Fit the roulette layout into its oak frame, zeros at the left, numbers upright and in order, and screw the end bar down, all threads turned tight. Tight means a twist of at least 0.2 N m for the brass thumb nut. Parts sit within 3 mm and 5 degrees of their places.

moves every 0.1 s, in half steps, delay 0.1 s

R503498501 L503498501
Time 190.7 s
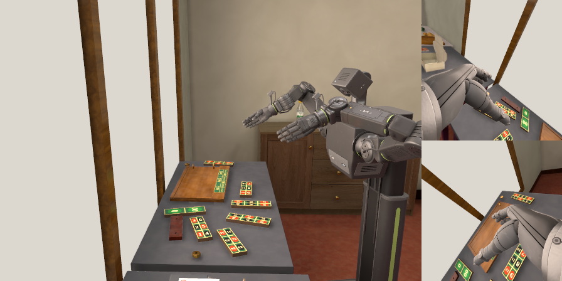C514 R545590697422538450461534586081t513490603i518589604m503590605r489590602l476588586e628563761 L564574571427552544554504584081t513510603i518411604m503411605r489410602l476412586e660571520

B502501504
B508505514
B516511527
B524518541
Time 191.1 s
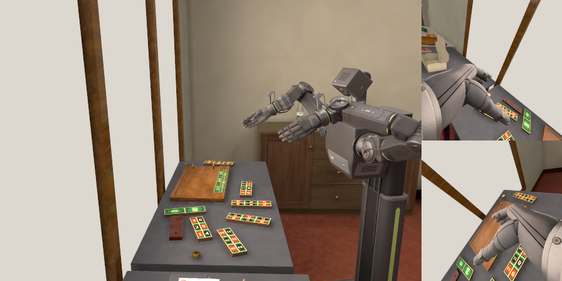C514 R542589694424538447459535584081t513490603i518589604m503590605r489590602l476588586e625563759 L565573568426552542552504586081t513510603i518411604m503411605r489410602l476412586e661570519

B531523553
B536527562
L500502494 B539530569
B542532574
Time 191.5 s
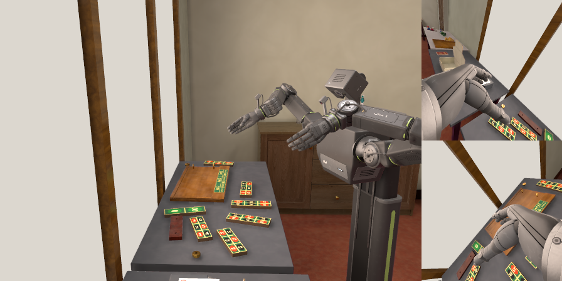C514 R523590659433538436446534577081t513490603i518589604m503590605r489590602l476588586e598563741 L566574539420552530537504593081t513510603i518411604m503411605r489410602l476412586e669571508

B543533577
B543532576
B541531572
B538529566
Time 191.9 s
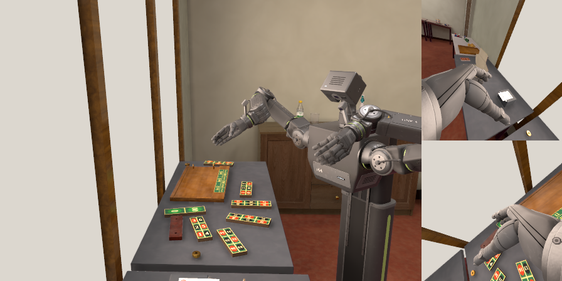C514 R508590610449538423430534563081t513490603i518589604m503590605r489590602l476588586e562563706 L576574502415552511515504599081t513510603i518411604m503411605r489410602l476412586e683571495

B533525558
B527520548
B520514536
B512509522
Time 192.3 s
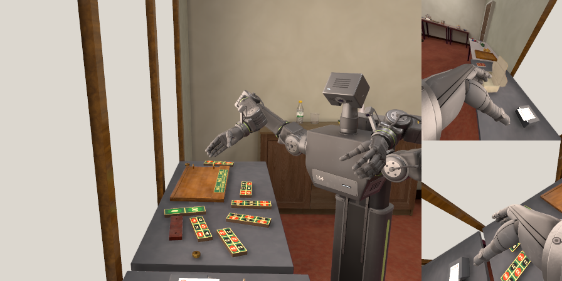C514 R504590572462539416421534551081t513490603i518589604m503590605r489590602l476588586e541563674 L589575477415552498499504600081t513510603i518411604m503411605r489410602l476412586e697571487

hold
hold
hold
hold
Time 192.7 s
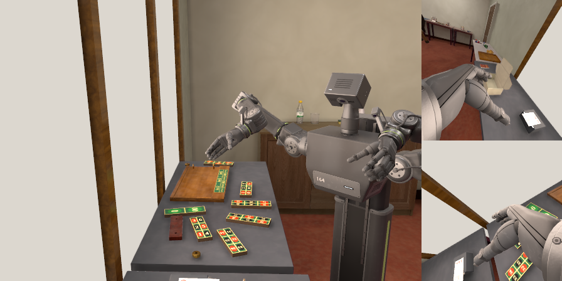C514 R504589567465538415420534549081t513490603i518589604m503590605r489590602l476588586e537564666 L592574474415552495497504600081t513510603i518411604m503411605r489410602l476412586e700571486

hold
hold
hold
hold
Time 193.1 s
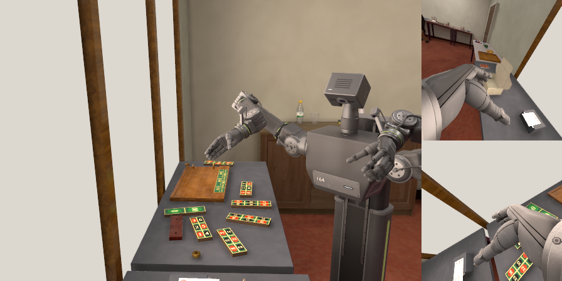C514 R504590566465538415420534549081t513490603i518589604m503590605r489590602l476588586e537563666 L592574474415552495497504600081t513510603i518411604m503411605r489410602l476412586e700571486

hold
hold
hold
hold
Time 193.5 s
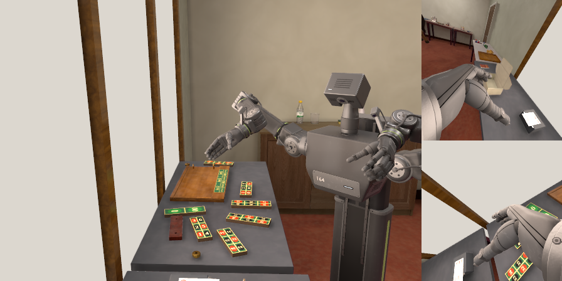C514 R504589567465538415420534549081t513490603i518589604m503590605r489590602l476588586e537563666 L592574474415552495497504600081t513510603i518411604m503411605r489410602l476412586e700571486

R501500504499500498500
R502506506499500492500
R501512508496500484500e505504507
R501520508495500474500e507504512
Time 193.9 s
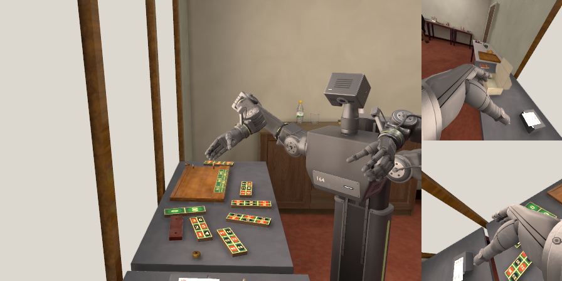C514 R504590567465539415420536549081t513490603i518589604m503590605r489590602l476588586e537564667 L592574474415552495497504600081t513510603i518411604m503411605r489410602l476412586e700571486

R502526510491500465500e509508518
R504530511486498456500e510514522
R508528510479498448500e512518526
R512522509472498442500e513522529
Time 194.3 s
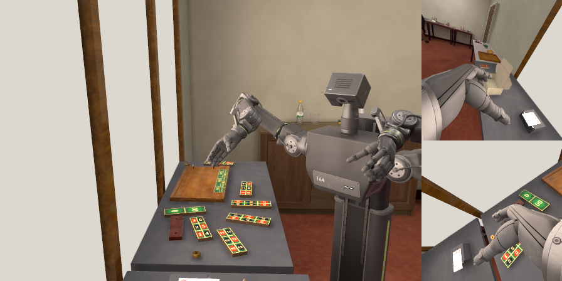C514 R504594568473540413428552546081t513490603i518589604m503590605r489590602l476588586e538565669 L592574474415552495497504600081t513510603i518411604m503411605r489410602l476412586e700571486

R512512504463498435500e513528529
R512498498452500428500e514530531
R508480493440502424500e511536530
R497458491429506424500e511538530
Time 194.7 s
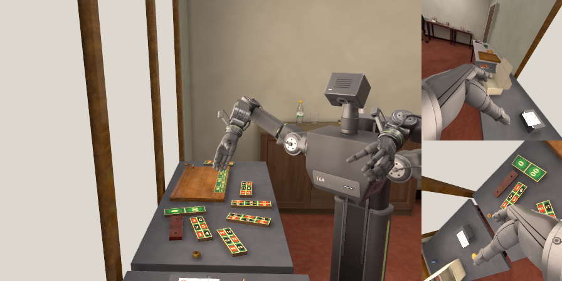C514 R507596568489525404459587527081t513490603i518589604m503590605r489590602l476588586e540570675 L592574474415552495497504600081t513510603i518411604m503411605r489410602l476412586e700571486

R480438492416510422500e508546529
R456420501407518421500e505552524
R428410514401528421500e499558520
R397410533400538419500e495560515
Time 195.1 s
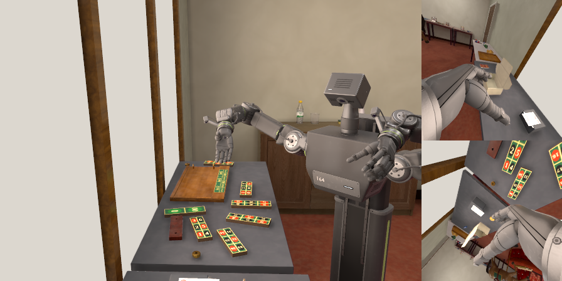C514 R502584567483481403505598480081t513490603i518589604m503590605r489590602l476588586e542577680 L592574474415552495497504600081t513510603i518411604m503411605r489410602l476412586e700571486

R368422553399548418500e490560508
R343450571405556416500e489556504
R329488584412564411500e484554497
R323534593424568404500
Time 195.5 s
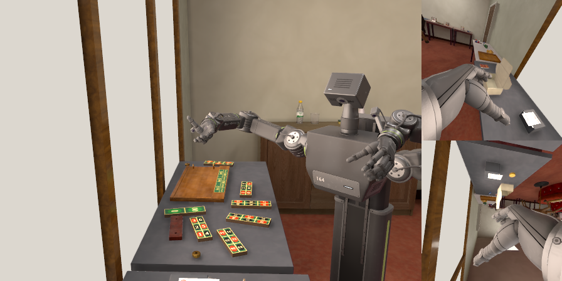C514 R477571577441450437531558425081t513490603i518589604m503590605r489590602l476588586e541587682 L592574474415552495497504600081t513510603i518411604m503411605r489410602l476412586e700571486

R331578592437568397500
R351620582450566393500e472540481
R382652569464560390500
R415676559478554389500
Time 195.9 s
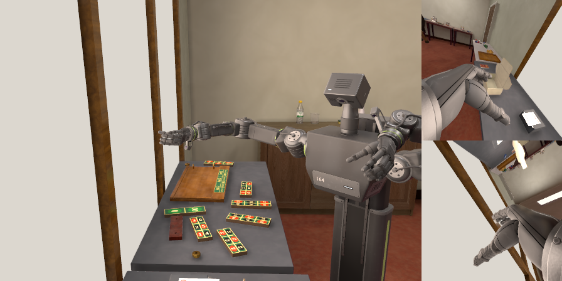C514 R447586595403484484515509402081t513490603i518589604m503590605r489590602l476588586e537595679 L592574474415552495497504600081t513510603i518411604m503411605r489410602l476412586e700571486

R447688558491546388500e473530474
R475688567505540392500e478510476 Le500496500
R505676577515532395500e483502483
R532658582519522395500e486494484 Le501498502
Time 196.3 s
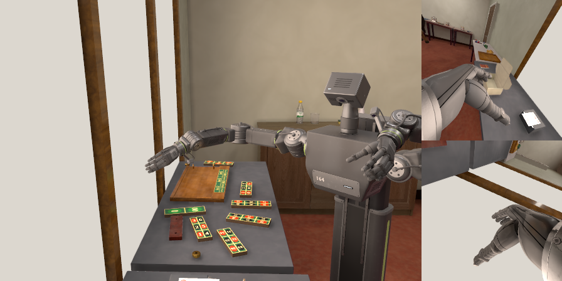C514 R437616604408539507493501400081t513490603i518589604m503590605r489590602l476588586e533600675 L591574474415552495497504600081t513510603i518411604m503411605r489410602l476412586e700570486

R555638576516510398500e488492485 Le501498504
R570600557509500409500e489494487
R575568543502492418500e490492489
R576544532495486427500e491492488 Le500496500
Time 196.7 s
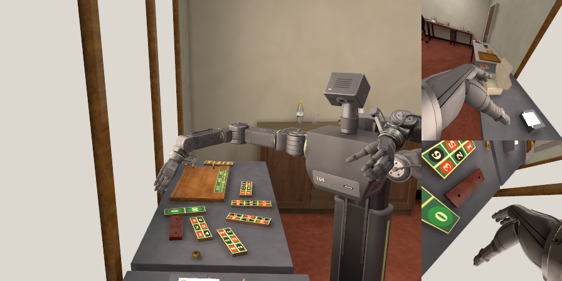C514 R446642618446582520489516402081t513490603i518589604m503590605r489590602l476588586e531599673 L591574474415552495497504600081t513510603i518411604m503411605r489410602l476412586e700570486

R571522521487484436500e492490490 Le501498502
R563506515485484448500e493492492 Le497506499
R553492510484484457500e495492493
R543486508483486466500e497494492
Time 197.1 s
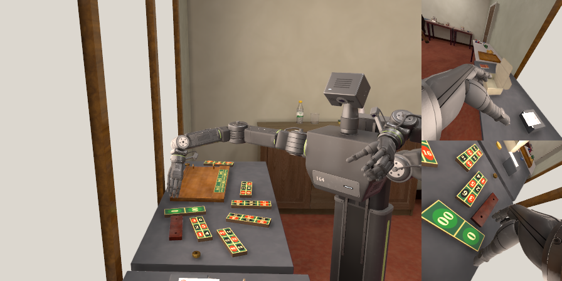C514 R460648622484598510506511401081t513490603i518589604m503590605r489590602l476588586e530598672 L591574474415552495497504600081t513510603i518411604m503411605r489410602l476412586e700570486

R534486505484488474500e498496494
R525488504489492483500e499496496
R516490503494494489500e499496496
R509494501496498495500e499496496
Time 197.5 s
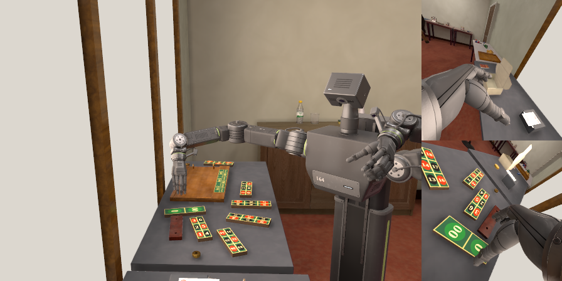C514 R466646622498600501513502401081t513490603i518589604m503590605r489590602l476588586e529597671 L591574474415552495497504600081t513510603i518411604m503411605r489410602l476412586e700571486

hold
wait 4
R503498501
R504498500
R505496502
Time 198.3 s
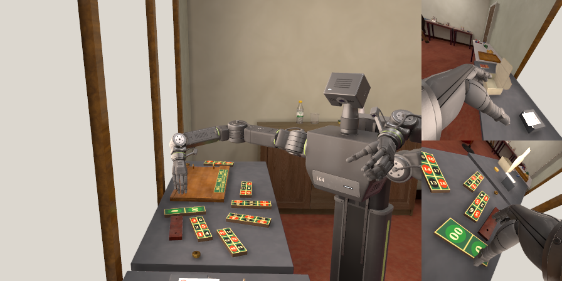C514 R467646622500600500514500401081t513490603i518589604m503590605r489590602l476588586e529597671 L591574474415552495497504600081t513510603i518411604m503411605r489410602l476412586e700571486

hold
hold
hold
R502520499t500502501i500498501m500498500r500498500l500499501
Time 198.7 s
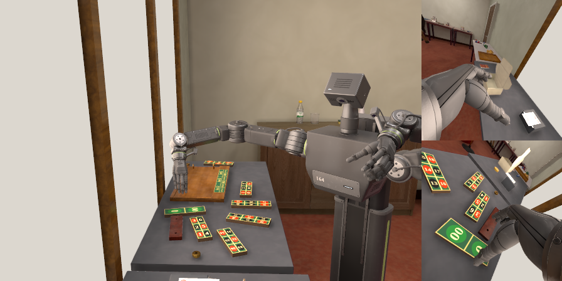C514 R467646623500600500514500401081t513490603i518589604m503590605r489590602l476588586e530597672 L591574474415552495497504600081t513510603i518411604m503411605r489410602l476412586e700571486

R502542499t500507501i500493501m500492500r500492500l500495503
R502566499t500510501i500490501m500493500l500494503
R502578499t500514503i500493502r500493500l500494503
R503578501t500501500i500499500r500499500l501500500
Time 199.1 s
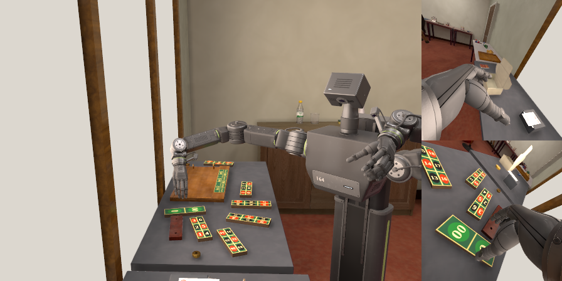C514 R467654622500600500514500401071t513498605i518580606m503583605r490583602l476583589e529598671 L592574474415552495497504600081t513510603i518411604m503411605r489410602l476412586e700571486

R503572501t500501500i500498500m500499500r500496500l500499501
R504558500t501517499i500491500m500494500l500497501
R504544500t500498499i500502499m500498500r500498500l500499500
R503526501500500500500t500498499i500502499m500499500r500499500l500498501
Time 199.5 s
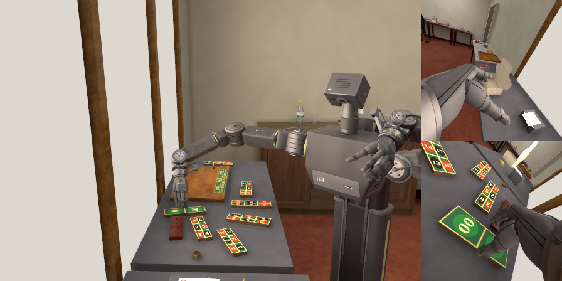C514 R467666622500600500514500401056t513508606i518575606m503579605r490579602l477580590e527599669 L591574474415552495497504600081t513510603i518411604m503411605r489410602l476412586e700571486

Rt499492499i500502499m500499500l500498501
Rl500498501
Ri500499500
Rl500501500
hold
R504502499
R508504497
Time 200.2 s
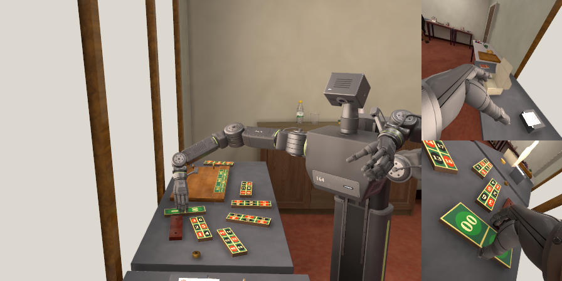C514 R467668623500600500514500401064t512501605i518577605m503578605r490578602l476579590e527600668 L591574474415552495497504600081t513510603i518411604m503411605r489410602l476412586e700571486

R508508497
R506510498
R502512499
R502512499
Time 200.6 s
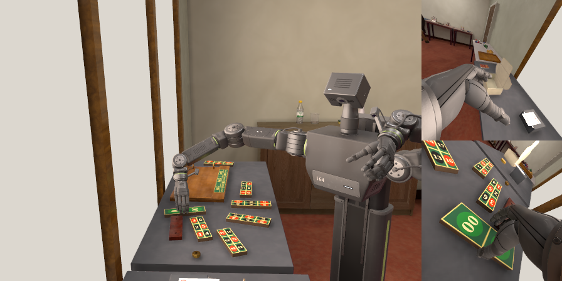C514 R468670622500600500514500401064t512501605i518577605m503578605r490578602l477579590e527600668 L591574474415552495497504600081t513510603i518411604m503411605r489410602l476412586e700571486

R502512499
R503510501
R503510501
R503512501
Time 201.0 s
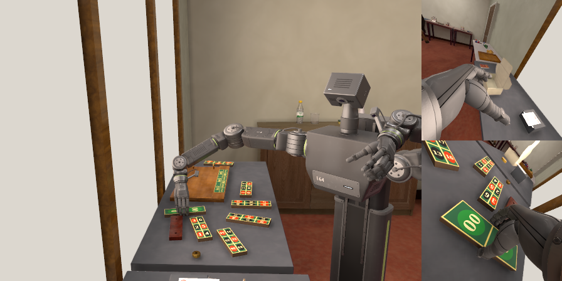C514 R468672622500600500514500401064t512501605i518577605m503578605r490578602l477579590e526601667 L591574474415552495497504600081t513510603i518411604m503411605r489410602l476412586e700571486

R502512499
R502512499e498510494
R503498501e498500501
hold
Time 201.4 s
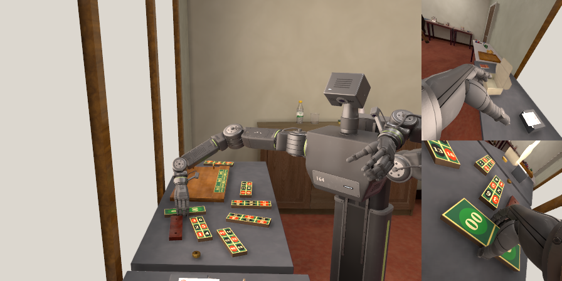C514 R468674622500600499514499401064t512501605i518577605m504577605r490578602l477579590e526602666 L592574474415552495497504600081t513510603i518411604m503411605r489410602l476412586e700571486

R501498502
hold
hold
hold
R502496499
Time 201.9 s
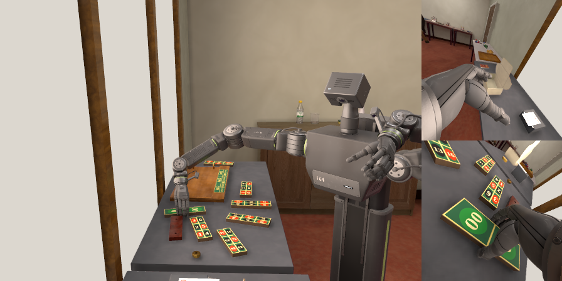C514 R468674622500600500514500401064t512501605i518577605m504578605r490578602l477579590e526601666 L592574474415552495497504600081t513510603i518411604m503411605r489410602l476412586e700570486

R502492499
hold
hold
hold
hold
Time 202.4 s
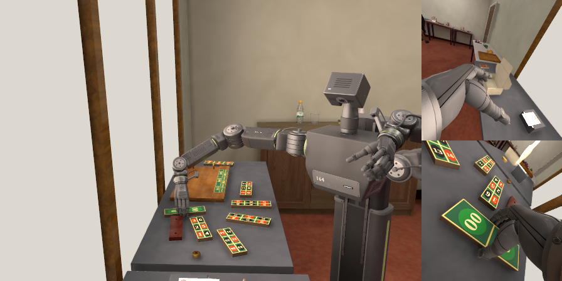C514 R468673622500600500514500401064t512501605i518577605m503578605r490578602l477579590e526601667 L591574474415552495497504600081t513510603i518411604m503411605r489410602l476412586e700570486

Rt500505500i500495500m500495500r500495500l500495501
hold
Ri500495500m500495500r500495500l500495501
Rt500504500i500495500m500495500r500495500l500497500
Rt500504500i500495500m500495500r500495500l500500499
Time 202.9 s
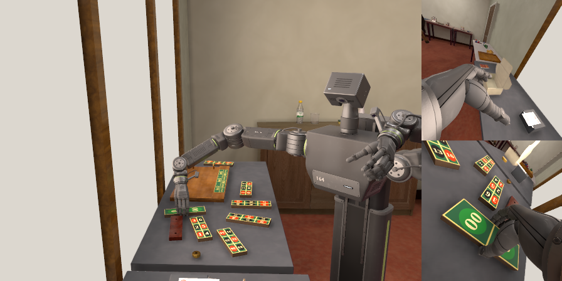C514 R468673622500600500514500401055t512505605i518572605m504573605r490573602l477570593e526601667 L591574474415552495497504600081t513510603i518411604m503411605r489410602l476412586e700570486

Rt500499500i500501500m500495500r500495500l499501499
Rt500509500i500497500m500499500r500499500l499500498
Rt501520498i500492499m500498499r500499500
Rt501528496i500487499m500496499r500498500
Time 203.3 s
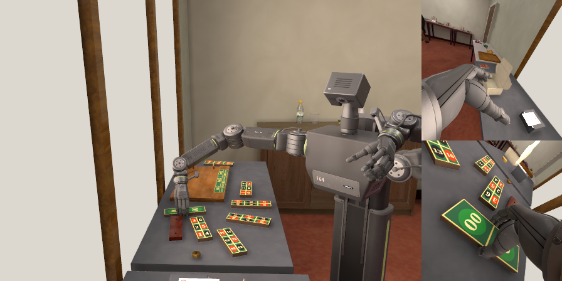C514 R468673622500600500514500401054t513504604i518571605m503570605r490570602l477568593e526601667 L591574474415552495497504600081t513510603i518411604m503411605r489410602l476412586e700570486

Rm500494499
R503490501t501526496i500485499m500491499l500498500
R503474501
R503452501t500525496
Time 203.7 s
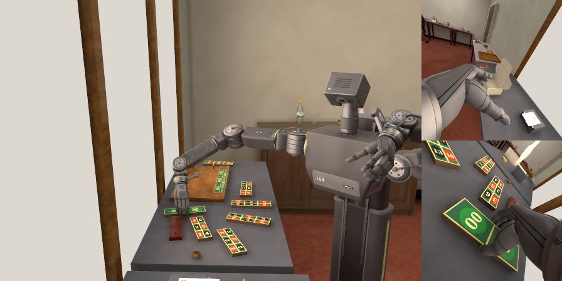C514 R468673622500600500514500401051t513507605i518571605m503571605r489571602l477567592e526601667 L591574474415552495497504600081t513510603i518411604m503411605r489410602l476412586e700570486

R502436499
R502430499
R502436499
R502452499
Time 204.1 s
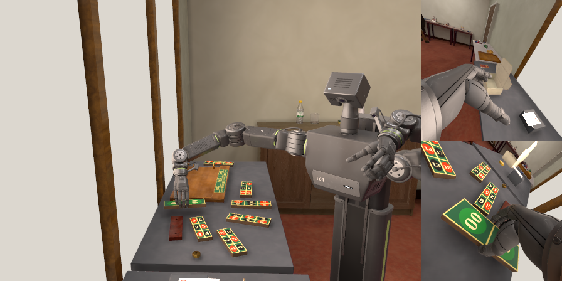C514 R468662622500600500514500401051t513507605i518570606m503571605r489571602l477566592e528600669 L591574474415552495497504600081t513510603i518411604m503411605r489410602l476412586e700570486

R502472499
hold
hold
hold
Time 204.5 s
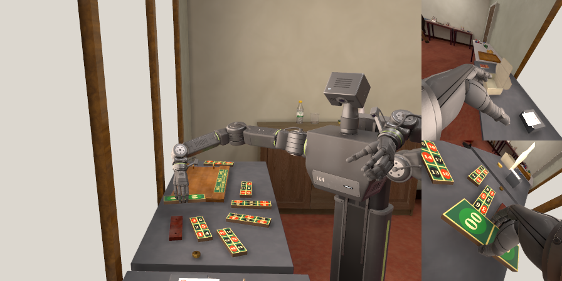C514 R468658622500600500514500401051t513507605i518570606m503571605r489571602l477566592e529599670 L591574474415552495497504600081t513510603i518411604m503411605r489410602l476412586e700570486

hold
R503492501 L504494500
R503482501e499486498 L504484500e500486500
R503470501e499472498 L503470501e500472500
R502456499e499458496 L503458501e498458501
R502446499e499454498 L503448501e499450503
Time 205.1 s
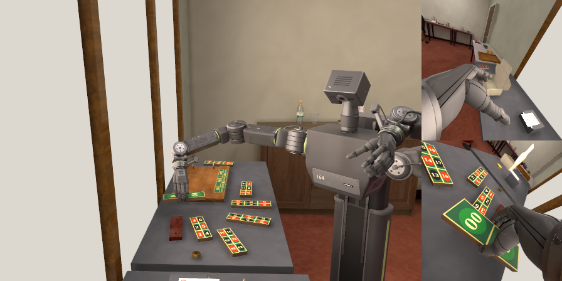C514 R468655622500600500514500401051t513507605i518570606m503571605r489571602l477566592e529597671 L591571474415552495497504600081t513510603i518411604m503411605r489410602l476412586e700568486

R502440499e500452500 L504444499e499446503
R503442501e500450500 L504442499e501446502
R504446500e499450498 L504446500e500448500
R503446501e499448498 L503448501e500448500
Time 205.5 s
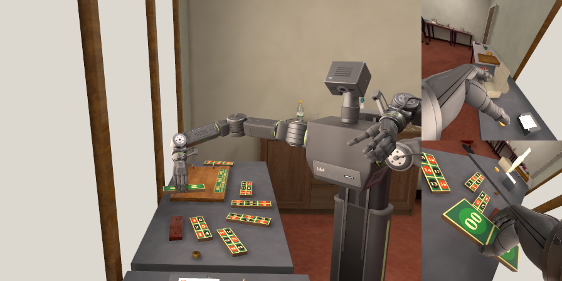C514 R468645622500600500514500401051t513507605i518570606m503571605r489571602l477566592e529589671 L591561474415552495497504600081t513510603i518411604m503411605r489410602l476412586e700560486

R502450499e499450498 L503452501e499450498
R502446499e499448498 L502448499e500448500
R504448499e499450498 L504448499e500450500
R504448500e499450498 L504450500e500450500
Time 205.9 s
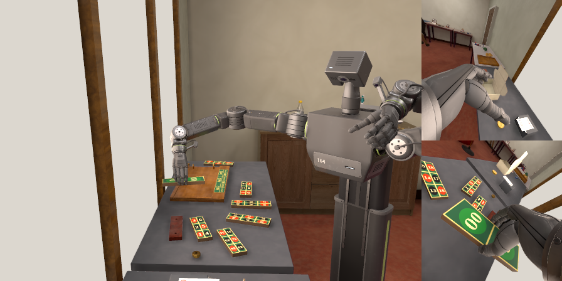C514 R468637622500600500514500401051t513507605i518570606m503571605r489571602l477566592e529580671 L591554474415552495497504600081t513510603i518411604m503411605r489410602l476412586e700551486

R503448501e499450498 L504450500e500450500
R503448501e499450498 L504450500e500450500
R502450499e497450497 L504452500e499450498
R503446501e499448498 L503448501e499448498
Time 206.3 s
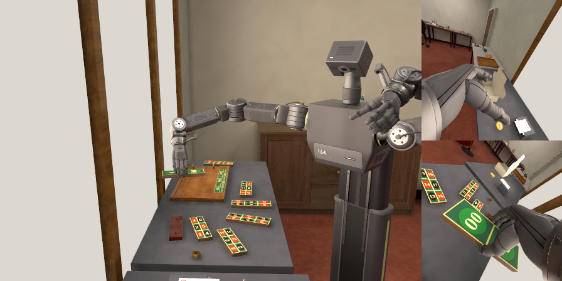C514 R468627622500600500514500401051t513507605i518570606m503571605r489571602l477566592e529571671 L591544474415552495497504600081t513510603i518411604m503411605r489410602l476412586e700542486

R503446501e499448498 L503448501e499446498
R503442501e499446498 L504444500e500444500
R504442500e499444498 L504444500e500444500
R504442499e499444498 L504442500e500444500
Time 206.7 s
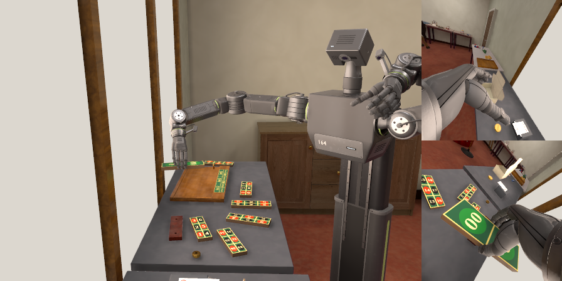C514 R468618622500600500514500401051t513507605i518570606m503571605r489571602l477566592e529562671 L591535474415552495497504600081t513510603i518411604m503411605r489410602l476412586e700533486

R504442499t499526496i499486498m501492499r501496499e499444498 L504444499e498444501
R502446499e497446497 L504448499e500446500
R503452501e497446497 L502454499e499450498
R503464501e496454495 L503464501e499458496
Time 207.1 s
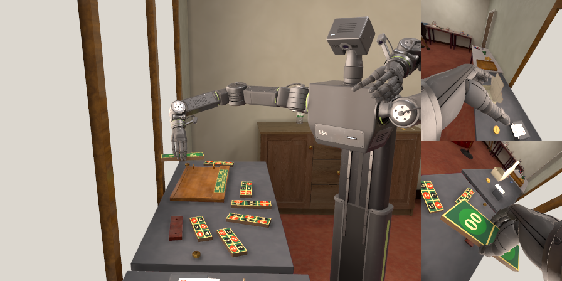C514 R468609622500600500514500401051t512507605i518570605m504571605r490571602l477566592e529553671 L591525474415552495497504600081t513510603i518411604m503411605r489410602l476412586e700523486

R503476501e497468497 L503478501e499474496
L504490500e499488498
hold
Rt502526496
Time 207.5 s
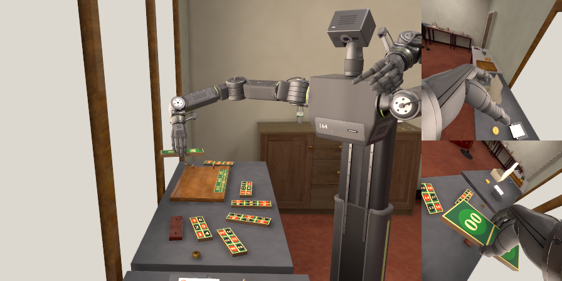C514 R468606622500600500514500401051t511507604i518570605m504571605r490571602l477566592e529546670 L591522474415552495497504600081t513510603i518411604m503411605r489410602l476412586e700518486

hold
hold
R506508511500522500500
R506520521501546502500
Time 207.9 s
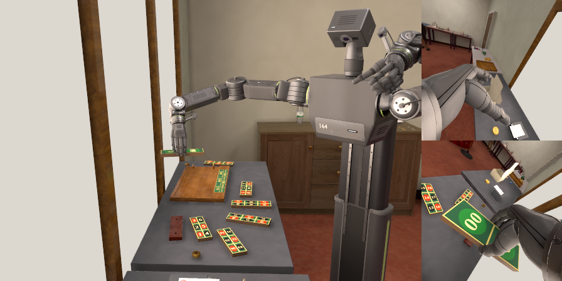C514 R468605622500600500514500401051t512507605i518570605m504570605r490571602l477566592e529546670 L591522474415552495497504600081t513510603i518411604m503411605r489410602l476412586e700518486

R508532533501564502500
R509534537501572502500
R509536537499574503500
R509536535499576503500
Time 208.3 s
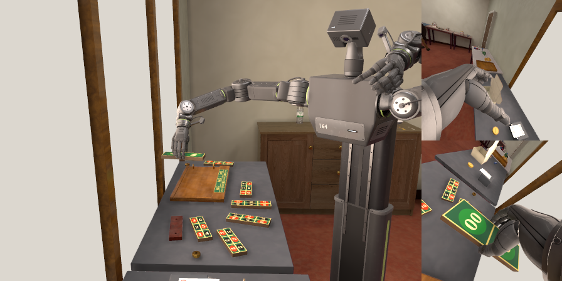C514 R468611628500600501476501403050t512507605i517570605m504570605r490570602l477566592e536549678 L591522474415552495497504600081t513510603i518411604m503411605r489410602l476412586e700518486

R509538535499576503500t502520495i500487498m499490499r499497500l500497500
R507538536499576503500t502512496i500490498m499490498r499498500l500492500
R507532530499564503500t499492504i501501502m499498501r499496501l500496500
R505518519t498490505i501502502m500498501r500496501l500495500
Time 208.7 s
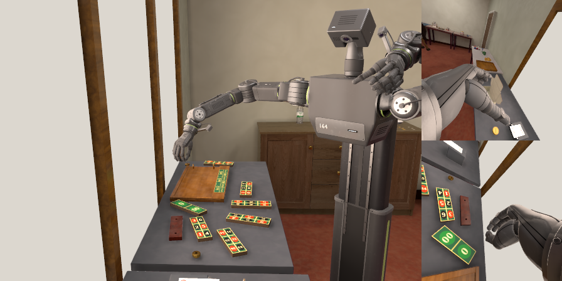C514 R469618634499600501436500423003t514537599i517550603m503556603r489566602l477561592e544551685 L591522474415552495497504600081t513510603i518411604m503411605r489410602l476412586e700518486

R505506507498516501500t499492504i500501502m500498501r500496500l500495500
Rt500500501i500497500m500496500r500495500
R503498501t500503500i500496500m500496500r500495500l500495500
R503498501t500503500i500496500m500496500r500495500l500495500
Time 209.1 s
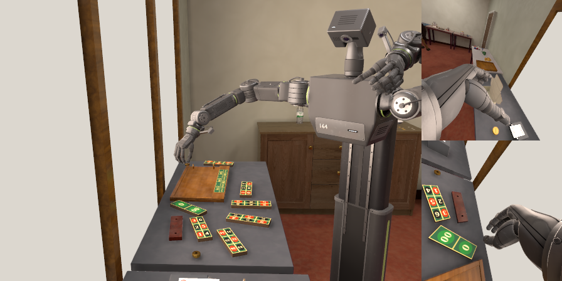C514 R470620635499600500428499431013t513528604i518553605m503555605r489561602l477556592e546551687 L591522474415552495497504600081t513510603i518411604m503411605r489410602l476412586e700518486

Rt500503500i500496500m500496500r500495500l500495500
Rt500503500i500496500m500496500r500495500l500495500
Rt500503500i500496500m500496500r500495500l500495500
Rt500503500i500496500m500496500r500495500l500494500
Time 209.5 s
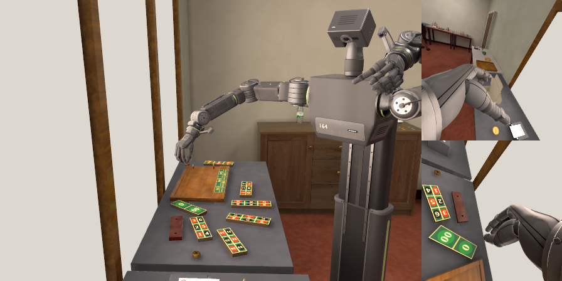C514 R470620635499600500428499431004t513532604i518547605m503549605r489554602l476549592e546551687 L591522474415552495497504600081t513510603i518411604m503411605r489410602l476412586e700518486

R502500499t500496500i500501500m500502500r500498500l500501500
R503514497t500489500i500511500m500509500r500505500l500510500
R504534494500498500500t500484500i500517500m500514500r500512500l501517500
R504562492500496500500t500482500i500519500m500516500r500516500l500516500
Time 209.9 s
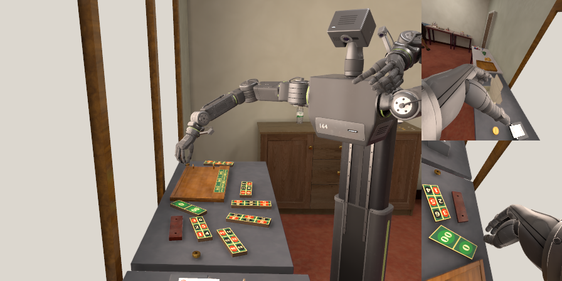C514 R470622635499600500428499431013t513527604i518551605m503553605r489554602l476553592e546551687 L591522474415552495497504600081t513510603i518411604m503411605r489410602l476412586e700518486

R505586490500494500500t500481500i500519500m500518500r500517500l500519500
R504600488500492500500t500482500i500517500m500517500r500517500l500517498
R505606485499492498500r500511500
R504604488500494500500l501505498
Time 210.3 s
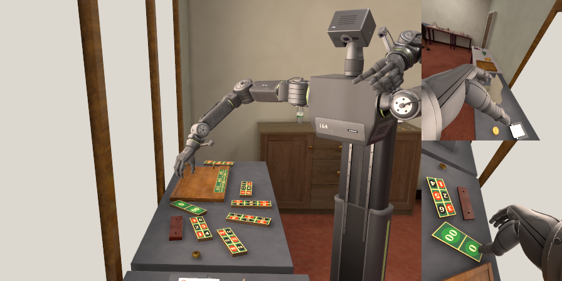C514 R470634633499600500430499429052t513507605i518572606m503572605r489572603l476574592e540551682 L592522474415552495497504600081t513510603i518411604m503411605r489410602l476412586e700518486

R503600490500496500500t500498500e452530445 Le500500500
R504594492e466546453
R505590492500496500500e480562463
R506582493e492568471
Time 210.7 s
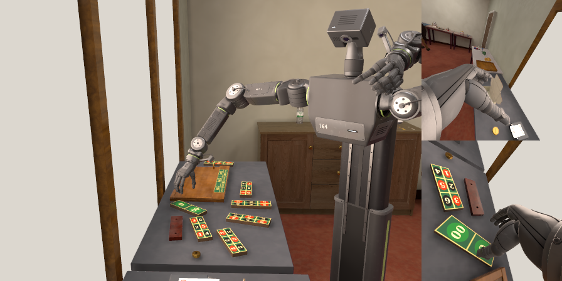C514 R470654631500600500433500426064t513501604i518577605m503577605r489578602l477577591e531555672 L591522474415552495497504600081t513510603i518411604m503411605r489410602l476412586e700518486

R508572497e501568480
R507560502e505558485
R507546502e507548489
R504528500
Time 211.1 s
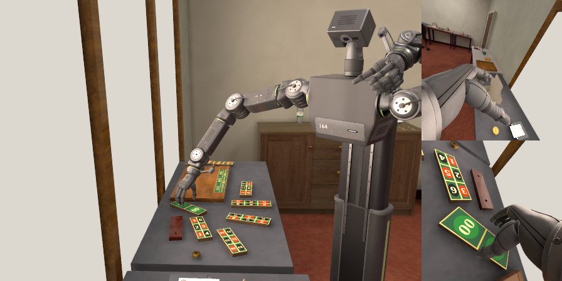C514 R470665630500600500434500425064t513501605i518577605m503577605r489578602l477577591e530566668 L591522474415552495497504600081t513510603i518411604m503411605r489410602l476412586e700518486

hold
hold
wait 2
R502500499
R500504500
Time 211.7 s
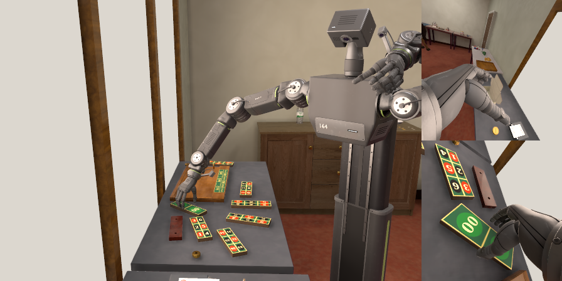C514 R471669630500600500434500425064t513501605i518577605m503577605r489578602l477577591e531570667 L591522474415552495497504600081t513510603i518411604m503411605r489410602l476412586e700518486

R501508502
R501510502
R503510501
R503512501
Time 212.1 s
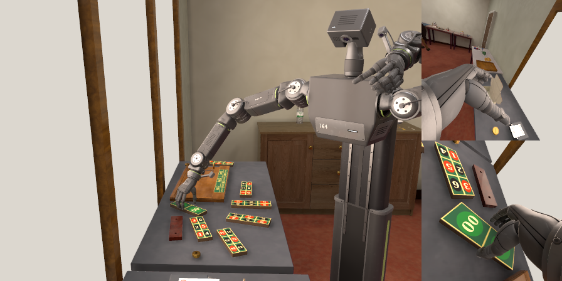C514 R470670630500600500434500425064t513501605i518577605m503577605r489578602l477577591e531571667 L591522474415552495497504600081t513510603i518411604m503411605r489410602l476412586e700518486

R503512501e505518496
R502510499e505518496
R502510499e505516496
R503504501e502510499
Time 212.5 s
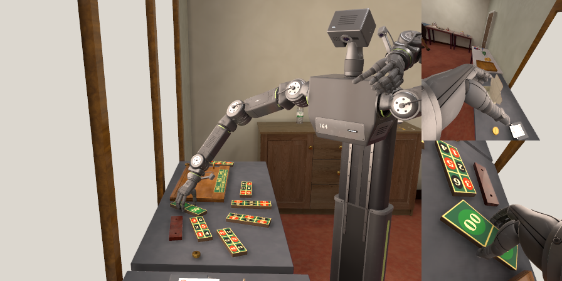C514 R471672630500600500434500425064t513501605i518577605m503577605r489578602l477577591e531574666 L591522474415552495497504600081t513510603i518411604m503411605r489410602l476412586e700518486

hold
hold
hold
Rt500502500i500498500m500498500r500499500l500498501
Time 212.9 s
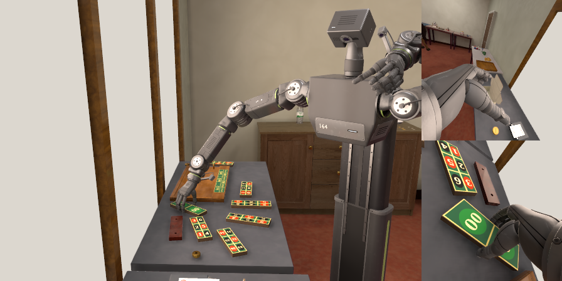C514 R471673630500600500434500425064t513501605i518577605m503577605r489578602l477577591e532575666 L591522474415552495497504600081t513510603i518411604m503411605r489410602l476412586e700518486

Rt500505500i500495500m500495500r500496500l500495501
Rm500495500
Rt500505500i500495500m500495500r500496500l500495500
Rt500505500i500495500m500495500r500496500l500496500
Rt499500500i500495500m500500501r500496500l500496500
Rt500507500i500497500m500499500r500494500l500499500
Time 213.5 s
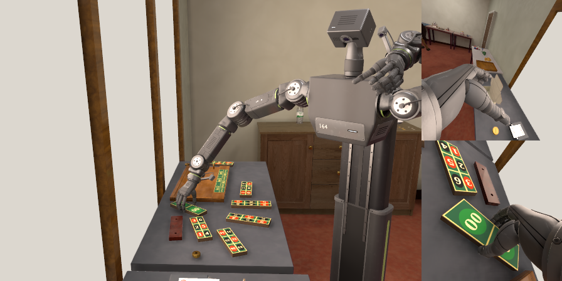C514 R471673630500600500434500425053t513505604i518571605m503571605r489572602l477569592e532575666 L591522474415552495497504600081t513510603i518411604m503411605r489410602l476412586e700518486

Rt501518499i500493500m500497500r500496500
Rt502528496i500489499m500493499
Rt501526496e505508502
Rt501526496i500486499m500492499l500498500e510516505
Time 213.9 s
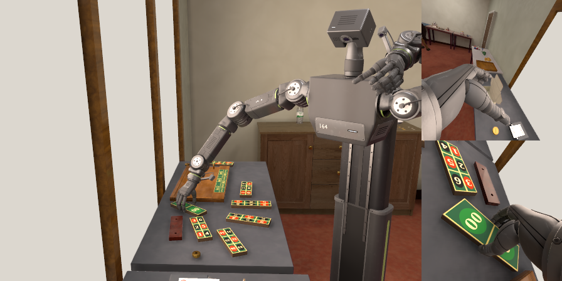C514 R471673630500600500434500425051t513508605i518571605m503571605r489571603l477569592e532575666 L591522474415552495497504600081t513510603i518411604m503411605r489410602l476412586e700518486

R502498499t500525496e518522508
R502498499500500500500e522526509
Re522530509
Re526534507
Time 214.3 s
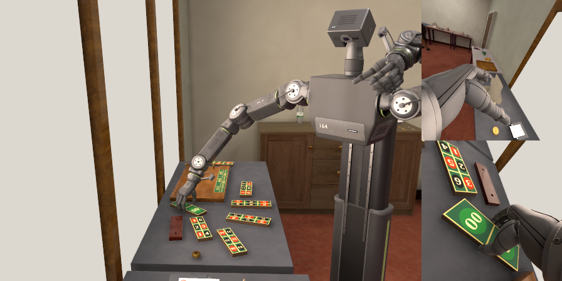C514 R471673630500600500434500425051t513508605i518571606m503571605r489571603l477567592e534578667 L591522474415552495497504600081t513510603i518411604m503411605r489410602l476412586e700518486

Re530538506
Re534542505
Re536548500
Re538554494
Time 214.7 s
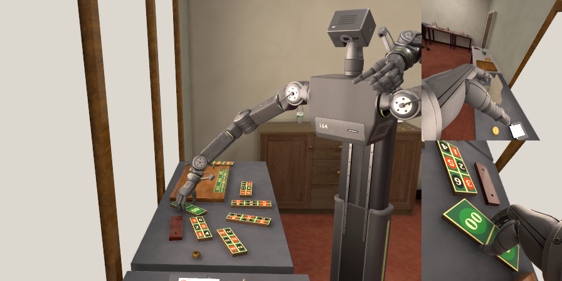C514 R471673630500600500434500425051t513508605i518571606m503571605r489571603l477567592e540584668 L591522474415552495497504600081t513510603i518411604m503411605r489410602l476412586e700518486

Re541560485
Re543564478
R501498502e543568465
Re541568455
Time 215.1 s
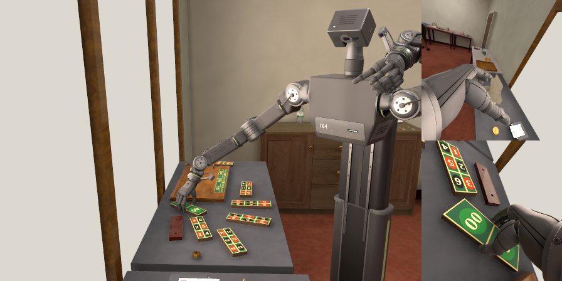C514 R471673630500600500434500425051t513508605i518571606m503571605r489571603l477567592e547594666 L591522474415552495497504600081t513510603i518411604m503411605r489410602l476412586e700518486

Re537568444
R501498502e531564433
R501494502e524554432
R500480500e518534455
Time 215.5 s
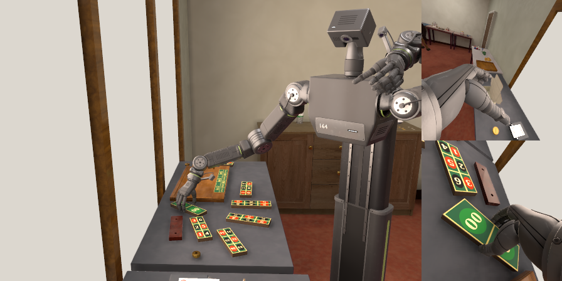C514 R471673630500600499434500425051t513508605i518571606m503571605r489571603l477567592e554606658 L591522474415552495497504600081t513510603i518411604m503411605r489410602l476412586e700518486

R501458502501504502500e515514488
R501434508501514502500e523504517
R502420518500530500500e533504526
R504432528500550500500
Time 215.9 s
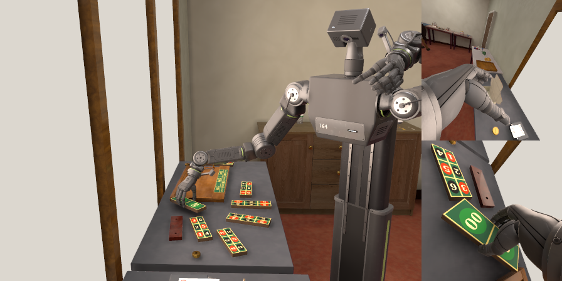C514 R471666631500600500430500429051t513508605i518571606m503571605r489571603l477567592e557610654 L591522474415552495497504600081t513510603i518411604m503411605r489410602l476412586e700518486

R504452535501566502500
R504474539501576502500
R504488541499580503500
R505496543499580503500t499525496m501492499r501496499
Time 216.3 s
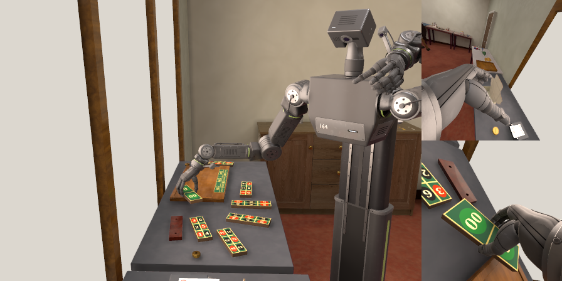C514 R471658637499600500408500461051t513508605i518571606m503571605r489571603l477567592e565613655 L592522474415552495497504600081t513510603i518411604m503411605r489410602l476412586e700518486

R507498542499580503500
R507498542501578502500e519528431
R505500543501578502500e509524426
R504500541499580503500
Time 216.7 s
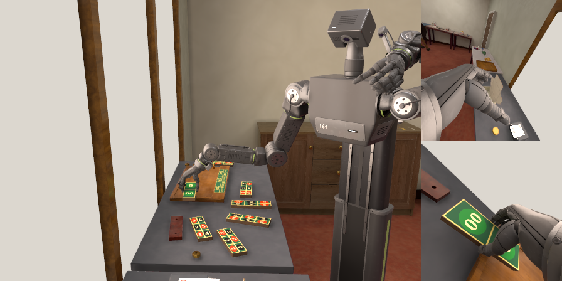C514 R472657645498600500400498507051t512508605i518571606m504571605r490571602l477567592e570618647 L592522474415552495497504600081t513510603i518411604m503411605r489410602l476412586e700518486

R504500541499580503500
R506500540499580503500
R504500541501578502500
R504500541498578501500
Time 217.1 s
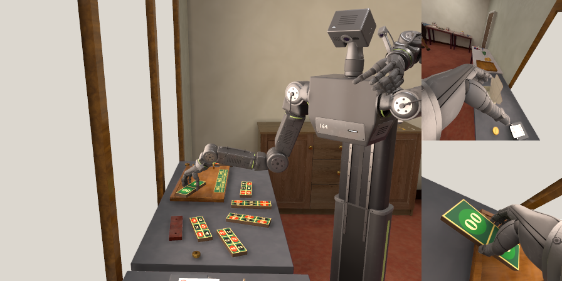C514 R473658651497600500412497548051t512508605i518571606m504571606r490571602l477567592e569620635 L592522474415552495497504600081t513510603i518411604m503411605r489410602l476412586e700518486

R504498541498578501500
R504500539498580501500
R504500539498580501500
R502502540498578501500t501525496r500496500
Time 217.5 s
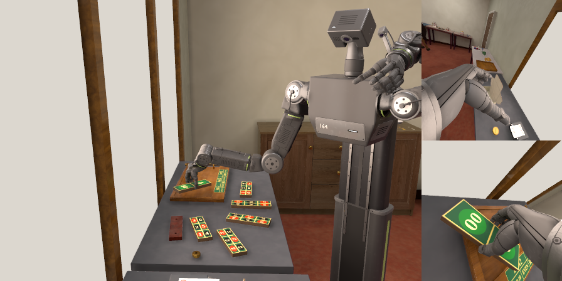C514 R474658659496600500449498586051t512508605i518571606m504571606r490571602l477567592e563619625 L592522474415552495497504600081t513510603i518411604m503411605r489410602l476412586e700518486

R503504542499578503500e432466465
R504516539499574503500e426460461
R504528533498566501500e427456465
R501536521498544501500e442462476
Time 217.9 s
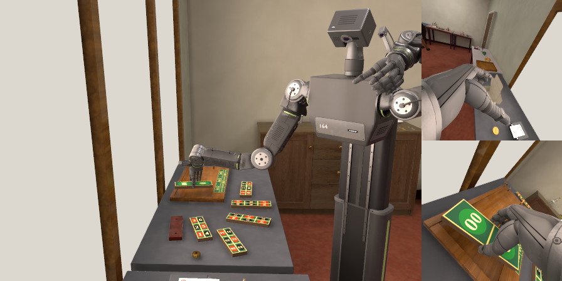C514 R474659666495600501488498599051t512508605i518571606m504571606r490572602l477567592e552614619 L592522474415552495497504600081t513510603i518411604m503411605r489410602l476412586e700518486

R499536509497524499500e461472487
R500524500e480484492
R501510497500502500500t502525496
hold
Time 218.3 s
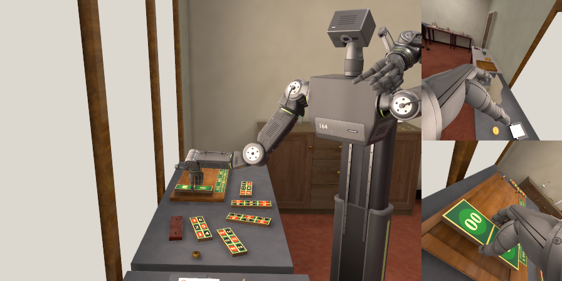C514 R474665669495600501509500600051t512508605i518571606m504571606r490571602l477567592e545609616 L591522474415552495497504600081t513510603i518411604m503411605r489410602l476412586e700518486

R500500500
hold
hold
R501506502
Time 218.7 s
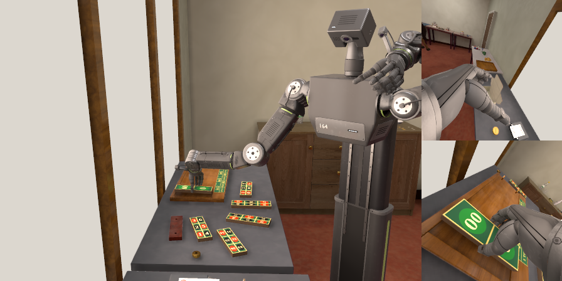C514 R474665669495600501509499600051t513508605i518571606m504571606r490571602l477567592e544609616 L592522474415552495497504600081t513510603i518411604m503411605r489410602l476412586e700518486

R503512501501502502500
R507514502
hold
R506506500499500498500
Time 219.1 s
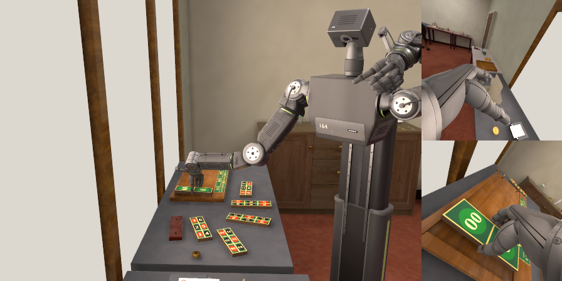C514 R474667669494600502509499600051t513508605i518571606m504571606r490571602l477567592e545609617 L592522474415552495497504600081t513510603i518411604m503411605r489410602l476412586e700518486

R504504500499500496500
R501506502499500492500
R499504503499500492500
hold
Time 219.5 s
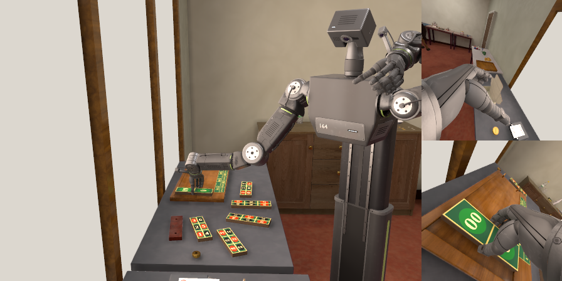C514 R475669669497600501509499600051t514508605i518571606m504571606r490571602l477567592e544609617 L592522474415552495497504600081t513510603i518411604m503411605r489410602l476412586e700518486

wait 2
Rt500519498i499490499m500494499r500497500
Rt500507500i500497500m500498500r500499500
Rt500499500i500501500m500501500r500501500l500501500
R503500501t500499500i500501500r500502500l500502500
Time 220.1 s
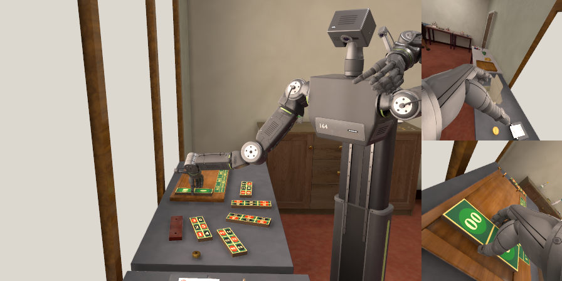C514 R475669669499600501509499600052t514506605i518571606m504571606r490571602l477567592e543608618 L592522474415552495497504600081t513510603i518411604m503411605r489410602l476412586e700518486

Rt500499500i500502500m500502500r500502500l500503500
Rt500498500i500502500m500503500r500503500l500503500
Rt500495500i500505500m500505500r500505500l500506500
Rt499496500i500504500l500507499
hold
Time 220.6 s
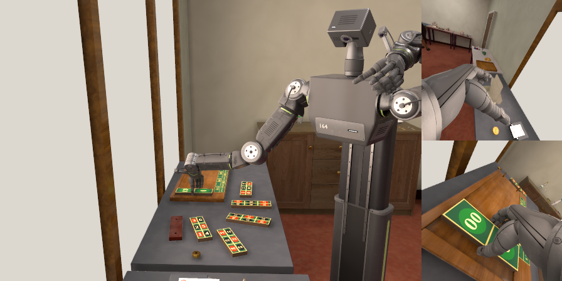C514 R475669669499600501509499600059t514503605i518575606m504575606r490575602l477572592e543608618 L592522474415552495497504600081t513510603i518411604m503411605r489410602l476412586e700518486

Rt499500500l500504499
R501498502498500501500
R501496502490500502500
R501492504482500502500e489492493
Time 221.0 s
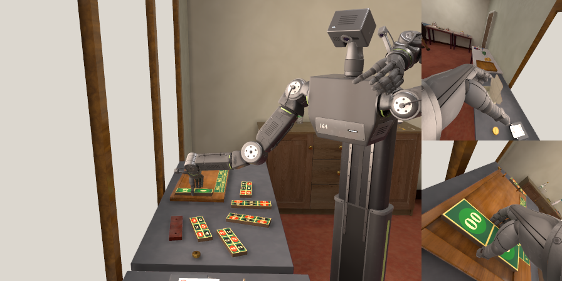C514 R475669669499600501509499600064t513501605i518577606m504577606r490578602l477578591e543608618 L592522474415552495497504600081t513510603i518411604m503411605r489410602l476412586e700518486

R500488506471500502500e479484490
R503488508465500502500e473478491
R500488500467500504500e473476491
R501492491475500503500e480480486
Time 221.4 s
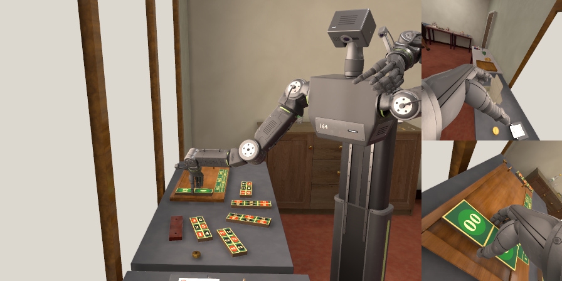C514 R475668669498599489509511599063t513501605i518577606m504577606r490578602l477579590e540606617 L592522474415552495497504600081t513510603i518411604m503411605r489410602l476412586e700518486

R499496481485500501500e487484481
R501498474e492488477
R500498470e495490474
R499496475e497490474
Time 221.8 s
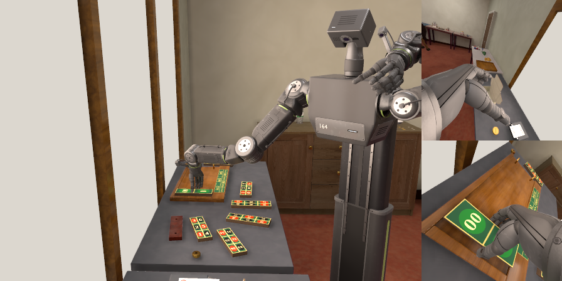C514 R474667666496597475509526596064t513501605i518578606m504578606r490578602l477579590e537603614 L592522474415552495497504600081t513510603i518411604m503411605r489410602l476412586e700518486

R500490483502500499500
R502480493504500500500
R501468502506500500500e494488479
R502460506506500500500e488480474
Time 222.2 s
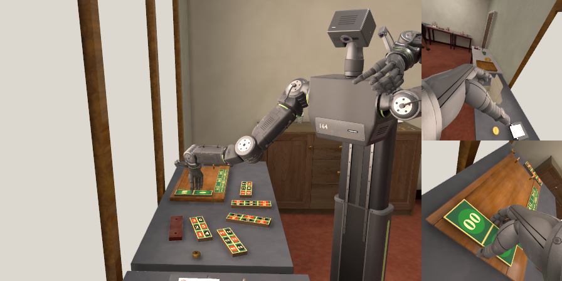C514 R474665663496597476509525597064t513501605i518578606m504578606r490578602l477579590e537602610 L592522474415552495497504600081t513510603i518411604m503411605r489410602l476412586e700518486

R502462506506500500500e486478473
R501468504e488482479
R501480504504500499500
hold
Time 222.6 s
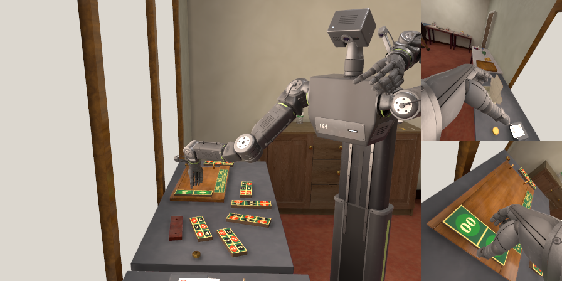C514 R474660663496598479509521597064t513501605i518578606m504578606r490578602l477579590e535599606 L592522474415552495497504600081t513510603i518411604m503411605r489410602l476412586e700518486

R503496501
hold
hold
R504498475501484504500
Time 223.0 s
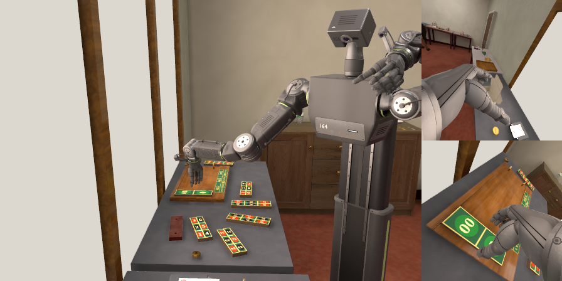C514 R474658664497598480509520598064t513501605i518578606m504578606r490578602l477579590e535598605 L592522474415552495497504600081t513510603i518411604m503411605r489410602l476412586e700518486

R509498448505466507500
R513500419508446510500
R517498400510434511500e585536424
R518498391510426511500e605552444
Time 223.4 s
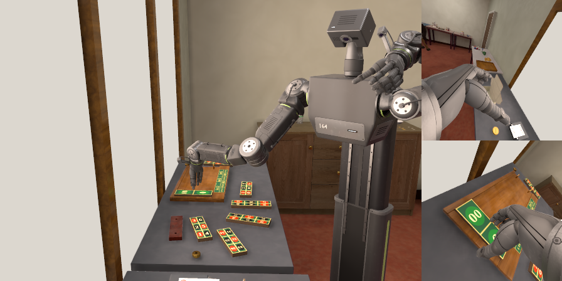C514 R475658654497598482487517598064t513501605i518578606m504578606r490578602l477579590e540601598 L591522474415552495497504600081t513510603i518411604m503411605r489410602l476412586e700518486

R518498387510424511500e618562474
R517500385508422510500e621566505
R517502383507422508500e615562528
R519502382507422508500e603558548
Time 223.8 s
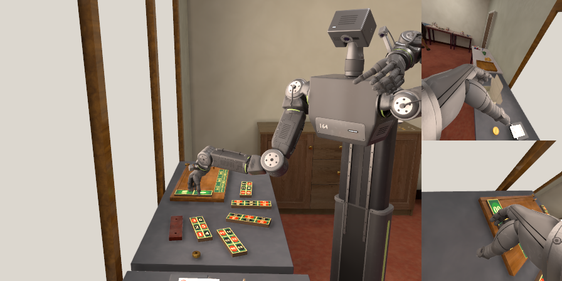C514 R478657635498599488445509583064t513501605i518577606m504578606r490578602l477579590e559610591 L592522474415552495497504600081t513510603i518411604m503411605r489410602l476412586e700518486

R519504382507422506500e590552565
R519504382507422506500e572544580
R519504384506422504500e550536595
R519502384507422502500e527526603
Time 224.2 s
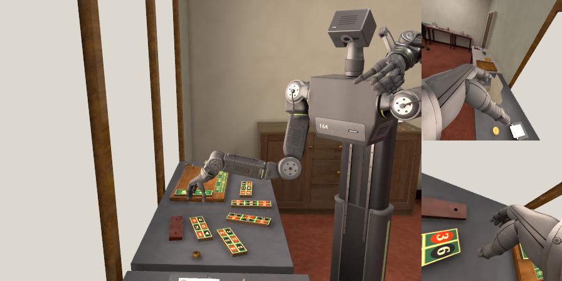C514 R481657614498600493413502549064t513501605i518577606m504578606r490578602l477579590e575619600 L592522474415552495497504600081t513510603i518411604m503411605r489410602l476412586e700518486

R519504384507420502500e504518609
R519510389506422500500e480508609
R519520395506426500500e461498604
R516536411504438499500e452490590
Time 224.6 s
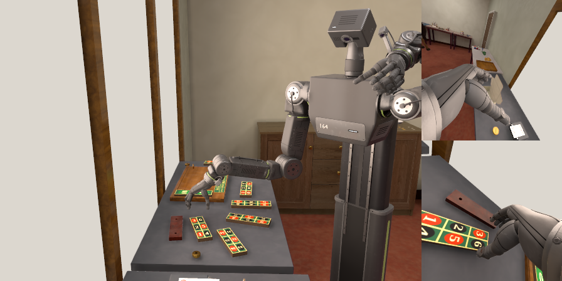C514 R483658594499600498400499505064t513501605i518577606m504578606r490578602l477579590e578623618 L592522474415552495497504600081t513510603i518411604m503411605r489410602l476412586e700518486

R514548433502450499500e452486571
R508554463501470497500e465488543
R503548486
R502532499499496498500
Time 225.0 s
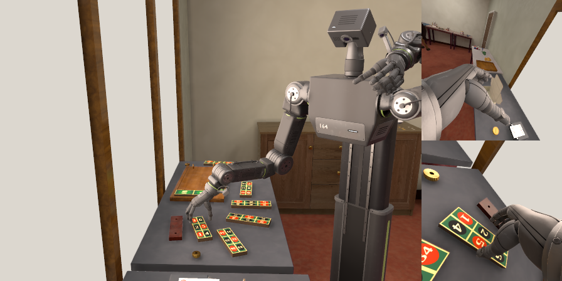C514 R485666583500600501403500478064t513501605i518577606m504578606r490578602l477579590e571621630 L592522474415552495497504600081t513510603i518411604m503411605r489410602l476412586e700518486

hold
hold
hold
hold
hold
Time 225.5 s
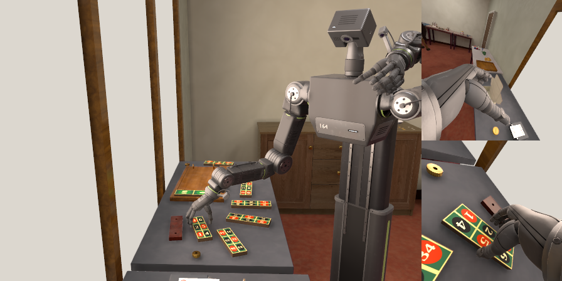C514 R486668582501600500403501477064t513501605i518577606m504578606r490578602l477579590e570621631 L592522474415552495497504600081t513510603i518411604m503411605r489410602l476412586e700518486

R499500503
R497500503
hold
hold
hold
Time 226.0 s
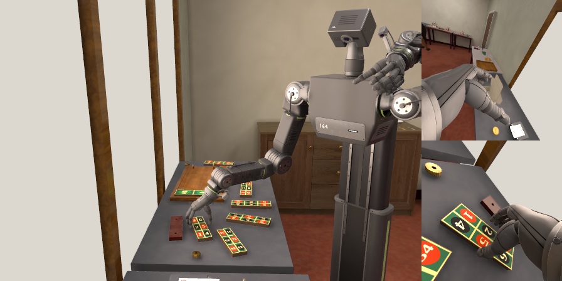C514 R485669583501600500403501477064t513501605i518577606m504578606r490578602l477579590e570621631 L592522474415552495497504600081t513510603i518411604m503411605r489410602l476412586e700518486

hold
R501504502
R501508504
R501510504
R501510502
R501512502
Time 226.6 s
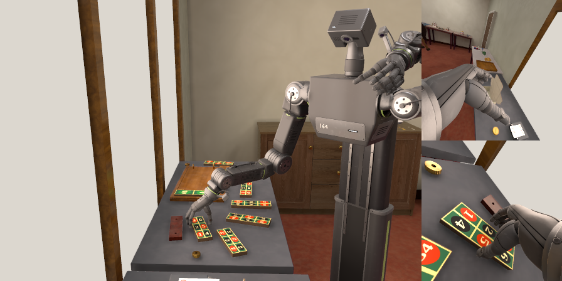C514 R485670583501600500403501477064t513501605i518577606m504578606r490578602l477579590e570621631 L592522474415552495497504600081t513510603i518411604m503411605r489410602l476412586e700518486

R503512501
R503512501
R501510502
R501508502
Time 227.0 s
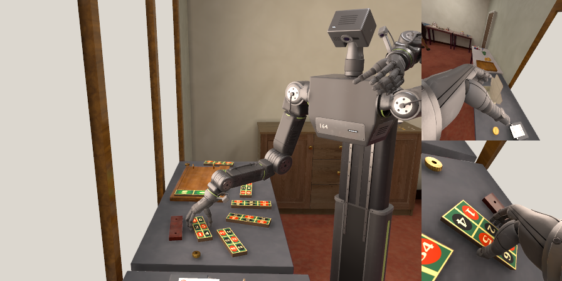C514 R485672583501600500403501477064t513501605i518577606m504578606r490578602l477579590e570621630 L592522474415552495497504600081t513510603i518411604m503411605r489410602l476412586e700518486

hold
hold
hold
Rt500501500i500498500m500498500r500497500l500493501
Rt500503500i500496500m500495500r500495500l500491501
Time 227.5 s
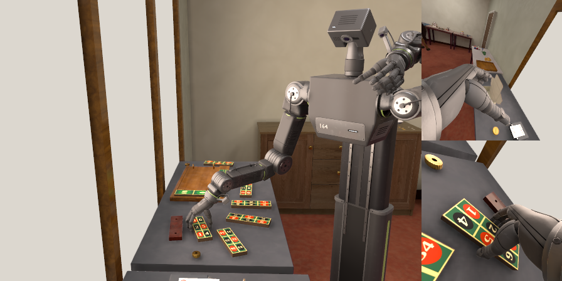C514 R485673583501600500403501477064t513501605i518577606m504578606r490578602l477579590e570621630 L592522474415552495497504600081t513510603i518411604m503411605r489410602l476412586e700518486

Rl500492501
Rt500503500i500496500m500495500r500495500l500494500
Rt500503500i500496500m500495500r500495500l500494500
Rt500503500i500496500m500495500r500495500l500495500
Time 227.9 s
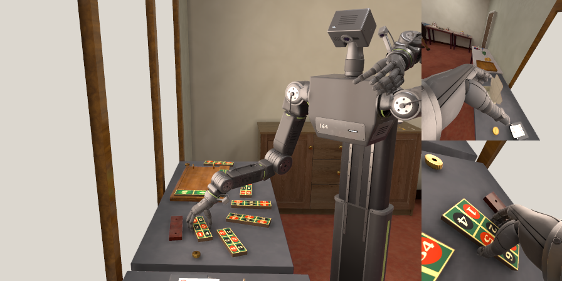C514 R485673583501600500403501477057t513504605i518573606m504573606r490572602l477569592e570621630 L592522474415552495497504600081t513510603i518411604m503411605r489410602l476412586e700518486

Rt500499500i500496500m500498500r500500499l500494500
Ri500495500m500500499r500501500l500494500
Rt500503500i500499500m500498499r500499500l500503500
Rt500515499i499495499m500496499
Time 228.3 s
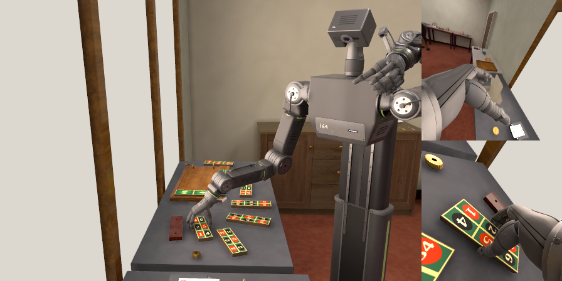C514 R485673583501600500403501477054t513503605i518569606m504570606r490570602l477561592e570621630 L592522474415552495497504600081t513510603i518411604m503411605r489410602l476412586e700518486

Rt501524498i499491499m500494499r500497500
R501498502t501526497i499488499m500493499r500497500
R501496502t501526497i500486499m500490499r500496500
R501482502i500486498l500498500
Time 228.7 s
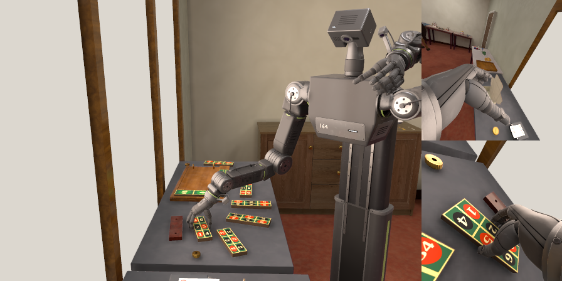C514 R485673583501600500403501477051t513506605i517570605m504570605r489570602l477566592e570621630 L592522474415552495497504600081t513510603i518411604m503411605r489410602l476412586e700518486

R501464502
R501444502t500525496
R501434502
R501434502
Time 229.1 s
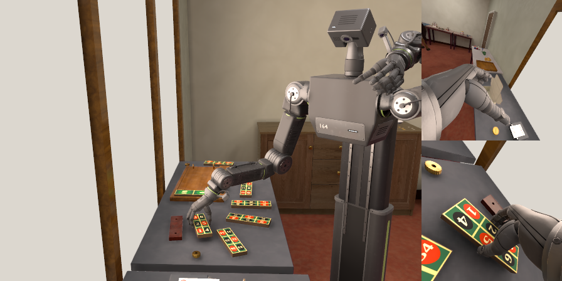C514 R485668583501600500403501477051t513506605i518569605m503569605r489569602l477564592e570621631 L592522474415552495497504600081t513510603i518411604m503411605r489410602l476412586e700518486

R501442502
R501462502
hold
hold
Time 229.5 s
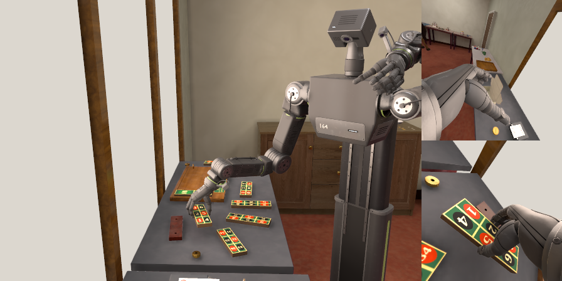C514 R485659583500600500403500477051t513505605i518569605m503569605r489569602l477564592e569620632 L592522474415552495497504600081t513510603i518411604m503411605r489410602l476412586e700518486

hold
hold
B498494497
B494483492
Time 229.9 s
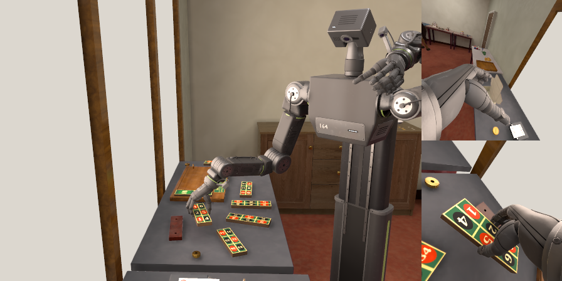C514 R485658583501600500403501477051t513505605i518569605m503569605r489569602l477564592e569620632 L592522474415552495497504600081t513510603i518411604m503411605r489410602l476412586e700518486

B490470487
R496502512498500501500 B486459482
B483450478
B480444475
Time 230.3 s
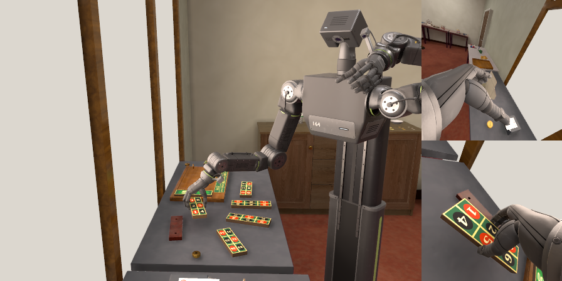C514 R481658598500600501402500480051t513505605i518569605m503569605r489569602l477564592e566620646 L584522485414552498500503600081t513510603i518411604m503411605r489410602l476412586e692517495

R503498501 B479440474
Rt499526496m500491498 B478439473
B479441473
B480446475
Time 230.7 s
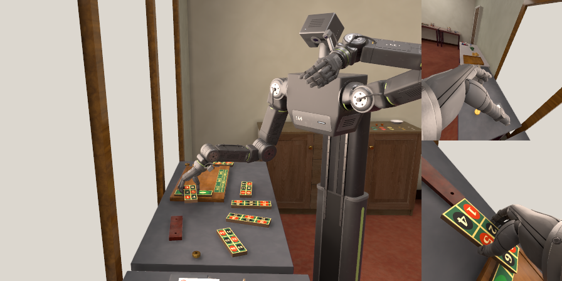C514 R471658641500600500401500489051t513506605i518569605m503569605r489569602l477564592e561621676 L564522520415552506509504600081t513510603i518411604m503411605r489410602l476412586e675518515

B483452478
B486460482
B490471487
B494483493
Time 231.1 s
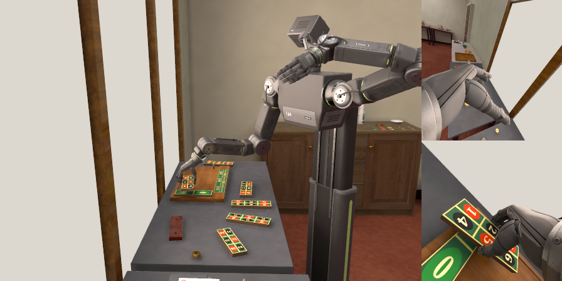C514 R467658671500600500400500495051t512505604i518569605m503569605r489569602l477564592e559621701 L551521545415552511515504599081t513510603i518411604m503411605r489410602l476412586e662518534

hold
hold
hold
hold
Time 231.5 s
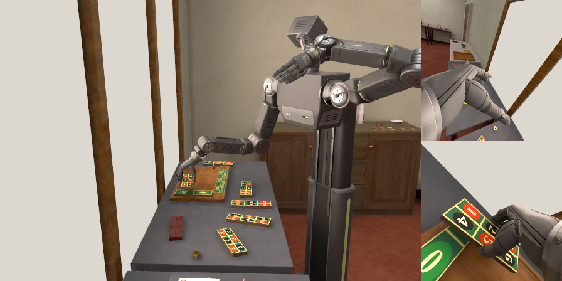C514 R467658674500600500400500496051t512505604i518569605m503569605r489569602l477564592e559621706 L551522546415552511516504599081t513510603i518411604m503411605r489410602l476412586e660519538

hold
hold
hold
hold
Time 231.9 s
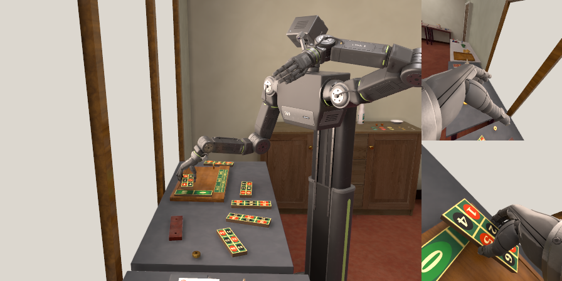C514 R467658674500600500400500496051t512505604i518569605m503569605r489569602l477564592e559621706 L551522547415552511516504599081t513510603i518411604m503411605r489410602l476412586e660518538

hold
R506498504501482502500
R512498509501464502500
R516498513501444502500
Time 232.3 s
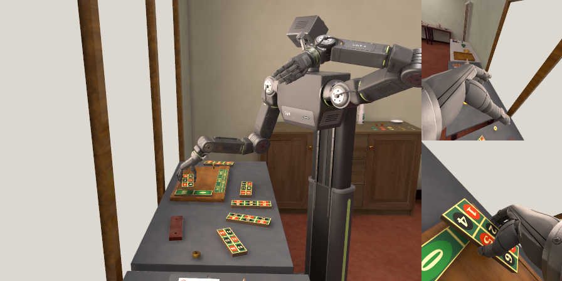C514 R467658674500600500400500490051t512505604i518569605m503569605r489569602l477564592e559620707 L551522546415552512516504599081t513510603i518411604m503411605r489410602l476412586e659518538

R518498515501434502500
R519498517501428502500
R521500516501426504500
R521498516501426504500
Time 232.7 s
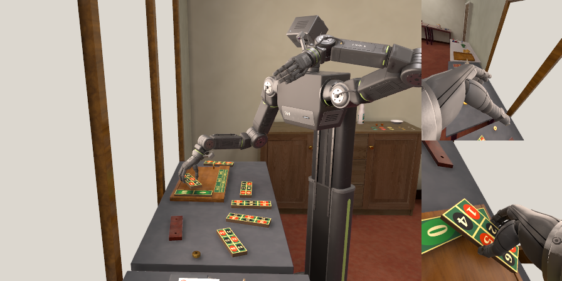C514 R470658676498600501409499458051t512505604i518569605m503569605r489569602l477564592e557616721 L551522547415552512516504599081t513510603i518411604m503411605r489410602l476412586e659518538

R521498516501426502500
R519498517503426501500
R519500517503426501500
R521502516503426503500e465464528
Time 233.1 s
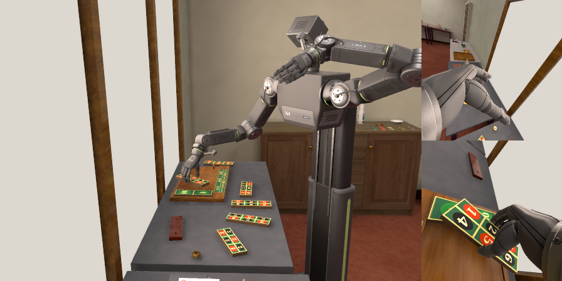C514 R473658679496600502440499420051t512505604i518569605m503569605r489569602l477564592e552608734 L551522547415552512516504599081t513510603i518411604m503411605r489410602l476412586e659518538

R520506514503428503500
R518516515503432501500
R517526511503440501500
R512534509503458501500
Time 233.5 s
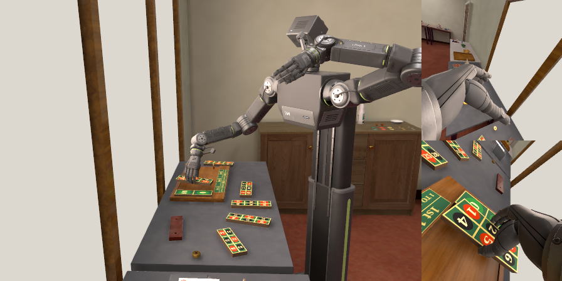C514 R476659681494600502474500403051t512505604i518569605m503569605r489569602l477564592e546602737 L551522547415552511516504599081t513510603i518411604m503411605r489410602l476412586e659518538

R508534505
R503524503
R503510501500498500500
hold
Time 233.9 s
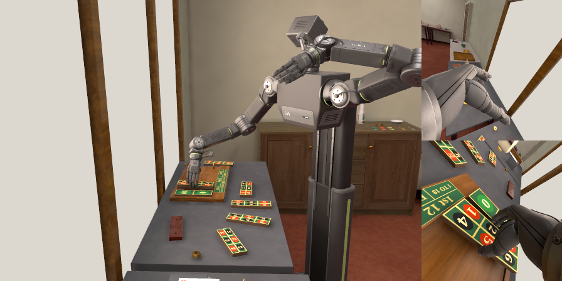C514 R477665682493600502493501400051t512505604i518569605m503569605r489569602l477564592e544603735 L551522547415552511516504599081t513510603i518411604m503411605r489410602l476412586e659518538

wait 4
R502498499
hold
hold
R503506501500502500500
R503514501
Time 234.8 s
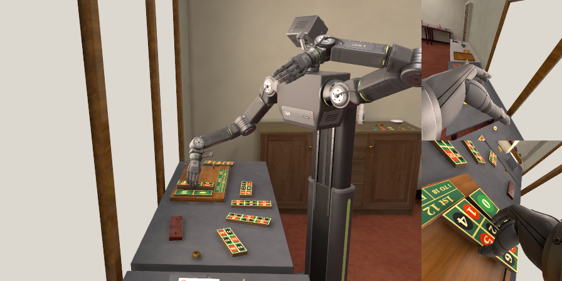C514 R477665682493600501493501400051t512505604i518569605m503569605r489569602l477564592e544603735 L551522547415552511516504599081t513510603i518411604m503411605r489410602l476412586e659518538

R504514500
R506508500500502500500
R506504500499502498500
R504504500499500496500
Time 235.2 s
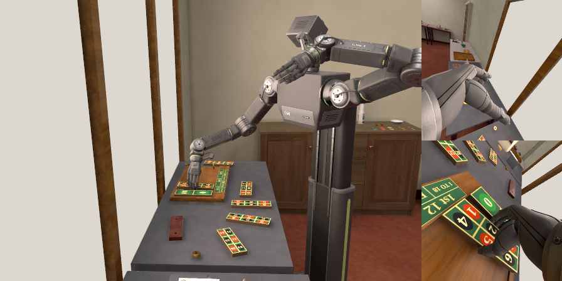C514 R478668682494600501492501400051t512505604i518569605m503569605r489569602l477564592e544604734 L551522547415552511516504599081t513510603i518411604m503411605r489410602l476412586e659518538

R503506501499500492500
R501504502499500492500
R503502501
R503500501
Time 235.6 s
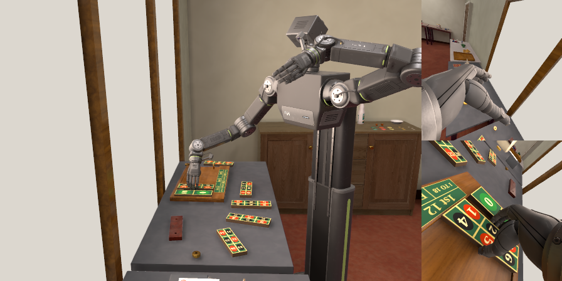C514 R478669682497600501491501400051t512505604i517569605m503569605r489569602l477564592e543604733 L550522547415552511516504599081t513510603i518411604m503411605r489410602l476412586e659518538

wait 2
Rt501520498i500491499m501493498
Rt500507500i500497500m500498500r500499500
Rt500499500i500501500m500501500r500501500l500501500
Rt500499500i500501500m500501500r500502500l500502500
Rt500499500i500502500m500502500r500502500l500503500
Rt500498500i500502500m500502500r500503500l500503500
Rt500495500i500507500m500507500r500507500l500507500
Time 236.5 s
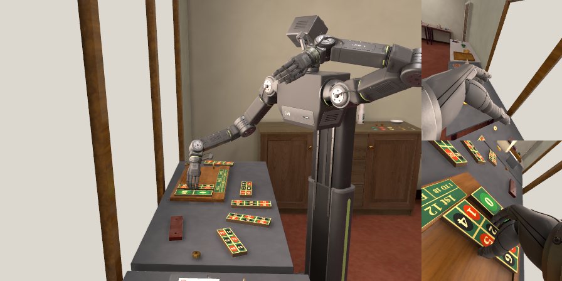C514 R478669682498600501491501400055t512503604i517571605m503571605r489571602l477566592e543604733 L551522547415552511516504599081t513510603i518411604m503411605r489410602l476412586e659518538

Rt501496500l501508500
Rt501500500l501508499
hold
Rl500504499
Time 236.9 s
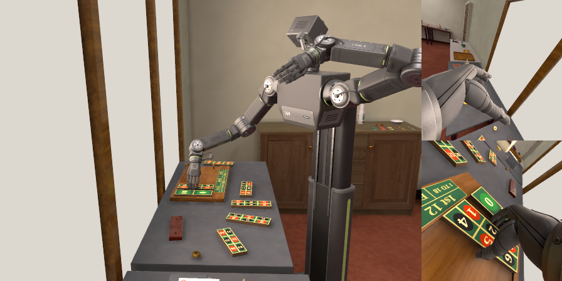C514 R478669682498600501491501400064t512500604i517577605m503576605r489577602l477576591e543604733 L551522547415552511516504599081t513510603i518411604m503411605r489410602l476412586e659518538

R501496502492500501500m500502500
R501494504484500502500
R502492506473500501500
R503488508467500504500
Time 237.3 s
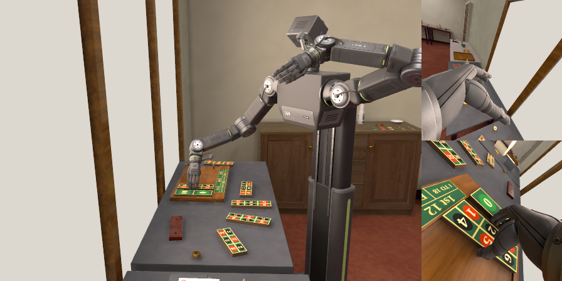C514 R478668682498600497491497400064t513501604i517577605m503578605r489578602l477578590e544604733 L551522547415552511516504599081t513510603i518411604m503411605r489410602l476412586e659518538

R503488501467500504500
R500490496472500504500
R501496485
R500498477
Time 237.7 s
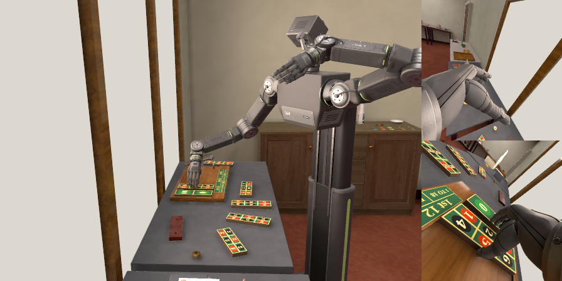C514 R478667682496598478492478403064t513501604i517577605m503578605r489578602l477578591e546606732 L551522547415552511516504599081t513510603i518411604m503411605r489410602l476412586e659518538

R499498473
R499498475
R501490485
R502480495502500499500
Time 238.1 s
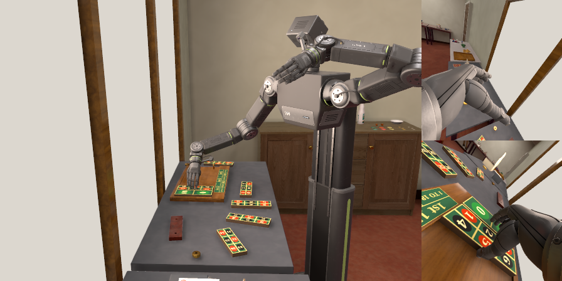C514 R478666677496597475492475403064t513501604i517577605m503578605r489578602l477578591e546607730 L551522547415552511516504599081t513510603i518411604m503411605r489410602l476412586e659518538

R501466502504500500500
R501458504506500500500
R502460506506500500500
R502468506506500498500
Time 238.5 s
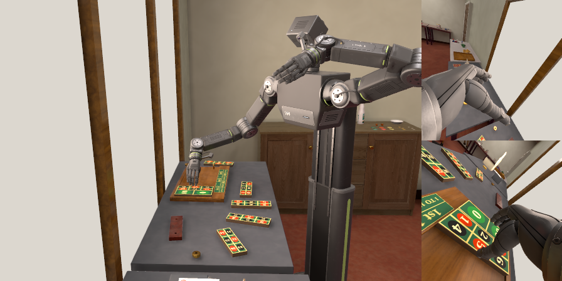C514 R478661677496597478492478403064t513501604i517577605m503578605r489578602l477578591e546606732 L551522547415552511516504599081t513510603i518411604m503411605r489410602l476412586e659518538

R501480504
hold
hold
hold
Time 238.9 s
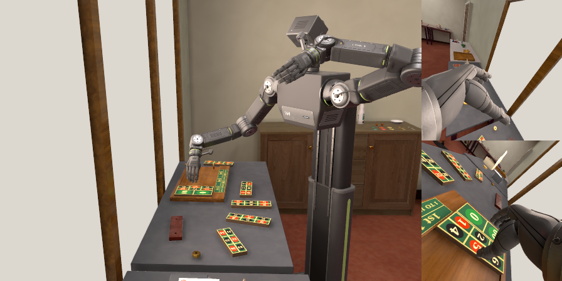C514 R478658677496598480492480402064t513501604i517577605m503578605r489578602l477578591e546604735 L551522547415552511516504599081t513510603i518411604m503411605r489410602l476412586e659518538

R522498502503486503500
R544498505504470505500
R571498508507452508500
R587498511510442509500e506472538
R600498510512434509500e498458548
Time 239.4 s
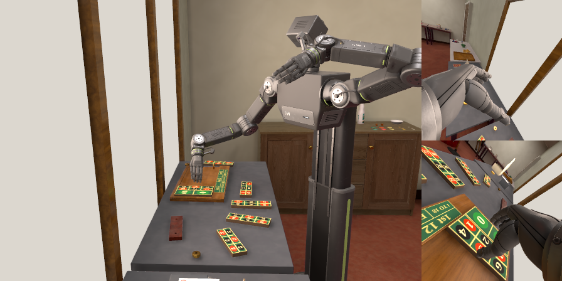C514 R484658678497598482506482402064t513501604i517577605m503578605r489578602l477578591e547603737 L551522547415552511516504599081t513510603i518411604m503411605r489410602l476412586e659518538

R605498513512428509500e487446552
R607500512511426507500e479440546
R607500512510426505500e473440537
R607500512510426503500e468442529
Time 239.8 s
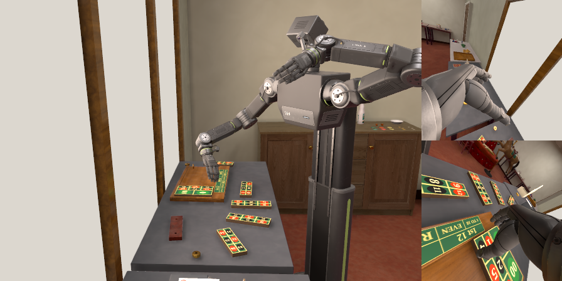C514 R501657680497599488546491412064t513501604i517577605m503578605r489578602l477578591e546595745 L551522547415552511516504599081t513510603i518411604m503411605r489410602l476412586e659518538

R607498514510426503500e467446521
R607498514511428502500e468456512
R607500514511428502500e469466503
R605508513511428500500e469480492
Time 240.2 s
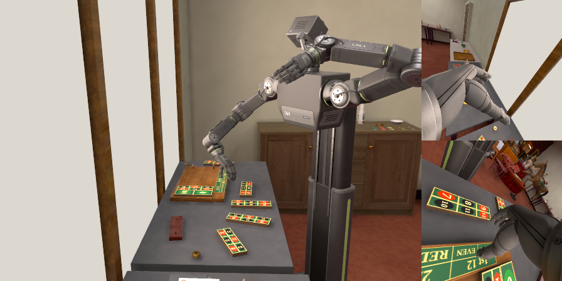C514 R519658682498600493579497439064t513501604i517577605m503578605r489578602l477578591e541585750 L551522547415552511516504599081t513510603i518411604m503411605r489410602l476412586e659518538

R600518512508432499500e473494484
R582532508508444497500e477508477
R562544507506458498500e480516473
R538546505504474499500
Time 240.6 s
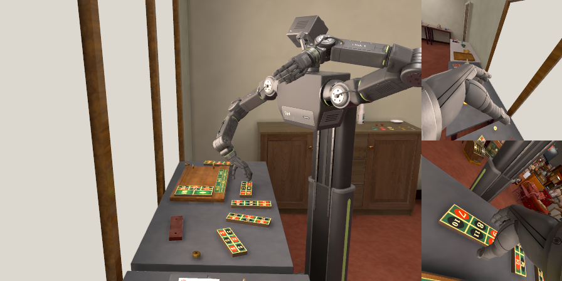C514 R536660684499600498597500475064t513501604i517577605m503578605r489578602l477578591e536583748 L551522547415552511516504599081t513510603i518411604m503411605r489410602l476412586e659518538

R520542503
R508528504
R503514501
hold
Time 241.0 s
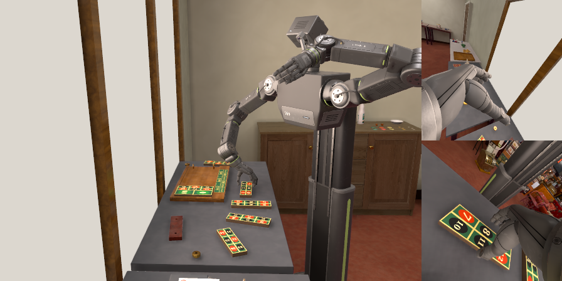C514 R541668684500600500599500486064t513501604i517577605m503578605r489578602l477578591e535587745 L551522547415552511516504599081t513510603i518411604m503411605r489410602l476412586e659518538

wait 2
R501500502
R501506502
R501510502
R501512502
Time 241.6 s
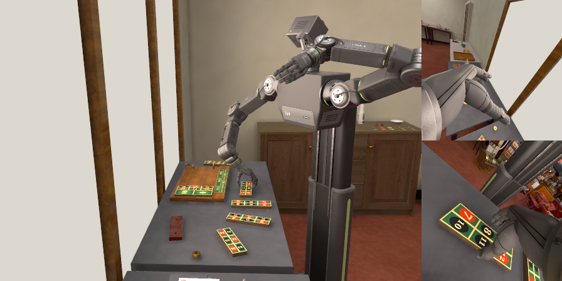C514 R541669684500600500599500486064t513501604i517577605m503578605r489578602l477578591e535587744 L551522547415552511516504599081t513510603i518411604m503411605r489410602l476412586e659518538

R503512501
R503512501
R503512501
R501512502
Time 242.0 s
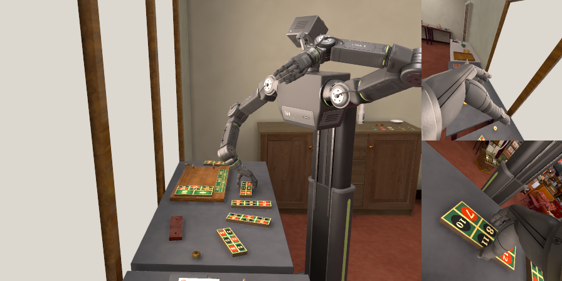C514 R541671684500600500599500486064t513501604i517577605m503578605r489578602l477578591e535588744 L551522547415552511516504599081t513510603i518411604m503411605r489410602l476412586e659518538

R501510502
hold
hold
hold
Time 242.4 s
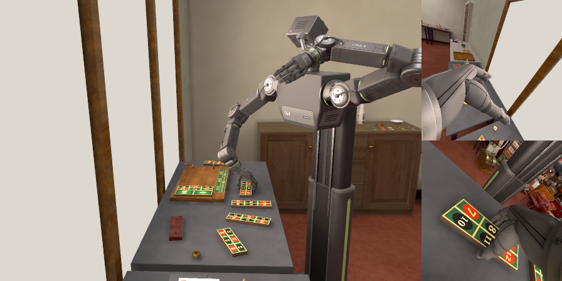C514 R541673684500600500599500486064t513501604i517577605m503578605r489578602l477578591e536589743 L551522547415552511516504599081t513510603i518411604m503411605r489410602l476412586e659518538

Rt500503500i500497500m500497500r500498500l500497501
Rt500506500i500495500m500495500r500496500l500495501
Ri500495500m500495500r500496500l500495501
Rt500505500i500495500m500495500r500496500l499497500
Rt500505500i500495500m500495500r500495500l499499499
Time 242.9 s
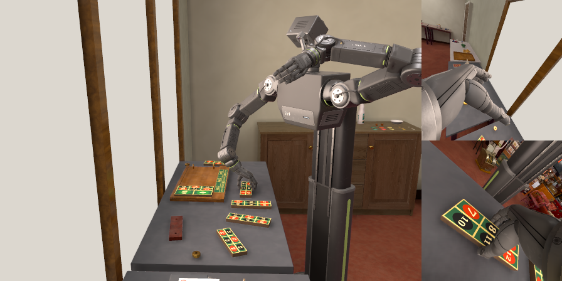C514 R541673684500600500599500486056t513505604i517573605m503574605r489574602l478571593e536589743 L551522547415552511516504599081t513510603i518411604m503411605r489410602l476412586e659518538

Rt499500500i500499500m500498500r500495500l499501499
Rt500510500i500496500r500495500l499500498
Rt501520498i500492500m500497499r501499500
R502496499t502528496i500488499m500495499r501498499
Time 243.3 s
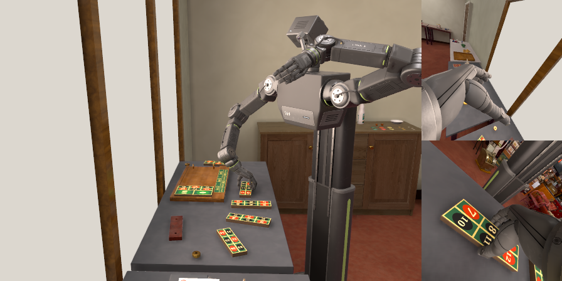C514 R541673684500600500599500486054t513505604i517571605m503571606r489570603l477568593e536589743 L551522547415552511516504599081t513510603i518411604m503411605r489410602l476412586e659518538

R502484499t501526496i500487499m500494499
R500466500i500485499m500492499l500499500
R489444504500508500500t500525496r500496500
R475430507500518500500
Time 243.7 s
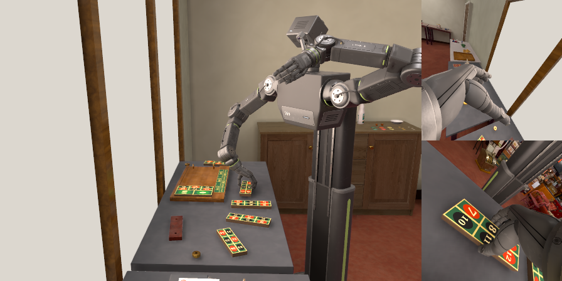C514 R540671684500600500599500486051t513508605i518571605m503572605r490572602l477568591e535588744 L551522547415552511516504599081t513510603i518411604m503411605r489410602l476412586e659518538

R449434512501536502500
R426448514499554503500
R409468519499566503500
R401482521499572503500
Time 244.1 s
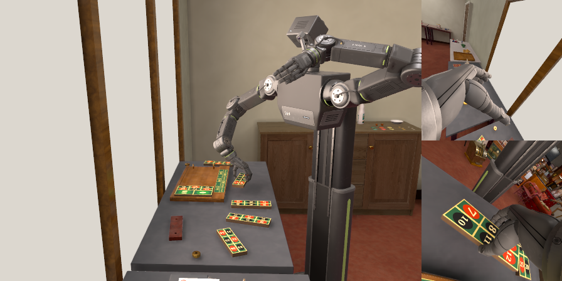C514 R535661686499600500596501473051t513508605i518571605m503571605r489571602l477567592e534579749 L551522547415552511516504599081t513510603i518411604m503411605r489410602l476412586e659518538

R399492522499572503500
R399496520499572503500
R399498520499572503500
R399500520499574503500
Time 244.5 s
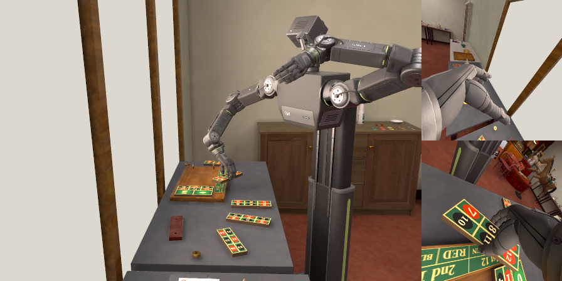C514 R518658689499600500576501436051t513508605i518571606m503571605r489571602l477567592e534573752 L551522547415552511516504599081t513510603i518411604m503411605r489410602l476412586e659518538

R399500520498574505500
R401502521498574505500
R403504521498572505500
R405508520497570503500
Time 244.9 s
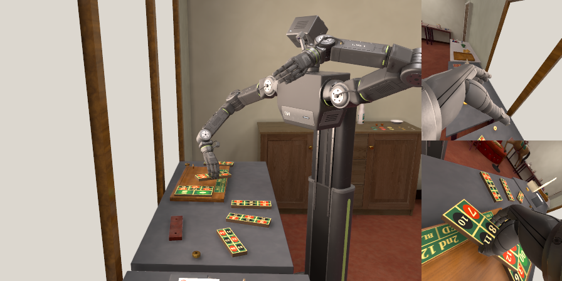C514 R497658693497600500536501407051t513508605i518571606m503571605r489571602l477567592e534572753 L551522547415552511516504599081t513510603i518411604m503411605r489410602l476412586e659518538

R416518516497560503500
R431528515499550503500
R459536509499532503500e496528482
R479534506501518502500
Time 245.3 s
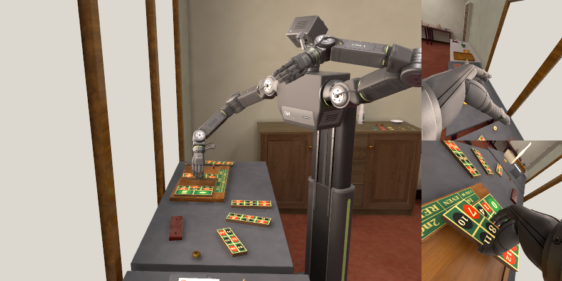C514 R483660696496600500503500400051t513508605i518571606m503571605r489571602l477567592e534576751 L551522547415552511516504599081t513510603i518411604m503411605r489410602l476412586e659518538

R496524500
R502512499501502502500
hold
hold
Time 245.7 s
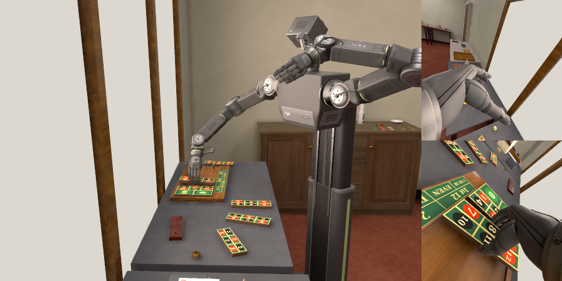C514 R479665697496600500491500400051t513508605i518571606m503571605r489571602l477567592e533579749 L550522547415552511516504599081t513510603i518411604m503411605r489410602l476412586e659518538

R502498499
hold
R500498500
R498500501501500497500
R498506501
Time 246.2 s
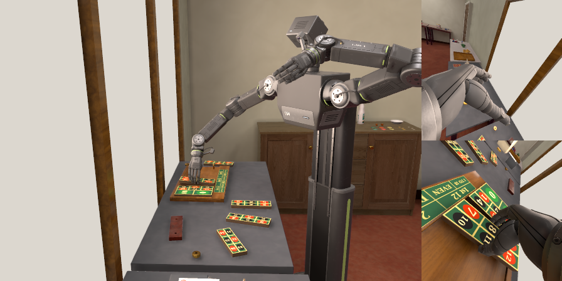C514 R479665697495600500491500400051t513508605i518571606m503571605r489571602l477567592e533579749 L551522547415552511516504599081t513510603i518411604m503411605r489410602l476412586e659518538

R500512500
R506512500
R508506499
R507504502499500496500
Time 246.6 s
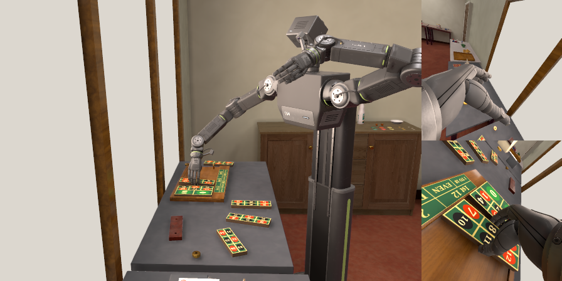C514 R479667696497600501491500400051t513508605i518571606m503571605r489571602l477567592e533581747 L550522547415552511516504599081t513510603i518411604m503411605r489410602l476412586e659518538

R504504500500498494500
R502504499499498492500
R500504500499500492500
hold
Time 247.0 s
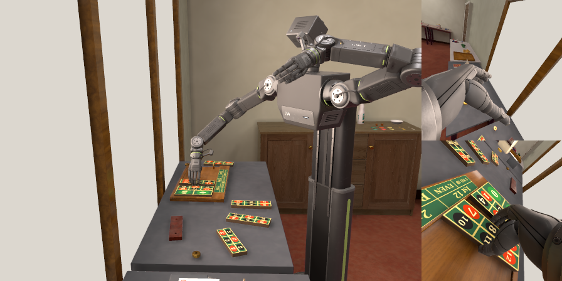C514 R479668696500600500492500400051t513508605i518571605m503571605r489571602l477567592e533582746 L550522547415552511516504599081t513510603i518411604m503411605r489410602l476412586e659518538

hold
hold
Rt499519497i500489499m501494499r500497500
Rt500507500i500496500m500498500r500499500
Rt500499500i500501500m500501500r500501500l500501500
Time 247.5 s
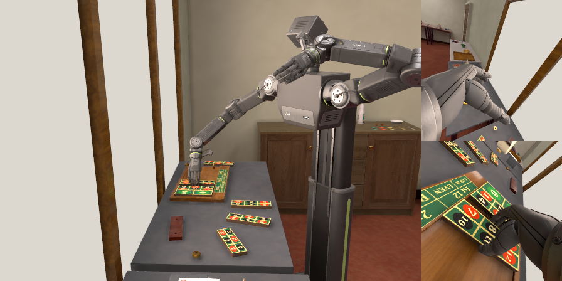C514 R479669697502600500491500400051t513508605i518571605m503571605r489571602l477567592e533583746 L551522547415552511516504599081t513510603i518411604m503411605r489410602l476412586e659518538

Rt500499500i500502500r500502500l500502500
Rt500499500i500502500m500502500r500502500l500503500
Rt500498500i500502500m500503500r500503500l500503500
Rt500494500i500505500m500506500r500505500l500506500
Rt500495500m500504500l500509499
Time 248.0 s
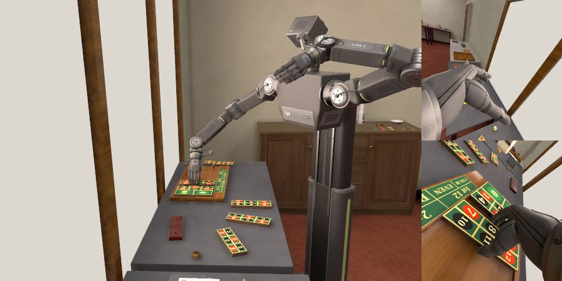C514 R479668696502600500491500400056t513505605i518574606m503574605r489574602l477570592e533583746 L551522547415552511516504599081t513510603i518411604m503411605r489410602l476412586e659518538

Rt500497500i500502500
hold
Rt500501500
R503496501492500501500
R501494504482500502500
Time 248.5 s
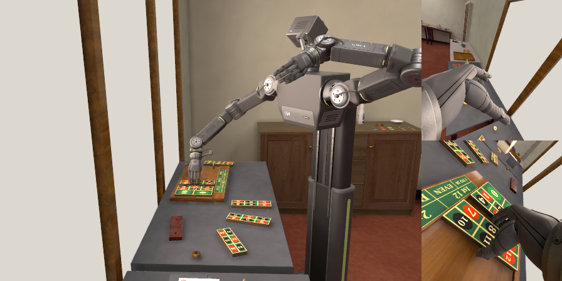C514 R479668696502600500491500400064t513501605i518577606m503578605r489578602l477578591e533583746 L551522547415552511516504599081t513510603i518411604m503411605r489410602l476412586e659518538

R503490508471500502500
R503488508465500504500
R503490501467500504500
R501492491474500503500
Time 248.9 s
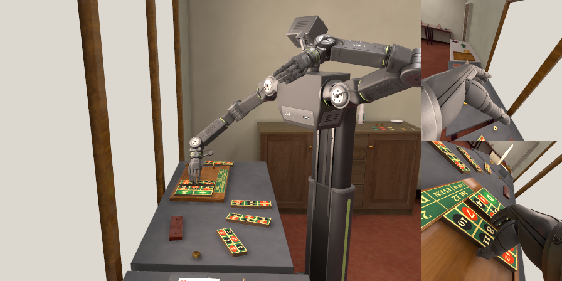C514 R479667697501599486492486401064t513501605i518577606m503578605r489578602l477578591e535585746 L551522547415552511516504599081t513510603i518411604m503411605r489410602l476412586e659518538

R499494481
R499498473
R498498471
R499498473
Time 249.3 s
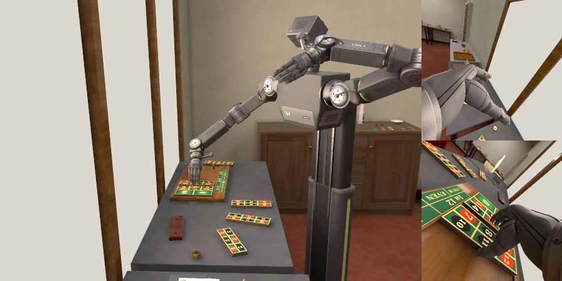C514 R479666693499597474492474404064t513501605i518577606m503578605r489578602l477578591e537588745 L551522547415552511516504599081t513510603i518411604m503411605r489410602l476412586e659518538

R500490483
R502480493502500499500
R503468501506500500500
R504460505506500500500
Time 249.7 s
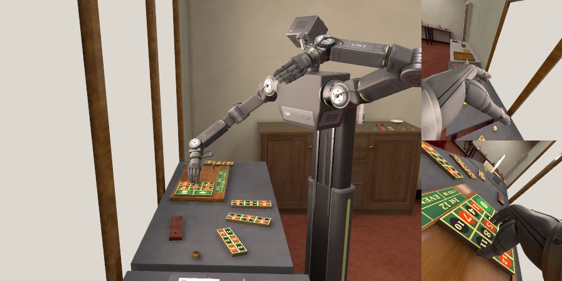C514 R478664690500597475492475403064t513501605i518577606m503578605r489578602l477578591e536588744 L551522547415552511516504599081t513510603i518411604m503411605r489410602l476412586e659518538

R504460505506500500500
R503466503504500500500
R503480501504500499500
hold
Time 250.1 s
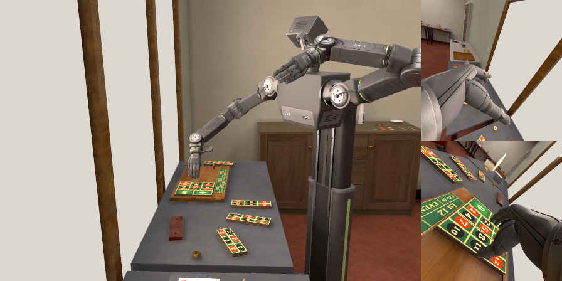C514 R479658691499598479492479403064t513501605i518577606m503578605r489578602l477578591e536582748 L551522547415552511516504599081t513510603i518411604m503411605r489410602l476412586e659518538

hold
hold
B501501501
B506507511
B516517528
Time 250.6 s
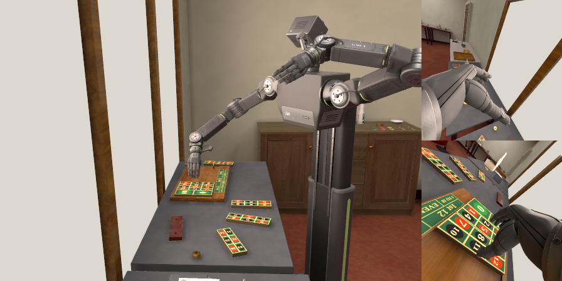C514 R479658691500598479492479402064t513501605i518577606m503578605r489578602l477578591e535581748 L551522547415552511516504599081t513510603i518411604m503411605r489410602l476412586e660518538

B526528545
B531534554
B531535554
B526528544
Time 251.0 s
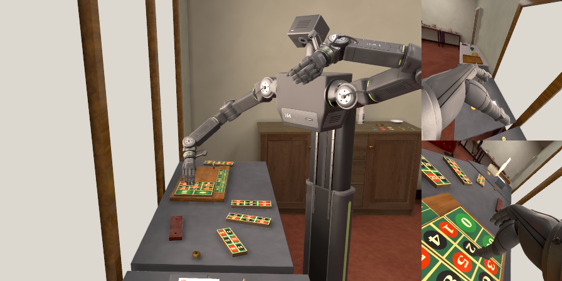C514 R473658662502598479503479402064t513501605i518577606m503578605r489578602l477578591e522581725 L561521527415552501504504600081t513510603i518411604m503411605r489410602l476412586e670519529

B516517527
hold
hold
R499500513
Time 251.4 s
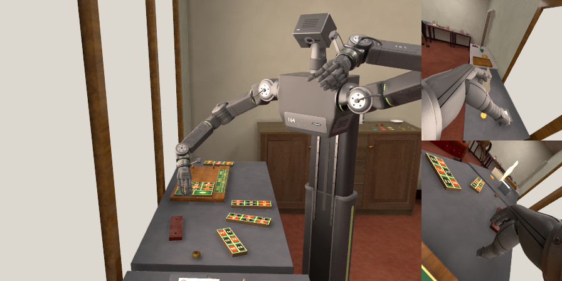C514 R471657636504598481512480403064t513501605i518577606m503578605r489578602l477578591e514581705 L571522508415552494495503600081t513510603i518411604m503410605r489410602l476412586e679518524

hold
hold
hold
hold
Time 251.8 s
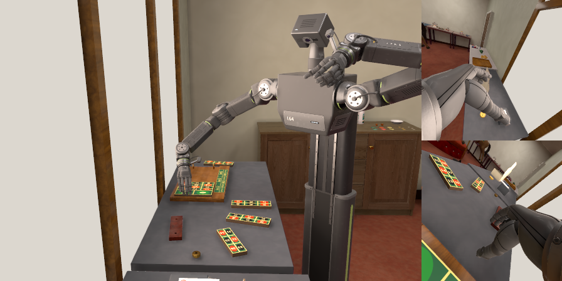C514 R471658639504598480511479403064t513501605i518577606m503578605r489578602l477578591e515581706 L570521512415552494495504600081t513510603i518411604m503410605r489410602l476412586e679518524

hold
hold
hold
hold
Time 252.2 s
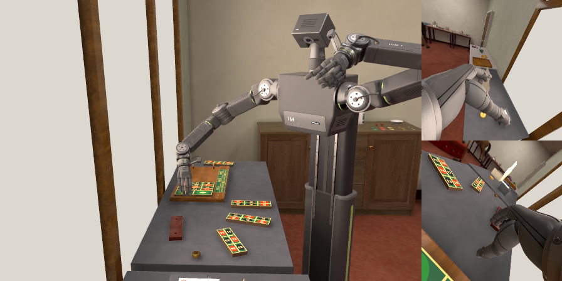C514 R471658638504598480511480403064t513501605i518577606m503578605r489578602l477578591e515581706 L570522511415552494496504600081t513510603i518411604m503410605r489410602l476412586e679518524

hold
R519498489501480504500
R539498479502458510500
R555498469503438514500
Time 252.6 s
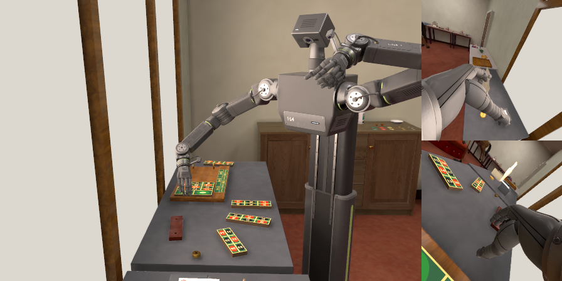C514 R471658638504598480514480403064t513501605i518577606m503578605r489578602l477578591e514581706 L570522511415552494495504600081t513510603i518411604m503410605r489410602l476412586e679518524

R562498465501428515500
R565498461503424514500
R565498461503424514500
R565498461503424514500
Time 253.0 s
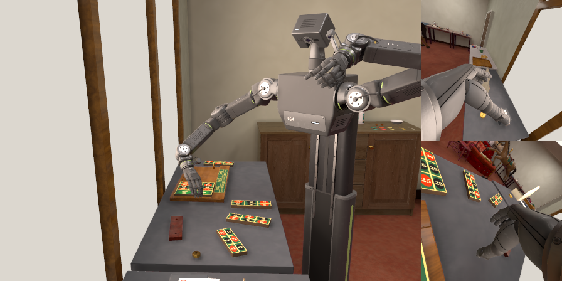C514 R480658633503598483547483413064t513501605i518577606m503578605r489578602l477578591e513584701 L570522511415552494495504600081t513510603i518411604m503410605r489410602l476412586e679518524

R565498461504424511500
R567498461504422511500e475510449
R567498461504424511500e467496446
R565498461503424509500e462488442
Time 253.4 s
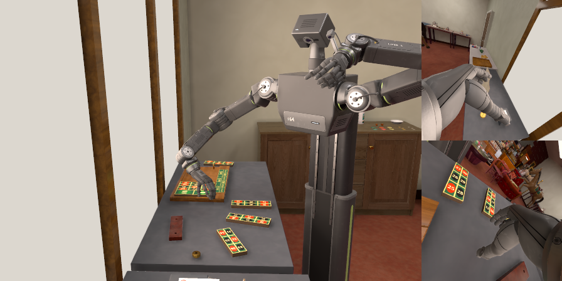C514 R492658625503599487585491448064t513501605i518577606m503578605r489578602l477578591e510587694 L570522511415552494495504600081t513510603i518411604m503410605r489410602l476412586e679518524

R565498461503424509500e461484433
R565498461505422507500e460482425
R565498463505424507500e462482420
R565498463505424507500e466482414
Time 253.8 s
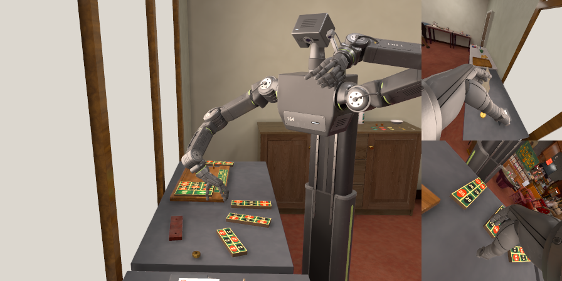C514 R503658618502599490600497492064t513501605i518577606m503578605r489578602l477578591e503584684 L570522511415552494495504600081t513510603i518411604m503410605r489410602l476412586e679518524

R565498463505424507500e470480407
R565498463505422507500e475478396
R565498463507422506500e480474388
R565498463506424504500e486470380
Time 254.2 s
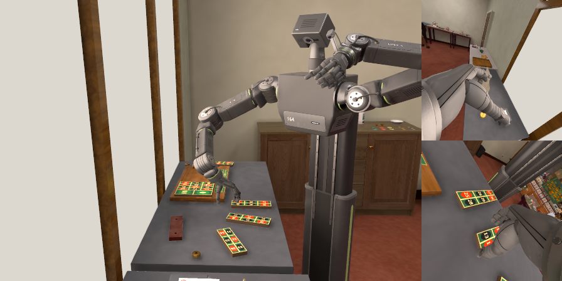C514 R514658611501600493593501538064t513501605i518577606m503578605r489578602l477578591e497581668 L570522511415552494495504600081t513510603i518411604m503410605r489410602l476412586e679518524

R565500463506424504500e496468372
R563506464505424502500e507466363
R562512465505424502500e522468358
R555530469505434502500e535478368
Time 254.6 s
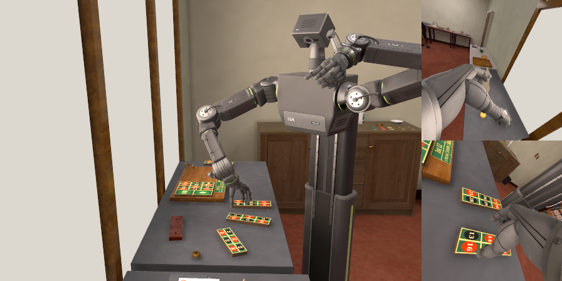C514 R526658605501600497566501576064t513501605i518577606m503578605r489578602l477578591e496575646 L570522511415552494495504600081t513510603i518411604m503410605r489410602l476412586e679518524

R546544475505446502500e545494385
R529550485503466501500e542504416
R515544494e531504446
R504530500e518502472
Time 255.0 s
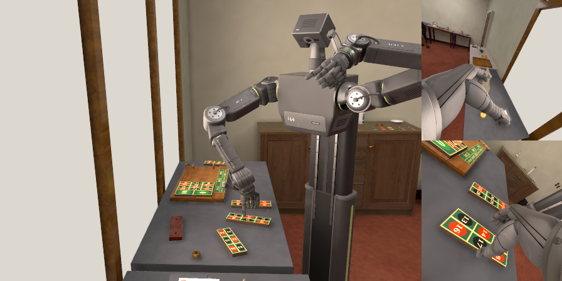C514 R534665599500600501536499593064t513501605i518577606m503578605r489578602l477578591e503573626 L571522511415552494495504600081t513510603i518411604m503410605r489410602l476412586e679518524

hold
hold
hold
hold
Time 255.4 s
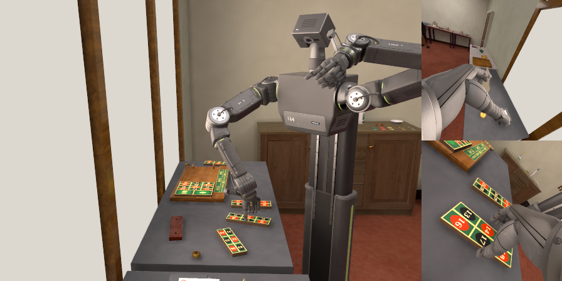C514 R534669599500600501534499594064t513501605i518577606m503578605r489578602l477578591e505574622 L570522511415552494496504600081t513510603i518411604m503410605r489410602l476412586e679518524

R500500504
R498504507
R498508507
R498510507
R500512504
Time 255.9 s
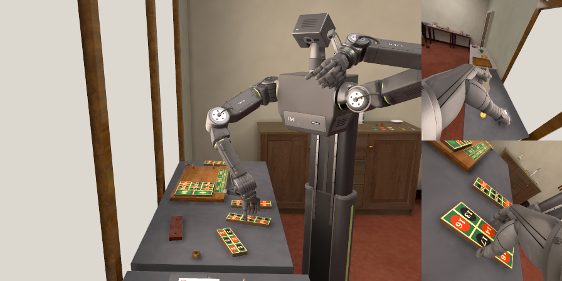C514 R534669600500600500534499594064t513501605i518577606m503578605r489578602l477578591e505574622 L570522511415552494495504600081t513510603i518411604m503410605r489410602l476412586e679518524

R501512502
R501512502
R501512502
R501510502
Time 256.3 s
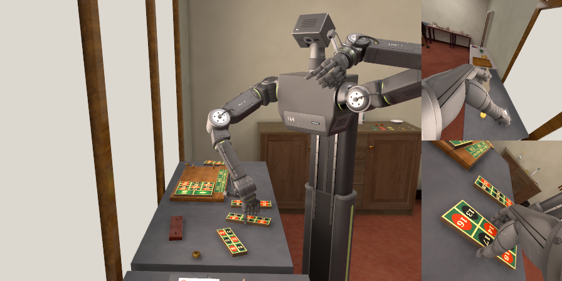C514 R534672600500600501534499594064t513501605i518577606m503578605r489578602l477578591e506576622 L570522511415552494495504600081t513510603i518411604m503410605r489410602l476412586e679518524

hold
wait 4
R500500504
hold
hold
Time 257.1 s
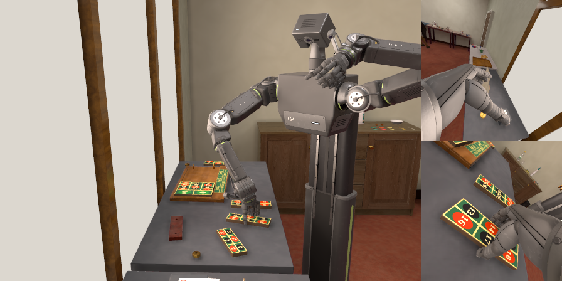C514 R534673600500600500534499594064t513501605i518577606m503578605r489578602l477578591e506577622 L570522511415552494495504600081t513510603i518411604m503410605r489410602l476412586e679518524

Rt500504500i500496500m500495500r500495500l500495501
Rl500495501
Rt500504500i500496500m500495500r500495500l500495500
Rt500504500i500496500m500495500r500495500l500499499
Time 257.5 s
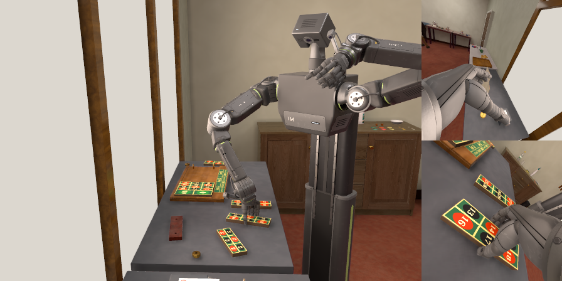C514 R534673600500600500534499594057t513504605i518574606m503574605r489574602l477571593e506577622 L570522511415552494495504600081t513510603i518411604m503410605r489410602l476412586e679518524

Rt500504500i500496500m500495500r500495500l499501499
Rt500499500i500496500m501500500r500495500l499502498
Rt500504500i500499500m500499500r501500500l499500498
Rt500515499i500495499m500497499r501499500
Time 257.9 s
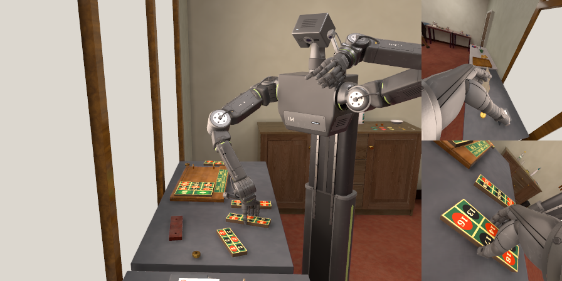C514 R534673600500600500534499594054t513504605i518570606m503571606r489570602l477569593e506577622 L570522511415552494495504600081t513510603i518411604m503410605r489410602l476412586e679518524

Rt501525497i500491499m500494499r500498500
Rt501526497i500489499m500493499
R501490504t501526496i500486499m500491499l500499500
R501474504r500496500l500497500
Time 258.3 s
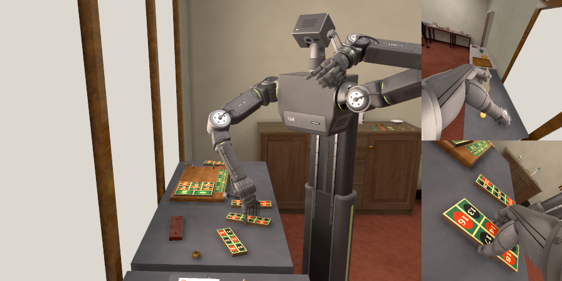C514 R534673600500600500534499594051t514507605i518571605m503571605r489571602l477568591e506577622 L570522511415552494495504600081t513510603i518411604m503410605r489410602l476412586e679518524

R499454503t500525496
R499438503e478454504
R499432503500498500500
R501438502
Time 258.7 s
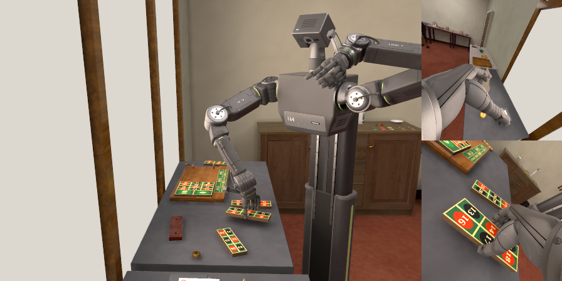C514 R534667600500600500534500594051t514507605i518571605m503571606r489570602l477566591e503572623 L570522511415552494496504600081t513510603i518411604m503410605r489410602l476412586e679518524

R501454502
R499474503
hold
hold
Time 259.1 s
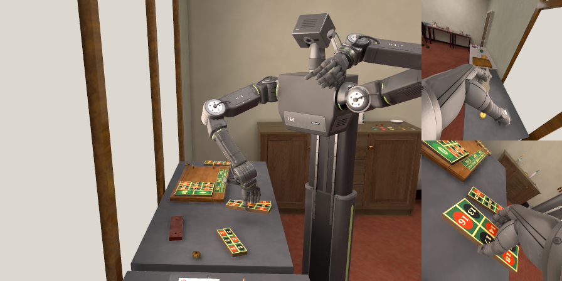C514 R534658600500600500533500594051t514507605i518570605m503570606r489570602l477565591e501566624 L570522511415552494496504600081t513510603i518411604m503410605r489410602l476412586e679518524

hold
B500500499
B502499493
Rt499526495m501491498 B504497481
B507495466
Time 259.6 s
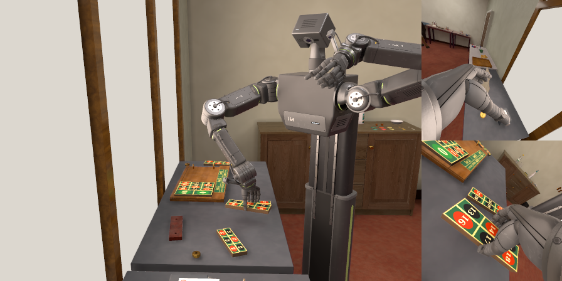C514 R534658600500600500533500594051t514507605i518570605m503570606r489570602l477565591e500566625 L570522511415552494496504600081t513510603i518411604m503410605r489410602l476412586e678518524

R497500503 B510493453
B513491443
B515489434
B516488428
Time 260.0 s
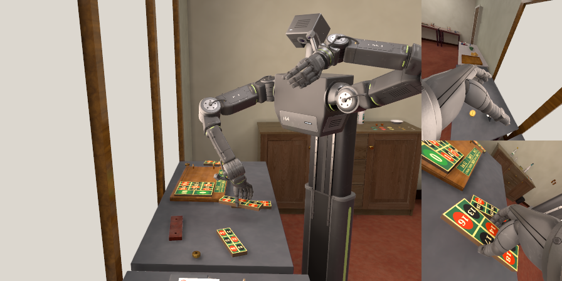C514 R527658609500600500544500590051t513507604i518570605m504570605r489571602l477565591e495566639 L553522516415552504507504600081t513510603i518411604m503410605r489410602l476412586e658518516

B517488424
B517488424
B516488426
B515489432
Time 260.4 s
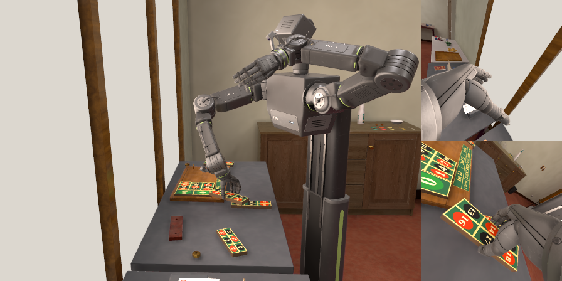C514 R514658630500600500564500577051t513507604i518570605m504570605r489571602l477565591e491566665 L517522534418552524531504595081t513510603i518411604m503410605r489410602l476412586e623518509

B513491440
B511492450
B509494461
B506496474
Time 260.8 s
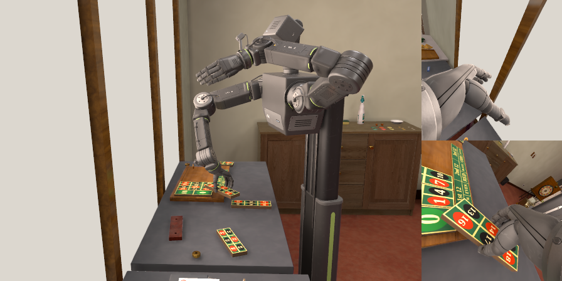C514 R508658648501600500577500564051t513507604i518570605m504570605r489571602l477565591e492566686 L493522553424552539547504588081t513510603i518411604m503410605r489410602l476412586e594518509

B502498488
hold
hold
hold
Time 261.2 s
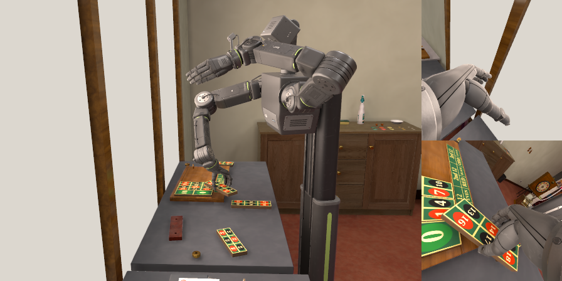C514 R507658653501600500580500560051t513507604i518570605m504570605r489571602l477565591e493566692 L488522559426552542552504586081t513510603i518411604m503410605r489410602l476412586e586518510

hold
hold
hold
hold
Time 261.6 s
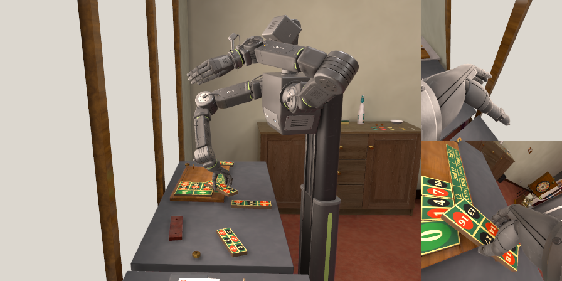C514 R507658653500600500580499560051t513507604i518570605m504570605r489571602l477565591e493566691 L488522558426552542551504586081t513510603i518411604m503410605r489410602l476412586e586518510

hold
hold
hold
hold
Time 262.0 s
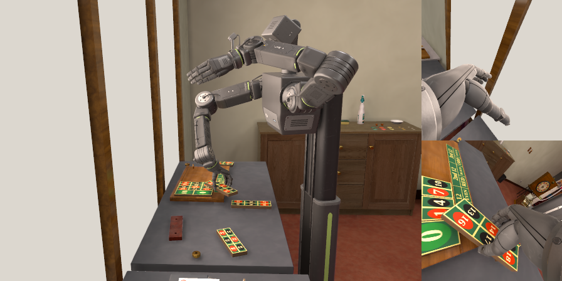C514 R507658653500600500580500560051t513507604i518570605m504570605r489571602l477565591e493566692 L489522558426552542551504586081t513510603i518411604m503410605r489410602l476412586e586518510

R492498520500520500500
R484498538501542502500
R476498558499562503500
R472500568499572503500e517490594
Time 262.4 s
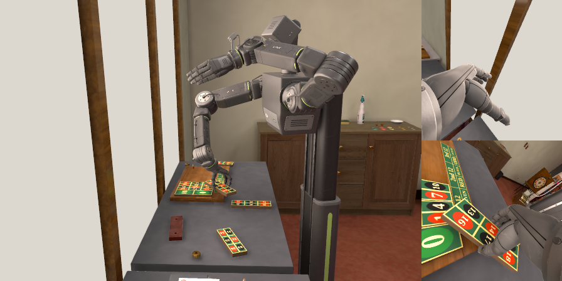C514 R506658655500600501585500552051t513507604i518570605m504570605r489571602l477565591e493566695 L488522558426552542551504586081t513510603i518411604m503410605r489410602l476412586e586518510

R470500570499576503500
R469500571499578503500
R470498569499578503500
R469498571499578503500
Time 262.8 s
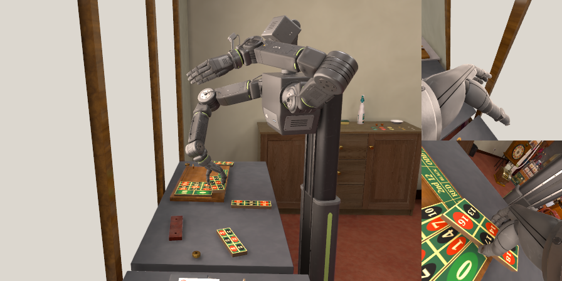C514 R502658665499600500599501516051t513507604i518570605m504570605r489571602l477565591e497564712 L488522559426552542552504586081t513510603i518411604m503410605r489410602l476412586e586518510

R470498569499578503500e546490585
R470500570499578503500e548490578
R470500569499578503500e550492571
R468500569498578501500e553494568
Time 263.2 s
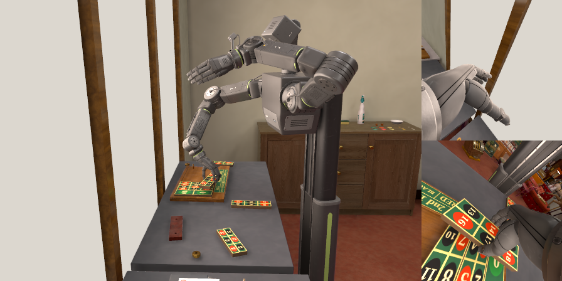C514 R496658677498600500595502469051t513507604i518570605m504570605r489571602l477565591e505563728 L488522559426552542552504586081t513510603i518411604m503410605r489410602l476412586e586518510

R468498569496578501500e552498562
R470498570497578503500e556494560
R470498570497578503500e553494553
R470500570497576503500
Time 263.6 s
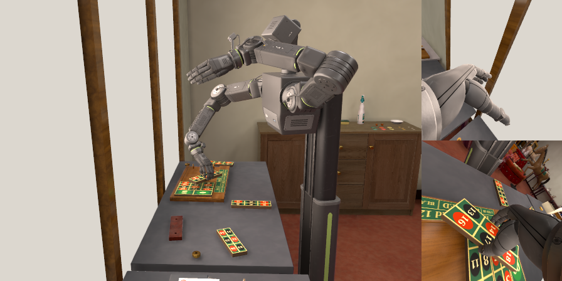C514 R489658691497600500566502425051t513507604i518570605m504570605r489571602l477565591e515562739 L488522559426552542552504586081t513510603i518411604m503410605r489410602l476412586e586518510

R470502569497578503500
R469506567497576503500
R472516563497572503500
R476526556497564503500
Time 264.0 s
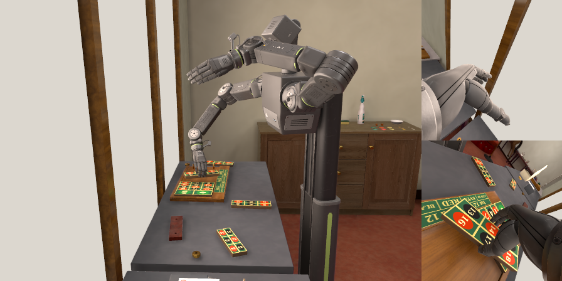C514 R485658701496600500530501405051t513507604i518570605m504570605r489571602l477565591e524562747 L488522559426552542552504586081t513510603i518411604m503410605r489410602l476412586e586518509

R484534538499544503500
R493536522501524502500e510530498
R498526507
R503512501500502500500
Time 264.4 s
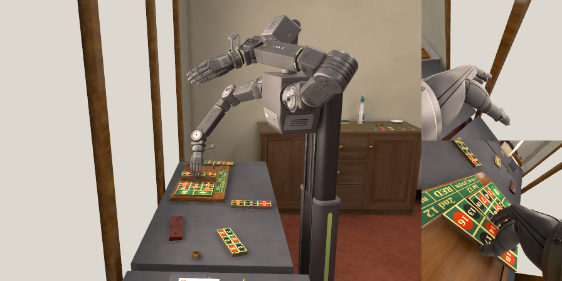C514 R480663710495600500495500400051t513507604i518570605m504570605r489571602l477565591e528565749 L488522559426552542551504586081t513510603i518411604m503410605r489410602l476412586e586518510

R502502499
hold
hold
hold
hold
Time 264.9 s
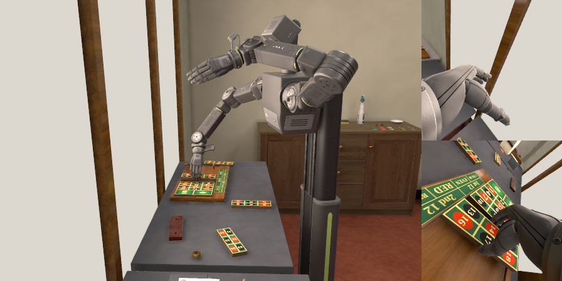C514 R480665711495600500493500400051t513507604i518570605m504570605r489571602l477565591e529567749 L488522559426552542551504586081t513510603i518411604m503410605r489410602l476412586e586518510

R501498497
hold
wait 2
R504506499501502502500
R504512499499504503500
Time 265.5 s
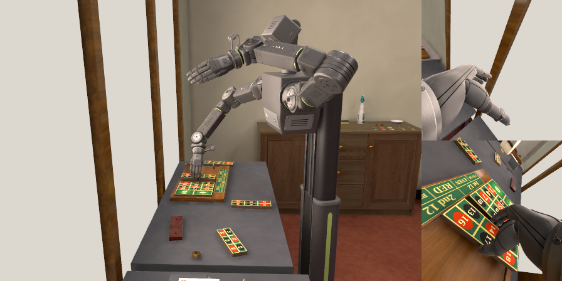C514 R480665711495600500493500400051t513507604i518570605m504570605r489571602l477565591e529567748 L488522559426552542551504586081t513510603i518411604m503410605r489410602l476412586e586518510

R506512498
R506508498
R506504498499500498500
R504504499500500496500t501526496i499486499m500491499r501496499
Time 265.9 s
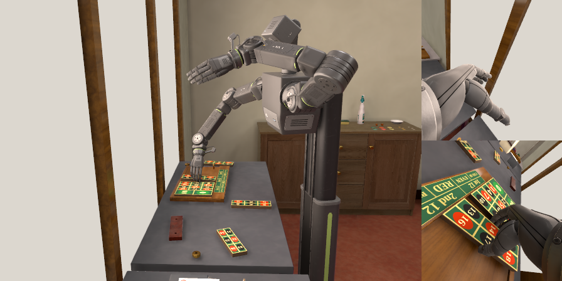C514 R481668710494600500492499400051t513507604i518570605m504570605r489571602l477565591e529568748 L488522559426552542551504586081t513510603i518411604m503410605r489410602l476412586e586518510

R502504499500500494500
R500504500499500492500
hold
hold
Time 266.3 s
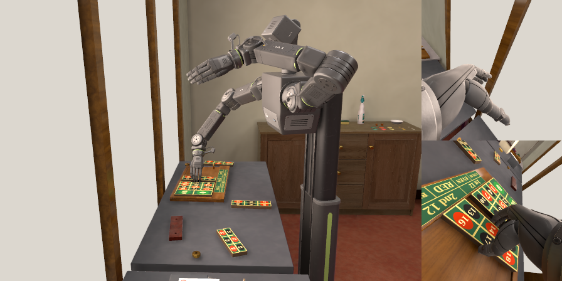C514 R481669710497600500492499400051t513507604i517570606m503570606r490570602l477565591e528569747 L488522559426552542551504586081t513510603i518411604m503410605r489410602l476412586e586518510

hold
R502500499t500520498i500490499m500493499r500497500
Rt500507500i500497500m500498500r500499500
Rt500499500i500501500m500501500r500501500l500501500
R502498499t500499500i500502500m500502500r500502500l500502500
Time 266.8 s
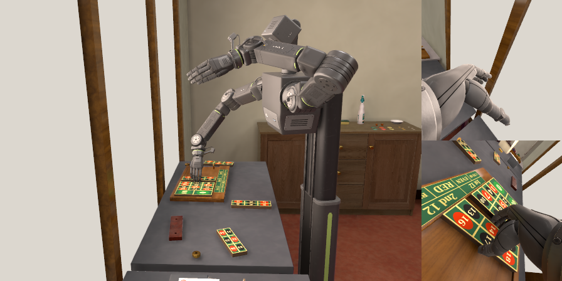C514 R481669710499600499492499400051t513507605i517570606m503570606r490570602l477565591e527570747 L488522559426552542551504586081t513510603i518411604m503410605r489410602l476412586e586518510

Rt500499500i500502500m500502500r500502500l500503500
Rt500498500i500502500m500502500r500503500l500503500
Rt500495500i500505500m500505500r500506500l500507500
Ri500505500l500511499
Rt500498500i500503500
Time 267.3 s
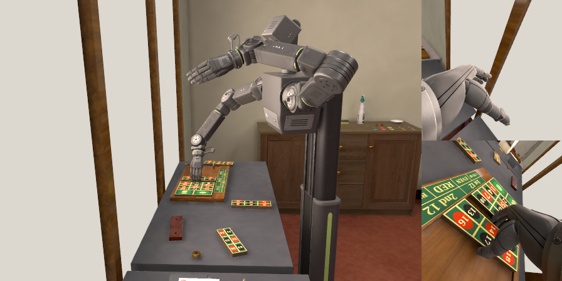C514 R481669710499600499492499400059t513503605i517574606m503574606r490575602l477570592e527570747 L488522559426552542551504586081t513510603i518411604m503410605r489410602l476412586e586518510

hold
Re507508502
R503496501492500501500
R503492503482500502500
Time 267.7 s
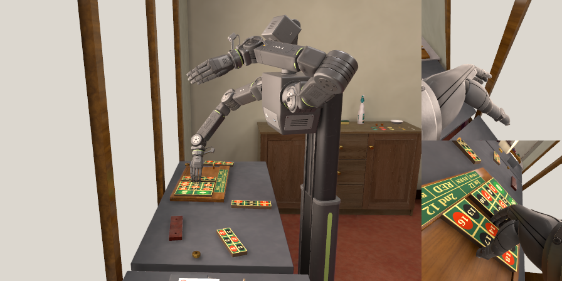C514 R481669710499600499492499400064t513501605i517577606m503577606r490578602l477579590e528570747 L488522559426552542551504586081t513510603i518411604m503410605r489410602l476412586e586518510

R503490508471500502500e522530501
R503488508465500502500e523536498
R503490501467500504500e518536496
R501492491474500503500e510528492
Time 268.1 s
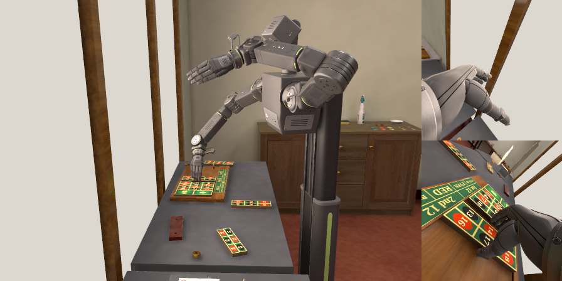C514 R481667711498598482492482402064t513501605i517577606m503577606r490578602l477579590e531574747 L488522559426552542551504586081t513510603i518411604m503410605r489410602l476412586e586518510

R499496481e506518493
R499498475e502512495
R500498472e503508497
R499496473t499501500e501506497
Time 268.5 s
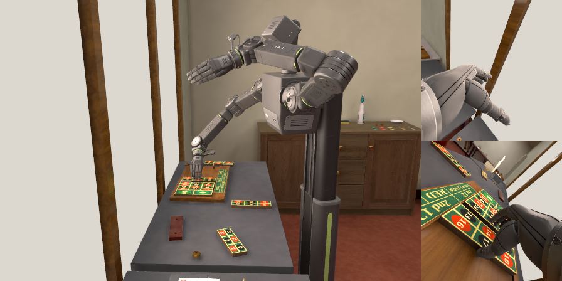C514 R480667707496596474492474404064t513500605i517577606m503577606r490578602l477579590e533578746 L488522559426552542551504586081t513510603i518411604m503410605r489410602l476412586e586518510

R499490481e505498502
R501480491503500501500t500501500e508492510
R503468501506500500500e514482516
R504460505506500500500e516476520
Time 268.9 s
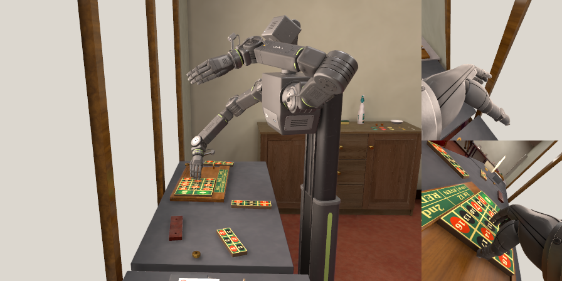C514 R480664704496597475492475404064t512501605i517577606m503577606r490578602l477579590e533578747 L488522559426552542551504586081t513510603i518411604m503410605r489410602l476412586e586518510

R503460503506500500500e515474518
R503466503
R501478502504500499500
R500490500502500499500
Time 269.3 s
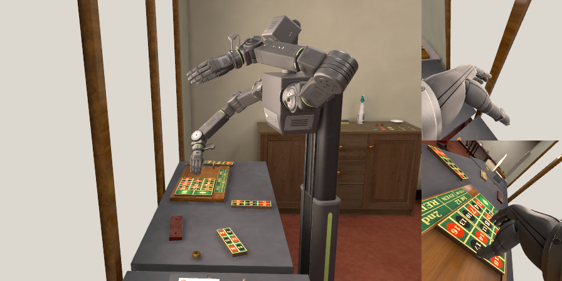C514 R480658705496598479492478403063t513501605i517577606m503577606r490578602l477579590e536574750 L488522559426552542551504586081t513510603i518411604m503410605r489410602l476412586e586518510

hold
hold
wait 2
Re508512499
Re521524499
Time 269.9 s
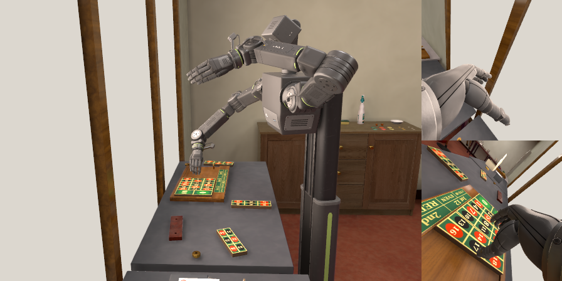C514 R480658705497598479492479403063t513501605i517577606m503577606r490578602l477579590e536573750 L488522559426552542551504586081t513510603i518411604m503410605r489410602l476412586e586518510

Re526534497
Re530540493
Re531544491
Re532548488
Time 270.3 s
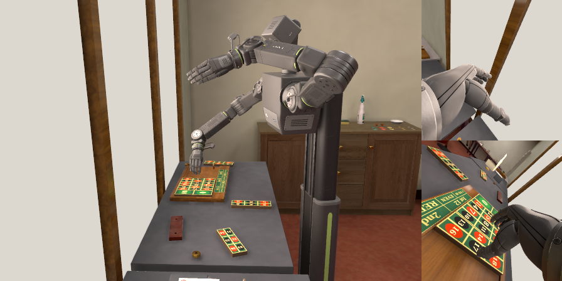C514 R480658705497598479492479403063t513501605i517577606m503577606r490578602l477579590e540578750 L488522559426552542551504586081t513510603i518411604m503410605r489410602l476412586e586518510

Re532552484
R502498499e532556478
Re532560471
Re531564463
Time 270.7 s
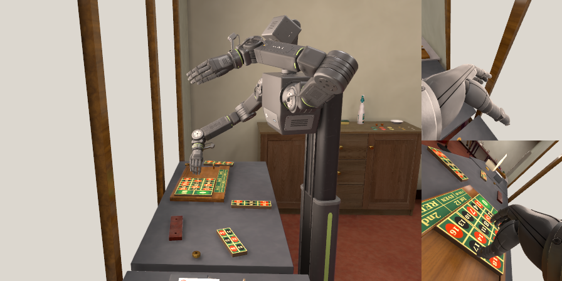C514 R480658705497598479492479403063t513501605i517577606m503577606r490578602l477579590e545587747 L488522559426552542551504586081t513510603i518411604m503410605r489410602l476412586e586518510

Re528566455
Re526568448
Re521568441
R506500515501516497500e530552455
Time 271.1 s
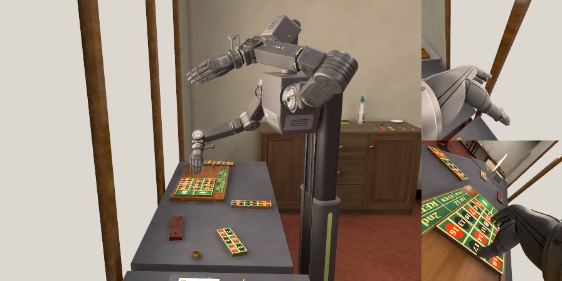C514 R480658705497598479492479403063t513501605i517577606m503577606r490578602l477579590e551598740 L488522559426552542551504586081t513510603i518411604m503410605r489410602l476412586e586518510

R512500534502536493500e547528483
R519498551502556489500
R522498560503568486500
R522498565503572486500
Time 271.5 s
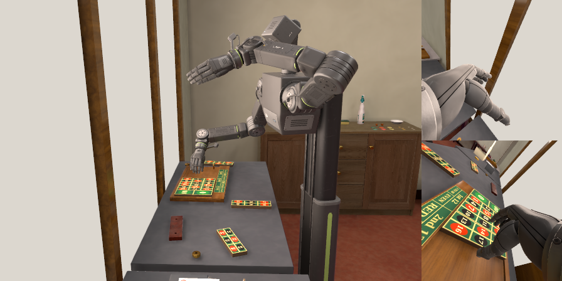C514 R482658711497598480470480407063t513501605i517577606m503577606r490578602l477579590e558604736 L488522559426552542552504586081t513510603i518411604m503410605r489410602l476412586e586518510

R522498566503574486500
R522498566501574487500
R522500565501574487500
R522500565502574489500
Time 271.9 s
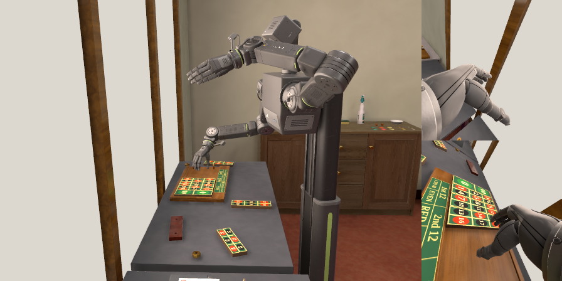C514 R486658723498599483431486429063t513501605i517577606m503577606r490578602l477579590e571603738 L488522559426552542551504586081t513510603i518411604m503410605r489410602l476412586e586518510

R522500565504574488500
R522498566504574488500
R524498566505574490500
R524498566505574490500e543510473
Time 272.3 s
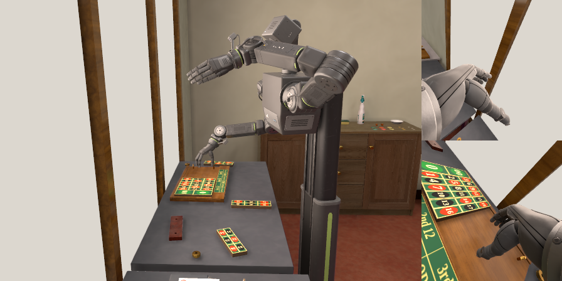C514 R489658734498599486406494466063t513501605i517577606m503577606r490578602l477579590e581602737 L488522559426552542551504586081t513510603i518411604m503410605r489410602l476412586e586518510

R523500564503574490500e536520463
R522500565503574490500
R522500565505576490500
R522500565505576492500
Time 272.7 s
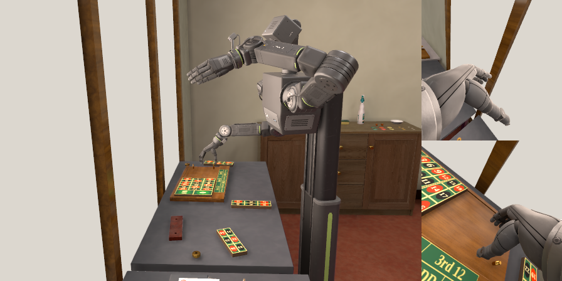C514 R493658746498599488401499510063t513501605i517577606m503577606r490578602l477579590e588604732 L488522559426552542551504586081t513510603i518411604m503410605r489410602l476412586e586518510

R522500565505576492500
R522502565505574492500
R522502565505574492500
R522500565504576492500
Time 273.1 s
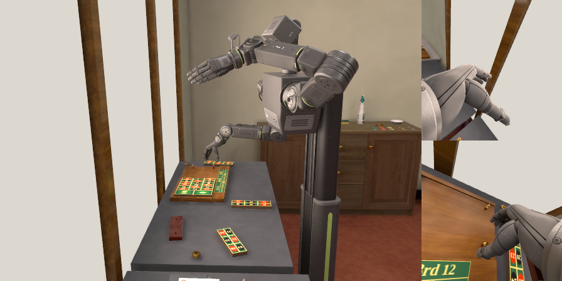C514 R497657756498600491412503548063t513501605i517577606m503577606r490578602l477579590e588610724 L488522559426552542551504586081t513510603i518411604m503410605r489410602l476412586e586518510

R521500563504576494500
R521500563504576494500
R520500565506576493500
R520502565506576493500
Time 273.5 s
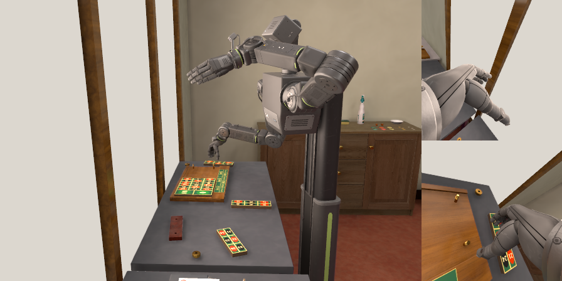C514 R501657769498600494447504585063t513501605i517577606m503577606r490578602l477579590e582616717 L488522559426552542551504586081t513510603i518411604m503410605r489410602l476412586e586518510

R519502563504576494500
R521508563504574494500
R521514563505574496500
R519528557505568496500
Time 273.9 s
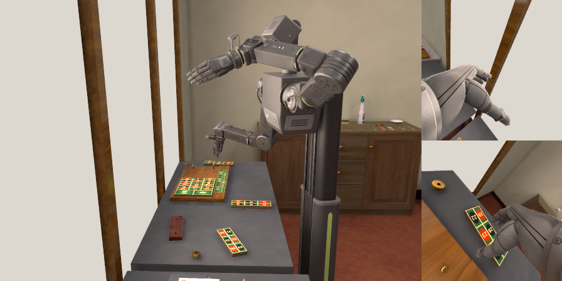C514 R505658781499600497490503599063t513501605i517577606m503577606r490578602l477579590e571618714 L488522559426552542551504586081t513510603i518411604m503410605r489410602l476412586e586518510

R513542548504558499500
R509548531503540497500
R506548515
R501534504
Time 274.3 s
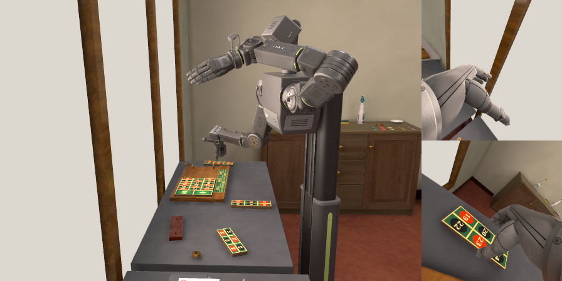C514 R507665789500600500522500597063t513501605i517577606m503577606r490578602l477579590e560618715 L488522559426552542551504586081t513510603i518411604m503410605r489410602l476412586e586518510

R500518500500502500500
hold
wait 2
R502500499
R502504499
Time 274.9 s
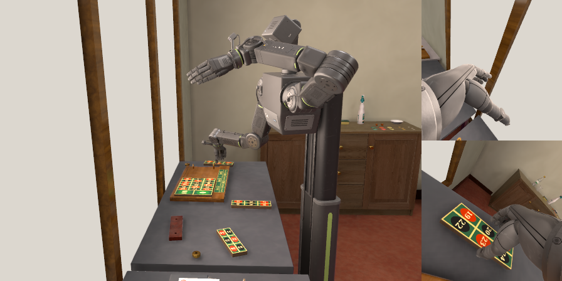C514 R507669789500600500524500597063t513501605i517577606m503577606r490578602l477579590e558617715 L488522559426552542551504586081t513510603i518411604m503410605r489410602l476412586e586518510

R502508499
R502510499
R502512499
R503512501
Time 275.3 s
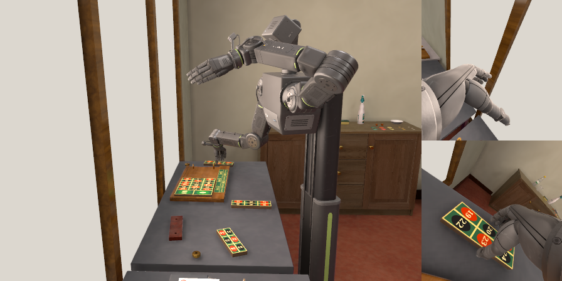C514 R507670789500600500524500597063t513501605i517577606m503577606r490578602l477579590e557617715 L488522559426552542551504586081t513510603i518411604m503410605r489410602l476412586e586518510

R503512501
R503510501
R502510499
hold
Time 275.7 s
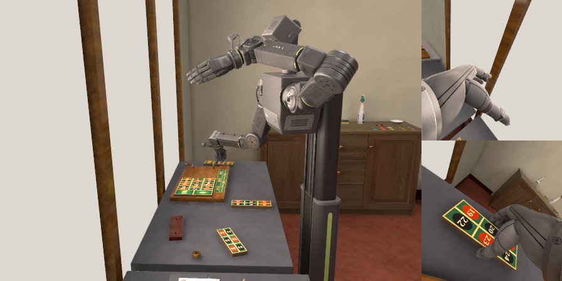C514 R507672789500600500524500597063t513501605i517577606m503577606r490578602l477579590e557617715 L488522559426552542551504586081t513510603i518411604m503410605r489410602l476412586e586518510

hold
hold
Rt500501500m500499500r500499500l500499500
Rt500505500i500496500m500495500r500495500l500496501
hold
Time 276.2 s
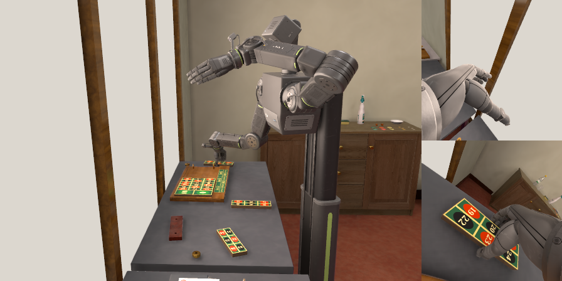C514 R507673789500600500524500597063t513501605i517577606m503577606r490578602l477579590e557617715 L488522559426552542551504586081t513510603i518411604m503410605r489410602l476412586e586518510

Rt500505500m500495500r500495500l500492501
Rt500505500i500496500m500495500r500495500l500493501
Rt499500500m500500499r500495500l500494500
Ri500496500r500499500l500495500
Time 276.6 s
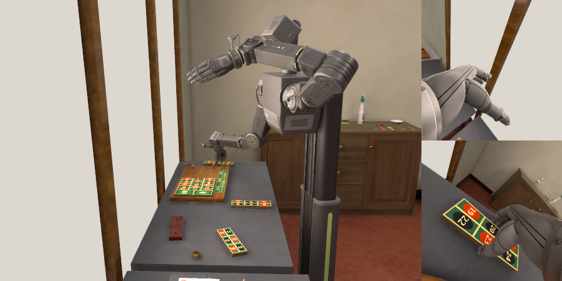C514 R507673789500600500524500597054t513506604i517572606m503572606r490571602l477570592e557617715 L488522559426552542551504586081t513510603i518411604m503410605r489410602l476412586e586518510

Rt500506500i500499500m501498499l500499500
Rt501517499i500495500m501495500r500499500
Rt502526496i500490499m500492499r500497500
Rt501526496i500488499
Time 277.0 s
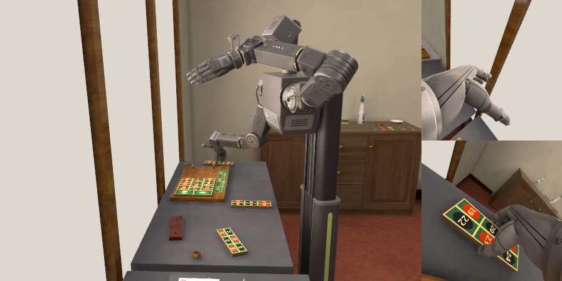C514 R507673789500600500524500597052t513507605i517572606m504572605r489571602l477568592e557617715 L488522559426552542551504586081t513510603i518411604m503410605r489410602l476412586e586518510

R502486499i500487499m500491499r500496500l500499500
R502470499i500486499m500490499
R500446494500492500500
R497428486501480502500e535504502
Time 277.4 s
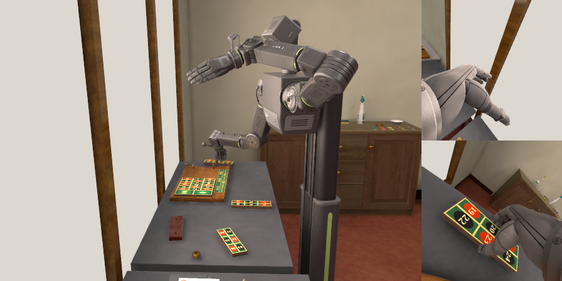C514 R507671789500600500524500597051t514508605i517571605m503571605r489571602l476567592e557617715 L488522559426552542551504586081t513510603i518411604m503410605r489410602l476412586e586518510

R492428473501460502500
R487442460501442502500
R485464452500430500500
R483482449500424500500
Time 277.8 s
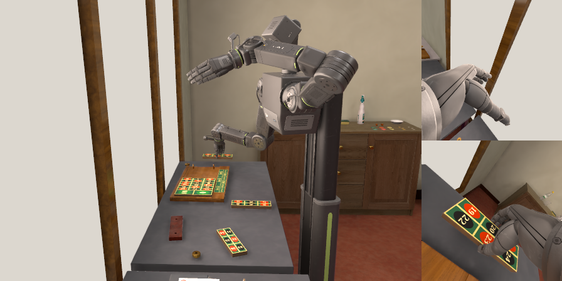C514 R506660785500600500505500600051t514508605i517571606m503571605r489571602l476567592e565618715 L488522559426552542551504586081t513510603i518411604m503410605r489410602l476412586e586518510

R481492447500422500500
R481498447499422503500
R481498447499422503500
R483500449499424503500e561470537
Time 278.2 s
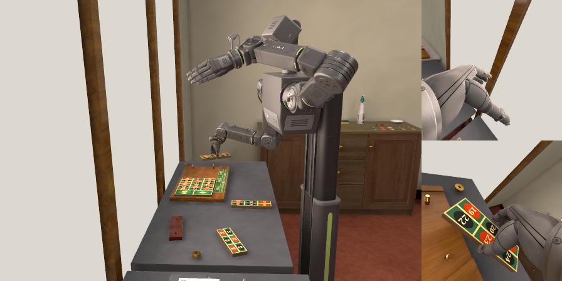C514 R502658775500600500455499589051t514508605i517571606m503571605r489571602l476567592e577617716 L488522559426552542551504586081t513510603i518411604m503410605r489410602l476412586e586518510

R483500449501424502500
R483500449501424502500
R483500449501422502500t499525496r501496500
R481500447501422502500
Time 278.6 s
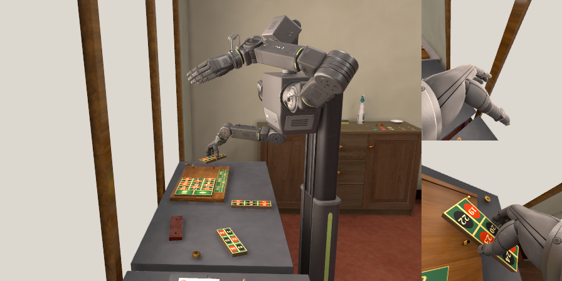C514 R498658766499600501420499560051t514508605i517571606m503571605r489571602l476567592e586612723 L488522559426552542551504586081t513510603i518411604m503410605r489410602l476412586e586518510

R481500449501424502500
R483500449501424502500
R483498449501424502500
R483498449501424502500
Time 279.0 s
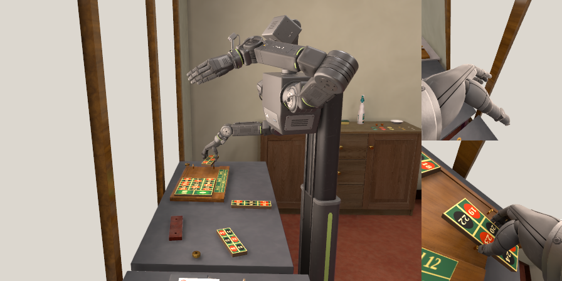C514 R495658757498600501402498518051t513508605i517571606m503571605r490571602l476567592e589603733 L488522559426552542551504586081t513510603i518411604m503410605r489410602l476412586e586518510

R481498449501424502500
R482500451501424502500
R482498451501424502500e453474534
R482498451501424502500
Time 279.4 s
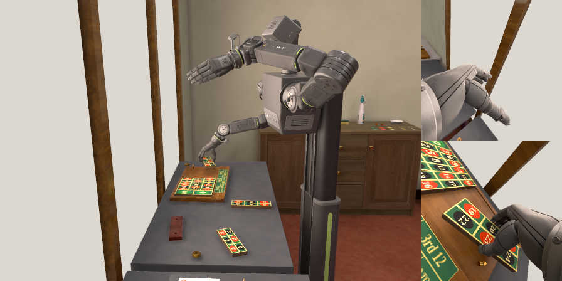C514 R492658749497600501402497478051t513508605i517571606m503571605r490571602l476567592e585594743 L488522559426552542551504586081t513510603i518411604m503410605r489410602l476412586e586518510

R480498450503422501500
R481498447503422501500
R481498449503424501500
R481496449503424501500
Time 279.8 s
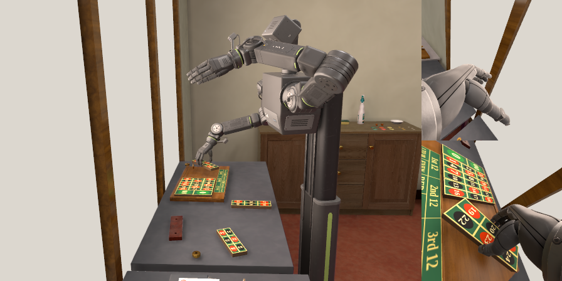C514 R488658739496600501426498432051t513508605i517571606m503571605r490571602l476567592e576592747 L488522559426552542551504586081t513510603i518411604m503410605r489410602l476412586e586518510

R481500449503424501500
R481502449503424501500
R482512451503428501500
R483522455503434501500e422506484
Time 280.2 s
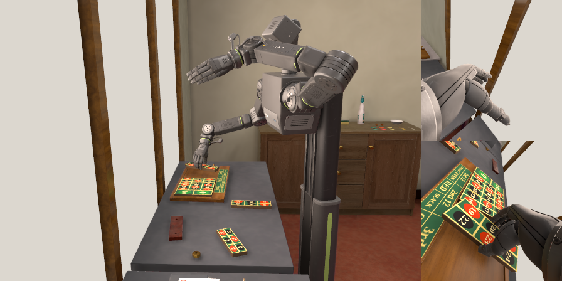C514 R484658730495600501464499407051t513508605i517571606m503571605r490571602l476567592e564593747 L488522559426552542551504586081t513510603i518411604m503410605r489410602l476412586e586518510

R488532466503450501500e436500487
R495536481503470501500e453494494
R500528494e475496496
Re489498500
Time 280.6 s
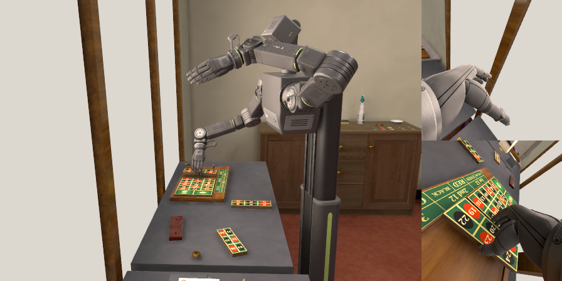C514 R482663725495600501490500400051t513508605i517571606m503571605r490571602l476567592e552594744 L488522559426552542551504586081t513510603i518411604m503410605r489410602l476412586e586518510

hold
hold
hold
R501506497
R501512497501498502500
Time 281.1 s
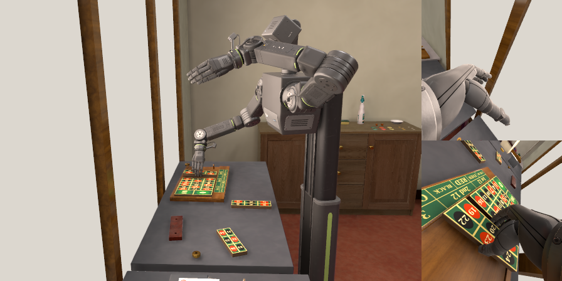C514 R482665725494600501492500400051t513508605i517571606m503571605r490571602l476567592e551593744 L488522559426552542551504586081t513510603i518411604m503410605r489410602l476412586e586518510

R504512499
R506508500
R506504500500500500500
R504504499499500496500
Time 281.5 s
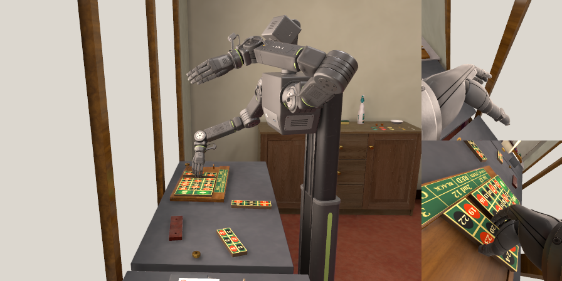C514 R482667724494600501493501400051t513508605i517571606m503571605r490571602l476567592e551594744 L488522559426552542551504586081t513510603i518411604m503410605r489410602l476412586e586518510

R502504499500500494500
R500504500499500492500
hold
hold
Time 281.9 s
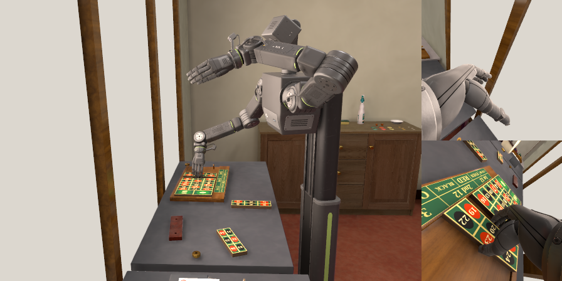C514 R482669724497600501493500400051t513508605i517571606m503571605r490571602l476567592e550595743 L488522559426552542551504586081t513510603i518411604m503410605r489410602l476412586e586518510

hold
R502500499t500519498i500490500m501493499r500497500
Rt500507500i500497500m500498500r500499500
Rt500499500i500501500m500501500r500501500l500501500
Rt500499500r500502500l500502500
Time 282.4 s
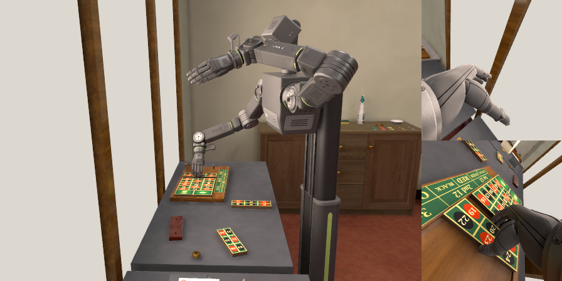C514 R482669724498600500493500400052t513507605i517571606m503571605r490571602l476567592e549595742 L488522559426552542551504586081t513510603i518411604m503410605r489410602l476412586e586518510

Rt500499500i500502500m500502500r500502500l500503500
R502498499t500499500i500503500m500503500r500503500l500503500
Rt500494500i500506500m500506500r500506500l500506500
Rt500495500i500504500m500504500r500504500l501506499
Rt500497500
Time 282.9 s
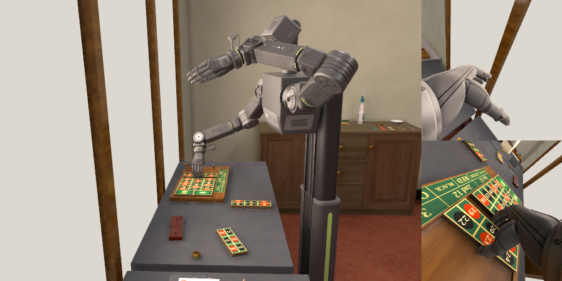C514 R482669724498600500493500400059t513503605i517575606m503575606r490575603l476572592e549595742 L488522559426552542551504586081t513510603i518411604m503410605r489410602l476412586e586518510

Rl500504499
Rt500501500
R503496501492500501500e494496502
R503492503481500501500i501500500e490492502
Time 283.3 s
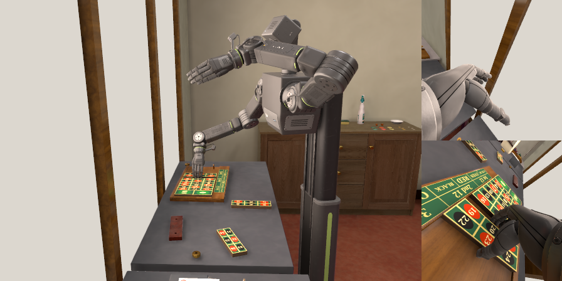C514 R482669724498600500493500400064t513501605i517578606m503577606r490577602l476579590e549595742 L488522559426552542551504586081t513510603i518411604m503410605r489410602l476412586e586518510

R503490508471500502500e483494500
R503488508465500502500e479498495
R500490500467500504500e480500492
R500490489475500503500e485502493
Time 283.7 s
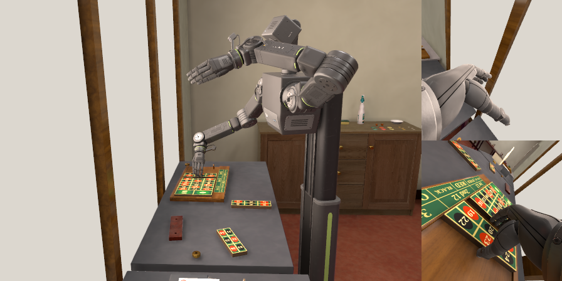C514 R482667725497599483493483402064t513501605i518577606m503577606r490577602l476579590e547594742 L488522559426552542551504586081t513510603i518411604m503410605r489410602l476412586e586518510

R499494479486500503500e492500496
R500496472e500498500
R500498470e503500501
R501498474e503500501
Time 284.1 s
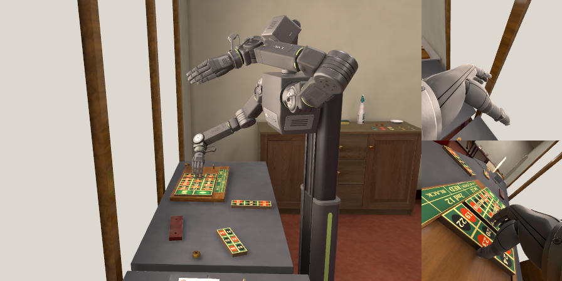C514 R482666721495597475493475404064t513501605i518577606m503577606r490577602l476579590e545594742 L488522559426552542551504586081t513510603i518411604m503410605r489410602l476412586e586518510

R500490483
R502480493502500499500
R502468499506500498500
R503460503508500499500
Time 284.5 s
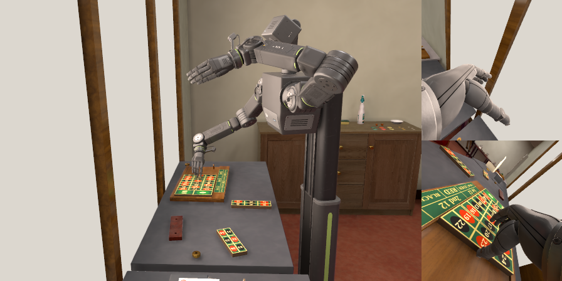C514 R482664718496597475493475403064t513501605i518577606m503577606r490577602l476579590e546594742 L488522559426552542551504586081t513510603i518411604m503410605r489410602l476412586e586518510

R503460503
R503466503504500500500
hold
R500490500
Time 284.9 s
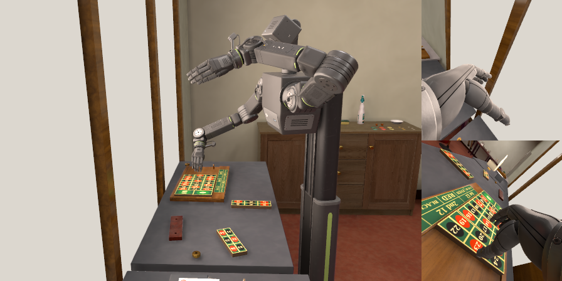C514 R482658719496598479493479402064t513501605i518577606m503577606r490577602l476579590e548589747 L488522559426552542551504586081t513510603i518411604m503410605r489410602l476412586e586518510

R500496500
hold
hold
B499500501
B495498509
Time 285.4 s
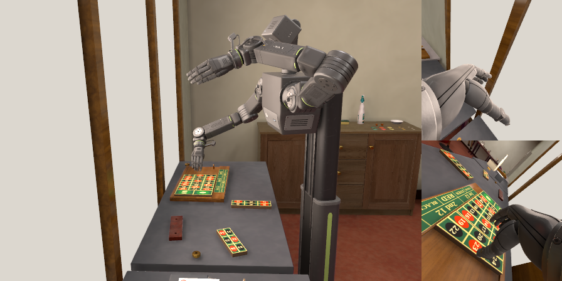C514 R482658719496598480493479402064t513501605i518577606m503577606r490577602l476579590e548588747 L488522559426552542551504586081t513510603i518411604m503410605r489410602l476412586e586518510

B488494523
B479489540
B472485554
B467483564
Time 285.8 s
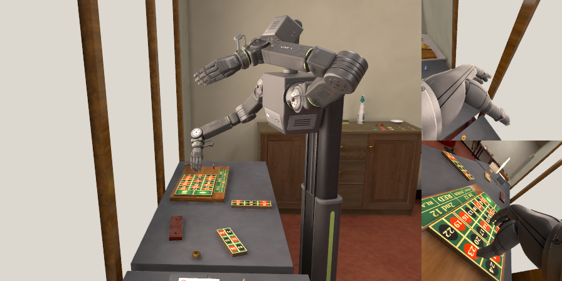C514 R480658714498598479499479402064t513501605i518577606m503577606r490577602l476579590e546588747 L497522555423552538546503589081t513510603i518411604m503410605r489410602l476412586e598518512

B464482568
B464481569
B466482565
B471485556
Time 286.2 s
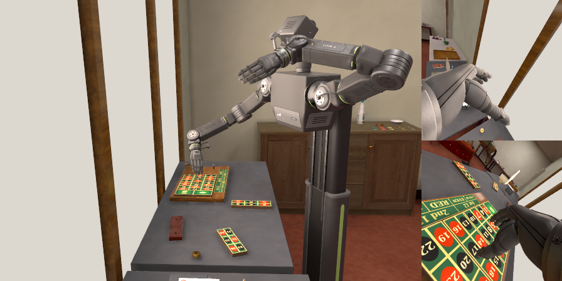C514 R481657702501598479518479404064t513501605i518577606m503577606r490577602l476579590e538588746 L529521549417552522528504596081t513510603i518411604m503410605r489410602l476412586e635518526

B478489543
B486493527
hold
hold
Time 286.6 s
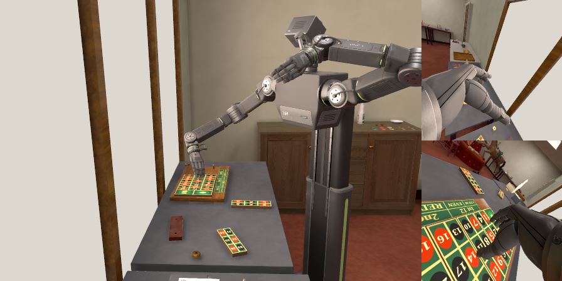C514 R482658694504598479531479407064t513501605i518577606m503577606r490577602l476579590e533589744 L550521548415552510515504599081t513510603i518411604m503410605r489410602l476412586e658518539

hold
hold
hold
hold
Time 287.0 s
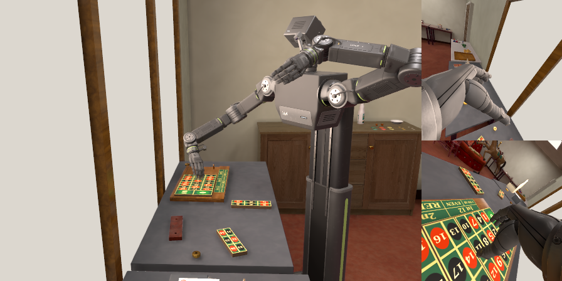C514 R482658693504598480531479407064t513501605i518577606m503577606r490577602l476579590e533589744 L549522547415552511515504599081t513510603i518411604m503410605r489410602l476412586e659518540

hold
hold
hold
R517498483501478504500
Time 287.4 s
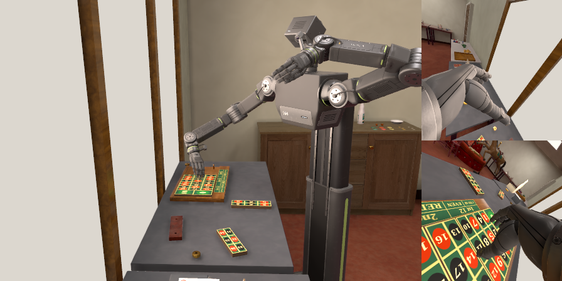C514 R482658693504598479531479407064t513501605i518577606m503577606r490577602l476579590e533589744 L550521548415552510515504599081t513510603i518411604m503410605r489410602l476412586e659518540

R536498470502458510500e483490494
R552498455501438515500e468480488
R558498449501428515500e460474485
R561498446503424514500e455476476
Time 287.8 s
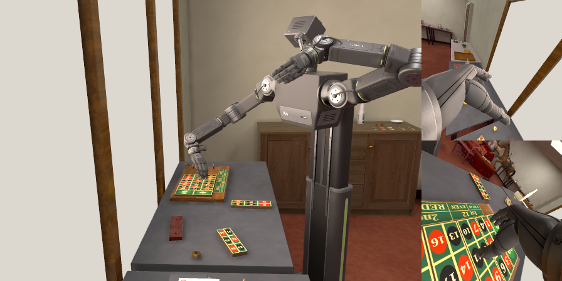C514 R486658689504598481550482415064t513501605i518577606m503577606r490577602l476579590e531587743 L550522548415552510515504599081t513510603i518411604m503410605r489410602l476412586e659518540

R561498446503422514500e455478470
R560498444503422514500e455480463
R562498443502422512500e454484457
R562498443504422511500e454488451
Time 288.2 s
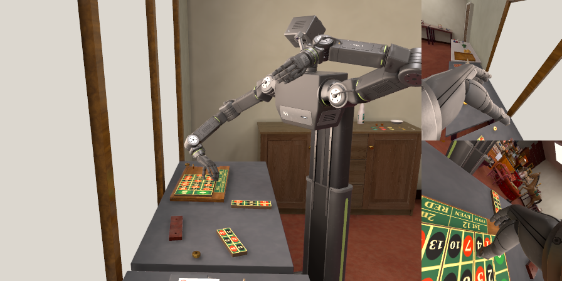C514 R497658679503599485584489446064t513501605i518577606m503577606r490577602l476579590e523583739 L550522547415552510515504599081t513510603i518411604m503410605r489410602l476412586e659518540

R561498446504422511500e452486445
R561498446504422511500e451484437
R561498446503424509500e450482427
R561498446505424509500e453484417
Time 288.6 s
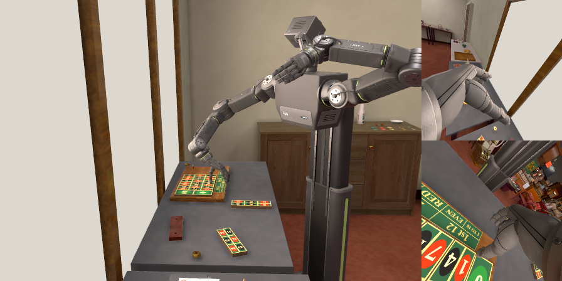C514 R507658669502599488599497490064t513501605i518577606m503577606r490577602l476579590e515581730 L550522547415552510515504599081t513510603i518411604m503410605r489410602l476412586e659518540

R561498446505422507500e452480405
R561498446505422507500e454476393
R561498446505422507500e458472381
R561498446505422507500e465468370
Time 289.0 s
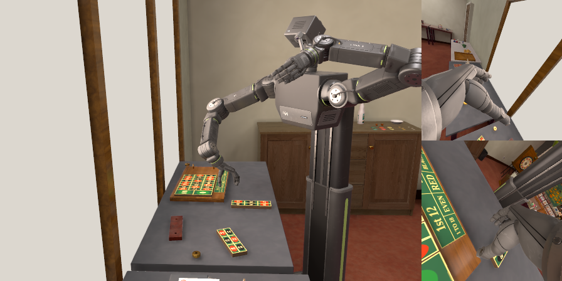C514 R516658661502600491595501531064t513501605i518577606m503577606r490577602l476579590e506577715 L550522547415552510515504599081t513510603i518411604m503410605r489410602l476412586e659518540

R561498446505422507500e474464360
R562498448506422504500e487460347
R562500448506424504500e502456337
R559504446506422504500e520460335
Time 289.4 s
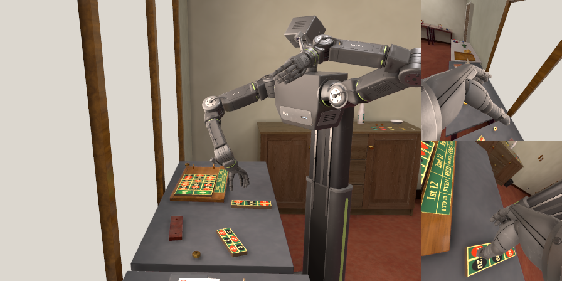C514 R528658650501600495566503575064t513501605i518577606m503577606r490577602l476579590e501571691 L550522547415552510514504599081t513510603i518411604m503410605r489410602l476412586e659518540

R558512449506424504500e539482350
R551528454505432502500e549508378
R544544463504446500500
R528552479502466499500
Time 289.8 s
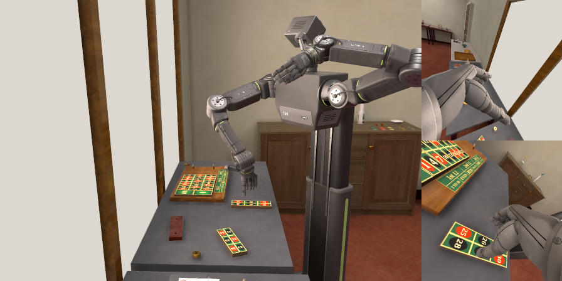C514 R537660640500600499526501597064t513501605i518577606m503577606r490577602l476579590e506567665 L550522547415552510514504599081t513510603i518411604m503410605r489410602l476412586e659518540

R514546491500482500500
R504530500
R501514502
hold
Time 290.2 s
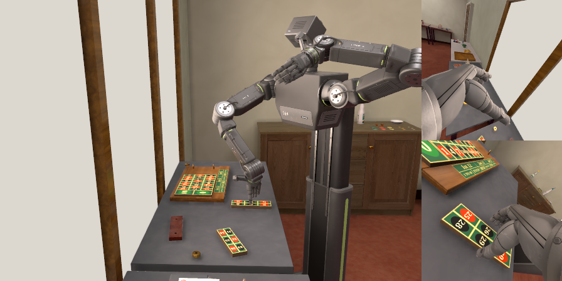C514 R541668637500600500511500599064t513501605i518577606m503577606r490577602l476579590e512574658 L550522547415552511515504599081t513510603i518411604m503410605r489410602l476412586e659518540

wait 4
R500500504
hold
R500500504
hold
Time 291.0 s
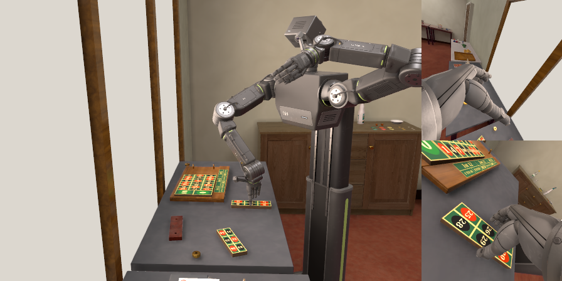C514 R541669637500600500511500599064t513501605i518577606m503577606r490577602l476579590e512574658 L550522547415552511515504599081t513510603i518411604m503410605r489410602l476412586e659518540

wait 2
R501504504
R501510504
R501512504
R501512504
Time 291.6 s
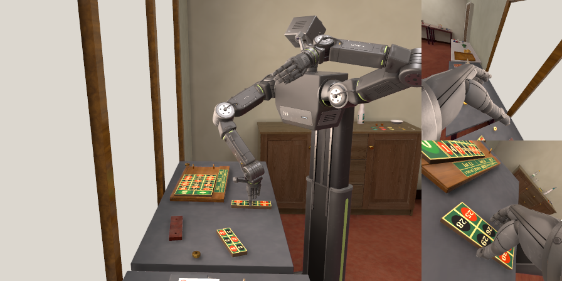C514 R541670638500600500511500599064t513501605i518577606m503577606r490577602l476579590e512574658 L550522547415552511515504599081t513510603i518411604m503410605r489410602l476412586e659518540

R501512504
R501512504
R499512503
R499508503
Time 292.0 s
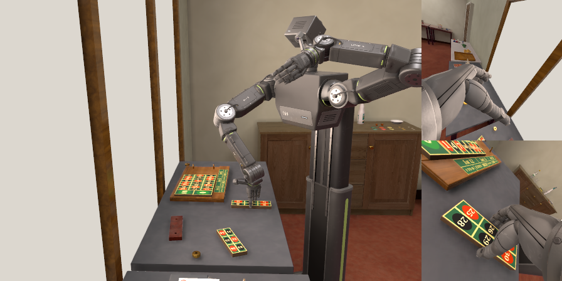C514 R541672638500600500511500599064t513501605i518577606m503577606r490577602l476579590e513576658 L550522547415552511515504599081t513510603i518411604m503410605r489410602l476412586e659518540

hold
R501502504
hold
R501500504500502500500
hold
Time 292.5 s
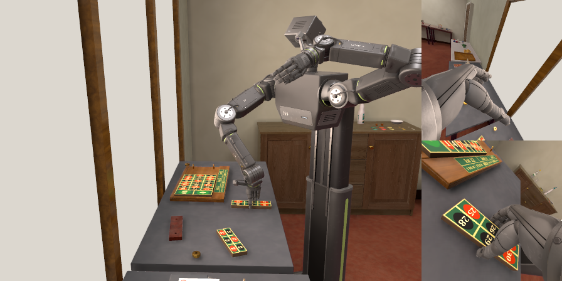C514 R541673638500600500511500599064t513501605i518577606m503577606r490577602l476579590e514577658 L550522547415552511515504599081t513510603i518411604m503410605r489410602l476412586e659518540

Rt500504500i500497500m500495500r500496500l501495501
hold
Rt500504500i500497500m500495500r500496500l500495501
Rt500504500i500497500m500495500r500496500l500494500
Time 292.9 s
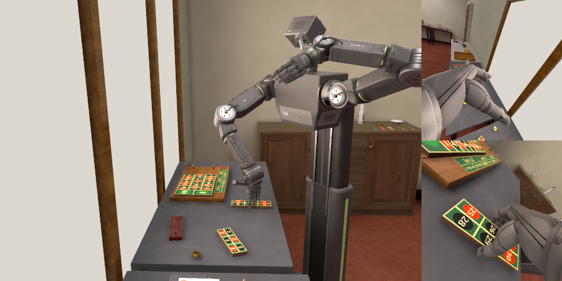C514 R541673638500600500511500599057t513504605i518575606m503573606r490574602l477574592e514577658 L550522547415552511515504599081t513510603i518411604m503410605r489410602l476412586e659518540

Rt500504500i500497500m500495500r500496500
Rt500499500i500496500m501500500r500495500l500496500
Rr500500499l500495500
Ri500496500r500501500l500495500
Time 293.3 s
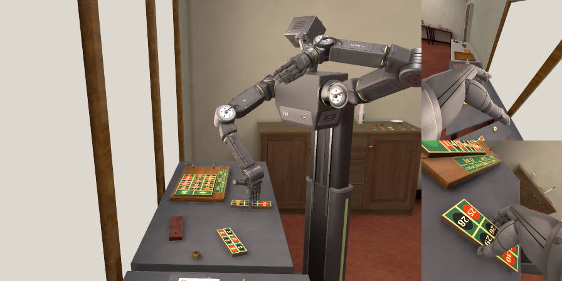C514 R541673638500600500511500599055t513504605i518571606m503571606r490570603l477568592e514577658 L550522547415552511515504599081t513510603i518411604m503410605r489410602l476412586e659518540

Ri500496500l500495500
Rt500505500i500499499m500498499r500499500l500503500
Rt500515499i499495499m500496499
Rt501525498i499491499m500493499r500497500
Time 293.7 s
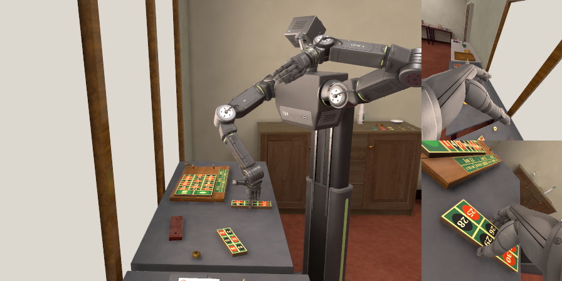C514 R541673638500600500511500599054t513504605i518570605m504571605r490571602l477565592e514577658 L550522547415552511515504599081t513510603i518411604m503410605r489410602l476412586e659518540

R501490502t501525497i499488499r500497500
R501474502t501525497i500485499m500491499r500496500
R501454502t501524496m500490498l500498500
R501438502e479454501
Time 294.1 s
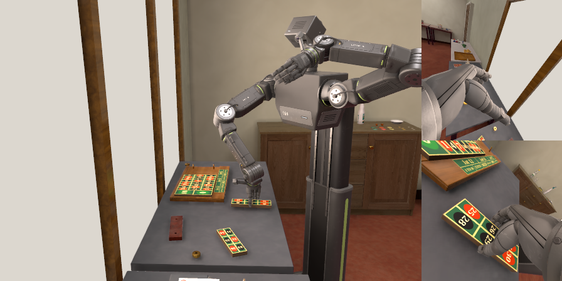C514 R541671638500600500511500599051t513507605i517570605m504571605r489571602l477567592e513576658 L550522547415552511515504599081t513510603i518411604m503410605r489410602l476412586e659518540

R501432502i500485498m500491499
R501438502
R501454504
R501474504
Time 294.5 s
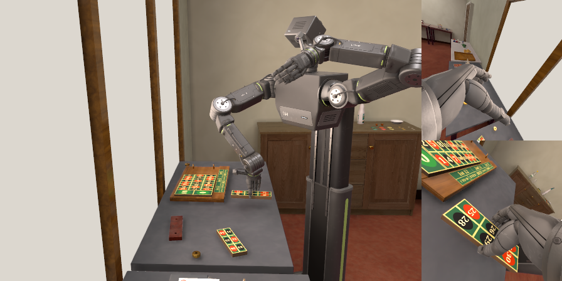C514 R541660638500600500511500599051t513506605i518569605m504570605r489570602l477566592e509568659 L550522547415552511515504599081t513510603i518411604m503410605r489410602l476412586e659518540

hold
hold
hold
B500499499
B502493489
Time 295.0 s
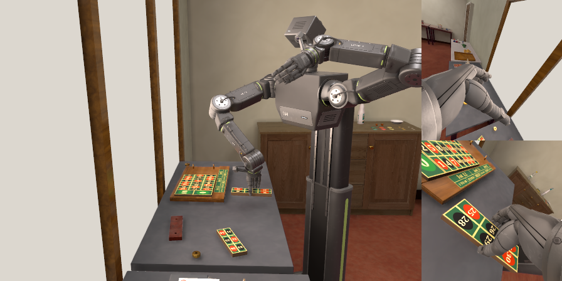C514 R541658638500600500511500599051t513506605i518569605m504570605r489570602l477566592e508566659 L550522547415552511515504599081t513510603i518411604m503410605r489410602l476412586e659518540

B505483472
R496500506t500526496i500486498r500496499 B507472455
B508466446
B508467448
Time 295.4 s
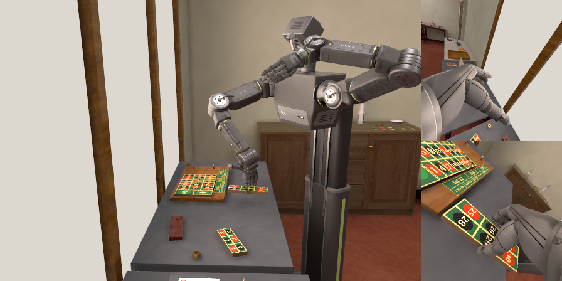C514 R536657647500600501519499598051t513506605i518569605m504570605r489570602l477566592e504566672 L539522555416551517522503598081t513510603i518411604m503410605r489410602l476412586e645517542

B506474459
B503485477
hold
hold
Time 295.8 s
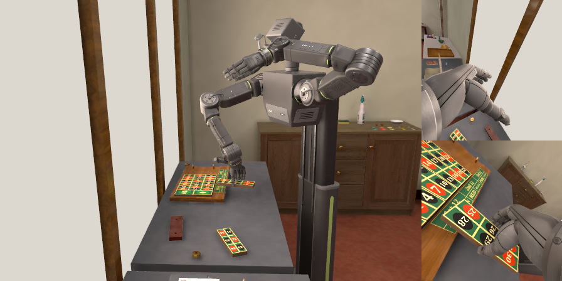C514 R525658669501600499531500595051t513506605i518569605m504570605r489569602l477566592e499566694 L516522579419553526534504594081t513510603i518411604m503410605r489410602l476412586e623518547

hold
hold
hold
hold
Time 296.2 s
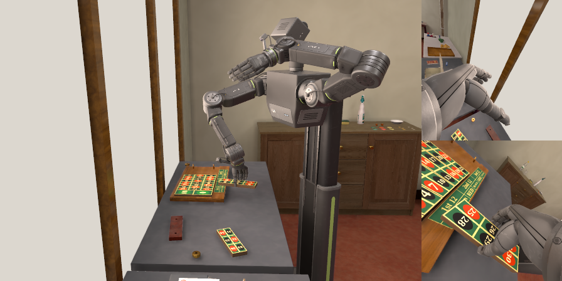C514 R527657665500600501530500595051t513506605i518569605m504570605r489569602l477566592e499566693 L519522574419552527533503594081t513510603i518411604m503410605r489410602l476412586e624518547

hold
hold
hold
hold
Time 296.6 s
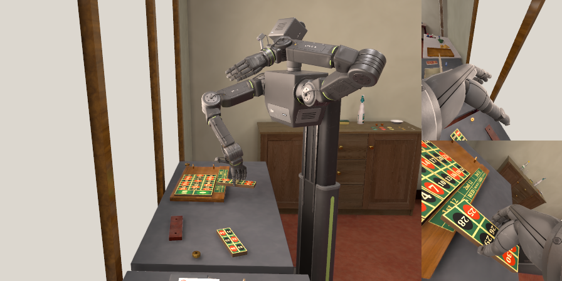C514 R526658667500600500530500595051t513506605i518569605m504570605r489569602l477566592e499566694 L518522576419552527533504594081t513510603i518411604m503410605r489410602l476412586e624518547

Rt499526496m500492498
hold
R498498507500504500500
R491498522500524500500
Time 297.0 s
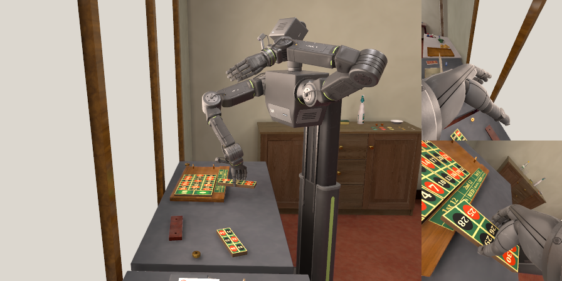C514 R527658666500600500530500595051t513506605i518569605m503569605r489570602l477566592e499566694 L518522575419552527533504594081t513510603i518411604m503410605r489410602l476412586e624518547

R480498539501544502500e483494559
R469500556499562503500e480486578
R462500565499572503500e481482592
R461500568498576501500e486486601
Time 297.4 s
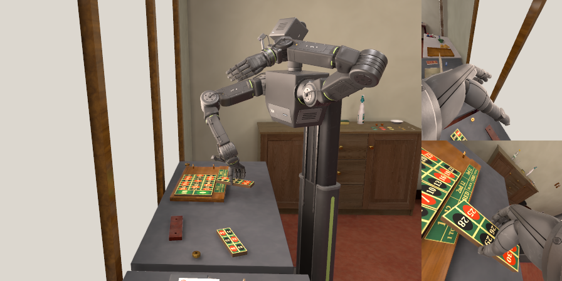C514 R524658672500600500550500587051t512506605i518569605m503570605r489570602l477566592e497565702 L518522575419552527533504594081t513510603i518411604m503410605r489410602l476412586e624518547

R461498568498576501500
R463498567498576501500
R463498567501576502500
R463500567501576502500
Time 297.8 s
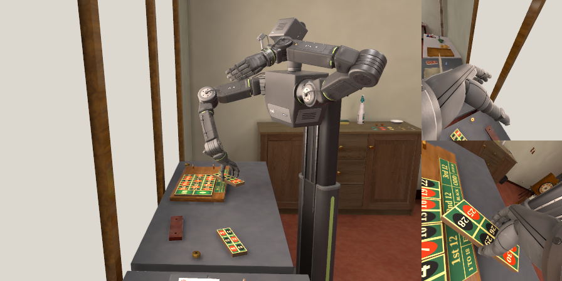C514 R517658683499600500583501555051t512506605i518569605m503570605r489570602l477566592e495563721 L518522576419552527533504594081t513510603i518411604m503410605r489410602l476412586e624518547

R463500567499574503500e530510617
R461500568499574503500e539510618
R462500569498576501500e542504608
R462500569498576501500
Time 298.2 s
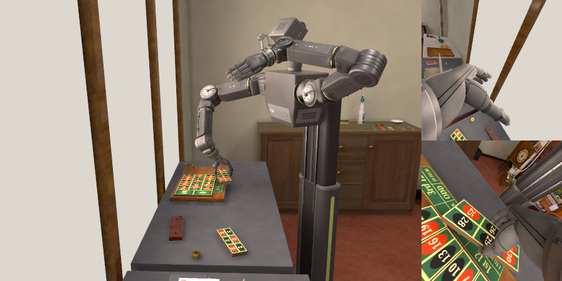C514 R511658693498600500598502519051t512506605i518569605m503570605r489570602l477565592e500564741 L518522576419552527533504594081t513510603i518411604m503410605r489410602l476412586e624518547

R463498567499576503500
R463498567499576503500
R465498566497576503500
R463500567497576503500
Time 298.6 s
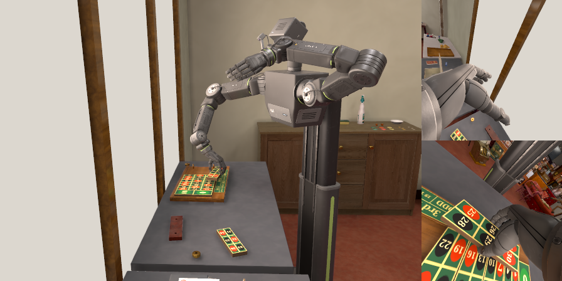C514 R503658706497600500594503467051t512506605i518569605m503570605r489570602l477566592e508563757 L518522576419552527533504594081t513510603i518411604m503410605r489410602l476412586e624518547

R463500567497576503500
R463500567496574501500e545488552
R463498567496574501500
R462498565496576501500
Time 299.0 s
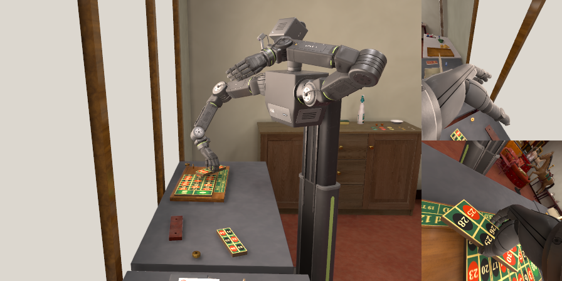C514 R496658718496600500570503428051t512506605i518569605m503570605r489570602l477565592e517562769 L518522576419552527533504594081t513510603i518411604m503410605r489410602l476412586e624518547

R464500564499576503500
R464502564497576503500
R464508564497574503500
R467518561496568501500
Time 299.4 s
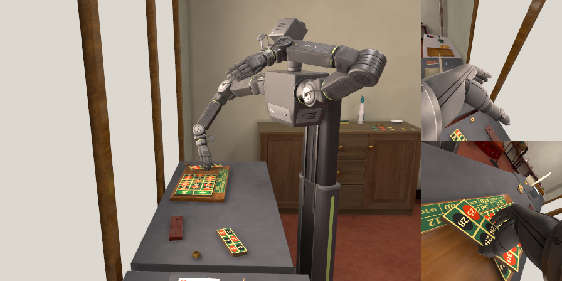C514 R490658729496600500531502405051t512506605i518569605m503570605r489570602l477565592e525560776 L518522576419552527533504594081t513510603i518411604m503410605r489410602l476412586e624518547

R472528553496558501500t501526496
R481536535498540501500
R492536518
R500524504e500520496
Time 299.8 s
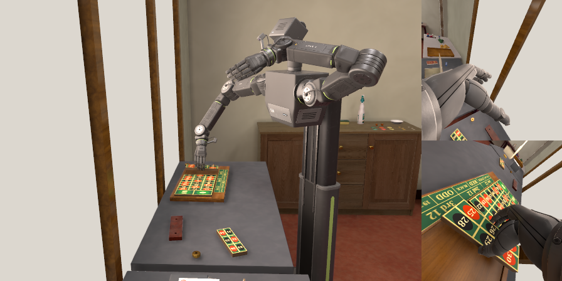C514 R484662738495600500495499400051t512506605i518569605m503570605r489570602l477565592e528561778 L518522576419552527533504594081t513510603i518411604m503410605r489410602l476412586e623518547

R503510501501502502500
hold
R504498499
hold
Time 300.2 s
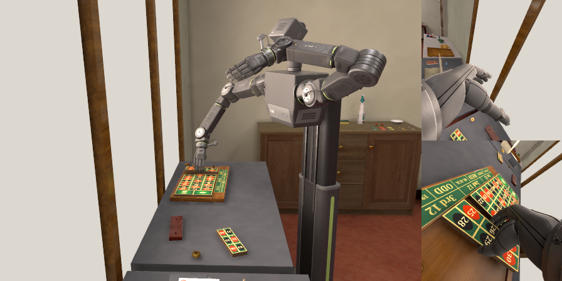C514 R484666739495600500491500400051t513506605i518569605m503570605r489570602l477565592e528564778 L518522576419552527533504594081t513510603i518411604m503410605r489410602l476412586e624518547

R501498497
R498498494502500499500
R497498492501502497500
R500504494
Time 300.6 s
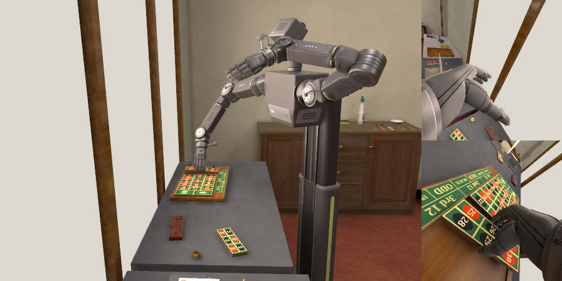C514 R484666739495600500491500400051t513506605i518569605m503570605r489570602l477565592e528564778 L518522576419552527533504594081t513510603i518411604m503410605r489410602l476412586e623518547

R503510497
R506510498e504514499
R506506500e507512502
R506504500499500498500e506512500
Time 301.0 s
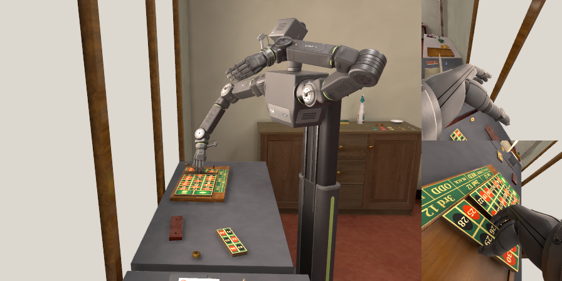C514 R483667738496600501490500400051t513506605i518569605m503570605r489570602l477565592e528565777 L518522576419552527533504594081t513510603i518411604m503410605r489410602l476412586e624518547

R504504500500500496500e499510496
R502504499499500492500e495512493
R500506500499500492500e497512492
hold
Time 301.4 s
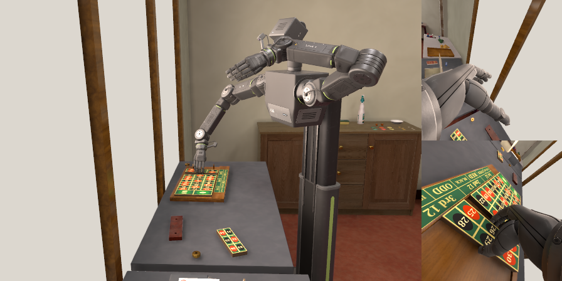C514 R484668738498600500490500400051t512506605i518569605m503570605r489570602l477565592e528567777 L518522576419552527533504594081t513510603i518411604m503410605r489410602l476412586e624518547

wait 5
R504498499
hold
hold
R504498499t502525497i499487499r501497500
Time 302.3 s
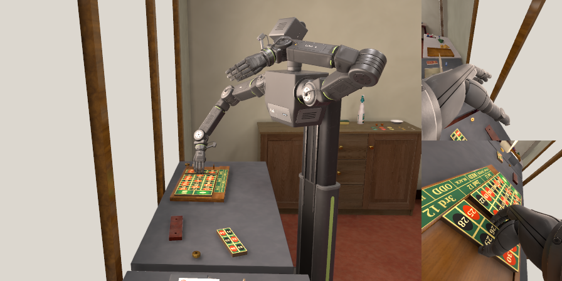C514 R484669738501600500490500400051t512506605i518569605m503570605r489570602l477565592e528568776 L518522576419552527533504594081t513510603i518411604m503410605r489410602l476412586e624518547

Rt501512500i499494500m500496500r500498500
Rt500499500i501500500m500501500r499500500
Ri501501500r500501500l500501500
Rt500499500i501502500m500502500r500502500l500502500
Rt500499500i500502500m500502500r500503500l500503500
Rt500498500i500503500m500503500r500504500l500504500
Rt501496500i500506500m500506500r500506500l500508500
Rt501498500l500508499
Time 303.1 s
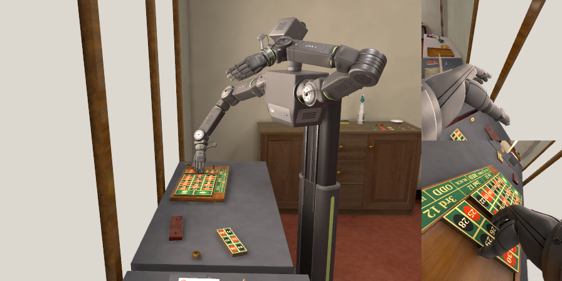C514 R484669738501600500490500400058t512502605i518573605m503573605r489574602l477570592e528568776 L518522576419552527533504594081t513510603i518411604m503410605r489410602l476412586e624518547

hold
Rt500501500l500504499
R503496501496500500500
R503494503485500501500
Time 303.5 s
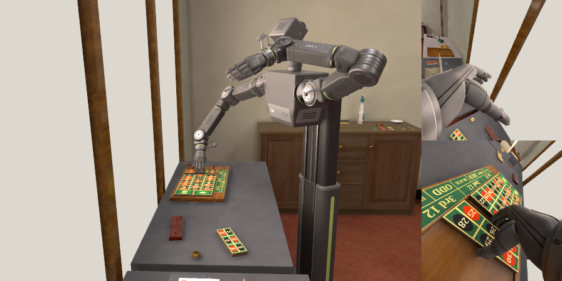C514 R484669738501600500490500400064t513501605i518577605m503577605r489578602l477576591e528568776 L518522576419552527533504594081t513510603i518411604m503410605r489410602l476412586e623518547

R502492506475500503500e517520505
R503490508467500504500e520528503
R501490504467500504500e519530499
R500490496472500504500e514528497
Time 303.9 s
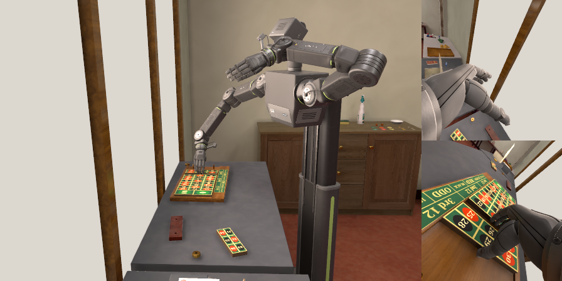C514 R484667738500599485491485402064t513501605i518577605m503577605r489578602l477578591e530571777 L518522576419552527533504594081t513510603i518411604m503410605r489410602l476412586e624518547

R501494485480500503500
R500496477
R499498473
R500498472
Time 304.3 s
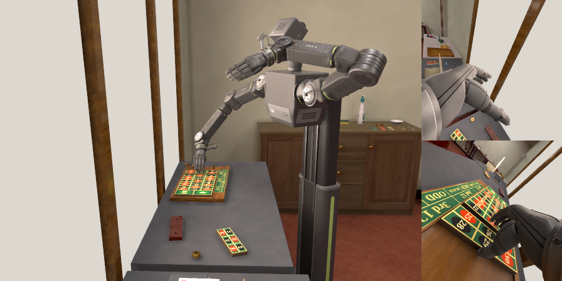C514 R484666735498597474491474404064t513501605i518577605m503577605r489578602l477578591e532575776 L518522576419552527533504594081t513510603i518411604m503410605r489410602l476412586e623518547

R501488478e506500504
R502472489502500499500e513490512
R501452497e521472522
R501434502504500500500e519458527
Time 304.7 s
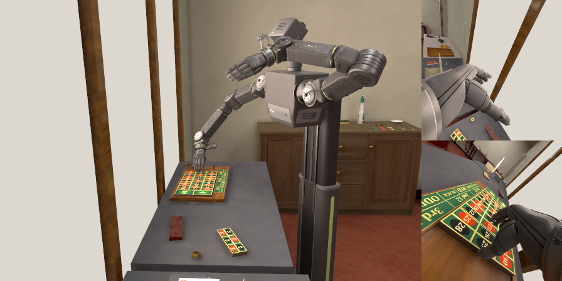C514 R484665732498597474491474404064t512501604i518577605m503577605r489578602l477578591e533575777 L518522576419552527533504594081t513510603i518411604m503410605r489410602l476412586e623518547

R501424502
R503420501504500500500
R503420503
R503420503504500499500
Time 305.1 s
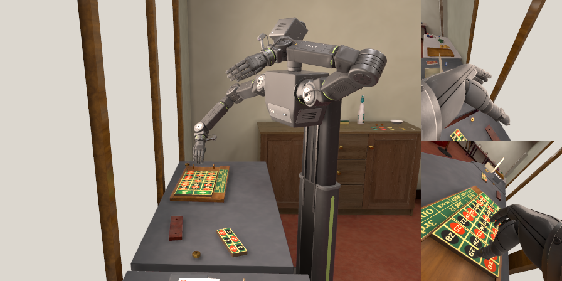C514 R483651732498597478491477403064t513501605i518577605m503577605r489578602l477578591e536566782 L518522576419552527533504594081t513510603i518411604m503410605r489410602l476412586e623518547

R501426504
R501436502502500499500
R503454501
hold
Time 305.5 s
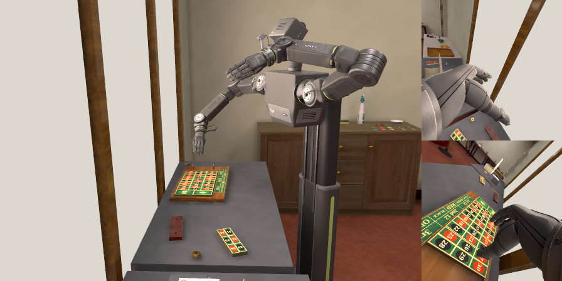C514 R483639733498598479491479403064t513501605i518577605m503577605r489578602l477578591e538556785 L518522576419552527533504594081t513510603i518411604m503410605r489410602l476412586e623518547

R503490501
hold
hold
hold
B501503503
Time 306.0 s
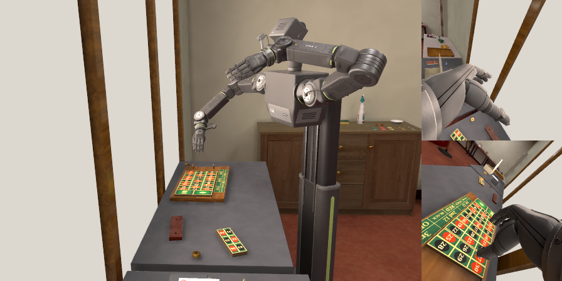C514 R483637733498598479491479403064t513501605i518577605m503577605r489578602l477578591e539554785 L518522576419552527533504594081t513510603i518411604m503410605r489410602l476412586e623518547

B505512511
B510524522
B515536532
B518546541
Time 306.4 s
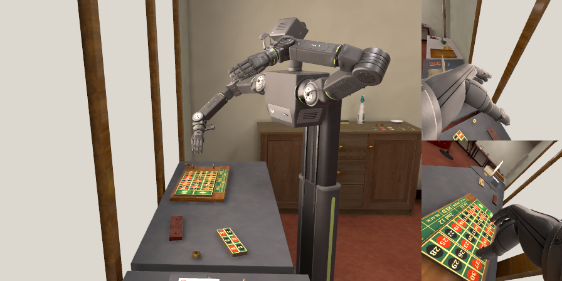C514 R481637726499598478494478403064t513501605i518577605m503577605r489578602l477578591e535554778 L521521571418552524530505595081t513510603i518411604m503410605r489410602l476412586e627518543

B521553548
R502498495 B523558552
B523560554
B523560554
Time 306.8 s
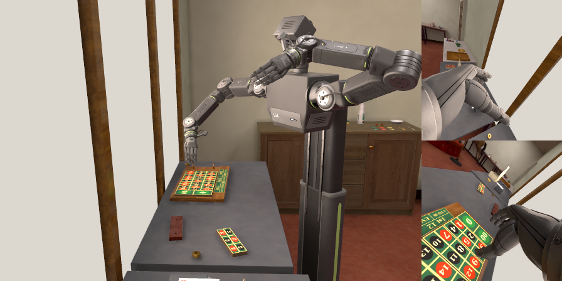C514 R475637683502598479507479402064t513501605i518577605m503577605r489578602l477578591e521554744 L535522534416552513517504598081t513510603i518411604m503410605r489410602l476412586e644519523

B522557551
B520551546
B516543539
R502500506500500500500 B513533530
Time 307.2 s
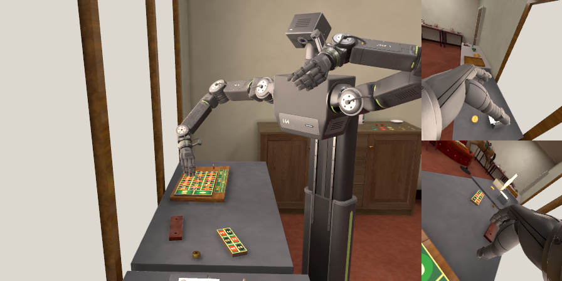C514 R475637637505598480522479405064t513501605i518577605m503577605r489578602l477578591e511554705 L557522499415552500502504600081t513510603i518411604m503410605r489410602l476412586e666518505

B509522520
hold
hold
R496502508
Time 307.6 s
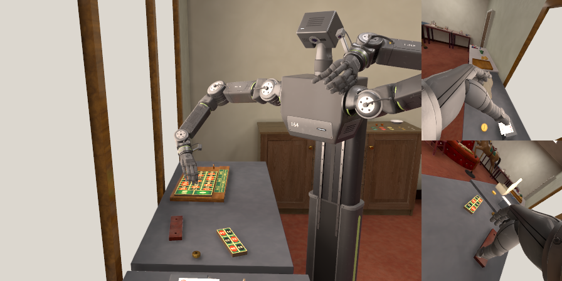C514 R477637618506598481528480406064t513501605i518577605m503577605r489578602l477578591e508554688 L568522485415552495496503600081t513510603i518411604m503410605r489410602l476412586e676518499

hold
hold
hold
hold
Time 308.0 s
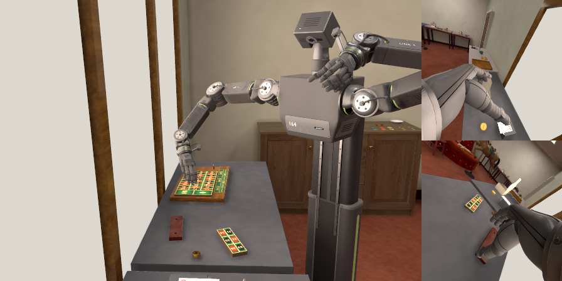C514 R476637620507598480527479406064t513501605i518577605m503577605r489578602l477578591e508555688 L567521488415552494496504600081t513510603i518411604m503410605r489410602l476412586e676518499

hold
hold
hold
hold
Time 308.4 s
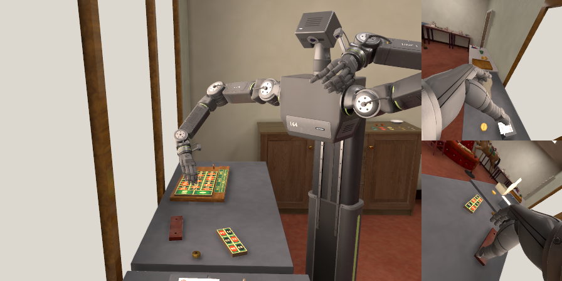C514 R477637619506598480528479406064t513501605i518577605m503577605r489578602l477578591e508554688 L567522486415552495496504600081t513510603i518411604m503410605r489410602l476412586e676518499

hold
hold
R516504479501486504500
R529512457503468508500
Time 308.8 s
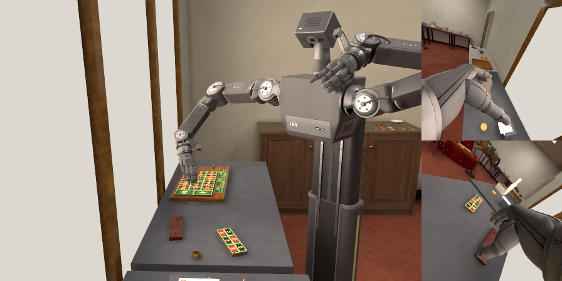C514 R477637619507598480528479406064t513501605i518577605m503577605r489578602l477578591e508555688 L567522487415552495496504600081t513510603i518411604m503410605r489410602l476412586e676518499

R545522430502450512500
R555528412503436514500
R561530399506428515500
R566532395506424515500
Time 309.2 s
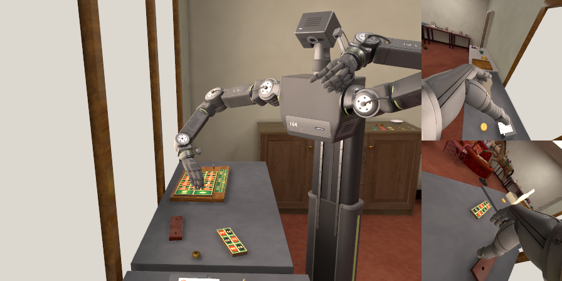C514 R483640609506598483551483416064t513501605i518577605m503577605r489578602l477578591e505563683 L567522487415552494496504600081t513510603i518411604m503410605r489410602l476412586e676518499

R567532392507424514500
R567532392507424512500e467570382
R567532392507422512500e471560368
R568532394506422511500e472540353
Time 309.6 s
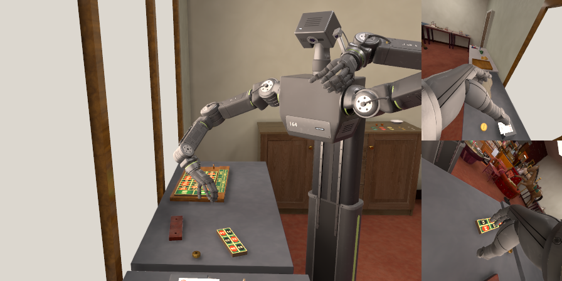C514 R493646593504599489581490443064t513501605i518577605m503577605r489578602l477578591e500577667 L567522486415552494496504600081t513510603i518411604m503410605r489410602l476412586e676518499

R568532394508422510500e476520341
R567534397507424508500e480502330
R561540405507430508500e492494328
R554544414507438506500e510490335
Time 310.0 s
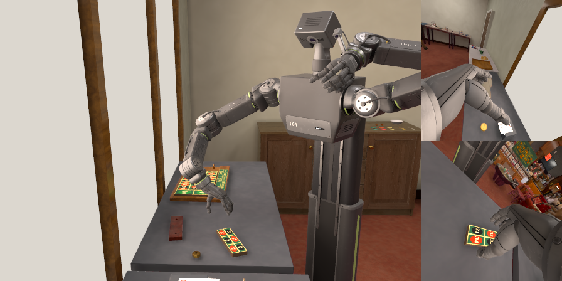C514 R505653572502600495600497492064t513501605i518577605m503577605r489578602l477578591e495582640 L567522486415552494496504600081t513510603i518411604m503410605r489410602l476412586e676518499

R544550433506450504500e523492355
R533556450503462503500e532498379
R519554472501476502500e530504414
R508546486e524508444
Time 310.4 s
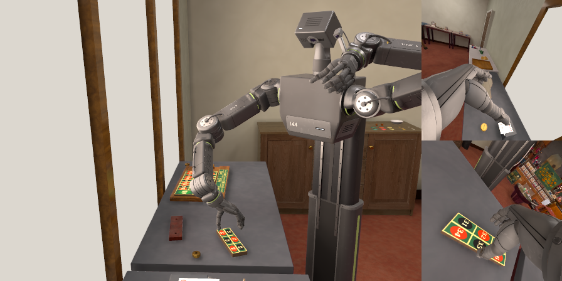C514 R513662559501600500597499524064t513501605i518577605m503577605r489578602l477578591e498581614 L567522486415552494496504600081t513510603i518411604m503410605r489410602l476412586e676518499

R502530499e515506471
R501514502e508504486
hold
hold
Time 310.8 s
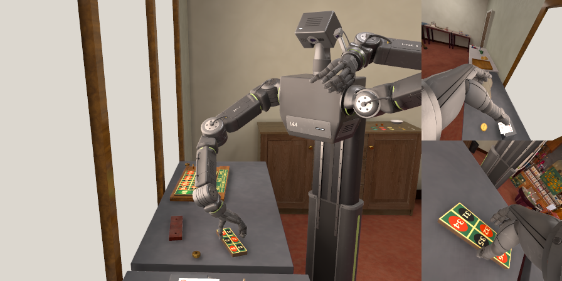C514 R514668557500600500596500529064t513501605i518577605m503577605r489578602l477578591e501582607 L567522486415552495496504600081t513510603i518411604m503410605r489410602l476412586e676518499

hold
hold
hold
R500500504
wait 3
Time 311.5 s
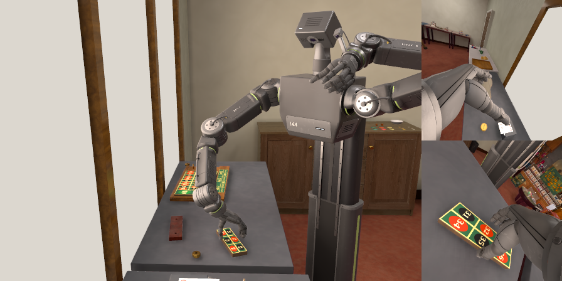C514 R514668557500600499596500529064t513501605i518577605m503577605r489578602l477578591e501582607 L567522486415552495496504600081t513510603i518411604m503410605r489410602l476412586e676518499

hold
R500502504
R500506506
R500510506
R500512504
R501512504
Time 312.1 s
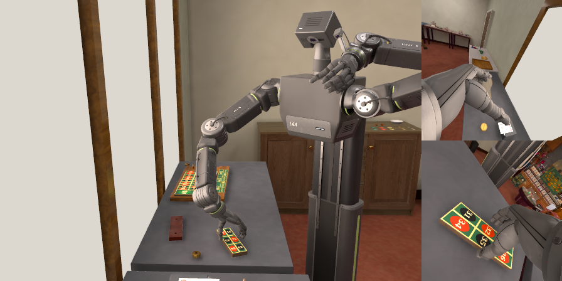C514 R514669558500600499596500529064t513501605i518577605m503577605r489578602l477578591e502583607 L567522486415552495496504600081t513510603i518411604m503410605r489410602l476412586e676518499

R501512502
R501512502
R501512502
hold
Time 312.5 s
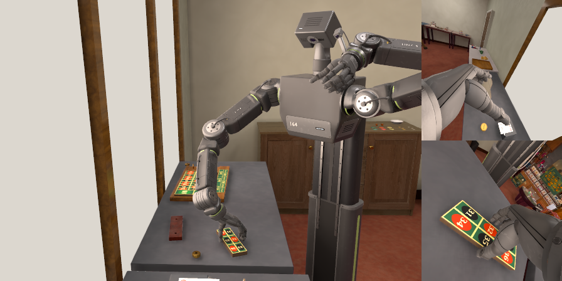C514 R514672558500600499596500529064t513501605i518577605m503577605r489578602l477578591e503584606 L567522486415552495496504600081t513510603i518411604m503410605r489410602l476412586e676518499

hold
hold
hold
Rt500505500i500496500m500495500r501494500l500495501
Rl500495501
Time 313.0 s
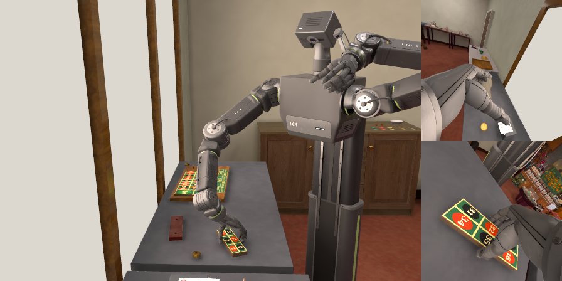C514 R514673558500600499596500529063t513501605i518577605m503577605r489577602l477577591e504585606 L567522486415552495496504600081t513510603i518411604m503410605r489410602l476412586e676518499

Rt500505500i500496500m500495500r500495500l500495500
Rt500504500i500495500m500495500r500495500l499499499
Rt500499500m500495500r500495500l499501499
Rt500499500i500495500m501500500r500500501l499502498
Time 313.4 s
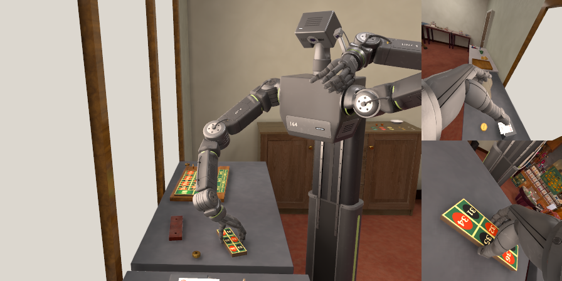C514 R514673558500600499596500529054t513505605i518572605m503572605r489572602l478569593e504585606 L567522486415552495496504600081t513510603i518411604m503410605r489410602l476412586e676518499

Rt500507500i500499500m500500499r500499500l499500498
Rt500519499i499496500m500497499r500498500
Rt501527496i499491499m500494499
Rt501526496i499488499m500493499r500497500
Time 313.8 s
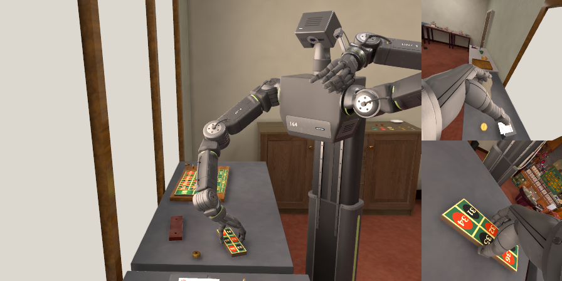C514 R514673558500600499596500529052t513506605i518571605m503571605r489571602l477568592e504585606 L567522486415552495496504600081t513510603i518411604m503410605r489410602l476412586e676518499

R500490504t501525496i500486499m500491499l500498500
R500474504r500496499
R499454503
R501438502t500525496e469454509
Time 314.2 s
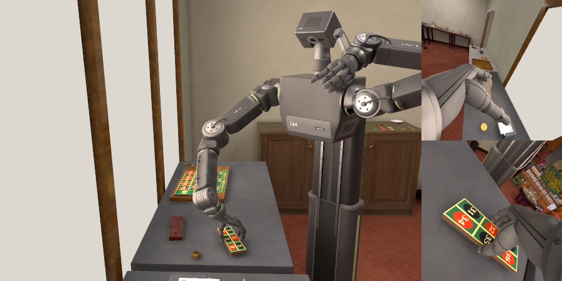C514 R514670558500600499596500529051t513508605i518571606m503571605r489571602l476567591e503584607 L567522486415552495496504600081t513510603i518411604m503410605r489410602l476412586e676518499

R501432502e469446507
R501436504e472450506
R501452502
hold
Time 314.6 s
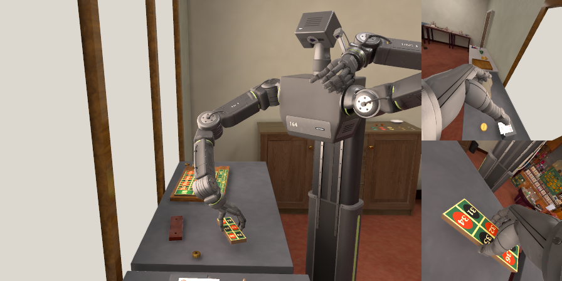C514 R514661558500600499596500529051t513508605i518571606m503571605r489571602l476566591e497576609 L567522486415552495496504600081t513510603i518411604m503410605r489410602l476412586e676518499

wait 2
R501498504
hold
Rt499525496r501496500
hold
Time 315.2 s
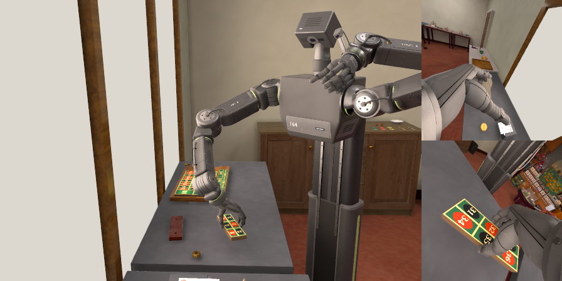C514 R514658558500600499596500529051t513508605i518571606m503571605r489571602l476566591e496574610 L567522486415552495496504600081t513510603i518411604m503410605r489410602l476412586e676518499

B500497497
B498490487
B496479473
R496500508500500500500 B493467459
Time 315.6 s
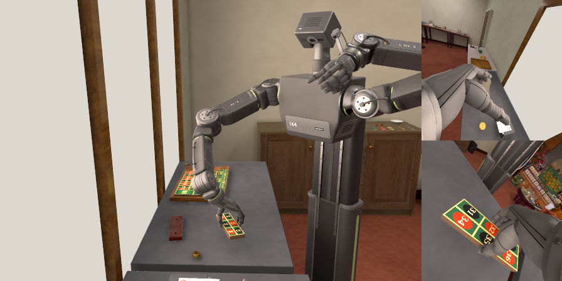C514 R512657562500600500596500527051t513508605i518571606m503571605r490571602l476566591e495574613 L564522488414552497498503600081t513510603i518411604m503410605r489410602l476412586e673518500

B491457448
B489449438
R500498506 B487443430
B486440426
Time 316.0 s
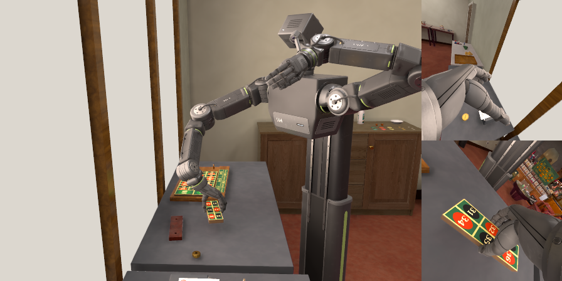C514 R496658597500600500599500511051t513508605i518571606m503571605r490571602l476566591e489574646 L535522517415552511515504599081t513510603i518411604m503410605r489410602l476412586e649517508

B486440425
B486441426
B487444430
B488450437
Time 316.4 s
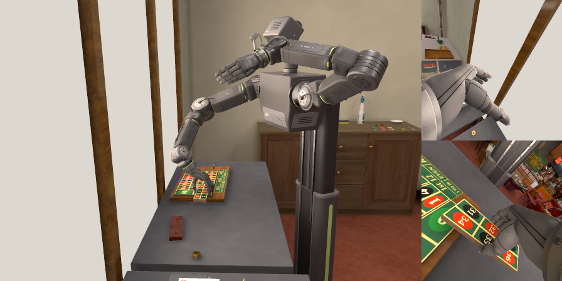C514 R486658646500600500599500489051t513508605i518571606m503571605r490571602l476566591e489574695 L506522559420552529536504593081t513510603i518411604m503410605r489410602l476412586e615519525

B491457446
B493466458
B496477472
B498489486
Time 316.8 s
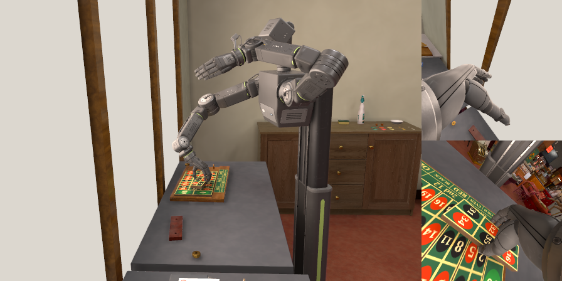C514 R485658678500600499597500475051t513508605i518571606m503571605r490571602l476566591e496574731 L493521590424552539548504587081t513510603i518411604m503410605r489410602l476412586e592518543

hold
hold
hold
hold
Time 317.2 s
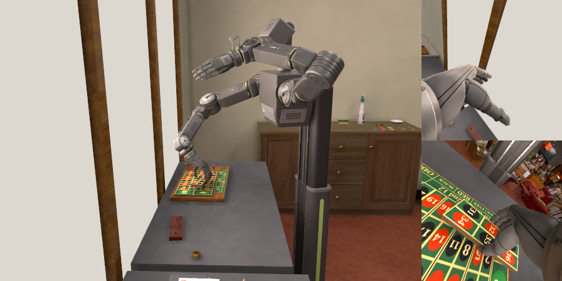C514 R485658682500600500596500473051t513508605i518571606m503571605r490571602l476566591e498574736 L491522593425552542550504586081t513510603i518411604m503410605r489410602l476412586e589519546

hold
hold
Rt499525496m501491499r500496500
R502498499
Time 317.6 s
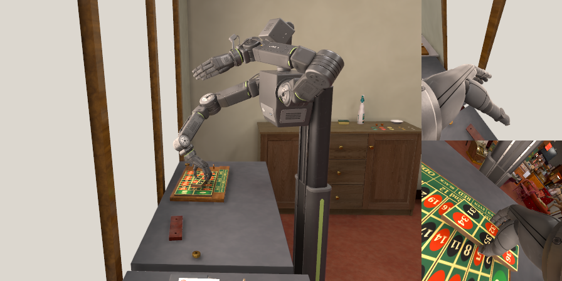C514 R485658683500600500596500473051t513508605i518571606m503571605r490571602l476566591e498574736 L491522594425552541551504586081t513510603i518411604m503410605r489410602l476412586e589518546

hold
hold
hold
hold
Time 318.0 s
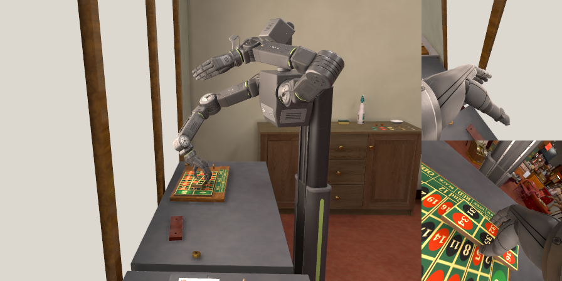C514 R485658682500600500596500473051t512508605i518571606m504571605r489571602l476566591e498574736 L491522593425552542551504586081t513510603i518411604m503410605r489410602l476412586e589518546

R501498527500514500500
R502498552500530500500
R502496587501548502500
R502496610499562503500e540482622
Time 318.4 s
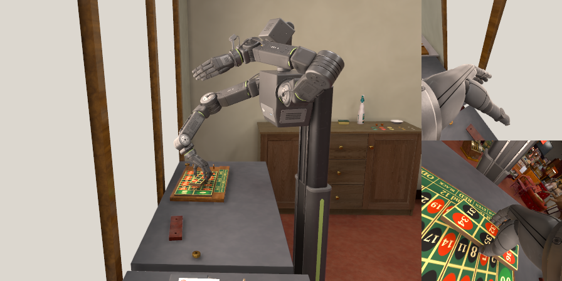C514 R485658686500600500594500466051t512508605i518571606m504571605r489571602l476566591e499573740 L491522593425552542551504586081t513510603i518411604m503410605r489410602l476412586e589518546

R501496625499572503500e555476631
R502496633498576501500e568476628
R501496636498578501500e578476620
R501496636499578503500e585476609
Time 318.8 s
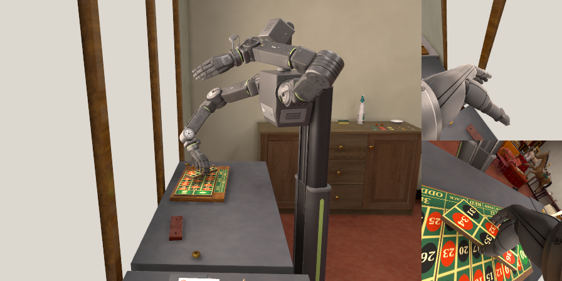C514 R485657706499600500573501432051t512508605i518571606m504571605r489571602l476566591e508570762 L491522594425552542551504586081t513510603i518411604m503410605r489410602l476412586e589518546

R500496634499578503500e586476596
R501498630499576503500t501525496r500496500
R501504623499570503500
R501510613499564503500
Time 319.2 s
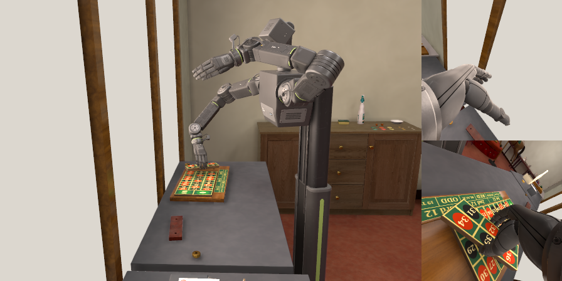C514 R485657729497600500534501406051t512508605i518571606m504571605r489571602l476566591e523565780 L491522594425552542551504586081t513510603i518411604m503410605r489410602l476412586e589518546

R501520596499556503500
R502528576498544501500
R503536548500528500500
R503536525500514500500
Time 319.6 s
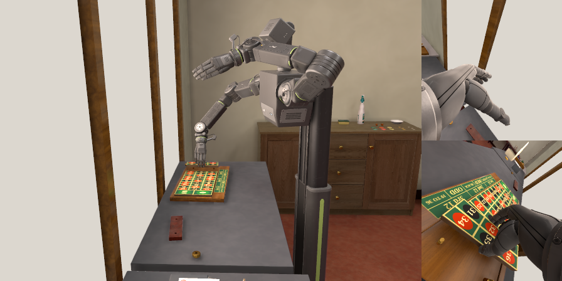C514 R485660747496600500499500400051t512508605i518571606m504571605r489571602l476566591e533564787 L491522594425552542551504586081t513510603i518411604m503410605r489410602l476412586e589518546

R501526508
hold
hold
hold
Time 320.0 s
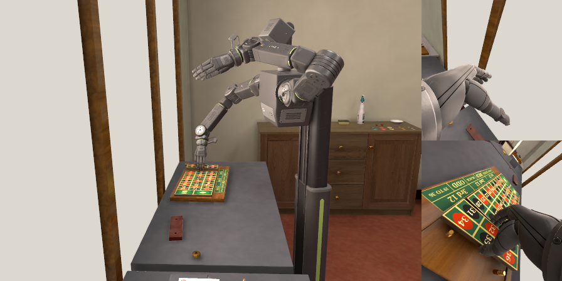C514 R485665750497600500493500400051t512508605i518571606m504571605r489571602l476566591e533567786 L491522594425552541551504586081t513510603i518411604m503410605r489410602l476412586e589518546

Rt502525496
hold
R501498497
hold
hold
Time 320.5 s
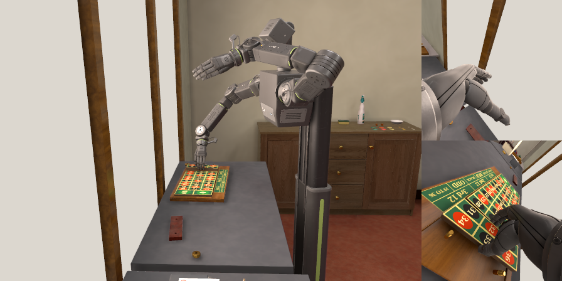C514 R485665750497600500493500400051t513507605i518571606m504571605r489571602l476566591e533567786 L491522594425552541551504586081t513510603i518411604m503410605r489410602l476412586e589518546

hold
R502500506501502504500
R502502512500504506500
R502508512
R503512508
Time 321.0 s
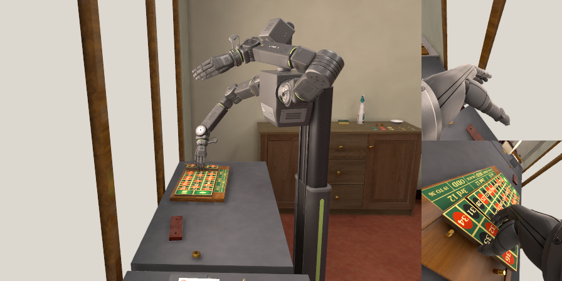C514 R484665751495600500492500400051t513507605i518571606m504571605r489571602l476566591e534567787 L491522594425552541551504586081t513510603i518411604m503410605r489410602l476412586e589518546

R505512502
R508508499
R506504498501500497500
R504502499500500494500
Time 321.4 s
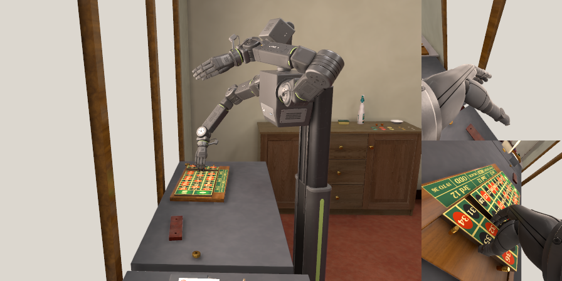C514 R485667752494600500492500400051t513507605i518571606m504571605r489571602l476566591e534568786 L491522594425552541551504586081t513510603i518411604m503410605r489410602l476412586e589518546

R502504499499500492500
R502504499499500492500
R502502499e486502492
hold
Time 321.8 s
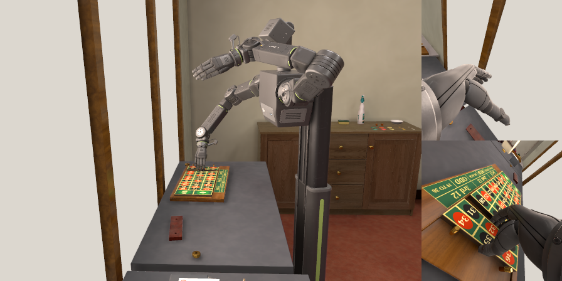C514 R485668752498600500492500400051t513507605i518571606m504571605r489571602l476566591e533569785 L491522594425552541551504586081t513510603i518411604m503410605r489410602l476412586e589518546

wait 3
Rt500513499i500493499m500496499r500498500
Rt499500500i500499500m500499500r500499500
Rt500499500i500501500m500501500r500501500l500501500
Rt500499500i500502500m500502500r500502500l500502500
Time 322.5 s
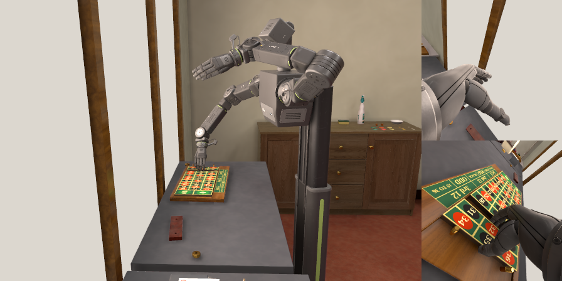C514 R485669752499600500492500400051t513507605i518571605m504571605r489571602l476566591e532569785 L491522594425552541551504586081t513510603i518411604m503410605r489410602l476412586e589518546

Rt500499500i500503500m500503500r500503500l500503500
Rt500498500i500503500m500503500r500504500l500504500
R500498500496500500500
R501496502488500502500i500501500r500501500l500505500
R501494504479500501500l500506499e517522500
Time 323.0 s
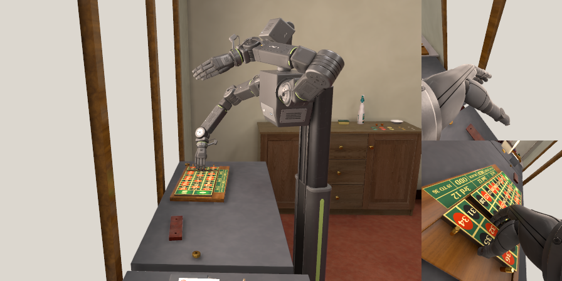C514 R485668752499600500492500400058t512504605i518575605m503574605r489575602l476570592e532569785 L491522594425552541551504586081t513510603i518411604m503410605r489410602l476412586e589518546

R505492507471500502500
R504490505467500504500l501502500
R502490499468500505500t500501500e512534493
R499492492476500505500e512530493
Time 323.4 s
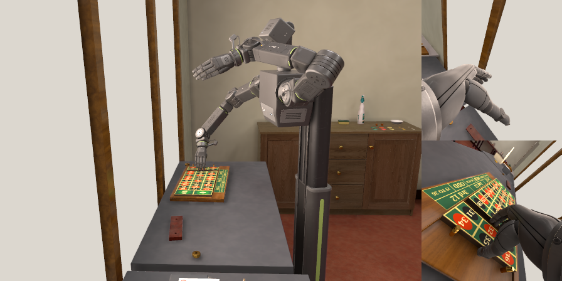C514 R485667752499599487492487401059t512503605i518575605m503575605r489575602l476576591e534573785 L491522594425552541551504586081t513510603i518411604m503410605r489410602l476412586e589518546

R500496483e509522495
R500498477e503512497
R501498474e502506499
R501494478e503502501
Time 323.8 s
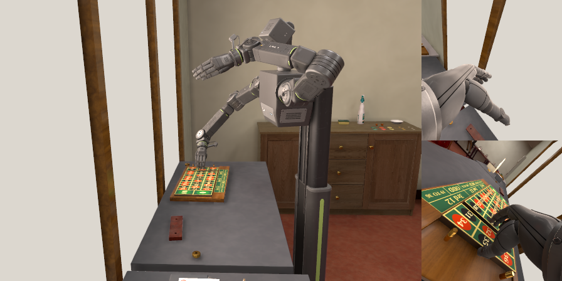C514 R485666749496596474492474404059t512503605i518575605m503575605r489575602l477576591e536577784 L491522594425552541551504586081t513510603i518411604m503410605r489410602l476412586e589518546

R500486489502500499500e507494506
R501474497504500499500e510486511
R503462503506500500500e515476518
R503458503506500500500
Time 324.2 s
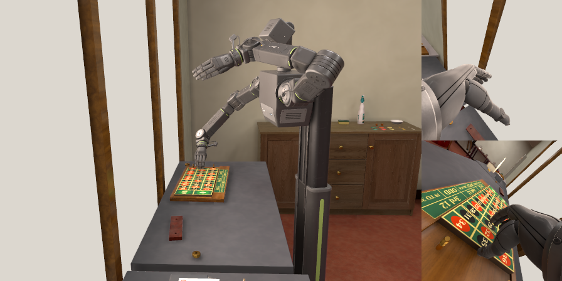C514 R485665747497597475492475404059t512504605i518575605m503575605r489575602l477576591e537576785 L491522594425552541551504586081t513510603i518411604m503410605r489410602l476412586e589518546

R501462504506500500500
R501474502
R503486501502500499500
R503494501
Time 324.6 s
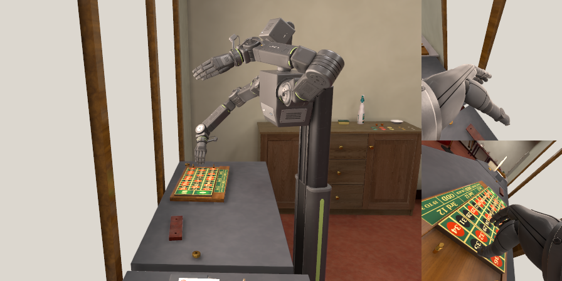C514 R485659747497598478492478403059t512504605i518575605m503575605r489575602l477576591e539572788 L491522594425552541551504586081t513510603i518411604m503410605r489410602l476412586e589518546

hold
hold
hold
B500505505
B500514513
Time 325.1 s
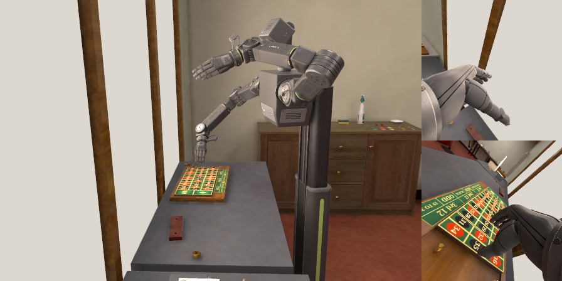C514 R485658748497598479492479403059t512504605i518575605m503575605r489575602l477576591e540571788 L491522594425552541551504586081t513510603i518411604m503410605r489410602l476412586e589518546

B501524522
B501534531
B500543539
B499550546
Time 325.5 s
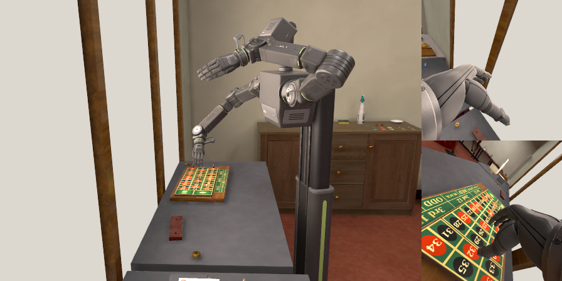C514 R481658733499598478498478402059t512504605i518575605m503575605r489575602l477576591e534571776 L497521580423552537545504589081t513510603i518411604m503410605r489410602l476412586e598519536

B499556551
B499561556
B499564559
B499565561
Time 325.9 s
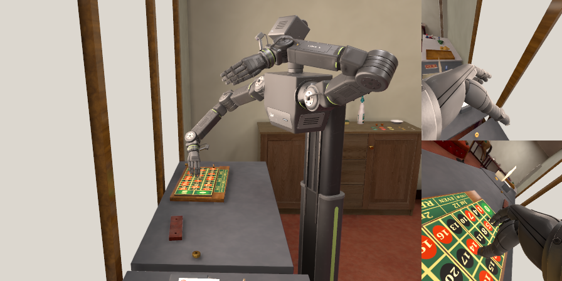C514 R478658692502598479512479403059t512504605i518575605m503575605r489575602l477576591e524571743 L516522543418552525532504595081t513510603i518411604m503410605r489410602l476412586e622518516

B499565561
B499564560
B499561556
B499556552
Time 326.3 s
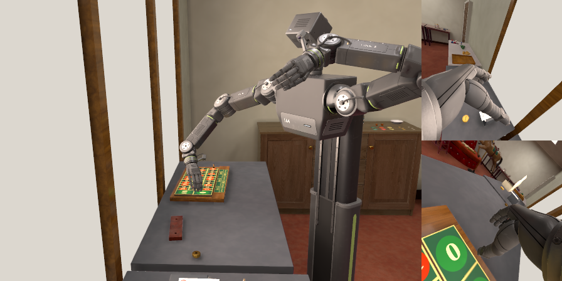C514 R482658643506598479530479407059t512504605i518575605m503575605r489575602l477576591e517571702 L546522503415552510514504599081t513510603i518411604m503410605r489410602l476412586e655518496

B499550546
B500542539
B500534531
B500525523
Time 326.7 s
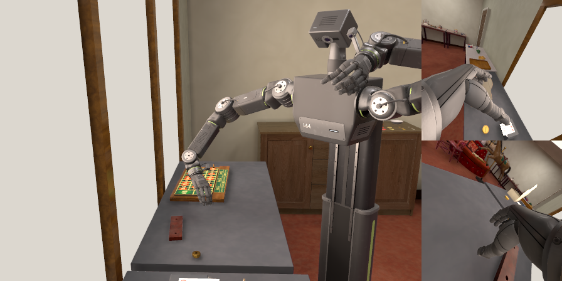C514 R492657606508598481542479412059t512504605i518575605m503575605r489575602l477576591e518571669 L575522476414552498500504600081t513510603i518411604m503410605r489410602l476412586e683518485

B500515514
hold
hold
hold
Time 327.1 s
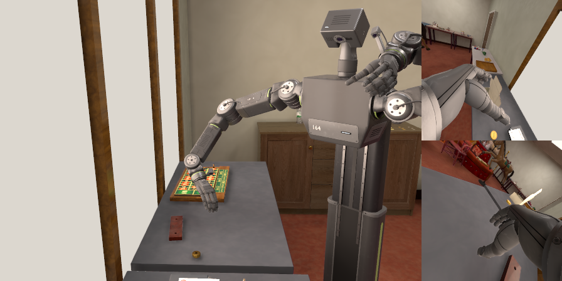C514 R496657594509598481546479414059t512504605i518575605m503575605r489575602l477576591e519571658 L585522468415552494495504600081t513510603i518411604m503410605r489410602l476412586e693518482

hold
hold
hold
hold
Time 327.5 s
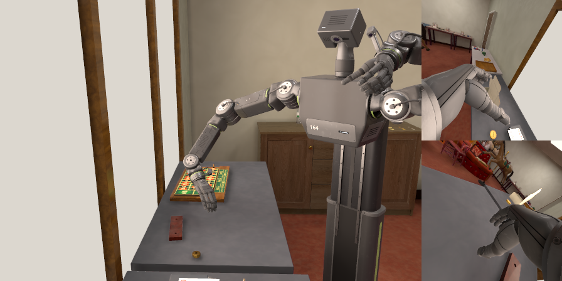C514 R495658596509598481546478414059t512504605i518575605m503575605r489575602l477576591e519571659 L583521470415552494496504600081t513510603i518411604m503410605r489410602l476412586e692518483

hold
hold
hold
hold
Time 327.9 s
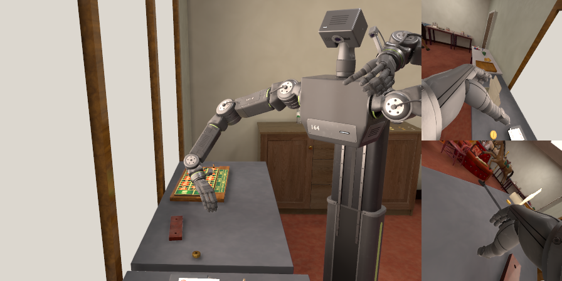C514 R495658595509598481546479414059t512504605i518575605m503575605r489575602l477576591e519571659 L584522469415552494496504600081t513510603i518411604m503410605r489410602l476412586e692518482

hold
hold
Re505508502
Re511518507
Re519528510
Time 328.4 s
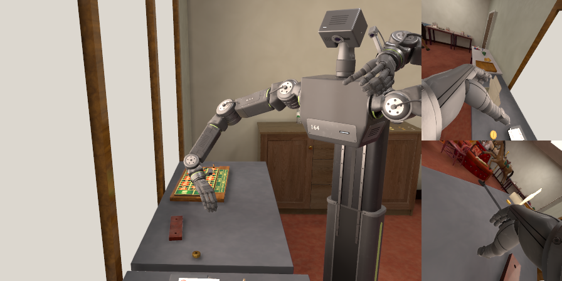C514 R495658595509598481546479414059t512504605i518575605m503575605r489575602l477576591e519571659 L584522469415552494496504600081t513510603i518411604m503410605r489410602l476412586e692518482

Re523532511
Re525536510
Re529540509
Re530544506
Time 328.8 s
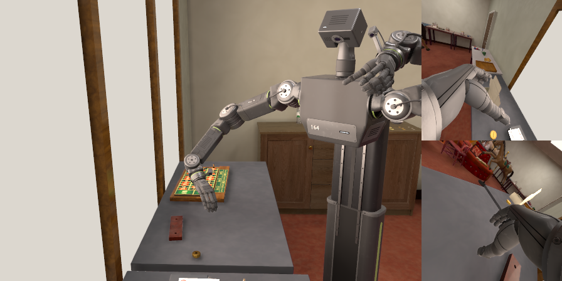C514 R495658595509598481546479414059t512504605i518575605m503575605r489575602l477576591e523576661 L584522470415552494496504600081t513510603i518411604m503410605r489410602l476412586e692518482

Re534548505
Re536552500
Re539556496
R496498500502510499500e535548496
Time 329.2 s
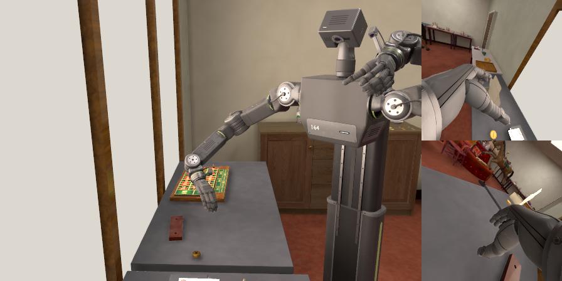C514 R495658595509598481546479414059t512504605i518575605m503575605r489575602l477576591e528584662 L584522469415552494496504600081t513510603i518411604m503410605r489410602l476412586e692518482

R483498495505528496500
R471498491509548495500e522516507
R464498488512564491500
R459498487512574491500
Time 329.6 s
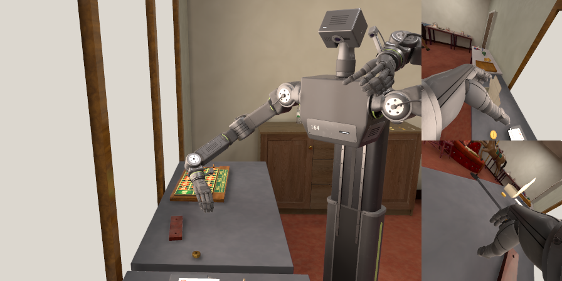C514 R492658594509598483529481406059t512504605i518575605m503575605r489575602l477576591e533591662 L584522469415552494496504600081t513510603i518411604m503410605r489410602l476412586e692518482

R457498488512578493500
R455498487512578493500
R457498486513578495500
R457498486511578496500
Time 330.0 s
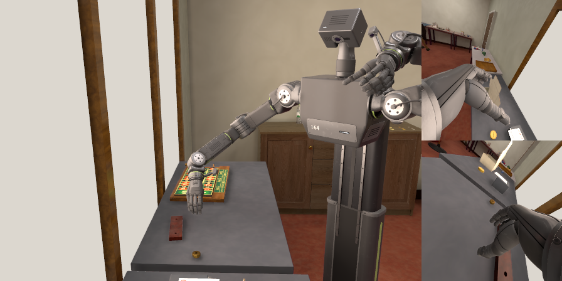C514 R484658592507599488483489402059t512504605i518575605m503575605r489575602l477576591e535589664 L584522470415552494496504600081t513510603i518411604m503410605r489410602l476412586e692518482

R457496486509578497500
R458496484509576497500
R458496484510576498500
R456496484509578501500
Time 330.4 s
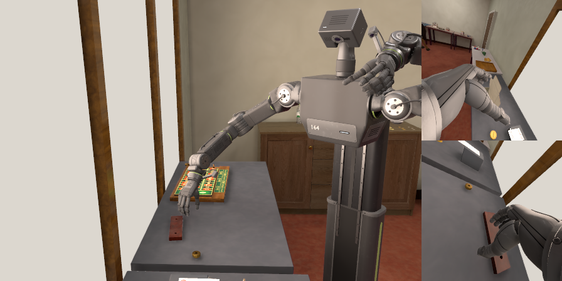C514 R476658590506600492441497419059t512504605i518575605m503575605r489575602l477576591e532586664 L584522469415552494496504600081t513510603i518411604m503410605r489410602l476412586e692518482

R454496485510580503500
R453500487510580503500
R453506487510580503500
R457518488510576503500
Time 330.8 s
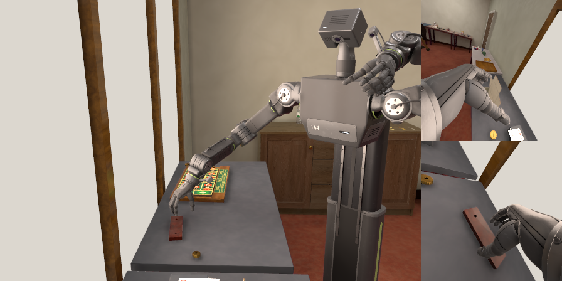C514 R468658588503600496411500455059t512504605i518575605m504575605r489575602l477576591e535596657 L584522470415552494496504600081t513510603i518411604m503410605r489410602l476412586e692518482

R464536488508568504500i500499500
R473548491507550502500
R487552494505530502500
R497542497
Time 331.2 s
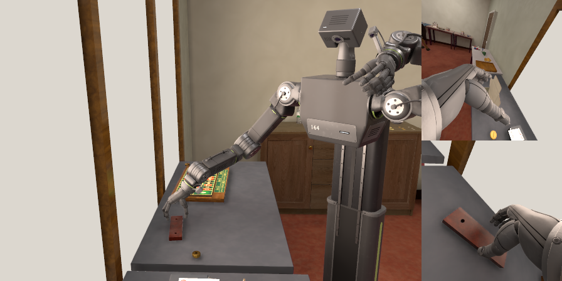C514 R462663586501600498401500488058t512504605i518574605m504575605r489575602l477576591e538606643 L584522469415552494496504600081t513510603i518411604m503410605r489410602l476412586e692518482

R502524499
hold
R501502502
hold
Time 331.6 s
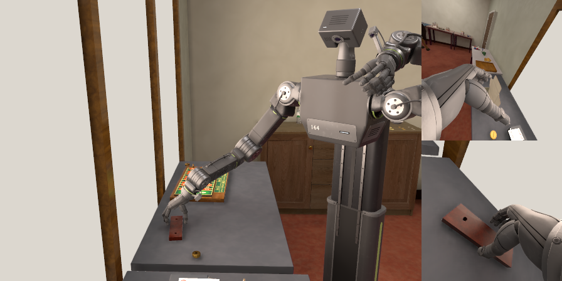C514 R461668586500600500400500494058t512504605i518574605m504575605r489575602l477576591e538609639 L584522469415552494496504600081t513510603i518411604m503410605r489410602l476412586e692518482

hold
R500500500
R500504500
R501506502
R503508501
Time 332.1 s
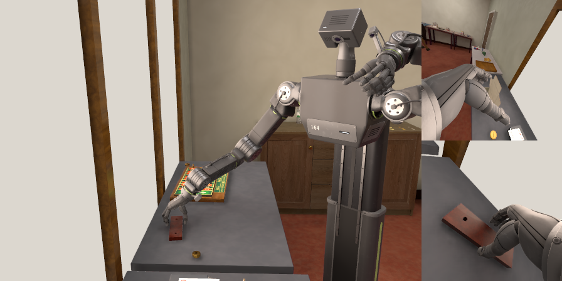C514 R461669586500600500400500494058t512504605i518574605m504575605r489575602l477576591e538609638 L584522469415552494496504600081t513510603i518411604m503410605r489410602l476412586e692518482

R503510501
R503512501
R500510500
R500510500
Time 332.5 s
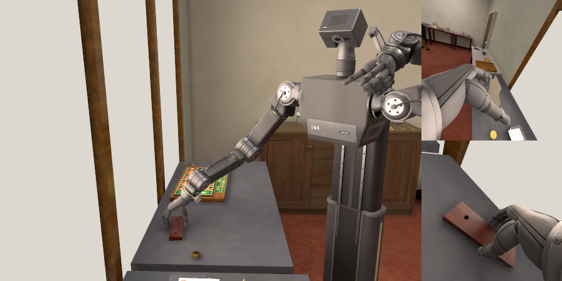C514 R461671586500600500400500494058t512504605i518574605m504575605r489575602l477576591e539609637 L584522469415552494496504600081t513510603i518411604m503410605r489410602l476412586e692518482

R500508500
hold
hold
hold
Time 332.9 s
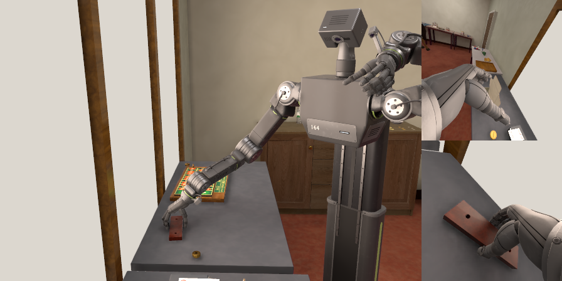C514 R461672585500600500400500494058t512504605i518574605m504575605r489575602l477576591e539609637 L584522469415552494496504600081t513510603i518411604m503410605r489410602l476412586e692518482

Rt500502500i500498500m500498500r500498500l500498500
Rt500505500i500496500m500495500r500496500l500495500
Ri500496500r500496500l500495500
Rt500504500i500496500m500495500r500495500l500495500
Rt500504500i500495500m500495500r500495500l500494500
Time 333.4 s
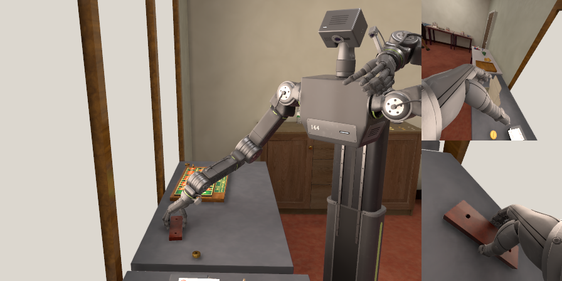C514 R461672585500600500400500494050t512508605i518571605m504571605r489571602l477571591e539609637 L584522469415552494496504600081t513510603i518411604m503410605r489410602l476412586e692518482

Rt500504500m500495500r500495500l500494500
Ri500498500m500499500r500495500l500497500
Rt501519497i500492499m500496499r501498499
Rt502533492i500485497m500493498r501496499
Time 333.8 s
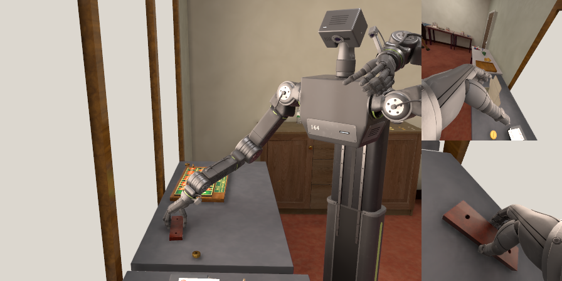C514 R461672585500600500400500494047t513508605i518568606m504568606r489567603l477565591e539609637 L584522469415552494496504600081t513510603i518411604m503410605r489410602l476412586e692518482

Rt503538488i499481496m500490497r501495499
Rt502536489
R503484501t502537488i499478495m500487497l500498500
R503466501
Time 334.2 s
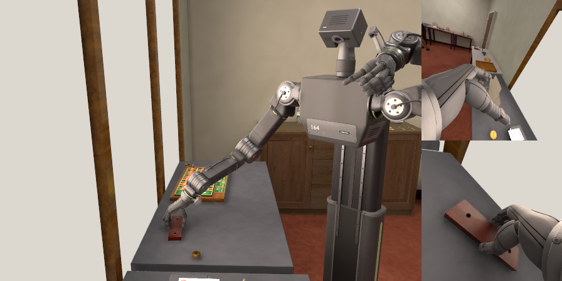C514 R461672585500600500400500494044t514511604i517568605m503568605r490568602l477565592e539609637 L584522469415552494496504600081t513510603i518411604m503410605r489410602l476412586e692518482

R501446502
R501434502
R501434502
R501442502
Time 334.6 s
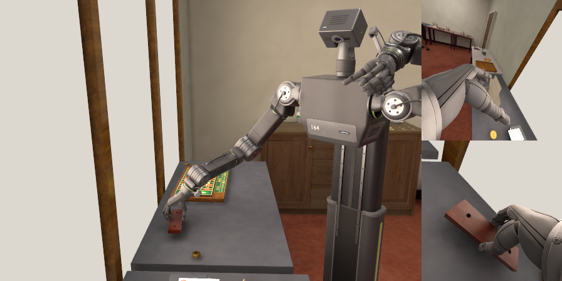C514 R461665585500600500400500494044t514511605i517568605m503568605r490567602l477563592e538608639 L584522469415552494496504600081t513510603i518411604m503410605r489410602l476412586e692518482

R503462501
hold
hold
hold
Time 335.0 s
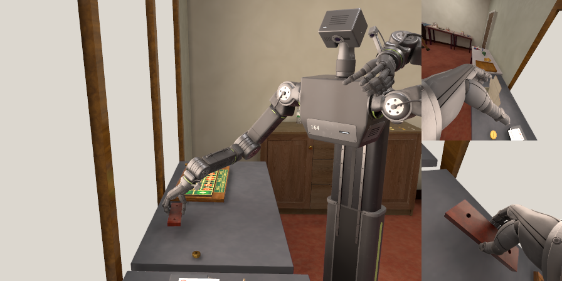C514 R461658586500600500400500494044t514511605i517568605m503568605r490567602l477563592e537607642 L584522469415552494496504600081t513510603i518411604m503410605r489410602l476412586e692518482

Rt501537488i501478496r500495499
B500496495
B501488485
R499500503 B501478473
B501469462
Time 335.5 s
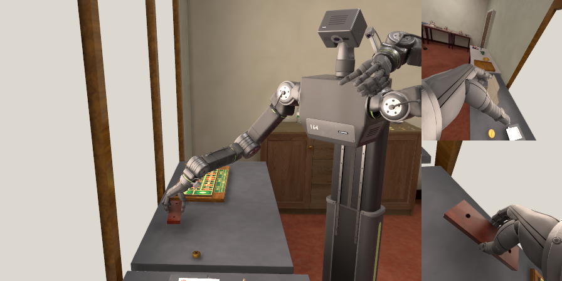C514 R460657589499600500400499496044t513511605i518568605m503568605r489568602l477563592e537607645 L581522471414552496497503600081t513510603i518411604m503410605r489410602l476412586e689518483

B501461452
B501454443
B500448435
B500443428
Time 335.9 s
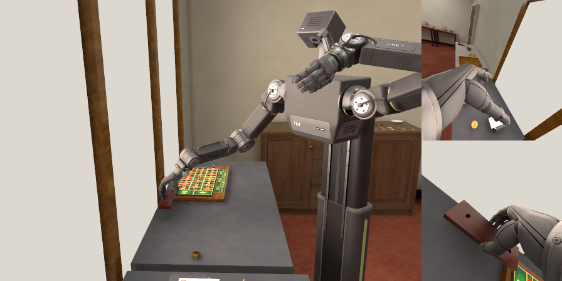C514 R450658625500600500400500509044t513511605i518568605m503568605r489568602l477563592e534607668 L554522491415552507511504599081t513510603i518411604m503410605r489410602l476412586e663517487

B500439424
Rt500537487m501487497 B500437421
B499436420
B499436420
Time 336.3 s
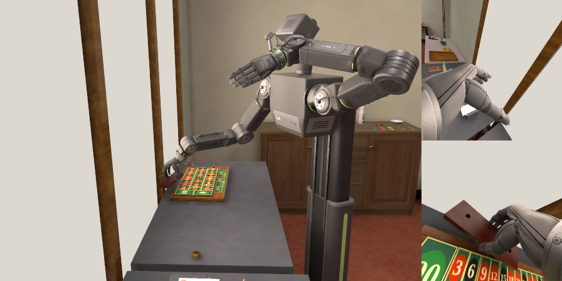C514 R446658682500600500405500531044t513511604i518568605m503568605r489568602l477563592e538607707 L518522529419552526533504594081t513510603i518411604m503410605r489410602l476412586e624518502

B499438423
B500442427
B500447433
B500452440
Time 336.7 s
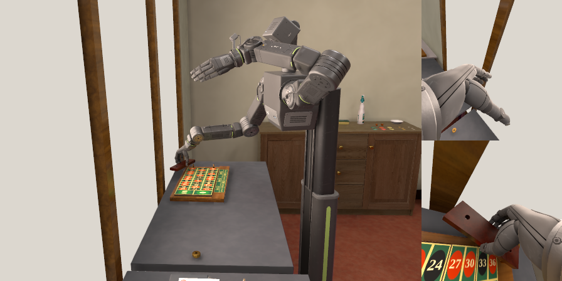C514 R458658749500600500416500554044t511511604i518567605m504568605r490568602l477563592e551607745 L488521583428552546555504583081t513510603i518411604m503410605r489410602l476412586e587518526

Rt503538488i499479495 B501459449
B501468459
B501477470
B500485482
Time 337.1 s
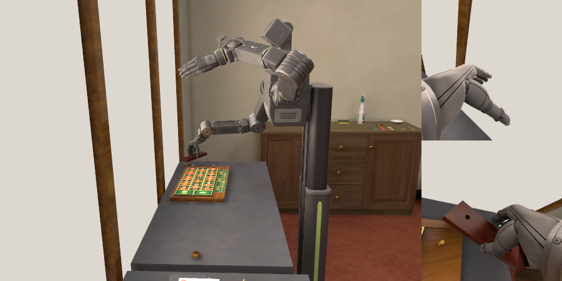C514 R470658782500600500424500565044t511511604i518567605m504568605r490568602l477563592e564607769 L479521613434552555566504575081t513510603i518411604m503410605r489410602l476412586e566518546

hold
hold
Rt504538488
hold
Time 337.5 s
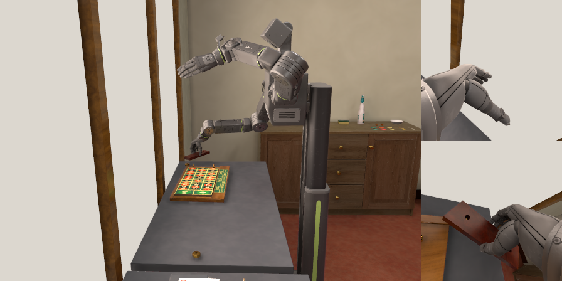C514 R474658788500600500426500567044t511511604i518567605m504568605r490568602l477563592e567607773 L477522619436552557568504573081t513510603i518411604m503410605r489410602l476412586e562519551

hold
hold
hold
hold
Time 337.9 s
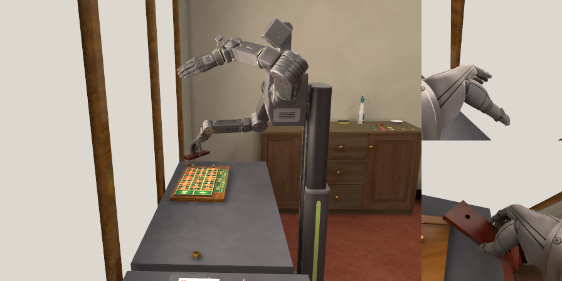C514 R474658789500600500426500567044t512511604i518567605m504568605r490568602l477563592e567607773 L477522620436552557568504573081t513510603i518411604m503410605r489410602l476412586e562518551

hold
R504492494500492500500
R505488490500480500500
R510488481500458500500
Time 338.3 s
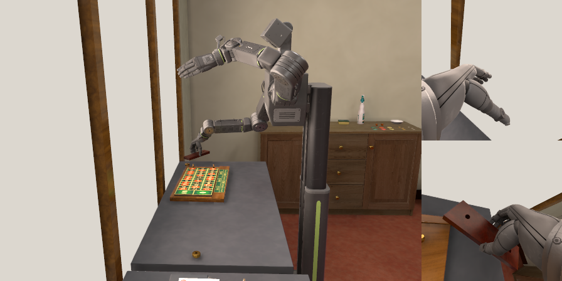C514 R474657788500600500425500566044t512511604i518567605m504568605r490568602l477563592e567607773 L477522619436552557568504573081t513510603i518411604m503410605r489410602l476412586e562518551

R514490476500440500500
R517494470500428500500t504538488m500488498
R518496468500424500500
R517498466500422500500
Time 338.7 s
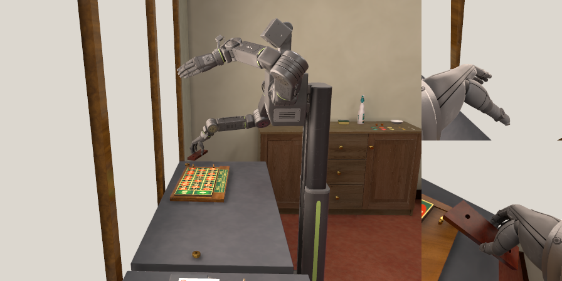C514 R476656784500600501406500535044t513511604i518567605m504567605r490568602l477563592e572602779 L477522619436552557568504573081t513510603i518411604m503410605r489410602l476412586e562518551

R517498466498422501500
R517498466498422501500
R517498466498422501500
R517498466500422500500
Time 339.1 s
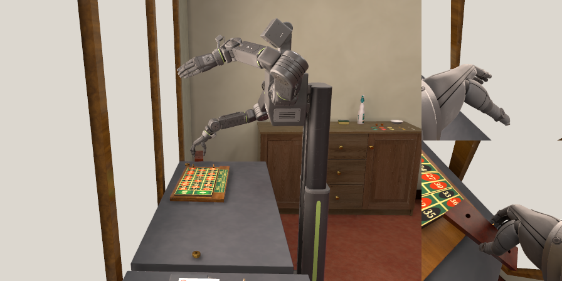C514 R479656778500600501401500489044t513511604i518567605m504567606r489567602l477563592e573594787 L477522619436552557568504573081t513510603i518411604m503410605r489410602l476412586e562518551

R516496469500422500500
R515496467500420500500
R517496466498420501500
R517498464497420499500
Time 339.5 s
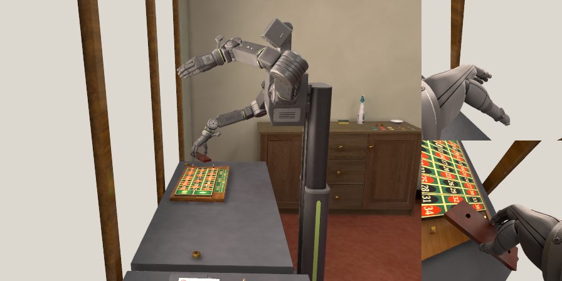C514 R481656773500600501413501450044t513511604i518567605m504567606r489567602l477563592e570589790 L477522619436552557568504573081t513510603i518411604m503410605r489410602l476412586e562518551

R517498464497420499500
R517498464500420500500
R517498464500422500500
R517502464500422500500
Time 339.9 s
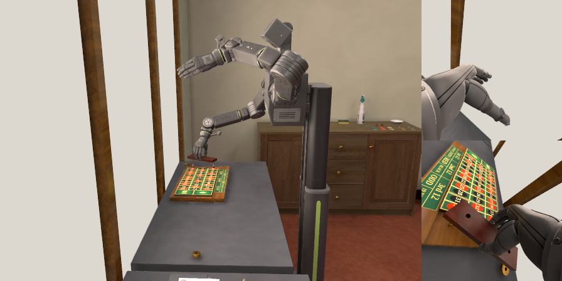C514 R484656766500600501451501413044t513511604i518567605m504567606r489567602l477563592e564591788 L477522619436552557568504573081t513510603i518411604m503410605r489410602l476412586e562518551

R515506467499426498500e446500479
R511514472499442498500e451496484
R508518482499462498500e462494488
R505516492500480500500
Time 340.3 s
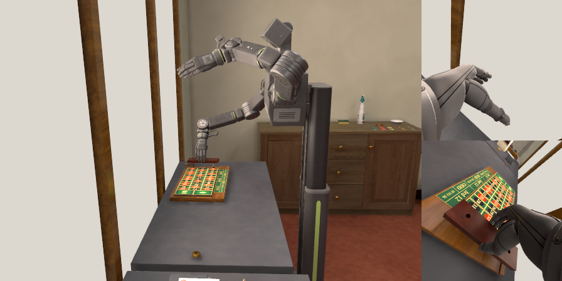C514 R486658761500600501489501401044t513511604i518567605m504567606r489567602l477563592e556591784 L477522619436552557568504573081t513510603i518411604m503410605r489410602l476412586e562518551

hold
hold
R502498499
hold
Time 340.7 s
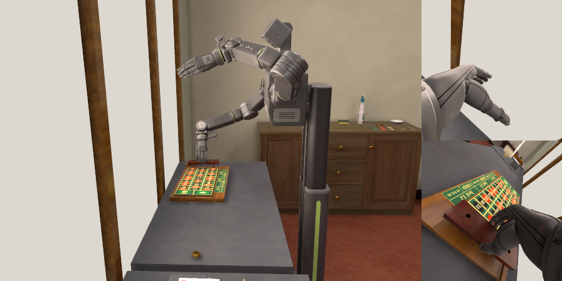C514 R486660760500600501495501400044t513511604i518567605m504567606r489567602l477563592e554591784 L477522619436552557568504573081t513510603i518411604m503410605r489410602l476412586e562518551

hold
R500500500499504503500
R501504502500506504500
R503506501
R503508501499502503500
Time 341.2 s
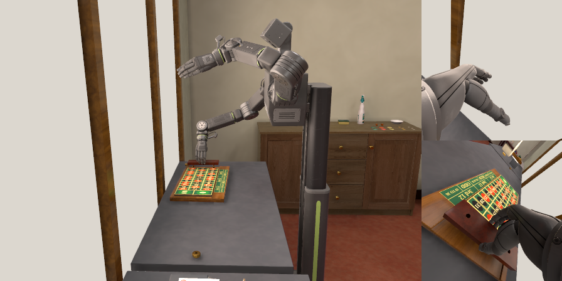C514 R486660760499600500493500400044t513511604i518567605m504567606r489567602l477563592e554591784 L477522619436552557568504573081t513510603i518411604m503410605r489410602l476412586e562518551

R503508501t501538488m501488497r500496500
R502510499
R502510499
R502510499
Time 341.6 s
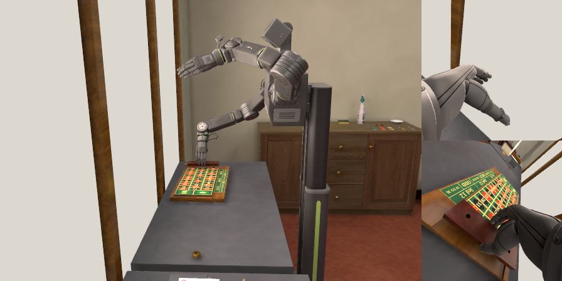C514 R486662760498600500493500400044t513511604i518567605m504567606r489568602l477563592e555592783 L477522619436552557568504573081t513510603i518411604m503410605r489410602l476412586e562518551

R502510499
R502510499
R502510499
R502510499
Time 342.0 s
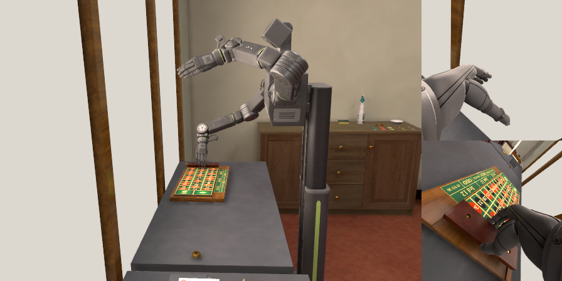C514 R486664760498600500492500400044t513511604i518567605m504567606r489568602l477563592e554593782 L477522619436552557568504573081t513510603i518411604m503410605r489410602l476412586e562518551

hold
hold
R502500499
hold
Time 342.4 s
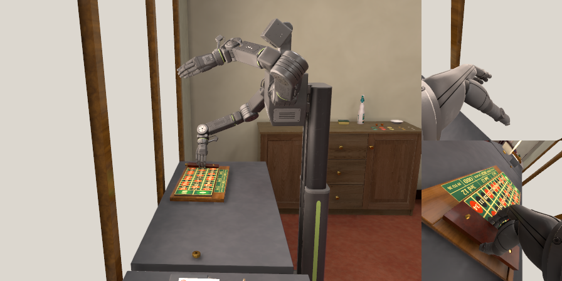C514 R486666760498600500493500400044t513511604i518567605m504567606r489568602l477563592e554594782 L477522619436552557568504573081t513510603i518411604m503410605r489410602l476412586e562518551

hold
R502500499t501520497i499489499m500494499r500498500
Rt499500500i500499500m500499500r500499500
Rt500499500i500501500m500501500r500501500l500501500
Rt500499500i500502500m500502500r500502500l500502500
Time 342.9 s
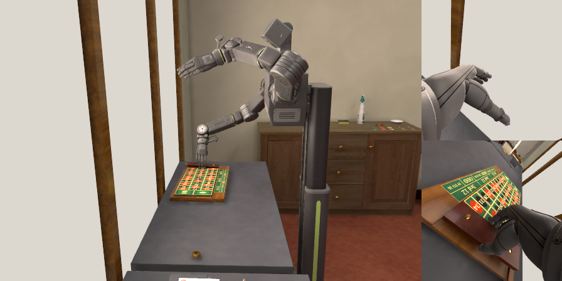C514 R486666760498600500493500400046t513509605i518568606m504568606r489568602l477563592e554594781 L477522619436552557568504573081t513510603i518411604m503410605r489410602l476412586e562518551

Rt500499500i500502500m500503500r500503500l500503500
Rt500498500i500503500m500503500r500504500l500505500
Rt500495500i500506500m500505500r500506500l500509500
Rt500497500i500503500m499503500r500503500
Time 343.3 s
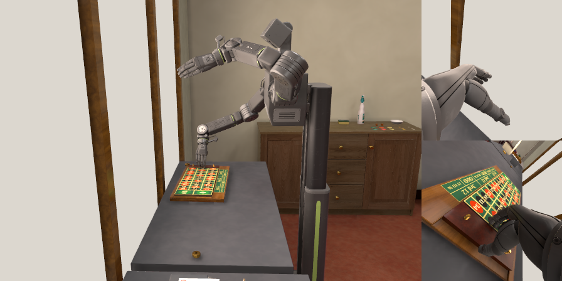C514 R486666760498600500493500400050t513507605i518570606m504571606r489571602l477567592e554594781 L477522619436552557568504573081t513510603i518411604m503410605r489410602l476412586e562518551

Rt500499500i500501500m499501500r500501500
Rt500501500
R502490499l500501500
R502474499t500501500
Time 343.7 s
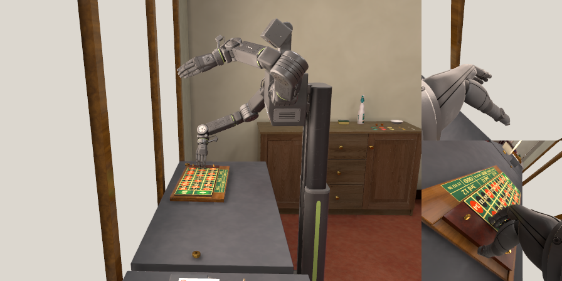C514 R486666760498600500493500400056t513505605i518573606m503573606r489574602l477574592e554594781 L477522619436552557568504573081t513510603i518411604m503410605r489410602l476412586e562518551

R502460499
R503454501
R502462499
R502476499
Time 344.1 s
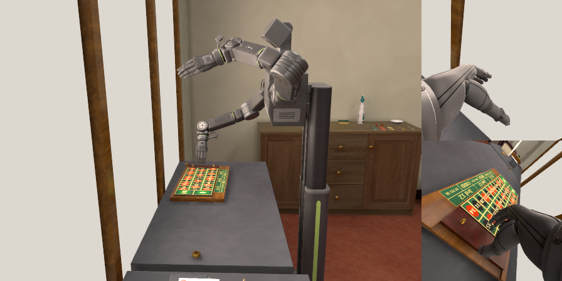C514 R486660760498600500493500400055t513505604i518573606m503573606r489574602l477575592e555592784 L477522619436552557568504573081t513510603i518411604m503410605r489410602l476412586e562518551

R502490499
hold
hold
hold
B500503506
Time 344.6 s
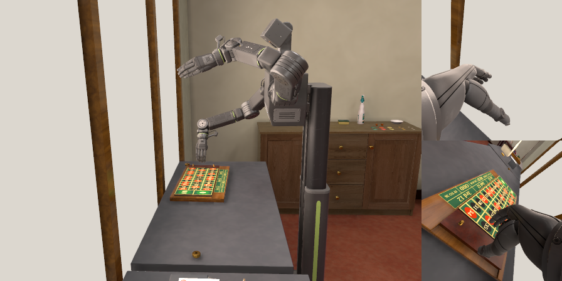C514 R486658760498600500493500400055t513505604i518573606m503573606r489574602l477575592e556591785 L477522619436552557568504573081t513510603i518411604m503410605r489410602l476412586e562518551

B500509516
B501517528
B501523538
B501529548
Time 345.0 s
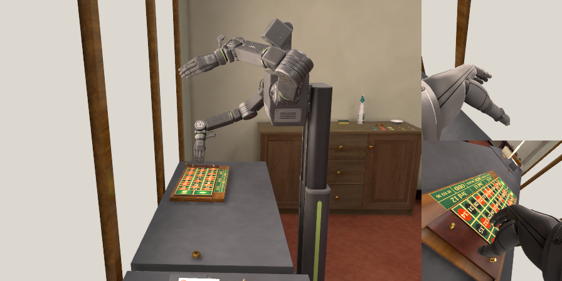C514 R482658753498600499497499400055t513505604i518573606m503573606r489574602l477575592e550591780 L479521613434552554565504576081t513510603i518411604m503410605r489410602l476412586e567518546

B500534557
B500539565
B499542572
B499545576
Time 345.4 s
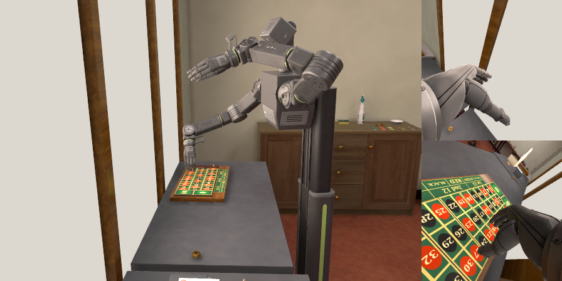C514 R470658719498600499513500401055t513505604i518573606m503573606r489574602l477575592e533591757 L490522579426552542552504586081t513510603i518411604m503410605r489410602l476412586e588518529

B499547579
B500547580
B500547580
B499545577
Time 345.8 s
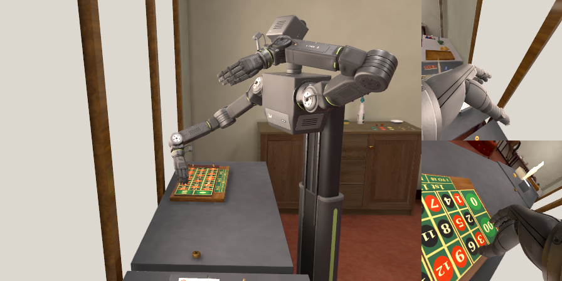C514 R462658669498600499536500407055t513505604i518573606m503573606r489574602l477575592e515591721 L514522538418552524531504595081t513510603i518411604m503410605r489410602l476412586e620518512

B499543573
B500540567
B500536560
B500530552
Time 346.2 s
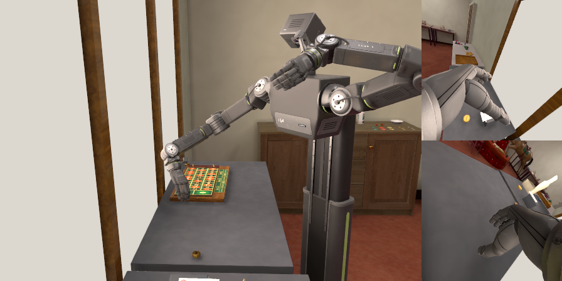C514 R466658622498600499555500417055t513505604i518573606m503573606r489574602l477575592e506591684 L545522505415552506509504599081t513510603i518411604m503410605r489410602l476412586e654518503

B500525543
B501519532
B501512520
B500505509
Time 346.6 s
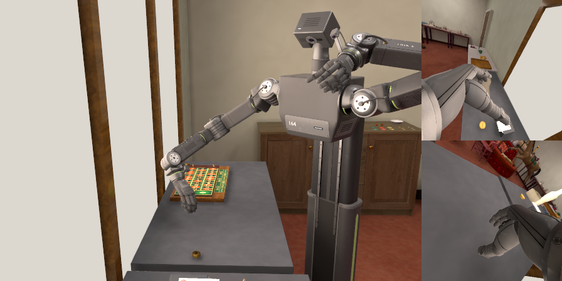C514 R473658594499600499566500425055t513505604i518573606m503573606r489574602l477575592e504591661 L567522488415552495496504600081t513510603i518411604m503410605r489410602l476412586e675518501

hold
hold
hold
hold
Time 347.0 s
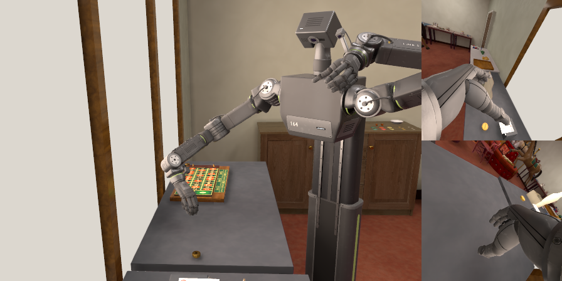C514 R474658592499600498567500426055t513505604i518573606m503573606r489574602l477575592e505591658 L569522488415552493495504600081t513510603i518411604m503410605r489410602l476412586e678518502

hold
hold
hold
hold
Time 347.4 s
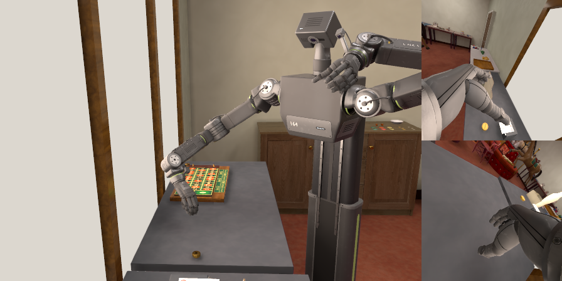C514 R474658591499600499567500426055t513505604i518573606m503573606r489574602l477575592e504591658 L570522487415552493494504600081t513510603i518411604m503410605r489410602l476412586e678518502

R505498483500510500500t500502500i500499500m500498500r500498500l500497500 L506508493492506490500
R509498461500524500500t500505500i500496500m500495500r500495500l500495500 L513518483485510482500
R513498431500540500500l500495500 L519528472478514474500
R517498413499552498500t500505500i500496500m500495500r500495500l500495500 L522534466474516471500
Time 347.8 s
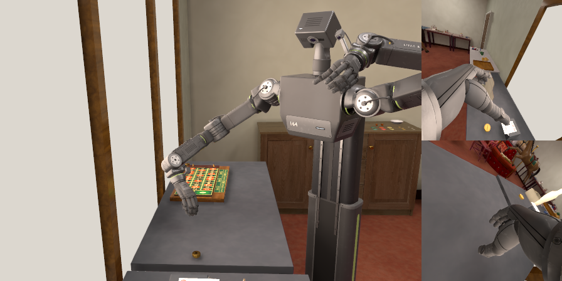C514 R474658590499600499565500424053t513506605i518573606m503572606r489573602l477573592e505591658 L570522487416554494496506600081t513510603i518411604m503410605r489410602l476412586e678520501

R520498397499562498500t500504500i500495500m500496500r500496500l500497500 L523538464473520467500
R523498387499566498500i500498500m500498500 L524542466472522464500
R523498383498570501500t501515498i499493499m500495499 L524548466469522462500
R522498381498570501500t500503500i500498500m500498500 L524552466468524460500
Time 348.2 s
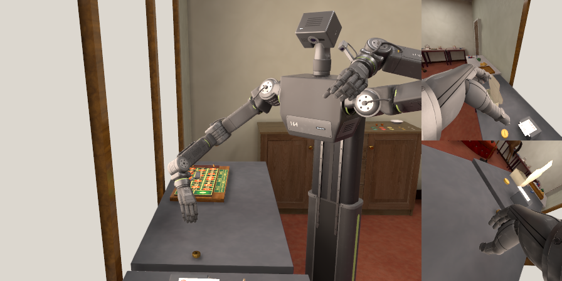C514 R477658572500600500533500406041t513512605i518567606m503566606r489566602l477567592e506595653 L574530480428569493512522597081t513510603i518411604m503410605r489410602l476412586e680529499

R521500384498570501500t500498500m500500499 L526558465468526459500
R520502386498568501500i500502500m500502500 L526564465467528457500
R519508395498562501500 L526568465464530456500
R519518406498556501500 L526570467464532454500
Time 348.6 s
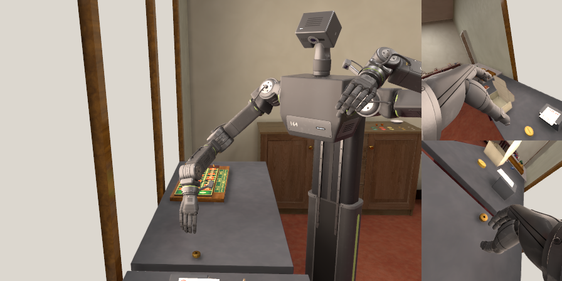C514 R481658552500600500492500400037t513515604i518564605m503565605r489566602l477567592e509600642 L578540473445583487533535588081t513510603i518411604m503410605r489410602l476412586e681542497

R516530426498546501500 L525574470464534454500
R512540445500534500500 L524578472463536452500
R508544469501520502500 L521580477463538452500e507554512
R503540486501510502500 L518576480466538455500e505538513
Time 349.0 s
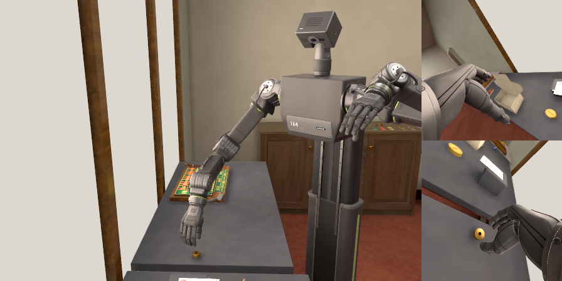C514 R483663537500600500464500407039t513514604i517565605m503565605r489566602l477567592e515606629 L583554467466591477559540570081t513510603i518411604m503410605r489410602l476412586e680557497

R501528497 L513552489476526468500
L507526495487514483500
L503506501
hold
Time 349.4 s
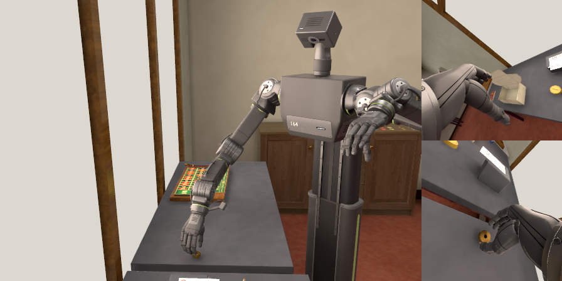C514 R483668535500600500460500408039t513514604i517565605m503565605r489566602l477567592e517607625 L586564463480592467578535552081t513510603i518411604m503410605r489410602l476412586e681563499

hold
R501498504
hold
L500496506
L501496508
hold
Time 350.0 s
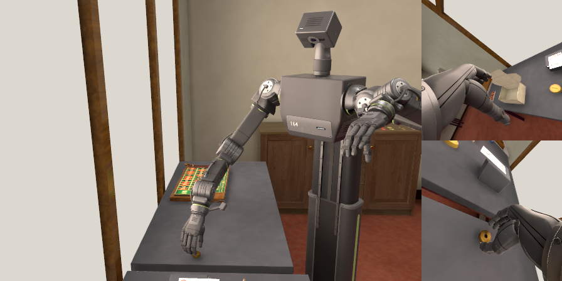C514 R484668535500600500460500408039t513514604i517565605m503565605r489566602l477567592e517607625 L586564463481593467578535552081t513510603i518411604m503410605r489410602l476412586e681563499

hold
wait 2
R499502503
R499506503
R499510503
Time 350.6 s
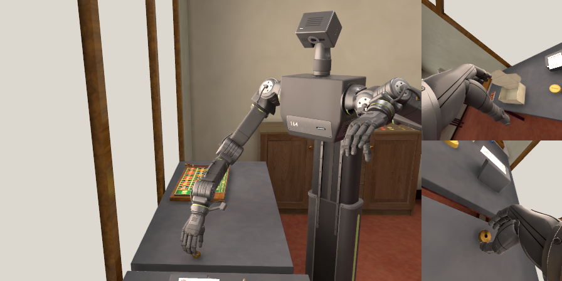C514 R484668535500600500460500408039t513514604i517565605m503565605r489566602l477567592e517607625 L586564463481593467578535552081t513510603i518411604m503410605r489410602l476412586e681563499

R501512502
R500512504
R500512504
R500512504
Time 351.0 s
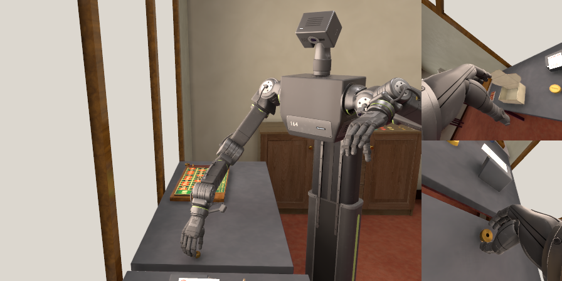C514 R483671535500600500460500408039t513514604i517565605m503565605r489566602l477567592e518607624 L586564463481593467578535552081t513510603i518411604m503410605r489410602l476412586e681563499

R501512502
R501508502
hold
hold
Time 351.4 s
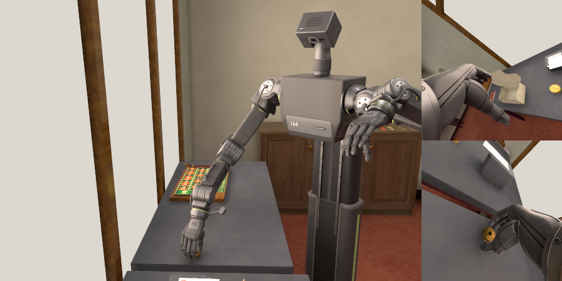C514 R483673535500600500460500408039t513514604i517565605m503565605r489566602l477567592e518608624 L586564463481593467578535552081t513510603i518411604m503410605r489410602l476412586e681563499

hold
hold
hold
R500498504
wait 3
Rt500505500i500496500m500496500r500495500l500496500
Ri500495500m500495500l500495500
Rt500505500m500495500r500495500l500495500
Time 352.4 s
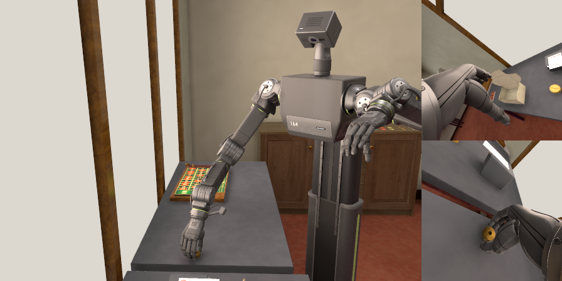C514 R483673536500600500460500408035t513516604i517563605m503563605r489563602l477565592e518608624 L586564463481593467578535552081t513510603i518411604m503410605r489410602l476412586e681563499

Rt500504500i500496500m500495500r500495500l500495500
Rt500504500i500496500m500495500r500495500l500495500
Ri500496500m500495500r500495500l500495500
Rt500501500i500499500m500499500r500496500l500496500
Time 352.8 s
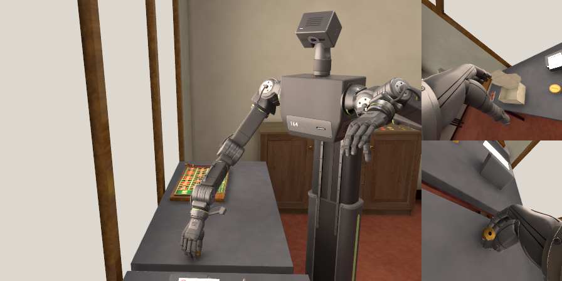C514 R483673536500600500460500408027t513519605i517559605m503558605r489557602l477559592e518608624 L586564463481593467578535552081t513510603i518411604m503410605r489410602l476412586e681563499

Rt500507498i500497499m500499499r500497500
Rt501513497i500495499m500498499
Rt501516496i500493498m500497498
R499494503t501514496m500496498
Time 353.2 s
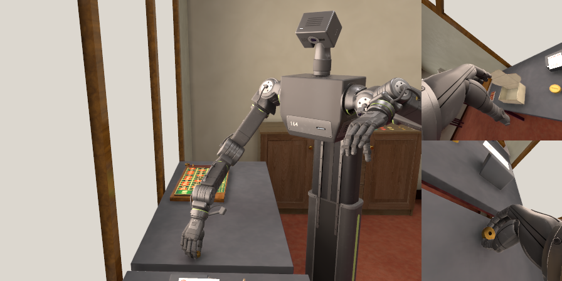C514 R483673536500600500460500408025t513520604i518559605m503558605r489554602l477556592e518608624 L586564463481593467578535552081t513510603i518411604m503410605r489410602l476412586e681563499

R500478504i500491498m500494499r500499500l500498500
R501458504t500509498i499493499m501495499
R501440504t500508499
R501434502t500509498
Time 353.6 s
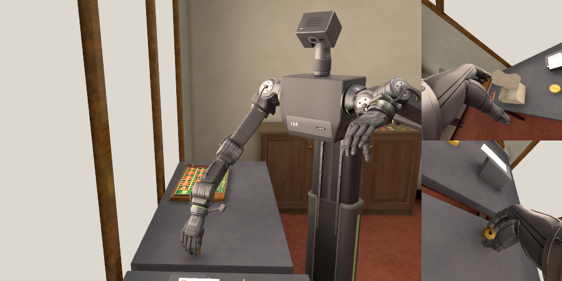C514 R483669536500600500460500408024t513521604i518559605m503558606r489553602l477554592e518607625 L586564463481593467578535552081t513510603i518411604m503410605r489410602l476412586e681563499

R499436503t500512497i500492498
R499448503t501514496
Rt501515496i500492498m500495498
R501486502
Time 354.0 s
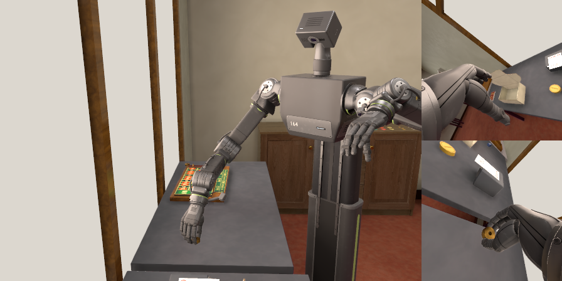C514 R483659536500600500460500408024t513521604i518558605m504558605r489553602l477554592e515606628 L586564463481593467578535552081t513510603i518411604m503410605r489410602l476412586e681563499

Rt501514496
hold
hold
B499499500
B495495498
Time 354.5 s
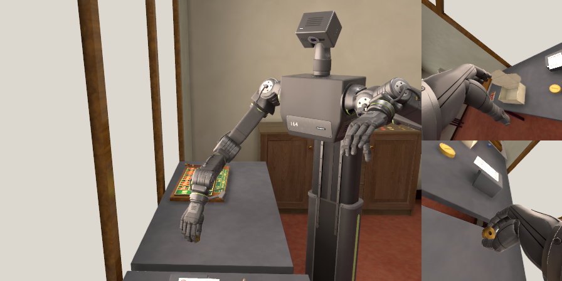C514 R483658536500600500460500408024t513522604i518559605m503558605r489553602l477554592e515606628 L586564463481593467578535552081t513510603i518411604m503410605r489410602l476412586e681563499

B489488495
B482480492
B476472490
B470466487
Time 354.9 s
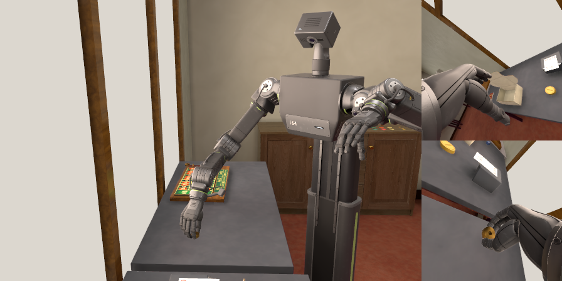C514 R482658545500600501458500409024t513522604i518559605m503558605r489553602l477554592e515606636 L584564471480593468579534550081t513510603i518411604m503410605r489410602l476412586e680563504

B464461485
Rt501509498i499493498m500495499 L501498504 B460457483
R503498501 B457453482
Rm500496499 B455451481
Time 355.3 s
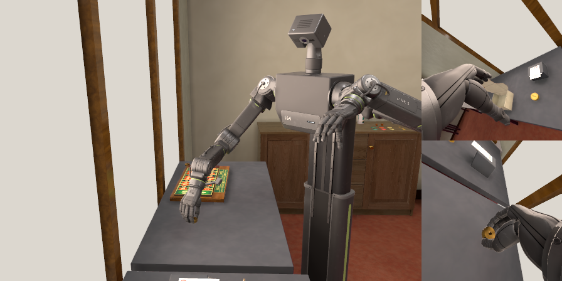C514 R480658571500600500455500411024t513521604i518559605m503558605r489553602l477554592e517606662 L578564493479593468581535547081t513510603i518411604m503410605r489410602l476412586e675563523

Ri500494499 B453449481
B453449480
B454449480
B455451481
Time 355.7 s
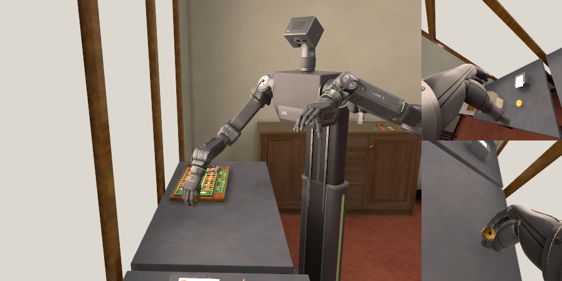C514 R478658613500600500449500414024t514521604i518559605m503557605r489553602l477554592e520606696 L572564529477592470584535542081t513510603i518411604m503410605r489410602l476412586e671563549

B458454483
B461458484
B466463485
B471469488
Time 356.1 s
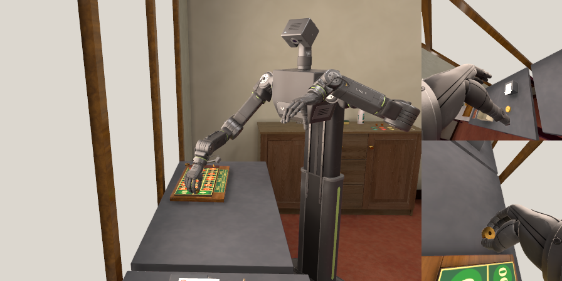C514 R479658646500600500445500417024t514521604i518559605m503557605r489553602l477554592e526606728 L568564557476592471586535537081t513510603i518411604m503410605r489410602l476412586e668563573

B477475490
B484481493
B491489496
Rt499509498
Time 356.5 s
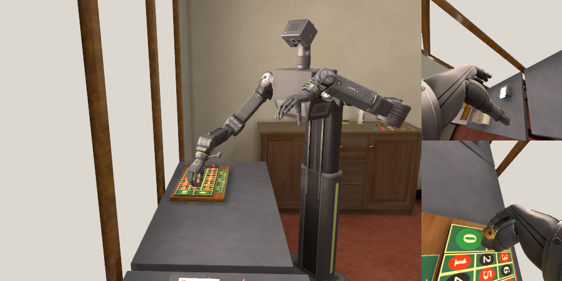C514 R480658663500600500443500418024t514521604i518559605m503557605r489553602l477554592e529606745 L567564572475592471587535535081t513510603i518411604m503410605r489410602l476412586e667562586

hold
hold
hold
hold
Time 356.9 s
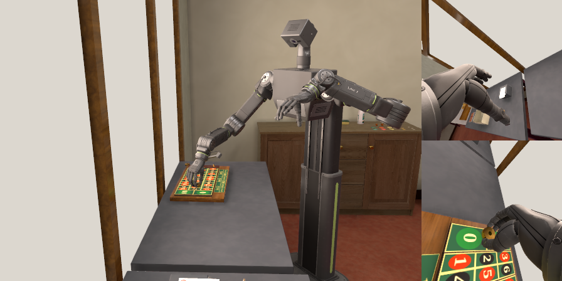C514 R480658662500600500443500418025t513521604i518558605m503557605r489553602l477554592e530606747 L567564571475593472587534535081t513510603i518411604m503410605r489410602l476412586e667562587

hold
hold
hold
hold
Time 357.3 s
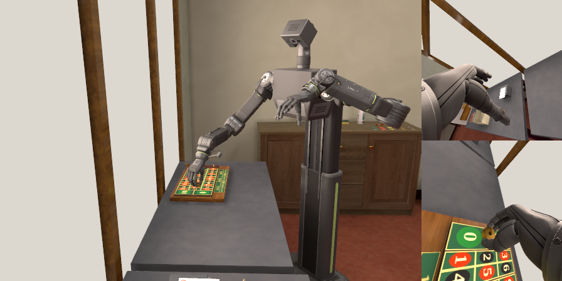C514 R480658663500600500443500418025t513521604i518558605m503557605r489553602l477554592e530606747 L567564572475592472587535535081t513510603i518411604m503410605r489410602l476412586e667563587

hold
hold
hold
R503494514 L503520497488510491500
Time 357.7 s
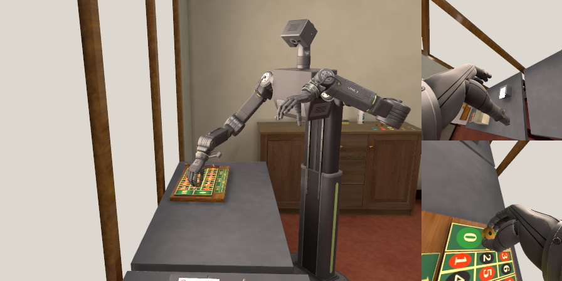C514 R481658662500600500443500418025t513521604i518558605m503557605r489553602l477554592e530606747 L567564571475593472587535535081t513510603i518411604m503410605r489410602l476412586e667563587

R507490530 L503542490479522482500
R512488557 L504556488471530474500
R518492585500498500500 L505558492469532473500
R520494608t501510498i499493498m501495498 L505558496469534473500
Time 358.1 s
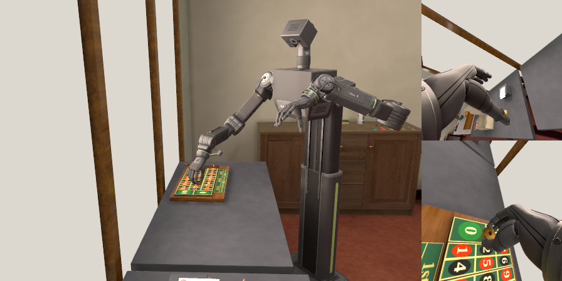C514 R482656668499600500443500418025t513521604i518558605m503557605r489553602l477554592e530606751 L568571569480591463594528520081t513510603i518411604m503410605r489410602l476412586e668565588

R524496619500496500500t501512497 L504558499470534475500
R525498625t501513497i499492498 L502558499470536475500
R526500629t501515496i499492498 L500556500470536477500
R526500629499498498500 L499556503470536477500
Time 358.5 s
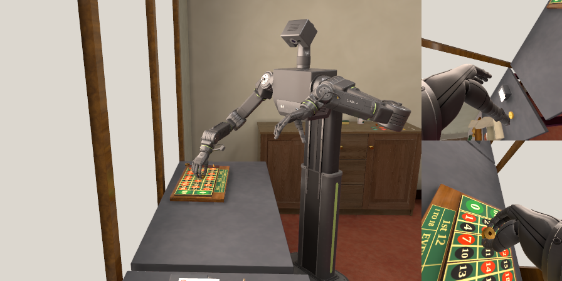C514 R486656688499600500444500417024t513521604i518558605m503557605r489553602l477554592e534603771 L568581568485585450599515495081t513510603i518411604m503410605r489410602l476412586e669566589

R528500628 L498554505471536479500
R526498629499496498500 L498552507471534479500
R526500629 L497550510473534480500
R526500629 L495548510474534482500
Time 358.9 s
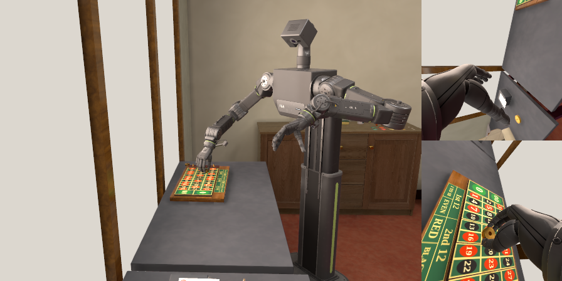C514 R490656711499600500445499416024t513521604i517558605m503557605r489553602l477554592e538594790 L567591568484578439596499473081t513510603i518411604m503410605r489410602l476412586e670564589

R526500629502498499500 L493546511475536484500
R528498628 L490542514476536486500e490448484
R527498626500496500500 L488540515476534486500e480426480
R527500620 L489538517478532487500e464394473
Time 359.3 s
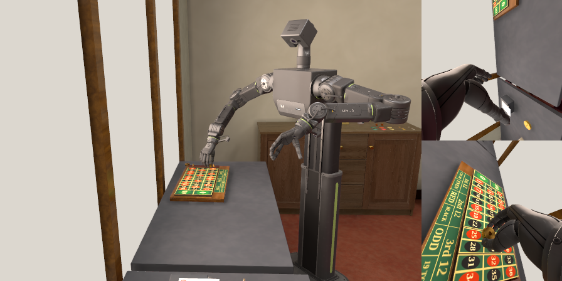C514 R495656733499600500446500416024t513521604i517558605m503557605r489553602l477554592e541576805 L565598570477570432588484455081t513510603i518411604m503410605r489410602l476412586e669559588

R522502613 L490536514478532487500
R522506601502498499500t501512497i500493498 L491534516481530488500
R520510589t501509498i500494499m501496499 L490532519481530490500
R516516567 L488528519482528492500
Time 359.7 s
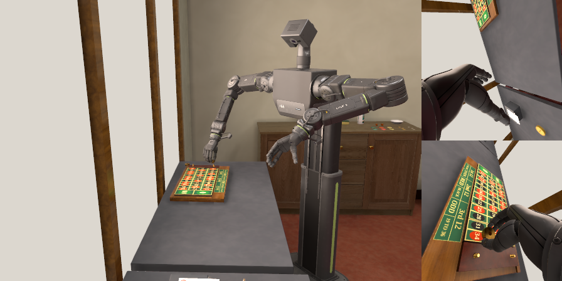C514 R499657752499600500448499415024t513521604i517558605m503557605r489553602l477554592e538557809 L563605572469562428576471442081t513510603i518411604m503410605r489410602l476412586e662542584

R512518545 L490524519485526493500
R509514524 L494516513490518495500
L498508507
R503502503
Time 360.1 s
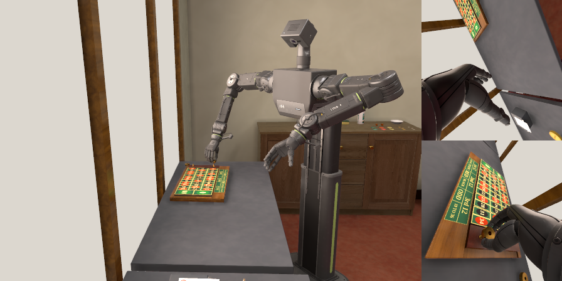C514 R500660759499600500448500415025t514521604i518559605m504558605r489553602l477554592e537553809 L561608575462558428567463435081t513510603i518411604m503410605r489410602l476412586e656537582

hold
hold
Rt500511497i499493498
hold
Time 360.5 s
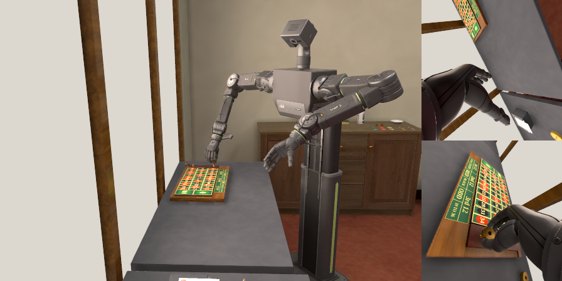C514 R500660760499600500448500415025t514521604i518559605m504558605r489553602l477554592e538554809 L561609575461557428566463435081t513510603i518411604m503410605r489410602l476412586e656537582

Rm500495498
R502498499 L504500499
R501498497t501512497
Ri500493498
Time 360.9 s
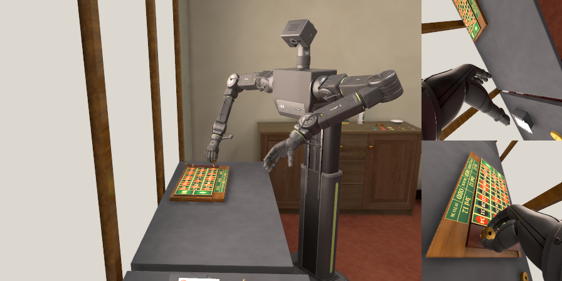C514 R500660760500600500448500415025t513521604i517558605m504557605r489553602l477554592e538554809 L561609575461557428566463435081t513510603i518411604m503410605r489410602l476412586e656537582

Rt501513497
Ri500492498
hold
Rt500513497
hold
R504502499
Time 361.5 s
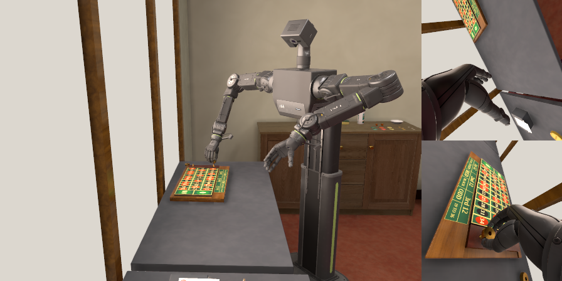C514 R500660759499600500448500415024t513521604i518558605m504557605r489553602l477554592e538554809 L561609574461557428566463435081t513510603i518411604m503410605r489410602l476412586e656537582

R504504499
R504506499499498498500
R502508499e502512499 Le497498499
R502510499 L502498499
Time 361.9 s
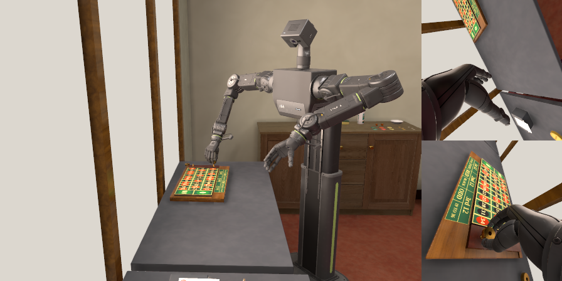C514 R500661759500600500448500415024t513521604i518558605m504557605r489553602l477554592e538555809 L561609574461557428566463435081t513510603i518411604m503410605r489410602l476412586e656537582

R500508500
R503512501
R503510501
R502510499
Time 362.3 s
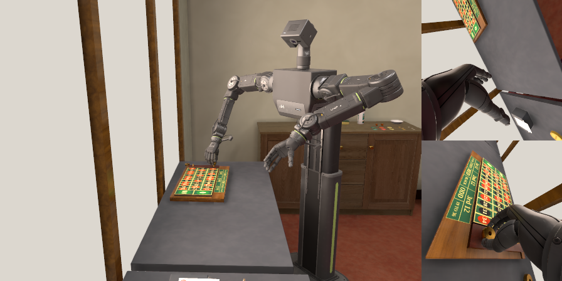C514 R500663759500600500448500414024t513521604i518558605m504557605r489553602l477554592e538557809 L561609574461557428566463435081t513510603i518411604m503410605r489410602l476412586e656537582

R502508499
hold
Rt501514497
R503498501
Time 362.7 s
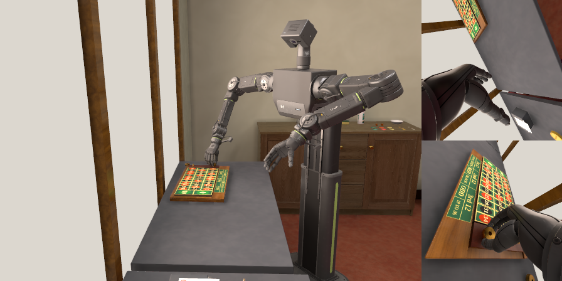C514 R500664759500600500449500414024t513520604i518558605m504557605r489553602l477554592e538559809 L561609574461557428566463435081t513510603i518411604m503410605r489410602l476412586e656537582

hold
hold
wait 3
R502500499498510501500
R503500497498520501500
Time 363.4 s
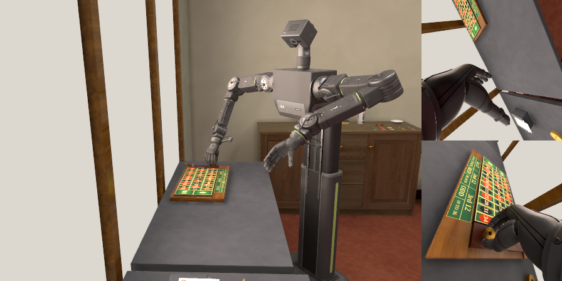C514 R500664759500600500448500414024t513521604i518558605m504557605r489553602l477554592e538559809 L561609574461557428566463435081t513510603i518411604m503410605r489410602l476412586e656537582

R504498499500528500500
R503498501501532502500t503515496
R503498501501532502500
R503496501501532502500e558538519
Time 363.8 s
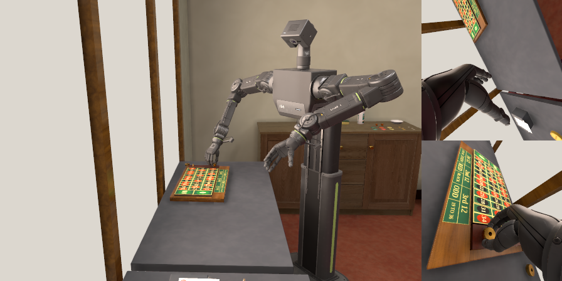C514 R500664759500600500436500424024t512520605i518557605m504557605r489553602l477554592e543562812 L561609574461557428566463435081t513510603i518411604m503410605r489410602l476412586e656537582

R503496501500532500500
R503496501498532501500
R503496501498544501500
R502496499501574502500
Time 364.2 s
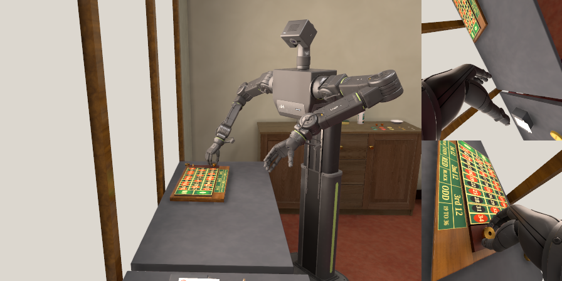C514 R500664759500600500422500437024t513521604i518558605m504558605r489553602l477554592e553568814 L561609574461557428566463435081t513510603i518411604m503410605r489410602l476412586e656537582

R502496499501606502500e648648461
R502496499501626502500
R502496499500634500500
R502496499500634500500
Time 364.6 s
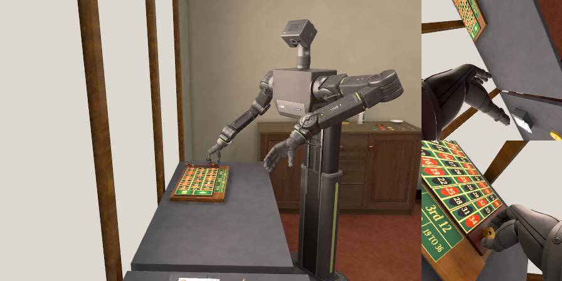C514 R500664759500600500400500493024t514521604i518559605m504558605r489553602l477554592e574589809 L561609574461557428566463435081t513510603i518411604m503410605r489410602l476412586e656537582

R502496499500618500500e540616372
R504496499501578502500
hold
hold
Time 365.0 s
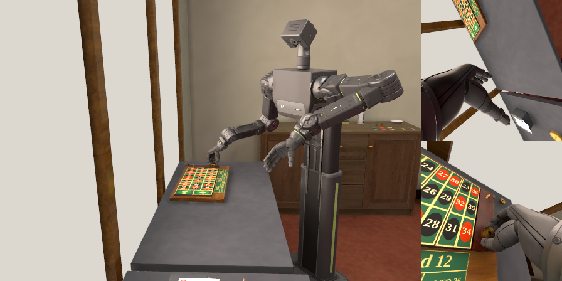C514 R500664759500600500413500550024t514521604i518559605m504558605r489553602l477554592e584610789 L561609574461557428566463435081t513510603i518411604m503410605r489410602l476412586e656537582

R502496499
hold
hold
Rt500513497i499490498m500494498 Le509524501
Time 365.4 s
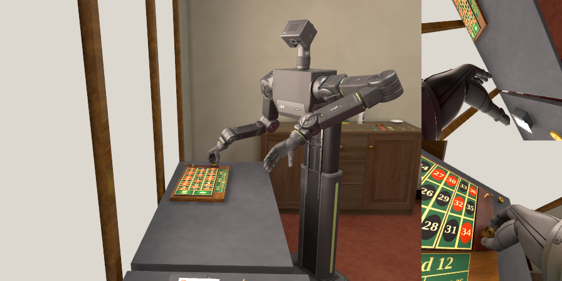C514 R500664759500600500416500554024t514522604i518559605m504558605r489553602l477554592e584612787 L561609574461557428566463435081t513510603i518411604m503410605r489410602l476412586e656537582

Le518538502
Le522546502
Le518538502
Le513528501
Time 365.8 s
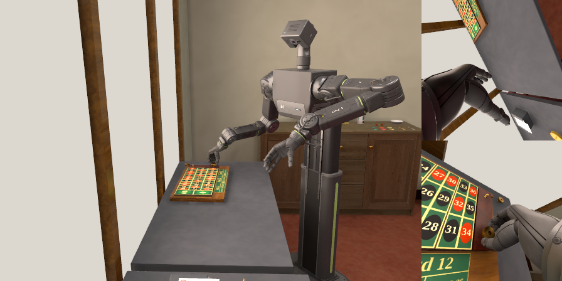C514 R500664759500600500416500554024t514522604i518559605m503558605r489553602l477554592e584612787 L561609574461557428566463435081t513510603i518411604m503410605r489410602l476412586e658542582

hold
hold
hold
hold
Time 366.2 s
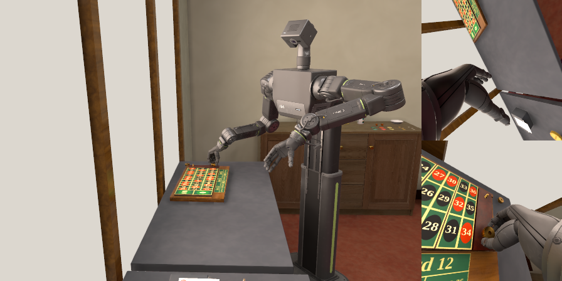C514 R500664759500600500416500554024t514522605i518559605m503558605r489553602l477554592e584612787 L561609574461557428566463435081t513510603i518411604m503410605r489410602l476412586e660545582

hold
L508500497500498500500
L520502486497494499500
L538506475496490495500
L554514467495486491500
Rt499513496 L565524468496482489500e551548528
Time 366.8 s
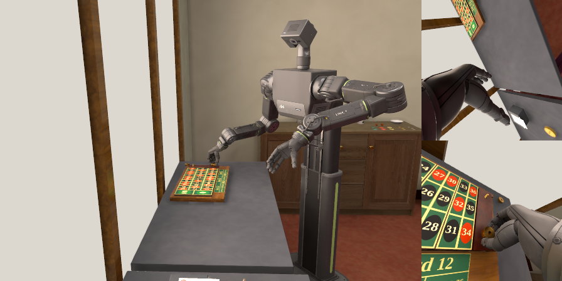C514 R500664759500600500416500554024t514522605i518559605m503558605r489553602l477554592e584612787 L564609572464557426567461437081t513510603i518411604m503410605r489410602l476412586e663547583

L567538480500482489500e553570534
L558552502506484487500e546594538
L535562532513492489500e528614541
L501568566519504489500e499628539
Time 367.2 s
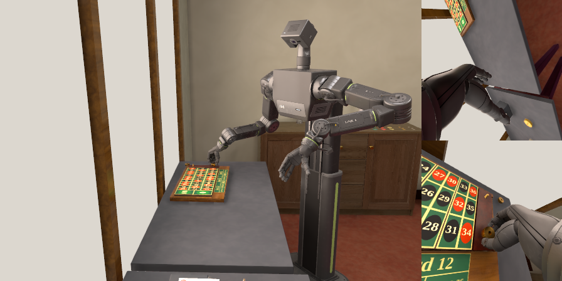C514 R500664759500600500416500554024t513522604i518559605m503558605r489553602l477554592e584612787 L575615568476559423571456444081t513510603i518411604m503410605r489410602l476412586e672558589

L464564599523518492500e471638538
L427552627524532495500e440638535
L403532647521544499500e415626529
L391508655516552503500e396608523
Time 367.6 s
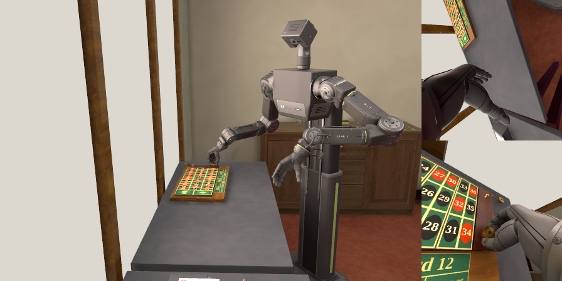C514 R500664759500600500416499554024t513522604i518559605m503558605r489553602l477554592e584612787 L571627582474569432564460435081t513510603i518411604m503410605r489410602l476412586e669582596

L391488655510556505500e387586518
L403474642505554507500
L423470620502548506500
L446472592500538506500
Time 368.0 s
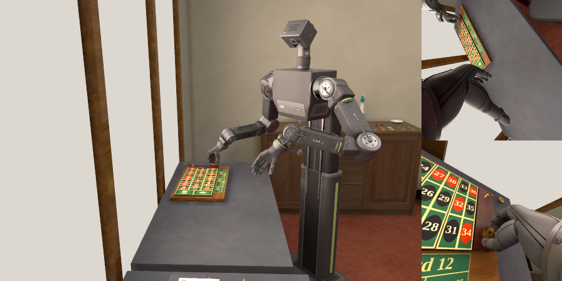C514 R500664759500600500416500554024t513522604i517559605m503558605r489553602l477554592e584612787 L550626612452572450537465414081t513510603i518411604m503410605r489410602l476412586e650598599

L468480559500526504500
L487488528
hold
hold
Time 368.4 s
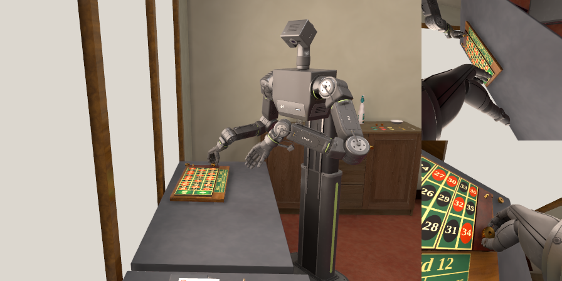C514 R500664759500600500416500554024t513522604i517559605m503558605r489553602l477554592e584612787 L543623622444571457525465410081t513510603i518411604m503410605r489410602l476412586e640602600

hold
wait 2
R503496501e516514475
Re533528445
Re543538420
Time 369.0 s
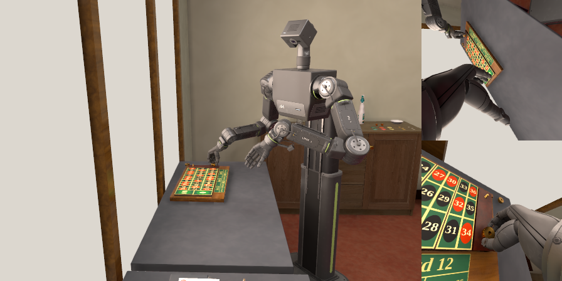C514 R500664759500600500416500554024t513521604i517559605m503558605r489553602l477554592e585612786 L543623622444571458525466409081t513510603i518411604m503410605r489410602l476412586e640602600

Re543538409
R503498501t500510498i500493499m500496499e535532410 L501500504t500498501i500502501m500503500r500503500l500502501
R498498505500500500500t500503500i500498500m500499500 L496504523502506499500t500496501i500505501m500505500r500505500l500503502e487494494
R490498508500498500500t500499500i500501500m500501500r500501500l500501500 L487512545502512499500t500496501m500505500r500505500e475498494
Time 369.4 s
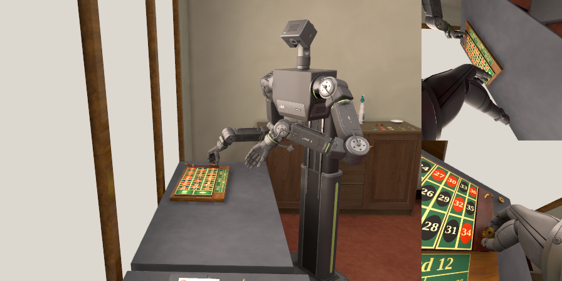C514 R500664759500600500416500554025t513521604i518559606m503558605r489553602l477554592e592619772 L543623623444571458525466409081t513509604i518412605m503412605r490412602l476413586e640602600

R476498498500490500500t500499500r500502500l500502500 L477518566504520499500t500494500i500505500m500505500r500505500e462508506
R464500488500480500500t500500499i500503500m500503500r500503500l500503500 L472524581504524499500t500494500i500505500m500505500r500505500l500503502
R452500490500472500500t500502499i500503500m500503500r500503500l500503500 L468526588504526499500t500495500i500505500m500505500r500505500l500504502
R446500505500470500500t501500499i500506500m500506500r500507500l500507500 L466528593503528501500t500494500i500505500m500505500r500505500
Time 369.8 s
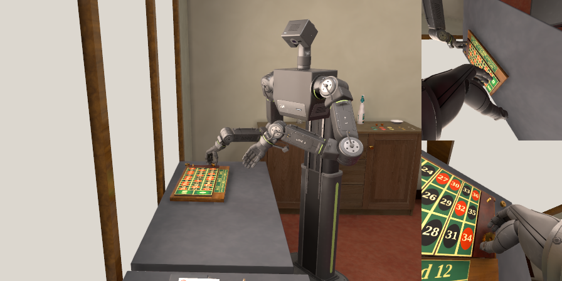C514 R496664758500600500412500548034t513513605i518561606m503560605r489555602l477556592e590619770 L539627634440572466514467407070t513502604i518420605m503419605r490418602l476416588e634603601

R456498525500468500500i500504500r500510500l500511500 L467528595503528501500t500494500i500505500m500505500r500505500l500503501
R473498537498468501500 L467526597503528503500t500495500i500505500m500505500r500505500l500503501
R501498542498468501500t496501500 L470526598503528503500t500495500i500505500m500505500r500505500
R525500538499468503500 L469526596502528506500t500495500i500505500m500505500r500505500l500505502
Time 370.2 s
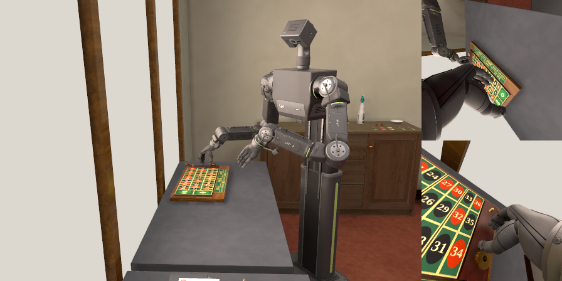C514 R489664761500600500405500531038t517514604i518565606m503565605r489565602l477567592e583617777 L533632650435572477499469405058t513496604i518426605m503425605r490425602l476421590e625608607

R544500520501468502500t494498500 L469526596502528506500t500495500i500505500m500505500r500505500l501510502
R553500500500468500500t495495500 L469528595502528506500t500495500i500505500m500505500r500505500e450520550
R551500475500468500500 L468528593503528508500t500495500i500505500m500505500r500505500
R537500456500468500500t499495501 L467528591501528508500t500496500i500505500m500505500r500505500l500504500
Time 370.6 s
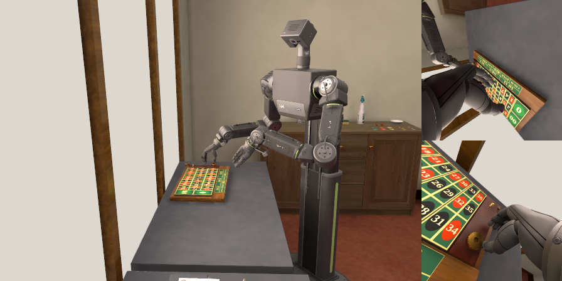C514 R494664765500600500401500515036t511517604i518565606m503565605r489565602l477567592e588611787 L527636666430571488486469406047t513491604i518431605m504430605r490430602l477430592e616611615

R514500446500468500500t501497501 L468528593501528508500t500496500i500505500m500505500r500505500
R491500446500470500500 L468528593499526509500t500496500i500505500m500505500r500505500l500503500
R470500458500470500500t503501500 L470528592500526511500t500496500i500505500m500505500r500505500l500503500
R456498473500468500500t503503500 L469530590500524511500t500496500i500505500m500505500r500505500l500503500
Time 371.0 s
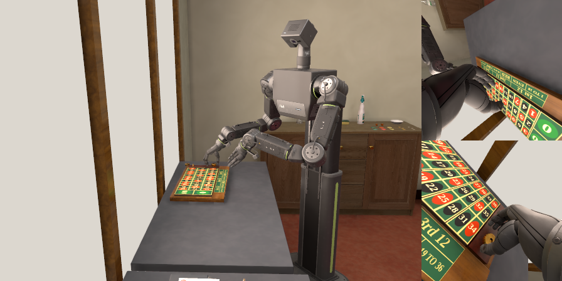C514 R498664757499600500400500496042t510510605i518565606m503565605r489565602l477567592e588609790 L521641682426567500472469409036t513486604i517437605m504436605r490436602l477434592e607613624

R454498498498468501500t502505500 L470532588500524511500t500496500i500505500m500505500r500505500l500503500
R459498517498468501500t500505499 L472534581500522511500t500496500i500505500m500505500r500505500l500504500
R479498535500470500500t498504499 L477538572500520511500t500496500i500505500m500505500r500505500
R501498544500470500500t495502499 L482540562500516511500t500496500i500505500m500505500r500505500l500504500e477502549
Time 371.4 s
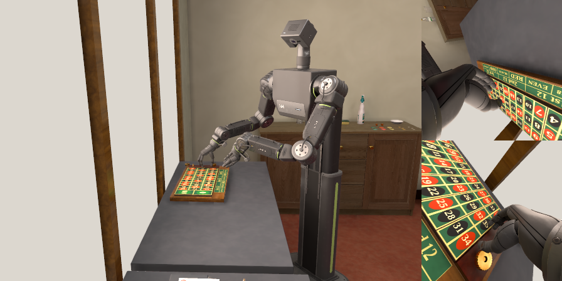C514 R490664754499600500403499477039t517513605i518565606m503565605r489565602l477567592e577606795 L515647698423563510461466414026t513481604i517444605m504443605r490442602l477438592e599613633

R527498539500470500500 L486544550499514509500t500496500i500505500m500505500r500505500l500504500e482502545
R546498528500468500500t495497501 L491546539498510507500t500496500i500505500m500505500r500505500l500504500e485502540
R558500506500468500500t497494501 L493546528500508504500t500496500i500504500m500505500r500505500l500505500e481494524
R558500483500468500500t500493501 L495546521500506504500t499496500i500503500m500504500l500505500e477490513
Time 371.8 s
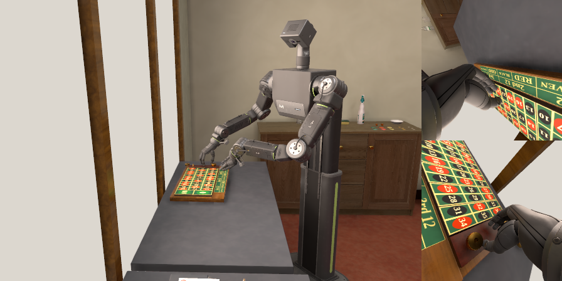C514 R493664761500600500410500457034t510518604i518565606m503565605r489565602l477567592e574595805 L512656709421559517455463419014t513476605i517450606m504449605r490449602l477443592e595613641

R543498461500470500500t502495500 L498544511t499495500l500506500e476486505
R522498445500470500500 L498540507t500495500l500505500e477484500
R496498442499468498500t502500500 L501538502t500497499i500502499m500501499e481486501
R475500449499468498500t502502500 L502534499t501491497i500505498m500503499e485490501
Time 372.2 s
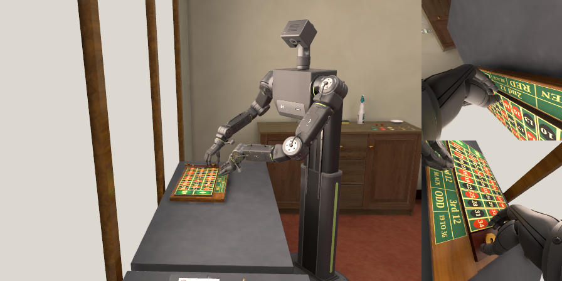C514 R500664756499600500418500443041t511511604i518565606m503565605r489565602l477567592e574590809 L511663712420557519454462420006t512471605i517453606m504453605r490452602l477449592e591611642

R461500470499468498500e410470499 L502528499t500499500i500499500m499500500e489492504
R457498492500468500500t500503500 L502522499i500498501m500499501e490494502
R464496518498468501500 L502514499e490492502
R478498538500470500500 L504514499m500499500e490492502
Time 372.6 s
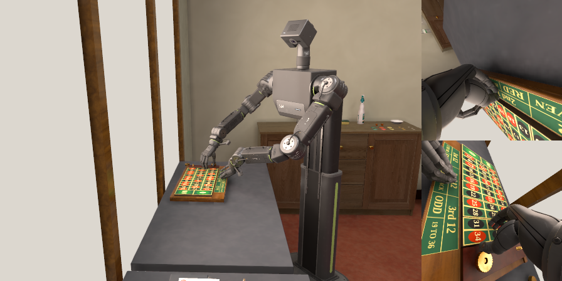C514 R494665749500600500430500428039t514513604i518565606m503565605r489565602l477567592e560586809 L511668712420557519454462420001t513468604i517456604m503453605r490452602l477451592e589609643

R500498551500472500500 L503514497i501494502e492494501
R521500552501472502500t497496501 Li501492503e496498501
R546500538500480500500t498492501 Li502490503
R560500525t501490501e511462519 Lt500499500i502488504
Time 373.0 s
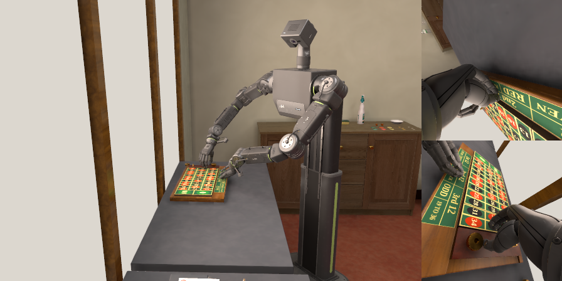C514 R493664757500600500446499416033t510519604i518565606m503565605r489565602l477567592e550575811 L511668712420557519454462420001t512470604i517459603m503452605r490452602l477451592e588608642

R548500510t503492501 Li502487504
Rt503496500 Li503485505
Rt501501500 Li503484505
Rt501503500 Li503483505
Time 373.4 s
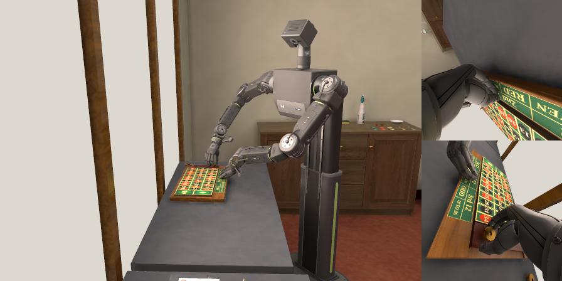C514 R501664759500600499448499414042t512510605i518565606m503565605r489565602l477567592e552569813 L511668712420557519454462420001t512469605i517459603m503452605r490452602l477451592e588608642

Rt500503500 Li503482505
Li503481505
Li504480505
Li504479505
R499500498 Li504477505
Li504476505
Li504475505
Li505474504
L502514495499500498500i505473504
Li505472504
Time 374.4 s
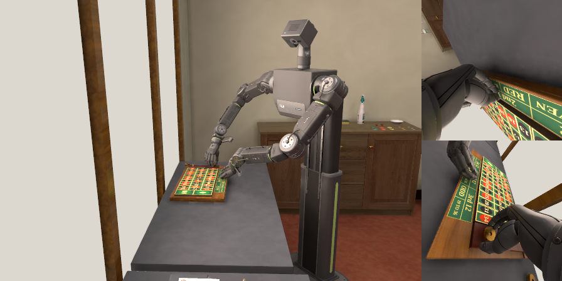C514 R501665759500600500448500414039t513513605i518565606m503565605r489565602l477567592e552570813 L511668712420556519454462420002t513469605i517457603m503452605r490452602l477451592e588608642

R496498495 Li505472505
R490498491 L503514497i505472505
R494498479 Li505471504
R507500468 Li505470504
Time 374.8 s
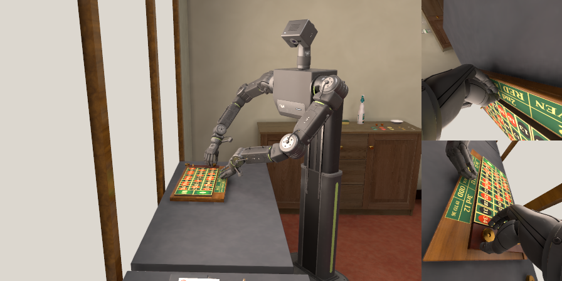C514 R500664758500600500448500414039t513513605i518565606m503565605r489565602l477567592e551570813 L511668712420556519454463419002t513469605i517456604m503452605r490452602l477451592e588608642

R509498456
R496498448 Li505469504
R474498452t501506500 Li505468504
R454498468t499508499 Li505468504
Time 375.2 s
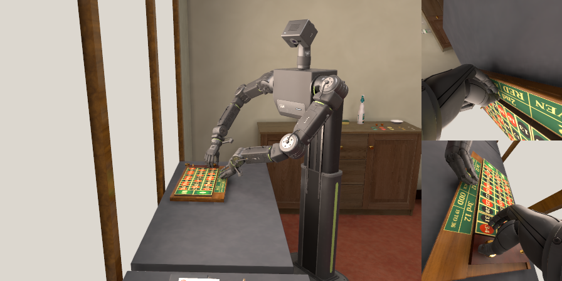C514 R500664751500600500448500414044t514508605i518565606m503565605r489565602l477567592e549571812 L511668712420556519454462419002t513469605i517456604m503452605r490452602l477451592e588608642

R449498495t497508499 Li505467504
R453498524501498502500t494505499
R475500543t497501500 Li506467502
R498500554t499498500
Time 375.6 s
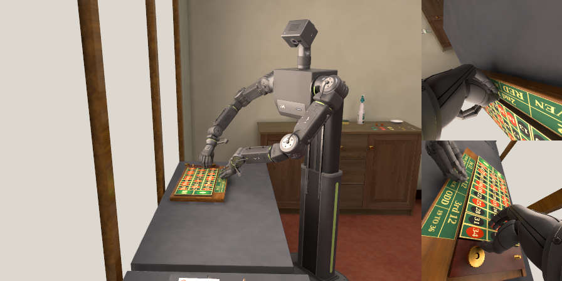C514 R492664751500600500448500414035t512517604i518565606m503565605r489565602l477567592e548576809 L511668711420556519454462419002t513469605i517456605m503452605r490452602l477451592e588608642

R524502547t500497500
R545504530t501494501 Li505467502
R552504502t502494501e491456512 Li505469502
R548502474e475462501 Li505470502
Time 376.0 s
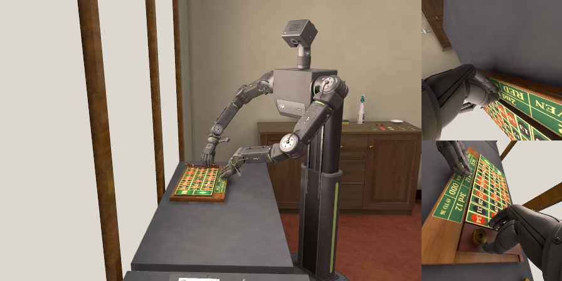C514 R495664758499600500449499414037t509516604i518565606m503565605r489565602l477567592e550572812 L511668712420556519454462419002t513469605i517457605m503452605r490452602l477451592e588608642

R525500452t505499500e483496494 Li505471502
R498498443t503501500e505536490 Li505472502
R471500451t502502500 Li504474502
R453500470t500503500 Li504475501
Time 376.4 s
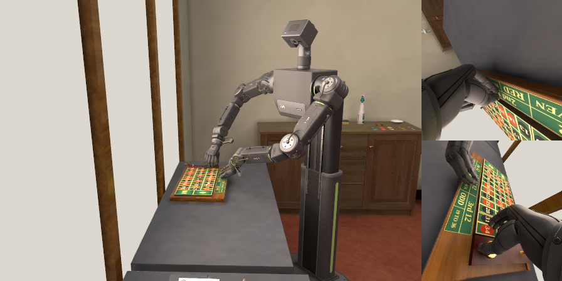C514 R501665752499600500449500414042t515510605i518565606m503565605r489565602l477567592e548570812 L511668712420556519454462419001t513469605i517458605m503452605r490452602l477451592e588608642

R447500496t498503500 Li504476501
R451498524t495503500 Li504479501
R473500544t494501500
R501500555t495499500 Li504480505
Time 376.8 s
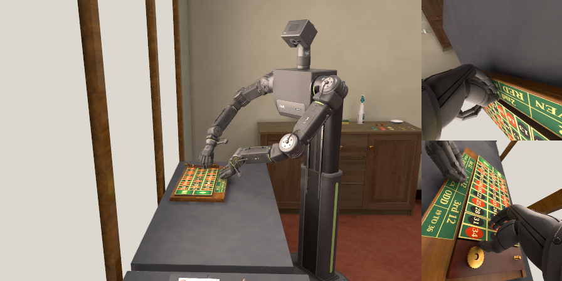C514 R492664751500600500449500414036t515516605i518565606m503565605r489565602l477567592e547575809 L510668712420557519454463419002t513469605i518456601m503452605r490452602l477451592e588608642

R529500549 Li504479505
R550500531t499497500 Li504478506
R554500502
R546500475t502498500 Li504477507
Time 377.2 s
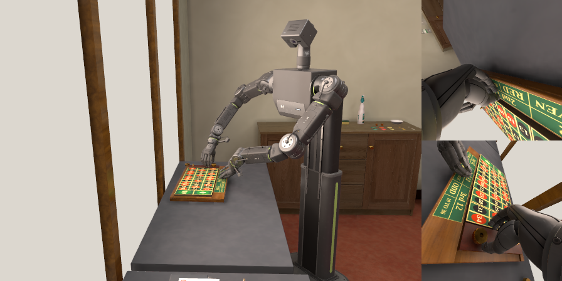C514 R497665758499600500449500414039t509514605i518565606m503565605r489565602l477567592e549571812 L510668712420557519454463419002t513469605i518456601m503452605r490452602l477451592e588608642

R525500452t503500500
R498498443 Li504476506
R473498448t503505500 Li504475505
R452498469t500507499 Li504474505
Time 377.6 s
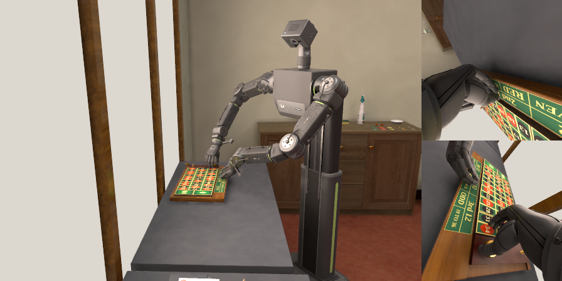C514 R500665751500600500449500414044t514508605i518565606m503565605r489565602l477567592e546569811 L511668712420557519454463419002t513469605i517456604m503452605r490452602l477451592e588608642

R445500495t498507499 Li504473505
R451500524t495505499 Li504472504
R473500544t495502500
R499500556t497500500 Li504470503
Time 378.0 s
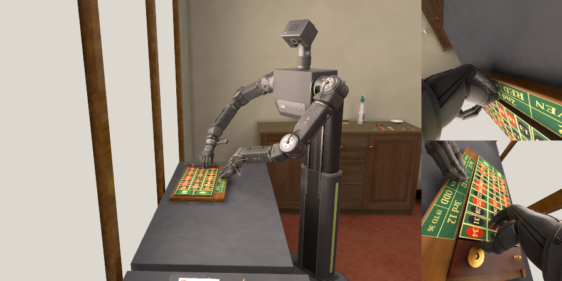C514 R492664751500600500449500414036t514516604i518565606m503565605r489565602l477567592e546574809 L511668712420556519454462419002t513469605i517457605m503452605r490452602l477451592e588608642

R526502548t498498500 Li505469502
R545502530t499496501
R551502500t501495501 Li505470502
R545500473e478468499 Li505472502
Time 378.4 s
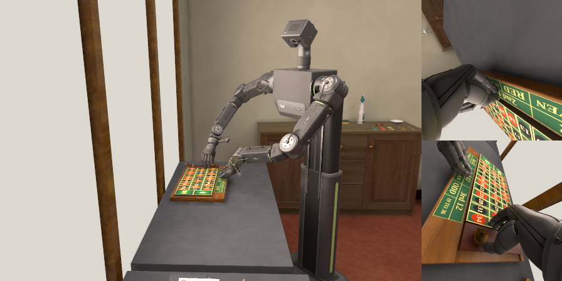C514 R495665758499600500449499414036t509516604i518565606m503565605r489565602l477567592e548570811 L511668712420556519454462419002t513469605i517457606m503452605r490452602l477451592e588608642

R525498452t504499501e485498493 Li505474501
R498498441t504501500 Li505475501
R473498448t503504500 Li505478501
R452498467
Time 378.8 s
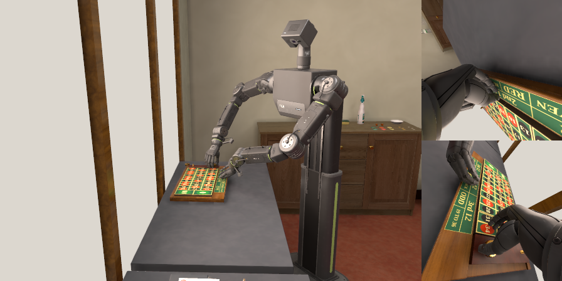C514 R500665751500600500449500414044t515508605i518565606m503565605r489565602l477567592e546568811 L510668712420556519454462419003t513469605i517455603m503452605r490452602l477451592e588608642

R447498496t498506500 Li505479504
R453498524t494505499
R473500544t494502499 Li505479505
R501500555t495500500
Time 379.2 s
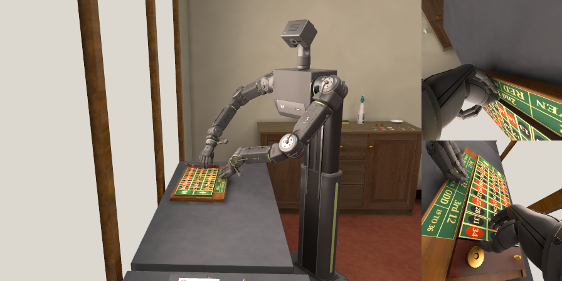C514 R492665751500600500449500414036t514516604i518565606m503565605r489565602l477567592e545574809 L510668712420556520454463419003t513469605i517454603m503452605r490452602l477451592e588608642

R529500549t498498500
R553500534 Li506478505
R553500517t502497500 Li506477505
R536500506
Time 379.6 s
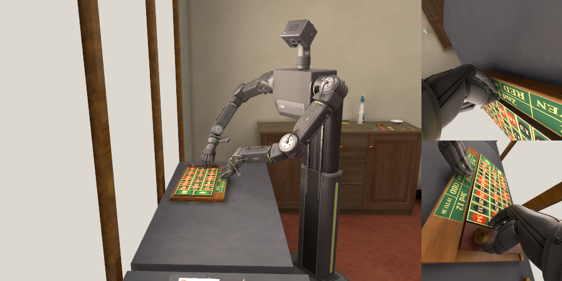C514 R495665758499600500449499414037t509515604i518565606m503565605r489565602l477567592e547569811 L510668712420556520454463419003t513469604i518455603m503452605r490452602l477451592e588608642

Li506476505
R504500499
hold
Li505474503
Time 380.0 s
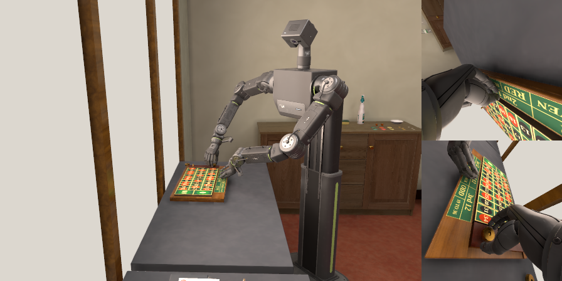C514 R500665759499600500449500414039t512513604i518565606m503565605r489565602l477567592e548566813 L511668712420556520454463419002t513469604i518456605m503452605r490452602l477451592e588608642

Rt500505500i500494500m500494500r500494500l500494500
Rt500511501m500490500r500490500l500489500 Li505472503
Ri500494500m500495500r500495500l500495500
Rt500504500i500494500m500495500r500495500l500495500 Li506470502
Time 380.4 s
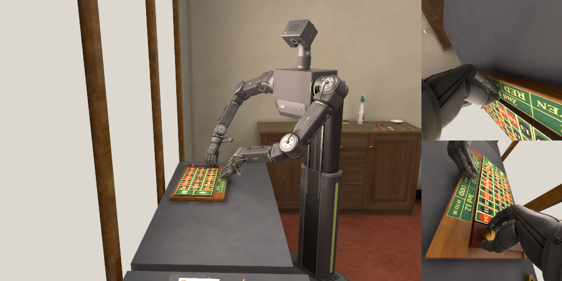C514 R500665759499600500449500414030t512518604i518561606m503560605r489560602l476562592e548566813 L511668712420556519454462419002t513469604i517457606m503452605r490452602l477451592e588608642

Rt501508498i500494499m500497499r500495500l500495500 Li505472502
Rt503524491i499487496m500492497 Li505473501
Rt504536483i499481492m501489495 Li505475501
Rt503530487i499484494m501491496e511510502 Li504478501
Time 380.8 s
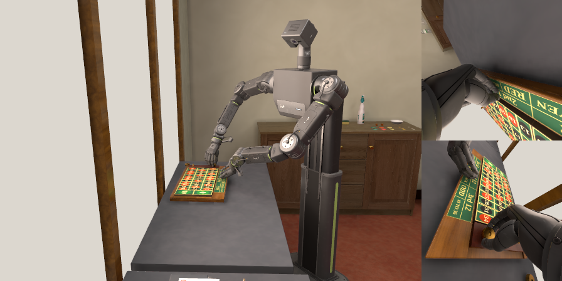C514 R500665759499600500449500414024t513521604i518558605m503558605r489553602l476555592e548566813 L511668712419556519454462419002t513469604i517455605m503452605r490452602l477451592e588608642

Rt501523491i500487496m501492497e518516504
R497498499500512500500t501526490i500485496e505502502 Li504478504
R501500497499524498500t502528489i499484495m500491497e512506504 Li504479505
R500500496499534498500
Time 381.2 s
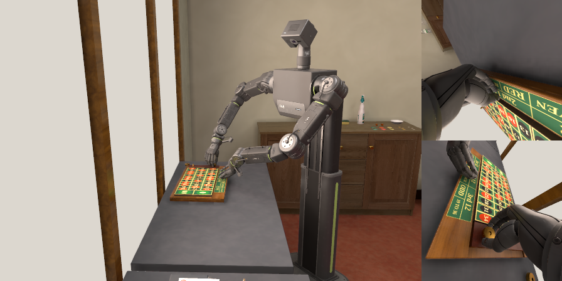C514 R500665759500600500447500415023t513522604i518558605m504558605r489553602l476554592e549568813 L510668712420556520454463419003t513469604i517455602m503452605r490452602l477451592e588608642

R500500496500540500500t501524491i499486496m500492497 Li505478505
R497498499501544502500t502526490i500486496m501491497 Li505477505
R498498501501546502500t503525490i500487496m501492497
R498498501501546502500t503525491 Li505476505
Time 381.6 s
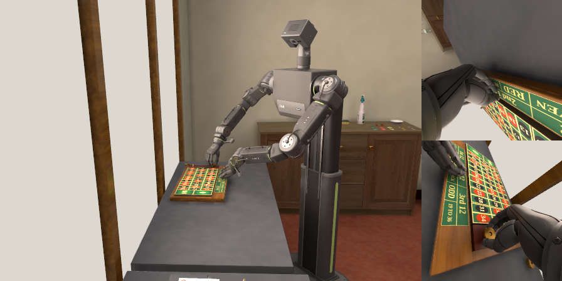C514 R500665759500600499428500431023t512522604i518557605m504558605r489553602l476554592e561576814 L510668712420556519454463419003t513469604i518455603m503452605r490452602l477451592e588608642

R498500501500546500500t503524491i499488496 Li505476505
R498500501500546500500t503520494i499490497m500492498
R498500501500546500500t502517495i499491498m500493498 Li505477505
R498500501500544500500t502516495
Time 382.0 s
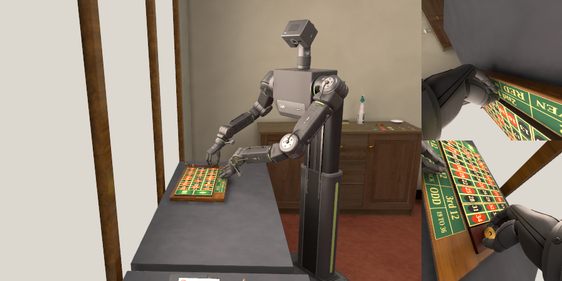C514 R500665759500600499413500450023t512522604i518558605m504558605r489553602l476554592e577591808 L511668712420556520454463419003t513469604i517455604m503452605r490452602l477451592e588608642

R498500501502544499500
R497500499502544499500t501516495 Li505474503
R499500498502544499500i499490497
R499500498500544500500 Li506473503
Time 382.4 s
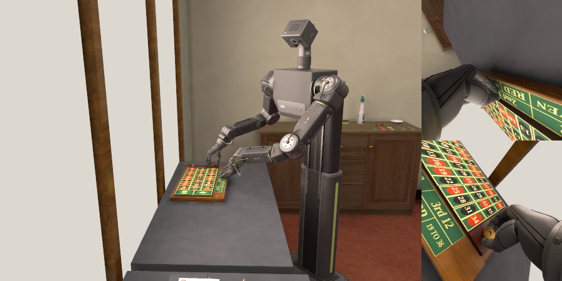C514 R500665759500600500402500478024t514522604i518558606m504558605r489553602l476554592e586602799 L511668712420556519454462419002t513469604i517456606m503452605r490452602l477451592e588608642

R500500500500544500500 Li506472502
R500500500500544500500t500518495i499489497 Li506470502
R498498501502544499500t500519494m500492497 Li506472502
R498500501502544499500t500521493i499487496 Li505474501
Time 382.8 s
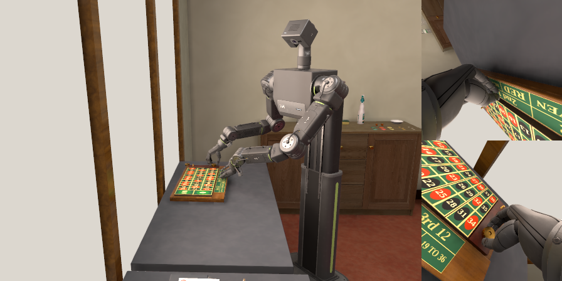C514 R500665759500600499400500501024t513522604i518558605m504558605r489553602l476554592e592610787 L511668712420556519454462419002t513469604i517457606m503452605r490452602l477451592e588608642

R500500500502544499500t501519494i499488497e510530439 Li505475501
R500500500500544500500t501522492i499487496m500491497e501522455 Li504478501
R500498500500544500500t502525491i499485496e493516470 Li504479503
R500498500500544500500t501523492i499487496e486512480
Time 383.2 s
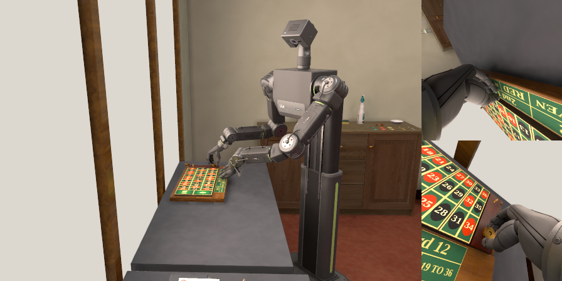C514 R500665759500600500404500528023t513522604i518558605m503558605r489553602l476554592e594616777 L510668712420556520454463419003t513469604i518454603m503452605r490452602l477451592e588608642

R501498502500544500500t502525491i499486496e483510483
R501500502500536500500t502522492i499487496 Li505479505
Rt503523492m501491497e489504493
Rt504525490i499485495 Li505478505
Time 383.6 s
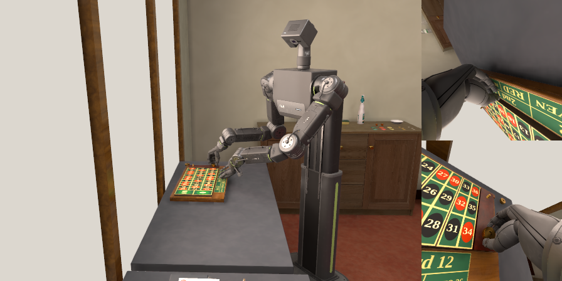C514 R500665759500600499415500553023t511522604i518558605m503558605r489553602l476554592e592618773 L510668712420557520454463419003t513469604i518454603m503452605r490452602l477451592e588608642

R501498502t504525491i499486496 Li505477505
Li505477505
R500500500500500500500t505524491
Li505476505
Li505476505
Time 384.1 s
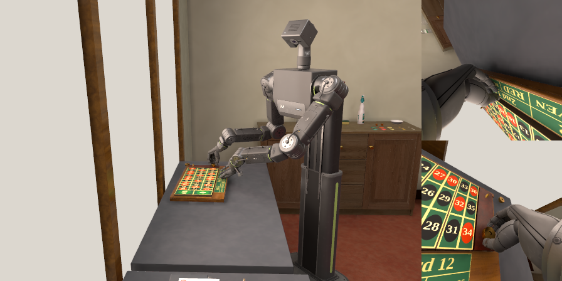C514 R500665759500600499416500554023t511522604i519557605m503558605r489553602l476554592e591618773 L511668712420556520454463419003t513469604i518454604m503452605r490452602l477451592e588608642

Li505476504
hold
Re504502492 Li505474503
Rt505523492e508508476 Li505473504
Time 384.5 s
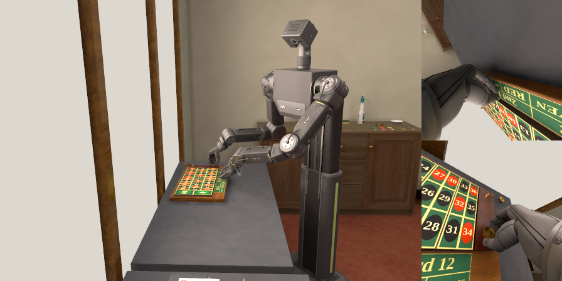C514 R500665759499600499416500554023t511523604i519558605m503558605r489553602l476554592e591618773 L511668712420556520454463419002t513469604i517456605m503452605r490452602l477451592e588608642

Re513512459
R501500502501498497500t503512497i499493498m500495498e513512459 Li506472504
R501500502501496497500t499500500i500499500m500499500
R501498502502472499500t500499500i500501500m500501500r500501500l500501500 Li506471503
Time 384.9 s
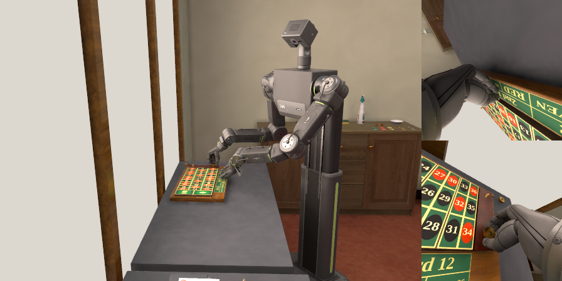C514 R500665759500600500416500554023t512522604i519558605m503559605r489553602l476554592e593620767 L511668712420556520454462419002t513469604i517456605m503452605r490452602l477451592e588608642

R501498502500432500500t500499500i500501500m500502500r500502500l500502500 Li506470502
R501500502500394500500t500499500i500502500m500502500r500503500l500503500
R501500502500374500500t499498500i500502500m500503500r500504500l500504500e460396687
R500500500497368499500t500492500i499506500m500506500r500511500l500511500 Li506472501
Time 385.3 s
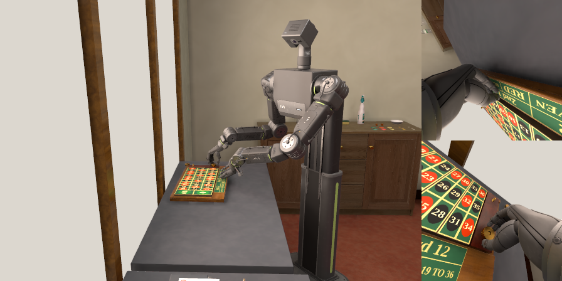C514 R500664759500600501403500524028t512520604i519561606m503561605r489555602l476556592e594615779 L511667712419556520454462419002t513469604i517456606m503452605r490452602l477451592e588608642

R502500499497368499500t501494500m500504500 Li505473501
R501500497497380499500i499503500 Li505475501
R500500500497402499500i499500500e346344584 Li505476501
R500500500497422499500l501501500e355368540
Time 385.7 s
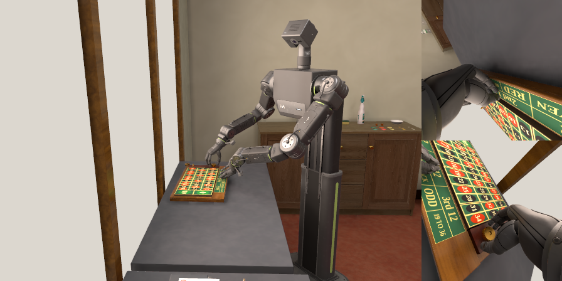C514 R501665759500600501414500449039t512514604i518566606m503565606r489565602l476566592e576590809 L511668712420556519454462419002t513469604i518455604m503452605r490452602l477451592e588608642

R501498502499434498500e376398511
R499498503500446500500 Li504478505
R497498503500466500500 Li504477505
Li504476506
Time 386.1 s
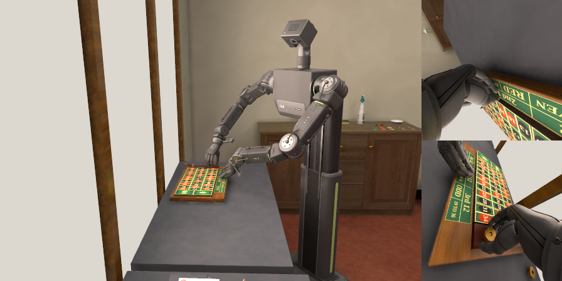C514 R501665759500600500440500420039t512513604i518565606m503565606r489566602l477567592e555572814 L510668712420556520454463419003t513469604i518454602m503452605r490452602l477451592e588608642

hold
hold
Li505475504
Rt500504500i500495500m500495500r500495500l500497500 Li505474504
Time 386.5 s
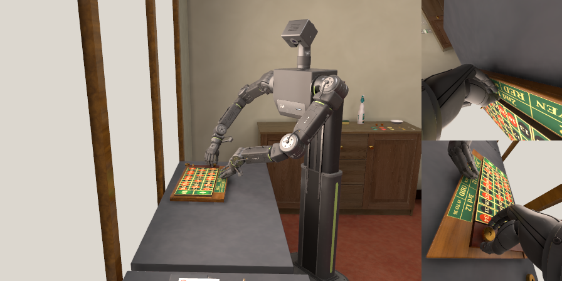C514 R501665759500600500449500414039t512513604i518565606m503565606r489566602l477567592e554572813 L511668712420556519454463419002t513469604i517455604m503452605r490452602l477451592e588608642

Rt500510500i500489500m500489500r500490500l500491500 Li505473504
Rt501508499i500495499m501497499r500494500l500493500
Rt500499500i500498499m500498499r500499500l500500499
R500500500t500505499i500494499m500496499r500496500l500498500 Li506472504
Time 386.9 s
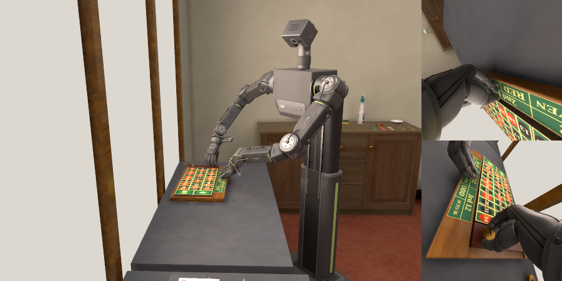C514 R500665759500600500449500414027t513520604i518559605m503560605r489558602l477560592e554572813 L511668712420556519454462419002t513469604i517455604m503452605r490452602l477451592e588608642

Rt502523493i499484496m500491498r500493500l500493500
Rt505538483i499476492m501487496
Rt505540478i499474489m501486494 Li506471503
R498500501500506500500i499473489m501485494r500498500l500497500 Li506470503
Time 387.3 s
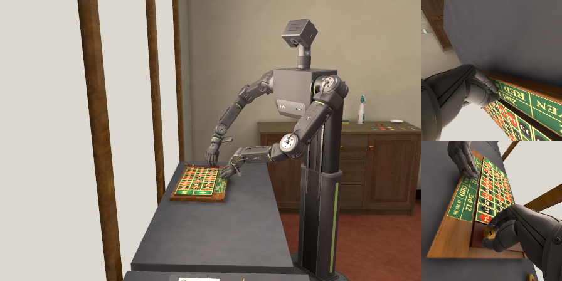C514 R501665759500600500449500414022t513523604i518558605m503558605r489552602l477555592e554572813 L511668712420556519454462419002t513469604i518456605m503452605r490452602l477451592e588608642

R499500498502522499500t505537480i499474489e488482502
R499500496500536500500t504534483i499475491m501485495 Li506468502
R499500496500544500500t504531486i499478492m501487495l500499500 Li506469502
R497500499500548500500t504527489i500481494m501489497 Li505470502
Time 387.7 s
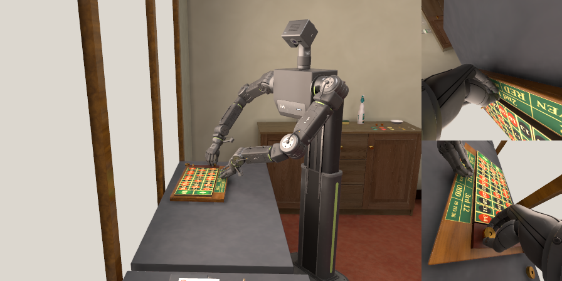C514 R501665759500600500440500420022t512523604i517558605m502558605r489551603l477552592e554571814 L511668712420556519454462419002t513469604i518456605m503452605r490452602l477451592e588608642

R496500501500550500500t505523492i501484495m501491497 Li505472502
R496500501500550500500t506518494i499487496m501492497 Li505473501
R496500501501550502500t507515496i498489497m501492498 Li505475501
R496500501503546501500t507513496i498490497 Li504477501
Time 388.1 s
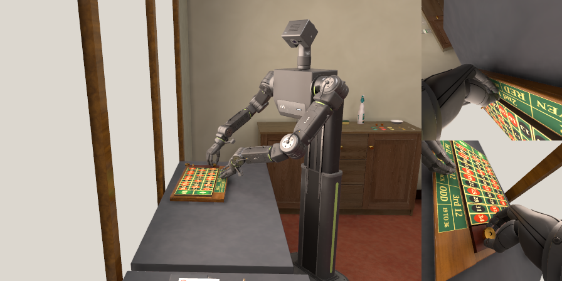C514 R501665759500600499418500442023t509522604i519557605m503559606r489551603l477552592e571586811 L511668712420556519454462419002t513469604i517455605m503452605r490452602l477451592e588608642

R498500501503536501500t508515496i498489497 Li504478503
R498500501500524500500t508518495i498488497m500492497 Li504478504
R499500503500518500500t508520494i498487496m500492497
R499500503500516500500 Li505478505
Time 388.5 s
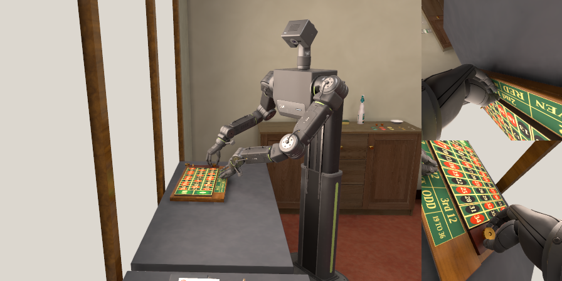C514 R500665759500600500409500459023t510521604i519557606m503558606r489551603l477552592e582596804 L510668712420556520454463419003t513469604i517454603m503452605r490452602l477451592e588608642

R499500503500516500500t509520494
R501500502500516500500 Li505477505
R501500502502516499500 Li505477505
R499500503502516499500 Li505476505
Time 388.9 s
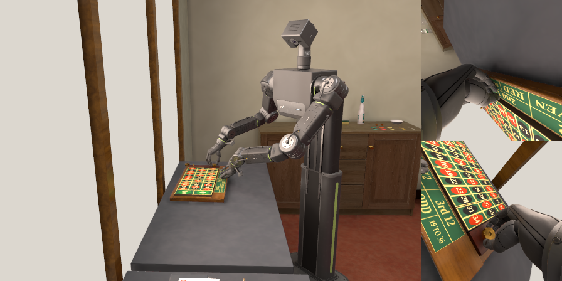C514 R500665759500600499405500469023t510522604i520557606m503558606r489551603l477552592e585600801 L511668712420556520454463419003t513469604i517454604m503452605r490452602l477451592e588608642

R499500503500518500500t510520494m500491497
R499500503500518500500 Li505476504
R498502501500518500500t511521493i497485495
R501502497500516500500 Li506474504
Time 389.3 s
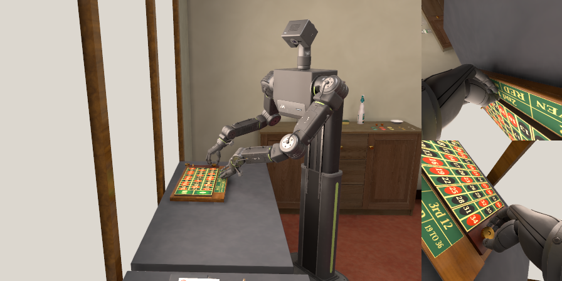C514 R500664759500600500402500479023t511522604i519558606m503557605r489551603l477552592e588604797 L511668712420556519454463419002t513469604i517455605m503452605r490452602l477451592e588608642

R500500496502516499500
R501500497502516499500t510521493m501494498 Li506472504
R501500497502516499500
R499502498500516500500 Li505471503
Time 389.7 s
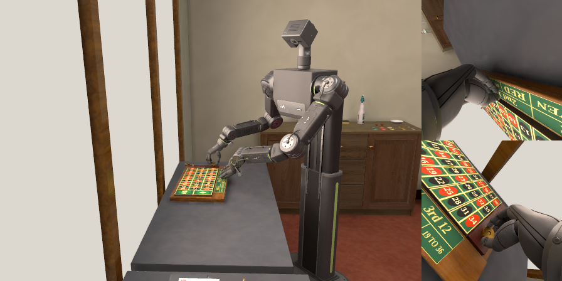C514 R500664759500600500401500488022t516523604i519558606m503557606r489551603l477552592e590607793 L511668712420556519454462419002t513469604i518456605m503452605r490452602l477451592e588608642

R499502498500516500500t503520493i498483495m501492497 Li505470503
R500502500500520500500
R500502500500530500500 Li505469502
R498502501500536500500 Li505471502
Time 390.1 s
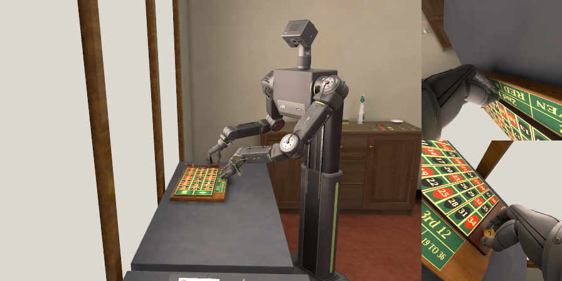C514 R500664759500600500400500497023t516523604i519558606m503558606r489551603l477552592e592610788 L511668712420556519454462419002t513469604i517456606m503452605r490452602l477451592e588608642

R498502501500532500500 Li505472502
R499502503502524499500t504521493m500490496 Li505473501
R500502504501518497500t499518494m500489496 Li505475501
R500502504501516497500i498485495 Li505477501
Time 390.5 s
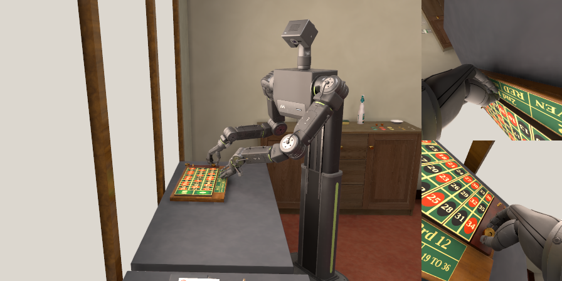C514 R500664758499600500401499515021t518524604i518556606m503558606r489551603l477552592e594615780 L511667712420556520454463419002t513469604i517455606m503452605r490452602l477451592e588608642

R502500506500518500500t499518494i499486495e501506485 Li505479503
R502500506500516500500 Li505479504
hold
Li505478504
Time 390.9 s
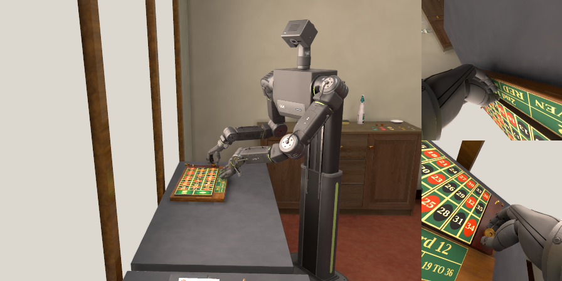C514 R500664758500600500403500526021t516523604i519555605m503558605r489551603l477552592e594616777 L511668712420556520454463419003t513469604i517454603m503452605r490452602l477451592e588608642

Li505478505
Rt500519494i498488496
Li506477505
R503502508t500511497i498492498m501493498
R504502511502498499500t500502500i500499500m500499500
R505504513502482499500t500499500i500501500m500501500r500501500l500501500 Li506475504
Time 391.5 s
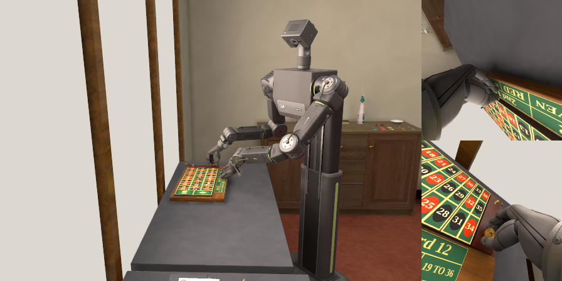C514 R500664758500600499404500526022t515523604i519556605m503559606r489551603l477552592e594616776 L511668712420556520454463419003t513469604i518455604m503452605r490452602l477451592e588608642

R505504513502450499500t500499500i500501500m499501500r500502500l500502500
R503504509500420500500t499498499i499500499m500502499r500503500l500503500e467424629 Li506474504
R501502504500400500500t499498500i499499499m500503500r500503500l500503500
R501502502499394498500t499493500i499504499m500507500r500510500l500509500
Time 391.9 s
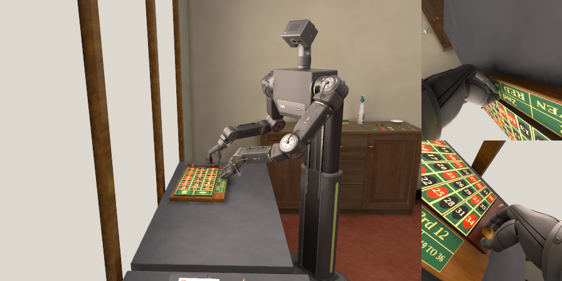C514 R501665760500600501400500496028t516521604i520562606m503561605r489553603l477554592e593611787 L511668712420556520454462419002t513469604i518456605m503452605r490452602l477451592e588608642

R501500497499392498500t498493500i498504499m500504500r500512500l500511500 Li505471503
R501500497499402498500t498495500l500511500 Li505470503
R499500498497424499500t498498500
R498500501497446499500i500500501e375384531 Li505469503
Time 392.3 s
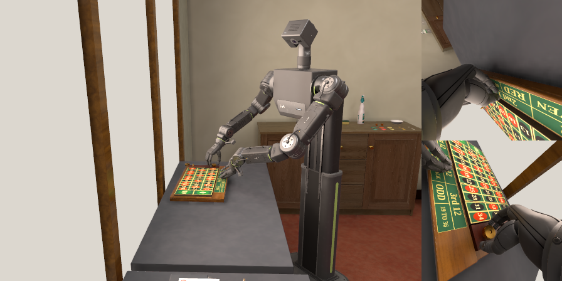C514 R501665760500600501421500439039t514514604i518566605m503565605r489565603l477566592e574587811 L511668712420556519454462419002t513469604i518456604m503452605r490452602l477451592e588608642

R500498500499460498500m501500500e392408508
R500498496499462498500i500499500e393414492 Li505468503
R499500503502466499500e414436487
R496500506503470501500e463476492
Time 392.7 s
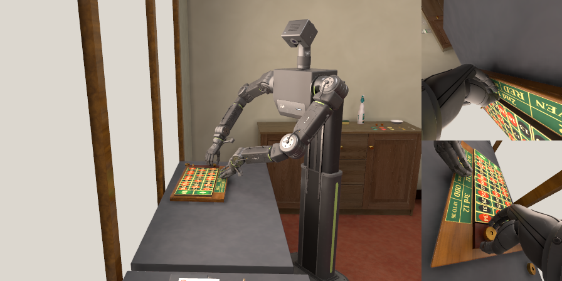C514 R501665759501600500439500420039t513513604i518565605m504565605r489566603l477568592e554570814 L511668712420556519454462419003t513469604i518454604m503452605r490452602l477451592e588608642

R496498506501480502500e497500499
R500498500
hold
Li505470503
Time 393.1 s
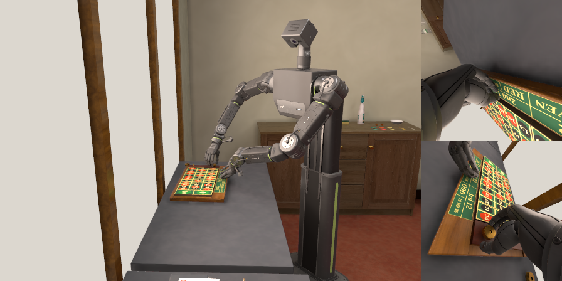C514 R501665760500600500449500414039t513513604i518565605m504565605r489566603l477568592e549567813 L511668712420556519454462419003t513469604i517454604m503452605r490452602l477451592e588608642

Li505470504
Rt500503500i500497500m500496500r500496500l500498500
Rt500509500i500491500m500491500r500490500l500492500 Li505471504
Rt500501500i500498500m500499500r500495500l500494500
Rt500511498i500495499m500498499 Li505469503
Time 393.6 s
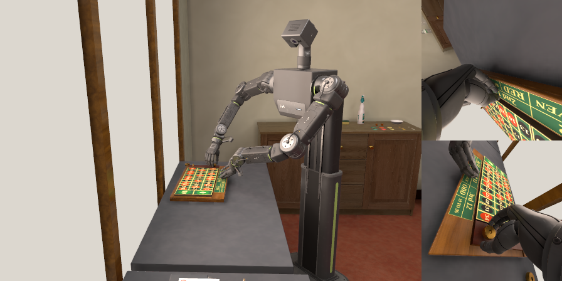C514 R501665760499600500449500414036t513515604i518564605m504564606r489563603l477566592e549567813 L511668712420556519454462419002t513469604i517455605m503452605r490452602l477451592e588608642

Rt502525492i499487497m500494497 Li506469502
Rt504538482i499478493m500489496 Li506468502
Rt504533483i499478493m500489496
Rt505535481i499473491m501484495r500497500l500498500 Li506470501
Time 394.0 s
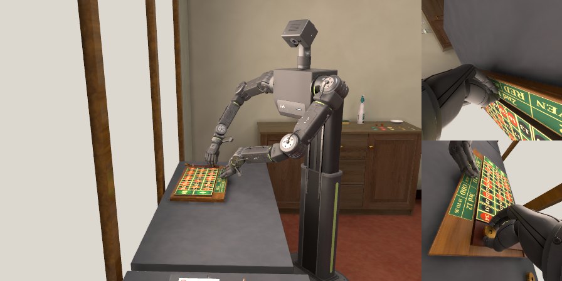C514 R501665760500600500449500414023t513526603i518562605m503562605r489560603l477561592e549567813 L511667712420556519454462419002t513469604i517455606m503452605r490452602l477451592e588608642

Rr500495500l500495500 Li506472501
Rt504532484i498475492r500494500l500494500e507506502 Li505473501
Rt503525488i497480494m500487496e518520502 Li505475501
R497500499502506499500t503525489m500488497e511510502 Li505476501
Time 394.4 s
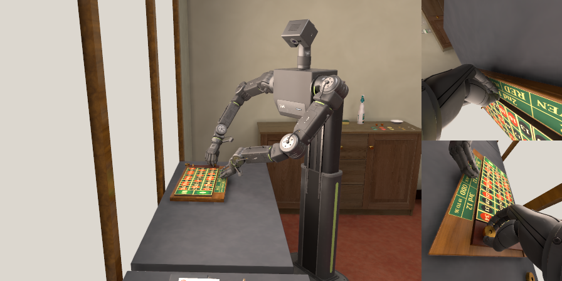C514 R501665760499600500449500414022t513526603i519560605m503561605r489555603l477557592e550567813 L511667712420556520454462419002t513469604i517455606m503452605r490452602l477451592e588608642

R497500497502520499500t504529486i499478493m501487496e496496500 Li505477501
R497500491499532498500t505533482i499476492m501485495 Li505479500
R496500489497540499500t506536479i498474490m501484494 Li505481502
R495500493498544501500i497477491m501485495 Li505481503
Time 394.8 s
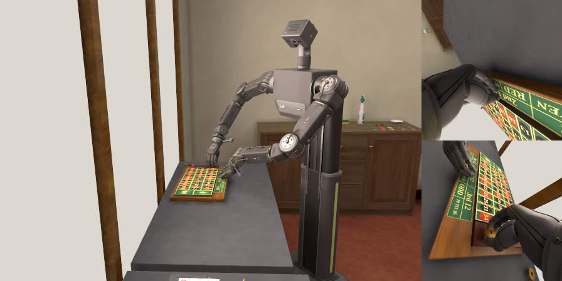C514 R501665760500600501441501419022t511525603i520559605m503560605r489553603l477555592e551568814 L511668712420556520454463419003t513469604i517454603m503452605r490452602l477451592e588608642

R495498498501538502500t510537480i498480493m501487496 Li505480505
R494498500503530501500t512536482i499481494m501488496
R494500500501522502500t513534483i499482494m500488496 Li504480506
R494500500500520500500t513532485i499483495
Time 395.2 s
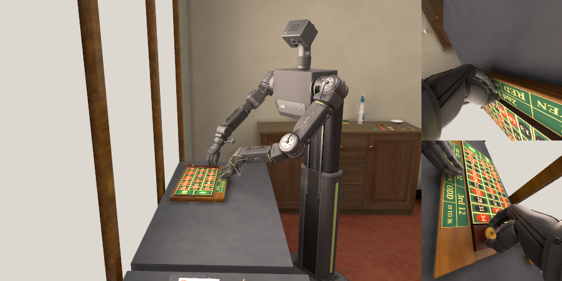C514 R501665759501600500425500433023t507524603i518558605m504560606r489553603l477555592e566581813 L510668712420556520454463419003t513469604i518453602m503452605r490452602l477451592e588608642

R495500498500518500500t513531486i499484495m499489496
R495500498500518500500t513530487m500490497 Li504479505
R497500497501518502500t514528488i497485495
R499500496501518502500m501493497 Li505478505
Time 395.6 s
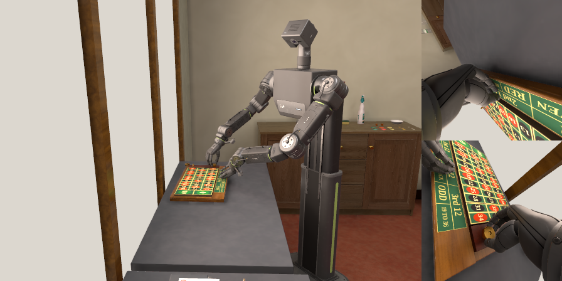C514 R500665759501600500419501442022t508524603i519558605m503558605r489553603l477555592e572586811 L511668712420556520454463419003t513469604i518455604m503452605r490452602l477451592e588608642

R499500496500518500500t514527489i498485496m500493498 Li505477504
R497500497500516500500 Li505476504
R495500498500516500500t506530486i499483495m500490497 Li505475503
R495500498500516500500 Li505474502
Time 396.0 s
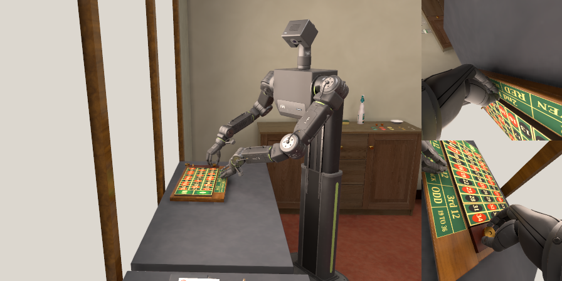C514 R501665759500600500414500450023t515524604i519559605m503559605r489553603l477555592e577591808 L511667712420556520454462419002t513469604i517456606m503452605r490452602l477451592e588608642

R495500498500518500500 Li505473502
R496500500502518499500t503528487 Li506471502
R494500500500518500500t497524490 Li506472501
R494500502500518500500 Li505474501
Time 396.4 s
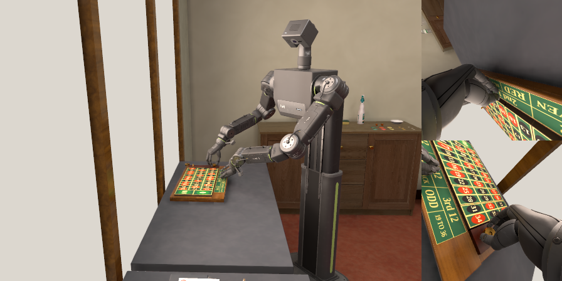C514 R501665759500600500409500458019t521527603i519557605m502559605r489553603l477555592e581596805 L511667712419556520454462419002t513469604i517456606m503452605r490452602l477451592e588608642

R494500502500518500500t496522490i498486495m502490496 Li505476501
R495500504502518499500t492516493i498488496m502490496 Li505478500
R496500506502526499500t491514494i499489496 Li504482500
R496500506500538500500t490514495i499490497
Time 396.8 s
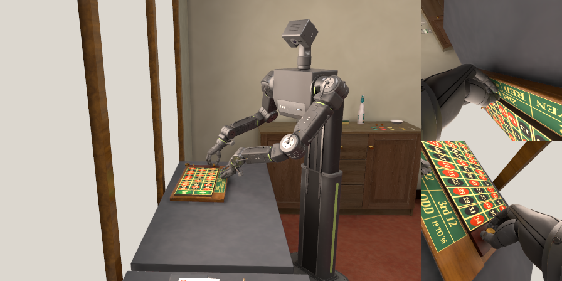C514 R501665758500600500405500468014t523531602i518555605m503559605r489553603l477555592e584600801 L511668712420556520454463419003t513469604i517454604m503452605r490452602l477451592e588608642

R496500508501546502500t490516493m501491497 Li504484503
R496500508501548502500t491518492 Li504483504
R497500510503538501500 Li504484505
R497500510502528499500t493521491r501499499
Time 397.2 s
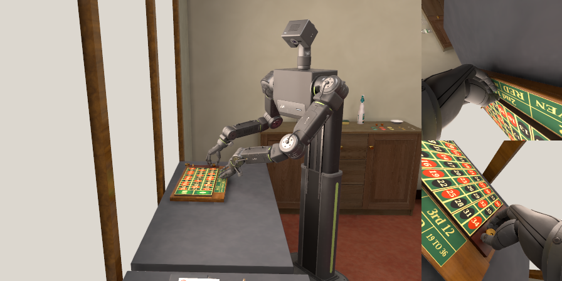C514 R500665757500600499401500487016t519528603i518554605m504559605r489553603l477555592e591608791 L510668712420556520454463419003t513469604i518453602m503452605r490452602l477451592e588608642

R498502511502520499500t494523490i499491497m500489496r501498499 Li504484505
R498502511502518499500t495523489m500488496r501497499
R497502514502518499500r501494498 Li505484505
R497502514502518499500 Li505483505
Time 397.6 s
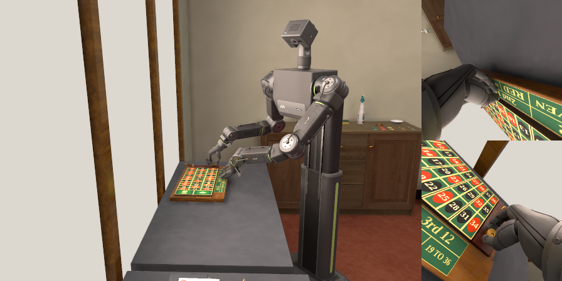C514 R500665757500600500400500505017t516527603i518553604m505560606r490555603l477555592e593612785 L511668712420556520454463419003t513469604i517453604m503452605r490452602l477451592e588608642

R497502514500518500500
R499502513501518502500t501524489i498490496m499489496r500495498
R500502504500496500500 L499500503500500500500i505481504
R500502504
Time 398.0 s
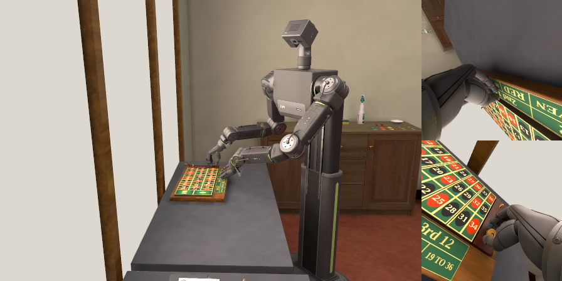C514 R500665757500600499401500513017t514527603i519553604m505561606r490555602l477555592e594614781 L511668712420556520454463419003t513469604i518454605m503452605r490452602l477451592e588608642

Rt499522490i499488496m499487496l500497500 L498502505i505481503
Rt496518492m500487496
hold
Rt495506498i499492497m500489497r501497499l500498500 Li502483502
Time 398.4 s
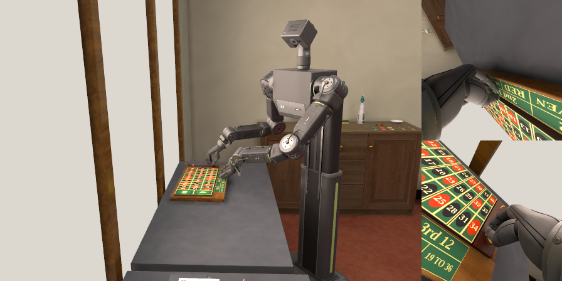C514 R500665757500600499400500510000t521542597i518549603m503558605r489553602l476554592e593614782 L511667712420556520454463419004t513469604i519452606m503452605r490452602l477451592e588608642

Rt495503500i499493498m500490498l500498500
Rt494498502i500496499m500491498r501498500
Rt493495503i500498500m500492498r501499500l500498500 Li502485503
Rt493493503i500499500m500493498 Li501485503
Rt493492504i500499500 Li501486502
Rt493490504i500501500m500495498r500499500
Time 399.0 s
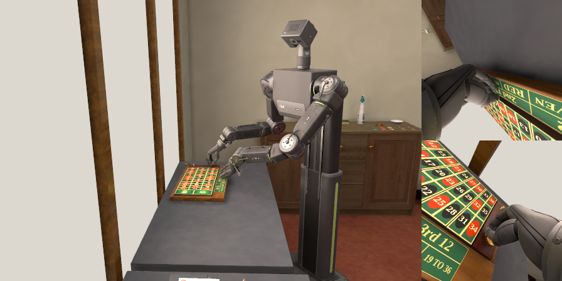C514 R500664757500600499401500510000t520541599i517549604m503556606r490553602l476550592e593613782 L511667712420556520454463419005t513469604i518450606m503452605r490452602l477451592e588608642

Rm500495499 Li501488502
Rt494489504m501496499
Rt494489504i500501500 L502506499i502490502
Rt494489504 Li502491502
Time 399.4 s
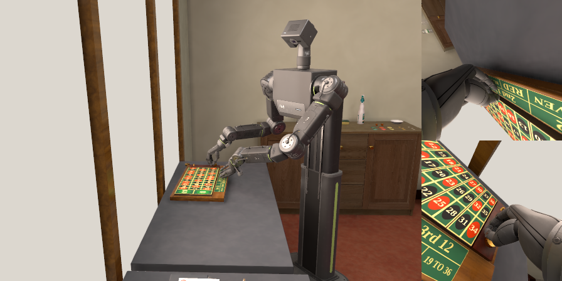C514 R500664757500600499401500510000t519540600i517551604m503555606r489553602l476549592e593613782 L510667712420556520454463419006t513469604i517449606m503452605r490452602l477451592e588608642

R504504500t495489504i500501501m500497499 Li502492502
R504494500t495486504i500503501m500500499r500502500l500503500 Li502493501
R504478500t495481504i500508501m500506500r500508500l499509501 Li502494501
R505464502t495477504i500512500m500510500r500511500l500513500 Li503494501
R503458501t496482502i500511500m500510500r500510500l501514500 Li503495501
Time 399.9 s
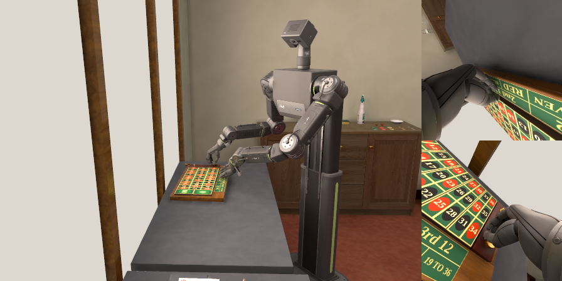C514 R500663757500600499401500510011t517531603i517555605m504555605r489555602l476553592e593613783 L511667713420556520454464419006t513469604i517449606m503452605r490452602l477451592e588608642

R502468499r500506500l501509499 Li502496501
R501482497l501505499 Li502496501
hold
Li501496501
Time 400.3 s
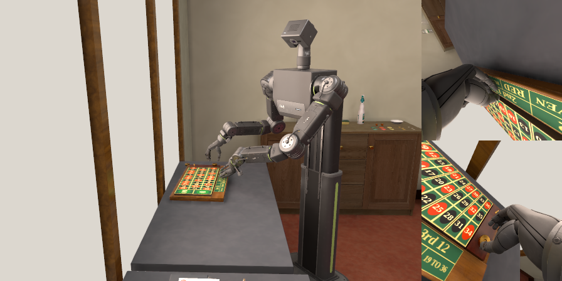C514 R500657758500600499401500510039t513514605i518565605m504565605r489565602l477566592e593612784 L511667713420556520454463419005t513469604i518450606m503452605r490452602l477451592e588608642

Li501497501
R500500500
R486498509500496500500 Li501498501
R468498522500494500500
R442500538500490500500
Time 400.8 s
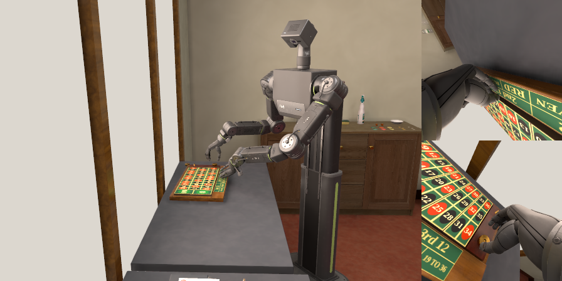C514 R500657758501600499400501510039t513513605i518565605m504565605r489565602l477567592e592612785 L511667713420556520454463419004t513469604i518451606m503452605r490452602l477451592e588608642

R422502554500488500500 Li501498500
R406500564501486502500
R400500569501486502500
R400500569501486502500 Li501498501
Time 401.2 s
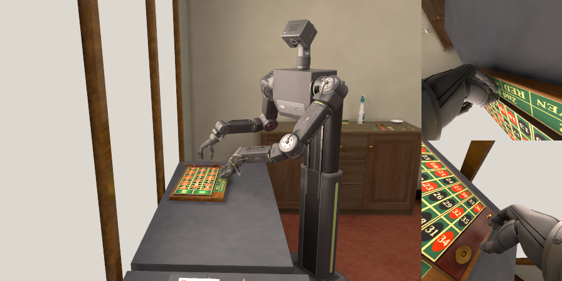C514 R487658766501600499400501503039t513513605i518565605m504565605r489565602l477567592e581609791 L510667713420556520454463419004t513469604i518452605m503452605r490452602l477451592e588608642

R403502567501486502500
R410508563501488502500
R419516557501488502500
R432528548503490501500
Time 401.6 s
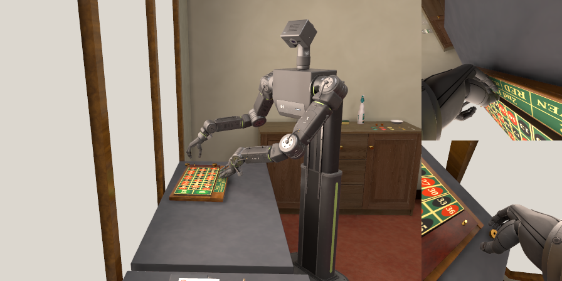C514 R472658777501600499400501495039t513513605i518565605m504565605r489565602l477567592e565604796 L510667713420556520454463419004t513469604i518453605m503452605r490452602l477451592e588608642

R448538538503492501500
R468544524
R485542512 Li500497501
R497530503
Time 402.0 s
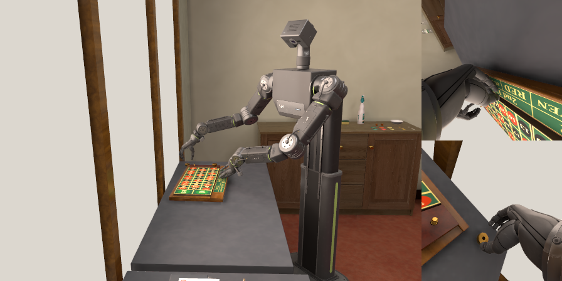C514 R460664786501600500401501489039t513513605i518565605m504565605r489565602l477567592e554601794 L510667713420556520454463419003t513469604i518453605m503452605r490452602l477451592e588608642

Li500496501
hold
hold
Li501496501
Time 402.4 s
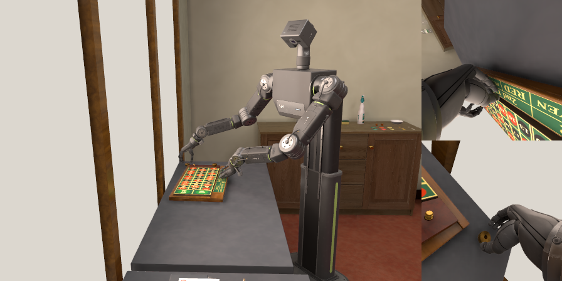C514 R459668786500600500401500489039t513513605i518565605m504565605r489565602l477567592e553602793 L510667713420556520454463419003t513469605i517453605m503452605r490452602l477451592e588608642

hold
R504498499
R506498498
Li501495502
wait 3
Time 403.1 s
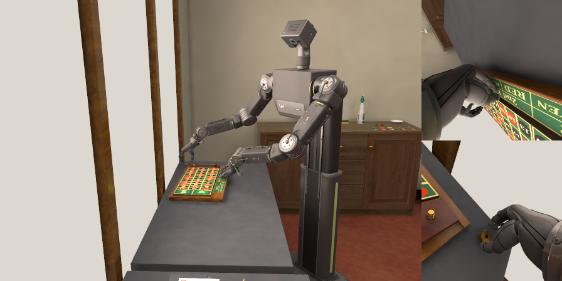C514 R459668786500600500401500489039t513513605i518565605m504565605r489565602l477567592e553602793 L510667712420556520454463419003t513469605i518454605m503452605r490452602l477451592e588608642

R503500501
R503504503 Li501494501
R504508505
R505510502
R504512500
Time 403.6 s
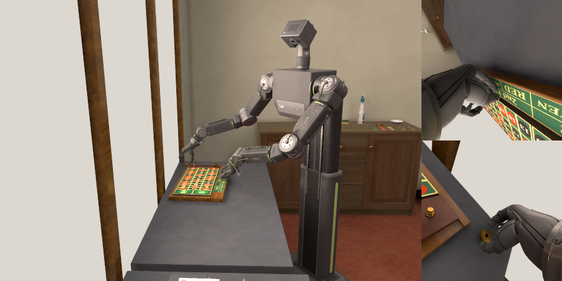C514 R460670787500600500401500489039t513513605i518565605m504565605r489565602l477567592e553602793 L510667712420556520454463419003t513469605i518453605m503452605r490452602l477451592e588608642

R504512499 Li501494502
R502512499
R502510499
R502508499 Li501493502
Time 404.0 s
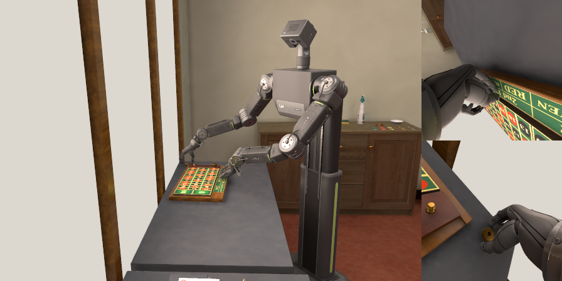C514 R460672787500600500401500489039t513513605i518565605m504565605r489565602l477567592e553603792 L510667712420556520454463419003t513469605i518453605m503452605r490452602l477451592e588608642

hold
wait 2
Rt500504500i500498500m500498500r500498500l500498500
Rt500507500i500495500m500495500r500495500l500494500
Ri500495500m500495500r500495500
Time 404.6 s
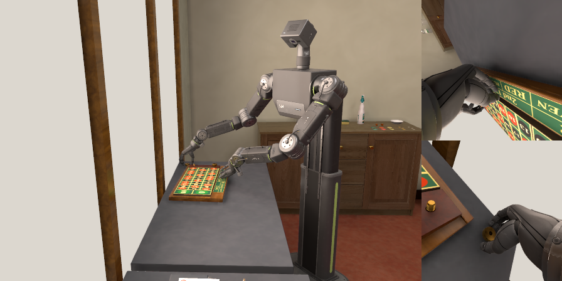C514 R460673787500600500401500489039t513513605i518565605m504565605r489565602l477567592e552603791 L510667712420556520454463419003t513469605i518453605m503452605r490452602l477451592e588608642

Rt500506500i500495500m500495500r500495500l500495500
Rt500505500i500495500m500495500r500495500l500495500
Rt500501500i500494500m500495500r500495500l500495500
Rt500506498i500497499m500499499r500495500 Li501492502
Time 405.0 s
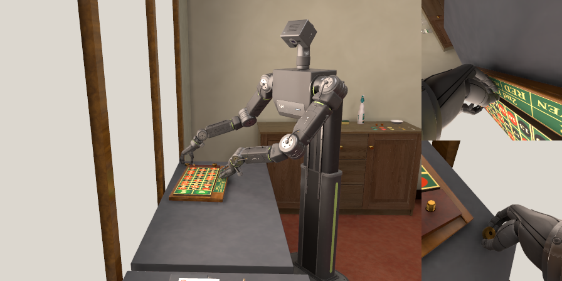C514 R460673787500600500401500489027t513520605i518560606m504559606r489558602l477559592e552603791 L510667712420556520454463419003t513469605i518453605m503452605r490452602l477451592e588608642

Rt501512497i500496499m500499499r500497500
R502496499t502518495i500495498m500498499
R502484499t501511497i500495499m500497499
R502466499t501509498
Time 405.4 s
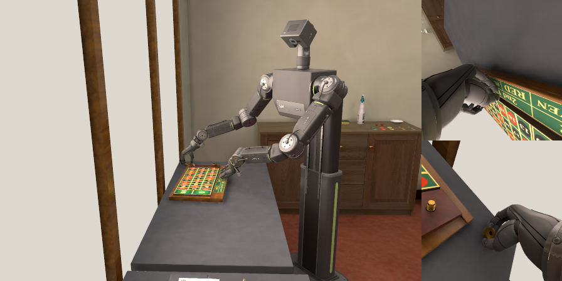C514 R460673787500600500401500489025t513522604i518559606m504560606r489554602l477556592e552603791 L510667712420556520454463419004t513469605i518453605m503452605r490452602l477451592e588608642

R506442493500494500500t500508498i499493498m500495498
R509424484500486500500
R519424465500466500500t501510497
R530436442498448501500t501512497i500493499
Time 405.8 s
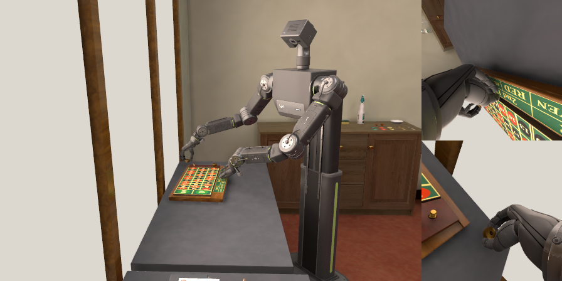C514 R460665786500600501401500486025t513522604i517559605m503559605r489554602l477556592e555600795 L510667712420556520454463419004t513469605i518453605m503452605r490452602l477451592e588608642

R537458427498432501500t501514497
R541476421497426499500
R541494421499426498500i500491498m500495499l500499500
R541506425499430498500m500494499
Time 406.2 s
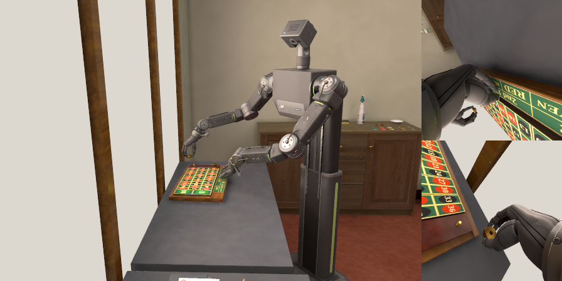C514 R465657777500600500409500458024t513522604i518559605m503559605r489554602l477556592e556595801 L510667712420556520454463419004t513469605i518453605m503452605r490452602l477451592e588608642

R531514440498444501500 Li501492502
R522520460498462501500
R511518479498480501500
Rt501510497i499494498m501495498
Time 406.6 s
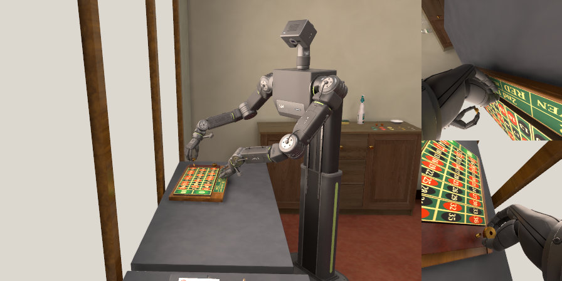C514 R470658765500600500432500427024t513522605i518559605m503559606r489554602l477555592e554594800 L510667712420556520454463419004t513469605i518453605m503452605r490452602l477451592e588608642

R503502497t501509498
Ri499494499
Rm500496499
hold
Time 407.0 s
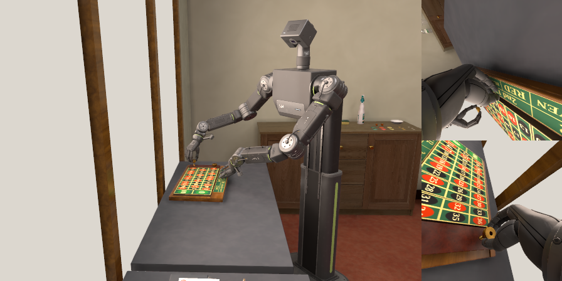C514 R471660763500600500436500423025t513521605i517559605m504559605r489554602l477555592e553595799 L510667712420556520454463419004t513469605i518453605m503452605r490452602l477451592e588608642

R504500499
R506502500
R506504500
R506506500
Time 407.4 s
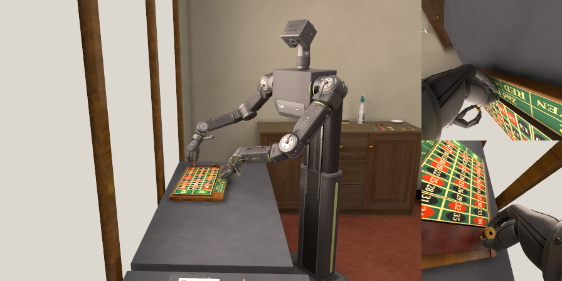C514 R472660763500600500436500423025t513521605i517559605m504559605r489554602l477555592e553595799 L510667712420556520454463419004t513469605i518453605m503452605r490452602l477451592e588608642

R504506500
R504508499 Li502492502
R502510499
R502512499
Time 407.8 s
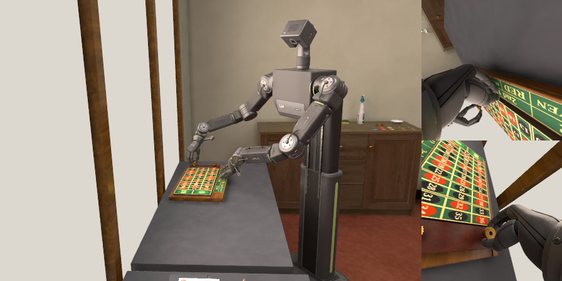C514 R472662763500600500436500423025t513521605i517559605m503559605r489554602l477555592e554596799 L510667712420556520454463419004t513469605i518453605m503452605r490452602l477451592e588608642

R502512499
R502510499
R502506499
hold
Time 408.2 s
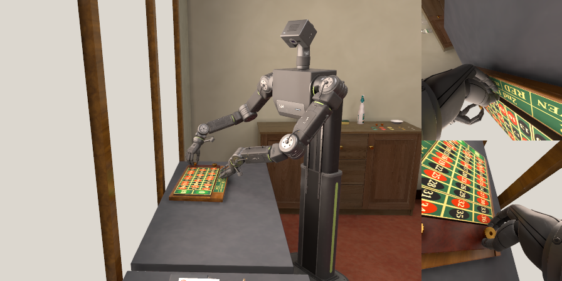C514 R472664763500600500436500423025t513521605i517559605m503559605r489554602l477555592e554597798 L510667713420556520454463419004t513469605i518453605m503452605r490452602l477451592e588608642

Li501492502
R502498499 L502498499500500500500
hold
hold
hold
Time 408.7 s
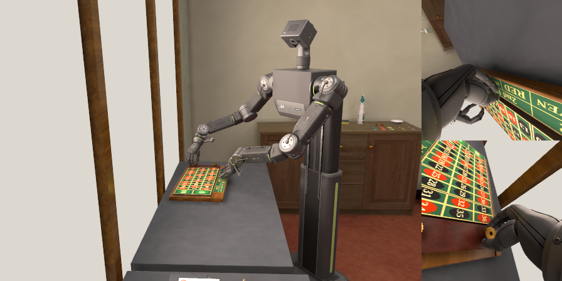C514 R472665763500600500436500423025t513521605i517558605m503559605r489554602l477555592e554597798 L510667712420556520454463419004t513469605i518452606m503452605r490452602l477451592e588608642

Li500494502
hold
R502498499500508500500
R502498499502544499500 Li500495501
R504498499502586499500e547528494
R501496497500616500500 Li501496501
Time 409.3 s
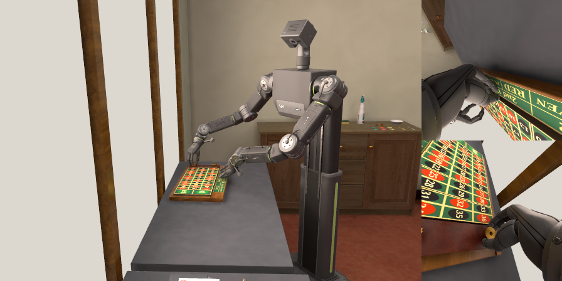C514 R472664763500600500434500425025t513521605i517558605m503559605r489554602l477555592e555597798 L510667712420556520454463419005t513469605i518451606m503452605r490452602l477451592e588608642

R499494498499630503500t501512497
R498494501501634504500t501513496i500493498m500494498 Li501497501
R499494503501636504500t501514496i500492498
R501494502503636501500t501514496
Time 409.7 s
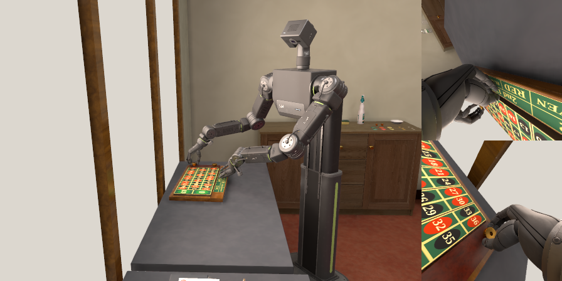C514 R472664763501600499400501491024t512522604i517558605m503560605r489554602l477555592e565610788 L510667713419556520454463419004t513469605i518451606m503452605r490452602l477451592e588608642

R500494500503630501500 Li500498500
R502494499503592501500
R504494499503548501500
Li501499500
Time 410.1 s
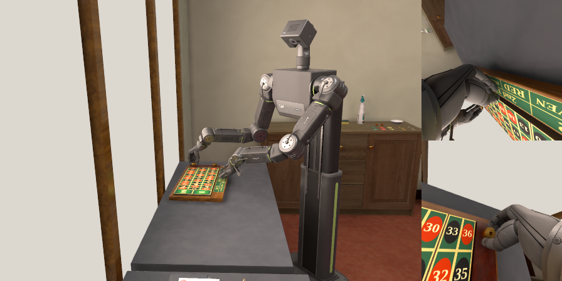C514 R471664763500600499421501561024t513522604i518558605m503559605r489554602l477555592e565621763 L510667712420556520454463419005t513469605i517451606m503452605r490452602l477451592e588608642

Li501499500
Li501499500
R503494501t501511498i500494499m500496499 L504502499i501500500
R498494507t500504500i500498500m500499500 L504510499
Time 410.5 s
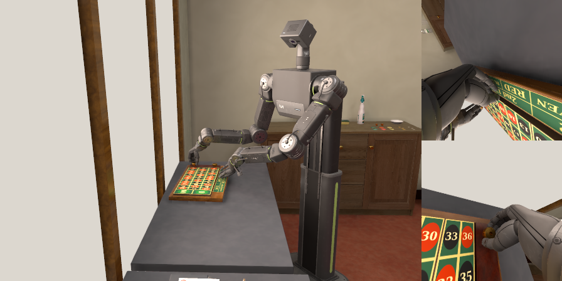C514 R471664763500600500425500566024t512522604i518558605m503559605r489554602l477555592e565621761 L510667713420556520454463419004t513469605i518451605m503452605r490452602l477451592e588608642

R492496514t500499500i500501500m500501500r500501500l500501500 L504518499
R479496506500494500500i500502500m500502500r500502500l500502500 Li500499500
R463498497500488500500t499501499i500503500m500503500r500503500l500503500 L502514495i500496501
R451498501500484500500t499503499i500503500m500503500r500503500l500503500
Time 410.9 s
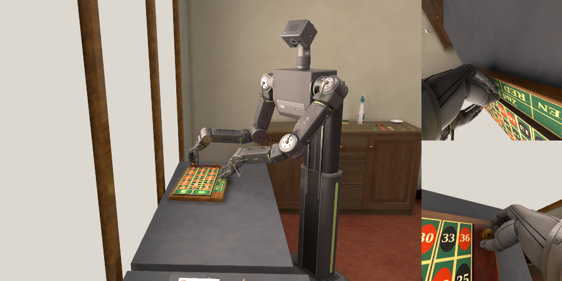C514 R471664764500600500425500566029t513517605i518558605m503559605r489554602l477556592e563621762 L510668713419555521454463419002t513469605i518456604m503452605r490452602l477451592e588609643

R450498514500482500500t501502499i500506500m500506500r500507500l500507500 Li501493503
R465498532500482500500m500504500r500509500l500509500 Li501492503
R484498544500482500500t497504499m500502500 Li502491503
R511498543500480500500t495504499l500504500 L502510495i502490504
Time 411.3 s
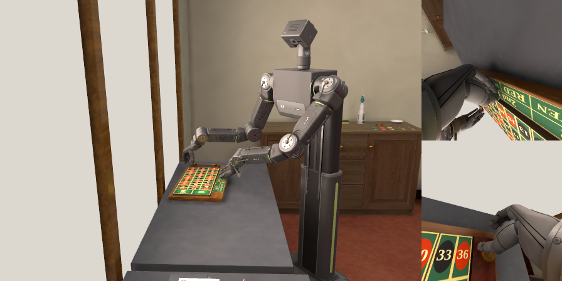C514 R463664766500600500418500558041t517511605i518564606m503565605r489562602l477563592e557618764 L510668713419555521454464419002t513469605i517457603m503452605r490452602l477451592e588609643

R533500533500480500500t492502499 Li502489504
R546500509500480500500t492499500 Li503488504
R550502486500480500500t494496500 Li503486504
R537500463500482500500t497495501 Li503485504
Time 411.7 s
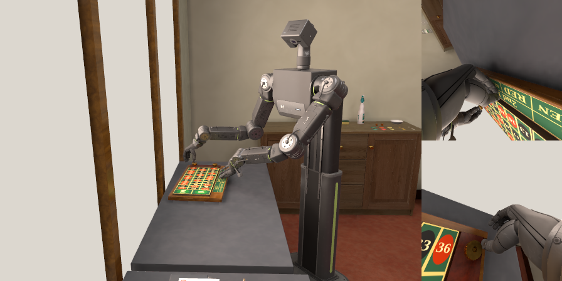C514 R466664772500600500412500548034t512519603i518565606m503565605r489566602l477567592e561618771 L510668713419555521454463419001t512469605i517458604m503452605r490452602l477451592e588609643

R520500450500482500500t500495501 Li503483504
R492500450500482500500t501496501 Li503482505
R472500459500482500500t503498500 Li503481505
R456500478500482500500t504500500
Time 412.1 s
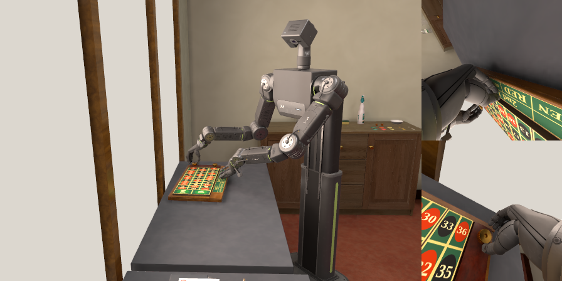C514 R470664765500600500408500538041t508512604i518565606m503565605r489566602l477567592e566619771 L510668713419555520454463419001t512469605i517458604m503452605r490452602l477451592e588609643

R449498500500482500500 Li504480504
R456498520500482500500t503506500 Li504479504
R469498537500482500500t500509500 Li504478504
R495498544500482500500t497510500 Li504478504
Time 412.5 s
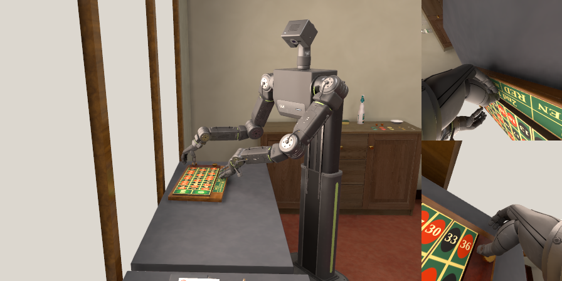C514 R463664762500600500404500529047t515506605i518565606m503565605r489566602l477567592e559617771 L510668713419555520455463419002t512469605i517457604m503452605r490452602l477451592e588609643

R520500542500480500500t492508499 Li504477504
R542500527500480500500t491503499
R553502504500480500500t492498500 Li504476504
R548502480500482500500t495494501
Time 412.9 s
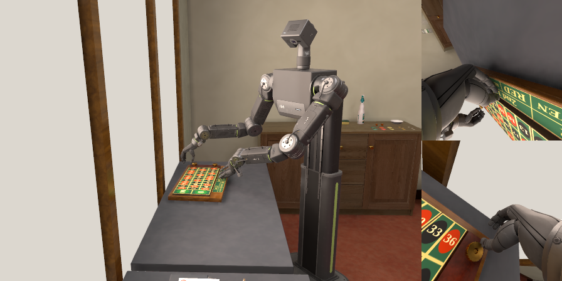C514 R462664768500600500402500518032t516520604i518565606m503565605r489566602l477567592e560614778 L510668713419555521454463419002t512469605i517456604m503452605r490452602l477451592e588609643

R537502461500482500500t498491502 Li504475505
R513500448500482500500t503490502 Li504474505
R491500446497482499500t507492501 Li504473504
R463500458497482499500t508497500 Li505472503
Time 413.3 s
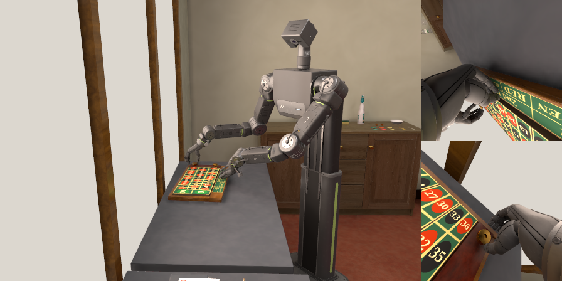C514 R470664766500600501400500507037t504516604i518565606m503565605r489566602l477567592e566614781 L510668713419555520454463419002t512469605i517456604m503452605r490452602l477451592e588609643

R450502480500482500500t506501500 Li505471503
R450502508500482500500t504502500 Li505471502
R461500527500482500500t502503500 Li505470502
R483498540500482500500t500503500 Li505472501
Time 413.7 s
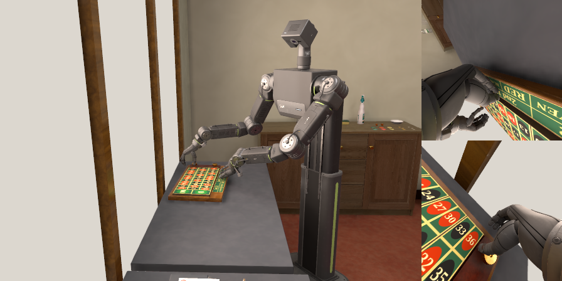C514 R463664759500600500400500495043t515510605i518565606m503565605r489566602l477567592e558612780 L510668713419555520455463419002t512469605i517456606m503452605r490452602l477451592e588609643

R506498547500482500500t496503500 Li504474501
R531500538500480500500t494501500 Li504476501
R551500524500480500500t493497500
R559502498500482500500t494493501
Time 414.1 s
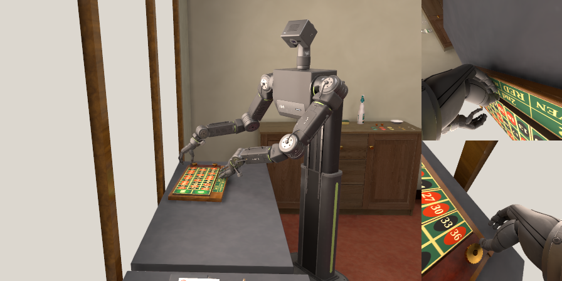C514 R462664766500600500401500484033t516520604i518565606m503565605r489566602l477567592e556608786 L510668713419555521454463419003t512469605i517454603m503452605r490452602l477451592e588609643

R554502474500482500500t498488501 Li505477505
R531502452499482498500t502487501
R508502442499482498500t507491501
R479500448500482500500t508498501
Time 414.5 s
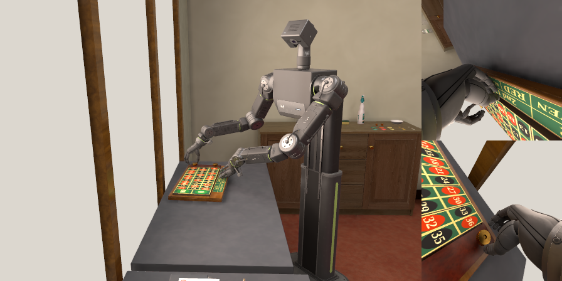C514 R470664764500600501404500473042t506510604i518565606m503565605r489566602l477567592e562607790 L510668713419555521454463419003t513469605i517453604m503452605r490452602l477451592e588608643

R459502464500482500500t506502501 Li505477504
R451500488498482501500t503504500
R455500510498482501500t500505500
R471498532500482500500t499504500
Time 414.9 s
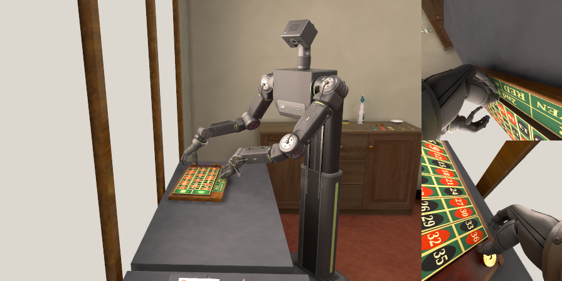C514 R465664757500600501407500463044t514509605i518565606m503565605r489566602l477567592e555607788 L510668713419555521454464419004t513469605i517453604m503452605r490452602l477451592e588609643

R492498543500482500500t498503500
R518498544500482500500t498501500 Li505478504
R540500534500482500500t497499500
R554502512500482500500t498496500 Li505479504
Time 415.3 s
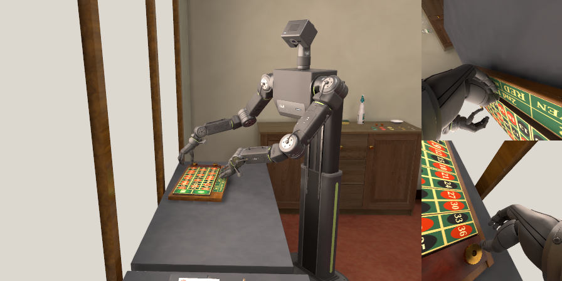C514 R462664763500600500412500453035t514517604i518565606m503565605r489566602l477567592e551602791 L510668713419555521454464419003t513469605i517453605m503452605r490452602l477451592e588609643

R555502488500482500500t500492500
R544502464499482498500t504491501
R525502446499482498500t507494501 Li505477504
R498500441499482498500t509500501 Li505476504
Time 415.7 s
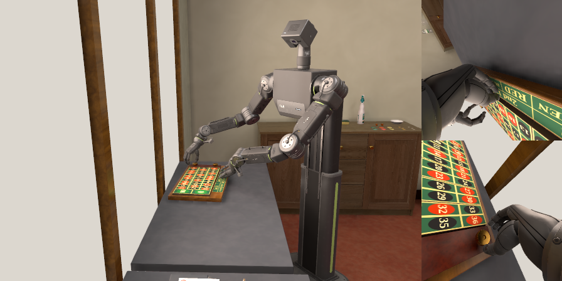C514 R470664764500600500418500443042t506510604i518565606m503565605r489566602l477567592e557601796 L510668713419555521454463419002t513469605i518455604m503452605r490452602l477451592e588609643

R473500448500482500500t506504500 Li505475504
R457500471500482500500t503506500
R453500494500482500500t501505500 Li505475503
R463500520498482501500t498503500
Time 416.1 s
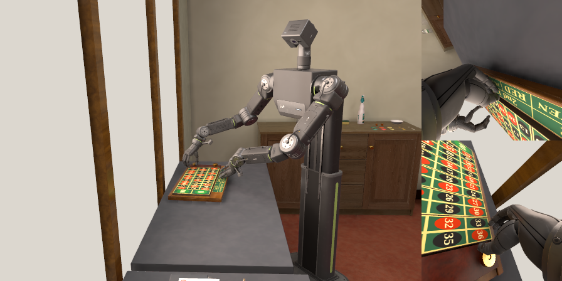C514 R469664755500600500423500436043t515510605i518565606m503565605r489566602l477567592e552602792 L510667713419555521455463419003t513469605i518455605m503452605r490452602l477451592e588609643

R478500538500482500500 Li505474503
R504500545500482500500
R527500543500482500500t498498500 Li505473503
R550500531t498497500
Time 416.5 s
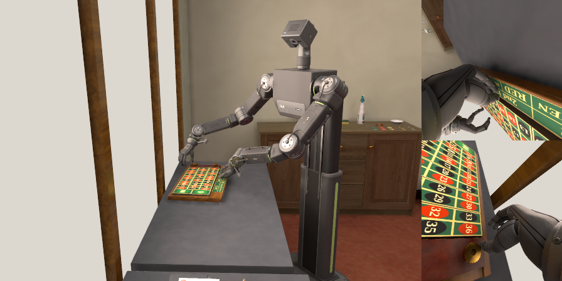C514 R463664760500600500432500427037t514516604i518565606m503565605r489566602l477567592e546600791 L510668713419555521454463419003t513469605i518455605m503452605r490452602l477451592e588609643

R562500518500494500500t500494500 Li504473503
R551500507t503493501 Li504473504
Rt508489502
Rt512491502
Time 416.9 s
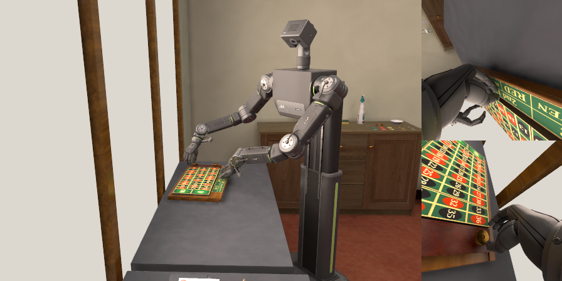C514 R470664764500600500436500423035t504518603i518565606m503565605r489566602l477567592e553598796 L510668713419555521454464419003t513469605i518454604m503452605r490452602l477451592e588609642

Rt505498500
R499502498t500502500
Li505472503
Rt498503500
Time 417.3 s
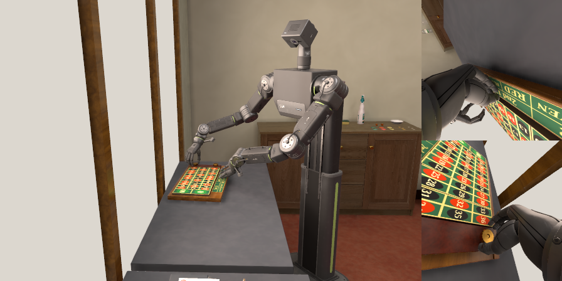C514 R472664764500600500436500423043t515510605i518565606m503565605r489566602l477567592e554598797 L510668713419555521455463419003t513469605i517454605m503452605r490452602l477451592e588609643

R500502500
R498502501
Li505471502
hold
Li506471502
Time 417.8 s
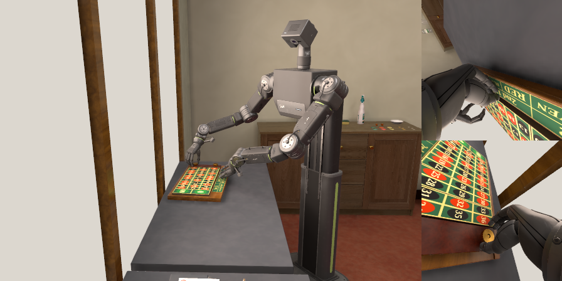C514 R472665764500600500436500423040t513513605i518565606m503565605r489566602l477567592e554598797 L510667713419555521455463419003t513469605i517454605m503452605r490452602l477451592e588609643

hold
hold
R503500503500498500500
R507500508500496500500
R507500508500498500500 Li506472503
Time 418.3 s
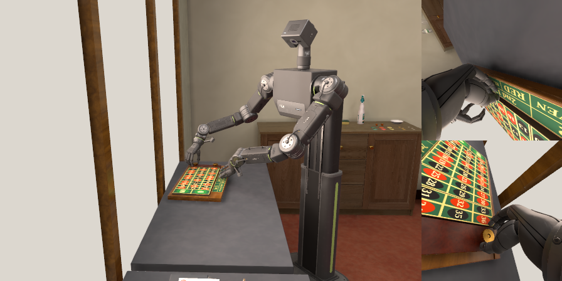C514 R472665764500600500436500423040t513513605i518565606m503565605r489566602l477567592e554598797 L510667713419555521455463419004t513469605i518453605m503452605r490452602l477451592e588608643

hold
R501500502500502500500 Li506473503
hold
Li506474503
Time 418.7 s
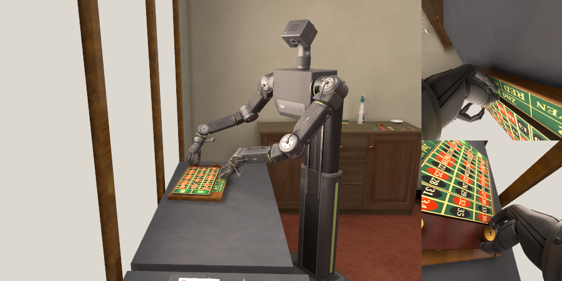C514 R473665765500600500437500423039t512513605i518565606m503565605r489566602l477567592e555598797 L510667713419555521455463419004t513469605i518452605m503452605r490452602l477451592e588608643

Li506475503
R501500497
Li506476503
Rt500503500i500497500m500497500r500497500l500497500
Rt500509500i500491500m500491500r500491500l500491500
Rt500504500i500495500m500496500r500494500l500494500 Li506477503
Rt501513497i499493499m500496499r500494500l500494500
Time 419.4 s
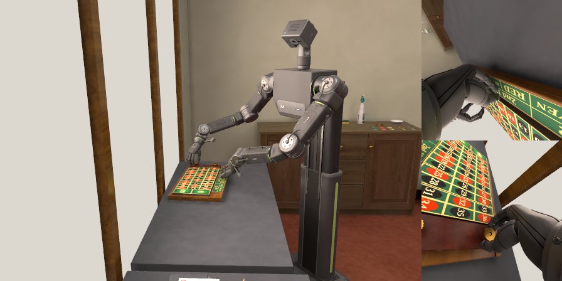C514 R473665765500600500436500423029t512518605i518560606m503560606r489560602l477561592e555598797 L510667713419555521455463419004t513469605i518452605m503452605r490452602l477451592e588609643

Rt503528489i499485495m500492497r500495500l500495500 Li505478504
Rt504538482i499479493m501489496
R499498498500504500500i499479492m501489496 Li505478504
R497498499500516500500t504535483i499478492m501487496r500498500
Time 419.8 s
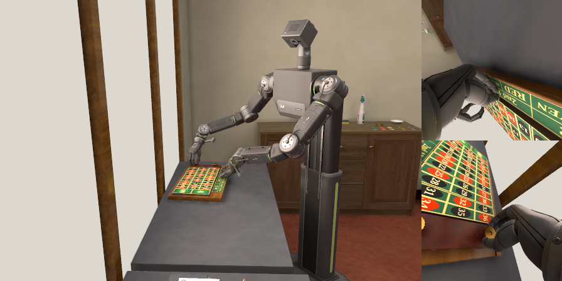C514 R473665765500600500436500423023t513523604i518558605m503559605r489555602l477556592e555598797 L510667713419555521455463419003t513469604i518454606m503452605r490452602l477451592e588609643

R497498499500530500500t504536482i499477492l500499500
R497500499502540499500t504537481i500477491m500486495 Li505476502
R499500498502544499500t506538480i500476491 Li505475502
R498500501500544500500t507536482i499478492
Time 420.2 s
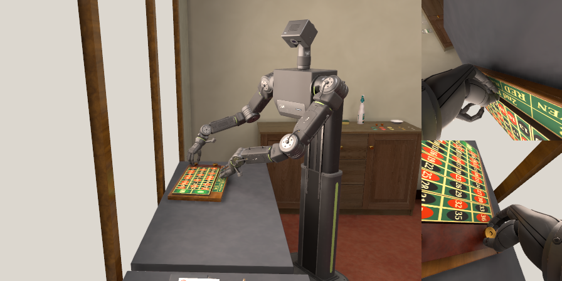C514 R473665765501600500424501435022t510524604i520557605m503560605r489553602l477555592e557599798 L510667713419555521455463419003t513469605i517455606m503452605r490452602l477451592e588609643

R499500498500544500500t507533484i496481493m501487495 Li506473501
R499498498501544502500t507530487i494482494m501488496 Li506473501
R499498498501544502500t508524490i495485495m501489496 Li505474501
R498498501500544500500t511525490i496484495 Li505476501
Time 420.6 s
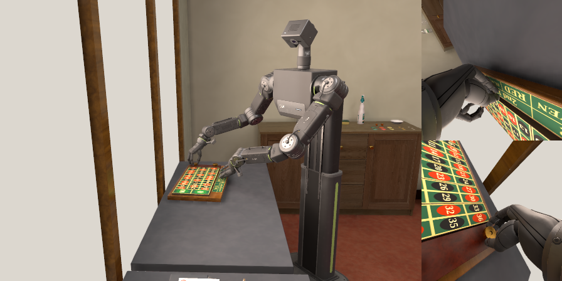C514 R473665765500600500410500457021t507525603i520557605m503560605r489553602l477555592e561602797 L510667713419555521455463419002t513469605i517455606m503452605r490452602l477451592e588609643

R499498503500544500500t512524491i497485495 Li505478500
R500500504500536500500t512524491 Li504482500
R499500503503528501500
R499498503503520501500t513524491m500490496
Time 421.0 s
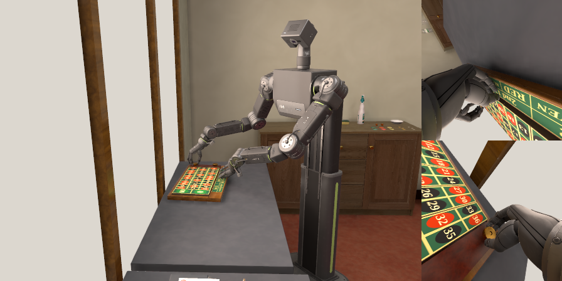C514 R473665765500600499403500477022t508524604i520557605m503560605r489553602l477555592e566607791 L510668713419555521455464419003t513469605i518454603m503452605r490452602l477451592e588608643

R502498499500496500500 L502500499500500500500i504485504
Rt514525490
hold
L503502501i503485505
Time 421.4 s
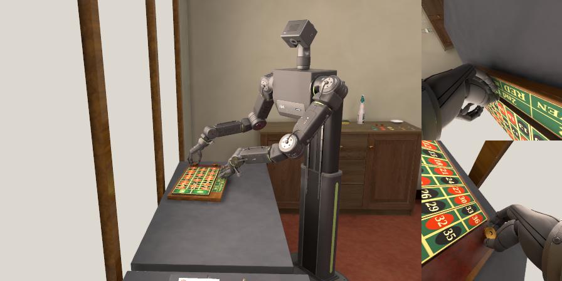C514 R473665765500600500402500479022t509523604i520557605m502559605r489553602l477555592e566608791 L509667713419555521455464419004t513469605i519452603m503452605r490452602l477451592e588608643

hold
Rt514527489i497484495 L502500499500500500500
Rt509525490m501489497
Rt499518493i498485495m502488496 L502502499i502487503
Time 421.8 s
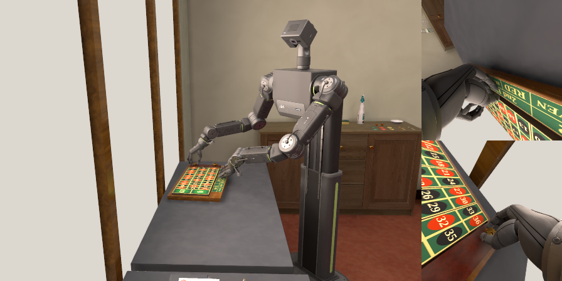C514 R473665764500600499402500478012t524532602i518555605m502559605r489553602l477555592e566608791 L509667713419555521455464419005t513469604i519450605m503452605r490452602l477451592e588608643

Rt492512495m501490498r500497500l500497500 Li501488503
Ri500488496m501491498r500496500l500496500 Li501489502
Rt493506498i500491497m501493498r500498500l500498500 Lt500505500i501485501m500495500r500495500l500495500
R503498503t492490505i500505502m501504501r500509502l499509501 Lt500511500i500479500m500490500r500491500l501493500
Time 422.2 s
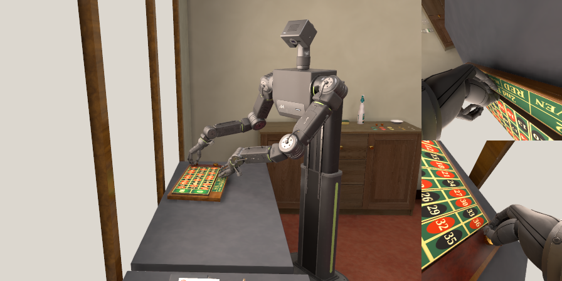C514 R473665764500600499402500479000t523542599i518549604m503556605r489551603l476552592e566608791 L509667713419555521455464418006t513469604i518448607m503452605r490452602l477451592e588608642

R503496503t491469507i500525503m500518501r499522502l498522500 Lt500515500i500473498m500485500r500490500l500489500
Rt490455506i500531502m500523501r500526500l499526498 Lt500518500i500466496m500484500r500487500l500483500
R504498505t490452502i500526499m500520499r500523498l499520496 Lt500516500i501464494m500485500r500485500l500485500
R504496505t492466496m500512499r501513498l502511496 Lt500510500i502467494r500487500
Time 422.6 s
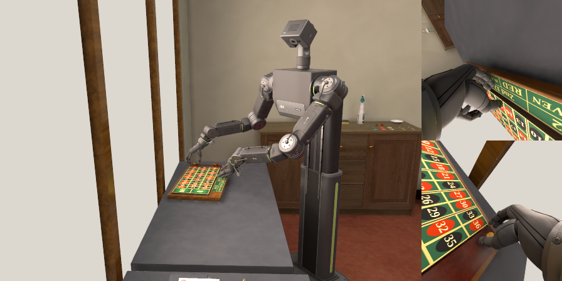C514 R473664764500600500402500479051t516511607i518575607m503574607r489574604l475576591e566608791 L509666713419554521455464418039t512486605i515435604m503435605r490438602l477435593e587608642

R503490501t498490498i500505499r501507499l502505498 L504502500i504472495l500495500
R502480499t500501500 L504490500i506477496l500496499e491490488
R503466497501498502500t501505501 L508472497i507481497e488484473
R511440494500490506500 L511448494497498499500i507488498l500499499
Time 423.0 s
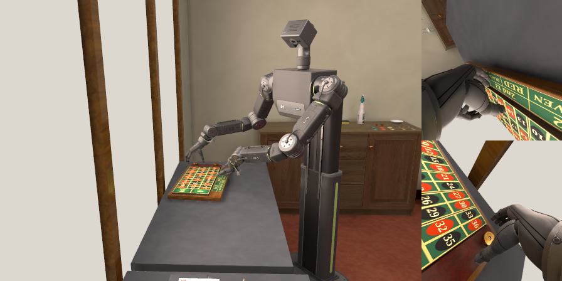C514 R473662765500600500402500479077t512493604i518583605m503583606r490583603l476583589e566607792 L509665713419555521455465418060t512493605i514414602m503428605r490428602l477427592e587608642

R518422491500480511500 L519430482499496496500i505498501l499497499
R527416486501470515500 L532424465500490494500i499516505l499497499
R532422482502464518500 L545428447501486491500i498520505
R534432481503462520500 L554434433502480489500i498517503l499497499
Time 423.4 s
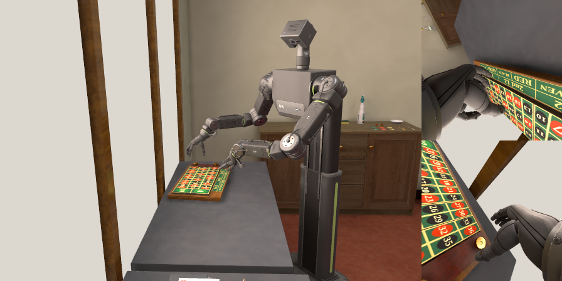C514 R476650763494600500406494467075t512495604i518583605m503583606r490584603l476583588e569603797 L513654709420557518457465417059t512493605i519415604m503428605r490428602l477428592e587606633

R534438481506460521500 L562440424502478489500i499509501
R532444482506460521500 L568444418501474487500i499504500
R532446482508462521500 L572446416501472487500
R532448482509462520500 L573446414501472487500
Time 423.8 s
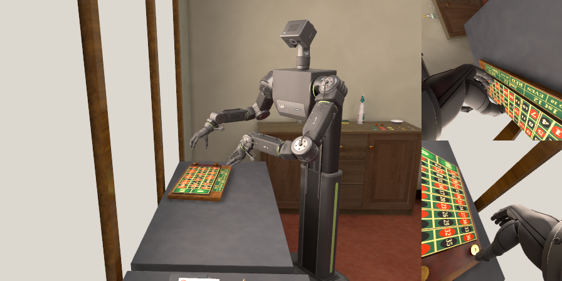C514 R481639760481598500418484445075t512495604i518583605m503583606r490584603l476583588e574596805 L523644696423563508466469411053t512493605i518428606m503428605r490428602l477427592e596606620

R532450482509464520500 L573448414500472489500
R529454485509466518500 L571450414500472489500
R523464487507474514500 L567454420499472492500e571488450
R514478493 L556462433499476492500e560488461
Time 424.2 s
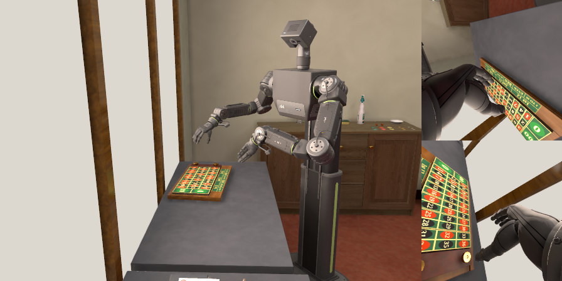C514 R485631757469595500434479428075t512495604i518583605m503583606r490584603l476583588e577588811 L535635681427568496479471406053t512493605i518428605m503428605r490428602l477427592e609604609

L541472449500482494500
R504498500500498500500 L523484470
hold
hold
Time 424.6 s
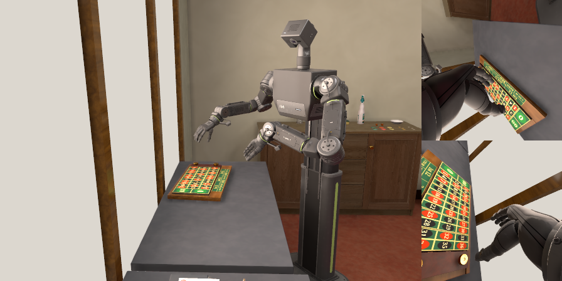C514 R486629757467594500438479425075t512495604i518583605m503583606r490584603l476583588e577585812 L542630672430570489487472405053t512493605i518428605m503428605r490428602l477427592e617602603

hold
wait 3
R504496500
hold
hold
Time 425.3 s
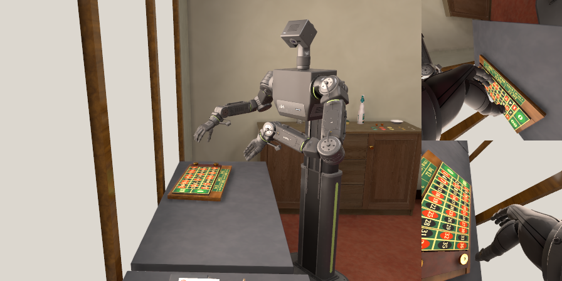C514 R486629757467595500438479425075t512495604i518583605m503583606r490584603l476583588e577585812 L542630672430570488488472405053t512493605i518428605m503428605r490428602l477427592e617602603

hold
R504498499
hold
hold
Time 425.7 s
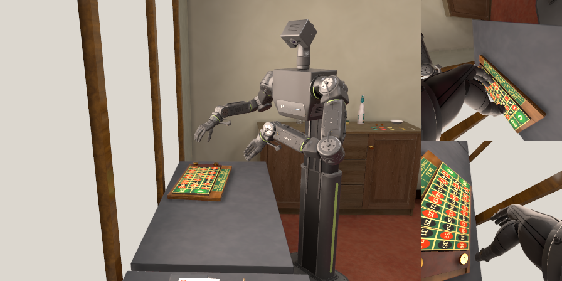C514 R486629757467595500438479425075t512495604i518583605m503583606r490584603l476583588e578585812 L542630672430570488488472405053t512493605i518428605m503428605r490428602l477427592e617602603

hold
hold
hold
hold
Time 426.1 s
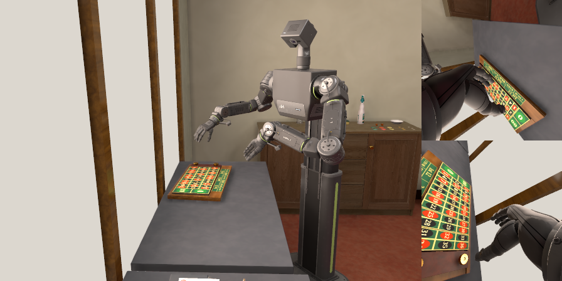C514 R486629757467595500438479425075t512495604i518583605m503583606r490584603l476583588e578585812 L542630672430570488488472405053t512493605i518428605m503428605r490428602l477427592e617602603

done
